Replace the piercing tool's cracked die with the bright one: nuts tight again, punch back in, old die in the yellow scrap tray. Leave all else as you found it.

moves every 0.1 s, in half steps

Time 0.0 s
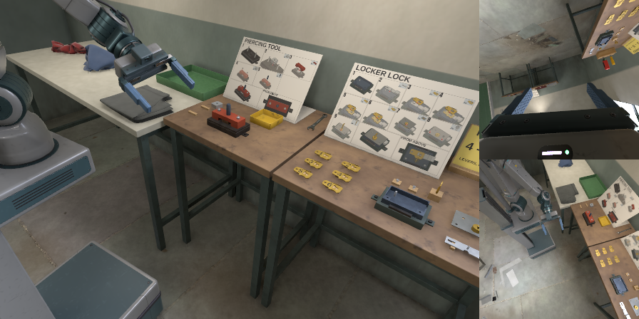C535 R469567407569549446568481571110e361484425

hold
B500500499
B501500495
B502500489
B502500482
B503500476
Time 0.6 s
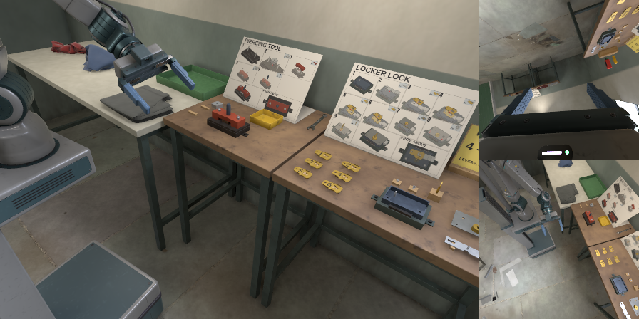C535 R469567405567549445570481569110e362484426

R500500498 B504500470
B505500465
B505500460
B506500456
B506500451
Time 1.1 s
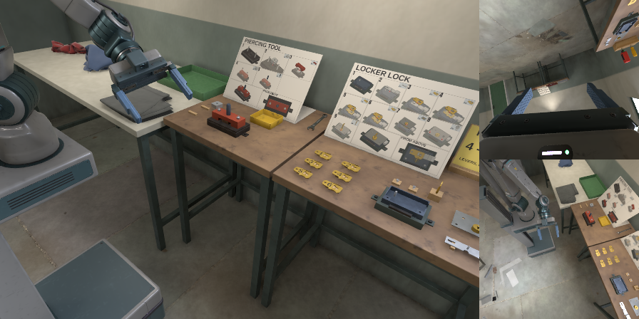C535 R468567391560549436578481559110e365484426

R500500500 B507500446
B508500441
R500500498 B509499436
B509499432
B509499428
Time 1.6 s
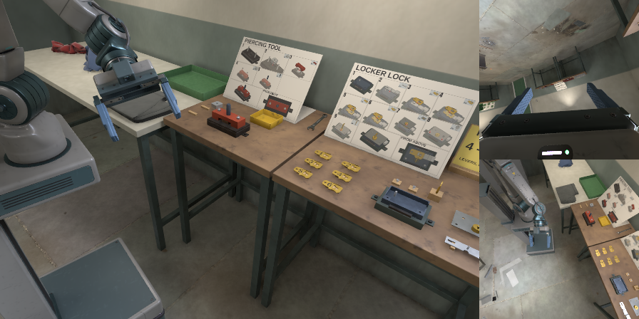C535 R464567370545549425589481541110e369484426

B510499426
B511499422
B511499419
B511499416
B511499414
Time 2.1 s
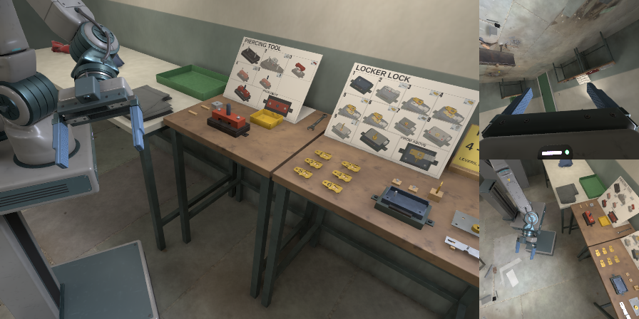C535 R451567345523549416597481515110e376484425

B512499412
R500500500 B512499410
B512499409
B512499408
B512499407
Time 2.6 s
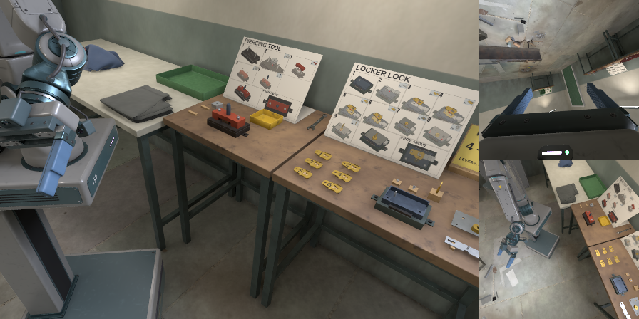C535 R431567324498549413597481487110e382484421

B513499407
B513499407
B512499408
B512499409
B512499410
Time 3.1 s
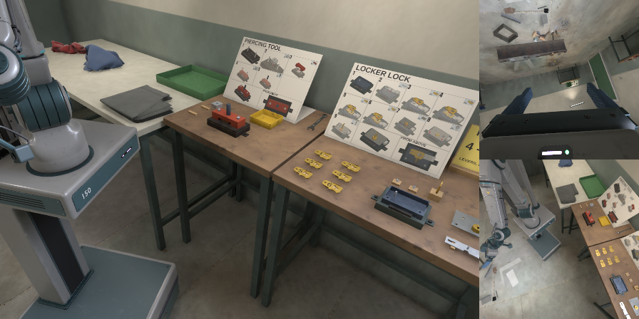C535 R402568308470549418588481457110e387484416

B512499412
B511499414
B511499417
B511499419
B510499422
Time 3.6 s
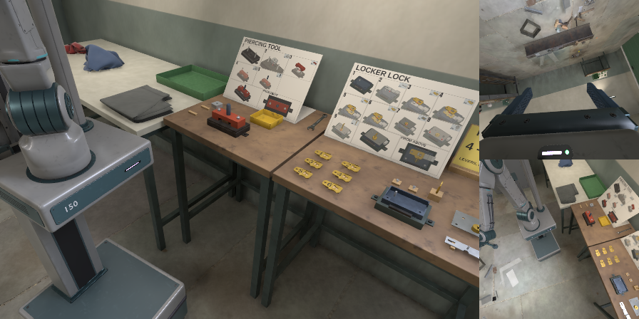C535 R369567302445549432569481430110e390484410

B510499426
B509499430
B509499434
B508499438
B508499442
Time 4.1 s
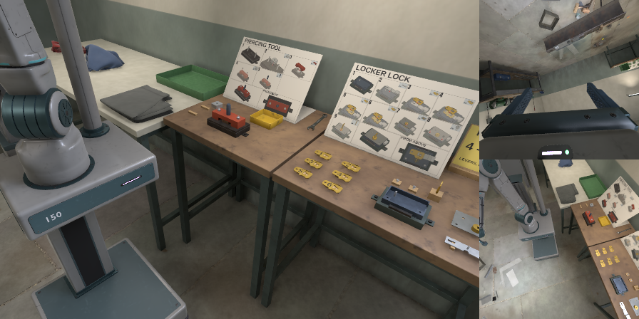C535 R346567305431549447552481416110e391484404

B507499447
B507499452
B506499457
B505499462
R502500500 B504499468
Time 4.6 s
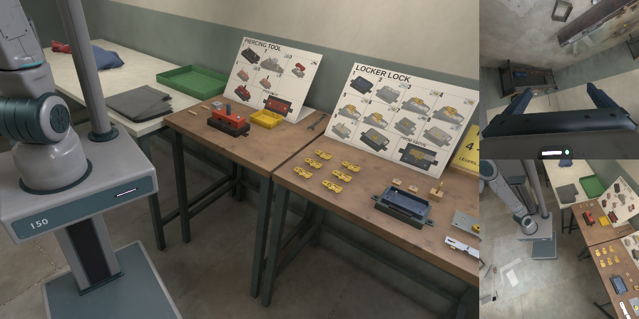C535 R328568310422549461535481408110e391484400

B503499473
B503499478
B502499484
R501500498 B501499490
hold
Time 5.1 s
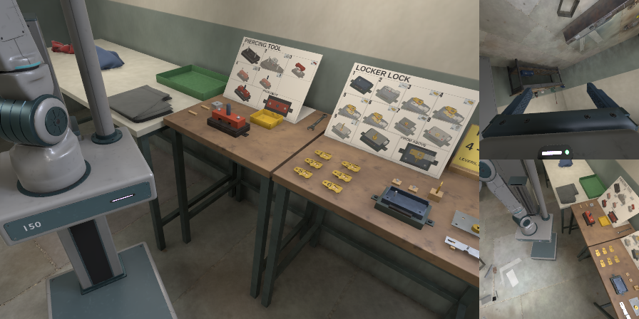C535 R322568313420549466528481406110e390484399

R500500500 B501499501
B503499507
B505499514
B507499522
B509499529
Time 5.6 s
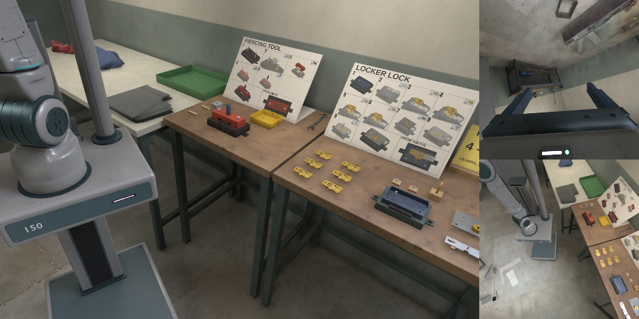C535 R324568311420549465530481406110e391484397

R502498500 B510500535
B512500542
B514500547
B517500552
R501502498 B519500559
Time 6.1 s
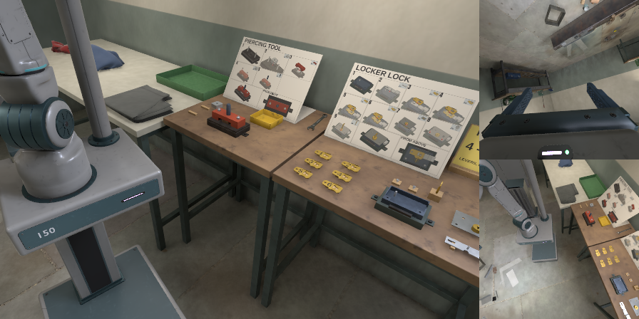C535 R343567298426549454543481412110e397484393

B520501566
B521501572
B523501576
B525502579
R502500500 B526502585
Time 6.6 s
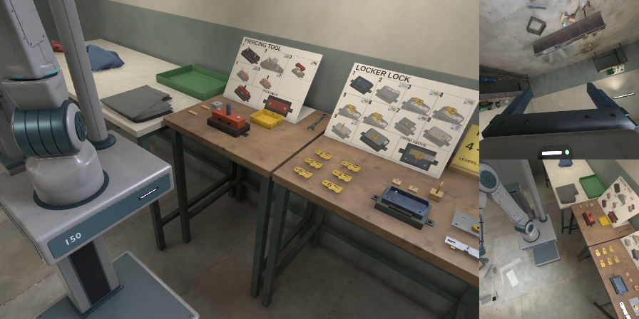C535 R376568282438549439561481423110e408484387

B526502588
B527503590
B529503593
B530503595
B530503595
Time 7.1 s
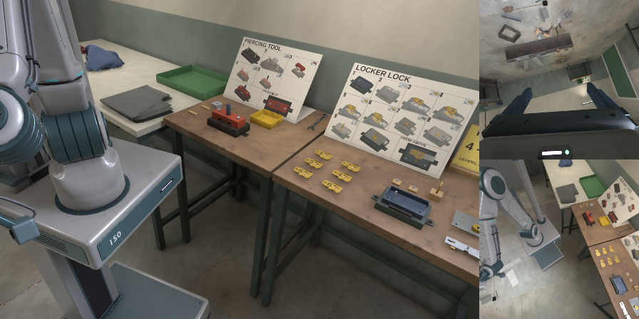C535 R424568275459549423581481445110e423484384

B530504597
B531504598
B531504596
B531504594
B531504593
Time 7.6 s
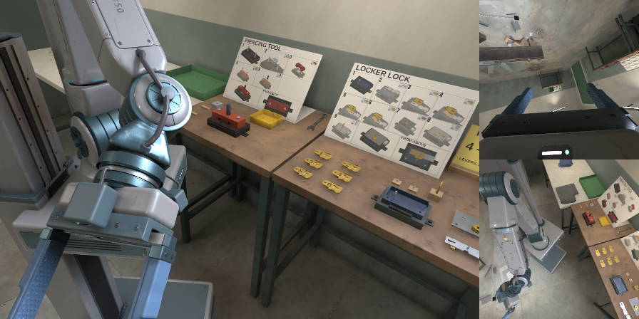C535 R477568283486549414595481474110e440484386

B531504592
B530504589
B529504587
B529503583
B528503580
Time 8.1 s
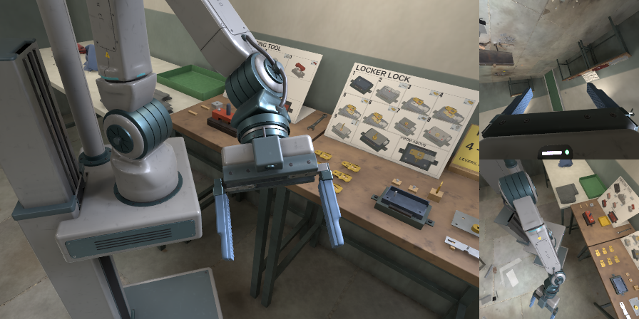C535 R519568304512549414598481503110e456484393

B527503578
B525503577
B524503572
B523503567
B522503563
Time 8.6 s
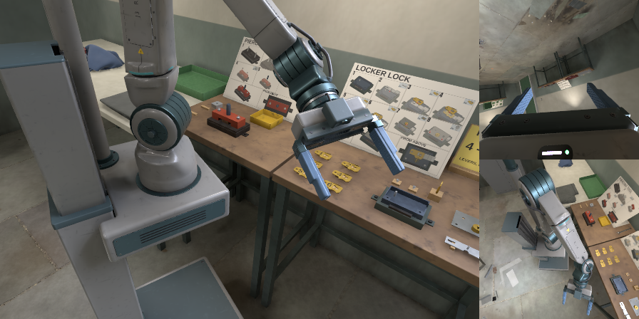C535 R554568338537549421593481532110e466484403

B520502559
B519502554
B517502550
R500500498 B515502546
B513502540
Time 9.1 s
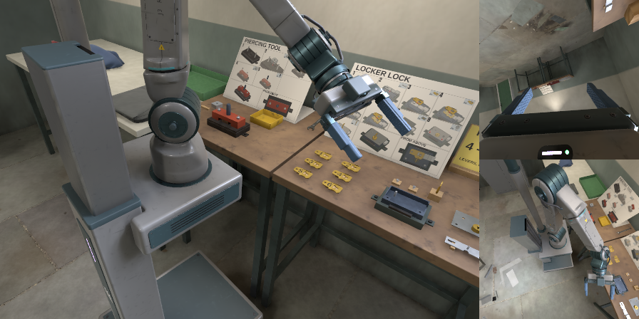C535 R571568365552549430585481549110e473484412

B511502535
B509502529
B507502523
B506502518
R500500498 B504502512
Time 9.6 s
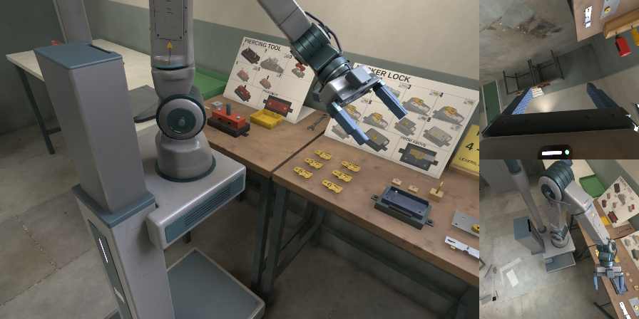C535 R577568378558549435580481557110e475484416

hold
hold
hold
hold
hold
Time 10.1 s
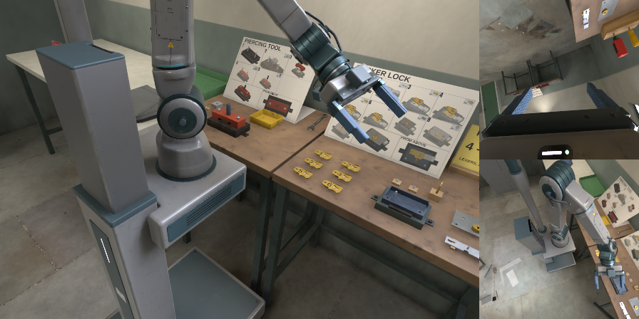C535 R578568380559549435579481558110e475484417

hold
B500500500
R500508500e500508500
R500522500e500522500
R500538500e500536500
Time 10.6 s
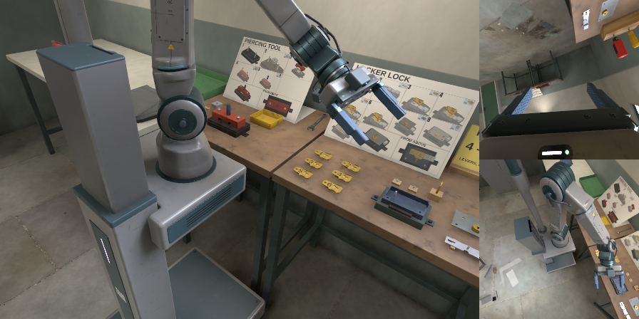C535 R578570380559549435579481558110e475486417

R500550500e504544501
R500556500e509546502
R500550500e504544501
R500544500e502544500
R500542500e500544500
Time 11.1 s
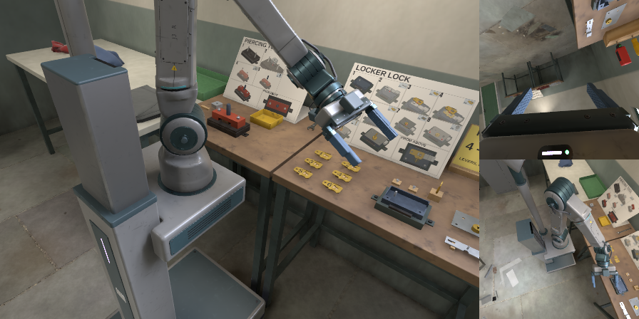C535 R578581380559549435579481558110e476497417

R500542500e498544500
R500542500e498544500
R500538500e496544499
R500528500e489540498
Re491524498
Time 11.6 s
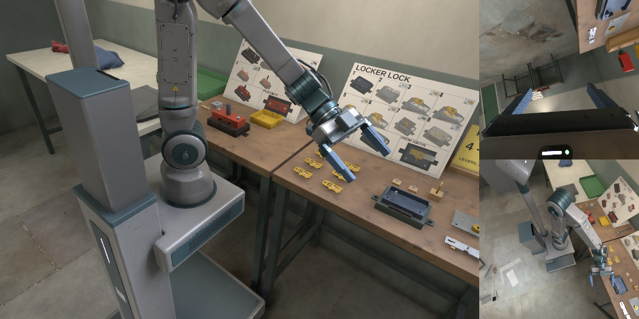C535 R578592380559549435579481558110e475508417

hold
hold
hold
hold
R501504520508500498500
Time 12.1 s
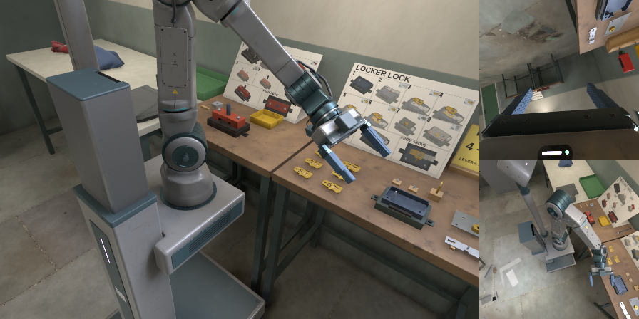C535 R578592380559549435579481558110e475509417

R502508543515502494494
R503510567523502493500
R505512583527502492492
R505512601533502490500
R504512612539502489495
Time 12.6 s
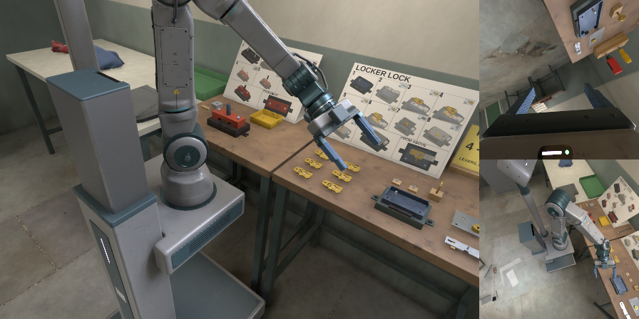C535 R579595398561557445579465551100e474509417

R498512615540504489500
R492512617539504491496
R485508619538504495500
R480506618538504497496
R473504615539504499500
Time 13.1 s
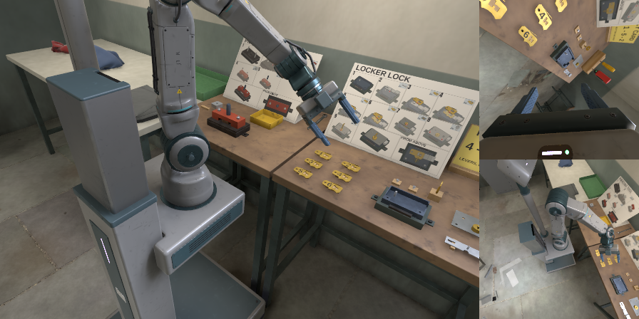C535 R576597428564568464577445532087e472509418

R467504614539504501496
R460504612538504504500
R456504609536504506495
R451504608534504506500
R446502605535504508496
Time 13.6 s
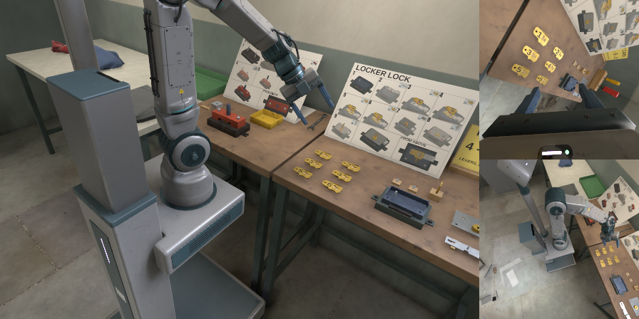C535 R567598453561577483579440512078e470509418

R440502602533506511500
R435502599534506513496
R428504597532504513500
R425502591530504516496
R420502587529506518500
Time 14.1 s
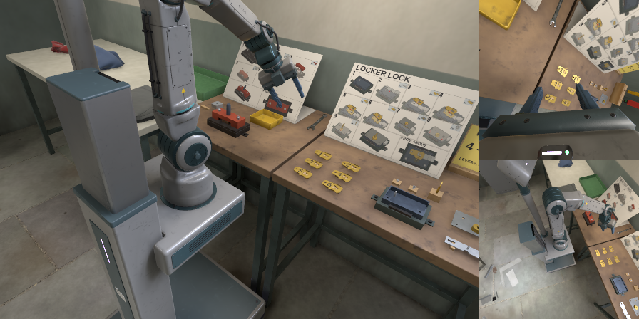C535 R550599479553585504585447491066e468509417

R417502583527506518497
R411502578527506520500
R409500575525504521496
R406500571523504521500
R403502568522506524496
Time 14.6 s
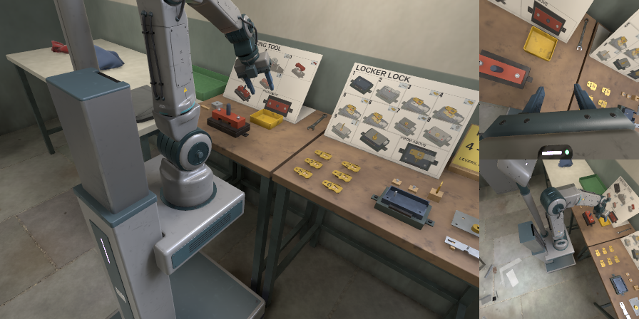C535 R526599501538590523591468475059e467509417

R397502561520506526500
R396502555518506526496
R397502551518504525500
R405506549516504523500
R429520539513504520500
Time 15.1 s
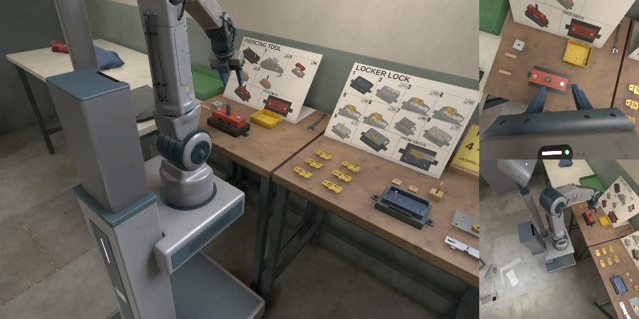C535 R500600515520591536594493467051e467509417

R453534529509502514500
R480546519
R494550512
R502544508
R503534503
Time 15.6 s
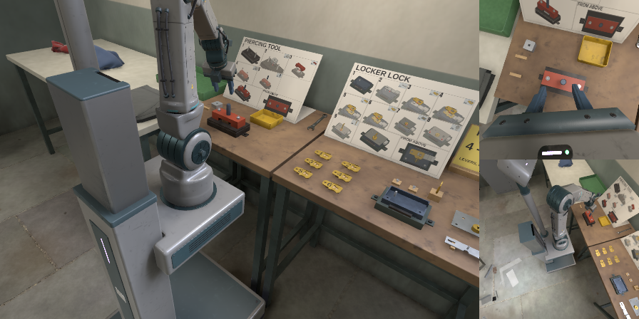C535 R494609520515591540594500465051e472509424

R502518501
hold
hold
hold
R504516501500500500494
R507532503500500500487
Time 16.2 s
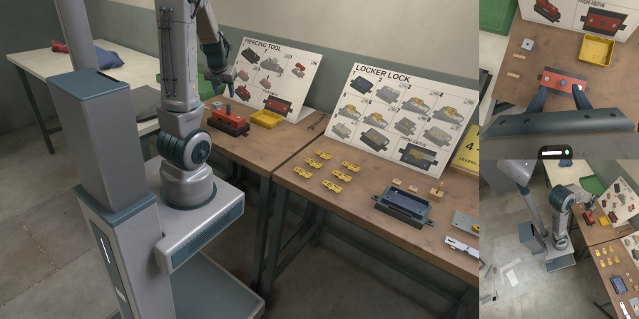C535 R494613521515590540594500466046e474509427

R512546506
R514548505500500500496
R512546507
R510542508
R507538511
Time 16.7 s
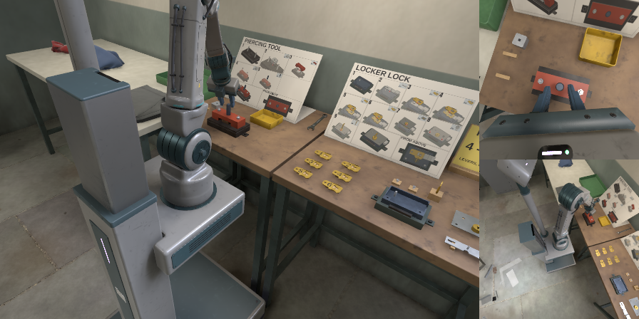C535 R497625523515591540594500466034e480511436

R507536511
R505530511
R504524507500500500497
R503514503500500500497
hold
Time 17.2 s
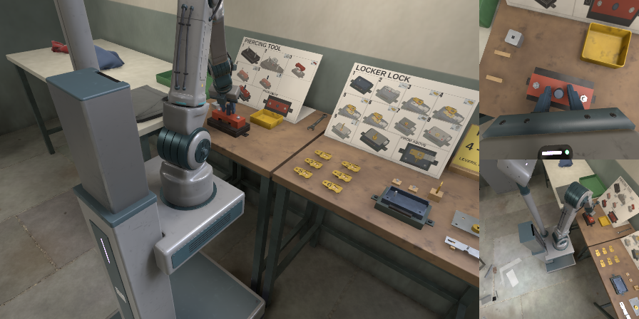C535 R498632525515591540594500466031e483513443

R500500502
hold
R500500500500500500469
hold
hold
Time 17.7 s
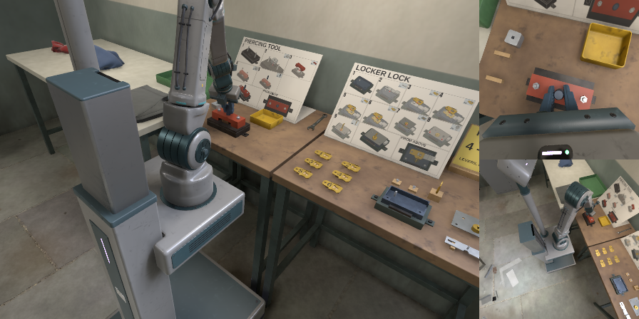C535 R498632525515591540594500466017e483513443

hold
R500490500
R500474500
R500458500
R500450500
R500460500
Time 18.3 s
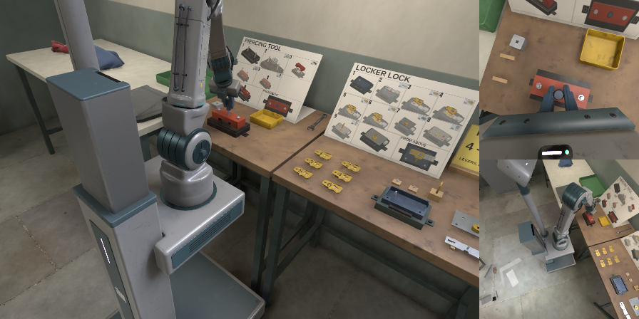C535 R498626525515591540594500466017e482512438

hold
R500496500
hold
hold
R492488502
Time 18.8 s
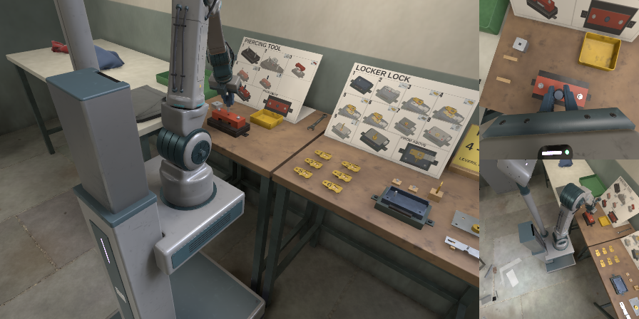C535 R498623525515591540594500466017e481511436

R481480506
R454482513
R430492518
R409500525
R400502528
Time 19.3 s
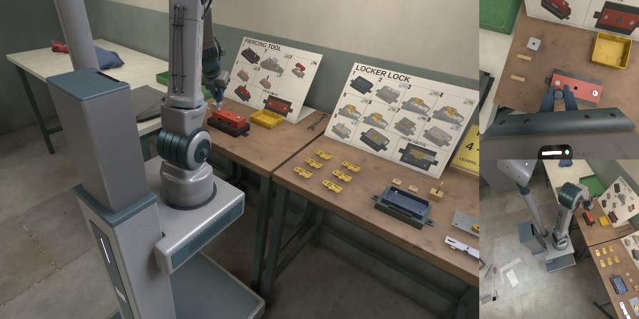C535 R488620528515591540594500465017e478511437

R405512526
R423524520500500502500
R452542513e505514548
R475556508
R492560502
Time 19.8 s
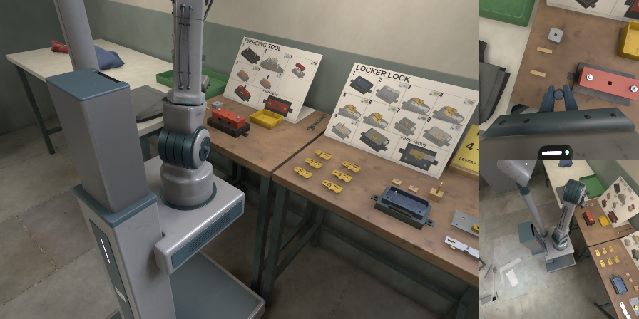C535 R469626533515591540594500465017e477514448

R498556499
R500544498
R500532498
R500516498
hold
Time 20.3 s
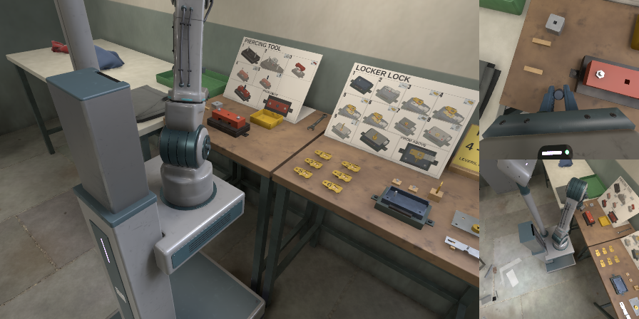C535 R468638533515591540594500466017e476517456

R502500500
hold
R500500500
R500502500
R500506500
R500508500
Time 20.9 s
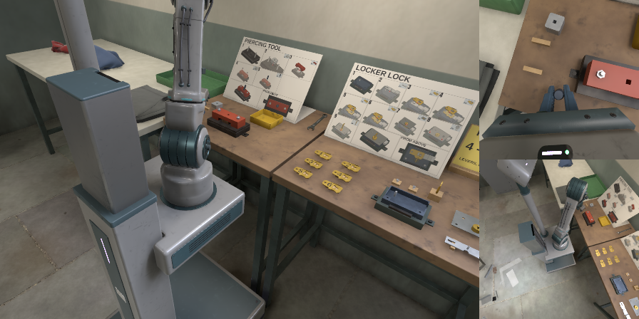C535 R468639533515591540594500465017e476517457

R500508500
R500508500
R500508500
R500508498
R500500500
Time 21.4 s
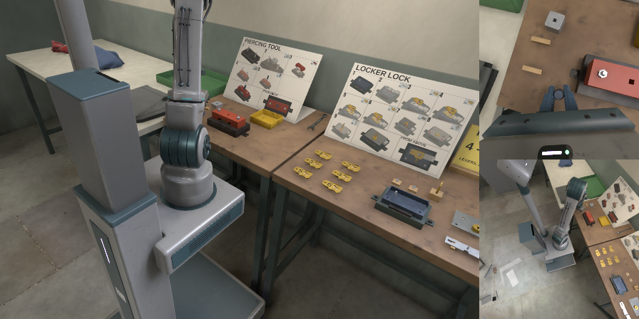C535 R468640533515590540594500465017e475518458

hold
hold
hold
hold
hold
R501500498500500500523
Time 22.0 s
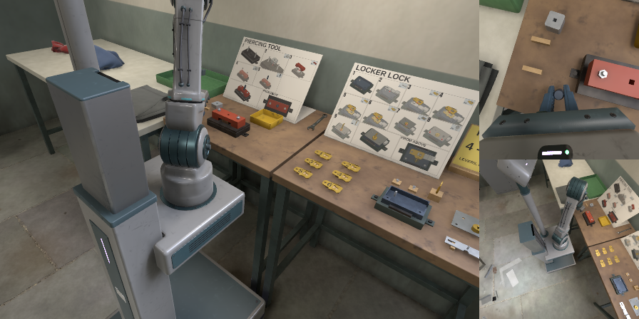C535 R468640533515590540594500465018e475518458

hold
hold
hold
R500492500
R500476498
R499454494
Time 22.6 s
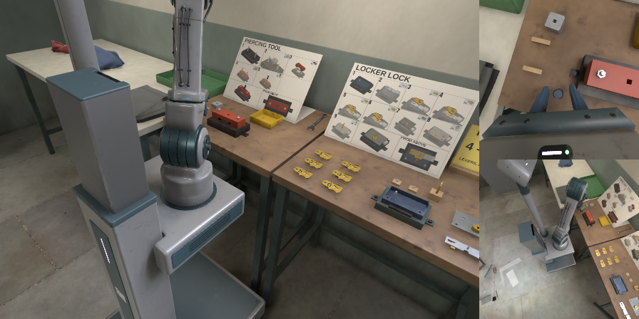C535 R468638533515591540594500465040e476517456

R498436490500502500497
R500432492498516500483
R509444494493548506500
R519466495490576511500
R530486495489590515500
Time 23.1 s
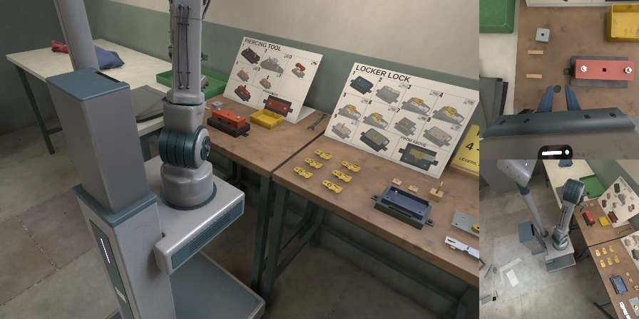C535 R470624531522592531579502439023e476514448

R534498496489594515500
R534502496490596517500
R532502497491594516500
R532502497496594517500
R533502499500594516500
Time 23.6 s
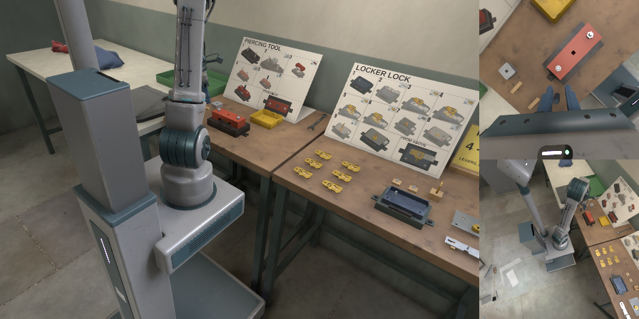C535 R478624530522597503507502400023e478517457

R531500501504594516500
R529500501506594515500
R527500502508592517500
R526502504509586514500e518502500
R524500505509576512500
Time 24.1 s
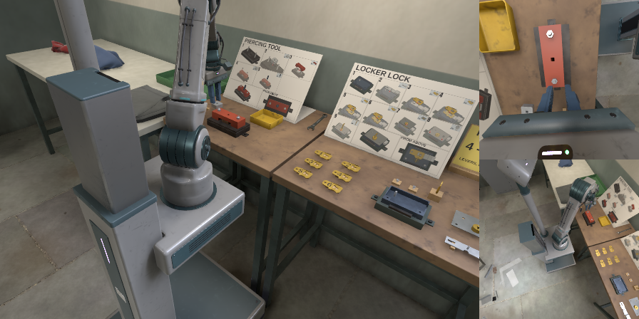C535 R485624531507600496432502427023e481519459

R519504504507566511500
R511510502506554509500
R504518501505542505500
R502522501505526503500
R500520502502512501500
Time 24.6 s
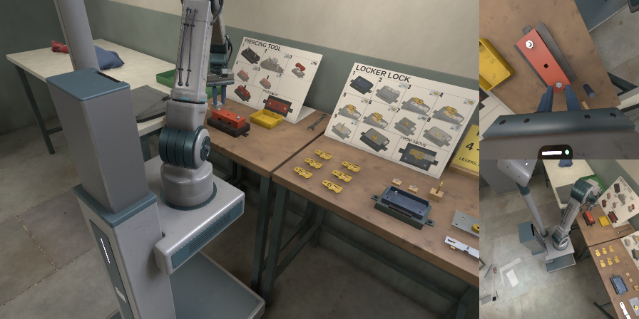C535 R488627531500600500407500464023e482519459

R500512500
hold
hold
hold
R500512502500500500497
R500522502500502500497
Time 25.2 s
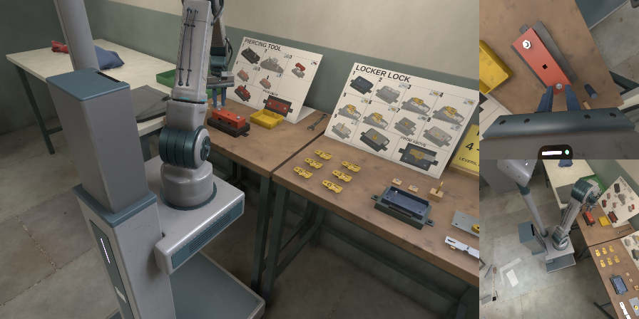C535 R488630532500600500406500465022e483520460

R500526502
R500520500
R500512500
R500506500
hold
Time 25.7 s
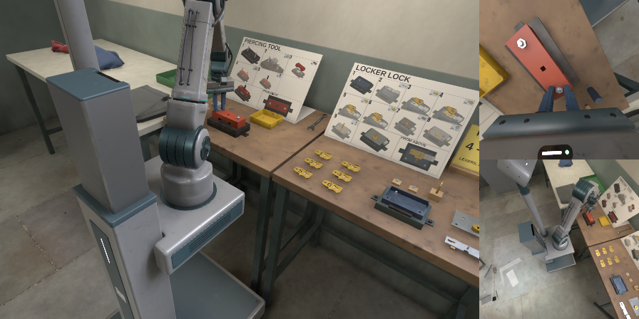C535 R488634532500600500406499466020e483521463

hold
R500500500500500500480
hold
hold
hold
R500500500500492500500
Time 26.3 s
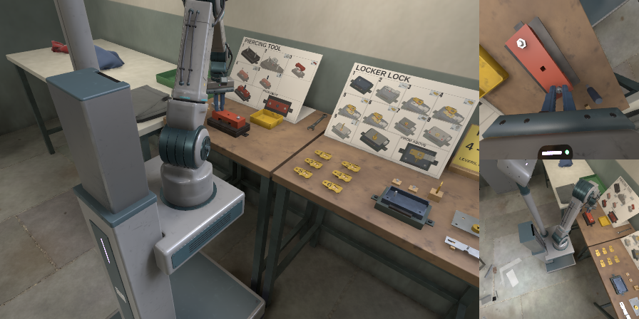C535 R488634532500600500406499466012e483521463

R500500500500456500500
R500500500502414500500
R500498500502392500500
R500498500500388500500
R500498500500388498500
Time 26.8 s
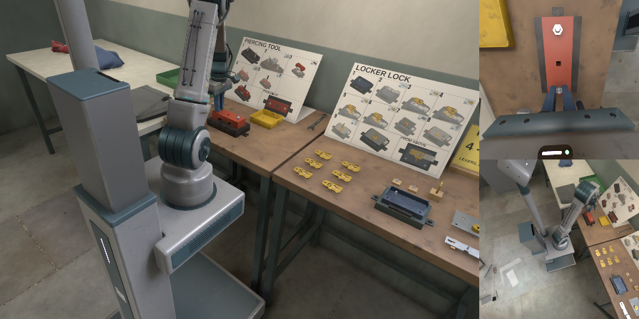C535 R488634532500600500450500414012e487521462

R500498500500386498500e532504497
R500498500500386500500
R500498500500388500500
R500498500500388500500
R500498500500388500500
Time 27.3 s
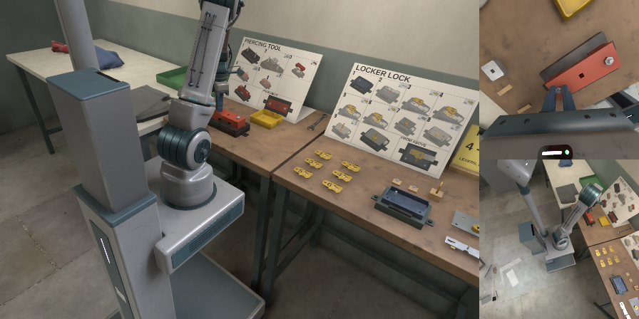C535 R488634532500600500546500411012e495523462

R500498500500388500500
R500498500500388500500e536510498
R500498500500386500500
R500498500500386500500
R500498500502388500500
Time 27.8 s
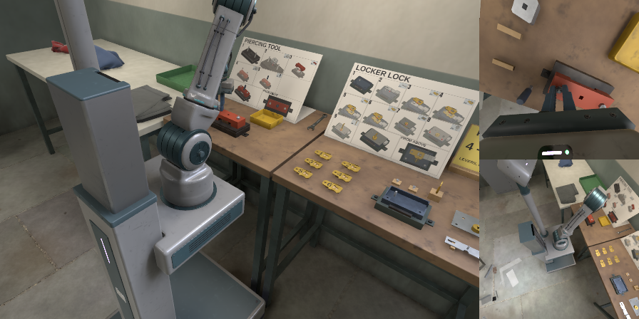C535 R488634532500600500598500481012e503525461

R500498500502388500500e542516496
R500498500502388500500
R500498500500386498500
R500498500500388498500
R500498500500388500500e549528499
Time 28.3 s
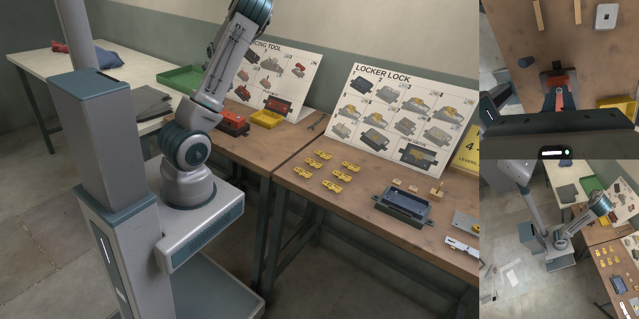C535 R488634532500600500561500579012e514530461

R500498500500388500500
R500498500502386500500
R500498500502388500500
R500498500500388500500e550538503
R500498500500388500500
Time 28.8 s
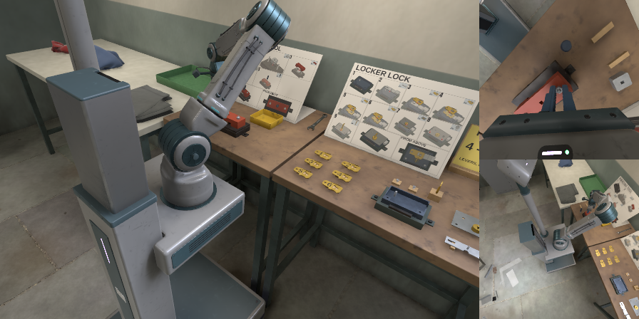C535 R488634532500600500467500594012e526538461

R502498500500390500500
R502498500500408500500
R502498500500432500500
R500498500500462500500
hold
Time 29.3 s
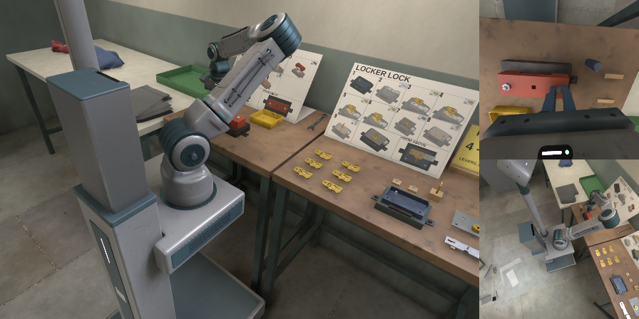C535 R488634532500600500413500550012e533545462

hold
hold
R502498500502502500510
R502498500502500500509
R502498500500500500500
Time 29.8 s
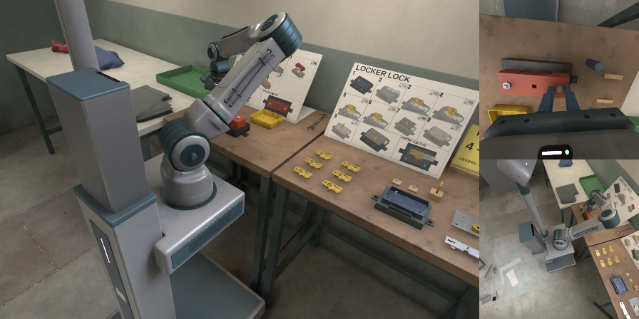C535 R488634532500600501413500549021e533545462

hold
R500500500500526500500e496498501
R498500500500570500500
R498500500500604502500
R498500500500616502500
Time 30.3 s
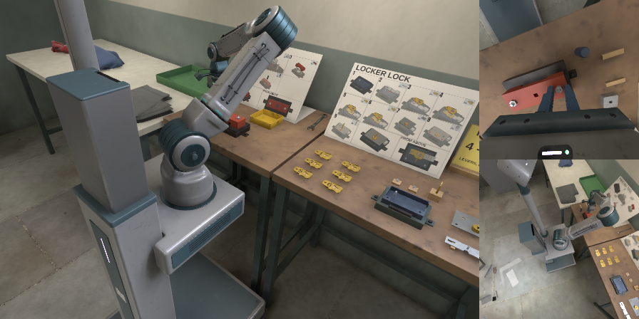C535 R488634532500600500440500580021e529541462

R500500498499616502500
R500500500498618500500e454464498
R500498500500618500500
R500498500500618500500
R500498498500618500500
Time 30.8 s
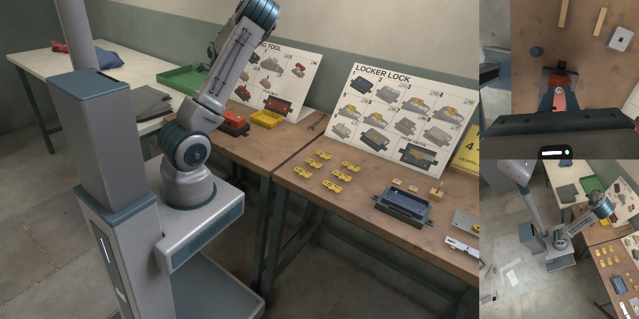C535 R488634532500600500549500587021e517532461

R500500500500618500500e457476500
R500500500500616502500
R500500500500616502500
R500500500499618502500
R500500500498618500500
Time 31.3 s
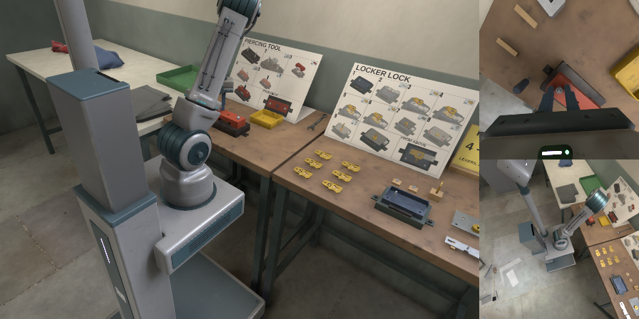C535 R488634532500600500600500501021e505526461

R502500500500618500500
R500498500500618500500
R498498500500618502500e469490501
R500500500500616502500
R502500500500616500500
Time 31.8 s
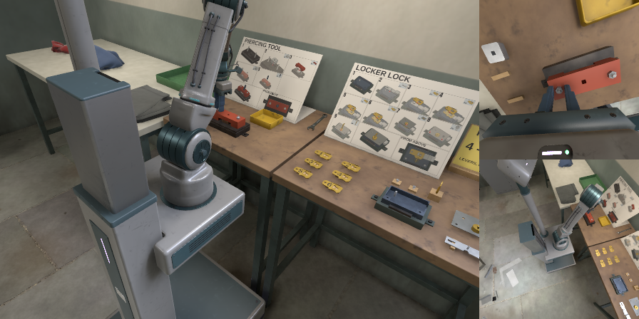C535 R488634532500600500552500414021e496523461

R500500500500618500500
R498500500500618500500
R500500498500618500500e476496502
R500500498500616500500
R502500500500618502500
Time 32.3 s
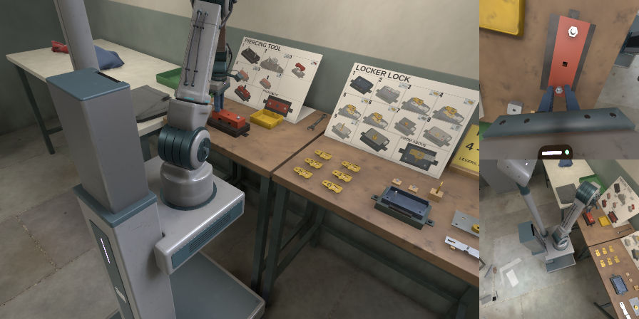C535 R488634532500600500461500408021e489522462

R500500500500606502500
R500498500500584500500
R500500500500554500500
R500500500500526500500
R500500500
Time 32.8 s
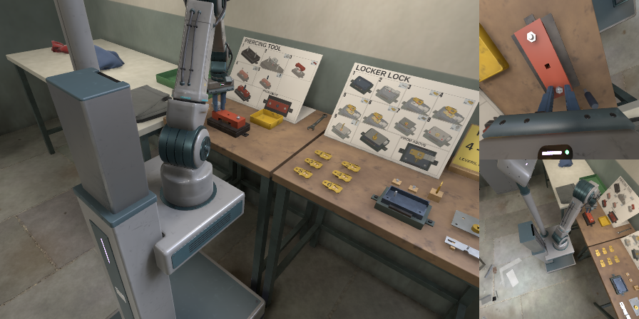C535 R488634532500600500414500450021e484521463

hold
R500500500500498500488
hold
hold
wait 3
R500500500500454500500
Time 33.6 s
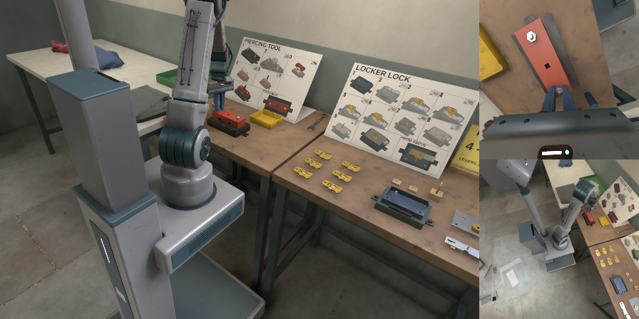C535 R488634532500600500414500449013e484521463

R500500500500408500500
R500500500500384500500
R500500500500382500500e532504497
R500500500502382500500
R500500500502382500500
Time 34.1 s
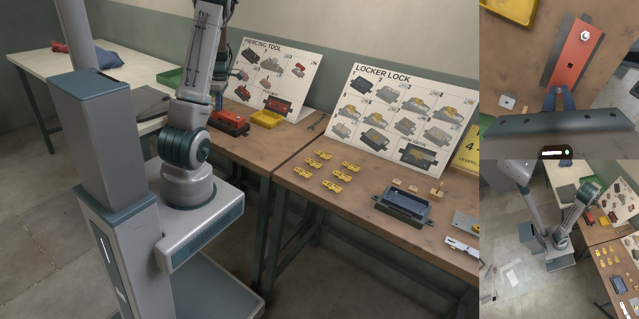C535 R488634532500600500490500401013e490522462

R500500500500382498500
R502500500500382498500
R502498500500382500500e536508498
R500498500500384500500
R500498500500384500500
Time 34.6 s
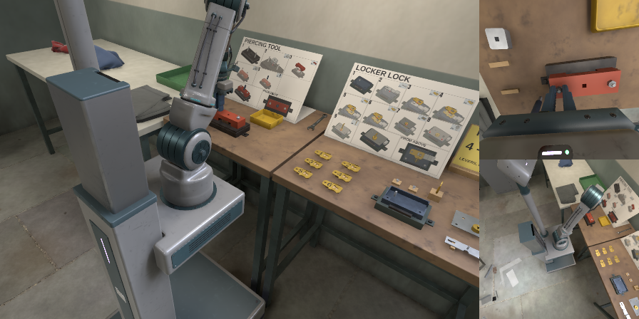C535 R488634532500600500575500433013e498523461

R500498500500382500500
R500498500500382500500e542516496
R500498500502382500500
R500498500502382500500
R500498500500382500500
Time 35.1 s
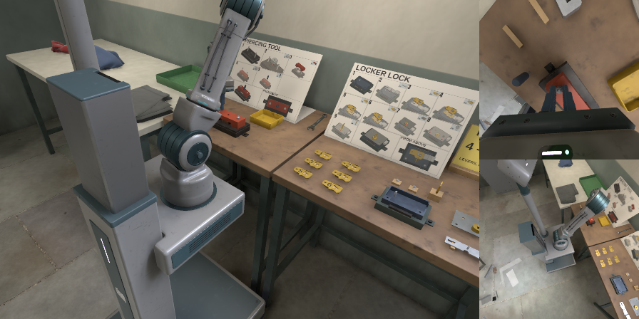C535 R488634532500600500591500541013e508527460

R500498500500382498500e549524501
R500498500500382500500
R500498500502384500500
R500498500502384500500
R500498500502382500500
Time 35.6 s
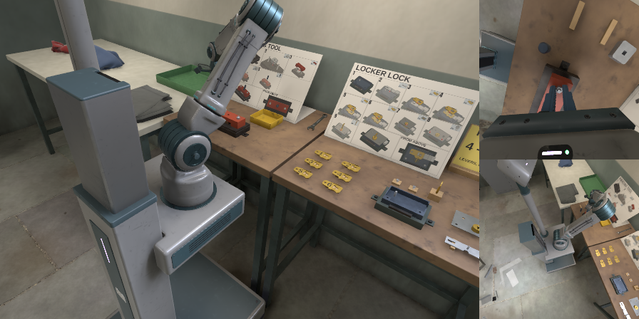C535 R488634532500600500511500599013e520534461

R500498500500382500500e552542504
R500500500500382500500
R500500500500386500500
R500500500500404500500
R500500500500430500510
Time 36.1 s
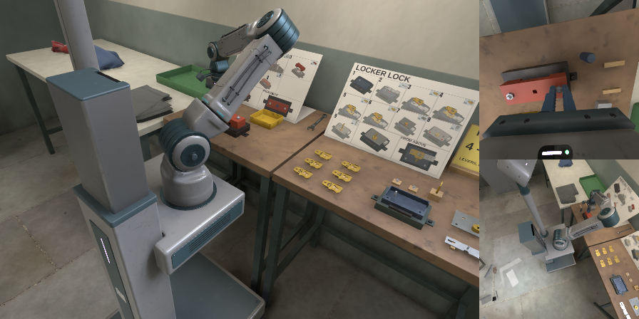C535 R488634532500600500423500564013e531544462

R500500500502462500509
R500500500500486500500
R501500498500498500500
hold
hold
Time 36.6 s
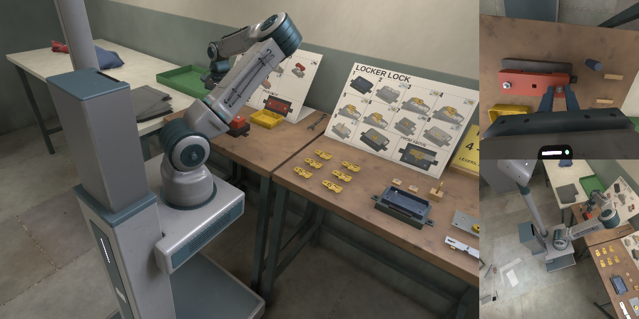C535 R488634532500600500413500549022e533545462

hold
R498500500500546500500e489488498
R500500500500592500500
R498500500500616502500
R500500500500618502500
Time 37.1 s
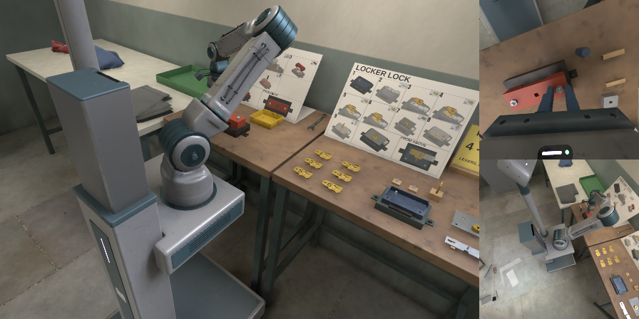C535 R488634532500600500449500586022e528540461

R500498500499618502500
R500498500498618500500e454466498
R500500500500618500500
R500500500500618500500
R500498500500618500500
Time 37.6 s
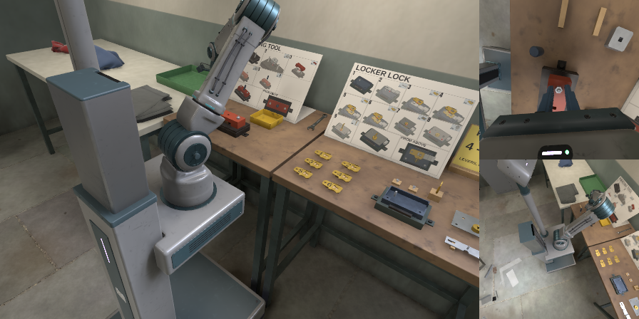C535 R488634532500600500549500587022e516531461

R500498500500616502500
R500500500500616502500e461480501
R500500500499618502500
R500500500498618500500
R500500500500618500500
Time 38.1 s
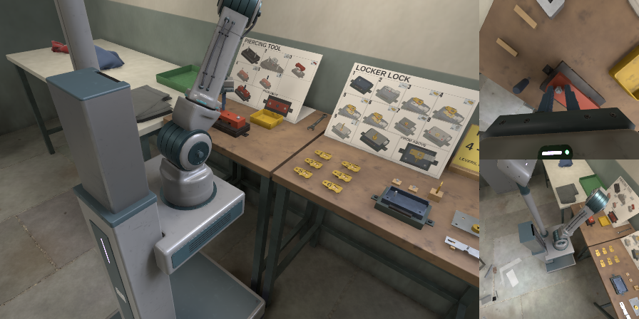C535 R488634532500600500599500512022e504525461

R500500498500618500500
R500500500500618502500e469490501
R500500500500616502500
R500500500500616500500
R500498500500618500500
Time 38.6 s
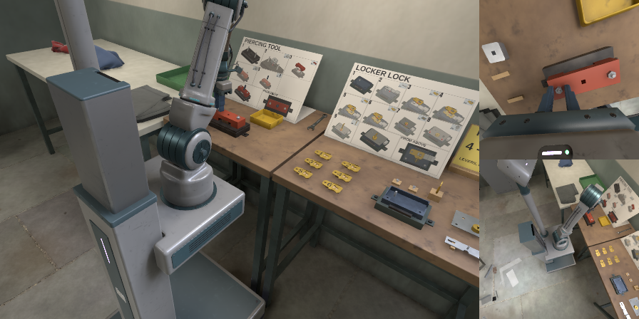C535 R488634532500600500552500414022e495523461

R500500500500618500500
R502500500500618502500
R500500498500618502500e478498501
R500500500500618500500
R500500500500614500500
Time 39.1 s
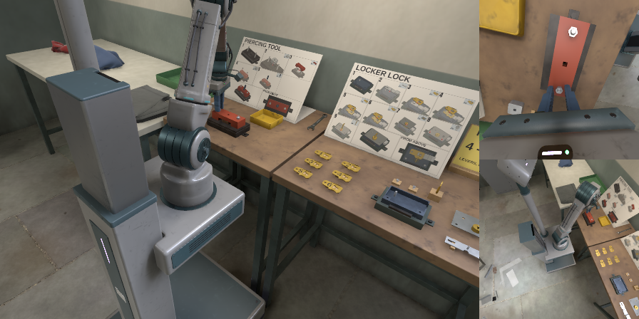C535 R488634532500600500451500413022e488521462

R498498500500594500500
R500498498500570500500
R502500500500540500500
hold
hold
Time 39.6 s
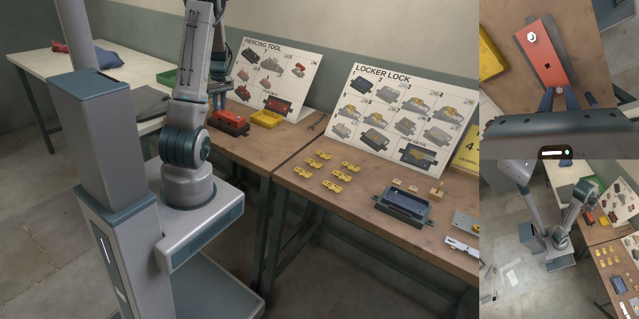C535 R488634532500600500414500450022e484521462

R500500500500500500488
hold
hold
hold
R500500500500498500497
R500500500500498500497
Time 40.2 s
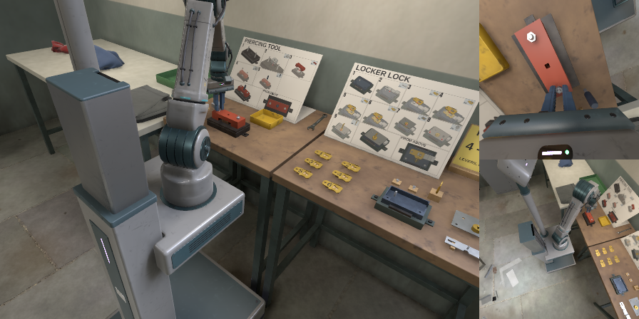C535 R488634532500600500414500449013e484521463

R500500500500500500497
R500500500500500500505
hold
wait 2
R500500500500454500500
R500500500500408500500
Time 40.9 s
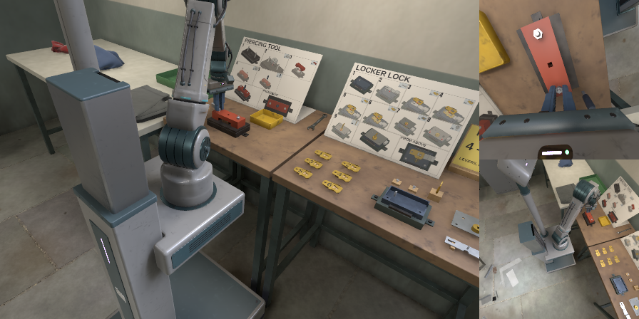C535 R488634532500600500426500433013e484521463

R500500500500384500500
R500498500500382500500e534504496
R500498500500382500500
R500498500500382500500
R500498500500382500500
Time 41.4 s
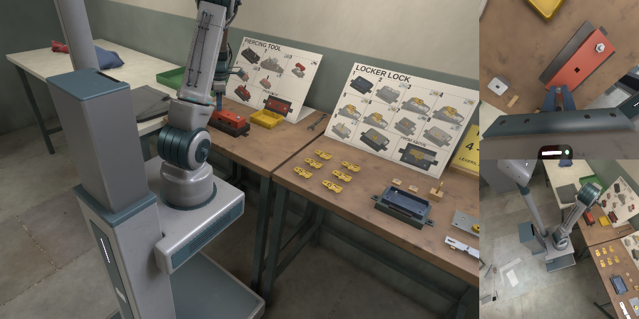C535 R488634532500600499521499402013e492522462

R500498500500382500500
R500498500500384500500
R500498500502384500500e538508497
R500498500502382500500
R500498500500382500500
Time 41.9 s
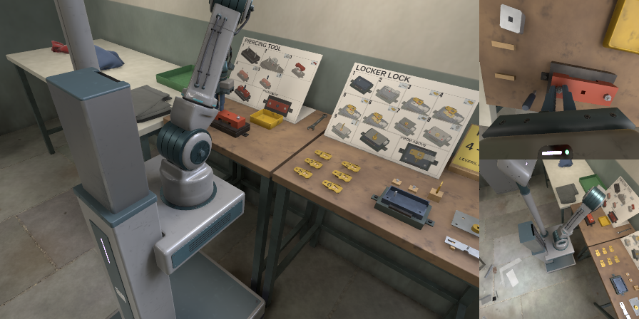C535 R488634532500600500595500469013e500524461

R500498500500382498500
R500498500500382500500
R500498500500382500500e545520498
R500498500500382500500
R500498500502384500500
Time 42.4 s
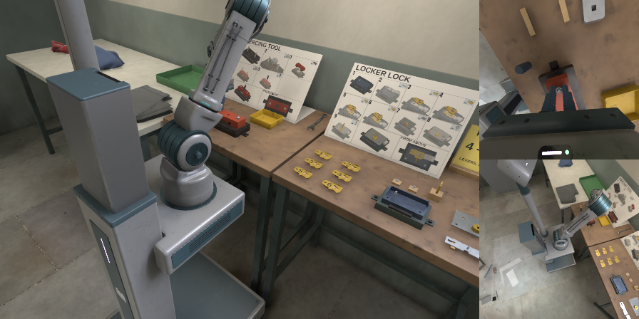C535 R488634532500600500574500567013e511528461

R500498500502384500500
R500498500502382500500e551530500
R500498500500382500500
R500498500500382500500
R500498500500382500500
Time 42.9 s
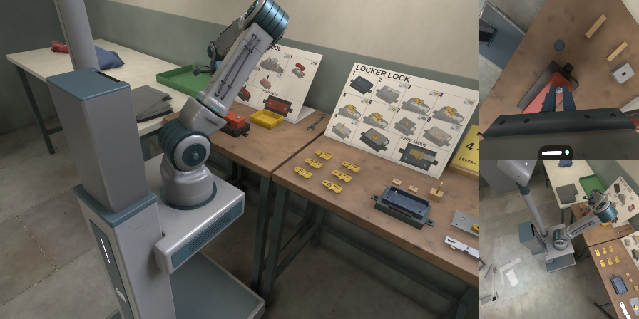C535 R488633532500600500479500598013e523536461

R500498500502382500500e548542503
R500498500502386500500
R500498500502406500500
R500498500500430500510
R502498500500460500509
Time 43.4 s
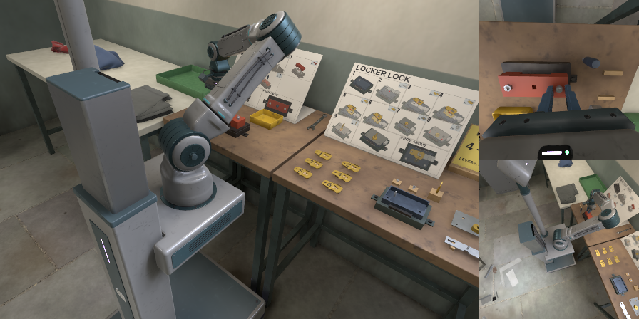C535 R488633532500600500416500555023e532544462

hold
hold
hold
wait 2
R498500500500546500500e487486499
R498500500500594500500
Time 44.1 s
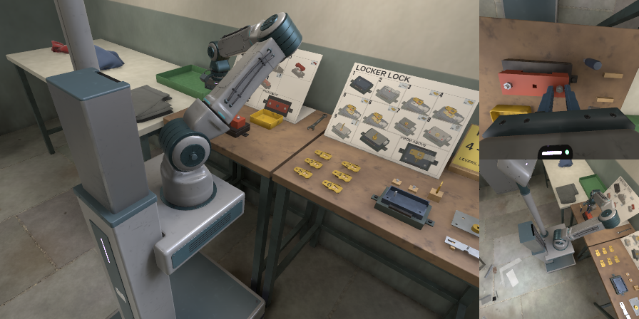C535 R488633532500600500414500551022e532544462

R498500500500616500500
R500500500500618502500
R502500500500618502500e458464495
R500498498500618500500
R500498500498618500500
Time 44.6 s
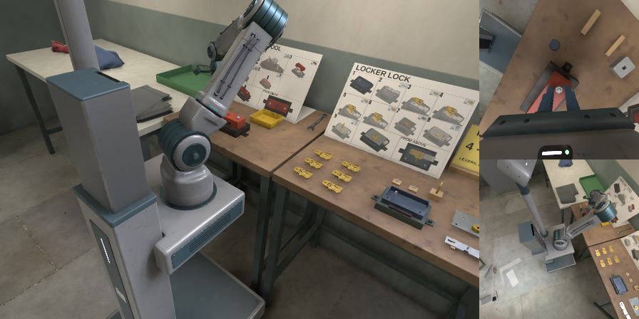C535 R488633532500600500509500600022e521534461

R498498500500618502500
R500500500500616502500
R501500498500616500500e457478500
R500500500498618500500
R500500500499618502500
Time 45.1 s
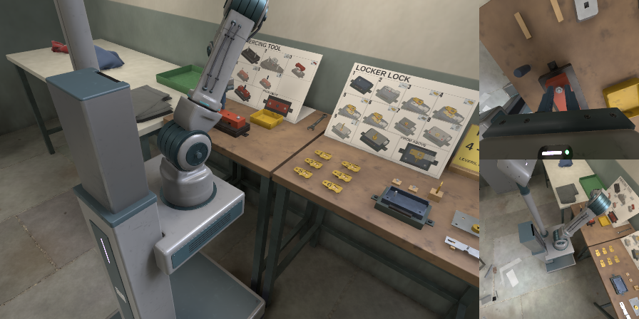C535 R488633532500600500591500542022e509527461

R500500500500618502500
R500500500500618500500
R500500500500618500500
R500498500500616500500e469490501
R500500500500616502500
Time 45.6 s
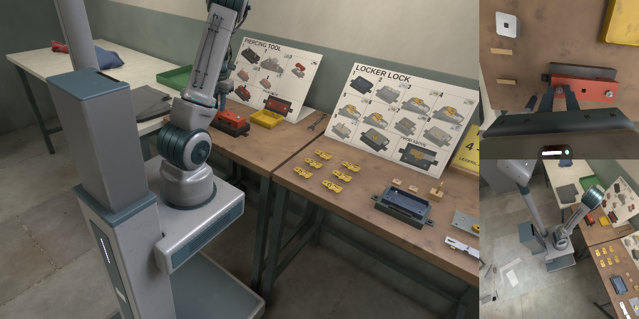C535 R488633532500600500582500443022e498523461

R502500500500618502500
R500500500500618500500
R500500498498618500500
R500500500500618502500
R500500500500618500500
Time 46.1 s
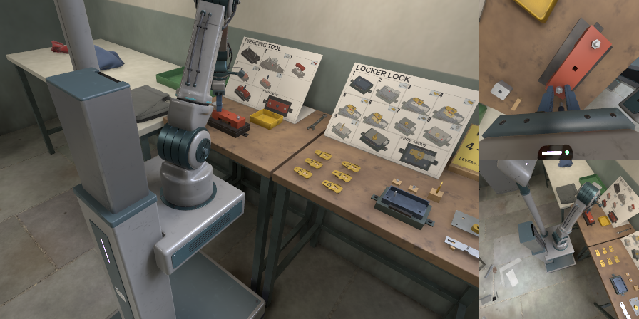C535 R488633532500600500491500400022e490522462

R500498500500616500500e478496501
R500498500500614500500
R502500500500596500500
R498500499500570500500
R500500500500538500500
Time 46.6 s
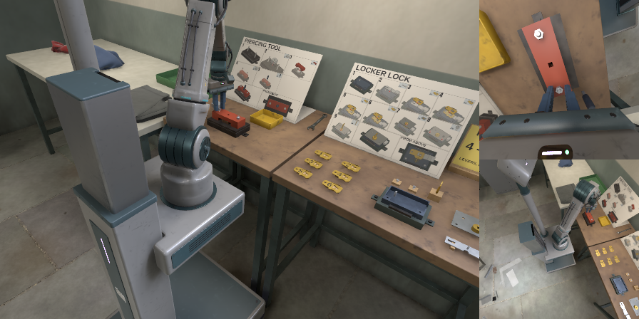C535 R488633532500600500420500440022e485521462

hold
R500500500500502500500
R498500500500500500488
hold
hold
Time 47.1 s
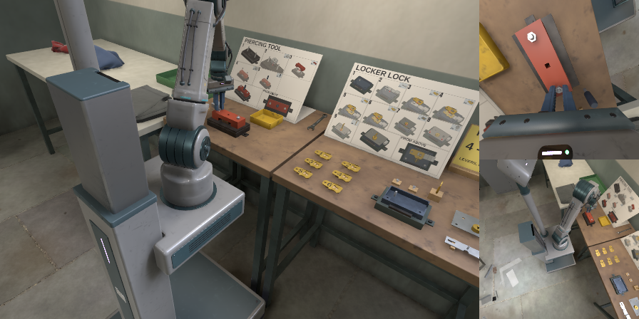C535 R488633532500600500414500450013e484521462

hold
hold
R500500500500500500497
R500500500500500500497
R500500500500500500497
R500500500500500500505
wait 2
R500500500500454500500
R500500500500408500500
R500500500500384500500
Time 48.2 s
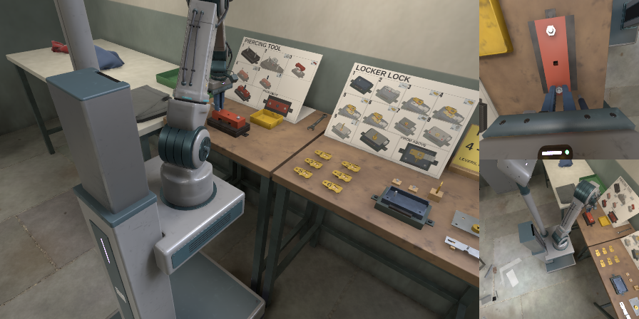C535 R488633532500600500441500419013e486521462

R502500500500382500500
R502500500500382500500e534504496
R502500500500382500500
R502500500500382500500
R500500500500382500500
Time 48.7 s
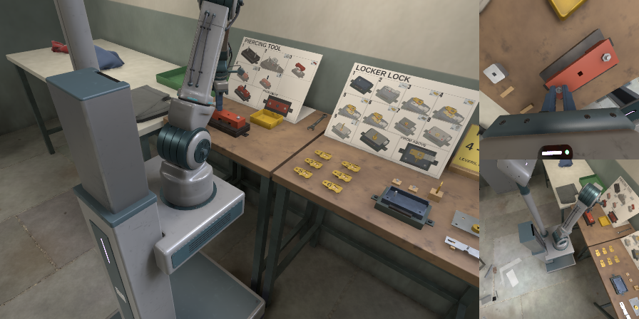C535 R488633532500600500531500405013e493522462

R500500500502382500500
R500500500502382500500e536510496
R500498500500382498500
R500498502500384498500
R500498502500384500500
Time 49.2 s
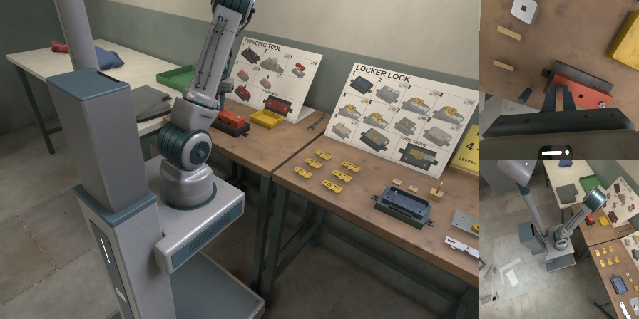C535 R488633532500600500599500489013e502524461

R500498502500382500500e545516498
R500498502502382500500
R500498502502382500500
R500498500502382500500
R500498500500382500500e549526499
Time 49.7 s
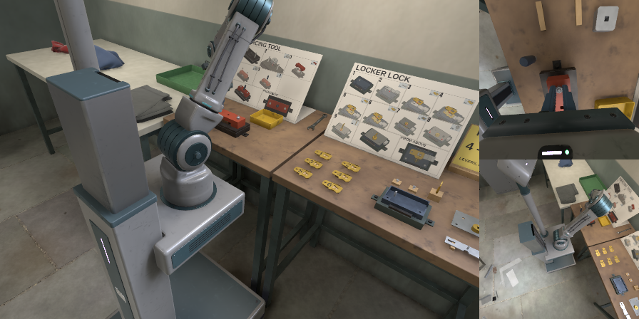C535 R488633532500600500567500574013e513529460

R500498500500382500500
R500498500502382500500
R500498500502384500500e549536501
R500498500502384500500
R500498500500382500500
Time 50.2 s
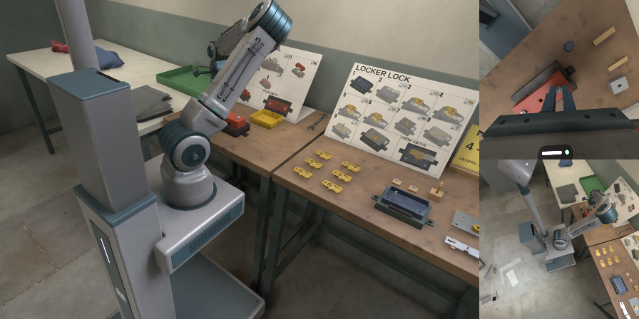C535 R488633532500600500460500592013e525538461

R500498500500386500500
R500498500500404500500e538538505
R500498500502430500510
R500500500502462500509
R500500500500486500500
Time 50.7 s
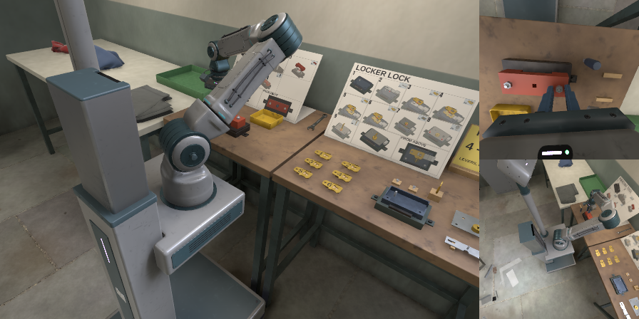C535 R488633532500600500413500550022e533545462

hold
hold
R500500498
hold
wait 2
R500500500500546500500
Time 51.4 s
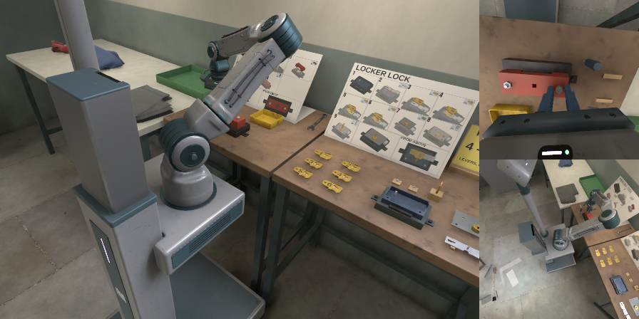C535 R488633532500600500413500550022e533545462

R500500500500592500500
R500498500500616500500e460458495
R500498500500618502500
R502500500500618502500
R500500498499618502500
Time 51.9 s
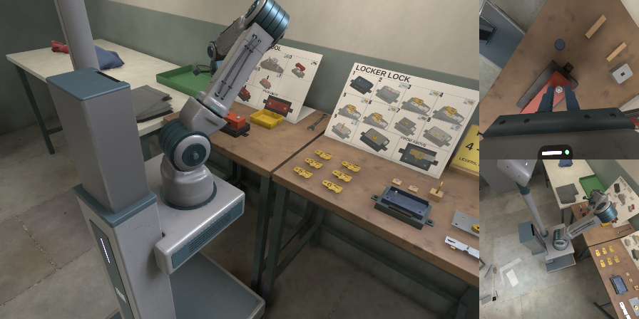C535 R488633532500600500499500600022e523536460

R498500500498618500500
R500500500500618500500e452472499
R500498500500616500500
R501498498500616502500
R500498500500618502500
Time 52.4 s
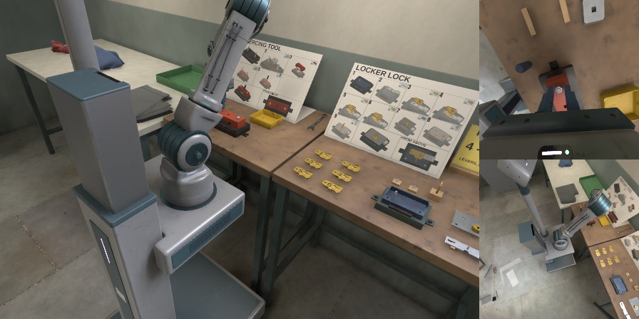C535 R488633532500600500586500551022e511528460

R498500500500618500500
R500500500498618500500
R500500500498618500500e468488503
R500500500500618502500
R500500500500616502500
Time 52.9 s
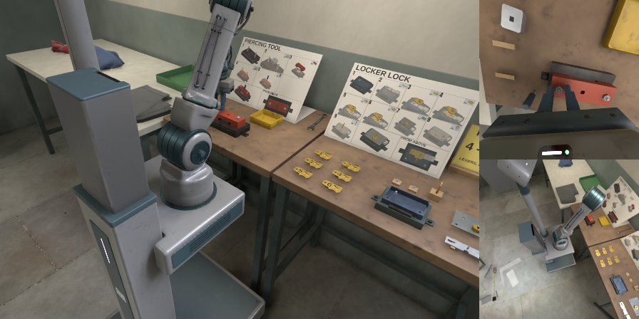C535 R488633532500600500587500451022e500524461

R500500500500616500500
R500500500500618500500
R500500500500618500500
R500500498500618502500
R500500500500618502500e478496501
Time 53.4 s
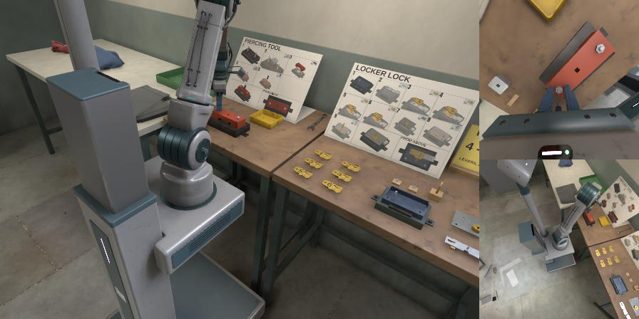C535 R488633532500600500502500400022e491522461

R500500500500618500500
R500500500500618500500
R500498500500612500500
R500498500500594500500
R502500500500572500500
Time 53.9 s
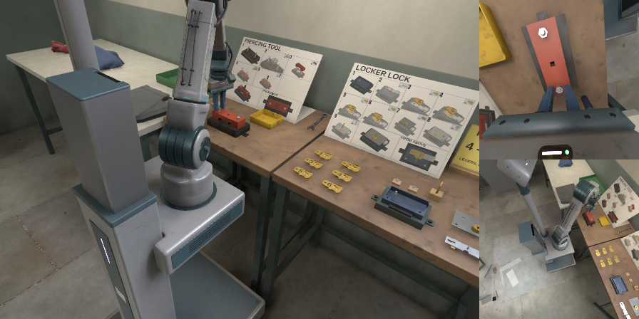C535 R488633532500600500424500435022e485521462

R500500500500540500500
hold
hold
R500500500500500500479
hold
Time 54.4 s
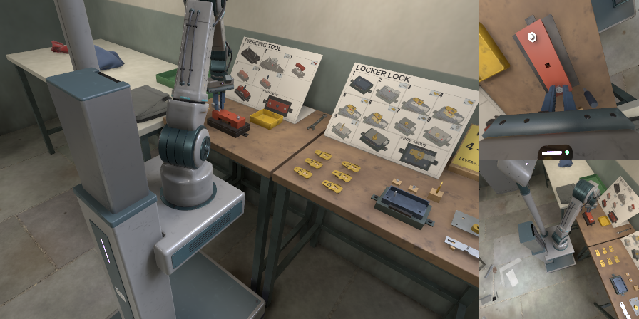C535 R488633532500600500414500450013e484521462

hold
hold
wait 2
R502500500500456500500
R500500500500412500500
R502500500500390500500e530502497
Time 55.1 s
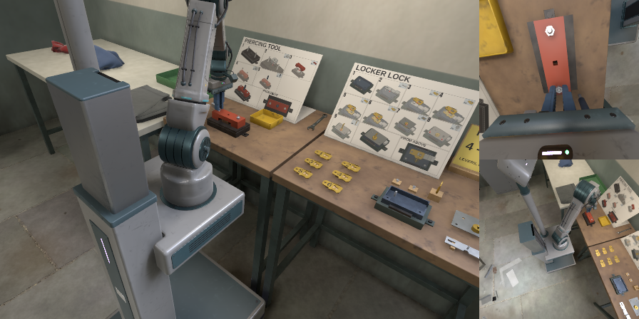C535 R488633532500600500439500420012e485521462

R502500500500388500500
R502500500500388500500
R502500500500390500500
R502500500500390498500
R502500500501388498500e532508497
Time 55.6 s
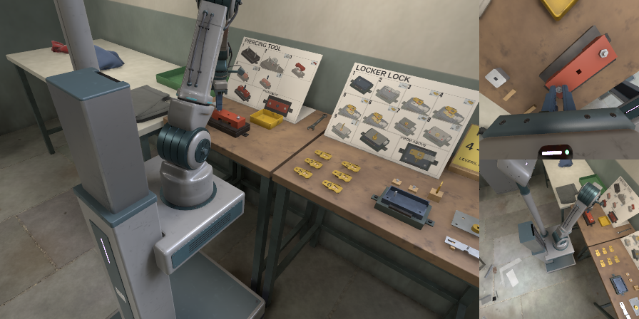C535 R488633532500600499523500403012e492522461

R502500500502388500500
R502500501500390500500
R502500501500390498500
R500500502500388498500
R500500502500388500500
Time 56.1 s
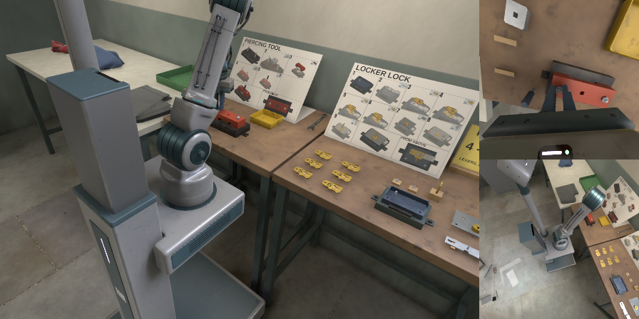C535 R488633532500600500594500466012e501524461

R500500502500390500500e540514497
R500500502502390500500
R500500502502388500500
R500500502502388500500
R500500502502390500500e545522500
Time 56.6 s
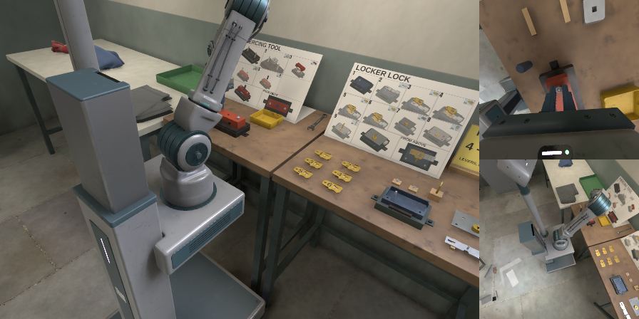C535 R488633532500600500574500568012e510528460

R500500502502390500500
R500500500501388498500
R500500500501388498500
R500500500500390500500e550534503
R500500500500390500500
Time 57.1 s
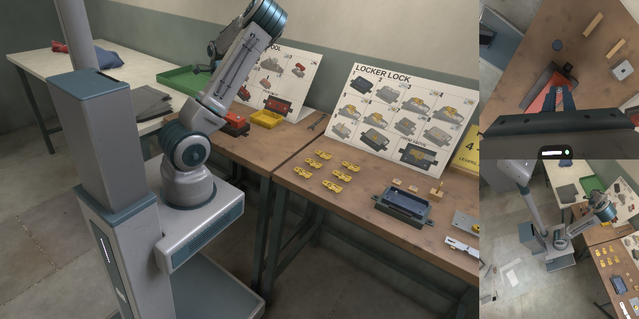C535 R488633532500600500484500599012e522535460

R500500500500388500500
R500500500500388500500e544542504
R500500500500392500500
R500500500502410500500
R500498500502434500500
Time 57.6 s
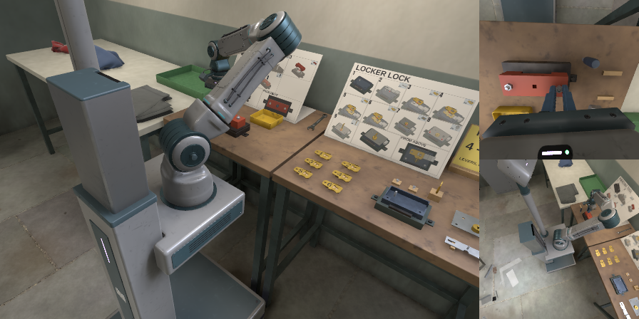C535 R488633532500600500416500554012e532544461

R500494498500464500500
R500486500
R500478500e501498496
R500474498500500500500
R500484498
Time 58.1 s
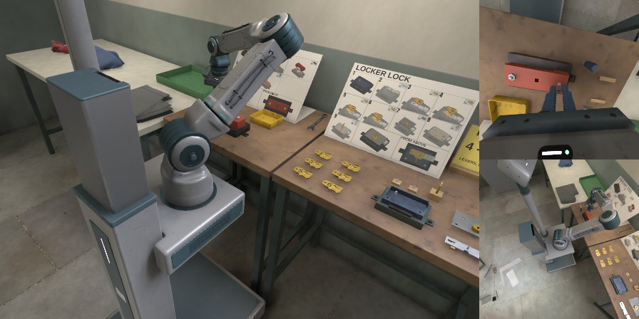C535 R488628532500600500408499540012e534545460

hold
hold
R499500506500516500500
R497500513500534500500
R494500520500552500500
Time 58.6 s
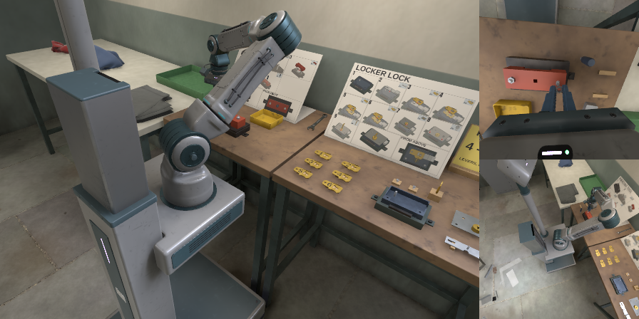C535 R487628533500600500416500554012e532544461

R493500522500564500500
R494498526500578500500
R490498529500586500500e464484521
R491500531500592500500e464486523
R491500533500594500500
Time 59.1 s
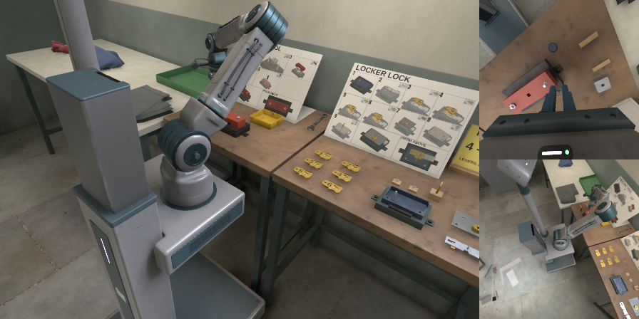C535 R485628540500600500473500596012e523540466

R491498533500594502500
R489500533500594502500
R492504529500594500500
R492510527500594500500e464496523
R494524520500594500500e471502523
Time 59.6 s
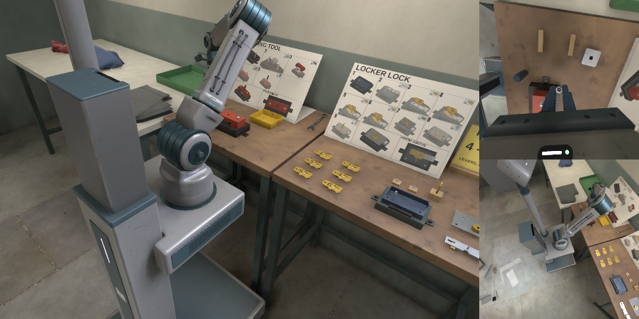C535 R483629548500600500547500588012e513537472

R497536515500594500500e474504522
R498546509500588500500
R499550502500580500500
R500550500500570502500
R500544500500562502500
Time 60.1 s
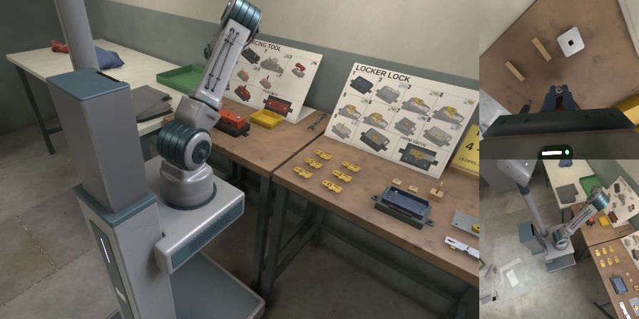C535 R483641550500600500596500528012e507538477

R500536498500550500500
R500530498500538500500
R500526500500522500500
R500524500
R500516500500502500500
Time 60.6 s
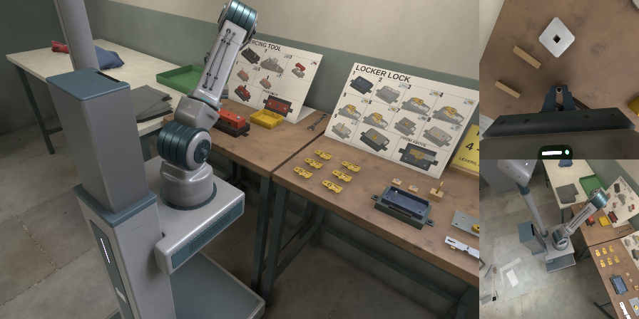C535 R483649550500600500600500505012e505540480

hold
R502504500
hold
hold
R500500500
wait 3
R500500500500500500511
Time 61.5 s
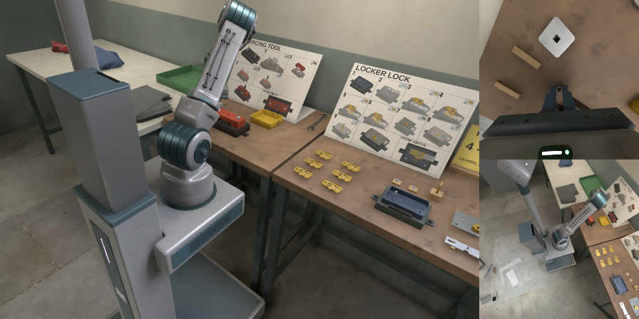C535 R483649550500600500600500504013e504540481

hold
hold
hold
R500492500
R502476500500504500500
R502454500500516500500
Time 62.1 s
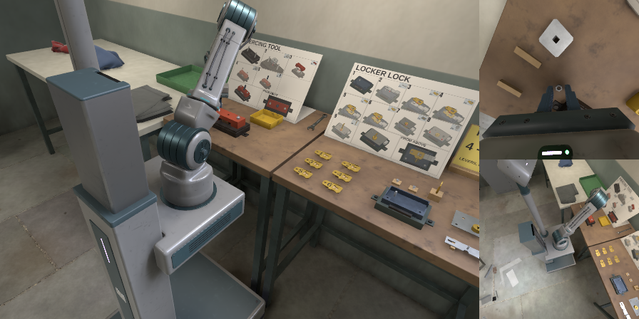C535 R483646550500600500600500502023e504539480

R500432500500540500500
R501420498500562500500
R506420490500578500500
R513434478500590500500
R523458466500596500500
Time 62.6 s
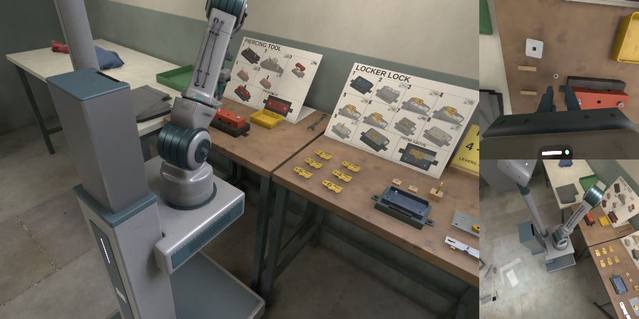C535 R485628547500600500582500443023e497529471

R531482456500598502500
R536496451500600502500e487472462
R537500448498600500500
R539500448498600500500
R538500450500600500500
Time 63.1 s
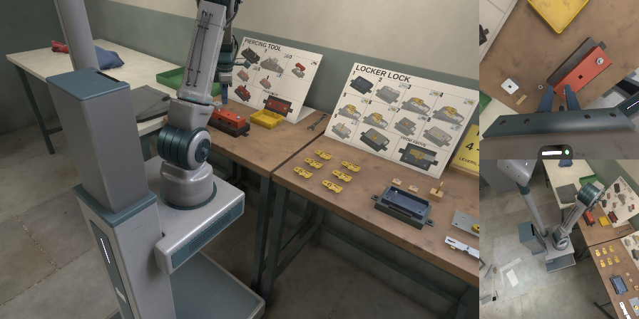C535 R494626534500600500507500400023e492521461

R537500448500600500500
R537500448500600500500
R538500450500598500500
R534500453500592500500
R531500458500582500500
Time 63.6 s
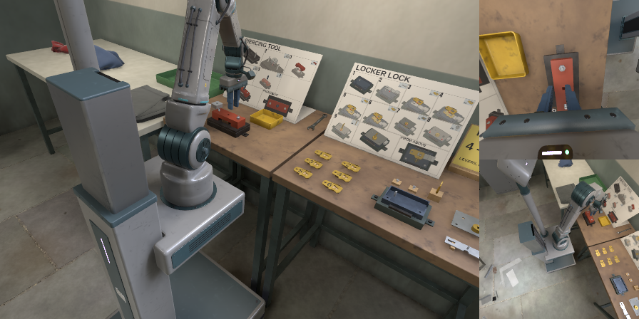C535 R503627522500600500429500429023e488517453

R526500463500572502500
R523498468500560500500
R517502476500546500500
R511510485500528500500
R506514492500514500500
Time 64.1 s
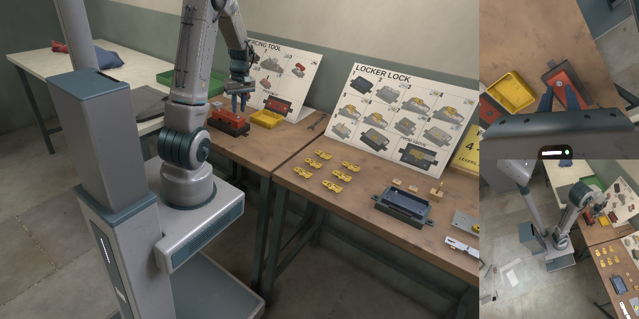C535 R508628515500600500406500465023e486515449

R501510498
hold
hold
hold
R500512500500500500497
R500526500500500500497
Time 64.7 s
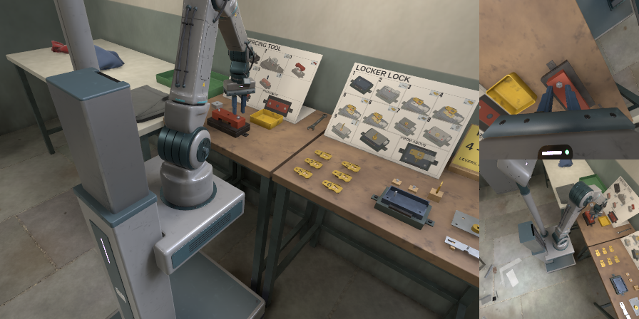C535 R508629515500600501406500465020e486516450

R500530500
R500522500
R500514498
hold
hold
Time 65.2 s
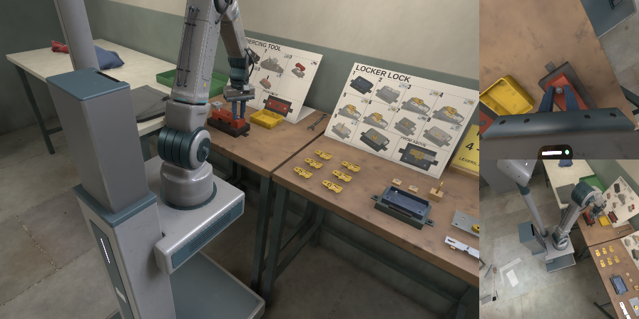C535 R507634515500600500406500465020e488517453

hold
R502500500500500500480
hold
hold
hold
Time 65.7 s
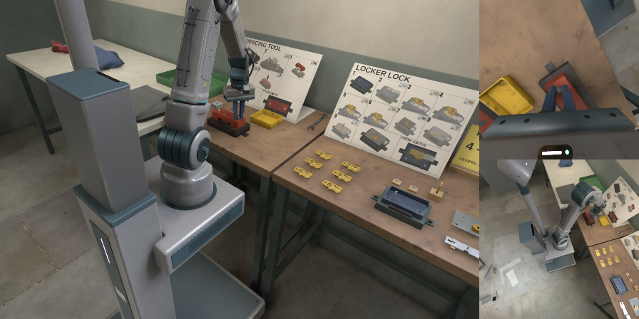C535 R507634515500600500406500465012e488517453

R500500500500476500500
R500500500500432500500e518502496
R500500500500396498500
R500500500500384498500
R500500502500384500500
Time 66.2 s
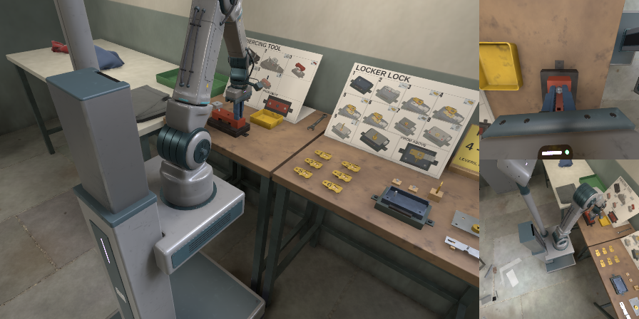C535 R507634515500600500452500412012e491517452

R502500501500384500500
R502500501500382500500
R502500501500382498500
R502500501500384498500e525504492
R502500501500384498500
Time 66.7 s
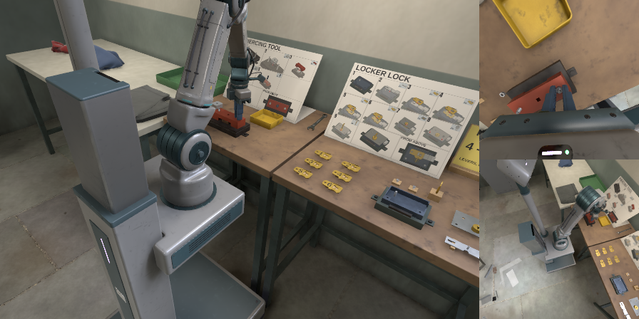C535 R507634515500600500542500409012e496518450

R500500502500382500500
R500500502500382500500
R500500502502384500500
R500498502502384500500e532508488
R500498502501382498500
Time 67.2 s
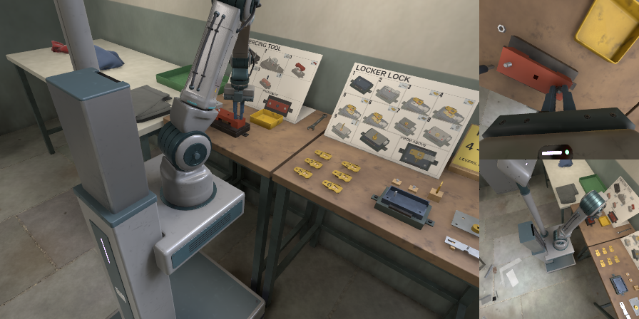C535 R508634515500600500600500490012e503519448

R500498502501382498500
R500498502500384500500
R500498502500384500500
R500498502502382500500e544516488
R500498502502382500500
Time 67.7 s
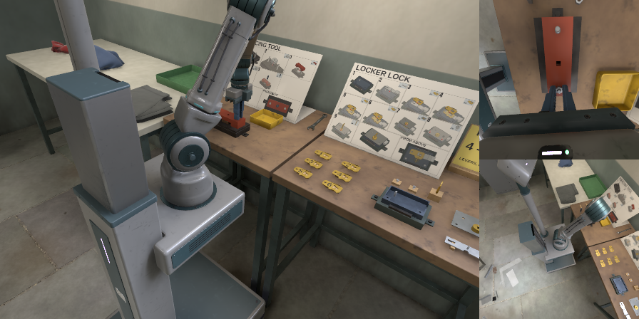C535 R508634515500600499559500581012e513522445

R500498502502384500500
R500498502502384500500
R500498502502384500500e555530487
R500498502502382500500
R500498502502394500500
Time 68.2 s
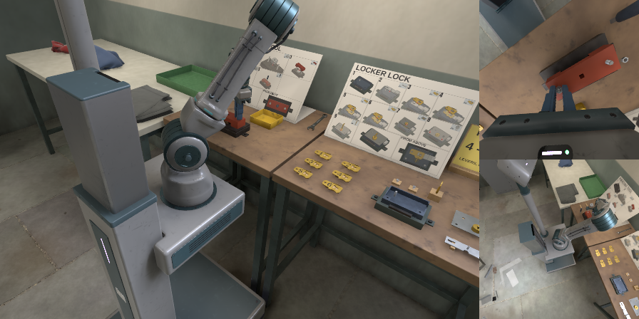C535 R508634515500600500451500587012e526529442

R500498502502416500500
R500498502500446500500
R500498502500476500500
hold
R500498502502500500500
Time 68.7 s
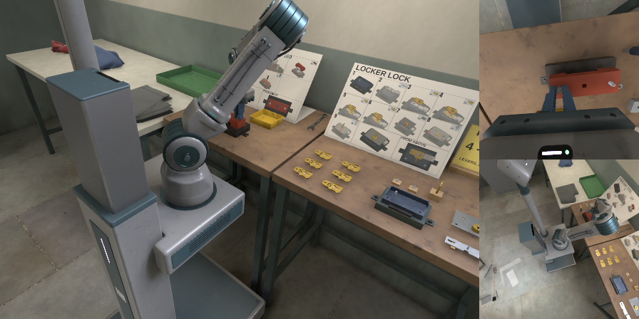C535 R508634515500600500425500567012e531533442

hold
hold
R500500500500500500500
hold
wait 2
R500500500500502500510
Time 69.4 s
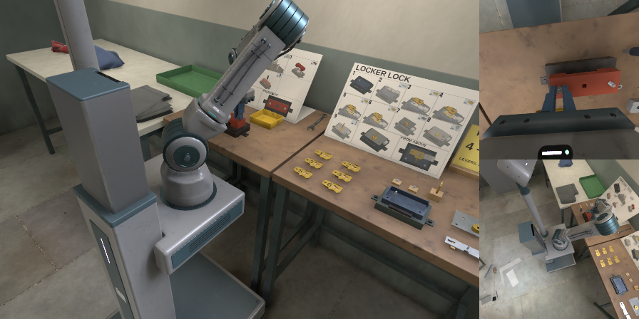C535 R508634515500600500425500566012e531533441

R500500500500502500509
hold
hold
R500500500500518500500
R500500500500560500500
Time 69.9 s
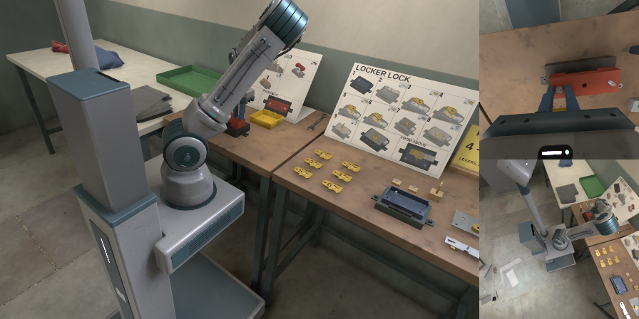C535 R508634515500600500428500570021e531533442

R500498500500598500500
R500498500500616500500
R500498500500618500500
R500500500500618502500
R500500500500616502500
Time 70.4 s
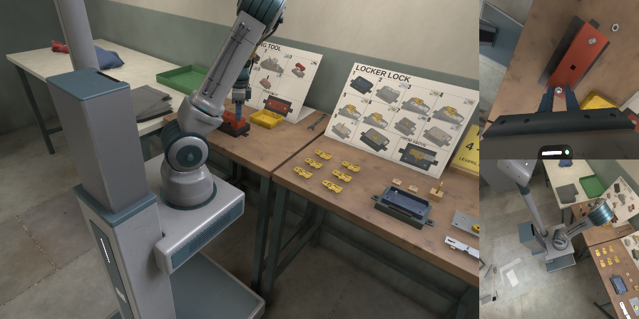C535 R508634515500600500516500599021e517524444

R502500500500616500500e460482511
R500498500498618500500
R500500500500618502500
R500500500500618502500
R500500500500618500500
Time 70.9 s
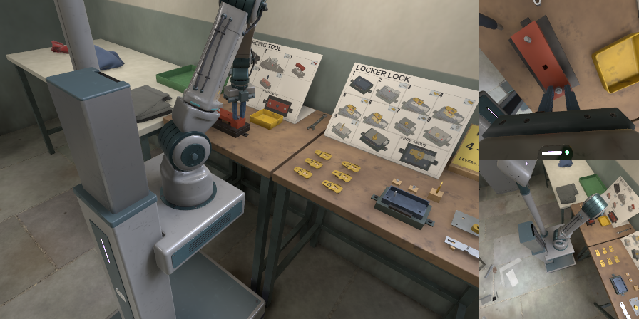C535 R508634515500600500589500545021e507520447

R500500500498618500500
R500500500500616500500
R500500500500616502500
R500498500500618502500e479496505
R500500500500618500500
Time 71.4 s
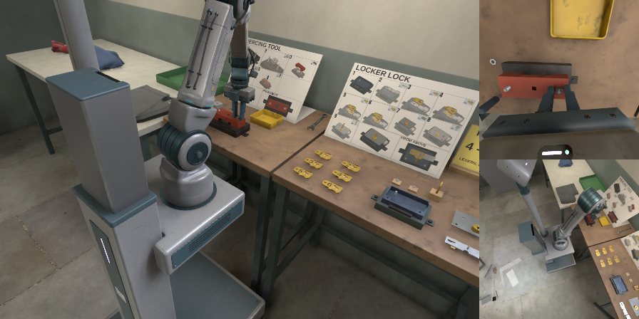C535 R508634515500600500578500437021e499518449

R500500498500618500500
R500500498500618500500
R500500500500618502500
R500500500500618502500
R500500500500616500500
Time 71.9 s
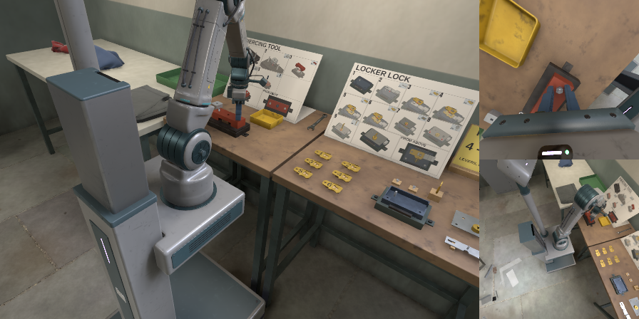C535 R508634515500600500484500401021e493517451

R500500500500616500500
R500500500500618500500
R500498500500610500500e488498503
R500498500500590500500
R502500500500562500500
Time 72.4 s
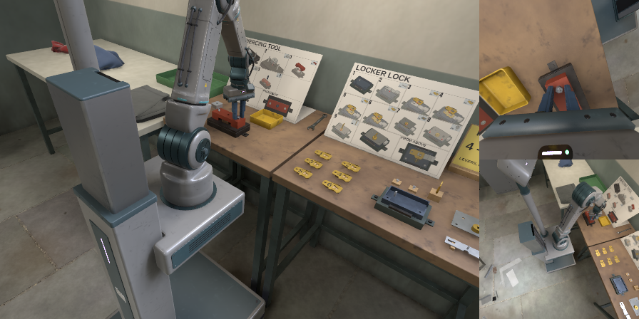C535 R507634515500600500413500450021e489517452

R500500500500530500500
R500500500
hold
R500500500500500500488
hold
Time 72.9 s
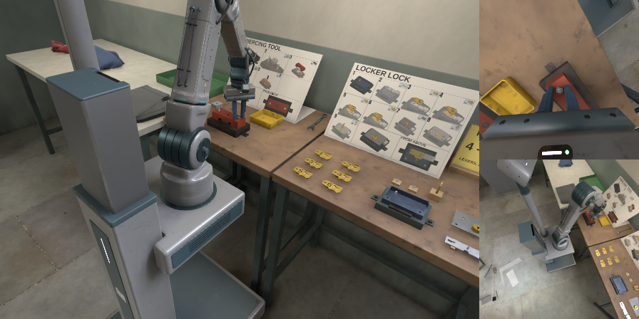C535 R508634515500600500405500469021e488517453

hold
hold
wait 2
R502500500500454500500
R502500500500406500500
R502500500500384500500
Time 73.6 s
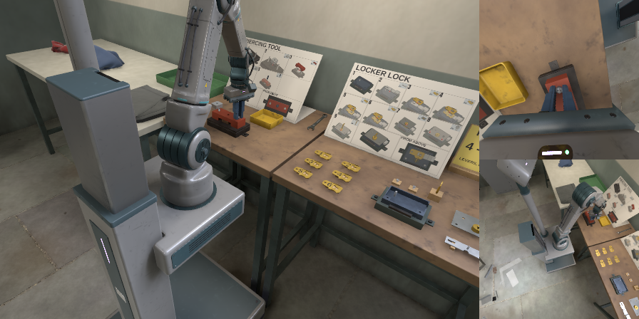C535 R507634515500600500425499433013e489517452

R502500500500382500500
R502500500500382500500
R502500501502382500500
R502500501502382500500
R502500501500382498500e524504490
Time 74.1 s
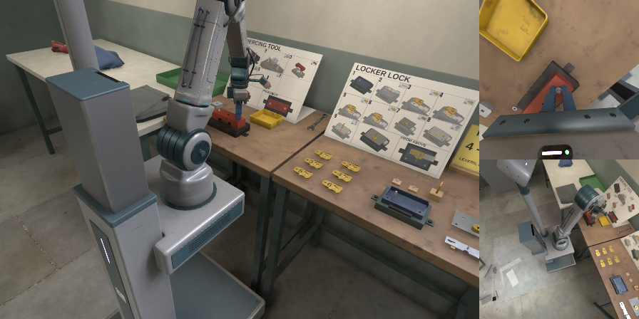C535 R507634515499600500510500400013e494517451

R502500501500382498500
R502500501500382500500
R502500501502382500500
R502500501502382500500
R500500502501382498500
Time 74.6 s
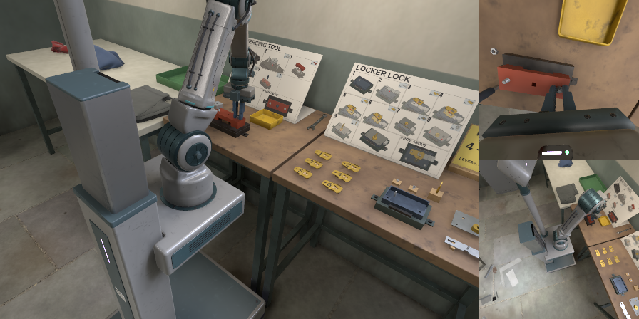C535 R507634515500600500595500468013e500519448

R500498502500382498500e533506490
R500498502500382498500
R500498502500382500500
R500498502502382500500
R500498502502382500500
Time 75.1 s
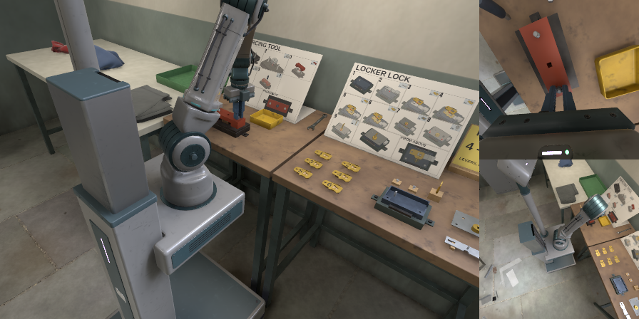C535 R508634515500600500582500558013e508521446

R500498502502382500500e546518487
R500498502500382500500
R500498502500382500500
R500498502502382500500
R500498502502382500500
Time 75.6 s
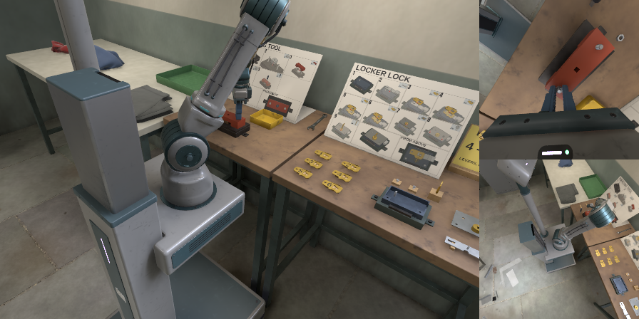C535 R508634515500600500480500598013e520526443

R500498502502386500500
R500498502500404500500
R500498502502428500510e539526493
R500500500502460500509
hold
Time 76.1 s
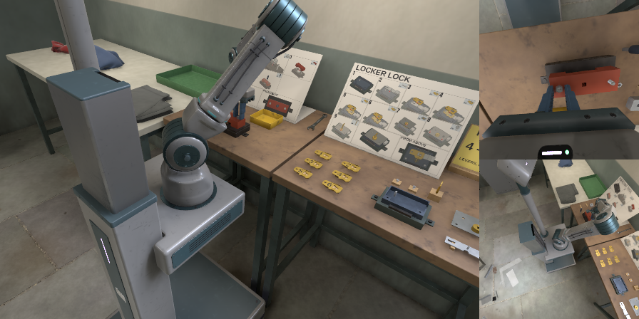C535 R508634515500600500425500566022e531532441

hold
R500500500
hold
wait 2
R500500500500546500500
R500500500498592500500
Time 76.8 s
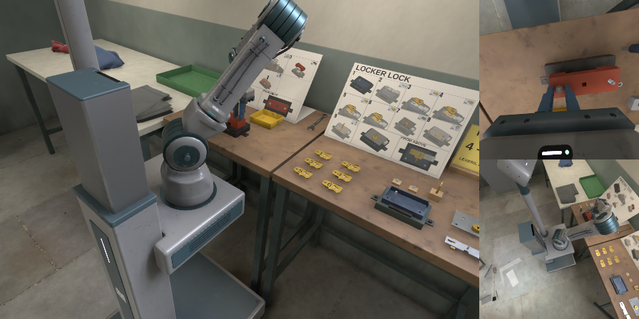C535 R508634515500600500433500574022e529531441

R498498500498616500500
R500500500500618502500
R500500500500618500500
R500500500500618500500
R500498500500618500500e457480508
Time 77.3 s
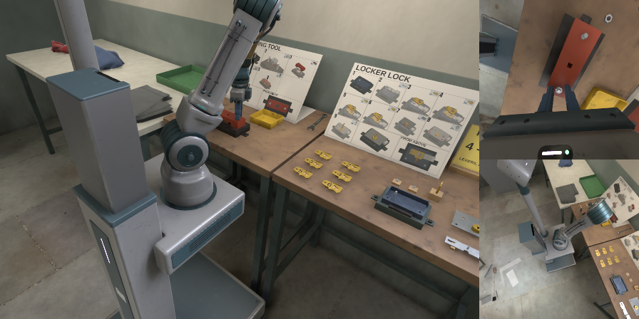C535 R508634515500600500530500595022e515523445

R500498498500618502500
R500500500500618502500
R500500500500616500500
R500500500500616500500
R500500500500618500500
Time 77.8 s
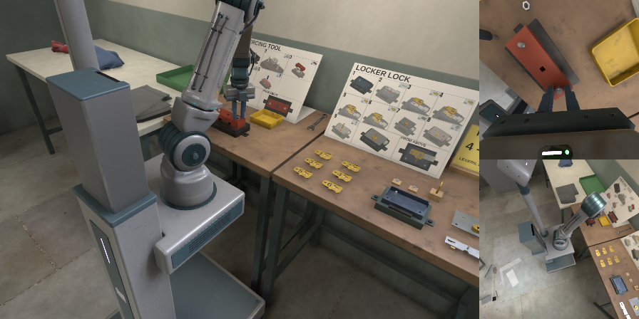C535 R508634515500600500598500522022e505519447

R500500500500618502500
R500500500500618502500
R502500500500618502500
R500500500498618500500e481498506
R500500500498616500500
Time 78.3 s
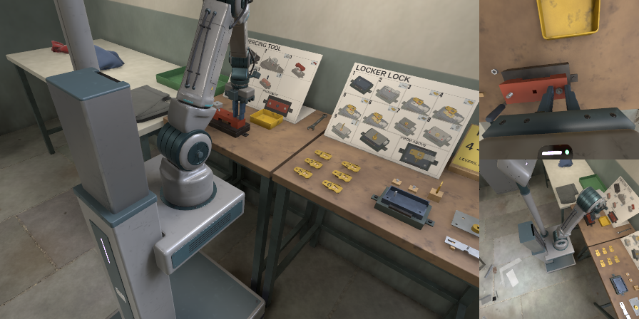C535 R508634515500600500568500426022e497518449

R500498500500616500500
R500498500502618500500
R500500500500618502500
R500502498500618502500
R500500500500618500500
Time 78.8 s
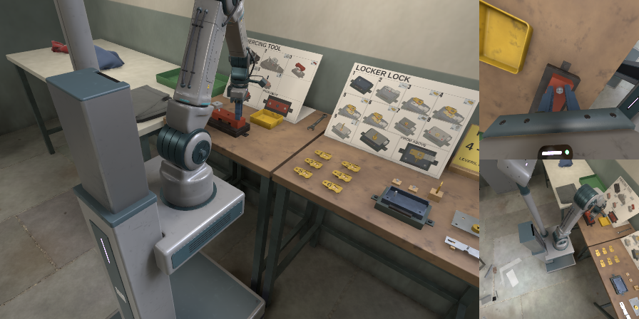C535 R508634515500600500470500404022e492517451

R500500500500618500500
R500500500500614500500
R502500500500596500500
R500498500500570500500
R500498500500538500500
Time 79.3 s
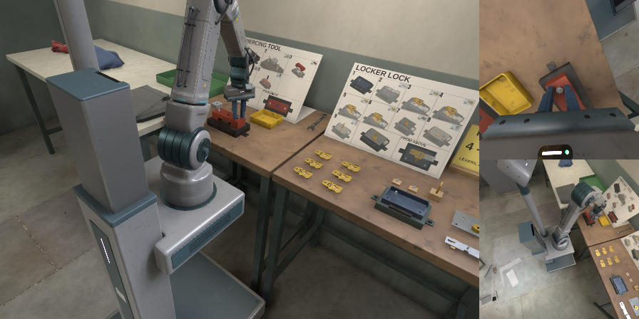C535 R508634515500600500407500463022e487517453

R500500500500514500500
hold
R500500500500500500488
hold
R502500500
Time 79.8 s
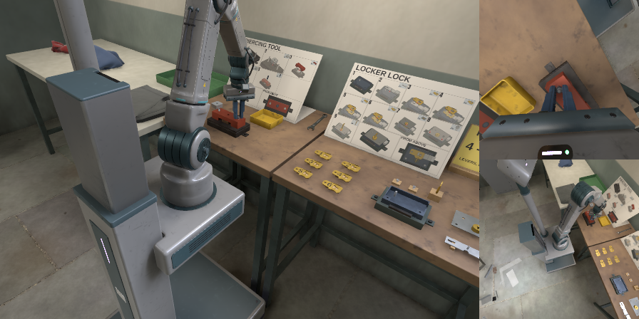C535 R507634515500600500405500469013e487517453

hold
R502500500500500500497
R502500500500500500497
R502500500500500500497
R502500500502500500505
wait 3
R502500500500454498500e514500497
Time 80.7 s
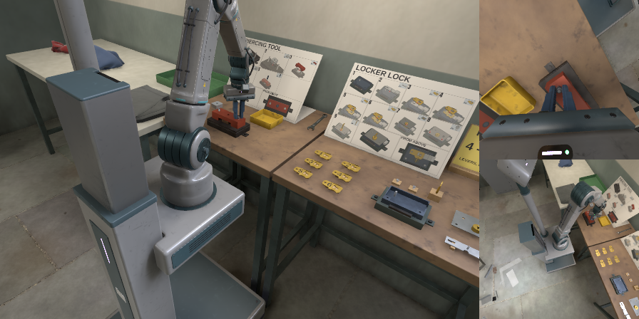C535 R507634515500600500405500469013e487517452

R502500500500406498500
R502500500500382500500
R502500500500382500500
R502500500500382498500
R502500500500382498500
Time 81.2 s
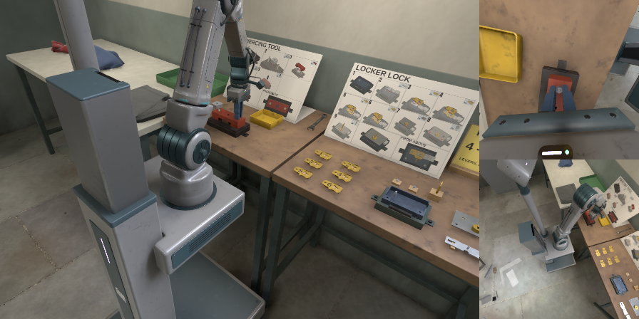C535 R507634515500600500469500405013e492517451

R502500501500382498500
R502500501500382500500
R502500501500382500500
R502500501500382498500e527504492
R502500501501382498500
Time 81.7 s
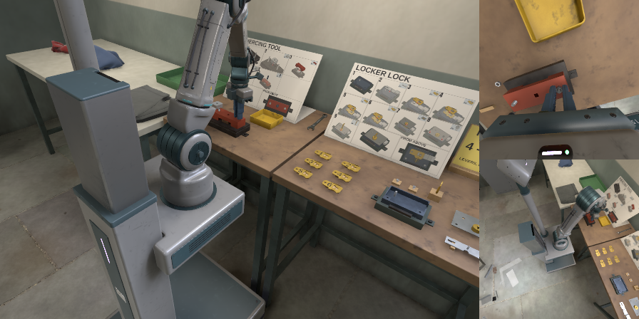C535 R507634515500600499566500425013e497518449

R502500501502382500500
R502500501500382500500
R502500501500382498500
R500498502501382498500
R500498502502382500500e537510489
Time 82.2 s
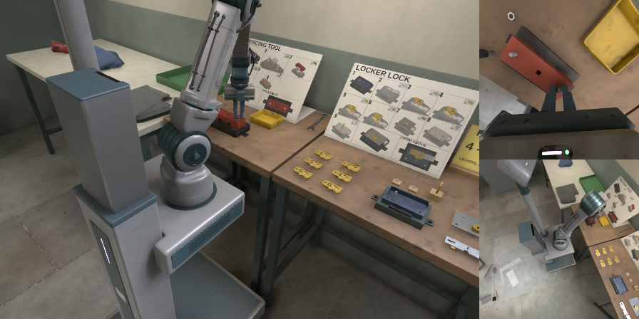C535 R508634515500600500598500520013e504519447

R500498502500382500500
R500498502500382500500
R500498502502382500500
R500498502502382500500e546520487
R500498502502382500500
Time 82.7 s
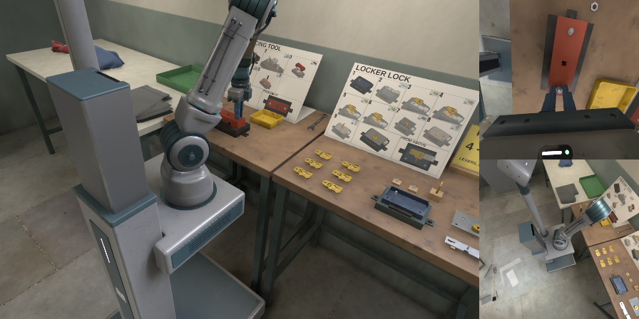C535 R508634515500600500541500591013e515523444

R500498502502382500500
R500498502502384500500
R500498502502388500500
R500498500502404500500e547532491
R500498500502428500510
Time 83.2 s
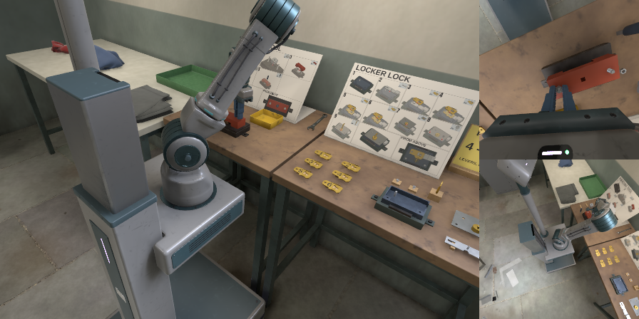C535 R508634515500600500438500579013e527530442

R500498500500460500509
hold
hold
hold
hold
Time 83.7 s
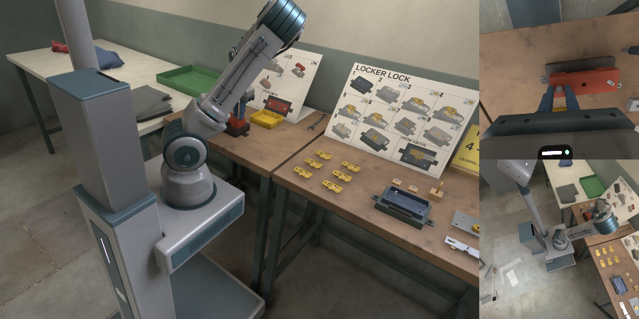C535 R508633515500600500425500567022e530532441

R500502500500546500500
R500502500500594500500
R498498500500616500500
R500498500500618500500
R502500500500618500500
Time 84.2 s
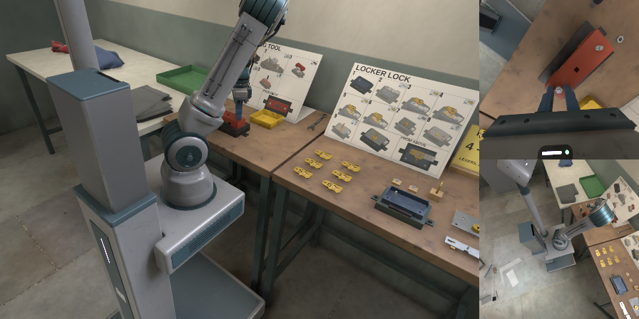C535 R508633515500600500489500599022e519525443

R500500500500618500500e455478510
R500500500500618502500
R500500500500618502500
R500498500500616500500
R500498500498616500500
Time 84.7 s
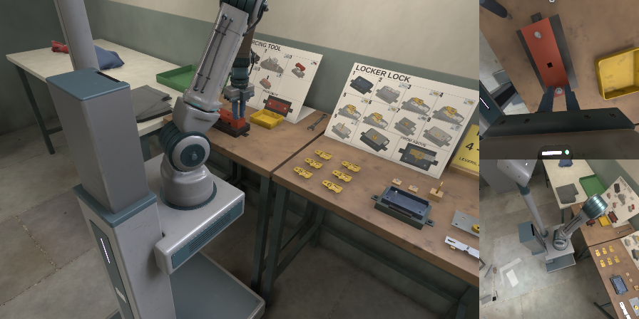C535 R508634515500600500580500560022e508520446

R500500500500618502500
R500500500500618502500
R500500498500618500500
R500500500500618500500
R500500500500618502500e481496506
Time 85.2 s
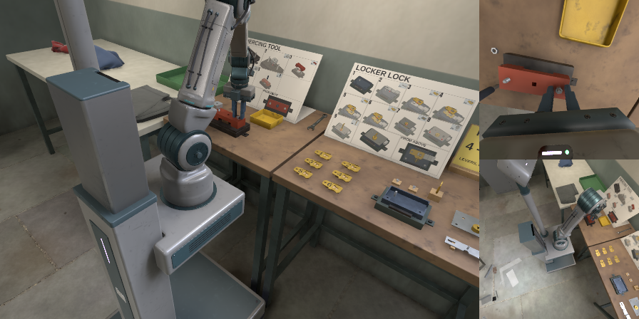C535 R508634515500600500587500451022e499518448

R500500500500616502500
R502500500500616500500
R500500500500618500500
R500498500500618500500
R500500500500618502500
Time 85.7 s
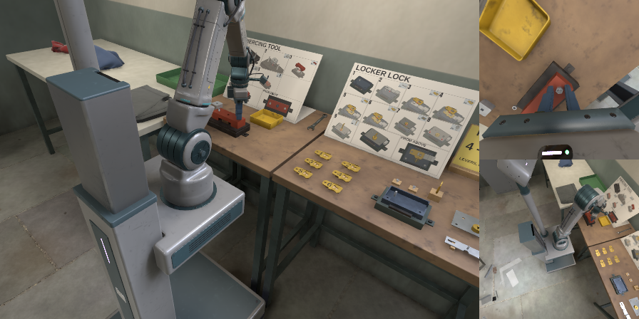C535 R508633515500600500502500400022e494517450

R500500500500618502500
R500500500500618502500
R500500500500618500500
R500500500500614500500
R500500500500594500500e490500502
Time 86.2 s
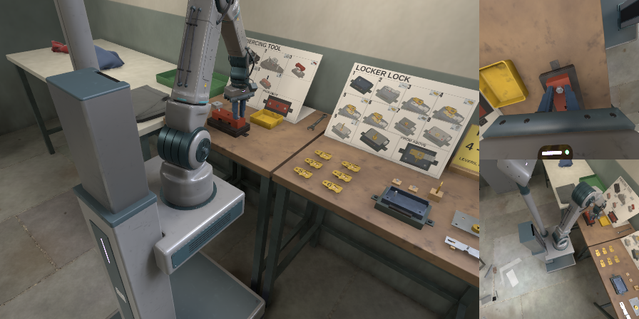C535 R508634515500600500420500439022e489517452

R500500498500570500500
R501500498500540500500
hold
hold
R500500500500500500488
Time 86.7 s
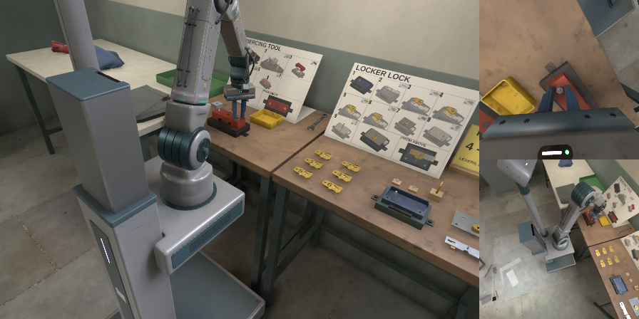C535 R508634515500600500405500469022e488517452

hold
hold
hold
R500500502500498500497
R500500502500498500497
R500500502500500500505
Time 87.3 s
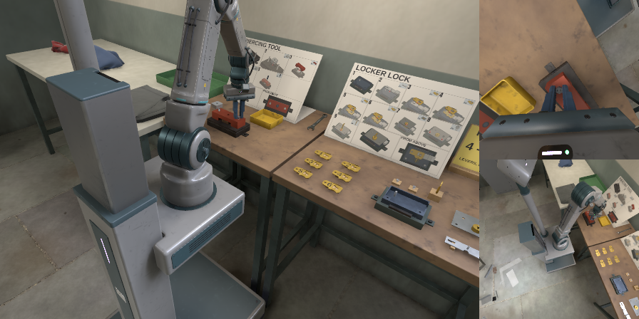C535 R508634515500600500405500469013e488517452

hold
hold
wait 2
R500500502502454500500
R500500502502406500500
R500498502500382500500
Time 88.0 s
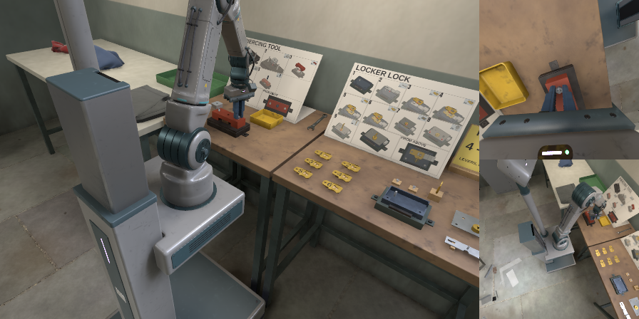C535 R508634515500600500419500442013e489517452

R500498502500382498500
R500498502500382498500
R500498502502380500500
R500498502500380500500e526502490
R500498502500382500500
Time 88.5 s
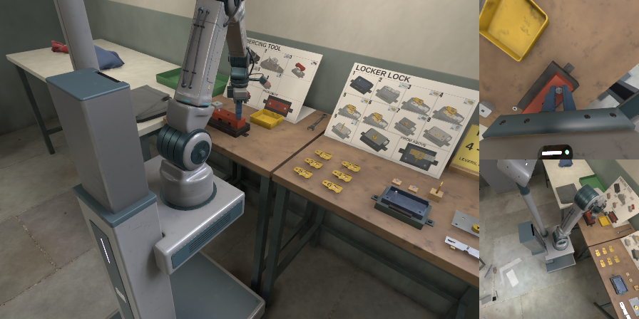C535 R508633515500600500510500400013e494517450

R500498502500382500500
R500498502500382500500
R500498502502380500500
R500498502502380500500
R500498502502382500500
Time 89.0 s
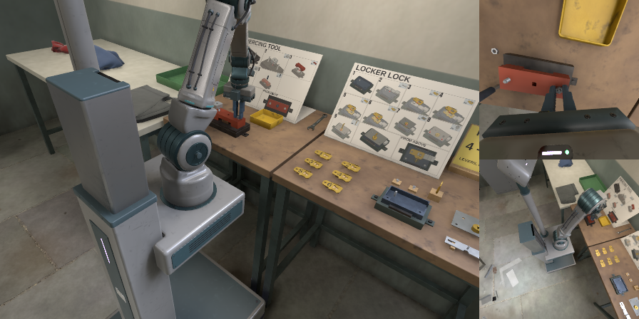C535 R508633515500600500595500469013e500518448

R500498502500382498500
R500498502500382498500e535508490
R500498502500382500500
R500498502502382500500
R500498502502382500500
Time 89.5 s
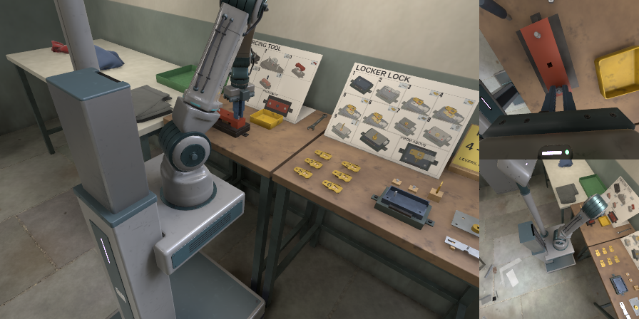C535 R507633515500600500575500566013e508520446

R500498502502382500500
R500498502500382500500
R500498502502382500500e550522486
R500498502502382500500
R500498502502384500500
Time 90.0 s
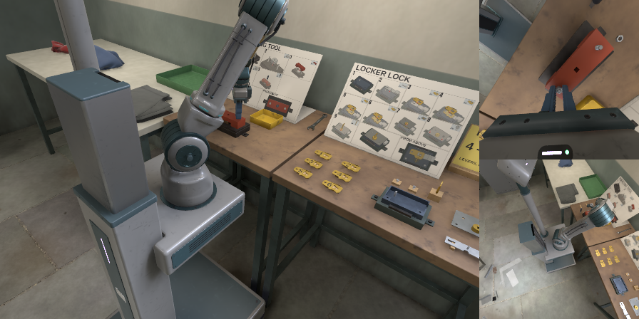C535 R507633515500600500480500598013e519525443

R500498502502386500500
R500498502502404500500
R502498501502428500510e539526493
R502498501500462500509
R500500500500486500500
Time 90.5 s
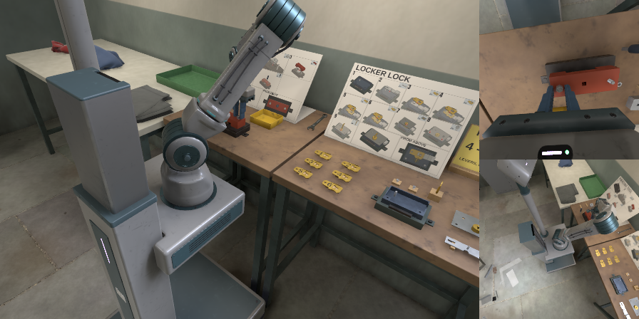C535 R508633515500600500426500567022e530532441

hold
hold
hold
R500500498500546500500
R500500498500594500500
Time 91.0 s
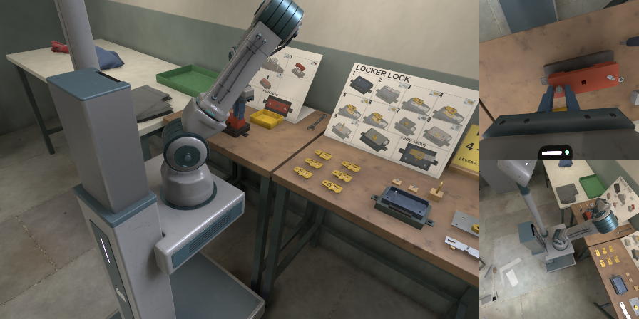C535 R508633515500600500440500580022e528530441

R500498500500616500500
R500500500500618502500
R502500500500618502500
R500500500500618500500
R500498500498618500500
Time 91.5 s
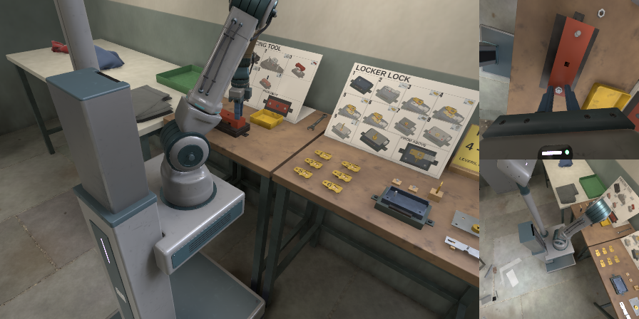C535 R508633515500600500530499595022e514522444

R500500500499618502500e463486511
R500500500500618502500
R500500500500616500500
R500498500500616500500
R500500500500618500500
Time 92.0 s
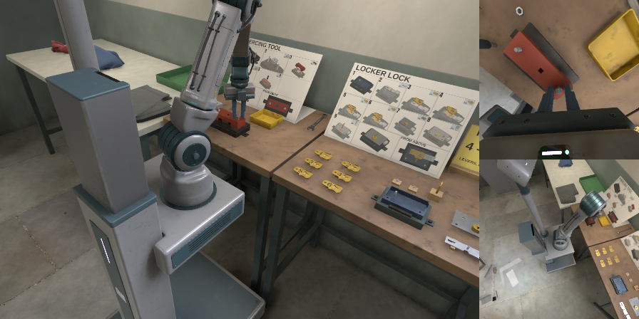C535 R508633515500600500599500512022e504519447

R500500500500618502500
R500500500500618502500e479496507
R500500500500618500500
R500500500500618500500
R500500500500616500500
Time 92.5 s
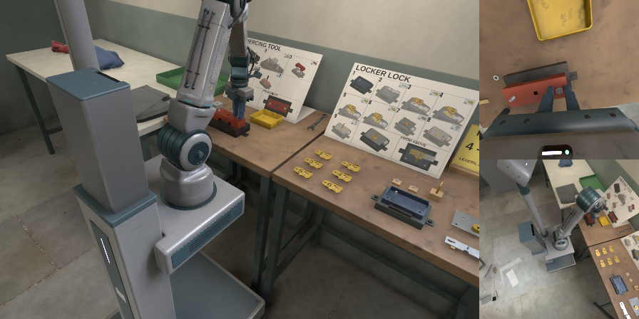C535 R507633515500600500560500420022e497518449

R500500500500616502500
R500500500500618502500
R500500500500618502500
R500500498500618500500
R500500498500618500500
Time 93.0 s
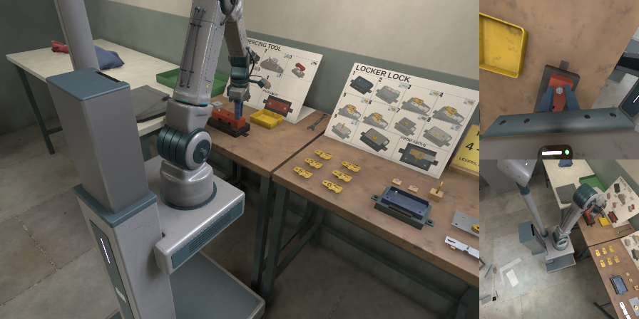C535 R508633515500600500471500404022e491517451

R500498500500618500500e486500503
R500498500500614500500
R502500500500596502500
R500500500500570500500
R500500500500540500500
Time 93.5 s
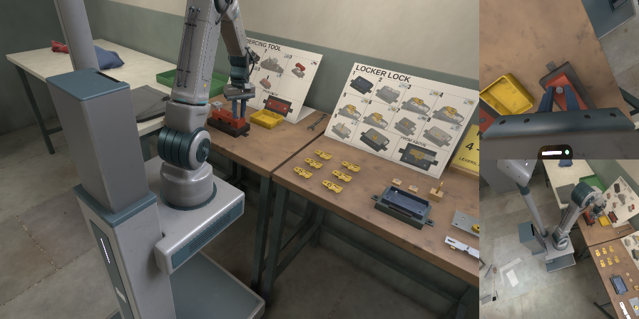C535 R508633515500600500406500466022e488517452

R500500500
hold
R500500500500498500479
hold
hold
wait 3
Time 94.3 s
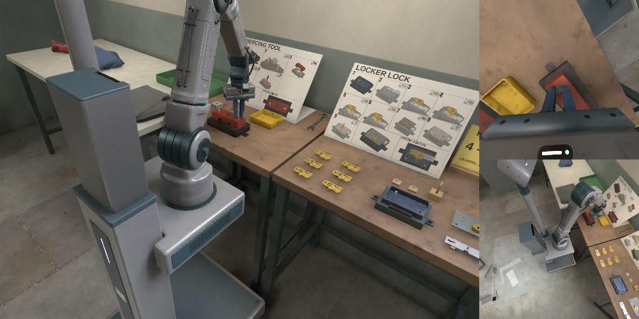C535 R507633515500600500405500469012e488517452

R502500500500456500500
R502500500500412500500
R502500500500390500500
R502500500500390498500
R502500500500388498500
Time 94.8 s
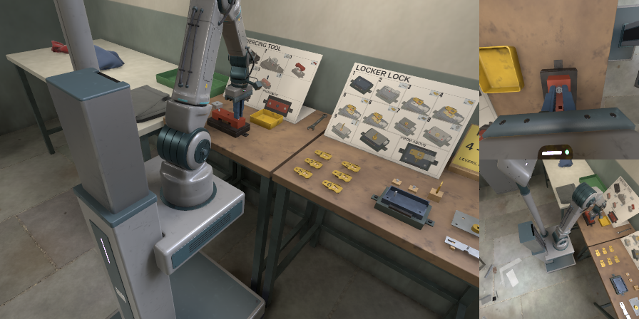C535 R507633515500600500446500416012e490517451

R502500500500388500500
R502500501500388500500
R502500501500390500500e525502492
R502500501501390498500
R502500501501388498500
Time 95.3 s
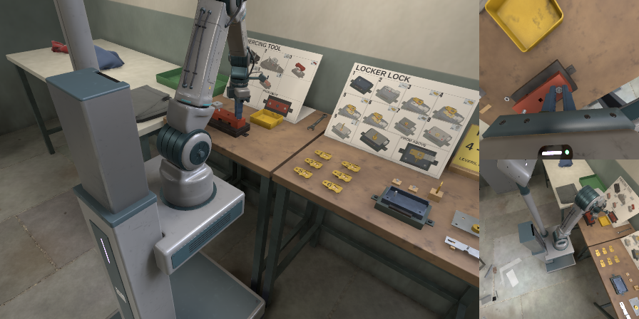C535 R507633515500600499531500405012e495517449

R502500501500388498500
R502500501500388500500
R502500501500388500500
R502500501501390498500e529506491
R502500501501390498500
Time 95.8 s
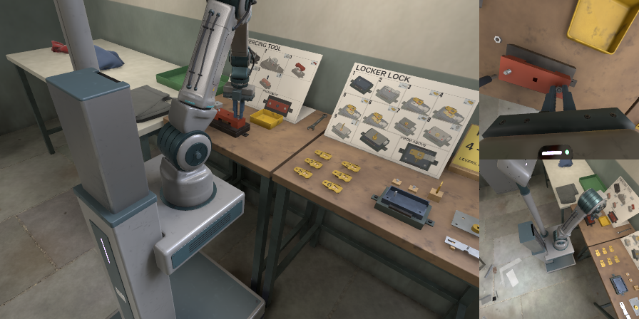C535 R507633515500600500599500484012e501518448

R500500502502388500500
R500498502500388500500
R500498502500388498500
R500498502501390498500
R500498502502390500500
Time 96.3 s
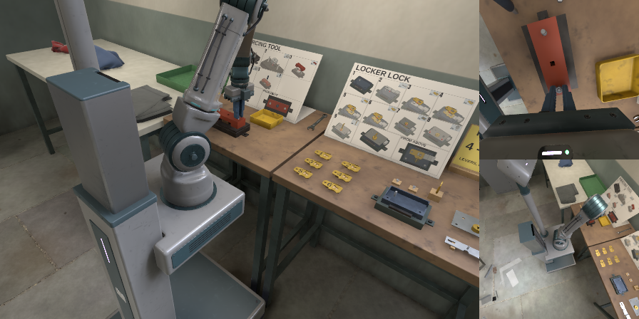C535 R508633515500600500575500566012e509521445

R500498502502388500500e547518489
R500498502502388500500
R500498502502388500500
R500498502502390500500
R500500500500390500500
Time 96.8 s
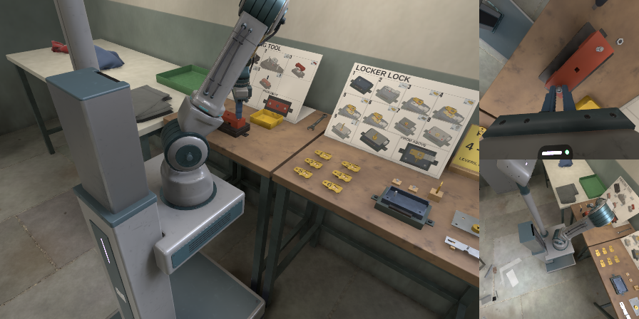C535 R508633515500600500485500599012e521526443

R500502500500392498500
R500500500500410498500
R500498500502434500500
R500494500500464500500e522516491
R500488500500486500500
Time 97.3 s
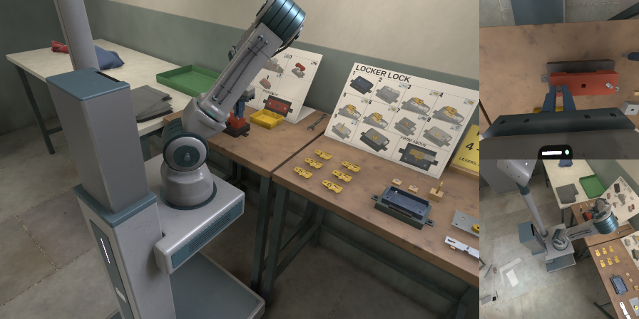C535 R508632515500600500420500559012e530532441

R500478500
R500474498
R500482498
hold
hold
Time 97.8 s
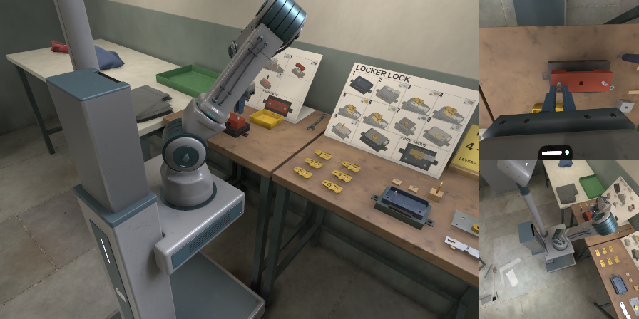C535 R508628515500600500419500559012e529531439

hold
R502500491500506500500
R506500480500512500500
R509500467500520500500
R511500460500524500500
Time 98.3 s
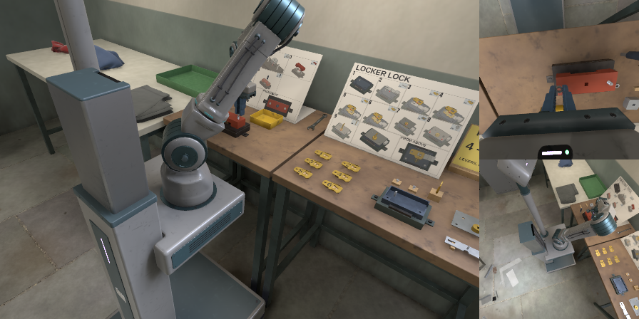C535 R509628511500600500425500567012e528529436

R514500454500528500500
R514502447500532502500
R514508447500534500500
R512518454498534500500
R509536469498530500500
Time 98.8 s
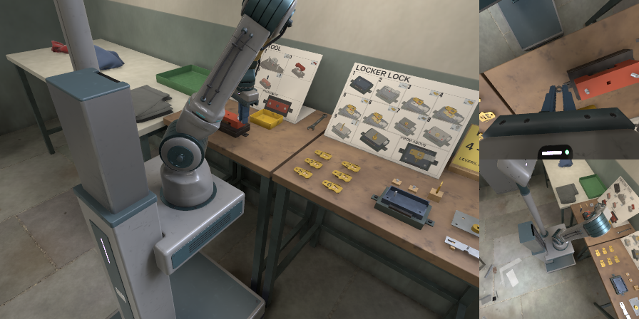C535 R512631498500600500447500585012e521523426

R506550480500528500500
R502558491500522500500
R500558498500520500500
R500554502500516500500
R500544500500512500500
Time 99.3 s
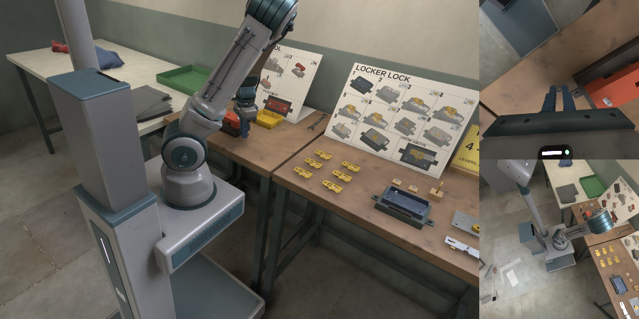C535 R513645497500600500463500593012e523525433

R500534498
R500526500
R500516500
R500506500
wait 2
R500500500
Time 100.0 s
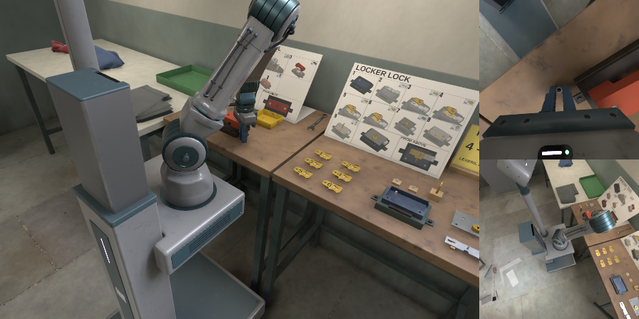C535 R513649497500600500465500594012e525527437

hold
hold
hold
R500500500500500500511
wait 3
R500494500
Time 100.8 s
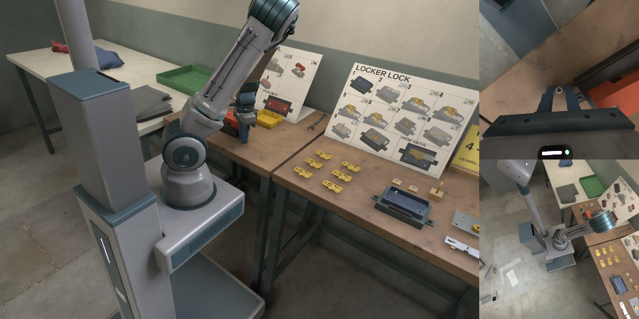C535 R513649497500600500465500594023e525527437

R500478500
R500456500500504500511
R500436500500508500500
R500426500500516500524
R499422502500526500500
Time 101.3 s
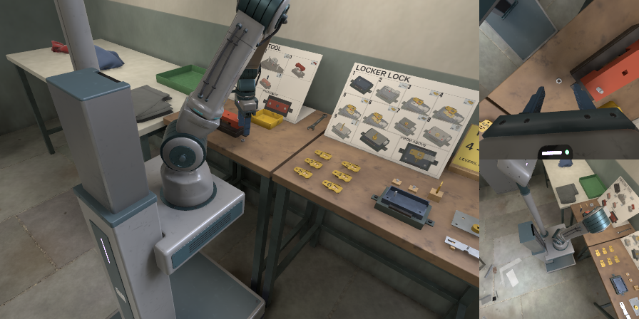C535 R513635497500600500473500596058e518522430

R492430510500534500504
R487452524500538500500
R481476535500540502500
R477494540500540502500
R477498542500538500500
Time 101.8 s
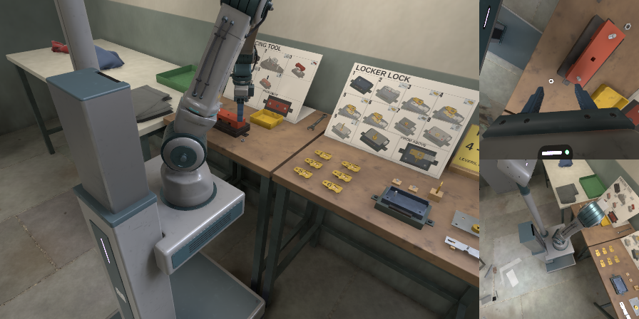C535 R509627503500600500503500600062e509517431

R475500543500538500500
R476500545500538500500
R475500543500538500500
R475500543500538500500
R477500542500538502500
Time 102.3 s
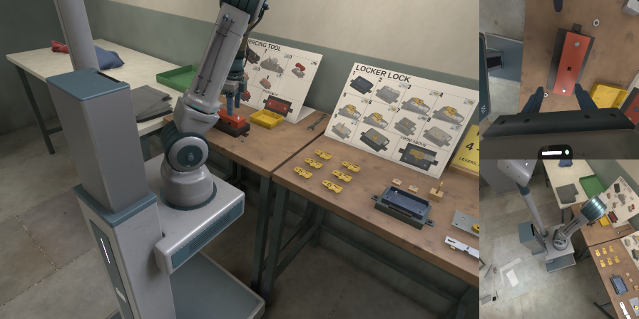C535 R503626514501600500536500593062e508519441

R479500540500534502500
R481500535500530500500
R482502529500528500500
R487508522500524500500
R491514514500518500500
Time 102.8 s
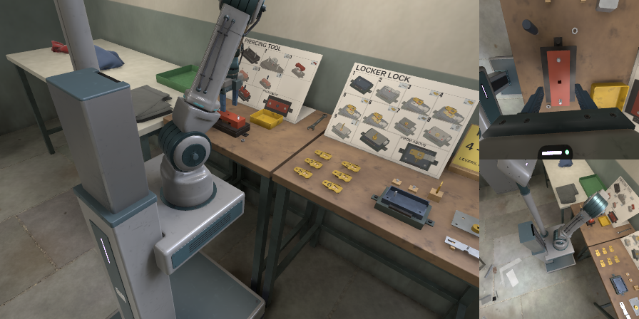C535 R498627523500600500560500580062e507521449

R496520507500510500500
R500520502500506500500
R500514500
hold
hold
hold
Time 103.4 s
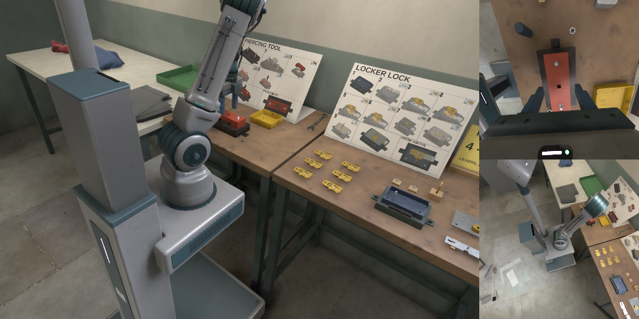C535 R497631524500600500564500576062e508523452

R501516498
R503534495
R503540497
R500532500
R500518500
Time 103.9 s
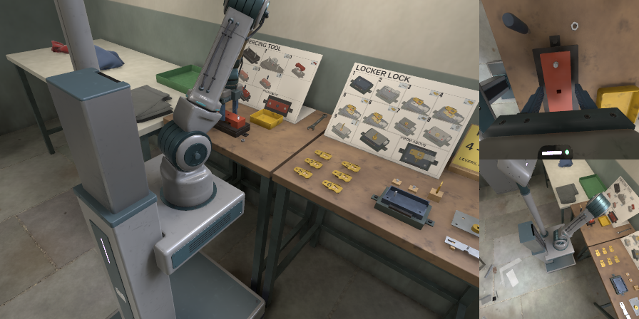C535 R498638523500600500564500577062e510525455

R500508500
hold
hold
R500500500502500500460
R500500498502500500460
R500500498500500500460
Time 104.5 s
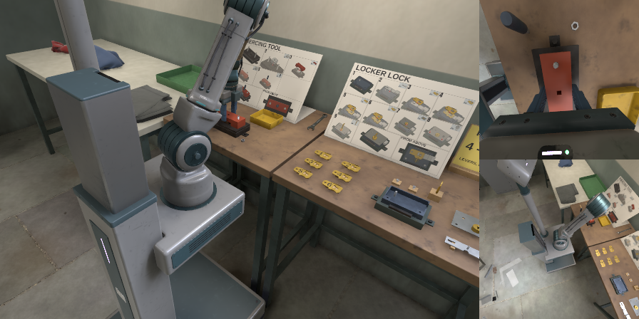C535 R498639523500600500564499577048e510525455

R500500500498500500490
R500498500500500500490
R500484500500500500490
R500466500
R500448500e492484473
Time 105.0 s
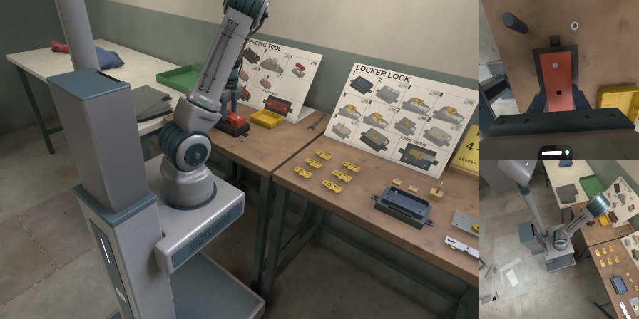C535 R498637523500600500564500577048e509524454

R500440498
R500436500
R500442500
R500462500
hold
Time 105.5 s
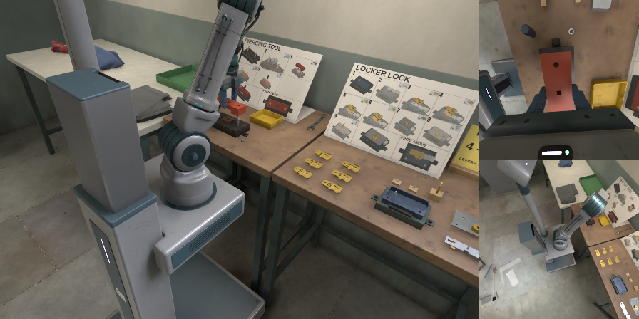C535 R498625523500600500564500577048e506521448

hold
hold
R486492483
R472492468
R457492448
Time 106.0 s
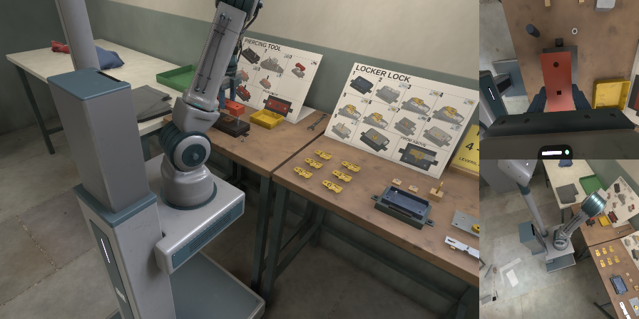C535 R496625521500600500564500576048e504519446

R451494440
R448504436
R449516440
R465534457
R480550476
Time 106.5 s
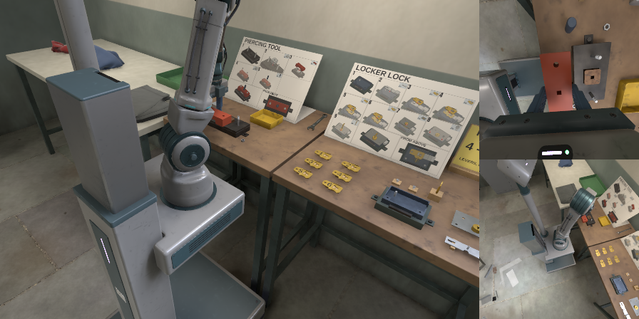C535 R484628507500600500565500576048e494514439

R494556493
R498552499
R500540500
R500532498
R500524500
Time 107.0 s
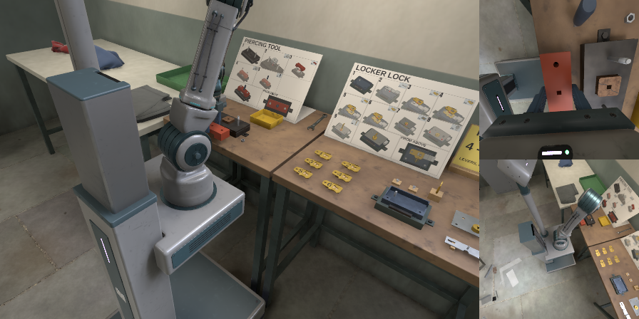C535 R483643505500600500564500576048e500518449

R498520499
R500510498
hold
hold
R500492500
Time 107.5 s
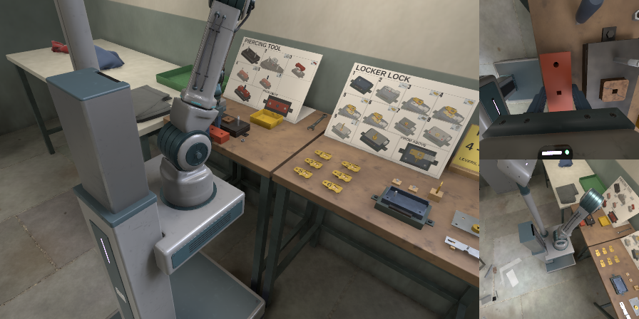C535 R483646505500600500564500576048e501520451

hold
hold
hold
R500500500500500500512
hold
hold
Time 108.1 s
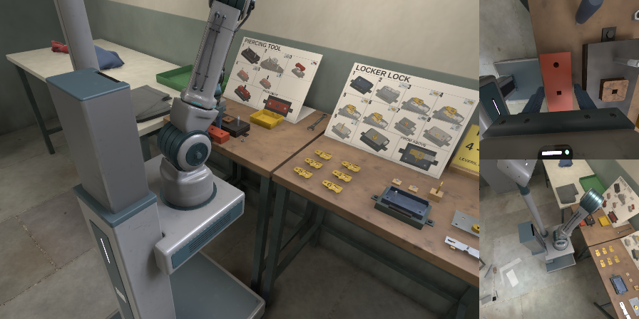C535 R483646505500600500564500576060e501520451

hold
hold
R500488498
R500472498500502502493
R500452500505520503500
R501438504510542506490
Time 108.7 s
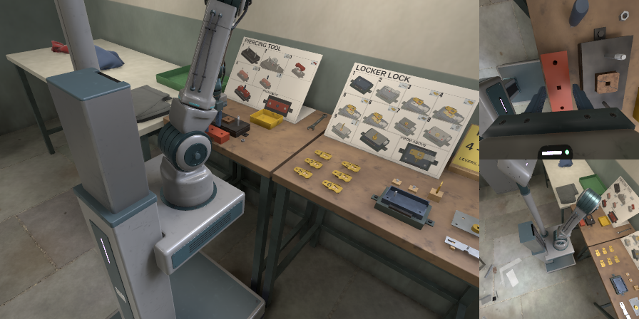C535 R483639505499600502571499570050e498517446

R508444515516564507500
R519462528520578508500
R530482540524586505500
R535492545525590500500
R535498545526588498500
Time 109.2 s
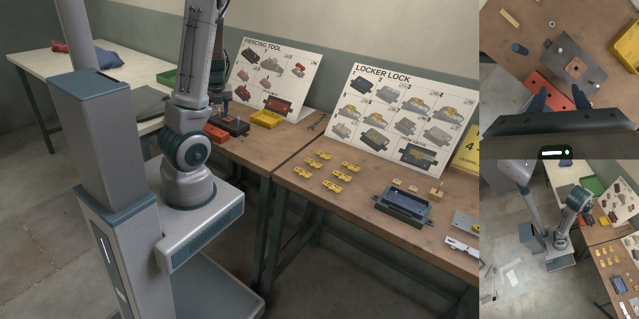C535 R489632514505598521600494505050e488513439

R537500543524584498500
R533498537522576499500
R530498532520568499500
R525498527518556500500
R521498522514548499500
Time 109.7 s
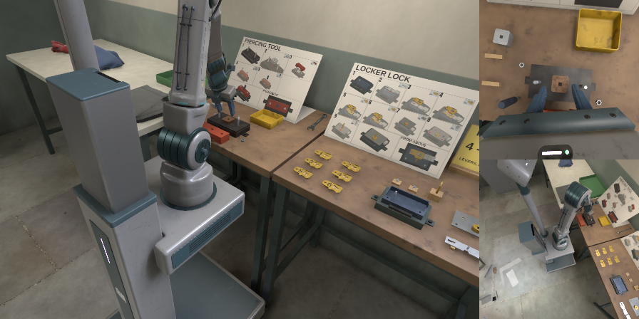C535 R496632522520593530587497450050e483513444

R516502515510534500500
R508510508506520501500
R505510503504510499500
hold
hold
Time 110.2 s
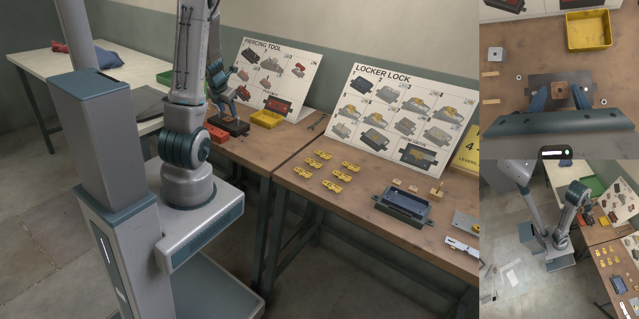C535 R498633524527591531577500436050e481514447

hold
R500516500
R500532502
R502540501
R502532501
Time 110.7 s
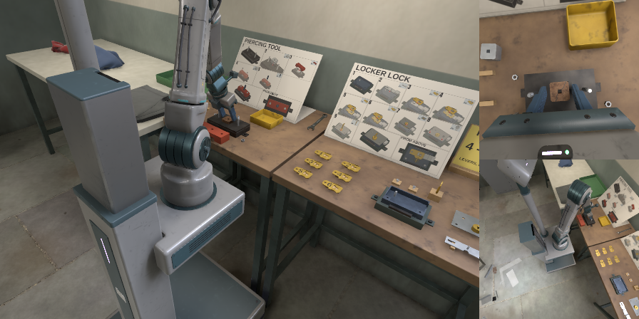C535 R499639524527591531577500436050e482516451

R500518500
R500506500
hold
hold
R500500500500500500460
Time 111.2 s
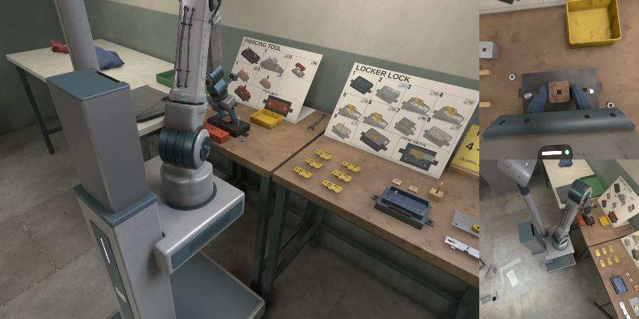C535 R499641524527591531577500436050e482517454

R500500500500500500460
R500500500500500500460
hold
R500498500
R500488500
R500476500
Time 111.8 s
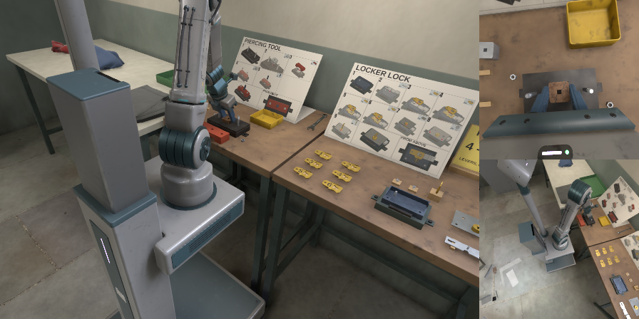C535 R499640524527591531577500436040e482516453

R500468500
R500466500
R500478500
R500490498
hold
hold
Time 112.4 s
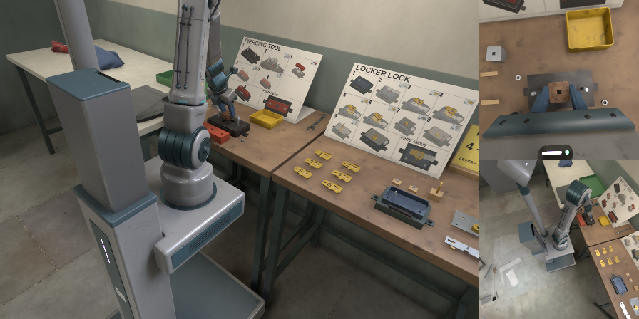C535 R498634524527591531577500436040e481515448

R509488502
R520480508
R545482516
R567492523
R587498531e550514519
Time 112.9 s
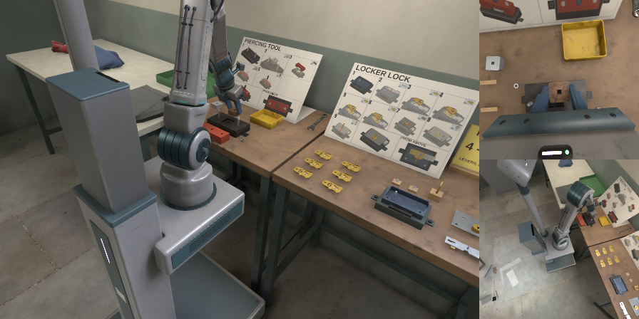C535 R507632527526591531577500436040e485515448

R596498535
R600498534
R596498533
R587498529
R576500525
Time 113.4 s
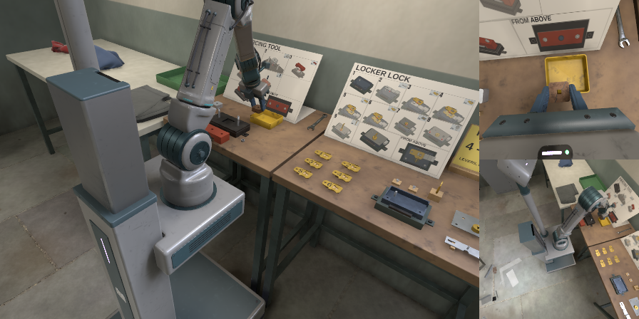C535 R531632536526591531577500436040e499520453

R554510518
R531520511
R514526505
R502524501
R500516498
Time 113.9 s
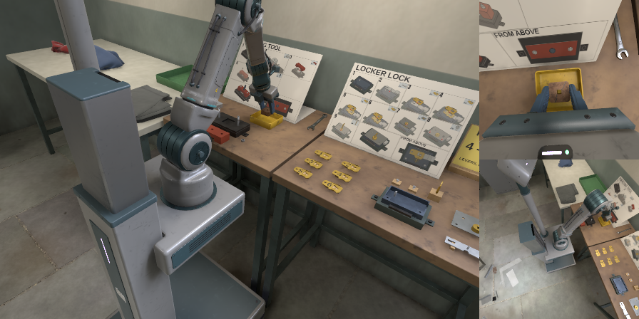C535 R539637539526591531577500436040e505524458

hold
hold
hold
R499510502
R499522502
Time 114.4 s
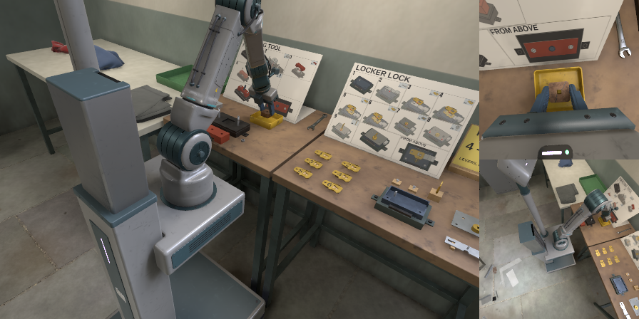C535 R538639539526591531577500436040e505525459

R499530502
R500528500
R500524500
R500520500
R498512500
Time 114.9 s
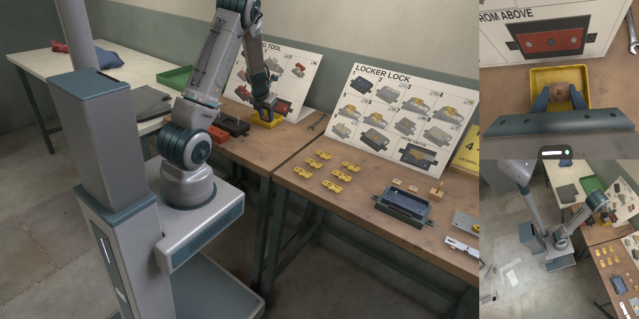C535 R538645539526591531577500436040e505527464

hold
R500504498
hold
hold
R500498500
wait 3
R500500500500500500513
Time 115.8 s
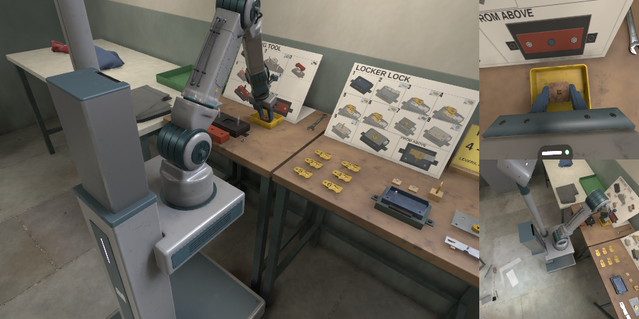C535 R538645539526591531577500436040e505527464

hold
hold
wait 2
R500488498
R500472498500500500504
R489460505
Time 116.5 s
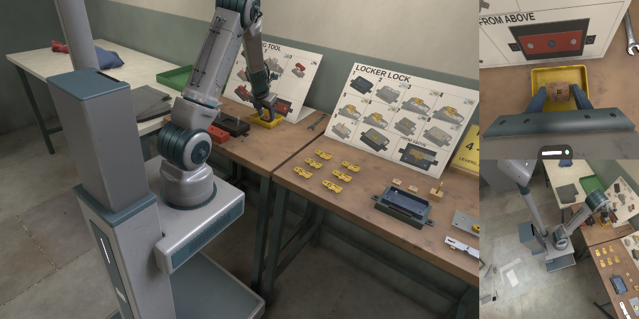C535 R538643539526591531577500436053e505526462

R473460517500502500500
R448472533500504500500
R423488549500506500500
R407498559500506500500
R403502560500506500500
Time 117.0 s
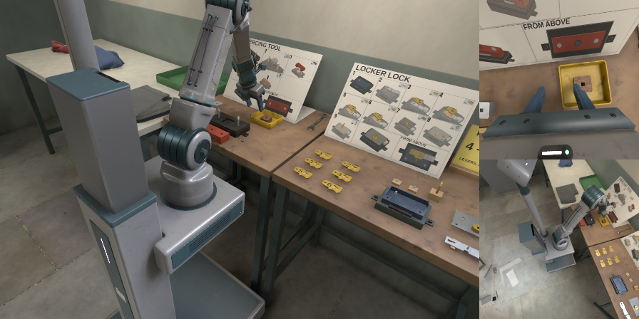C535 R524637548528591530574500433057e497525465

R404500557500506500500
R405500559e464518541
R406500557500504500500
R410500556500506500500
R417500550500506500500
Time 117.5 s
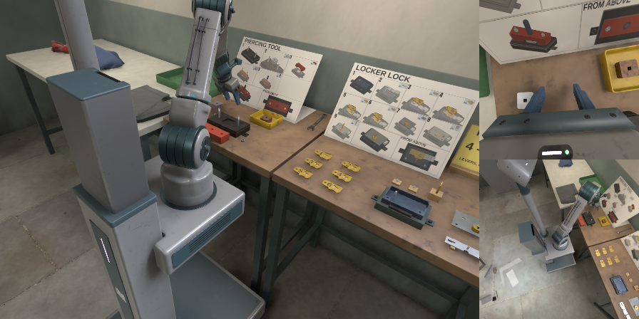C535 R500637563529591529571499430057e486530476

R427500546
R439500537500504502500
R448500531
R464506523502502500500
R480512513
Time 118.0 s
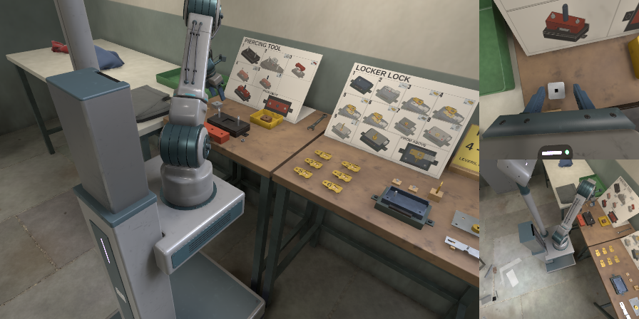C535 R485638572530591528569500427057e479535483

R493512506
hold
hold
hold
R500516500500500500494
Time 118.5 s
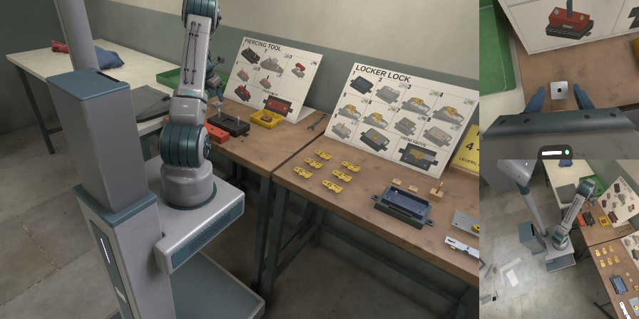C535 R484639573530591528569500427057e478536485

R500530502
R500536502
R500528500
R501518498
R500508500
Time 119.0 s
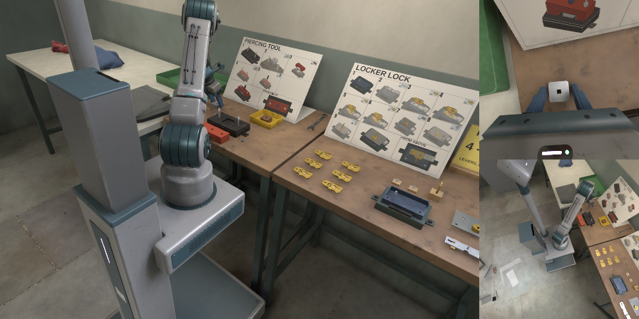C535 R484646573530591528569500427051e477539488

hold
R500500500500500500460
R500500500500500500460
R500500500500500500461
hold
R500498500
R500488500
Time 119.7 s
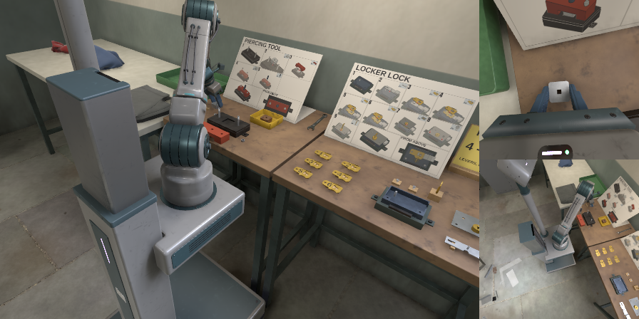C535 R484646573530591528569500427040e477539488

R500476500
R502466500
R500464500
R500476500
hold
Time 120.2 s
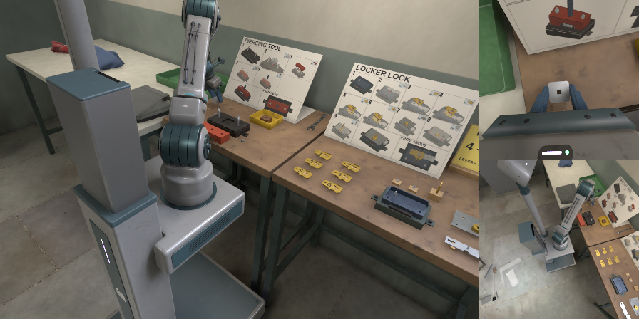C535 R484640573530591528569500427040e478537485

hold
hold
R500478498e510494491
R501458498
R503438493500498500500
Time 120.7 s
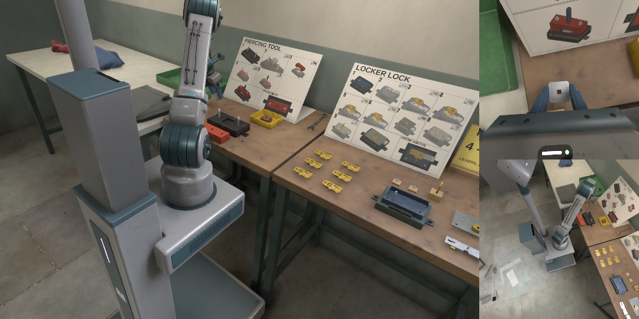C535 R484635573530591528569500427040e479535483

R504434483
R514446456500496500500
R522468427500494500500
R529486405500494500500
R531494394500494500500
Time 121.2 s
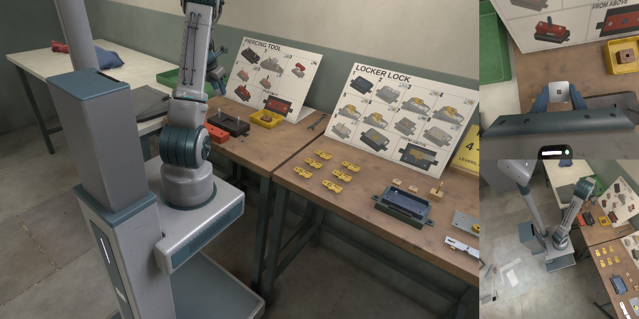C535 R488625560529591530572500430040e481524469

R534498389498494500500
R532498390498494500500
R531498394
R530500401500496500500
R526510416500496500500
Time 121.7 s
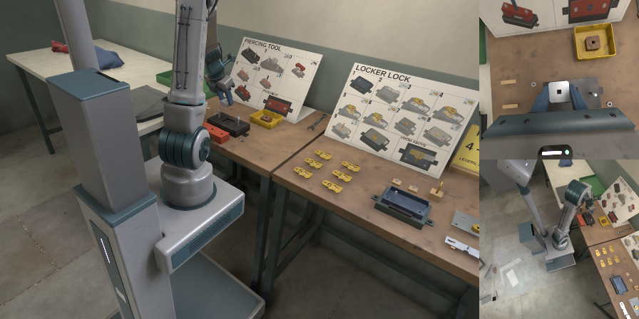C535 R496625533527591531575500434040e480514448

R518520438500496498500
R510536465498496499500
R503546487
R501544498
R500534500
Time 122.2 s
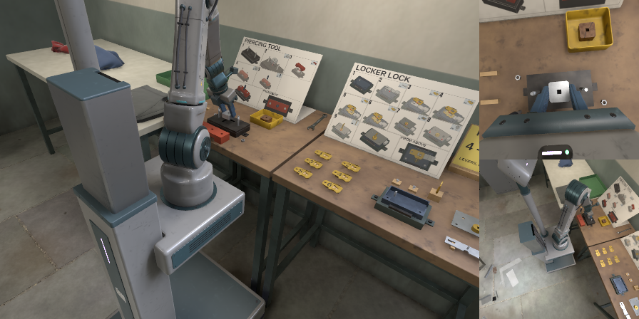C535 R499634524527591531577500436040e480514448

R500516498
hold
R500498500
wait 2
R501502504504502501500
R499506506509502502500
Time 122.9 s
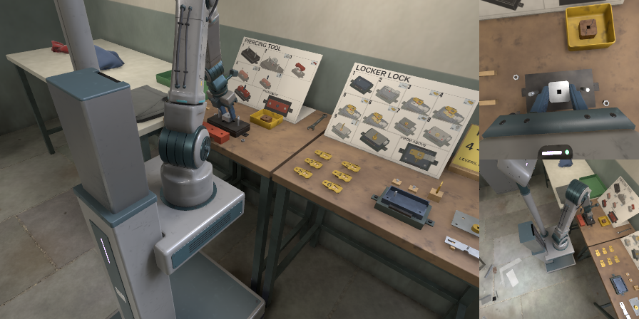C535 R499637524527591531577500436040e480515450

R499508504510500500500
R498508500508500500500
R500508498
R502508500
R503504497
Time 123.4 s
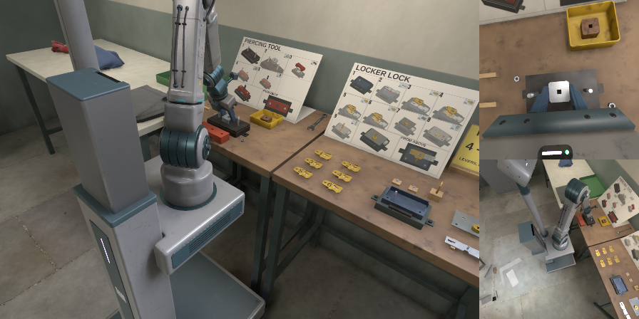C535 R499639525526589537576504435040e478516452

R503502495
R503502495500500498500
R503502495499500494500
R501502496496500493500
R499502496495502495500
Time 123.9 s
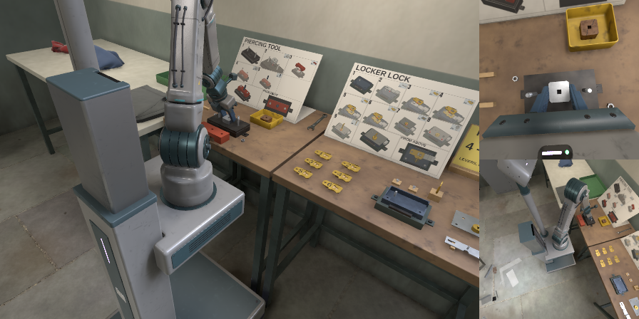C535 R499639524529588537577502436040e477516452

R497502495495502497500
R495502495
R495502495499500502500
R495502495497500505500
R495504495495500505500
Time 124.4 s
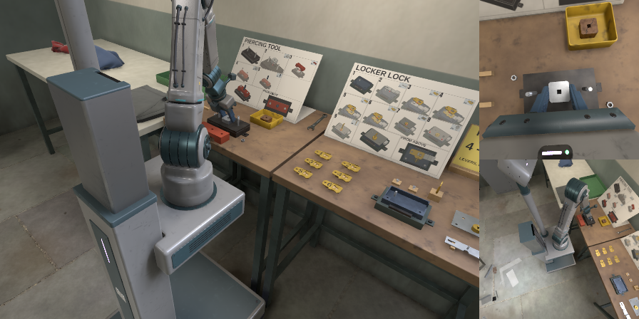C535 R499640524530589535576500435040e477516452

R497504497495500505500
R498506499495500505500
R500506500
R500506500
R500504502498500500500
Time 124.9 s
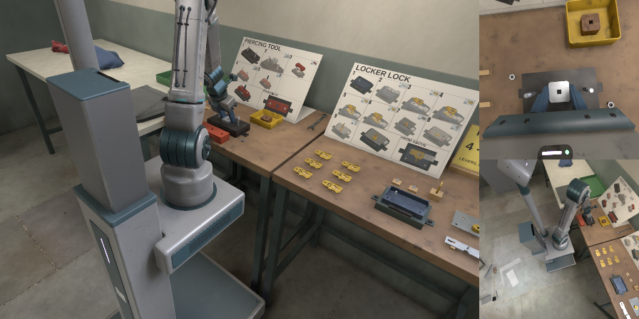C535 R499641524527591532576500435040e479516454

hold
hold
hold
R500500500
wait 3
R500498500
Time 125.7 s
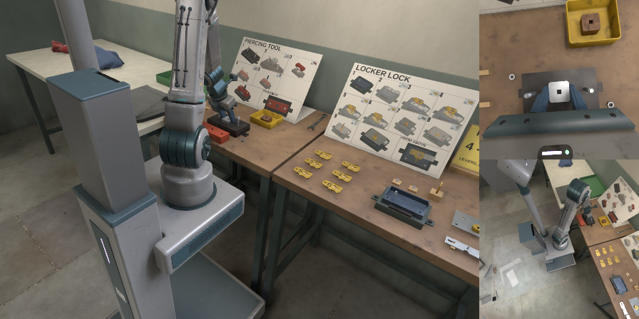C535 R499641524527591531576500435040e479517454

hold
hold
hold
R500500500500500500511
hold
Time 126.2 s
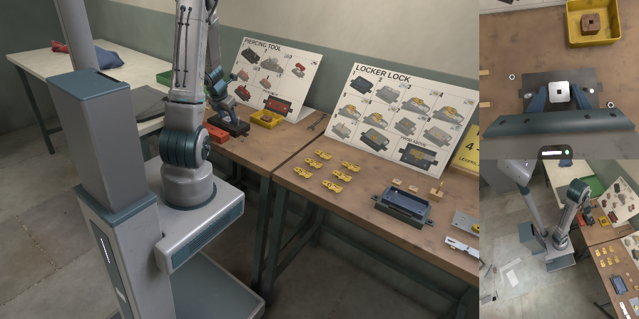C535 R499641524527591531576500435051e479517454

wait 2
R500496500
R500482500
R500470498498496500500
R492468492494478499500
R484478483487456499504
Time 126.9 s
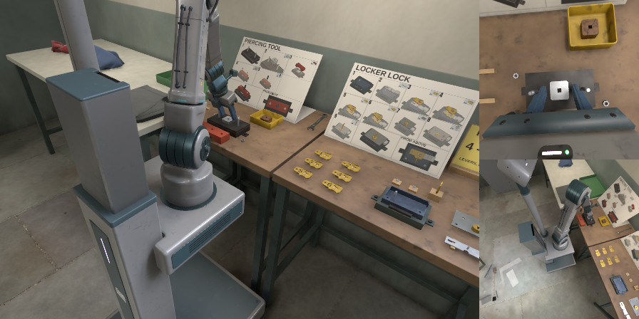C535 R498636524525592531580498440051e481515449

R476490475481436498500
R472498469477424497500
R469502466475414498500
R467502463473410498505
R468502460473410498500
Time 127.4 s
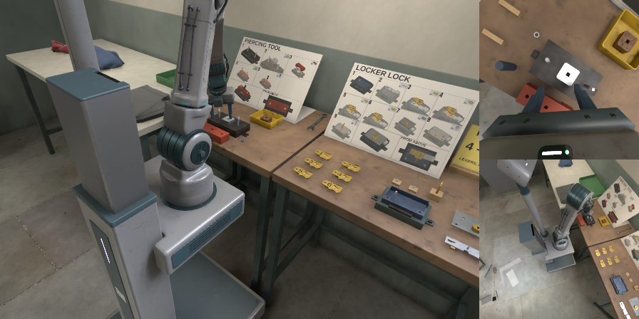C535 R491635516508597523600491504060e487514443

R469502462473412498500
R474502467475420498500
R477502471479430499500
R482500474483442498500
R484500477485452499503
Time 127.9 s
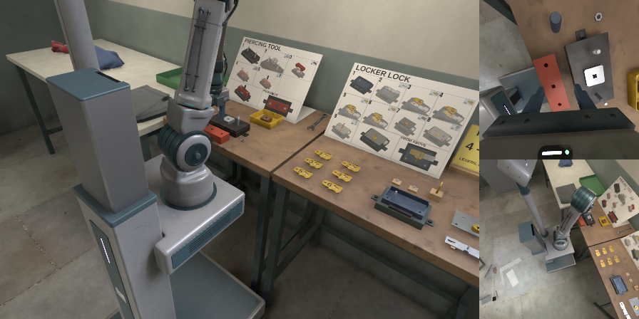C535 R484635507500600505575497566060e492515442

R491508486489468498500
R497518495494484499500
R500516498498494500500
R500508500500498500500
hold
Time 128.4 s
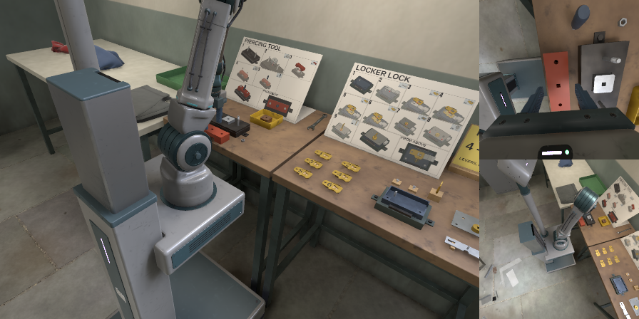C535 R483638505500600500564500577063e495516445

hold
R500510500500500500497
R500522498
R500530498500502500500
R500530498
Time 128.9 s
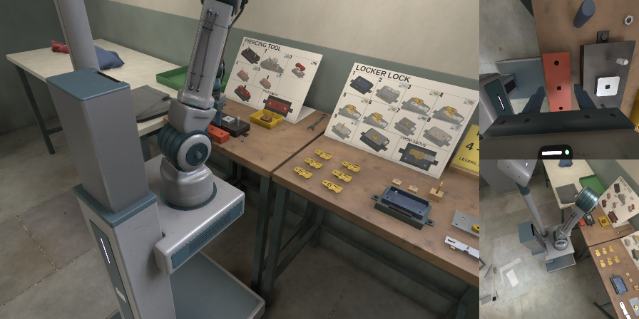C535 R483642505500600500564500577060e497517448

R500524500
R500520500
R500512500
hold
hold
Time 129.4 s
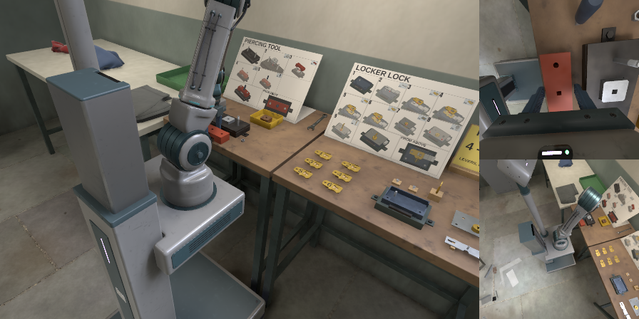C535 R483646505500600500565500576060e498519452

R500500500500500500460
R500500500500500500460
R500500500500500500490
R500500500500500500490
R500498500500500500490
R500486500e503496487
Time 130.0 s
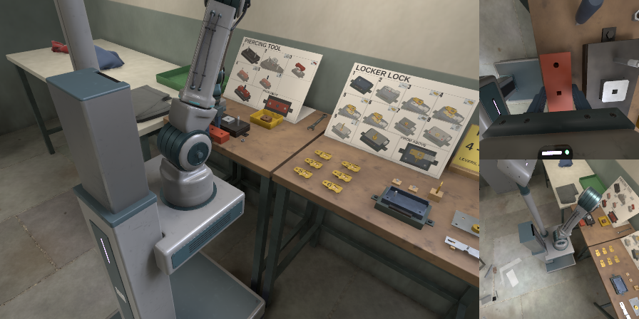C535 R483646505500600500565500576048e498519451

R500470500
R500454502
R500450500
R500460500
R500476500
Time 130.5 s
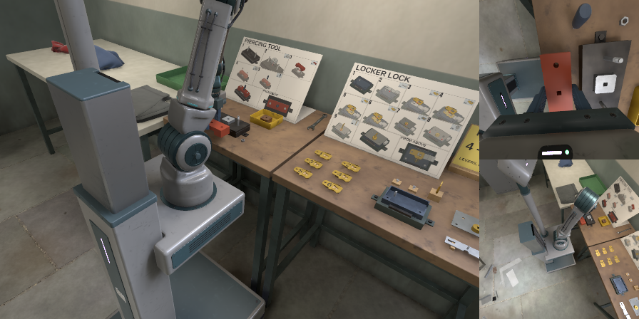C535 R483638505500600500565500576048e496516445

hold
hold
R500476500
R502456500
R505438503
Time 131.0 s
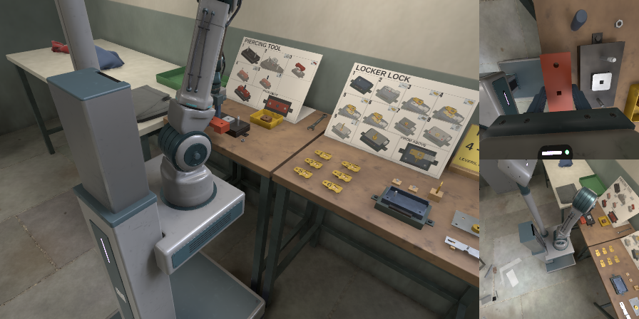C535 R483635505500600500565500576048e493515442

R511436510
R526448531
R540466548
R551484558
R548492557
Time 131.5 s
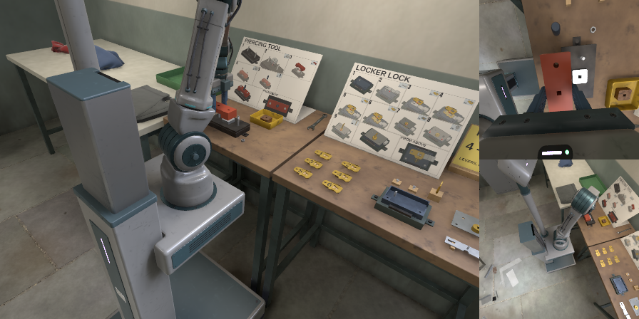C535 R490624514500600499564500576048e495515442

R542494548
R534494539
R523498528
R514502515
R505500505
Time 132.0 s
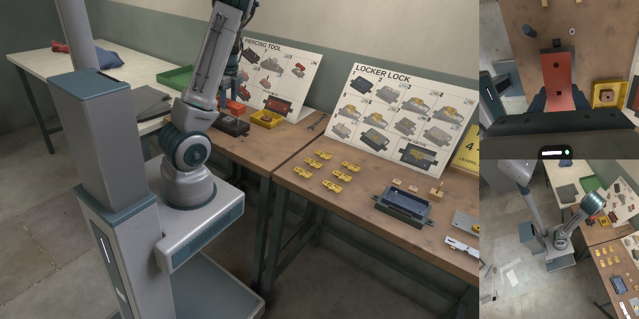C535 R498625523500600500565500576048e503520449

hold
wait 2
R500492500
R500492500502500500500
R500494498503500497500
R500496498505500497500
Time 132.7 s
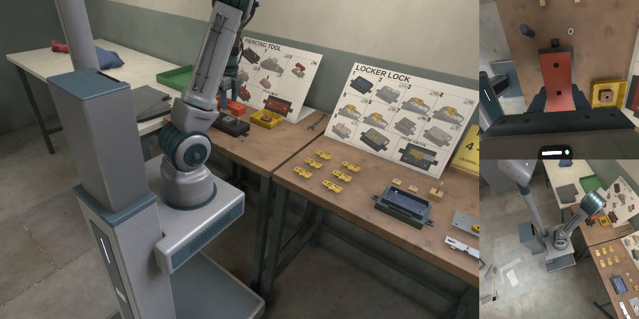C535 R498626523501600501565498576048e503520448

R498498499505498497500
R500502498503500497500
R500502498503500497500
R500500498
R500500498
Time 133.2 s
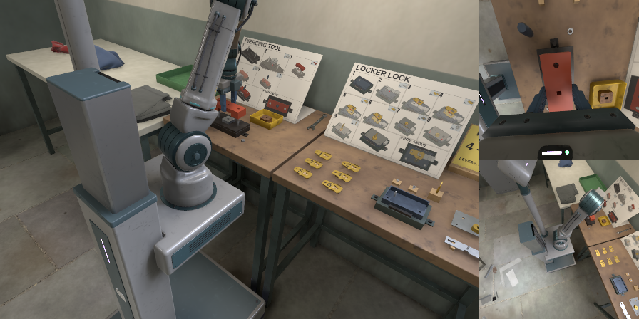C535 R498628523503600504564495577048e502519448

R500502498
R498502499
R497502497
R497504497
R497504497
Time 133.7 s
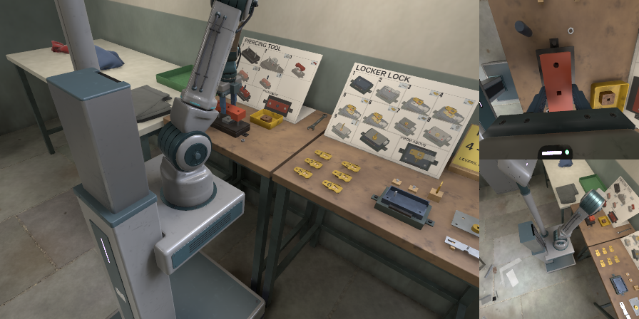C535 R498630523503600505564494576048e502519449

R497504497
R497504497
R499506496
R499506496497500503500
R499504496495500503500
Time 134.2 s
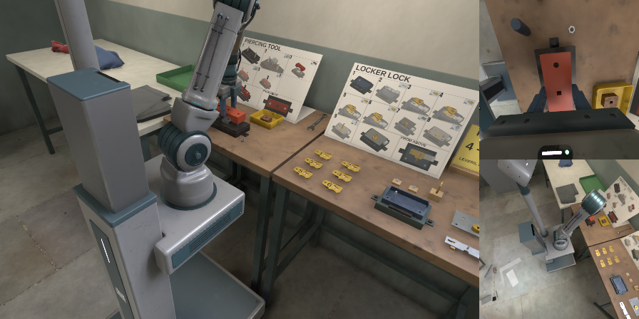C535 R498633523503600504564495576048e503521451

R500504498495500503500
R500506498495500503500
R500506498
R500504498499500502500
R500504498
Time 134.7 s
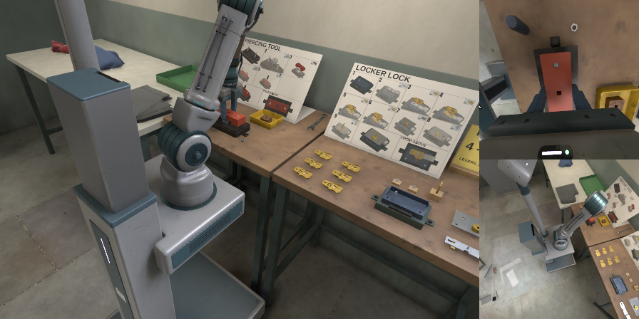C535 R498637523500600501564499577048e506523454

R500504498
R500504498
R500504498
R500504498e512508507
Re511506504
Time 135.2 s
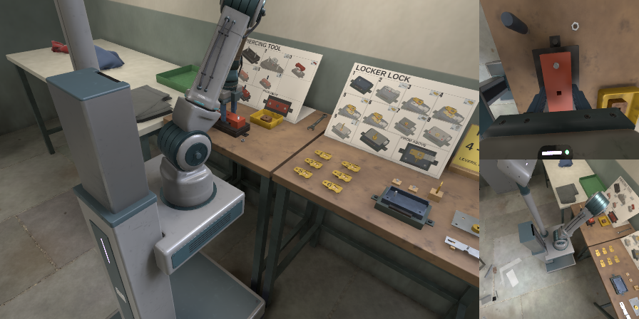C535 R498639523500600500564500577048e508524455

hold
hold
R500492500500500500500
hold
hold
hold
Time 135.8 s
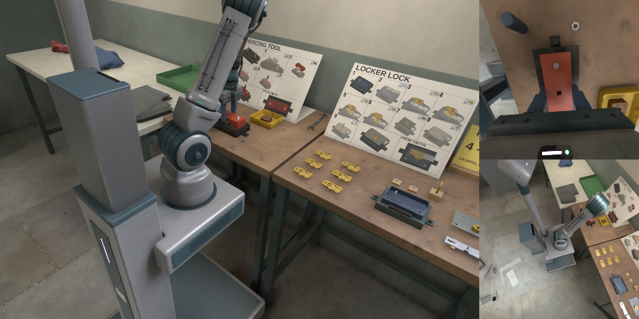C535 R498639523500600500564500577048e509525455

R500500500500500500514
hold
R500500498
hold
R500498498
R500484498
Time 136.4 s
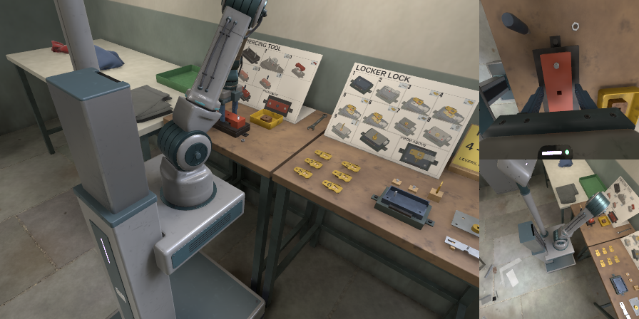C535 R498638523500600500564500577062e509525455

R500468500
R499452502502502500500
R496448507500506500492
R487462524500518500500
R477482540500530500492
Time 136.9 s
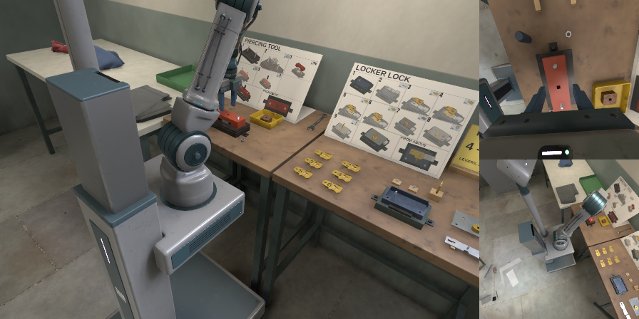C535 R496628526500600501571499571046e505521452

R471498550500536500500
R471500550500536500493
R473500550500538500500
R471500552500538502492
R469500552500538502500
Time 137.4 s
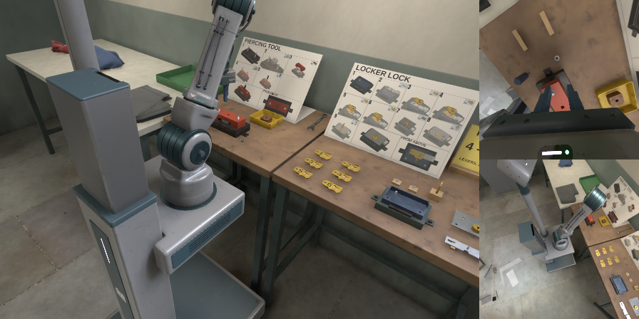C535 R489628538500600500588500547031e502525463

R471500550500536500494
R474506545500536500500
R478516538500534500500
R486534526500530500500
R493548514500526500500
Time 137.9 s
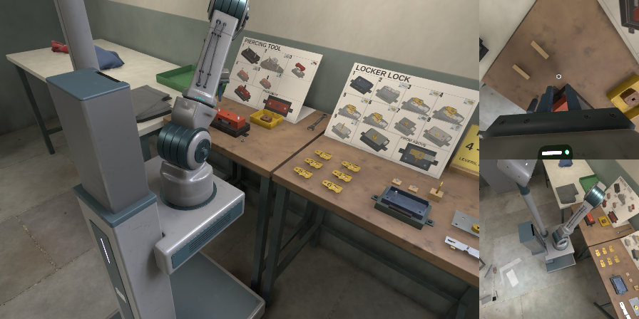C535 R483633549500600500599500515025e498531473

R497554505500522500500
R500552500500516500500
R500542498502510500500
R500532500
R500516500500502500500
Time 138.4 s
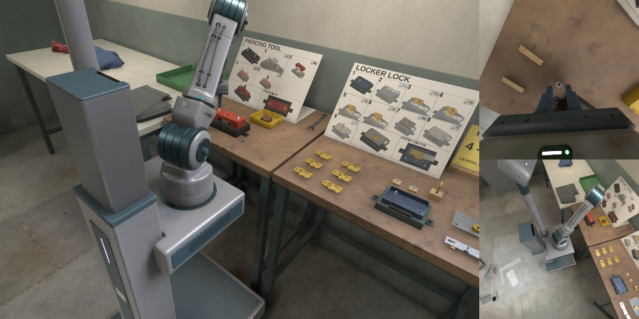C535 R483643549500600500600500505025e498535478

hold
hold
hold
R500512502500500500497
R501522504
R501526504
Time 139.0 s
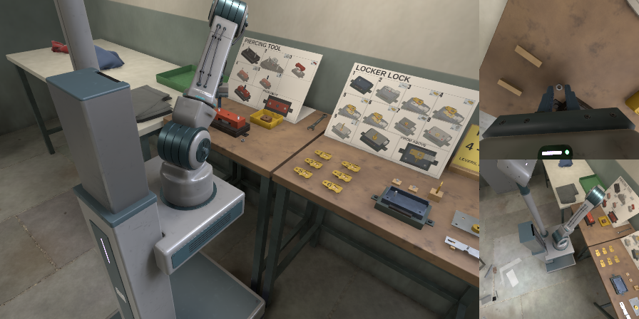C535 R483646549500600499600500504022e498536480

R500520502e510510508
R500512500
R500506500
R500502500
hold
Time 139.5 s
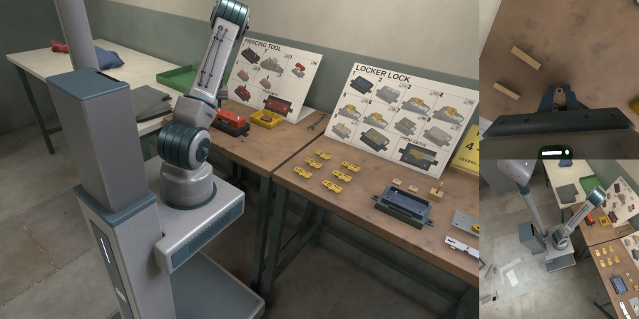C535 R482649550500600499600500504022e499538481

R502500500500500500478
hold
hold
hold
R500494498
R500484498
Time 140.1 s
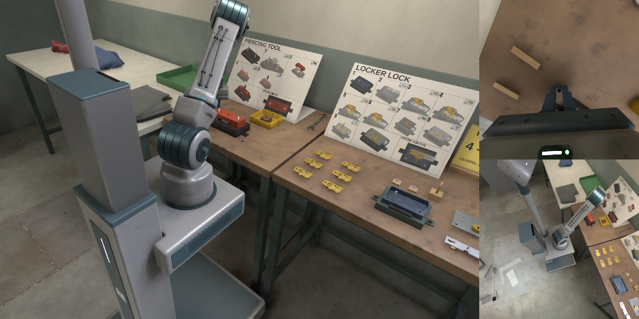C535 R483649550500600499600500504012e499538481

R500476500
R500472500
R500478500
hold
hold
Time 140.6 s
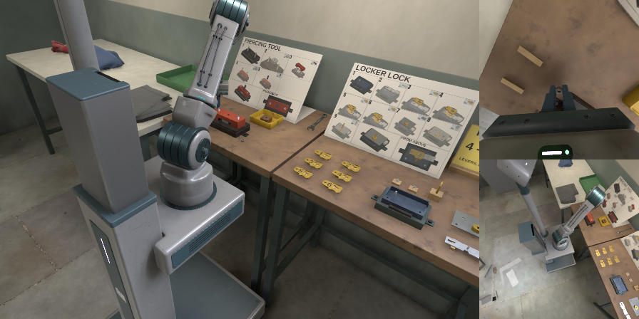C535 R483644550500600500600500504012e499536479

R500500500
hold
R500490500502492500500
R500474500500476500500
R500452500500460500500
R500436500500446500500
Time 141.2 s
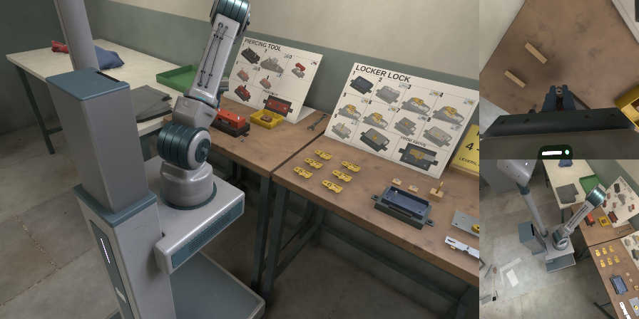C535 R483640550500600500599500515012e500534477

R501430494500432500500
R503432487500420500500
R509448475500412500500
R512470464500408500500
R512488456500410500500e534490461
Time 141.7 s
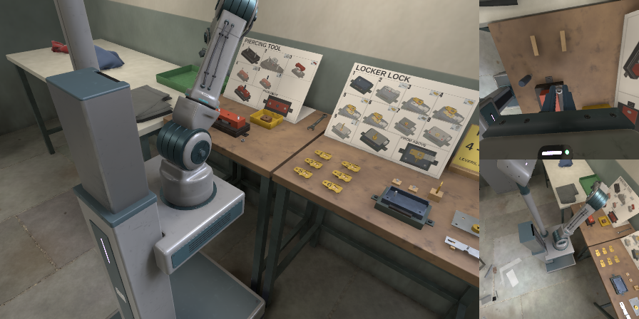C535 R484625545500600500562500579012e504529467

R512496454500414500500e535494463
R512498456500420498500
R511500460500428498500
R511500467500438500500
R508500471498448500500
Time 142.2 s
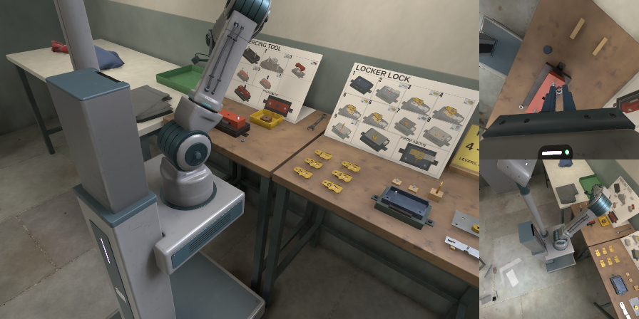C535 R487624535500600501499499600012e512527459

R507504478498462500500
R503510487500476500500
R501510494500488500500
hold
hold
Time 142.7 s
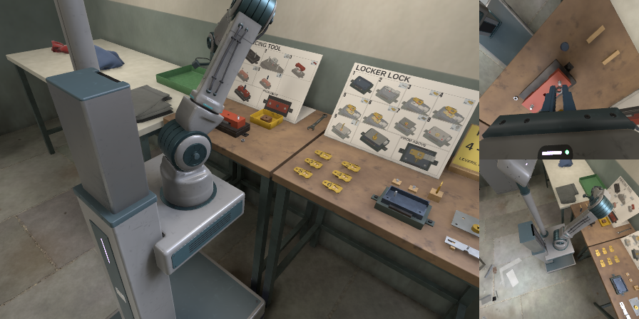C535 R488626531500600500478500598012e514528457

R502500500
hold
hold
R500512502
R500524502
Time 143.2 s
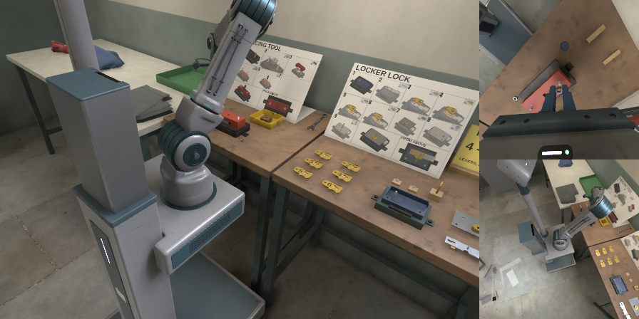C535 R488626531500600500479500598012e514528457

R500528502
R500520500
R500516500
R500514500
R500514500
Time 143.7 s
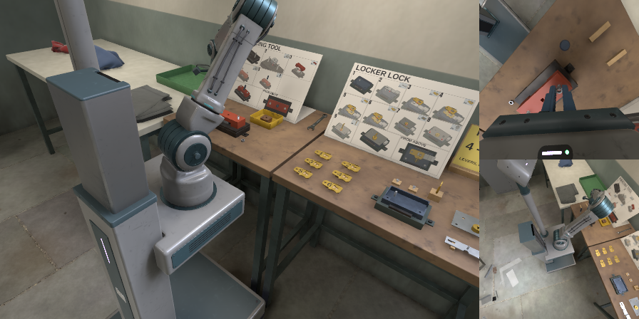C535 R488632532500600500479500598012e515530460

R500512500
R500508500
R500504500
hold
hold
R500502500500544500500
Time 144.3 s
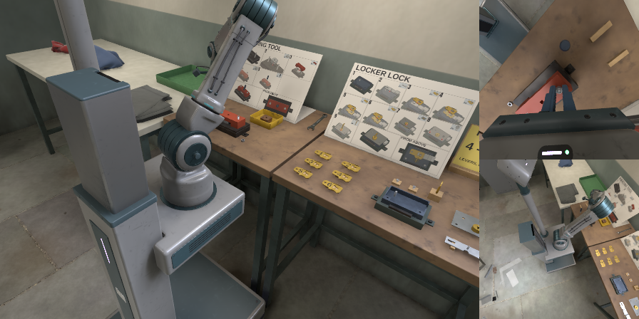C535 R488634532500600500479500598012e515531461

R500502500500588500500
R500502500500610500500e461480501
R500502500500610500500
R502502500500610500500
R502502500500610500500
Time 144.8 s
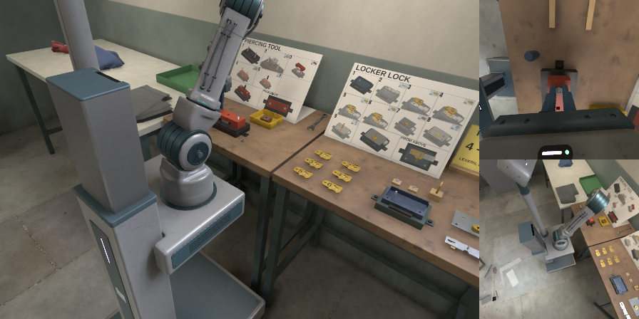C535 R488634532500600500562500579012e506526461

R502502500500612502500
R500502500500612500500
R500502500500610500500
R502502500500610500500
R502502500500610502500
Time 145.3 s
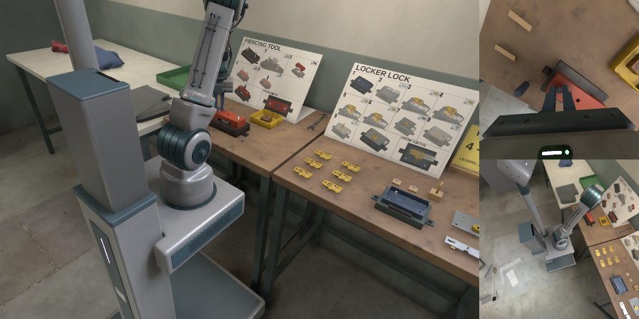C535 R488634532500600500600500502012e496523461

R502502500500612502500e479496505
R502502500500612502500
R502502500500612500500
R502502500498610500500
R502504500498610500500
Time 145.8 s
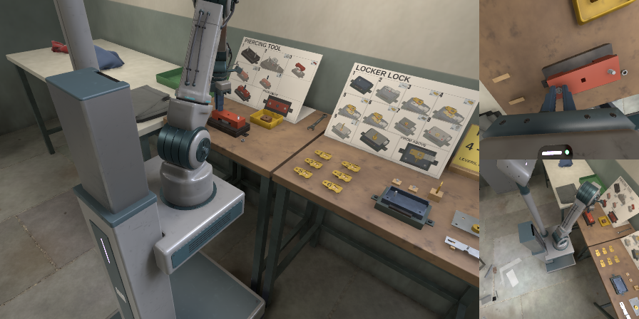C535 R488634532500600500548500412012e489521462

R502504500500610500500
R502504500500610500500
R502504500500612500500
R502504500500612500500
R502504500500610500500
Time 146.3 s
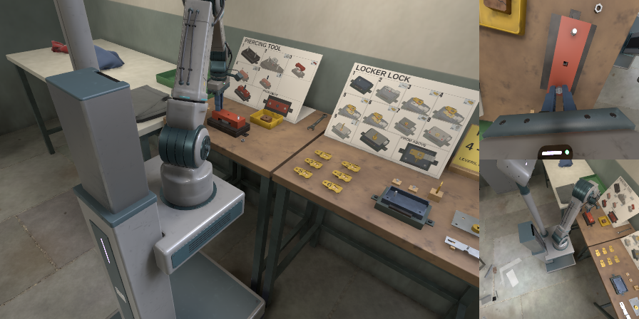C535 R488634532500600500453500411012e482521463

R502504500500606500500
R502504500500590500500
R502504500500568500510e494502501
R502504500500538500509
R502502500
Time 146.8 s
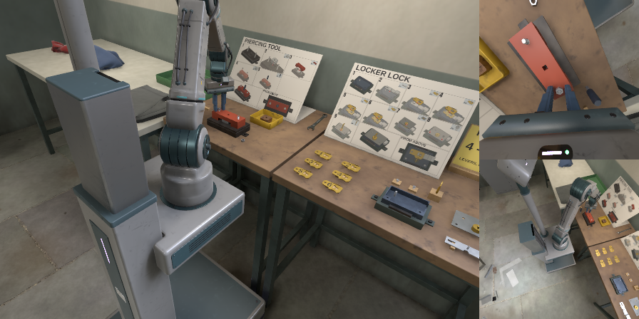C535 R488634532500600500408500460022e479521463

hold
hold
hold
R500500500500454500500
R500500500500406500500
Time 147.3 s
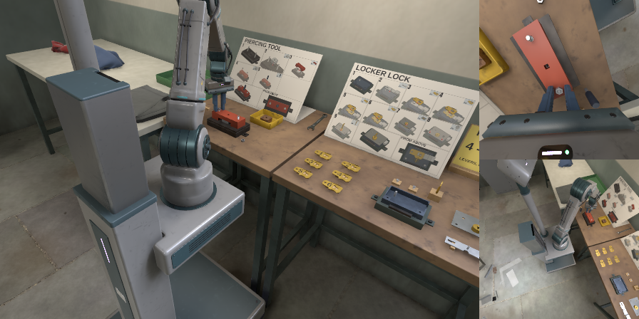C535 R488634532500600500417500444021e480521463

R502500500500384500500
R500498500500382500500
R500498500500382500500
R500500500500382500500
R500500500500382500500
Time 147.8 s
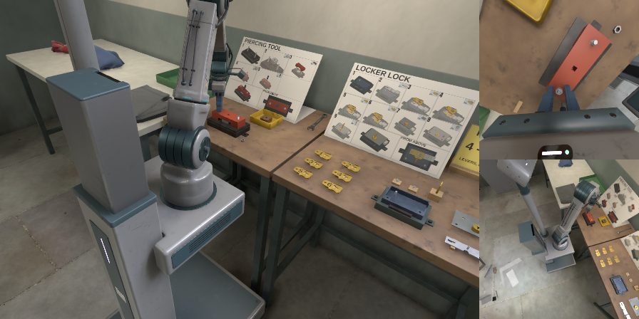C535 R488634532500600500507500400021e486521462

R500500500500382500500
R500498500500382498500
R500500500500382498500
R500500500500382500500e536506496
R501500498500382500500
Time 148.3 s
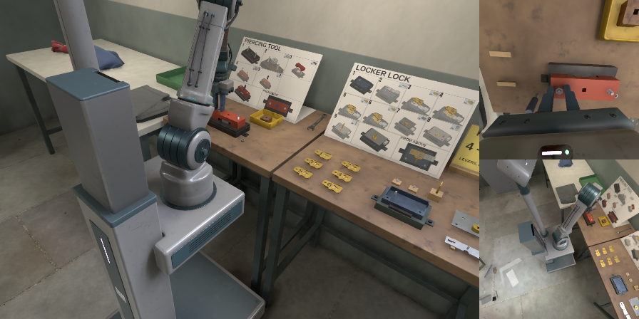C535 R488634532500600500585500447021e493522462

R502498500500384500500
R498500500500384498500
R500500500500382500500
R502500500500382500500
R502498500500382500500e542514496
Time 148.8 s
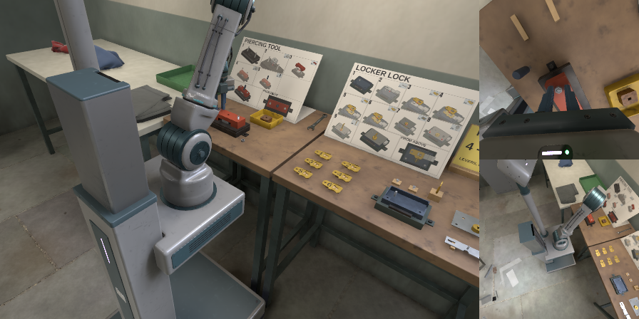C535 R488634532500600500583500555021e501524461

R498500500502382500500
R500500500502382500500
R500500498500382498500
R500500500500384498500e549524501
R500500500500384500500
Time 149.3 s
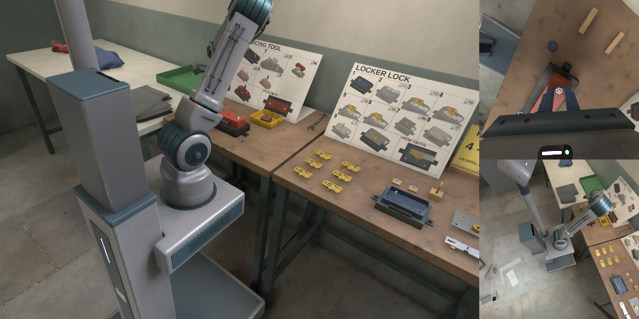C535 R488634532500600500494500600021e512529461

R502500500500382500500
R500498500502386500500
R500498500502406500500
R502500500500430500500
R500500500500460500500
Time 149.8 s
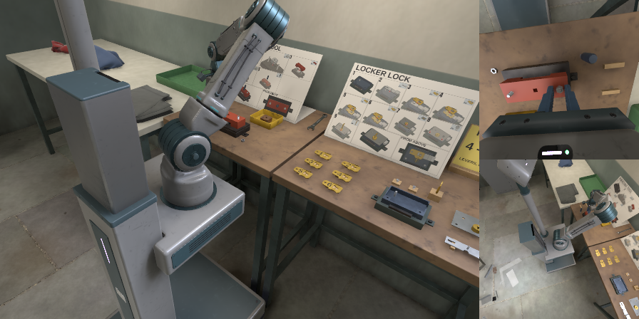C535 R488633532500600500423500563021e523536461

hold
hold
R500500500500500500488
hold
hold
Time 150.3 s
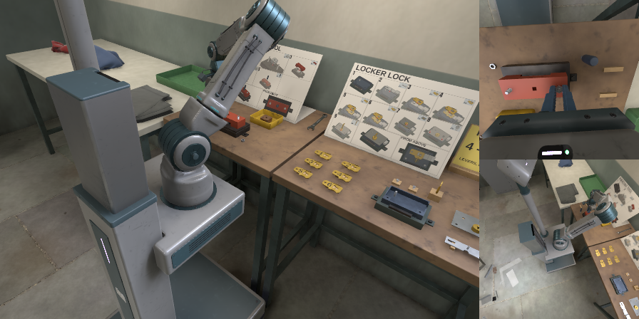C535 R488633532500600500421499561013e524536461

hold
hold
hold
R501502498500548500500
R501502498498594500500
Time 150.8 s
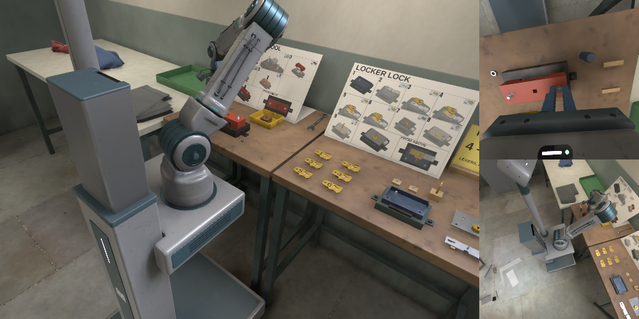C535 R488633532499600501435499576013e522535460

R500502498498616500500e455470500
R500502500498618500500
R500502500498620500500
R500502500500618500500
R500502500500618500500
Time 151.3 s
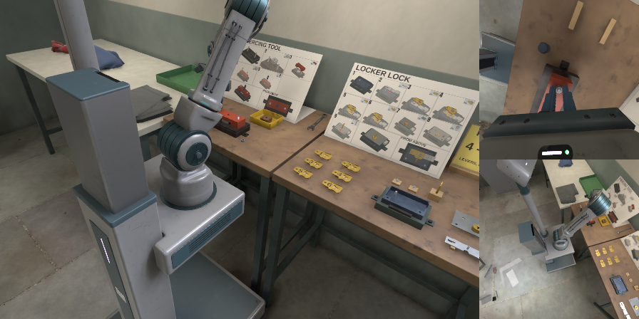C535 R488633532500600500533500594013e510528460

R500502500500618500500
R500502500498618500500
R500502500498618500500e466488504
R500502500500618500500
R500502500500618500500
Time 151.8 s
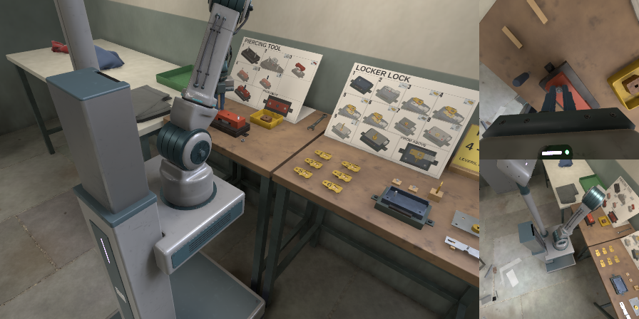C535 R488633532500600500596500529013e500524461

R502502501500618500500
R502502501500618502500
R502502501500618500500
R502502501500616500500
R502502500500616500500
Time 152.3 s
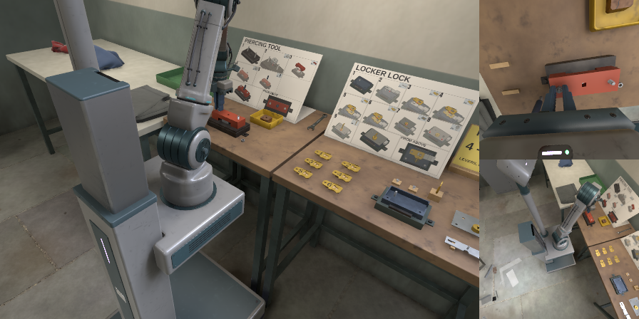C535 R488633532500600500566500425013e491522462

R502502500500618500500
R502502500500618500500e478498503
R502502500500618500500
R502502500500618500500
R502502500500618500500
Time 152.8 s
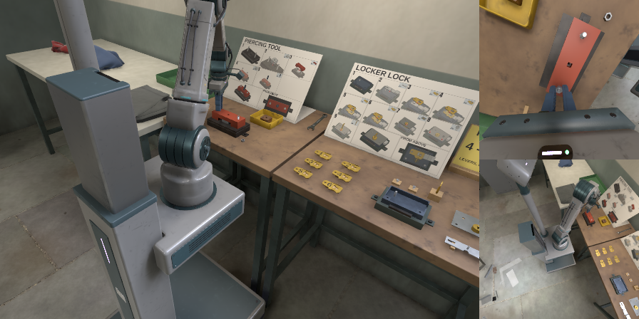C535 R488633532500600500477500403013e484521462

R502502500500618500500
R502502500500614500500
R502502500500596500500
R502502500500570500510
R502502500500538500509
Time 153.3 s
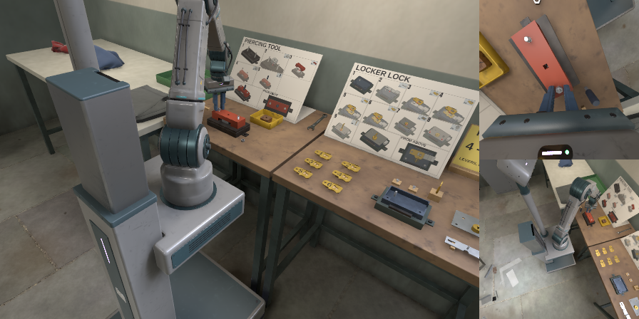C535 R488634532500600500408500460023e479521463

R502502500500514500500
hold
hold
hold
R500500500500454500500
R500500498500408498500
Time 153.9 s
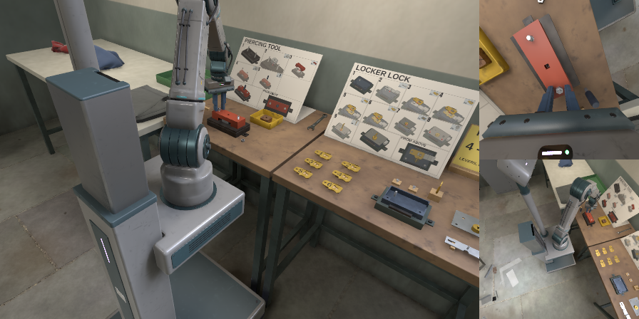C535 R488634532500600500417500444022e479521463

R500500500500384498500
R500498500500382500500e532502497
R500500500500382500500
R502500500500382500500
R498500500500382500500
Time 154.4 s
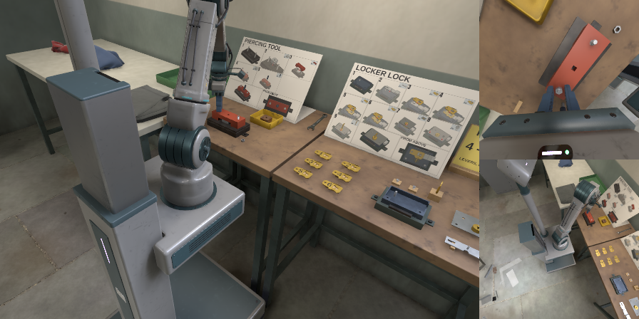C535 R488634532500600500507500400022e486521462

R500500500500382500500
R502500500500382500500
R500500500500382498500
R500500500500382498500
R500500498500382500500e536508496
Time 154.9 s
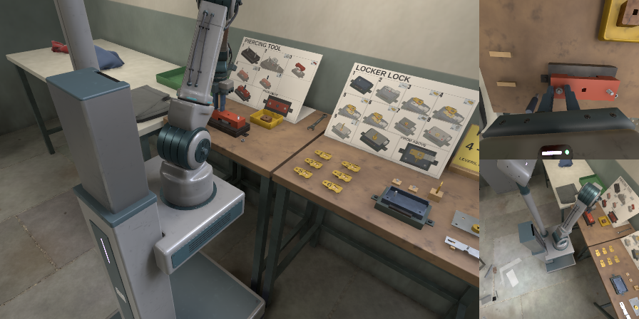C535 R488634532500600500585500447022e492522462

R501500498500382500500
R502500500500384500500
R498500500500384498500
R500498500500382498500
R500500500500382500500
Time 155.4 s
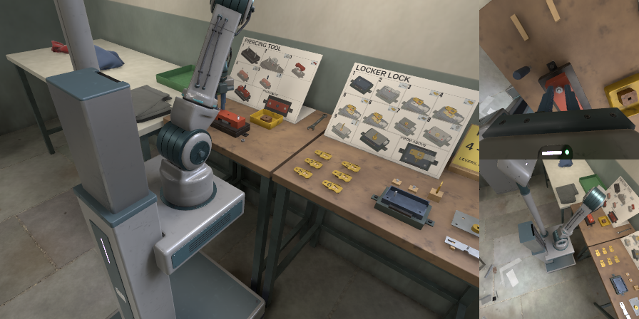C535 R488634532500600500583500556022e501524461

R500500502500382500500e547516497
R500500500502382500500
R502500500502382500500
R500500500500384500500
R500500500500384498500
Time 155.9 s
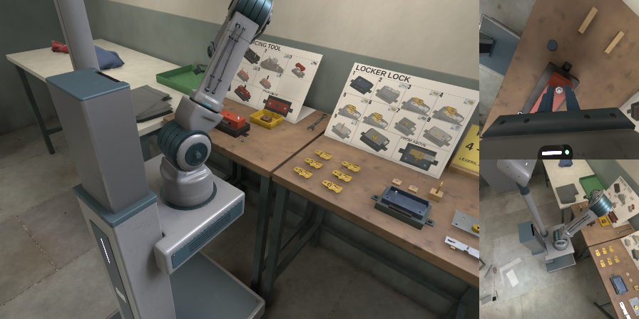C535 R488634532500600500494500600022e513529461

R500500500500382498500
R500500498500386500500e551534500
R500500500500404500500
R502500500500430500500
R500500500502460500500
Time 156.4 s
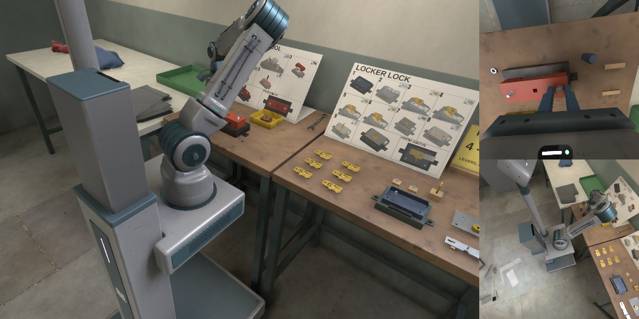C535 R488634532500600500425500566022e523536461

hold
hold
R500500500498502500488
hold
hold
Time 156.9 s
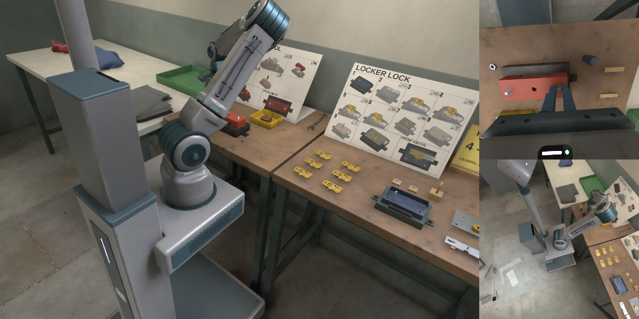C535 R488634532500600500421500561013e524537461

hold
R501500498500500500497
R501500498500500500497
R501500498500500500497
R501500498500500500505
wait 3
R501500498500546498500
R501500498500592500500
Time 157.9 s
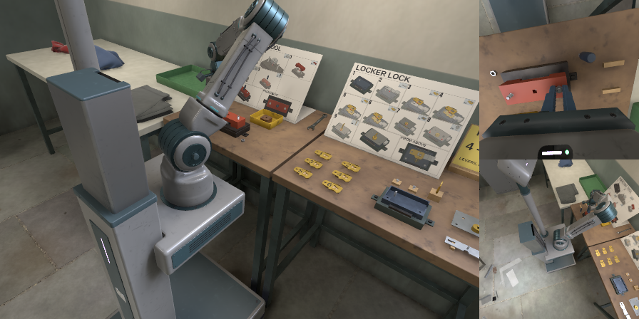C535 R488634532499600500428499569013e523535461

R500500498498618500500
R500500500498620500500
R500500500498620500500e455474502
R500500500500618500500
R500500500500618500500
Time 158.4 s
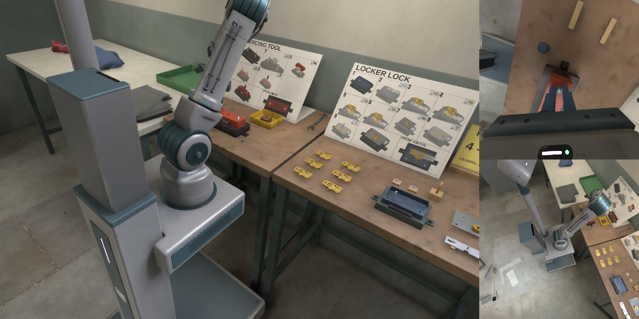C535 R488634532500600500533500594013e511528461

R500500500500618500500
R500500500500618500500
R500502500500616500500
R502502500500618500500
R502502500500618502500
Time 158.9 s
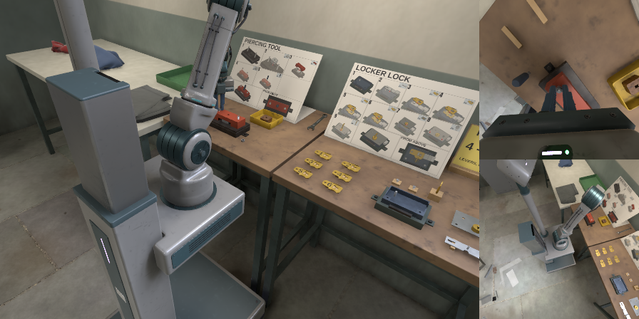C535 R488634532500600500598500518013e499523461

R502502501500618502500e474494504
R502502501500616500500
R502502501498618500500
R502502501500618500500
R502502501500618500500
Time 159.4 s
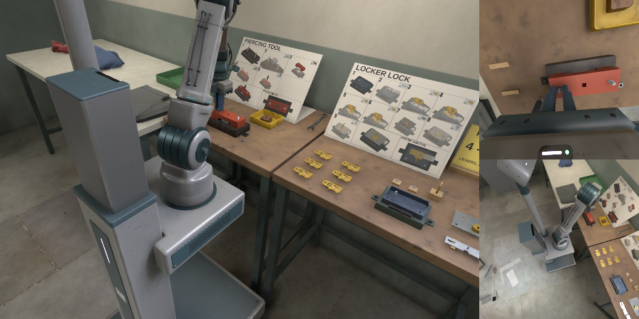C535 R488634532500600500565500424013e491522462

R502502500500618500500
R502502500500618500500
R502502500500618500500
R502502500500618500500
R502502500500618500500
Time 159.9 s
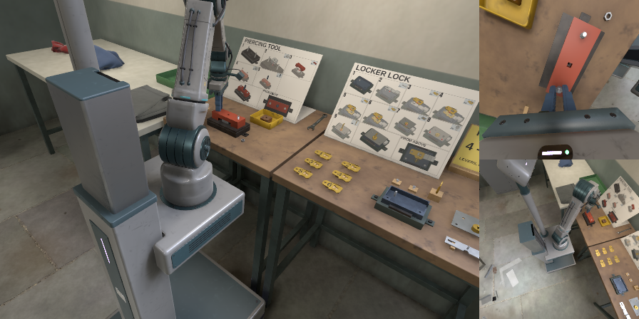C535 R488634532500600500467500406013e484521463

R502502500500618500500e482500502
R502502500500614500500
R502502500500594500500
R502502500500570500510
R502502500500540500509
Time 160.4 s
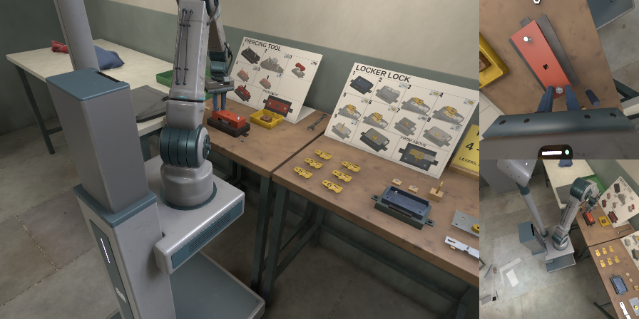C535 R488634532500600500408500460023e479521463

hold
hold
hold
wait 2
R500500498500454500500
R500500498500406498500
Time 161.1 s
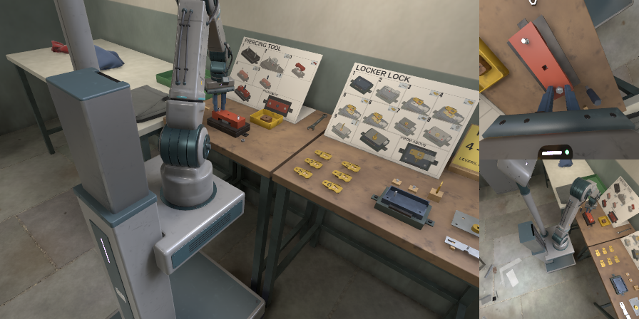C535 R488634532500600500408500460022e479521463

R502498500500384498500
R500498500500382500500
R500500500500382500500
R500500500500382500500
R500500500500382500500
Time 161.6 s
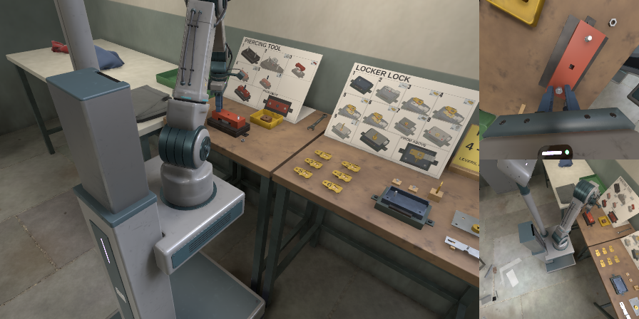C535 R488634532500600500496500400022e485521463

R502500500500382500500
R502500500500382500500e534504496
R500500500500382498500
R500500500500382498500
R498500500500382500500
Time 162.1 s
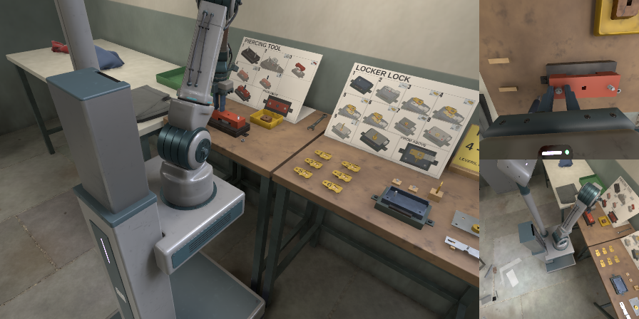C535 R488634532500600500579500438022e493522462

R500500500500384500500
R502500500500384500500
R500500500500382500500e540512497
R500500500500382500500
R502500500500382498500
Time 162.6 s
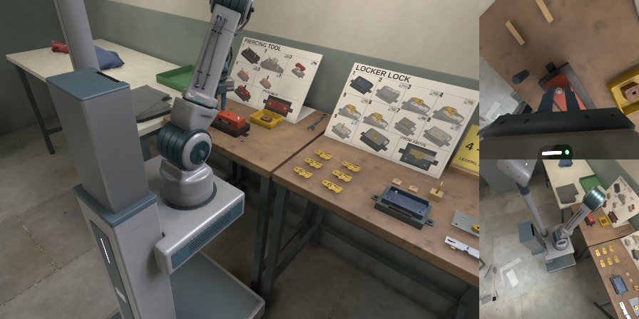C535 R488634532500600500589500546022e502525461

R500500500501382498500
R500500500502382500500
R500500498500384500500e549522499
R500500500500384500500
R500500500500382500500
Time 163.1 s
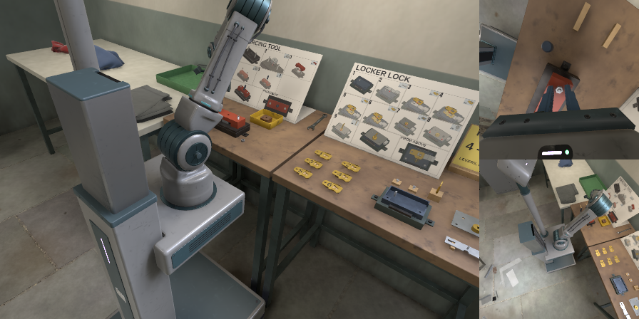C535 R488634532500600500515500599022e513529461

R500500500500382498500
R500500500501386498500
R500500500500406500500
R500500500500430500500
R500500500500460500500
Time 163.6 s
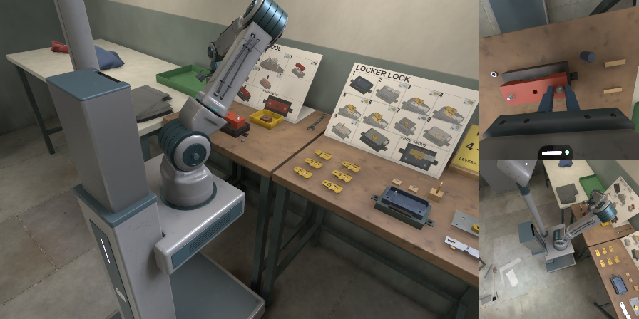C535 R488634532500600500425500566022e523536461

hold
hold
R500500500500502500488
hold
R502500500500500500500
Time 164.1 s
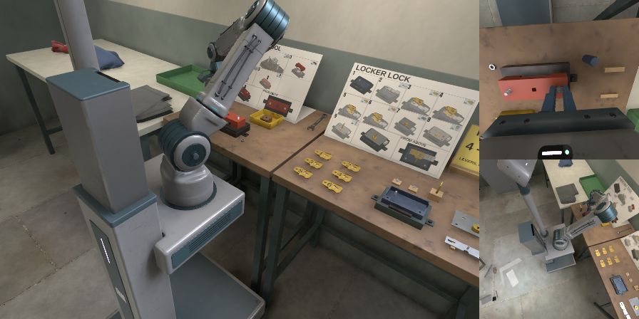C535 R488634532500600500421500561013e523536461

hold
R502500500500500500497
R502500500500500500497
R502500500500500500497
R502500500500500500505
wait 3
R502500500500546500500
R502500500500594500500e465474500
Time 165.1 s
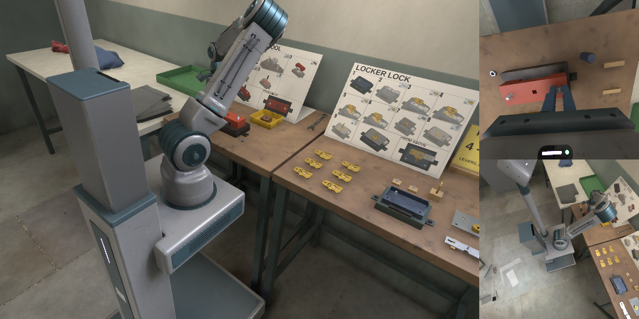C535 R488634532499600500435499576013e522535461

R502500500500618500500
R502500500498618500500
R502500500498618500500
R502500500498618500500
R502500500500618500500
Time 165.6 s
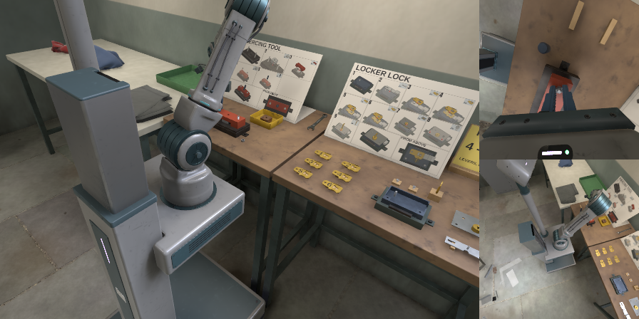C535 R488634532499600500523500597013e511528461

R502500500500618498500
R502500500498620500500e460486503
R502500500498620500500
R502500500500618500500
R502500500500618500500
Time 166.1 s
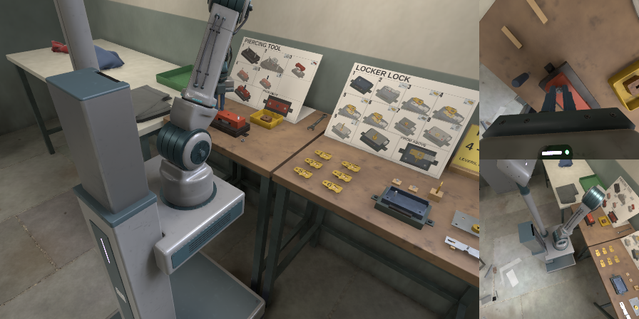C535 R488634532500600500598500519013e500524461

R502500500500618500500
R502500500500618500500
R502500500500618500500
R502500500500618500500
R502502500500616500500e478498503
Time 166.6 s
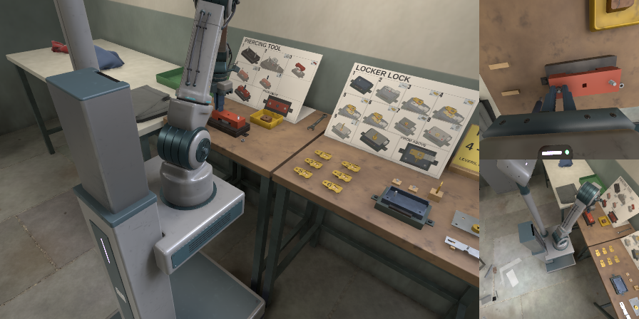C535 R488634532500600500565500424013e491522462

R502502500500616500500
R502502500500618502500
R502502500500618502500
R502502500500618500500
R502502500498618500500
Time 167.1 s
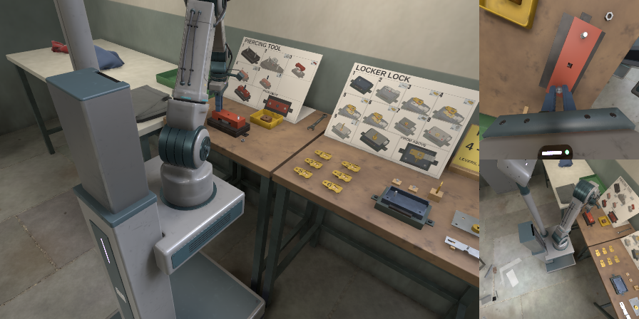C535 R488634532500600500468500405013e484521463

R502502500500618500500
R502502500500614500500
R502502500500596500500
R502502500500572500510
R502502500500540500509
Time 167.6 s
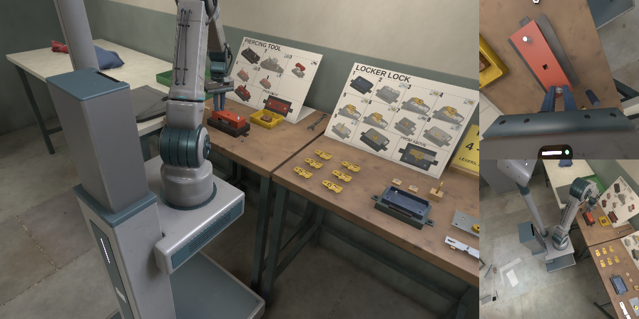C535 R488634532500600500408500460023e479521463

hold
hold
hold
hold
R500498500500454500500
R500498500500406498500
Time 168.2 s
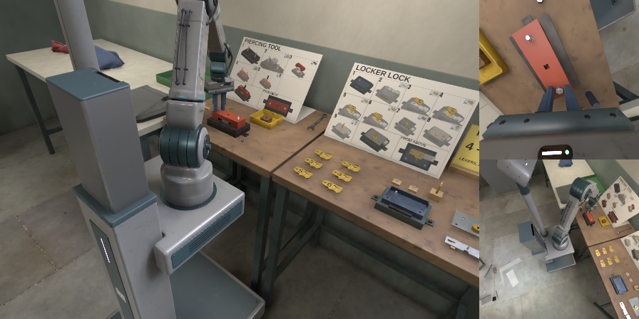C535 R488634532500600500412500453022e479521464

R502500500500384498500
R500500500500382500500e532500497
R500500500500382500500
R502500500500382500500
R500500498500382500500
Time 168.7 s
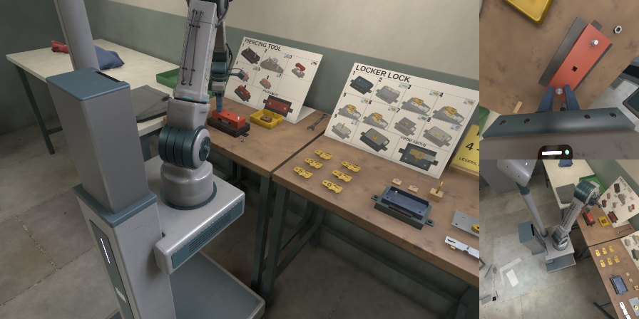C535 R488634532500600500507500400022e486521463

R500500500500382500500
R500500500500382500500
R500500500500382498500
R500500500500382498500
R500500500500384500500e536508496
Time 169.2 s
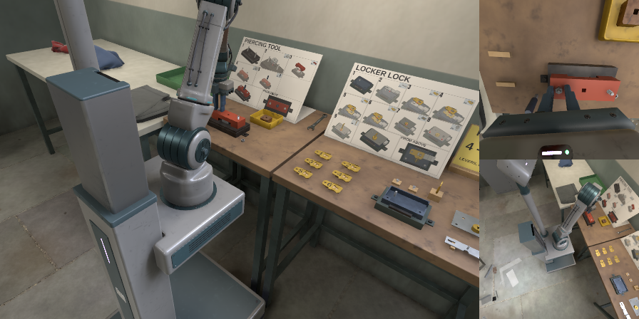C535 R488634532500600500585500447022e492522462

R500500500500384500500
R502500500500382500500
R500500500500382500500
R500500500500382500500
R500500500500382498500
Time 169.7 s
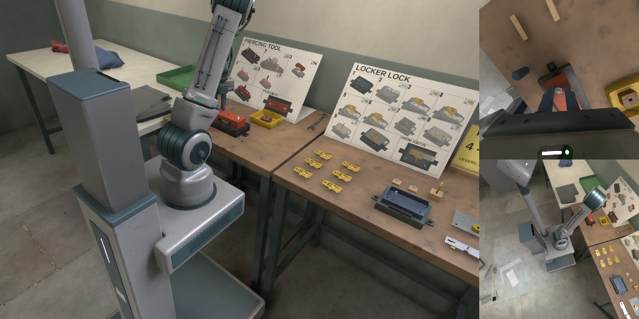C535 R488634532500600500583500556022e501525461

R500500500501382498500e543516498
R500500500502382500500
R501500498500384500500
R500500500500384500500
R500500500500382498500
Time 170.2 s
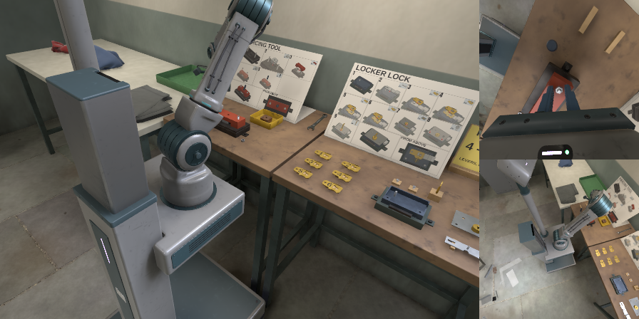C535 R488634532500600500505500600022e512529461

R500500500500382500500
R500500498500386500500e551532500
R500500500502406500500
R502500500502430500500
R500500500500460500500
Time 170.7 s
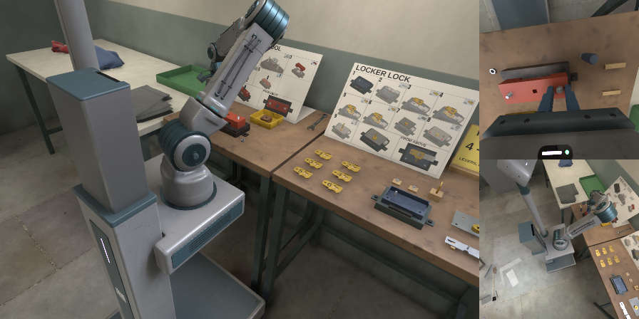C535 R488634532500600500423500563022e523536461

hold
hold
R500500500500500500479
hold
hold
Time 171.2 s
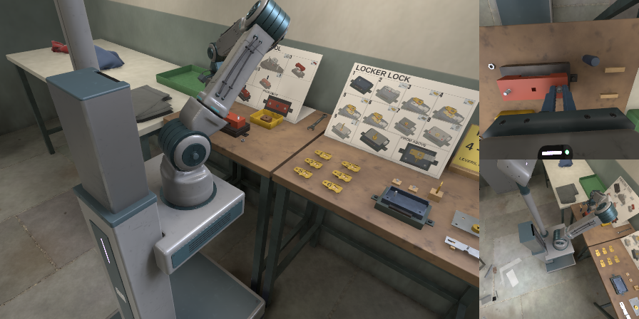C535 R488634532500600500421500561012e524537461

hold
hold
hold
R500500498500548500500
R500500498500594500500
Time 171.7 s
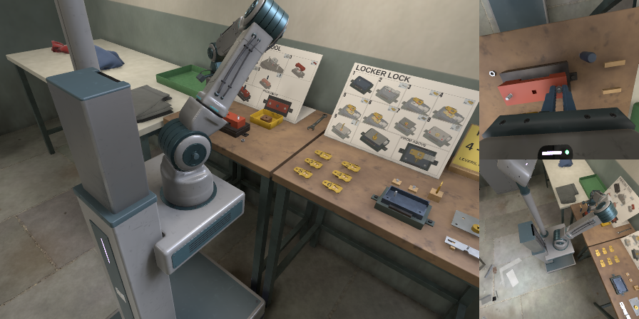C535 R488634532500600501435499576012e523536461

R500500498498616500500
R500500498498618500500
R500500498498620500500e455474500
R500500500500618500500
R500500500500618500500
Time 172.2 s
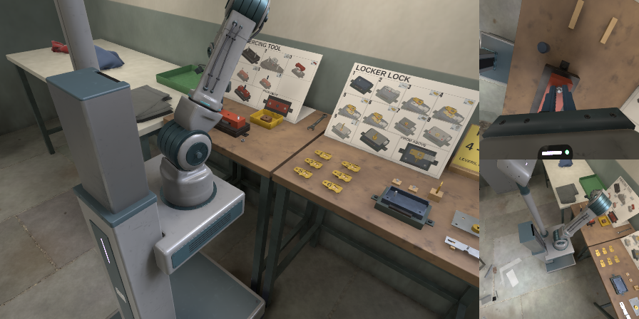C535 R488634532500600500533500594012e511528461

R500500500500618500500
R500500500500618500500
R500500500500616502500
R500500502500618502500
R500500502500618502500
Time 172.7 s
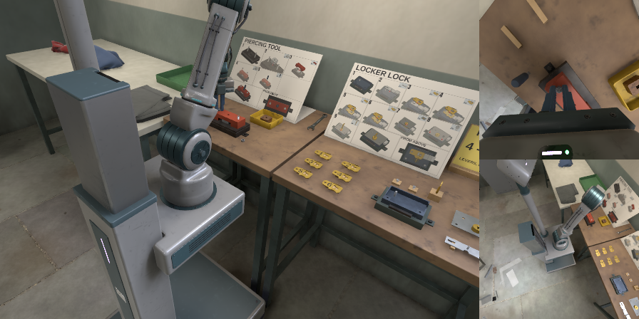C535 R488634531500600500598500518012e499524461

R500500502498618500500e472494504
R500500502500618500500
R502500501500618500500
R502502501500618500500
R502502501500616500500
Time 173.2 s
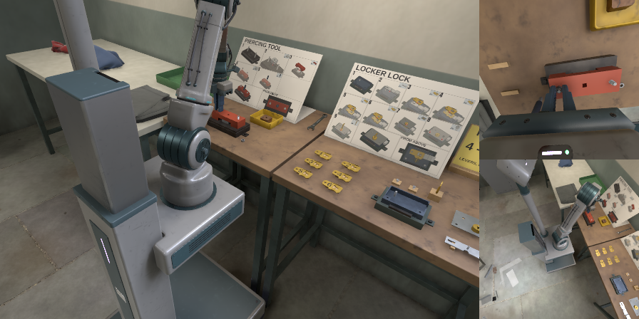C535 R488634532500600500565500424012e491522462

R502502501500616500500
R502502501500618500500
R502502500500618500500
R502502500500618500500
R504502499500618500500
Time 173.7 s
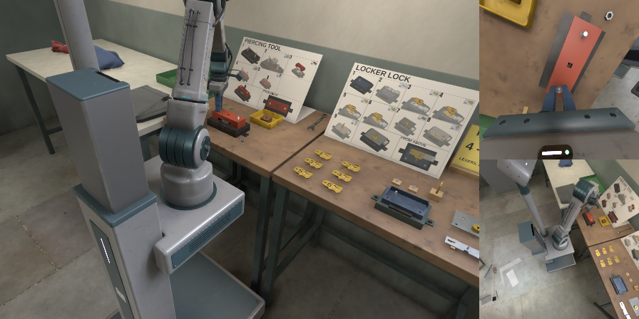C535 R487634532500600500467500405012e484521463

R504502499500618500500e480498503
R504502499500614500500
R504502499500596500500
R501502498500572500500
R501502498500540500500
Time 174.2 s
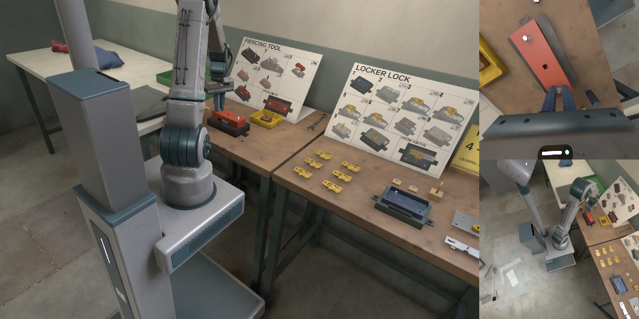C535 R488634532499600500410500456012e479521464

hold
hold
R501502498498502499511
hold
R502500500
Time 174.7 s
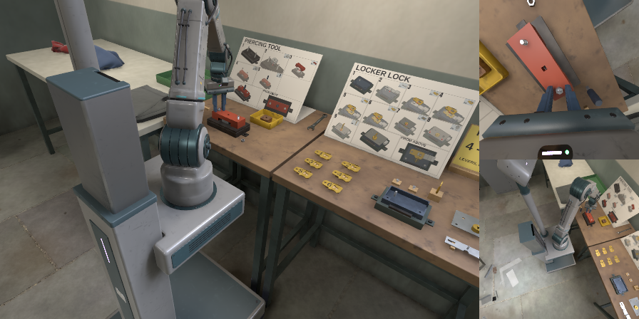C535 R488635532500600500407500462023e478521464

hold
R500496500
R500484500500498500500
R501470498502492500500
R511472485502474500500
R520482471500452500500
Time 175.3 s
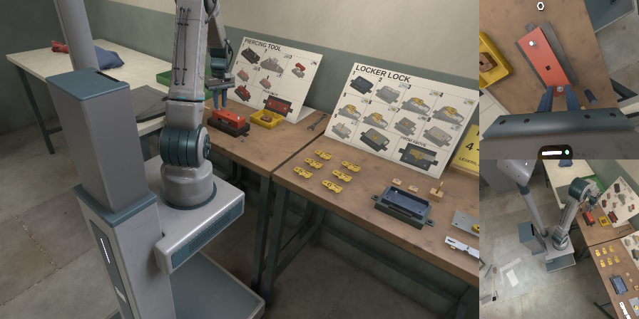C535 R489630530500600500413500451023e478519461

R528494461498428500500
R532498453498414500500
R536500451500408500500
R537500448500406500500
R537500448500404500500
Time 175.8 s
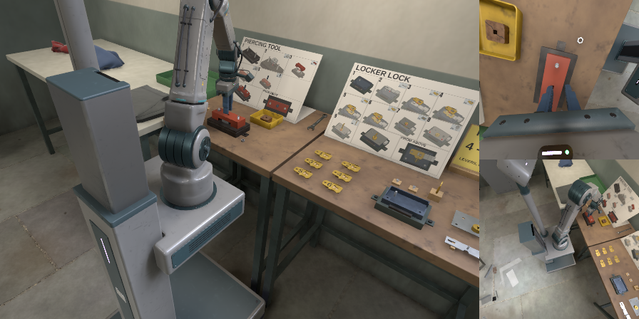C535 R497629519500600500463500407023e483516452

R535500449500404498500
R535500449500406498500
R538500450500406498500
R538500450498404500500
R536500451498404500500
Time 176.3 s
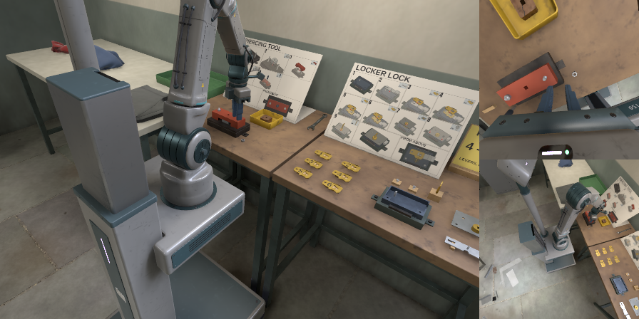C535 R506629506500600500545500411023e486513443

R532502452500410500500
R531508456500416498500
R522524470500424498500
R512542483500434498500
R504550493500448500500
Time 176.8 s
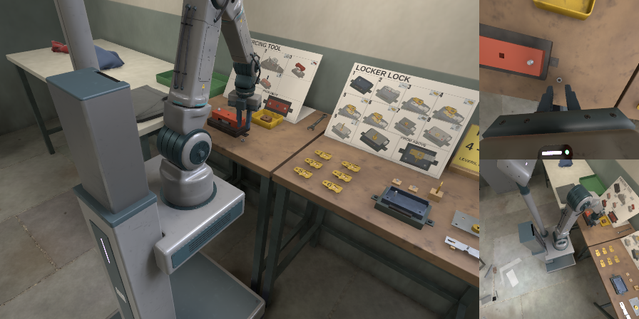C535 R513635497500600500594500467023e488513440

R501548498500460500500
R500542500500474500500
R500532500500486500500
R500516500
hold
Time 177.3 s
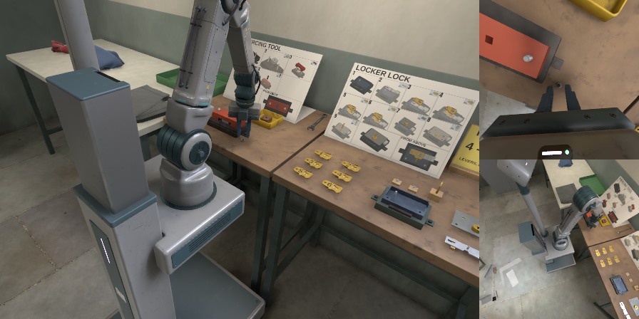C535 R513643497500600500599500483023e494516446

hold
hold
R500514500
R498526500500498500500
R498530500
R498524500
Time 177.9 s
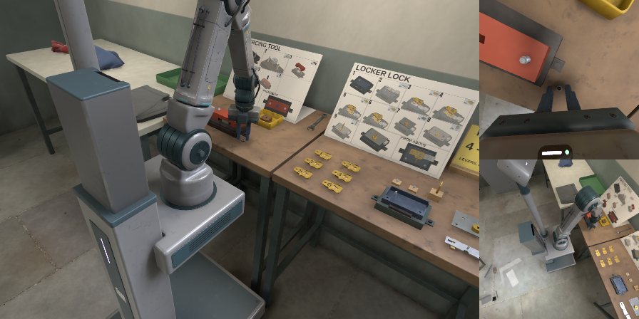C535 R513647497500600500599500484023e496517449

R500514500
hold
hold
R500500500500500500477
hold
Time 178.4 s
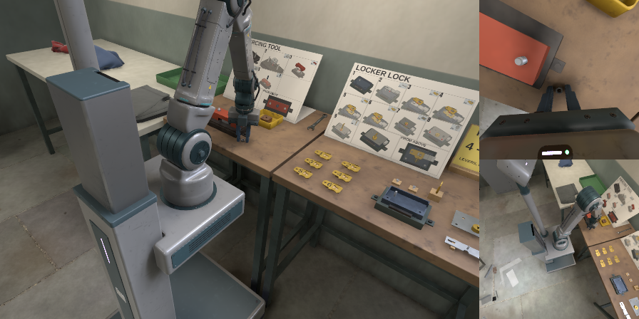C535 R512649497500600500599500484015e497518450

hold
hold
hold
R500490500
R500480498
R500474498
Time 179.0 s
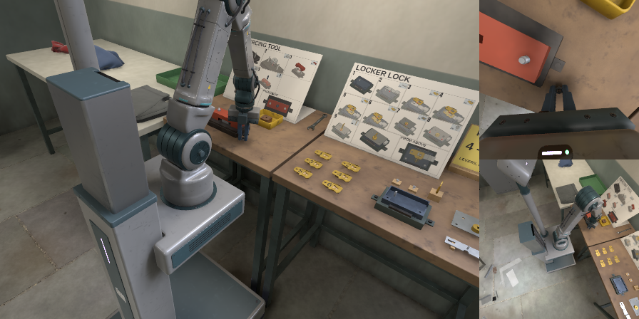C535 R512647497500600500599500484012e496517449

R500474500
R500482502
hold
hold
hold
R500482500500486498500
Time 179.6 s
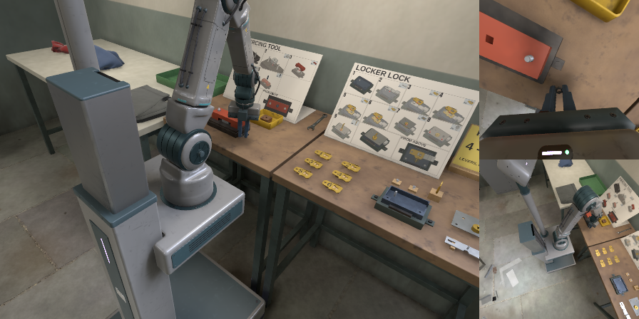C535 R512644497500600500599500484012e494516446

R502462500500468498500
R500442498500450500500
R500432500500438500500
R498432509500426500500
R496438517498416500500
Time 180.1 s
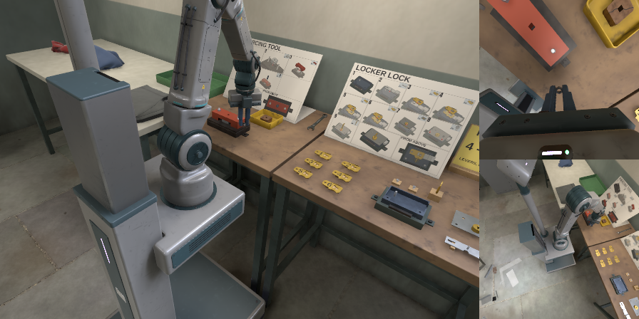C535 R512630497500600501596499529012e488512437

R493460530498410500500
R491478539500408500500
R488494546500410500500
R488498546500416500500
R489500542502426500500
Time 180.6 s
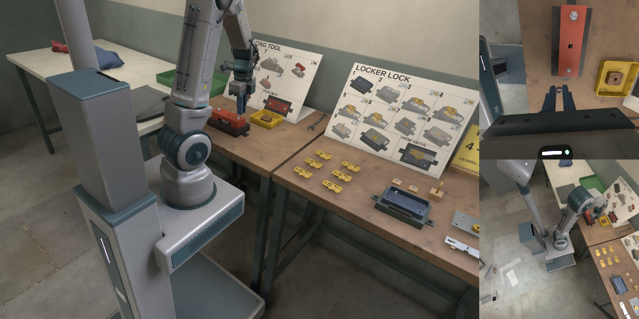C535 R510624506500600499553501585012e491513439

R490500537502434500500
R493500530502444500500
R494502526500454500500e524510513
R495506515500470500500
R498510509500484500500
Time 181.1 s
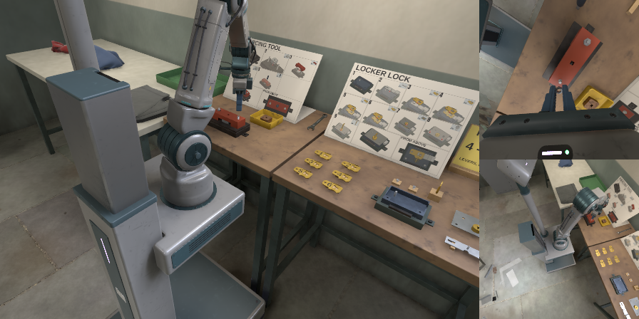C535 R508624514500600500505500600012e496516443

R499508504
R500504502500498500500
hold
hold
R498512499
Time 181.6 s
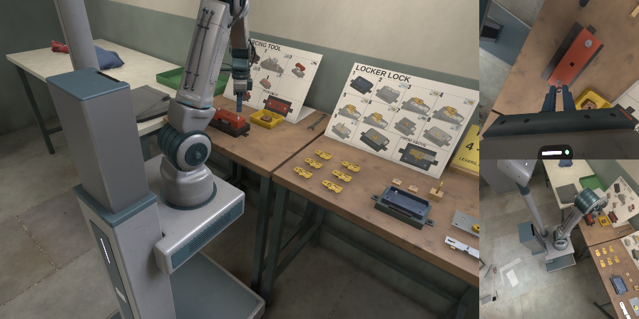C535 R508626515500600500500500600012e497516444

R498522499
R498524500
R500520500
R500516498
R500514500
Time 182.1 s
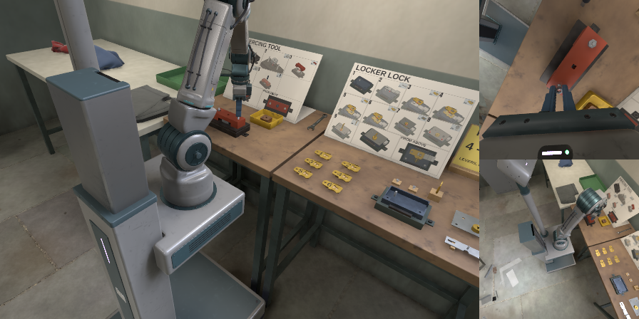C535 R508631515500600500500500600012e499517447

R500512500
R500512500
R500510500
hold
hold
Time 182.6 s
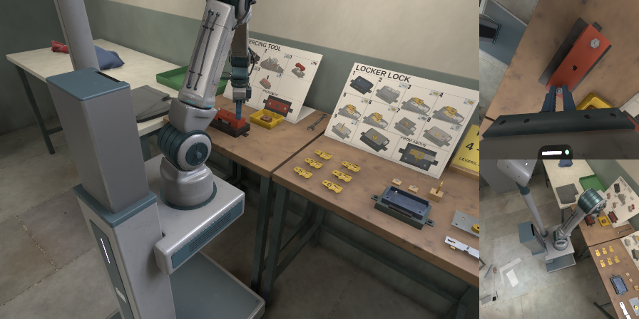C535 R507633515500600500500500600012e500518448

R500502498500544500500
R500502498500586500500
R500502498500610500500
R500502498500612500500
R500502498500612500500
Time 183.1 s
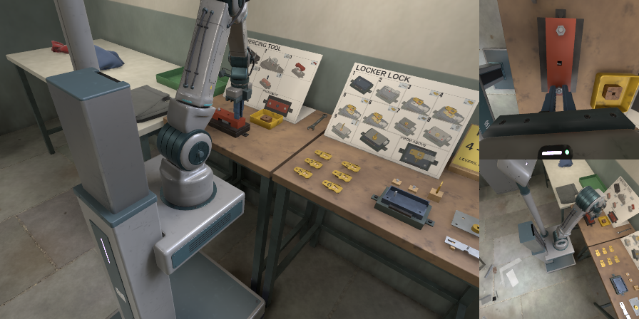C535 R507633515500600500555500583012e496517449

R500502498500612500500
R500502498500612502500
R500502498500612502500
R500502498499612502500
R500502498499612502500
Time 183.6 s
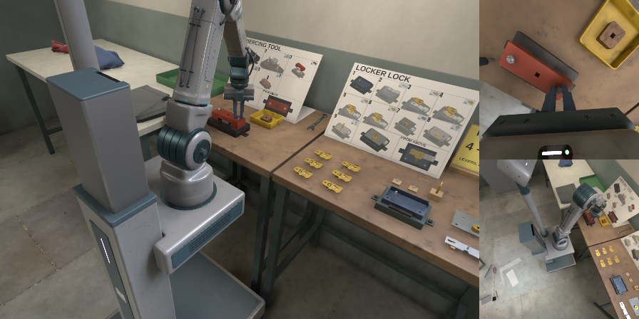C535 R508633515500600500600500490012e491517451

R500502498500612500500
R500502498500612500500
R500502498500612502500
R500502498500612502500
R500502498500612502500
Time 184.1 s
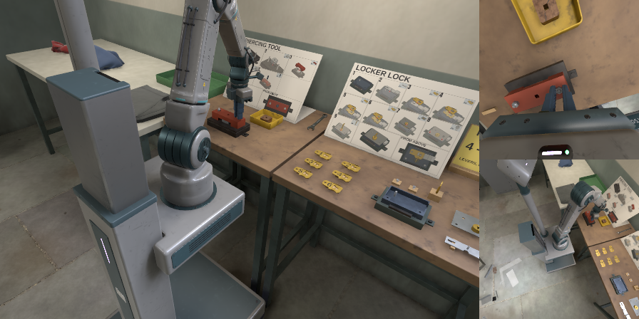C535 R508633515500600500547500412012e486517453

R500502498500612502500
R500502498500612502500
R500502498500612502500
R500502498500612502500
R500502498500610500500
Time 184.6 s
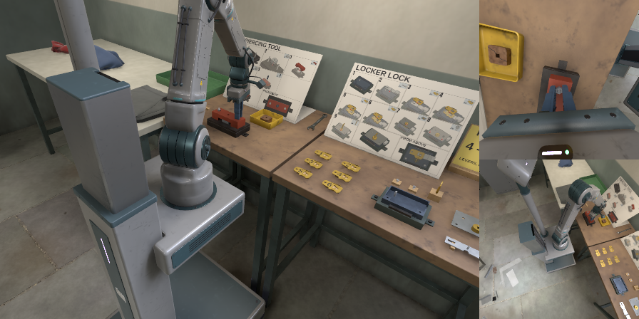C535 R507633515500600500461500408012e482517454

R500502498500612500500
R500502498500608502500
R500502498500590502500
R500502498500568500510
R500502498498538500509
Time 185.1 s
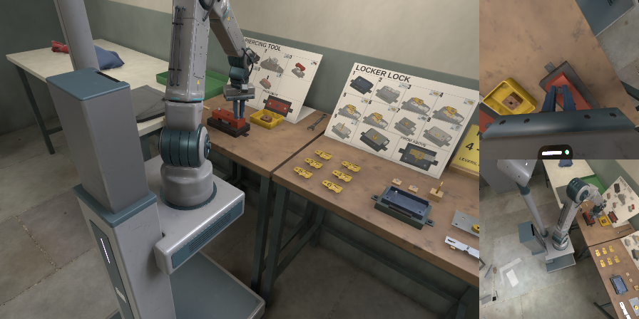C535 R507634515500600500403500476021e478517456

hold
R502500501500502500500
hold
R500500500
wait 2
R500498500500454500500
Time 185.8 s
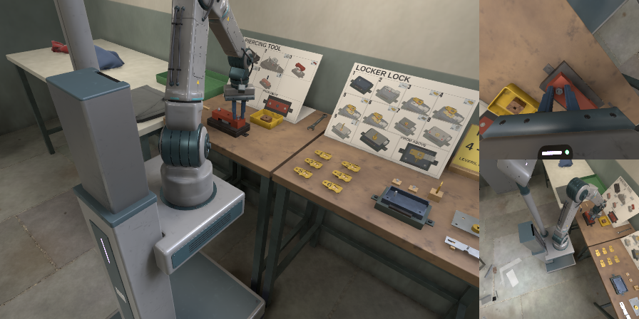C535 R507634515500600500402500482021e478517456

R500498500500408500500
R502498500500384500500
R500500500500382500500
R500500500500382500500
R500500500500382500500
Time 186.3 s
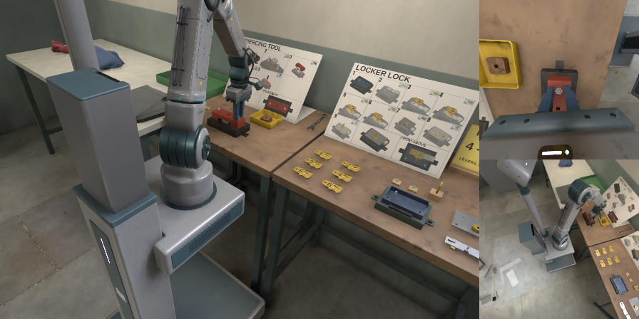C535 R507634515500600500446500416021e482517454

R500500500500382500500
R500500500500382498500
R500498500500382498500
R500498500500382500500
R500500500500382500500
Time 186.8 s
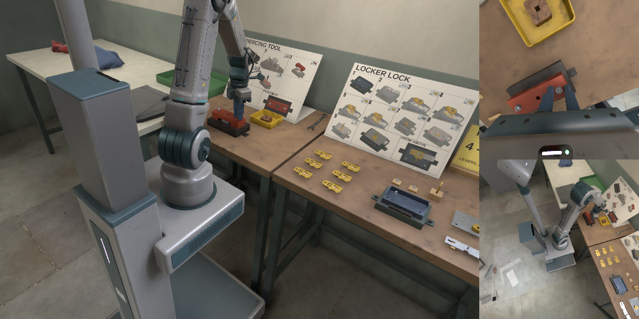C535 R507633515500600500546500411021e487517452

R500500500500382500500
R500500500500382498500
R500500500500384498500
R500500500500382498500
R500498500500382500500
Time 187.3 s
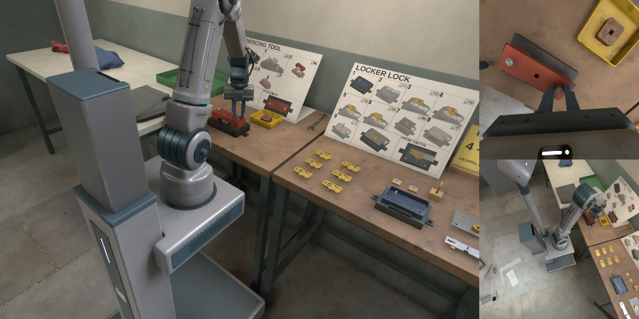C535 R507634515500600500600500506021e491517451

R500498500500382500500
R500500500500382498500
R500500500500382498500
R500500498500382498500
R501498498500384500500
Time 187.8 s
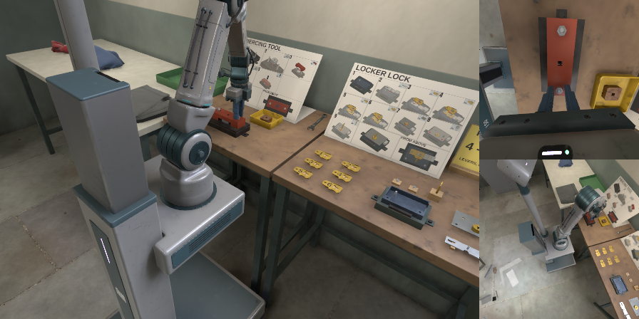C535 R507633515500600500554500584021e496517449

R500500500500384500500
R500500502500382500500
R500500500500386498500
R500498500500404498500e529506491
R500500500500428500500
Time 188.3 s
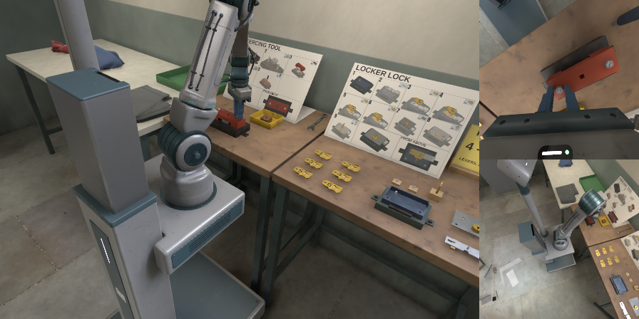C535 R507633515500600500450500587021e503519447

R502500500500460500500
hold
hold
R500500500500502502488
hold
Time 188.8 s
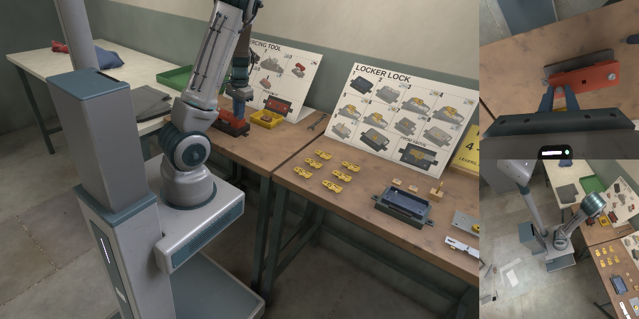C535 R508633515500600500436500576021e505519446

R500500500500500500500
hold
hold
hold
R500500500500546500500
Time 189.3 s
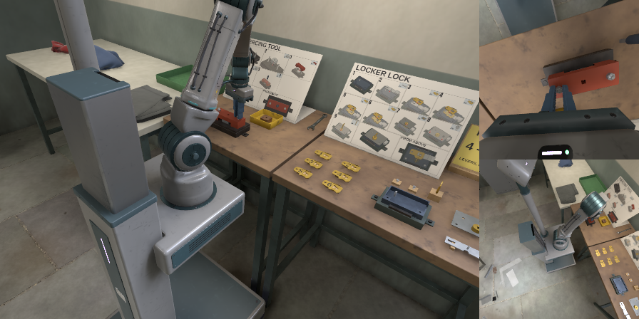C535 R507633515500600500437500578013e505519446

R500500500500594500500
R500500500500618500500
R500500500500618500500
R500500500500616502500
R500500498500616502500
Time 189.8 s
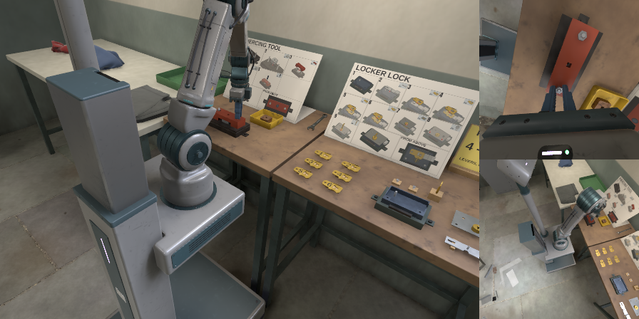C535 R507633515500600500524500597013e498518448

R500500498500618500500
R500500498498618500500
R500500498499618502500
R500500498500618502500
R500500498500618500500
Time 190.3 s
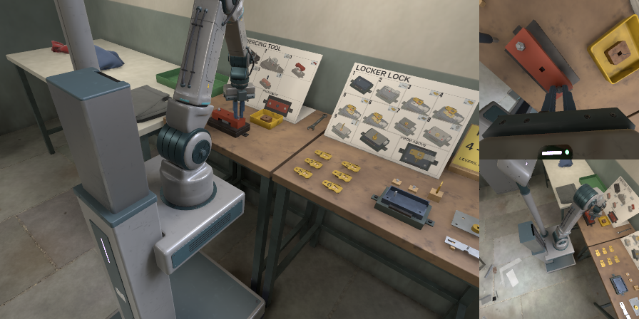C535 R507633515500600500596500528013e492517450

R500500498498618500500
R500500498499618502500
R500500498500618502500
R500500498500618500500
R500500498500618500500
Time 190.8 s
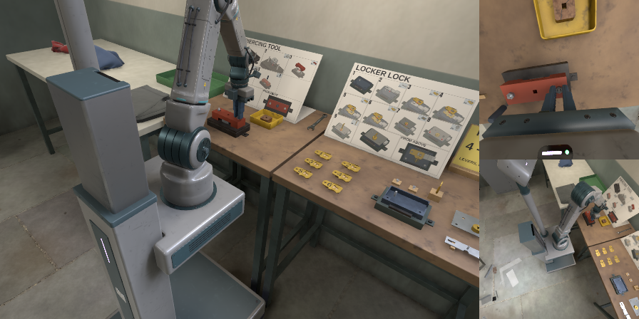C535 R508633515500600500565500424013e488516452

R500500498500618502500
R500500498500618502500
R500500498500616502500
R500500498500616500500
R500500498500618500500
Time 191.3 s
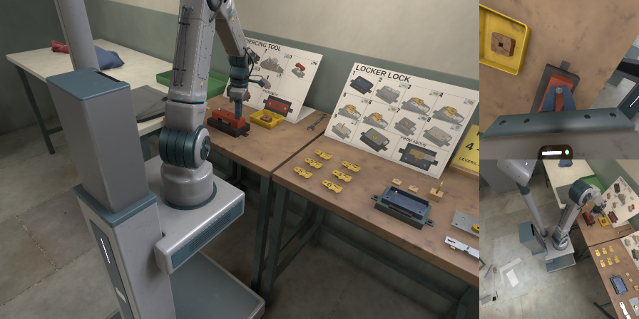C535 R508633515500600500477500403013e483516454

R500500498500618500500
R500500498500618502500
R500500498500614502500
R500500498500596500500
R500500498500572500510
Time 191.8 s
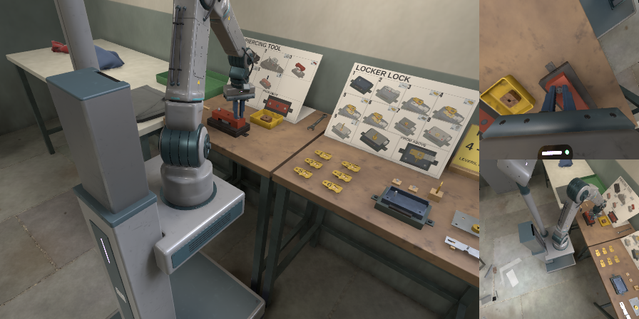C535 R507633515500600500404500472013e479517455

R500500498500540500509
hold
hold
hold
hold
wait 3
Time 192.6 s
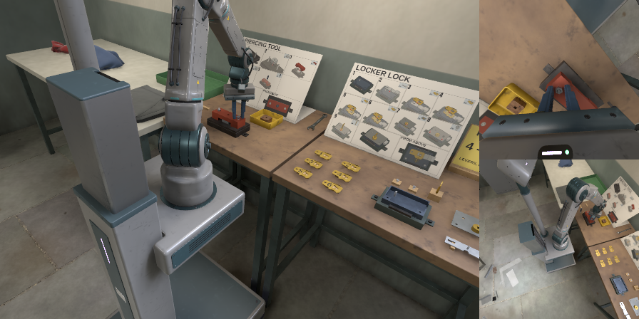C535 R507633515500600500402500483022e478517455

R500500500500454500500
R500500500500408500500
R502500500500384500500
R500500500500382500500
R500500500500382498500
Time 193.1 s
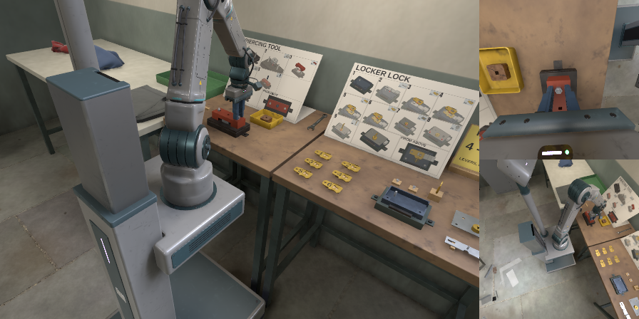C535 R507633515500600500446500416022e481517454

R500500500500382498500
R500500500500382500500
R500500500498382500500
R500500500500382500500
R500500500500382498500
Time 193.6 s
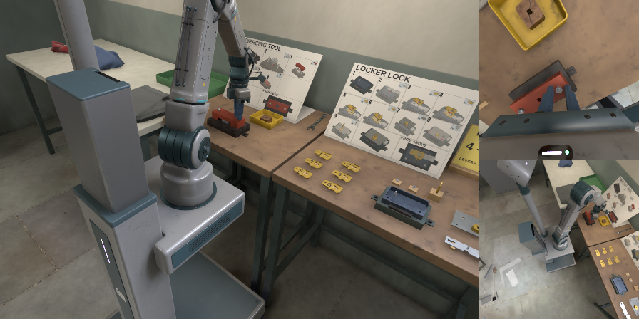C535 R507634515500600500546500411022e486516453

R500500500500382498500
R500500500500382500500
R500500500500382500500
R502500500500382500500
R500500500500382498500
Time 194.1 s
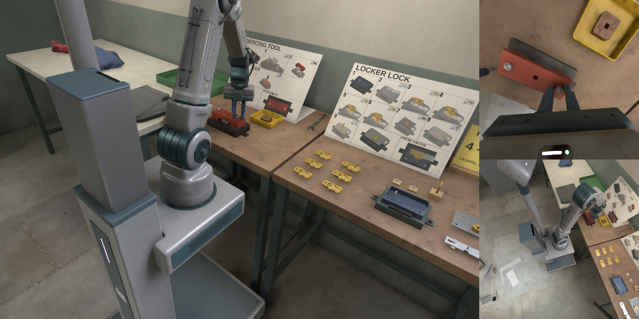C535 R507633515500600500599500485022e490517451

R500500500500384498500
R500498500500382498500
R500500500500382500500
R500500500500382500500
R500500500500382500500
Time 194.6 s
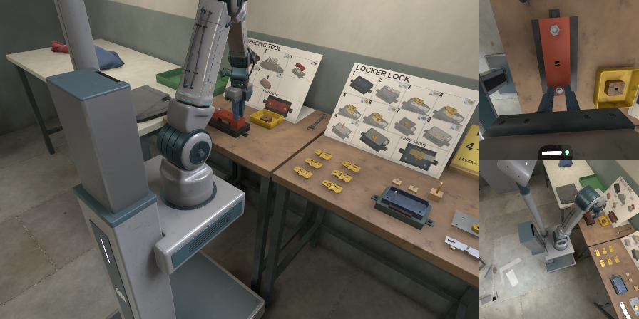C535 R508633515500600500554500584022e495517449

R500500500500382498500
R500500500500382498500
R500500500500382500500
R500500500500386500500
R500500500500406500500
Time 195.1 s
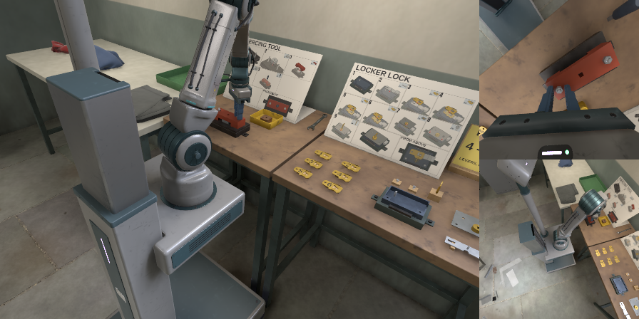C535 R507634515500600500456500590022e502518448

R500500500500430500500
R500498500500460500500
hold
R500500500
R500500500500502500488
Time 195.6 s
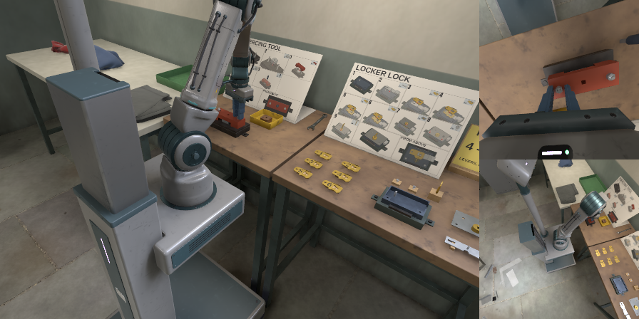C535 R507633515500600500435500576022e504519447

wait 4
R500500500500500500497
R500500500500500500497
R500500500500500500497
R500500500500500500505
hold
hold
R500500500500546500500
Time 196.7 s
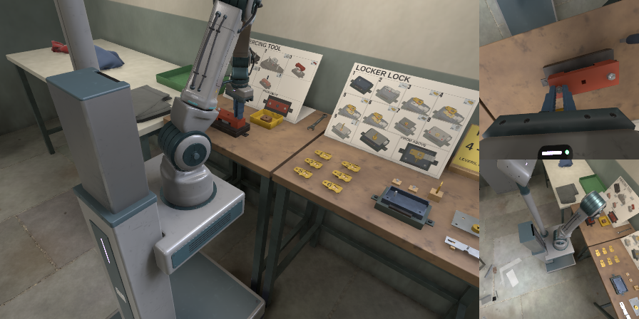C535 R507633515500600500436500577013e504519447

R500500500500592500500
R500500500500616500500
R500500498500618500500
R500500498500618500500
R500500498500618500500
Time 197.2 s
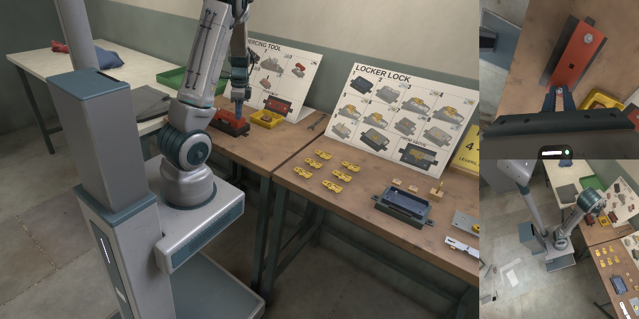C535 R507633515500600500514500599013e497518449

R500500498500618502500
R500500498500618502500
R500502498500618500500
R500502498500618500500
R500502498500618502500
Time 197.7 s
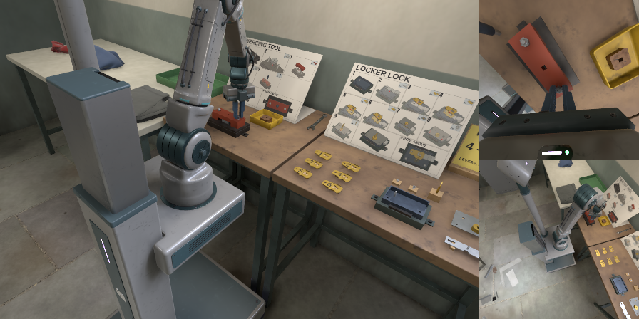C535 R508633515501600500596499528013e492517451

R500502498499616502500
R500502498499616502500
R500502498498618500500
R500502498500618500500
R500502498500618500500
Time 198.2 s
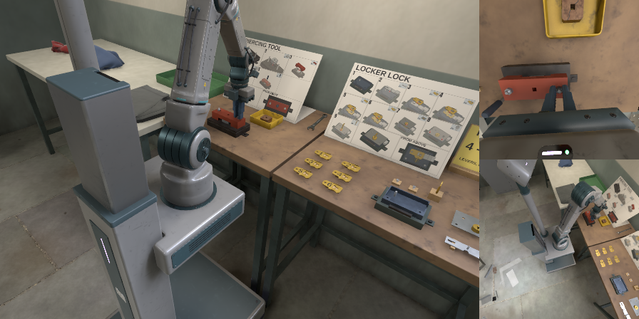C535 R508633515500600500573500431013e487517452

R500502498500618502500
R500502498500618502500
R500502498500618502500
R500502498500618500500
R500502498500618500500
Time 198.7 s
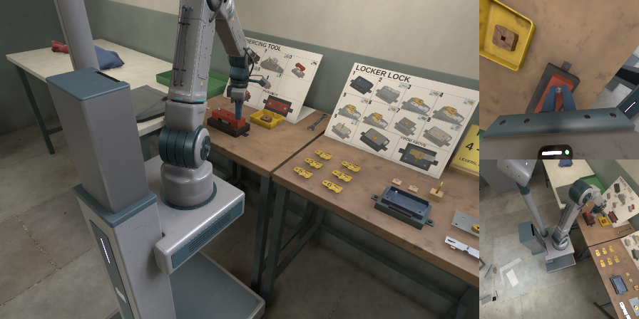C535 R507634515500600500477500403013e483517454

R500502498500618500500
R500502498500618502500
R500502498500614502500
R500502498500596500500
R500502498500570500510
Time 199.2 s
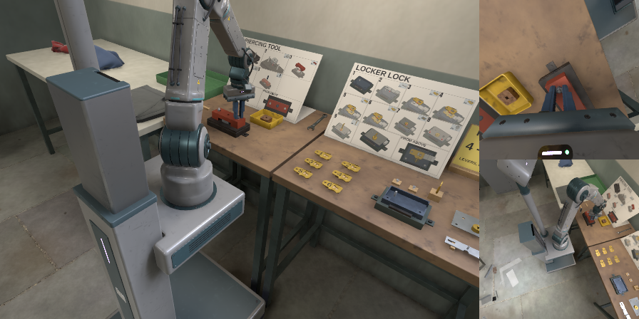C535 R507634515500600500406500466013e478517456

R500502498500538500509
hold
R500500500500502500500
hold
hold
R500500500498454500500
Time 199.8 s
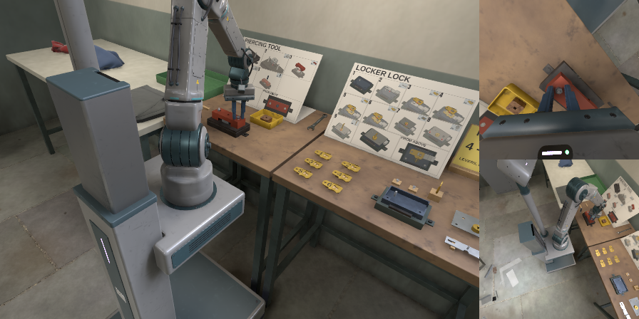C535 R507634515500600500401500483022e477517456

R500500500498408500500
R502500501500384500500
R502498500500382500500
R500498500500382500500
R500500500500382500500
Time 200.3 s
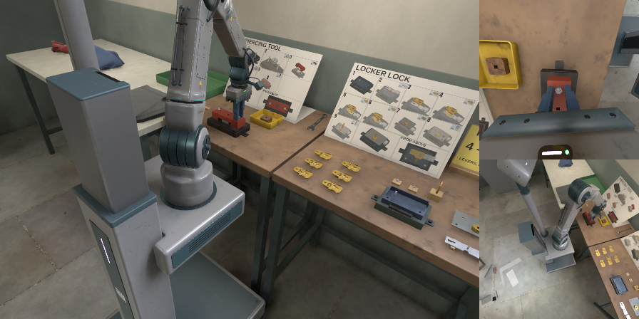C535 R508634515500600500446500416022e482517455

R500500500500382500500
R500500500500382500500
R500500500500382500500
R500500500500382498500
R500500500500382498500
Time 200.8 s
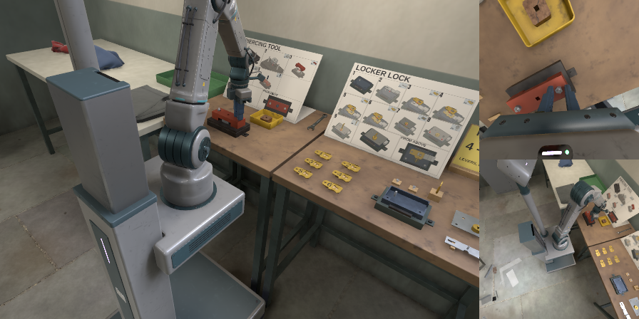C535 R507634515500600500555500416022e486517453

R500500500500382500500
R502500500500382500500
R500500500500382500500
R500500500500382500500
R500500500500382500500
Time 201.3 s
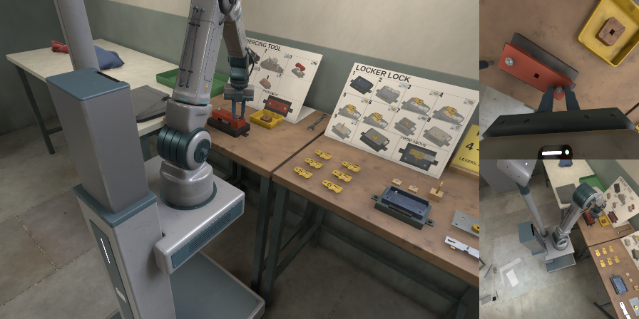C535 R507634515500600500600500506022e491517451

R502500500500382498500
R500500500500382498500
R498500500500382500500
R500500500500382500500e528504489
R500500498500382500500
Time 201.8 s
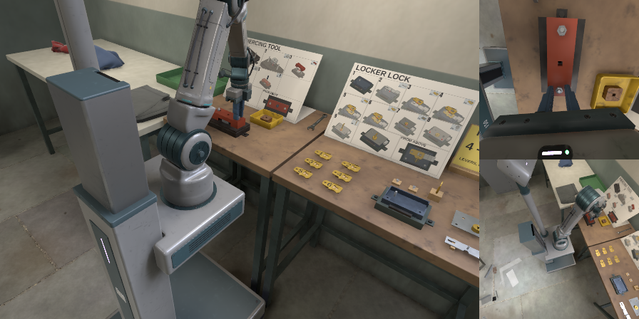C535 R507634515500600500554500584022e497518449

R500500500500384498500
R500498500500384498500
R500498500500386500500
R502500500500404500500
R500500500500428500500
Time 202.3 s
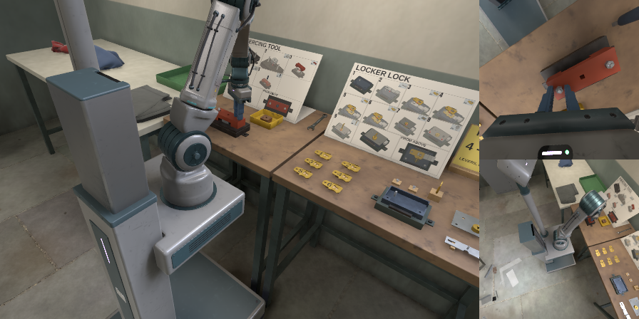C535 R508634515500600500450500587022e503519447

R498500500500460500500
hold
hold
R500500500500502500488
hold
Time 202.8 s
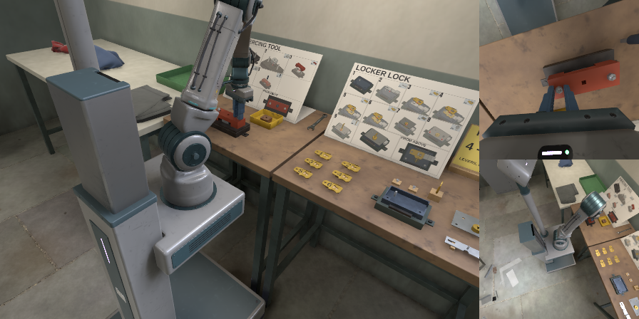C535 R507634515500600500436500577013e505519447

hold
hold
R500500500500500500497
R500500500500500500497
R500500500500500500497
R500500500500500500505
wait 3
R500500500500546500500
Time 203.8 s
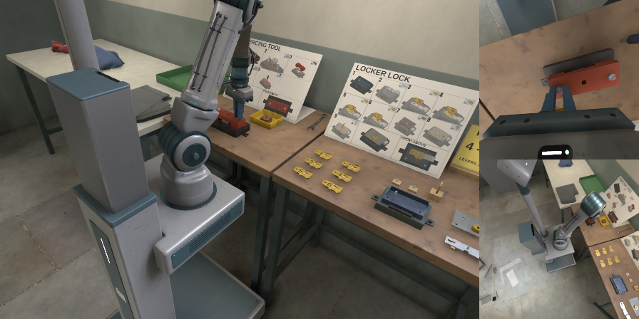C535 R507634515500600500436500577013e505519447

R500500500500592502500
R500500500500616502500
R500500500500618500500
R502500500500618500500
R501500498500618500500
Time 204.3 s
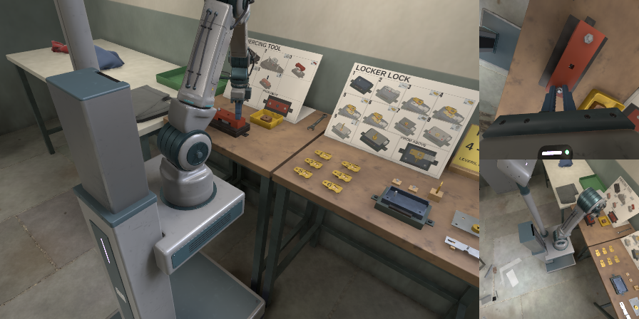C535 R507634515500600500514500599013e498518449

R501500498500618500500
R500500498500618500500
R500500498500618500500
R500500498499618502500
R500502498499618502500
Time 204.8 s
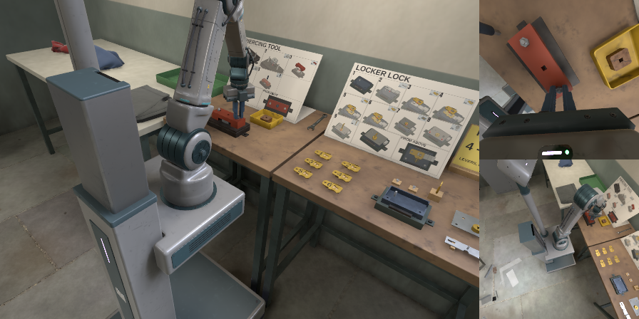C535 R507634515500600500596500528013e492517451

R500502498500618502500
R500502498500618500500
R500502498500616500500
R500502498499616502500
R500502498500618502500
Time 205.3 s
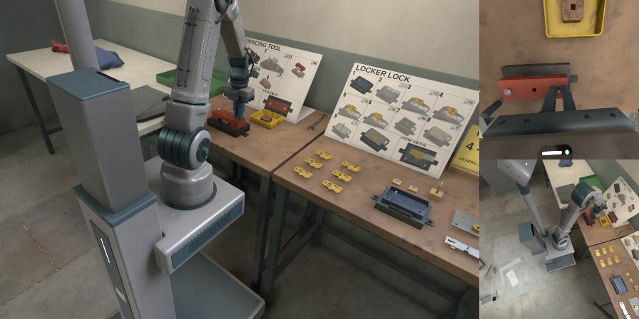C535 R508634515500600500573500431013e488517452

R500502498500618502500
R500502498500618500500
R500502498498618500500
R500502498500618502500
R500502498500618502500
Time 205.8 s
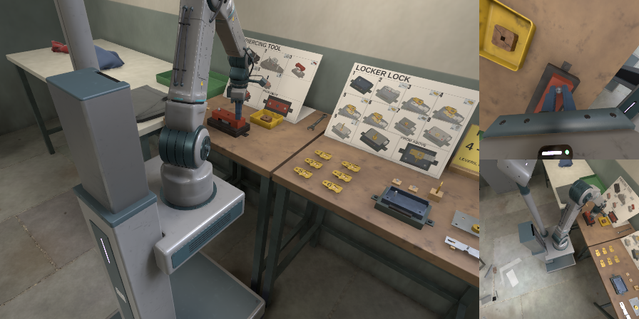C535 R508634515500600500487500401013e483517454

R500502498500618500500
R500502498498618500500
R500502498500614500500
R500502498500596500500
R500502498500570500510
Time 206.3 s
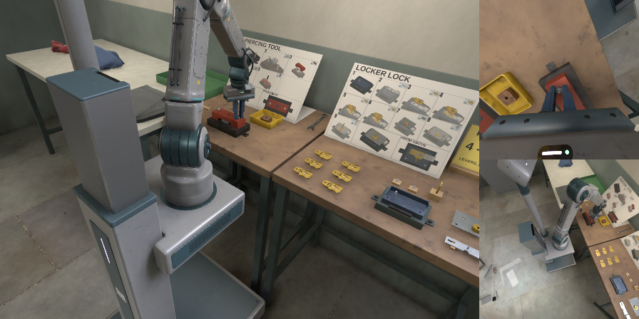C535 R508634515500600500406500466013e478517456

R500502498500538500509
R500500500500514500500
hold
hold
hold
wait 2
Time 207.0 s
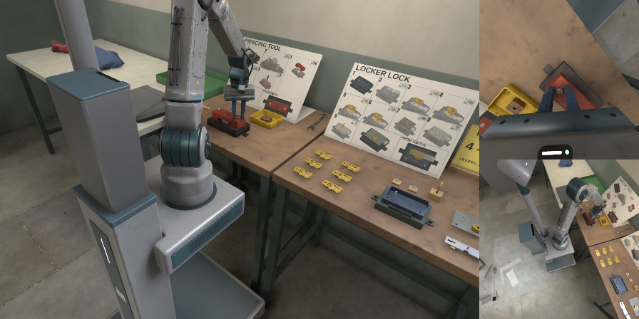C535 R507634515500600500402500483022e478517456

R500500500500454500500
R500500500500408500500
R502500500500384500500
R502500500500382500500
R500498500500382500500
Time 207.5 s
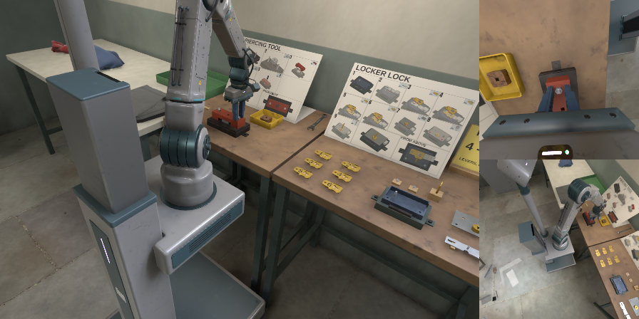C535 R508634515500600500438500422022e481517455

R500498500500382500500
R500500500500382500500
R500500500500382498500
R500500500500382498500
R500500500500382500500
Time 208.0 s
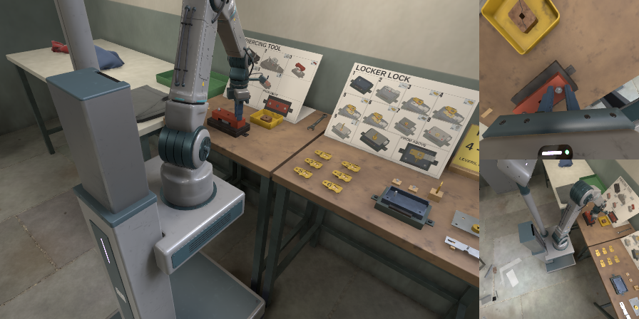C535 R508634515500600500527500404022e485517453

R500500500500382500500
R500500500500382500500
R500500500500382498500
R502500500500382498500
R500500500500382500500
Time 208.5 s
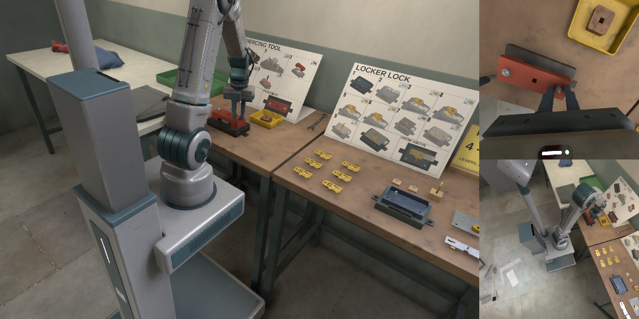C535 R508634515500600500599500485022e490517452

R500500500500384500500
R500500500500384498500
R500500500500382498500
R500500500500382500500
R500500500500382500500
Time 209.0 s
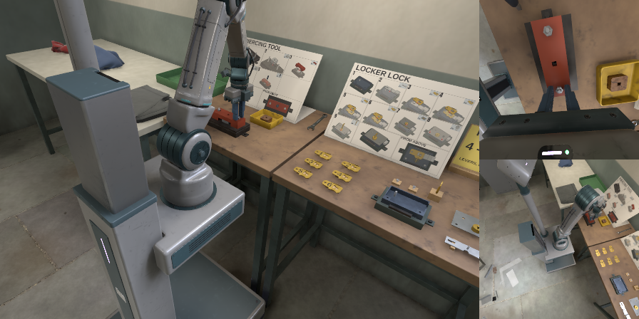C535 R508634515500600500563500578022e495517450

R500500500500382498500
R500500500500382498500
R500500500500382500500
R500500500500386500500
R500500500500404500500e531506491
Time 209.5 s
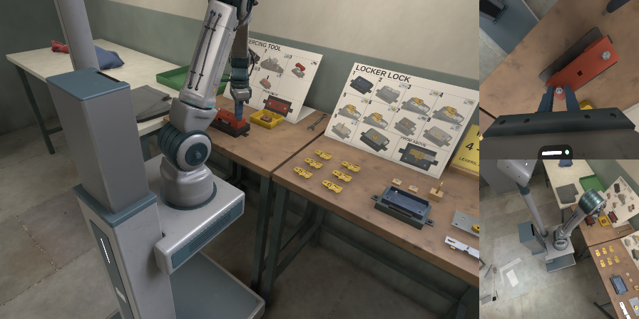C535 R507634515500600500464500593022e502519448

R500500500500430500500
R502498500500462500500
R500500500500486500500
hold
R500500500500500500479
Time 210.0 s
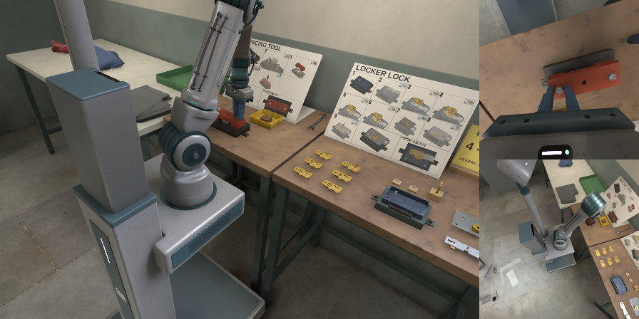C535 R508634515500600500436500577022e505520447

hold
hold
hold
hold
hold
R500500498500546500500
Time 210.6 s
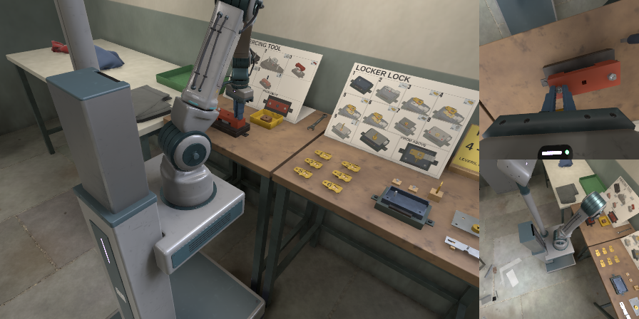C535 R508634515500600500437500578012e505519447

R500500498500594500500
R500500498500618500500
R500500498500618502500
R500500498500618502500
R500500498500618500500
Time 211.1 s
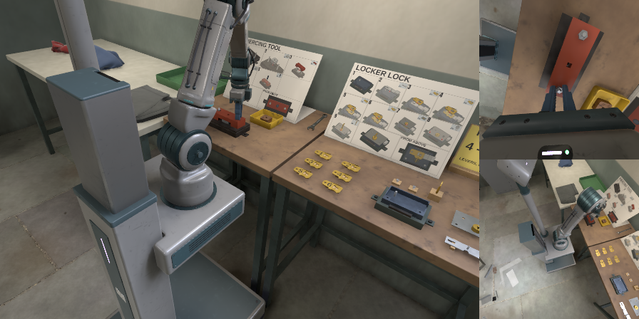C535 R508634515500600500534500594012e498518449

R500500498500618500500
R500500498500618500500
R500500500500618502500
R500500500500618502500
R500500500500618502500
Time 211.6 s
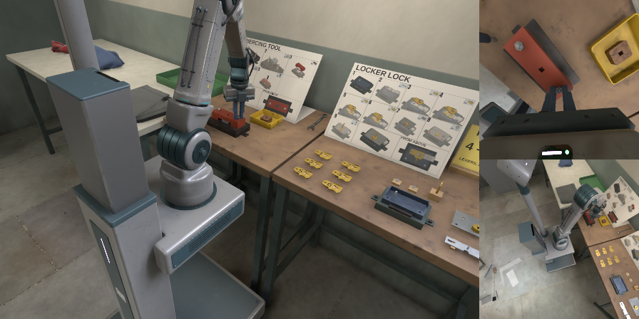C535 R508634515500600500598500518012e492517451

R500500500500618502500
R500500500500618502500
R500500500500618502500
R500500500500618502500
R500500500500618502500
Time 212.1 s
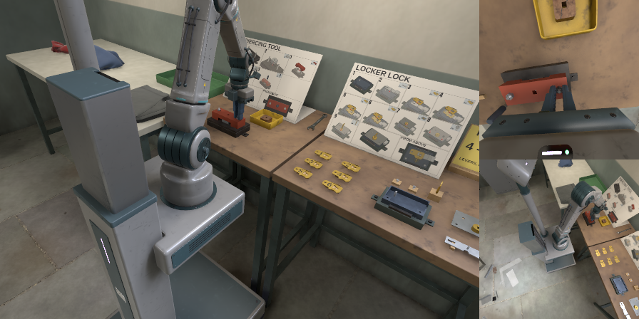C535 R507634515500600500572500431012e487517453

R500500498500618500500
R500500498500618500500
R500500498500616502500
R500500498500616502500
R500500498500618502500
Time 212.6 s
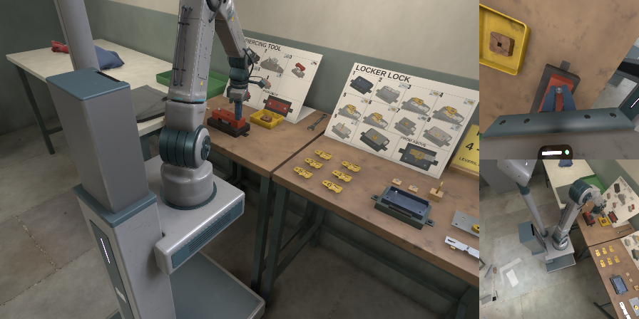C535 R507634515500600500467500406012e483517454

R500500498500618500500
R500500498500618502500
R500500498500614502500
R500500498500596500500
R500500498498572500500
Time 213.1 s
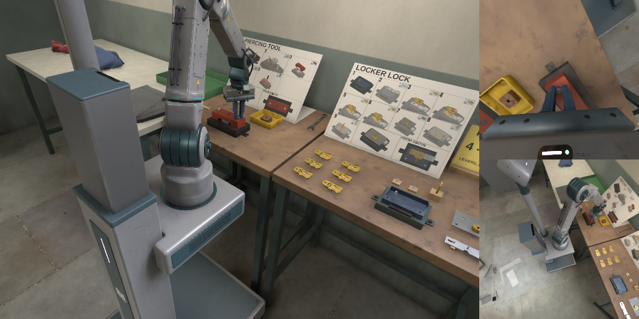C535 R507634515500600501404500471012e478517456

R500500498498540500500
hold
hold
hold
R500500498500502500511
hold
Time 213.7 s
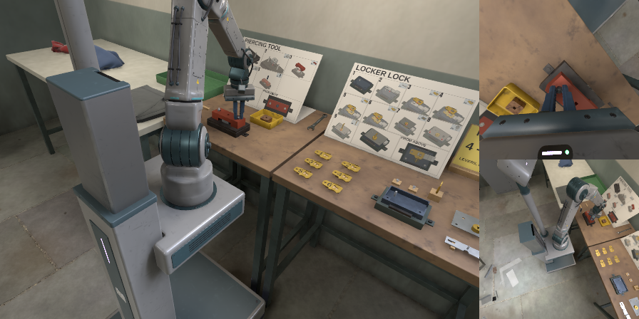C535 R507634515500600500402500482018e477517456

hold
hold
R502492500
R504476501500498500500
R519468502500482500500
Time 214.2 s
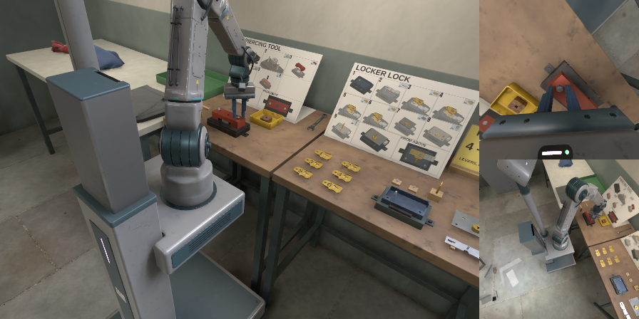C535 R508631515500600500402500481023e477517455

R544476502500460500500
R570490502500438500504
R592498505500420500500
R602500505498408500500
R606500506498404500500
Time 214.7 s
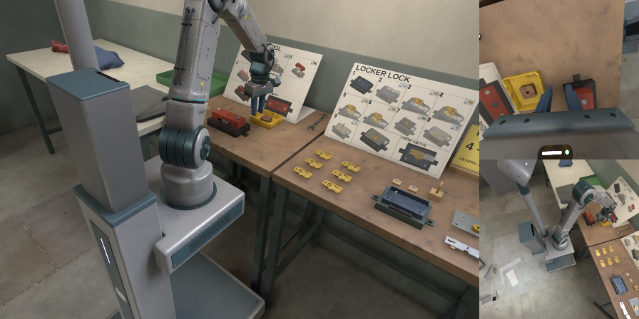C535 R528629516500600500433499426027e486519457

R606500506500404500503
R608500506502404500500
R608500504500404498500
R606500506500402498500
R604500507500402498500
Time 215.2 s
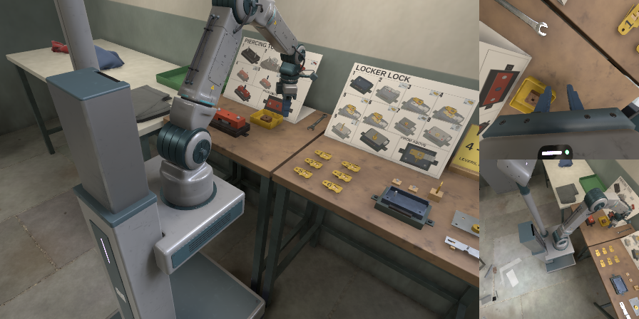C535 R556629518500600500512500401030e503525461

R606500506500404500500
R599506504500408500500
R585516505500416500500
R561534504502430500500
R532552505501450498500
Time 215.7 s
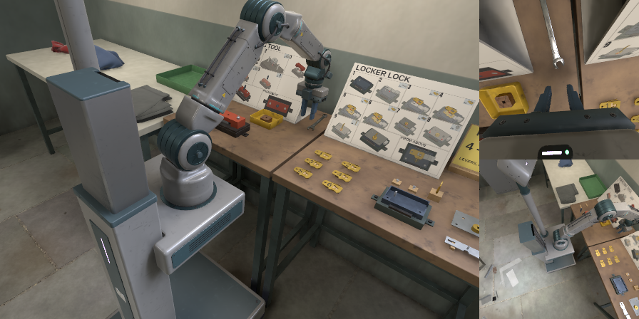C535 R576632519499600500571500430030e521535463

R517554510500468498500
R517540521500484498500
R522524526500494500500
R520514524
R512508518
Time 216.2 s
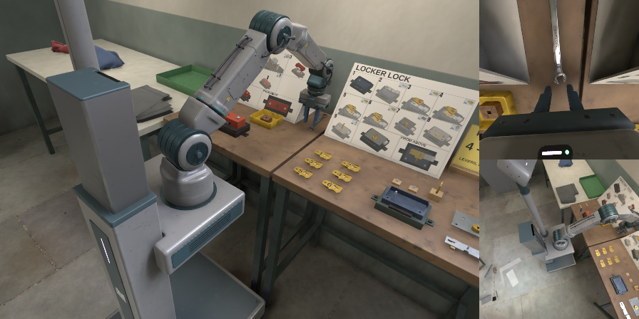C535 R581642524500600500581500442030e527543467

R506504509
hold
hold
hold
R509502512
R520504524
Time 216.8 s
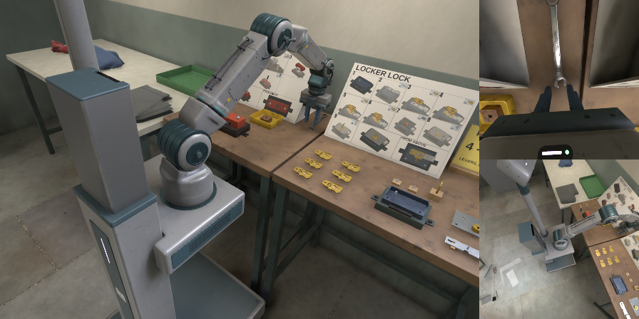C535 R583642526500600500581500442030e528545468

R529510534
R534510539500498500500
R534510541
R532510540
R526514531
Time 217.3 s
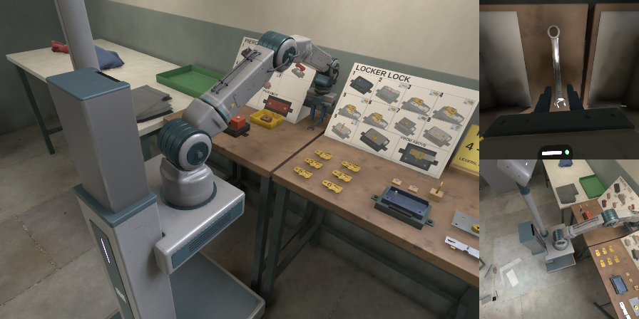C535 R591645536500600499582500442030e533558475

R520518522502500500497
R511522514
R508520508
R503514505
hold
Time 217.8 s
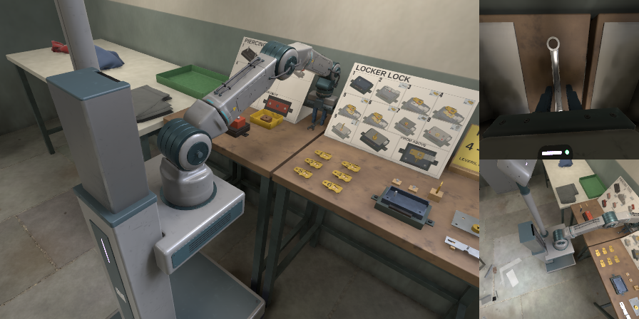C535 R593649539500600500582500442027e536565478

hold
R500500500500500500473
hold
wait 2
R500498500
R500490500
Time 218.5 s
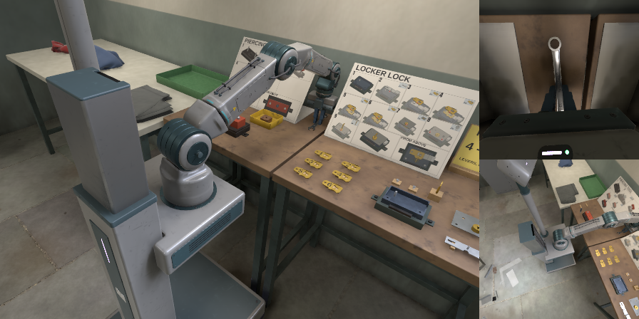C535 R593649539500600500582500442013e536565478

R500478500
R500470500
R500470498
R500480500
R500490500
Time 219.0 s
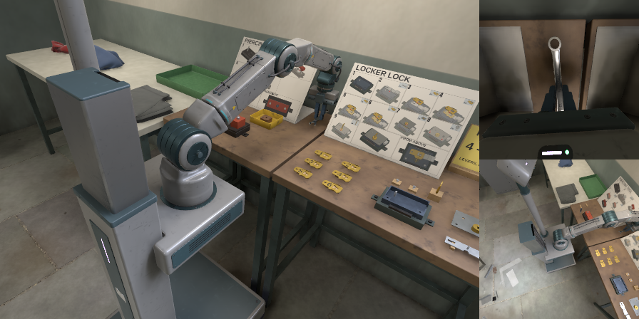C535 R593643539500600500582500442013e535563477

hold
hold
R489494486
R475486471
R460476454
R452472443
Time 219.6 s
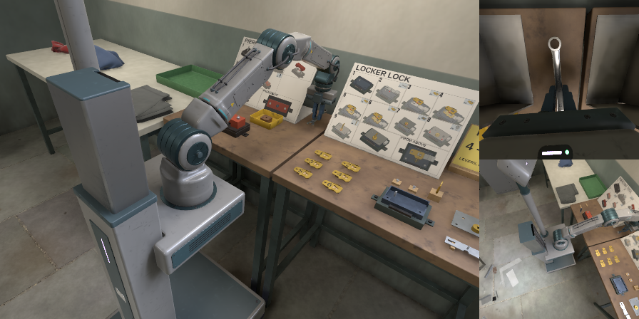C535 R590642535500600500582500442013e532554473

R443470433
R438464426
R434462421
R435460425498498500500
R446448443498496500500
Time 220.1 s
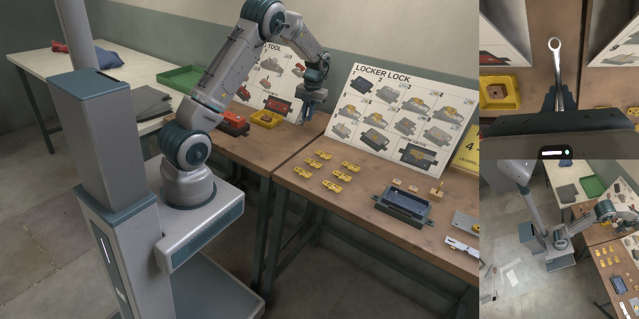C535 R575633517500600501582500442013e520532459

R454438470498492500500
R442454505498484500500
R419478533498478500500e468480493
R403496549500476500500
R401498550500476500500
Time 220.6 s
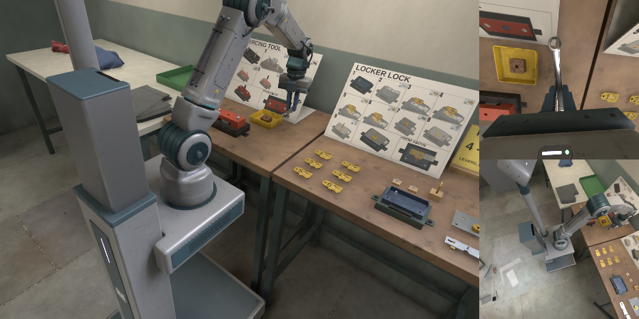C535 R558624516501600500588499453013e509524454

R400500548500474502500
R400500548500474502500
R400500548500474500500
R400498548500476500500
R399498550500476500500
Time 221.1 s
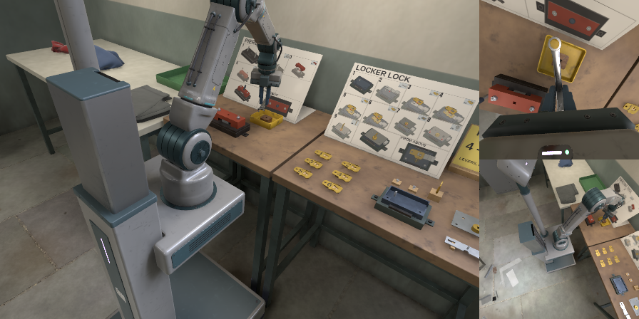C535 R530624529500600500597500476013e501523458

R400498548500476502500
R400500548500474502500
R400500548500474500500
R400500548500474500500
R400500548500476500500
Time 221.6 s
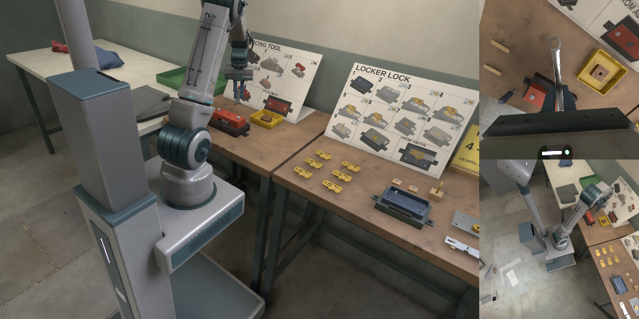C535 R504624542500600499600500498013e495524465

R404498547502476501500
R408500544502478501500
R424506536500480500500
R443518528500486500500
R469534516500492500500
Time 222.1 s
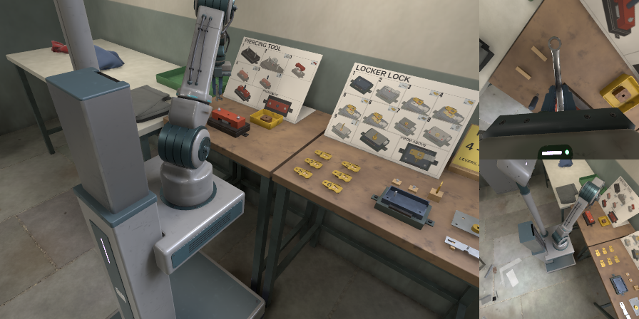C535 R485625551500600500599500516013e489528473

R489544507
R500542500
R502532500
R500516498
hold
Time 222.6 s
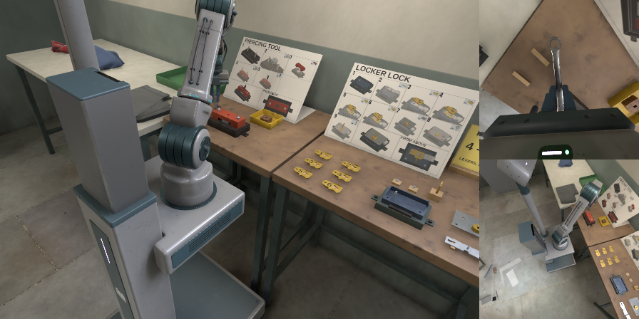C535 R482634552500600500598500518013e489531477

hold
hold
R501500498
R501502496
R503502493
R505500495
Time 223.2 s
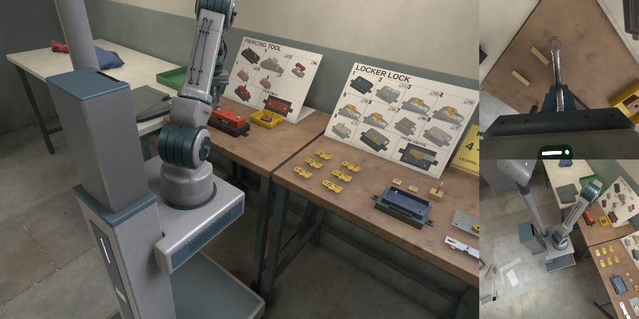C535 R482635552500600500598500518013e489531476

R507498494
R507498496
R505498495
R504500493
R504500491
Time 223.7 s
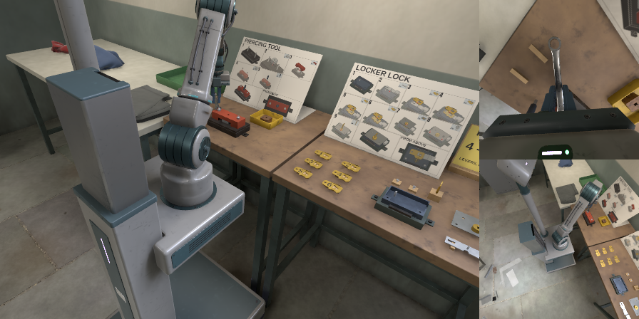C535 R483634550500600500598500517013e490530475

R506500490500500500500
R504500491
R504500491
R503498493
hold
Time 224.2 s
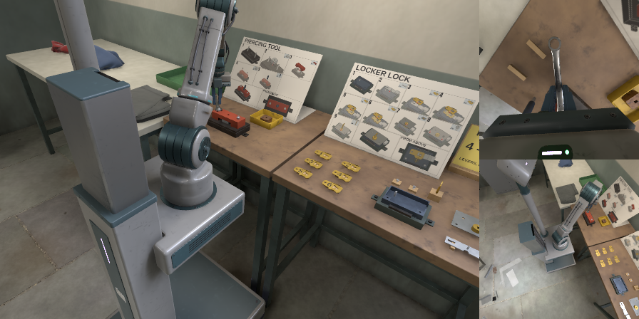C535 R484634548500600500598500517013e490529474

R501498498
hold
hold
R508500498500510500500
R516500500500522500500
R522500499498532500500
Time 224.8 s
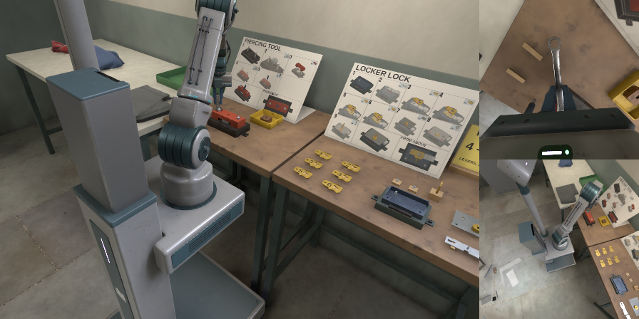C535 R486634548499600500600501508013e490529474

R526500498500536498500
R530498497500538498500
R532498495500540498500
R533498492500540498500
R532498488500538498500
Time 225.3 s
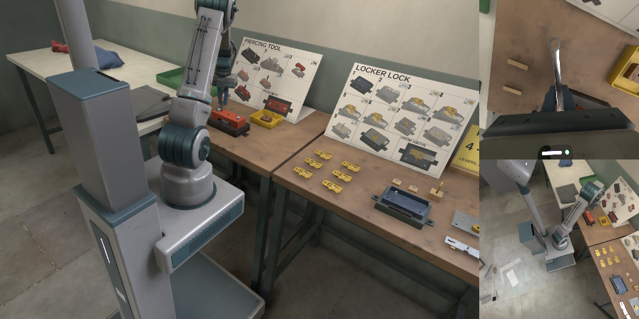C535 R491634548499600501597501478013e490529474

R534498486498540499500
R533498484498540499500
R534498480498540499500
R534498478498540499500
R533498474498540499500
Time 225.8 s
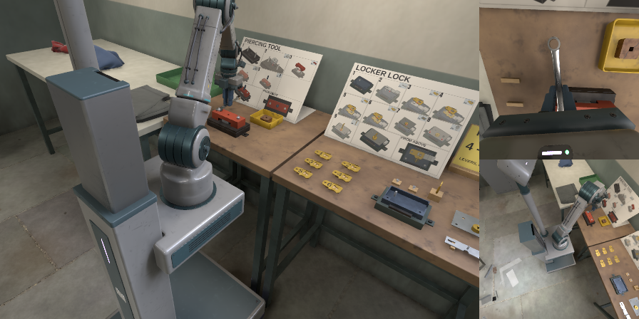C535 R497634546499600501582502443013e489527472

R532498472497540497500
R530500468495538497500
R529500465495538497500
R528500463494538499500
R525500459494540499500
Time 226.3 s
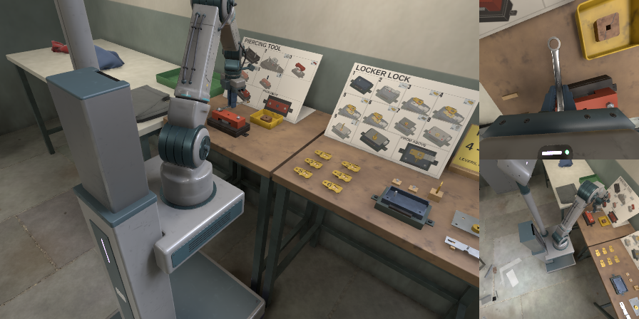C535 R500634543499600503561503421013e488525469

R523500456494540499500
R520500454493538497500
R516500453493538497500
R513500450492538500500
R511500448492538500500
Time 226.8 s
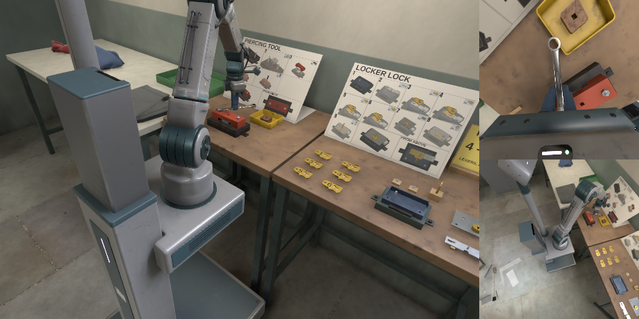C535 R504634537500600504527504404013e486523466

R506500447490536500500
R505500450490528500500
R502500454490520502500
hold
hold
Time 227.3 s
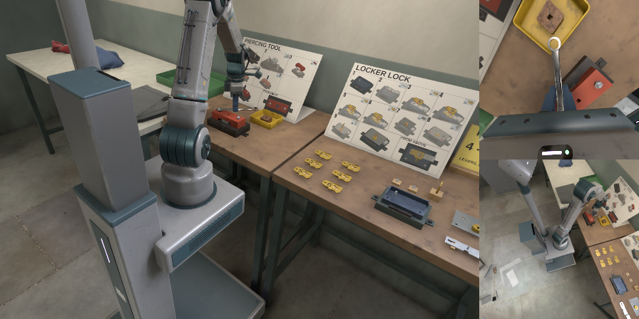C535 R504634534501600504508504400013e484521464

hold
R499500488490494500500
R499500504490490500500
R499500506492490502500
hold
R507500503
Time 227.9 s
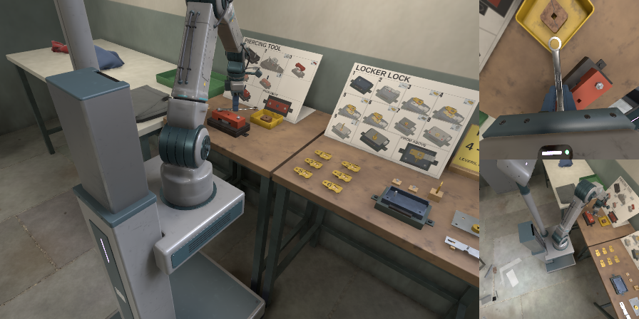C535 R504634534500600500513500401013e485523467

R514500505
R520498508
R523496509
R520494508
R515490505
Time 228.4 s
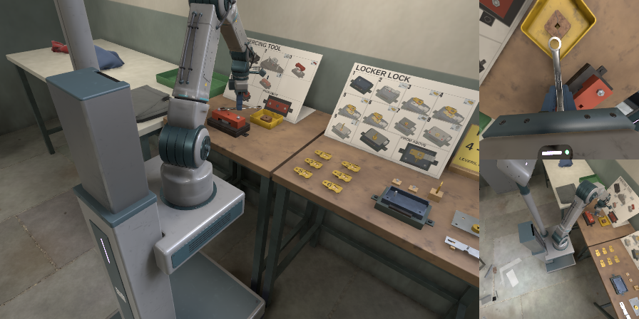C535 R509634536500600500514500401013e487524468

R511478502500502500500
R506470501
R509476494500498498500
R518488488500492498500
R532496480500482500500
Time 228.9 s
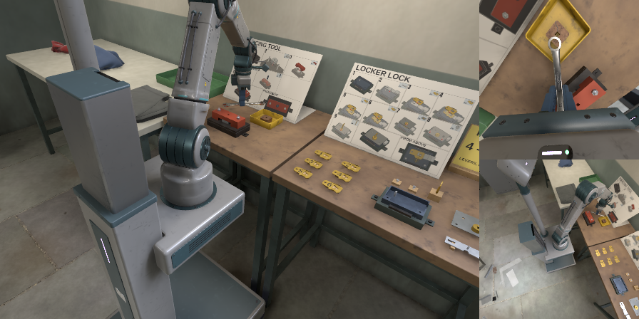C535 R511629536500600500515500401013e487523466

R542498476500472500500
R545500473500468500500
R541500474500468500500
R538498477500472500500
R534500480500474500500
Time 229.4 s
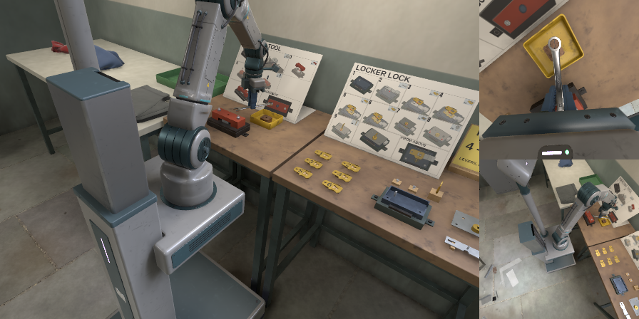C535 R522629529500600500540500408013e492522462

R523508484500482500500
R516518490500488500500
R507524494
R503524497
R500514500
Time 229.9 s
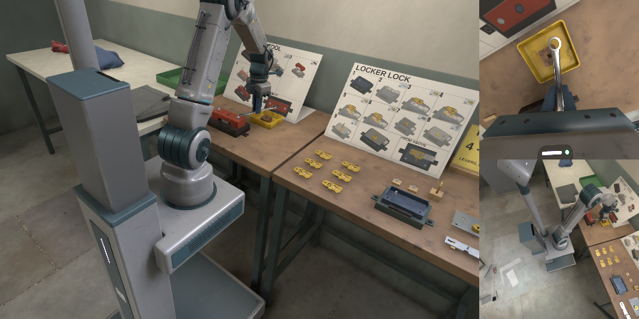C535 R526633527500600500549500413013e495523463

hold
hold
hold
R498500499
R495502497
R493504496500502500500
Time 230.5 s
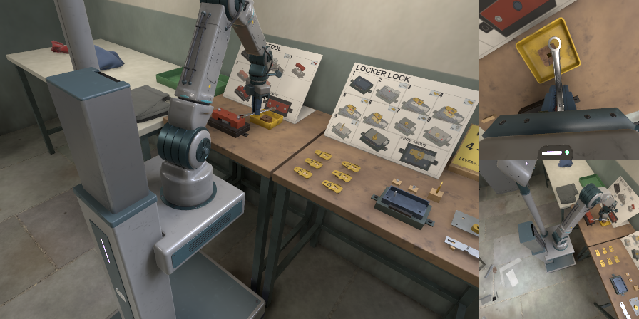C535 R525634527500600500549500413013e495523463

R494504493
R496500493
R498500492
R496500493
R496500493
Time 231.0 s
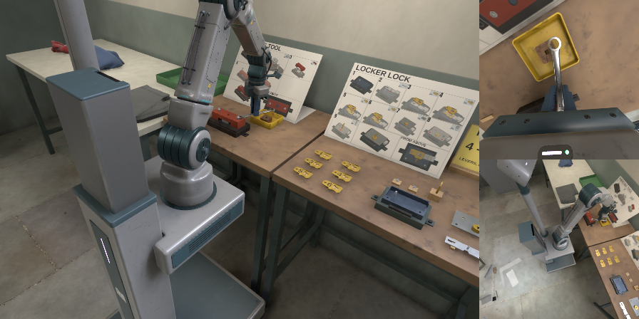C535 R524635525500600500547500412013e494522462

R494500493
R492500494
R492498492
R492498494
R495500495
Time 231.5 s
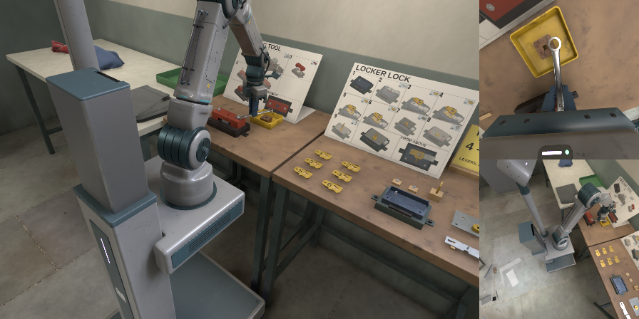C535 R522634524500600500548500412013e493522461

R497500497
hold
hold
R502500491498510500500
R505500485498522500500
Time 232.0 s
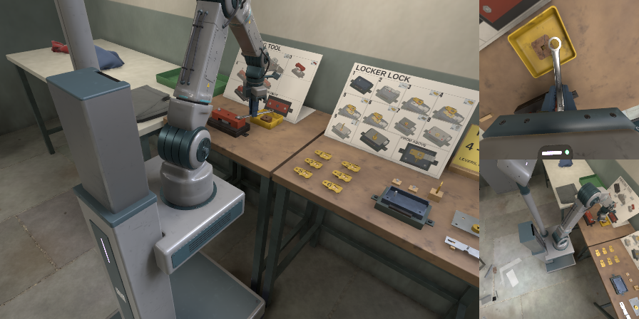C535 R522634523500600500543500410013e493521460

R505500478500530500500
R506500474500534500500
R506498472498538500500
R505498468496538501500
R502498467496538501500
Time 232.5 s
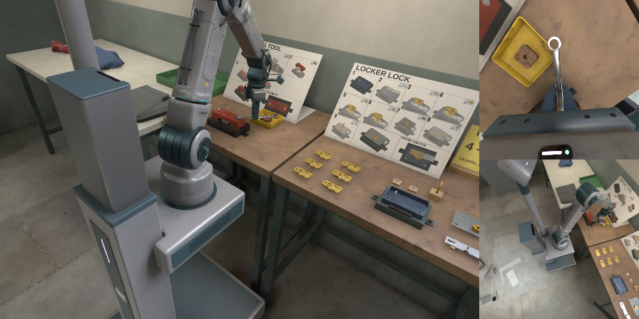C535 R524635518500600501513501401013e491520458

R500498465498538500500
R496498466498538500500
R494498464497538503500
R491498463497538503500
R489498463497538503500
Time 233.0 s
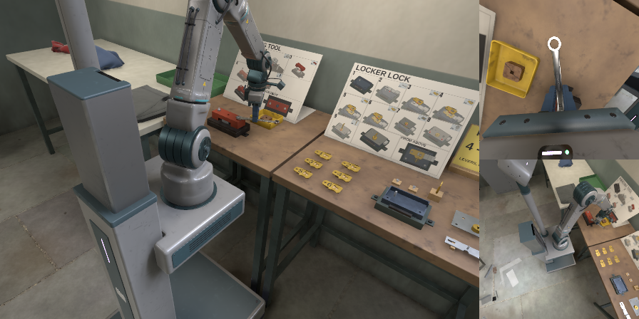C535 R524635513501600502482502402013e489518455

R485498462497538503500
R483498463497538503500
R479498464495538503500
R477498464495536505500
R473500465495536505500
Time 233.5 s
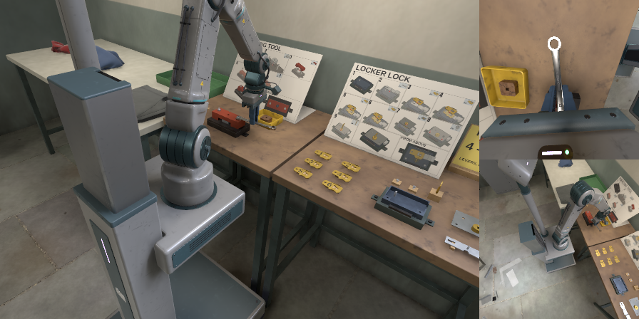C535 R522635507502600502447503415013e486516452

R469500466495538505500
R468498466495538505500
R464498469495536505500
R460498470495536505500
R457498473497538505500
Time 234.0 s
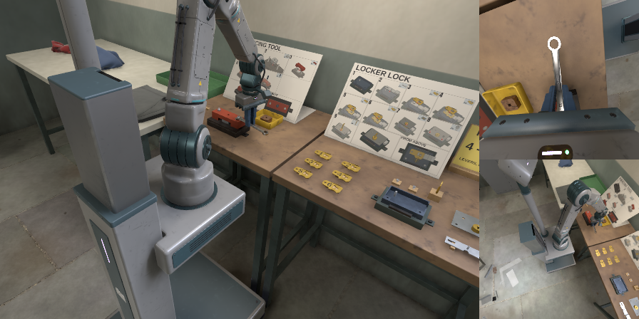C535 R519635503503600502424503436013e482514448

R453498476497538507500
R452498478496534507500
R455498484496526509500
R458498487496516509500
R463498490498508509500
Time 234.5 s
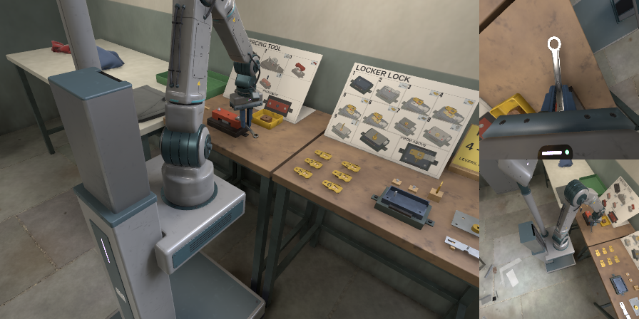C535 R515635500503600501409504460013e480513446

hold
hold
hold
R487498499496492507500
R503498505496488507500
R505500505
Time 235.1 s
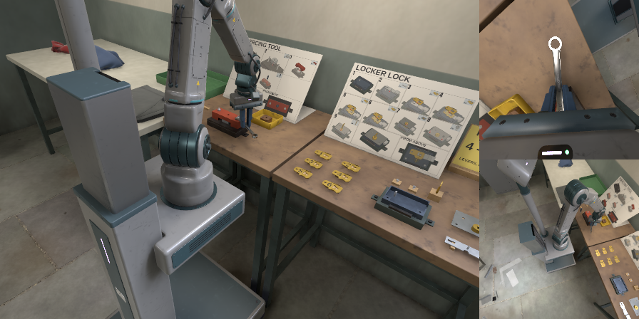C535 R515634500501600500409501459013e480514447

R505500503
R505500495
R507498488
R514498480
R516498480
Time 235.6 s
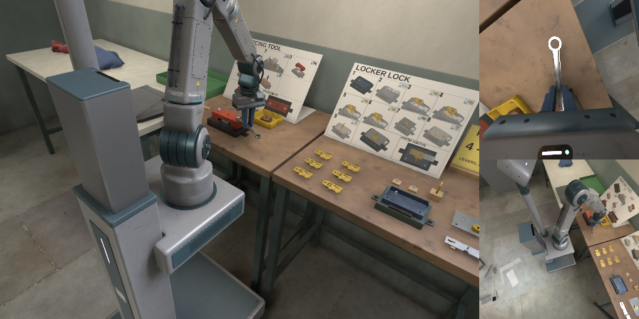C535 R517634498500600500410500457013e481514447

R512494483
R509488488
R507476494
R508466500500496500500
R518472506500480500500
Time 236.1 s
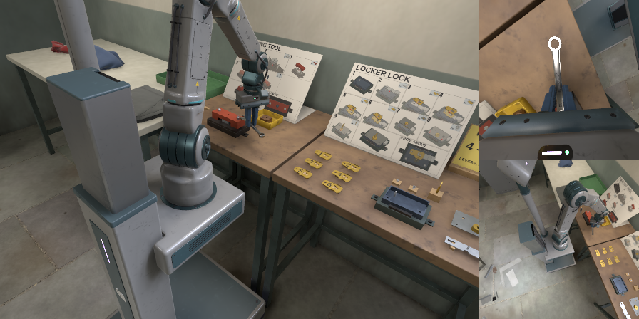C535 R519630496500600500410500456013e481513443

R531486511500464500500
R547496516500450500500
R555498516500442500500
R557500515500440500500
R557500517500440500500
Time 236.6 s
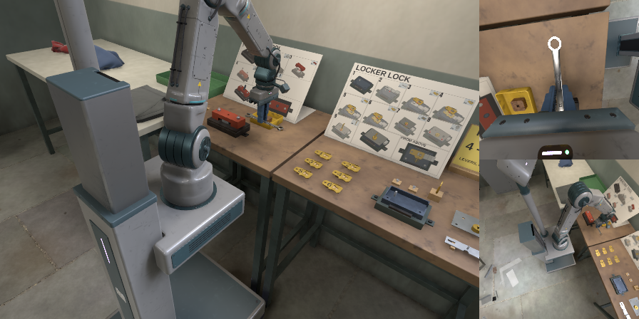C535 R529628499500600500433500426013e486514447

R557500517500438498500
R559500517500438498500
R557500517500438500500
R557500517500438500500
R557498515500438500500
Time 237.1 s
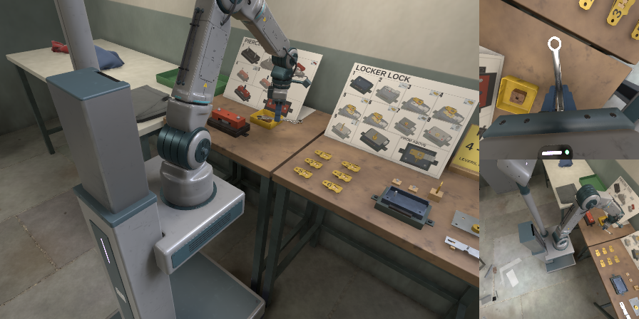C535 R546628504500600500487500401013e495519453

R557498515500438500500
R557500515500438500500
R555500516500438498500
R556500518501438498500
R556500518502440500500
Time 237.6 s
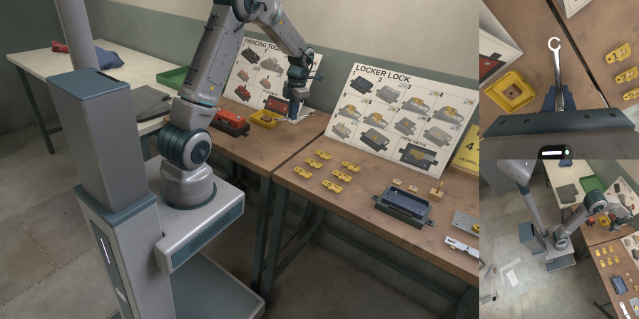C535 R560628508500600500541500409013e506523456

R555504516500440500500
R551512515500440500500
R539536516500446498500
R530560522500456498500
R531558536500474500500
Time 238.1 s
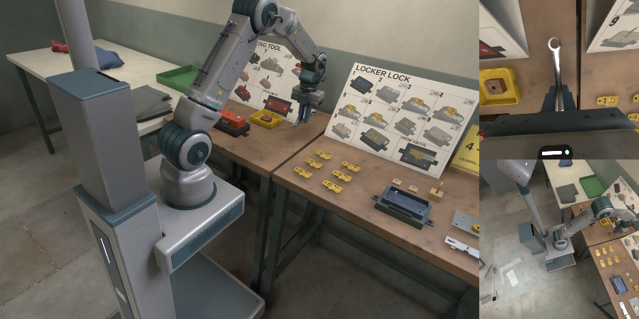C535 R571635513500600500579500439013e517531460

R542540550
R542524550
R535520543
R528516532
R521512522
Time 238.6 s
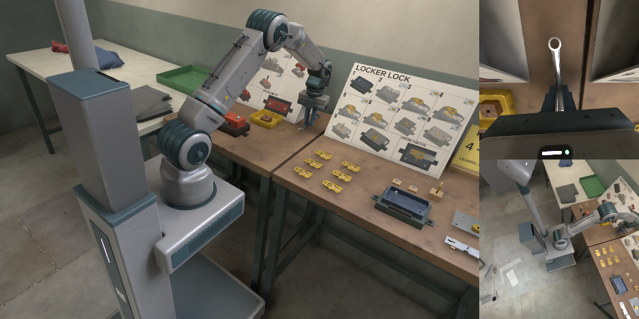C535 R580643524500600500582500442013e526543469

R511506512
hold
hold
hold
R511502512
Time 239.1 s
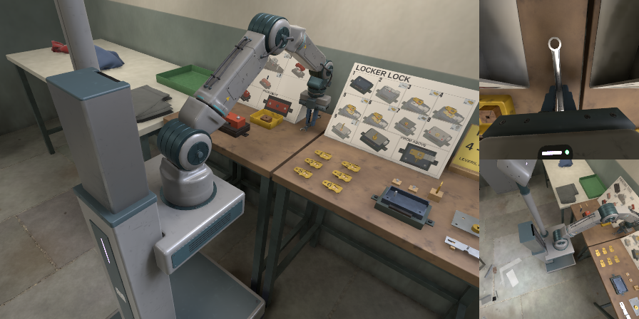C535 R582644525500600500582500442013e526545470

R520504526
R529508536
R534508539
R534508539
R531508536
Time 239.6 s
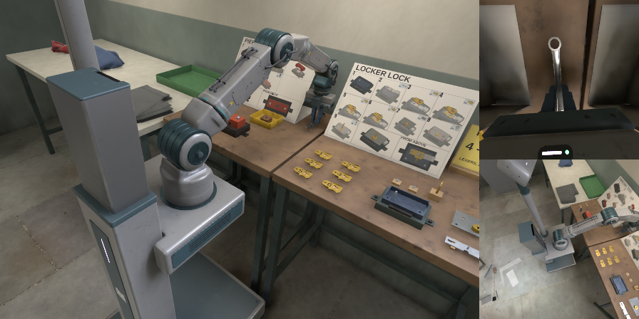C535 R590645535500600500582500442013e531556475

R523510529
R517512521
R511516514
R508518508
R503514505
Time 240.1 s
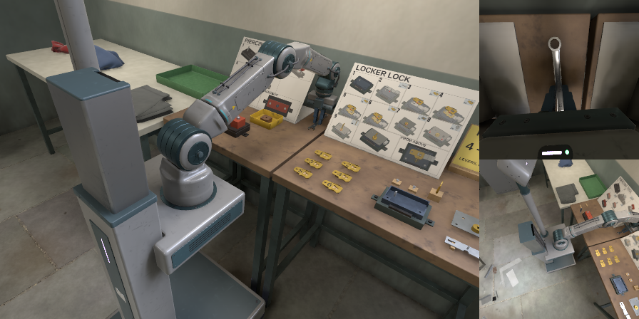C535 R593649539500600500582500442013e534565479

hold
hold
R500504500500498500513
hold
R500502500500500500500
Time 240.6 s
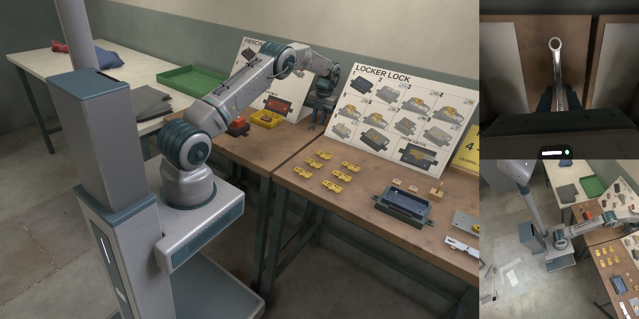C535 R593649539500600500582500443026e535566479

hold
R500502498
R489494486
R477484472
R463472457
R457464446
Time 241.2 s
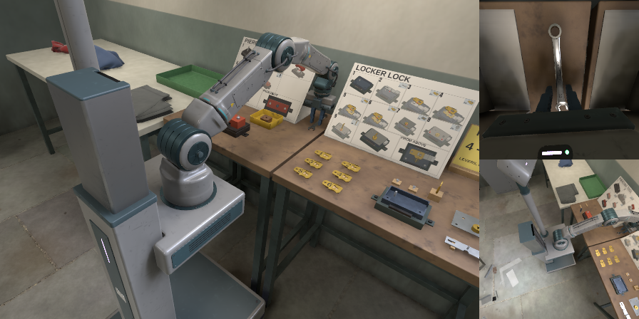C535 R590647536500600500582500443026e532557476

R446456437
R443448433500500500508
R452434443500498500500
R464424461502498500506
R461428482503496497500
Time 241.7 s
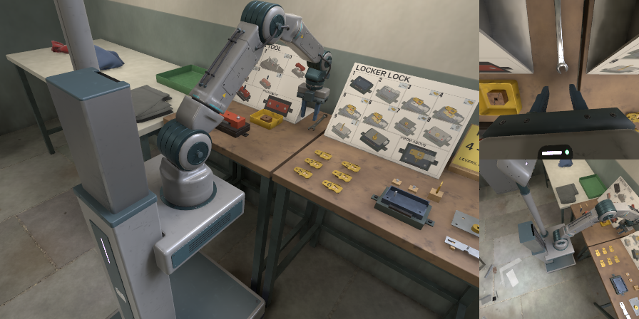C535 R577632520501600501582500443040e521536464

R446442498507492496500
R422468508509490496500
R403488508509490496500
R392498511509490496500
R390498511511490495500
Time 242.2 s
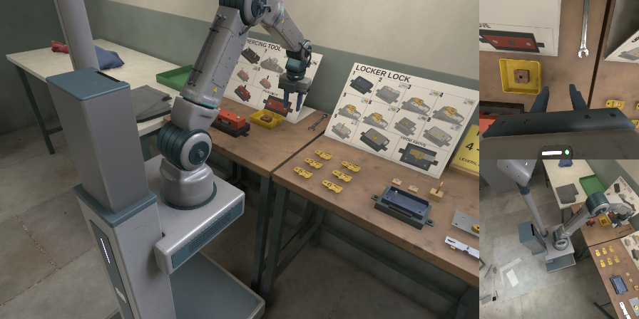C535 R557625521505599509586501450040e506523456

R389498509511490495500
R389498509512490497500
R389500509512490497500
R389500509511490495500
R389498509511490495500
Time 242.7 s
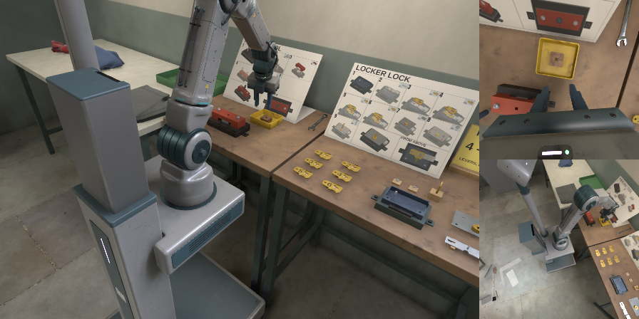C535 R528625523508598520591502458040e492516448

R389498509511490495500
R391500509511488495500
R389500509511488495500
R389498509512490497500
R389498509512490497500
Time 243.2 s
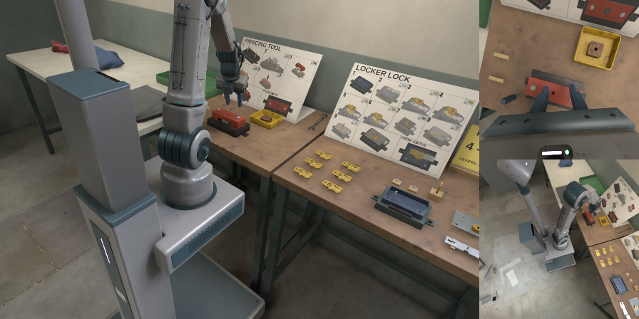C535 R500624526510595530594501466040e481512442

R391498509509490496500
R396498510509490496500
R406498510509492496500
R417500507510492498500
R431500504508492498500
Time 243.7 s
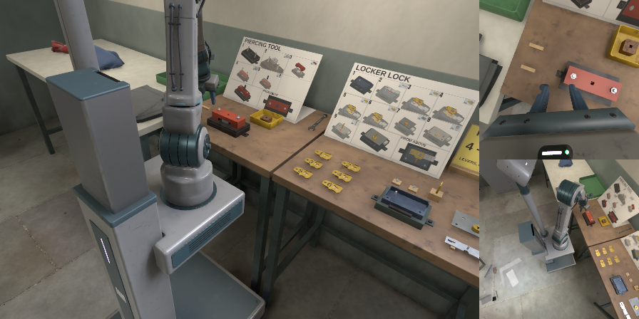C535 R477624528511592538596500473040e473511439

R446500504506494499500
R464506504
R480514503
R494512499
hold
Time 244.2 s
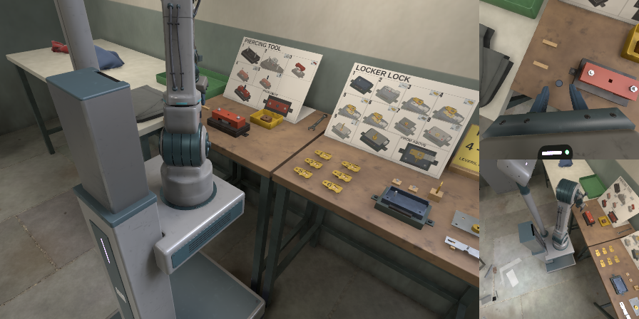C535 R467626528510590542597500477040e471512441

hold
R500500500
R500504502
R501516506
R502530510
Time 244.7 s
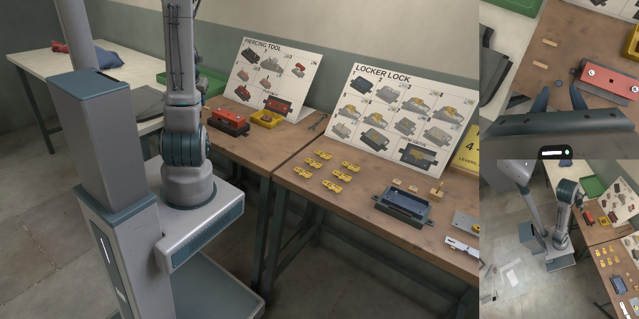C535 R467627529510590542597500477040e471512443

R503540512
R501542514500500500495
R503538514
R503534514502500500497
R503528512
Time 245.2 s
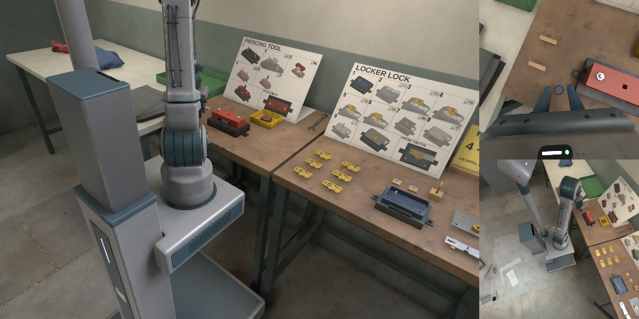C535 R468637532510590542597500477032e468515453

R502524510
R503514505
R502506501
R500500500
hold
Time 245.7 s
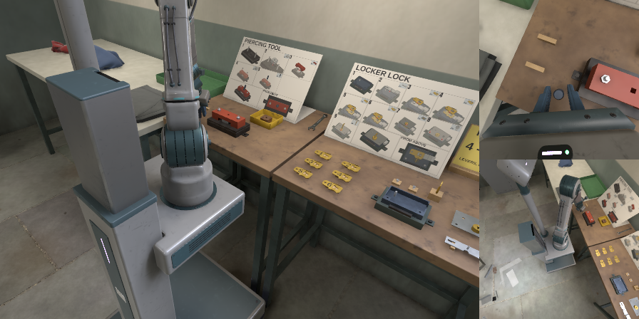C535 R468640533510590543597500477032e466517456

R500500502500500500468
R500500500
hold
hold
R500498500
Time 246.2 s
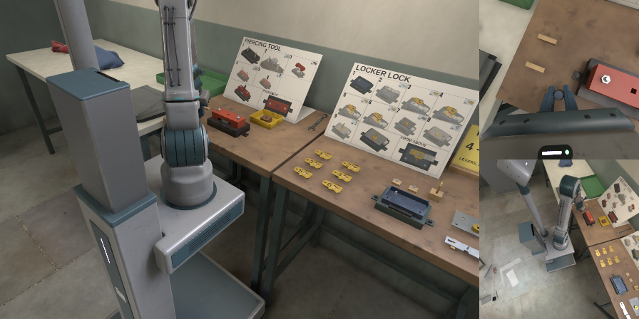C535 R468640534510590543597500477017e466517456

R500488500
R500478500
R500470500
R500470500
R500480500
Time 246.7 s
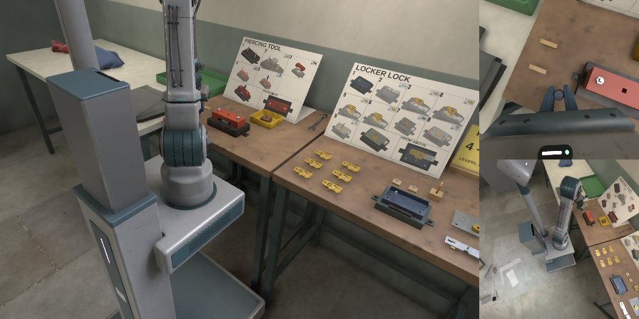C535 R468634534510590543597500477017e469515452

hold
hold
R500482500
R501462498
R505444497
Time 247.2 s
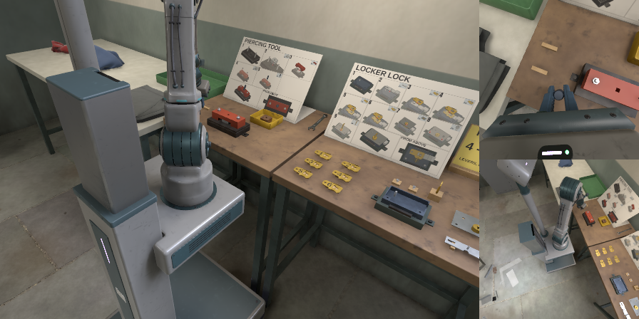C535 R468629533510590542597500477017e471514449

R512440497
R533448492
R560462484
R579482477
R587494476
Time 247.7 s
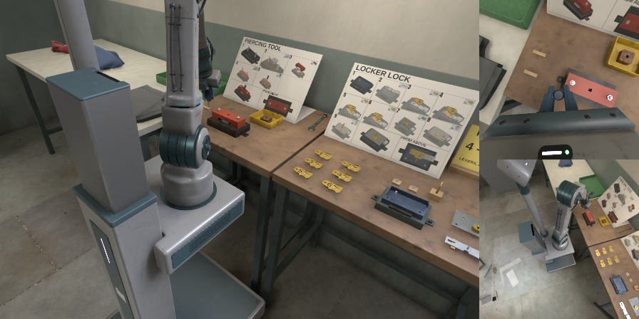C535 R481620530510590543597500477017e475511438

R583498479
R575498478
R561500482
R550502486
R531506493500500498500
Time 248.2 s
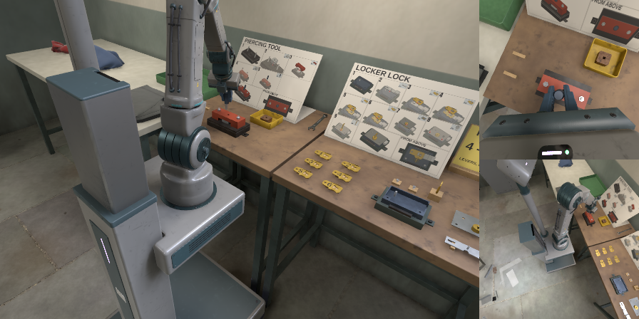C535 R496620526510590543597500477017e478510435

R516512496
R503510497
hold
hold
R500500500
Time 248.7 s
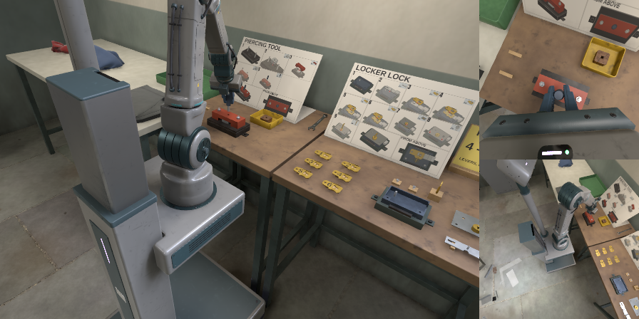C535 R498622525510590542597500477017e479511436

hold
R500504502504500501500
R500508502509500502500
R500510502511500502500
R500508500513500501500
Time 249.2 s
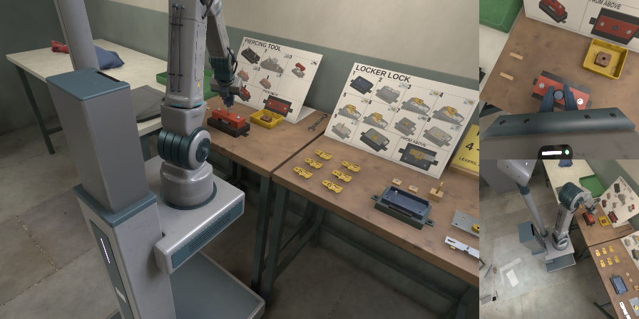C535 R498623526510587547597502477017e479511436

R499508496513500501500
R501508496510500500500
R501508498
R500506500
R500506500
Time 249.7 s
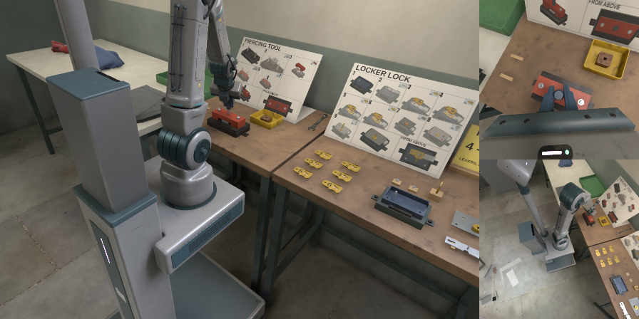C535 R498625525509585552597503477017e480511436

R503504497
R505504495
R505506495497500497500
R503506495496502493500
R497506497496500491500
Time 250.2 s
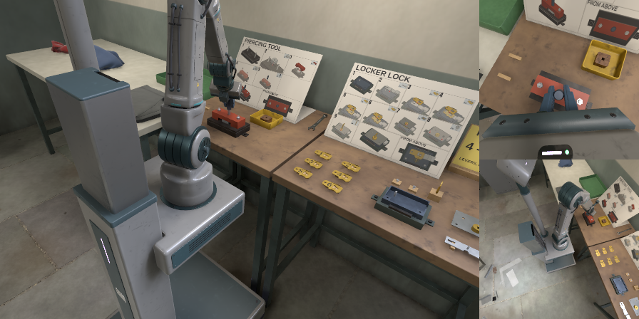C535 R498626525513584552597500477017e479511437

R495506497494500491500
R493506497492502492500
R493506497
R493506497496500499500
R497504497497500505500
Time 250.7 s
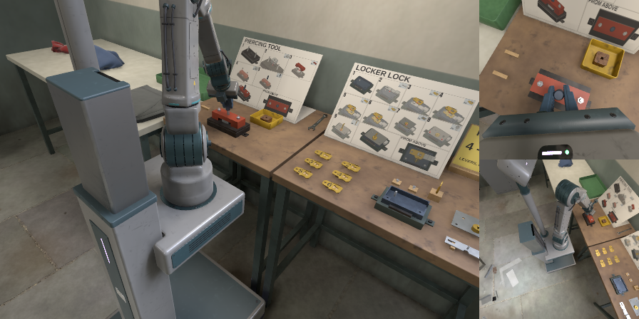C535 R497626525517586549597494477017e473511438

R497502497494500508500
R500502498492500508500
R500504500490500509500
R500504502492500508500
R500506502493500506500
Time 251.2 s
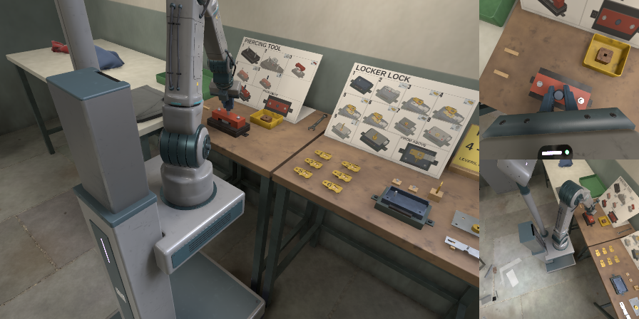C535 R498627525511589543597500477017e477511440

R501508504
R502510501
R502508501
R500510502
R500510502
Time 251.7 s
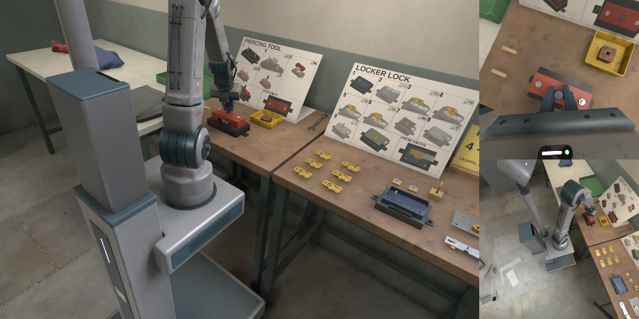C535 R498630525510590542597500477017e478512443

R500512500
R500510500
R500510502
R500508502
R500506502
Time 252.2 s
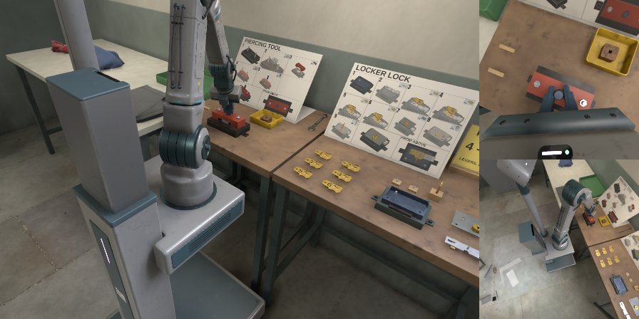C535 R498632525510590542597500477017e478513445

hold
hold
R500500500
hold
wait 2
R500500502500500500527
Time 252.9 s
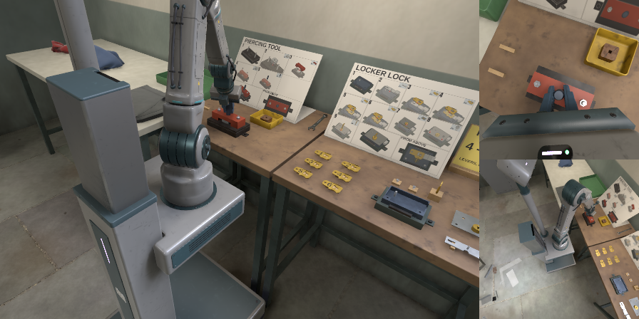C535 R498632525510590542597500477017e478513445

hold
hold
hold
R499494496
R499478494
R497456488500500500508
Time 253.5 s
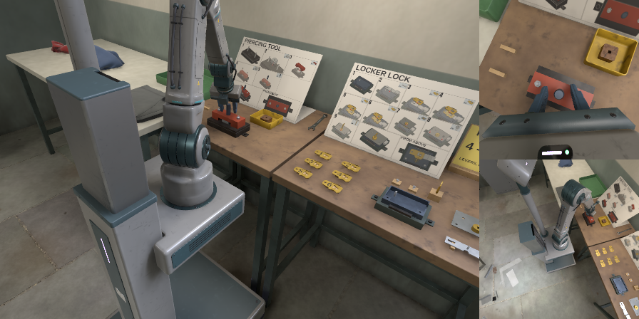C535 R498630525510590542597500477044e478512443

R497434486
R496418484500500500513
R496410482
R496412482500500500509
R498420484
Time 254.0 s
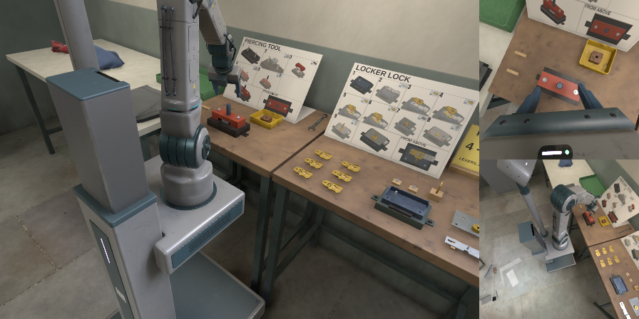C535 R497610521510590542597500477074e474509425

R499432488500500500506
R498446490
R499462494
R500482498
R500496500
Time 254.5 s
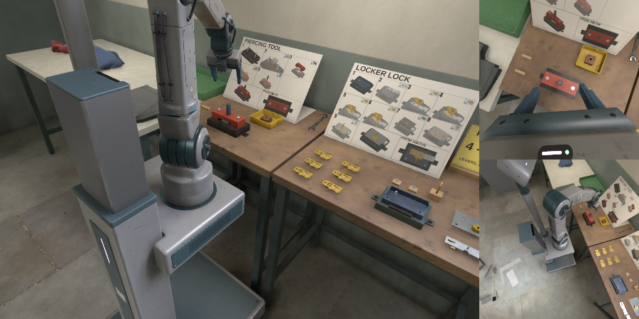C535 R497598519510590543597500477080e472509416

hold
hold
hold
hold
hold
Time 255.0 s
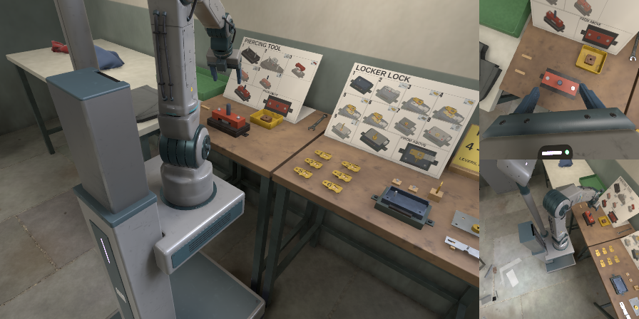C535 R496598519510590542597500477080e472509416

hold
hold
hold
hold
hold
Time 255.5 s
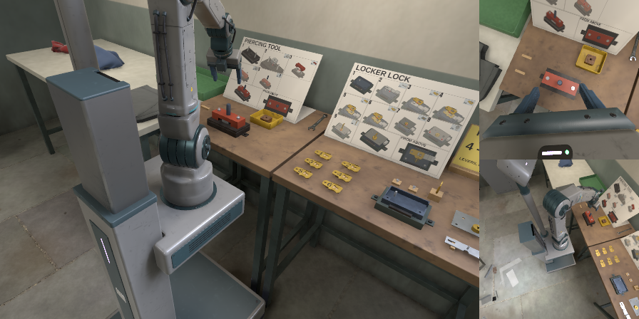C535 R496598519510590542597500477080e472509416

done
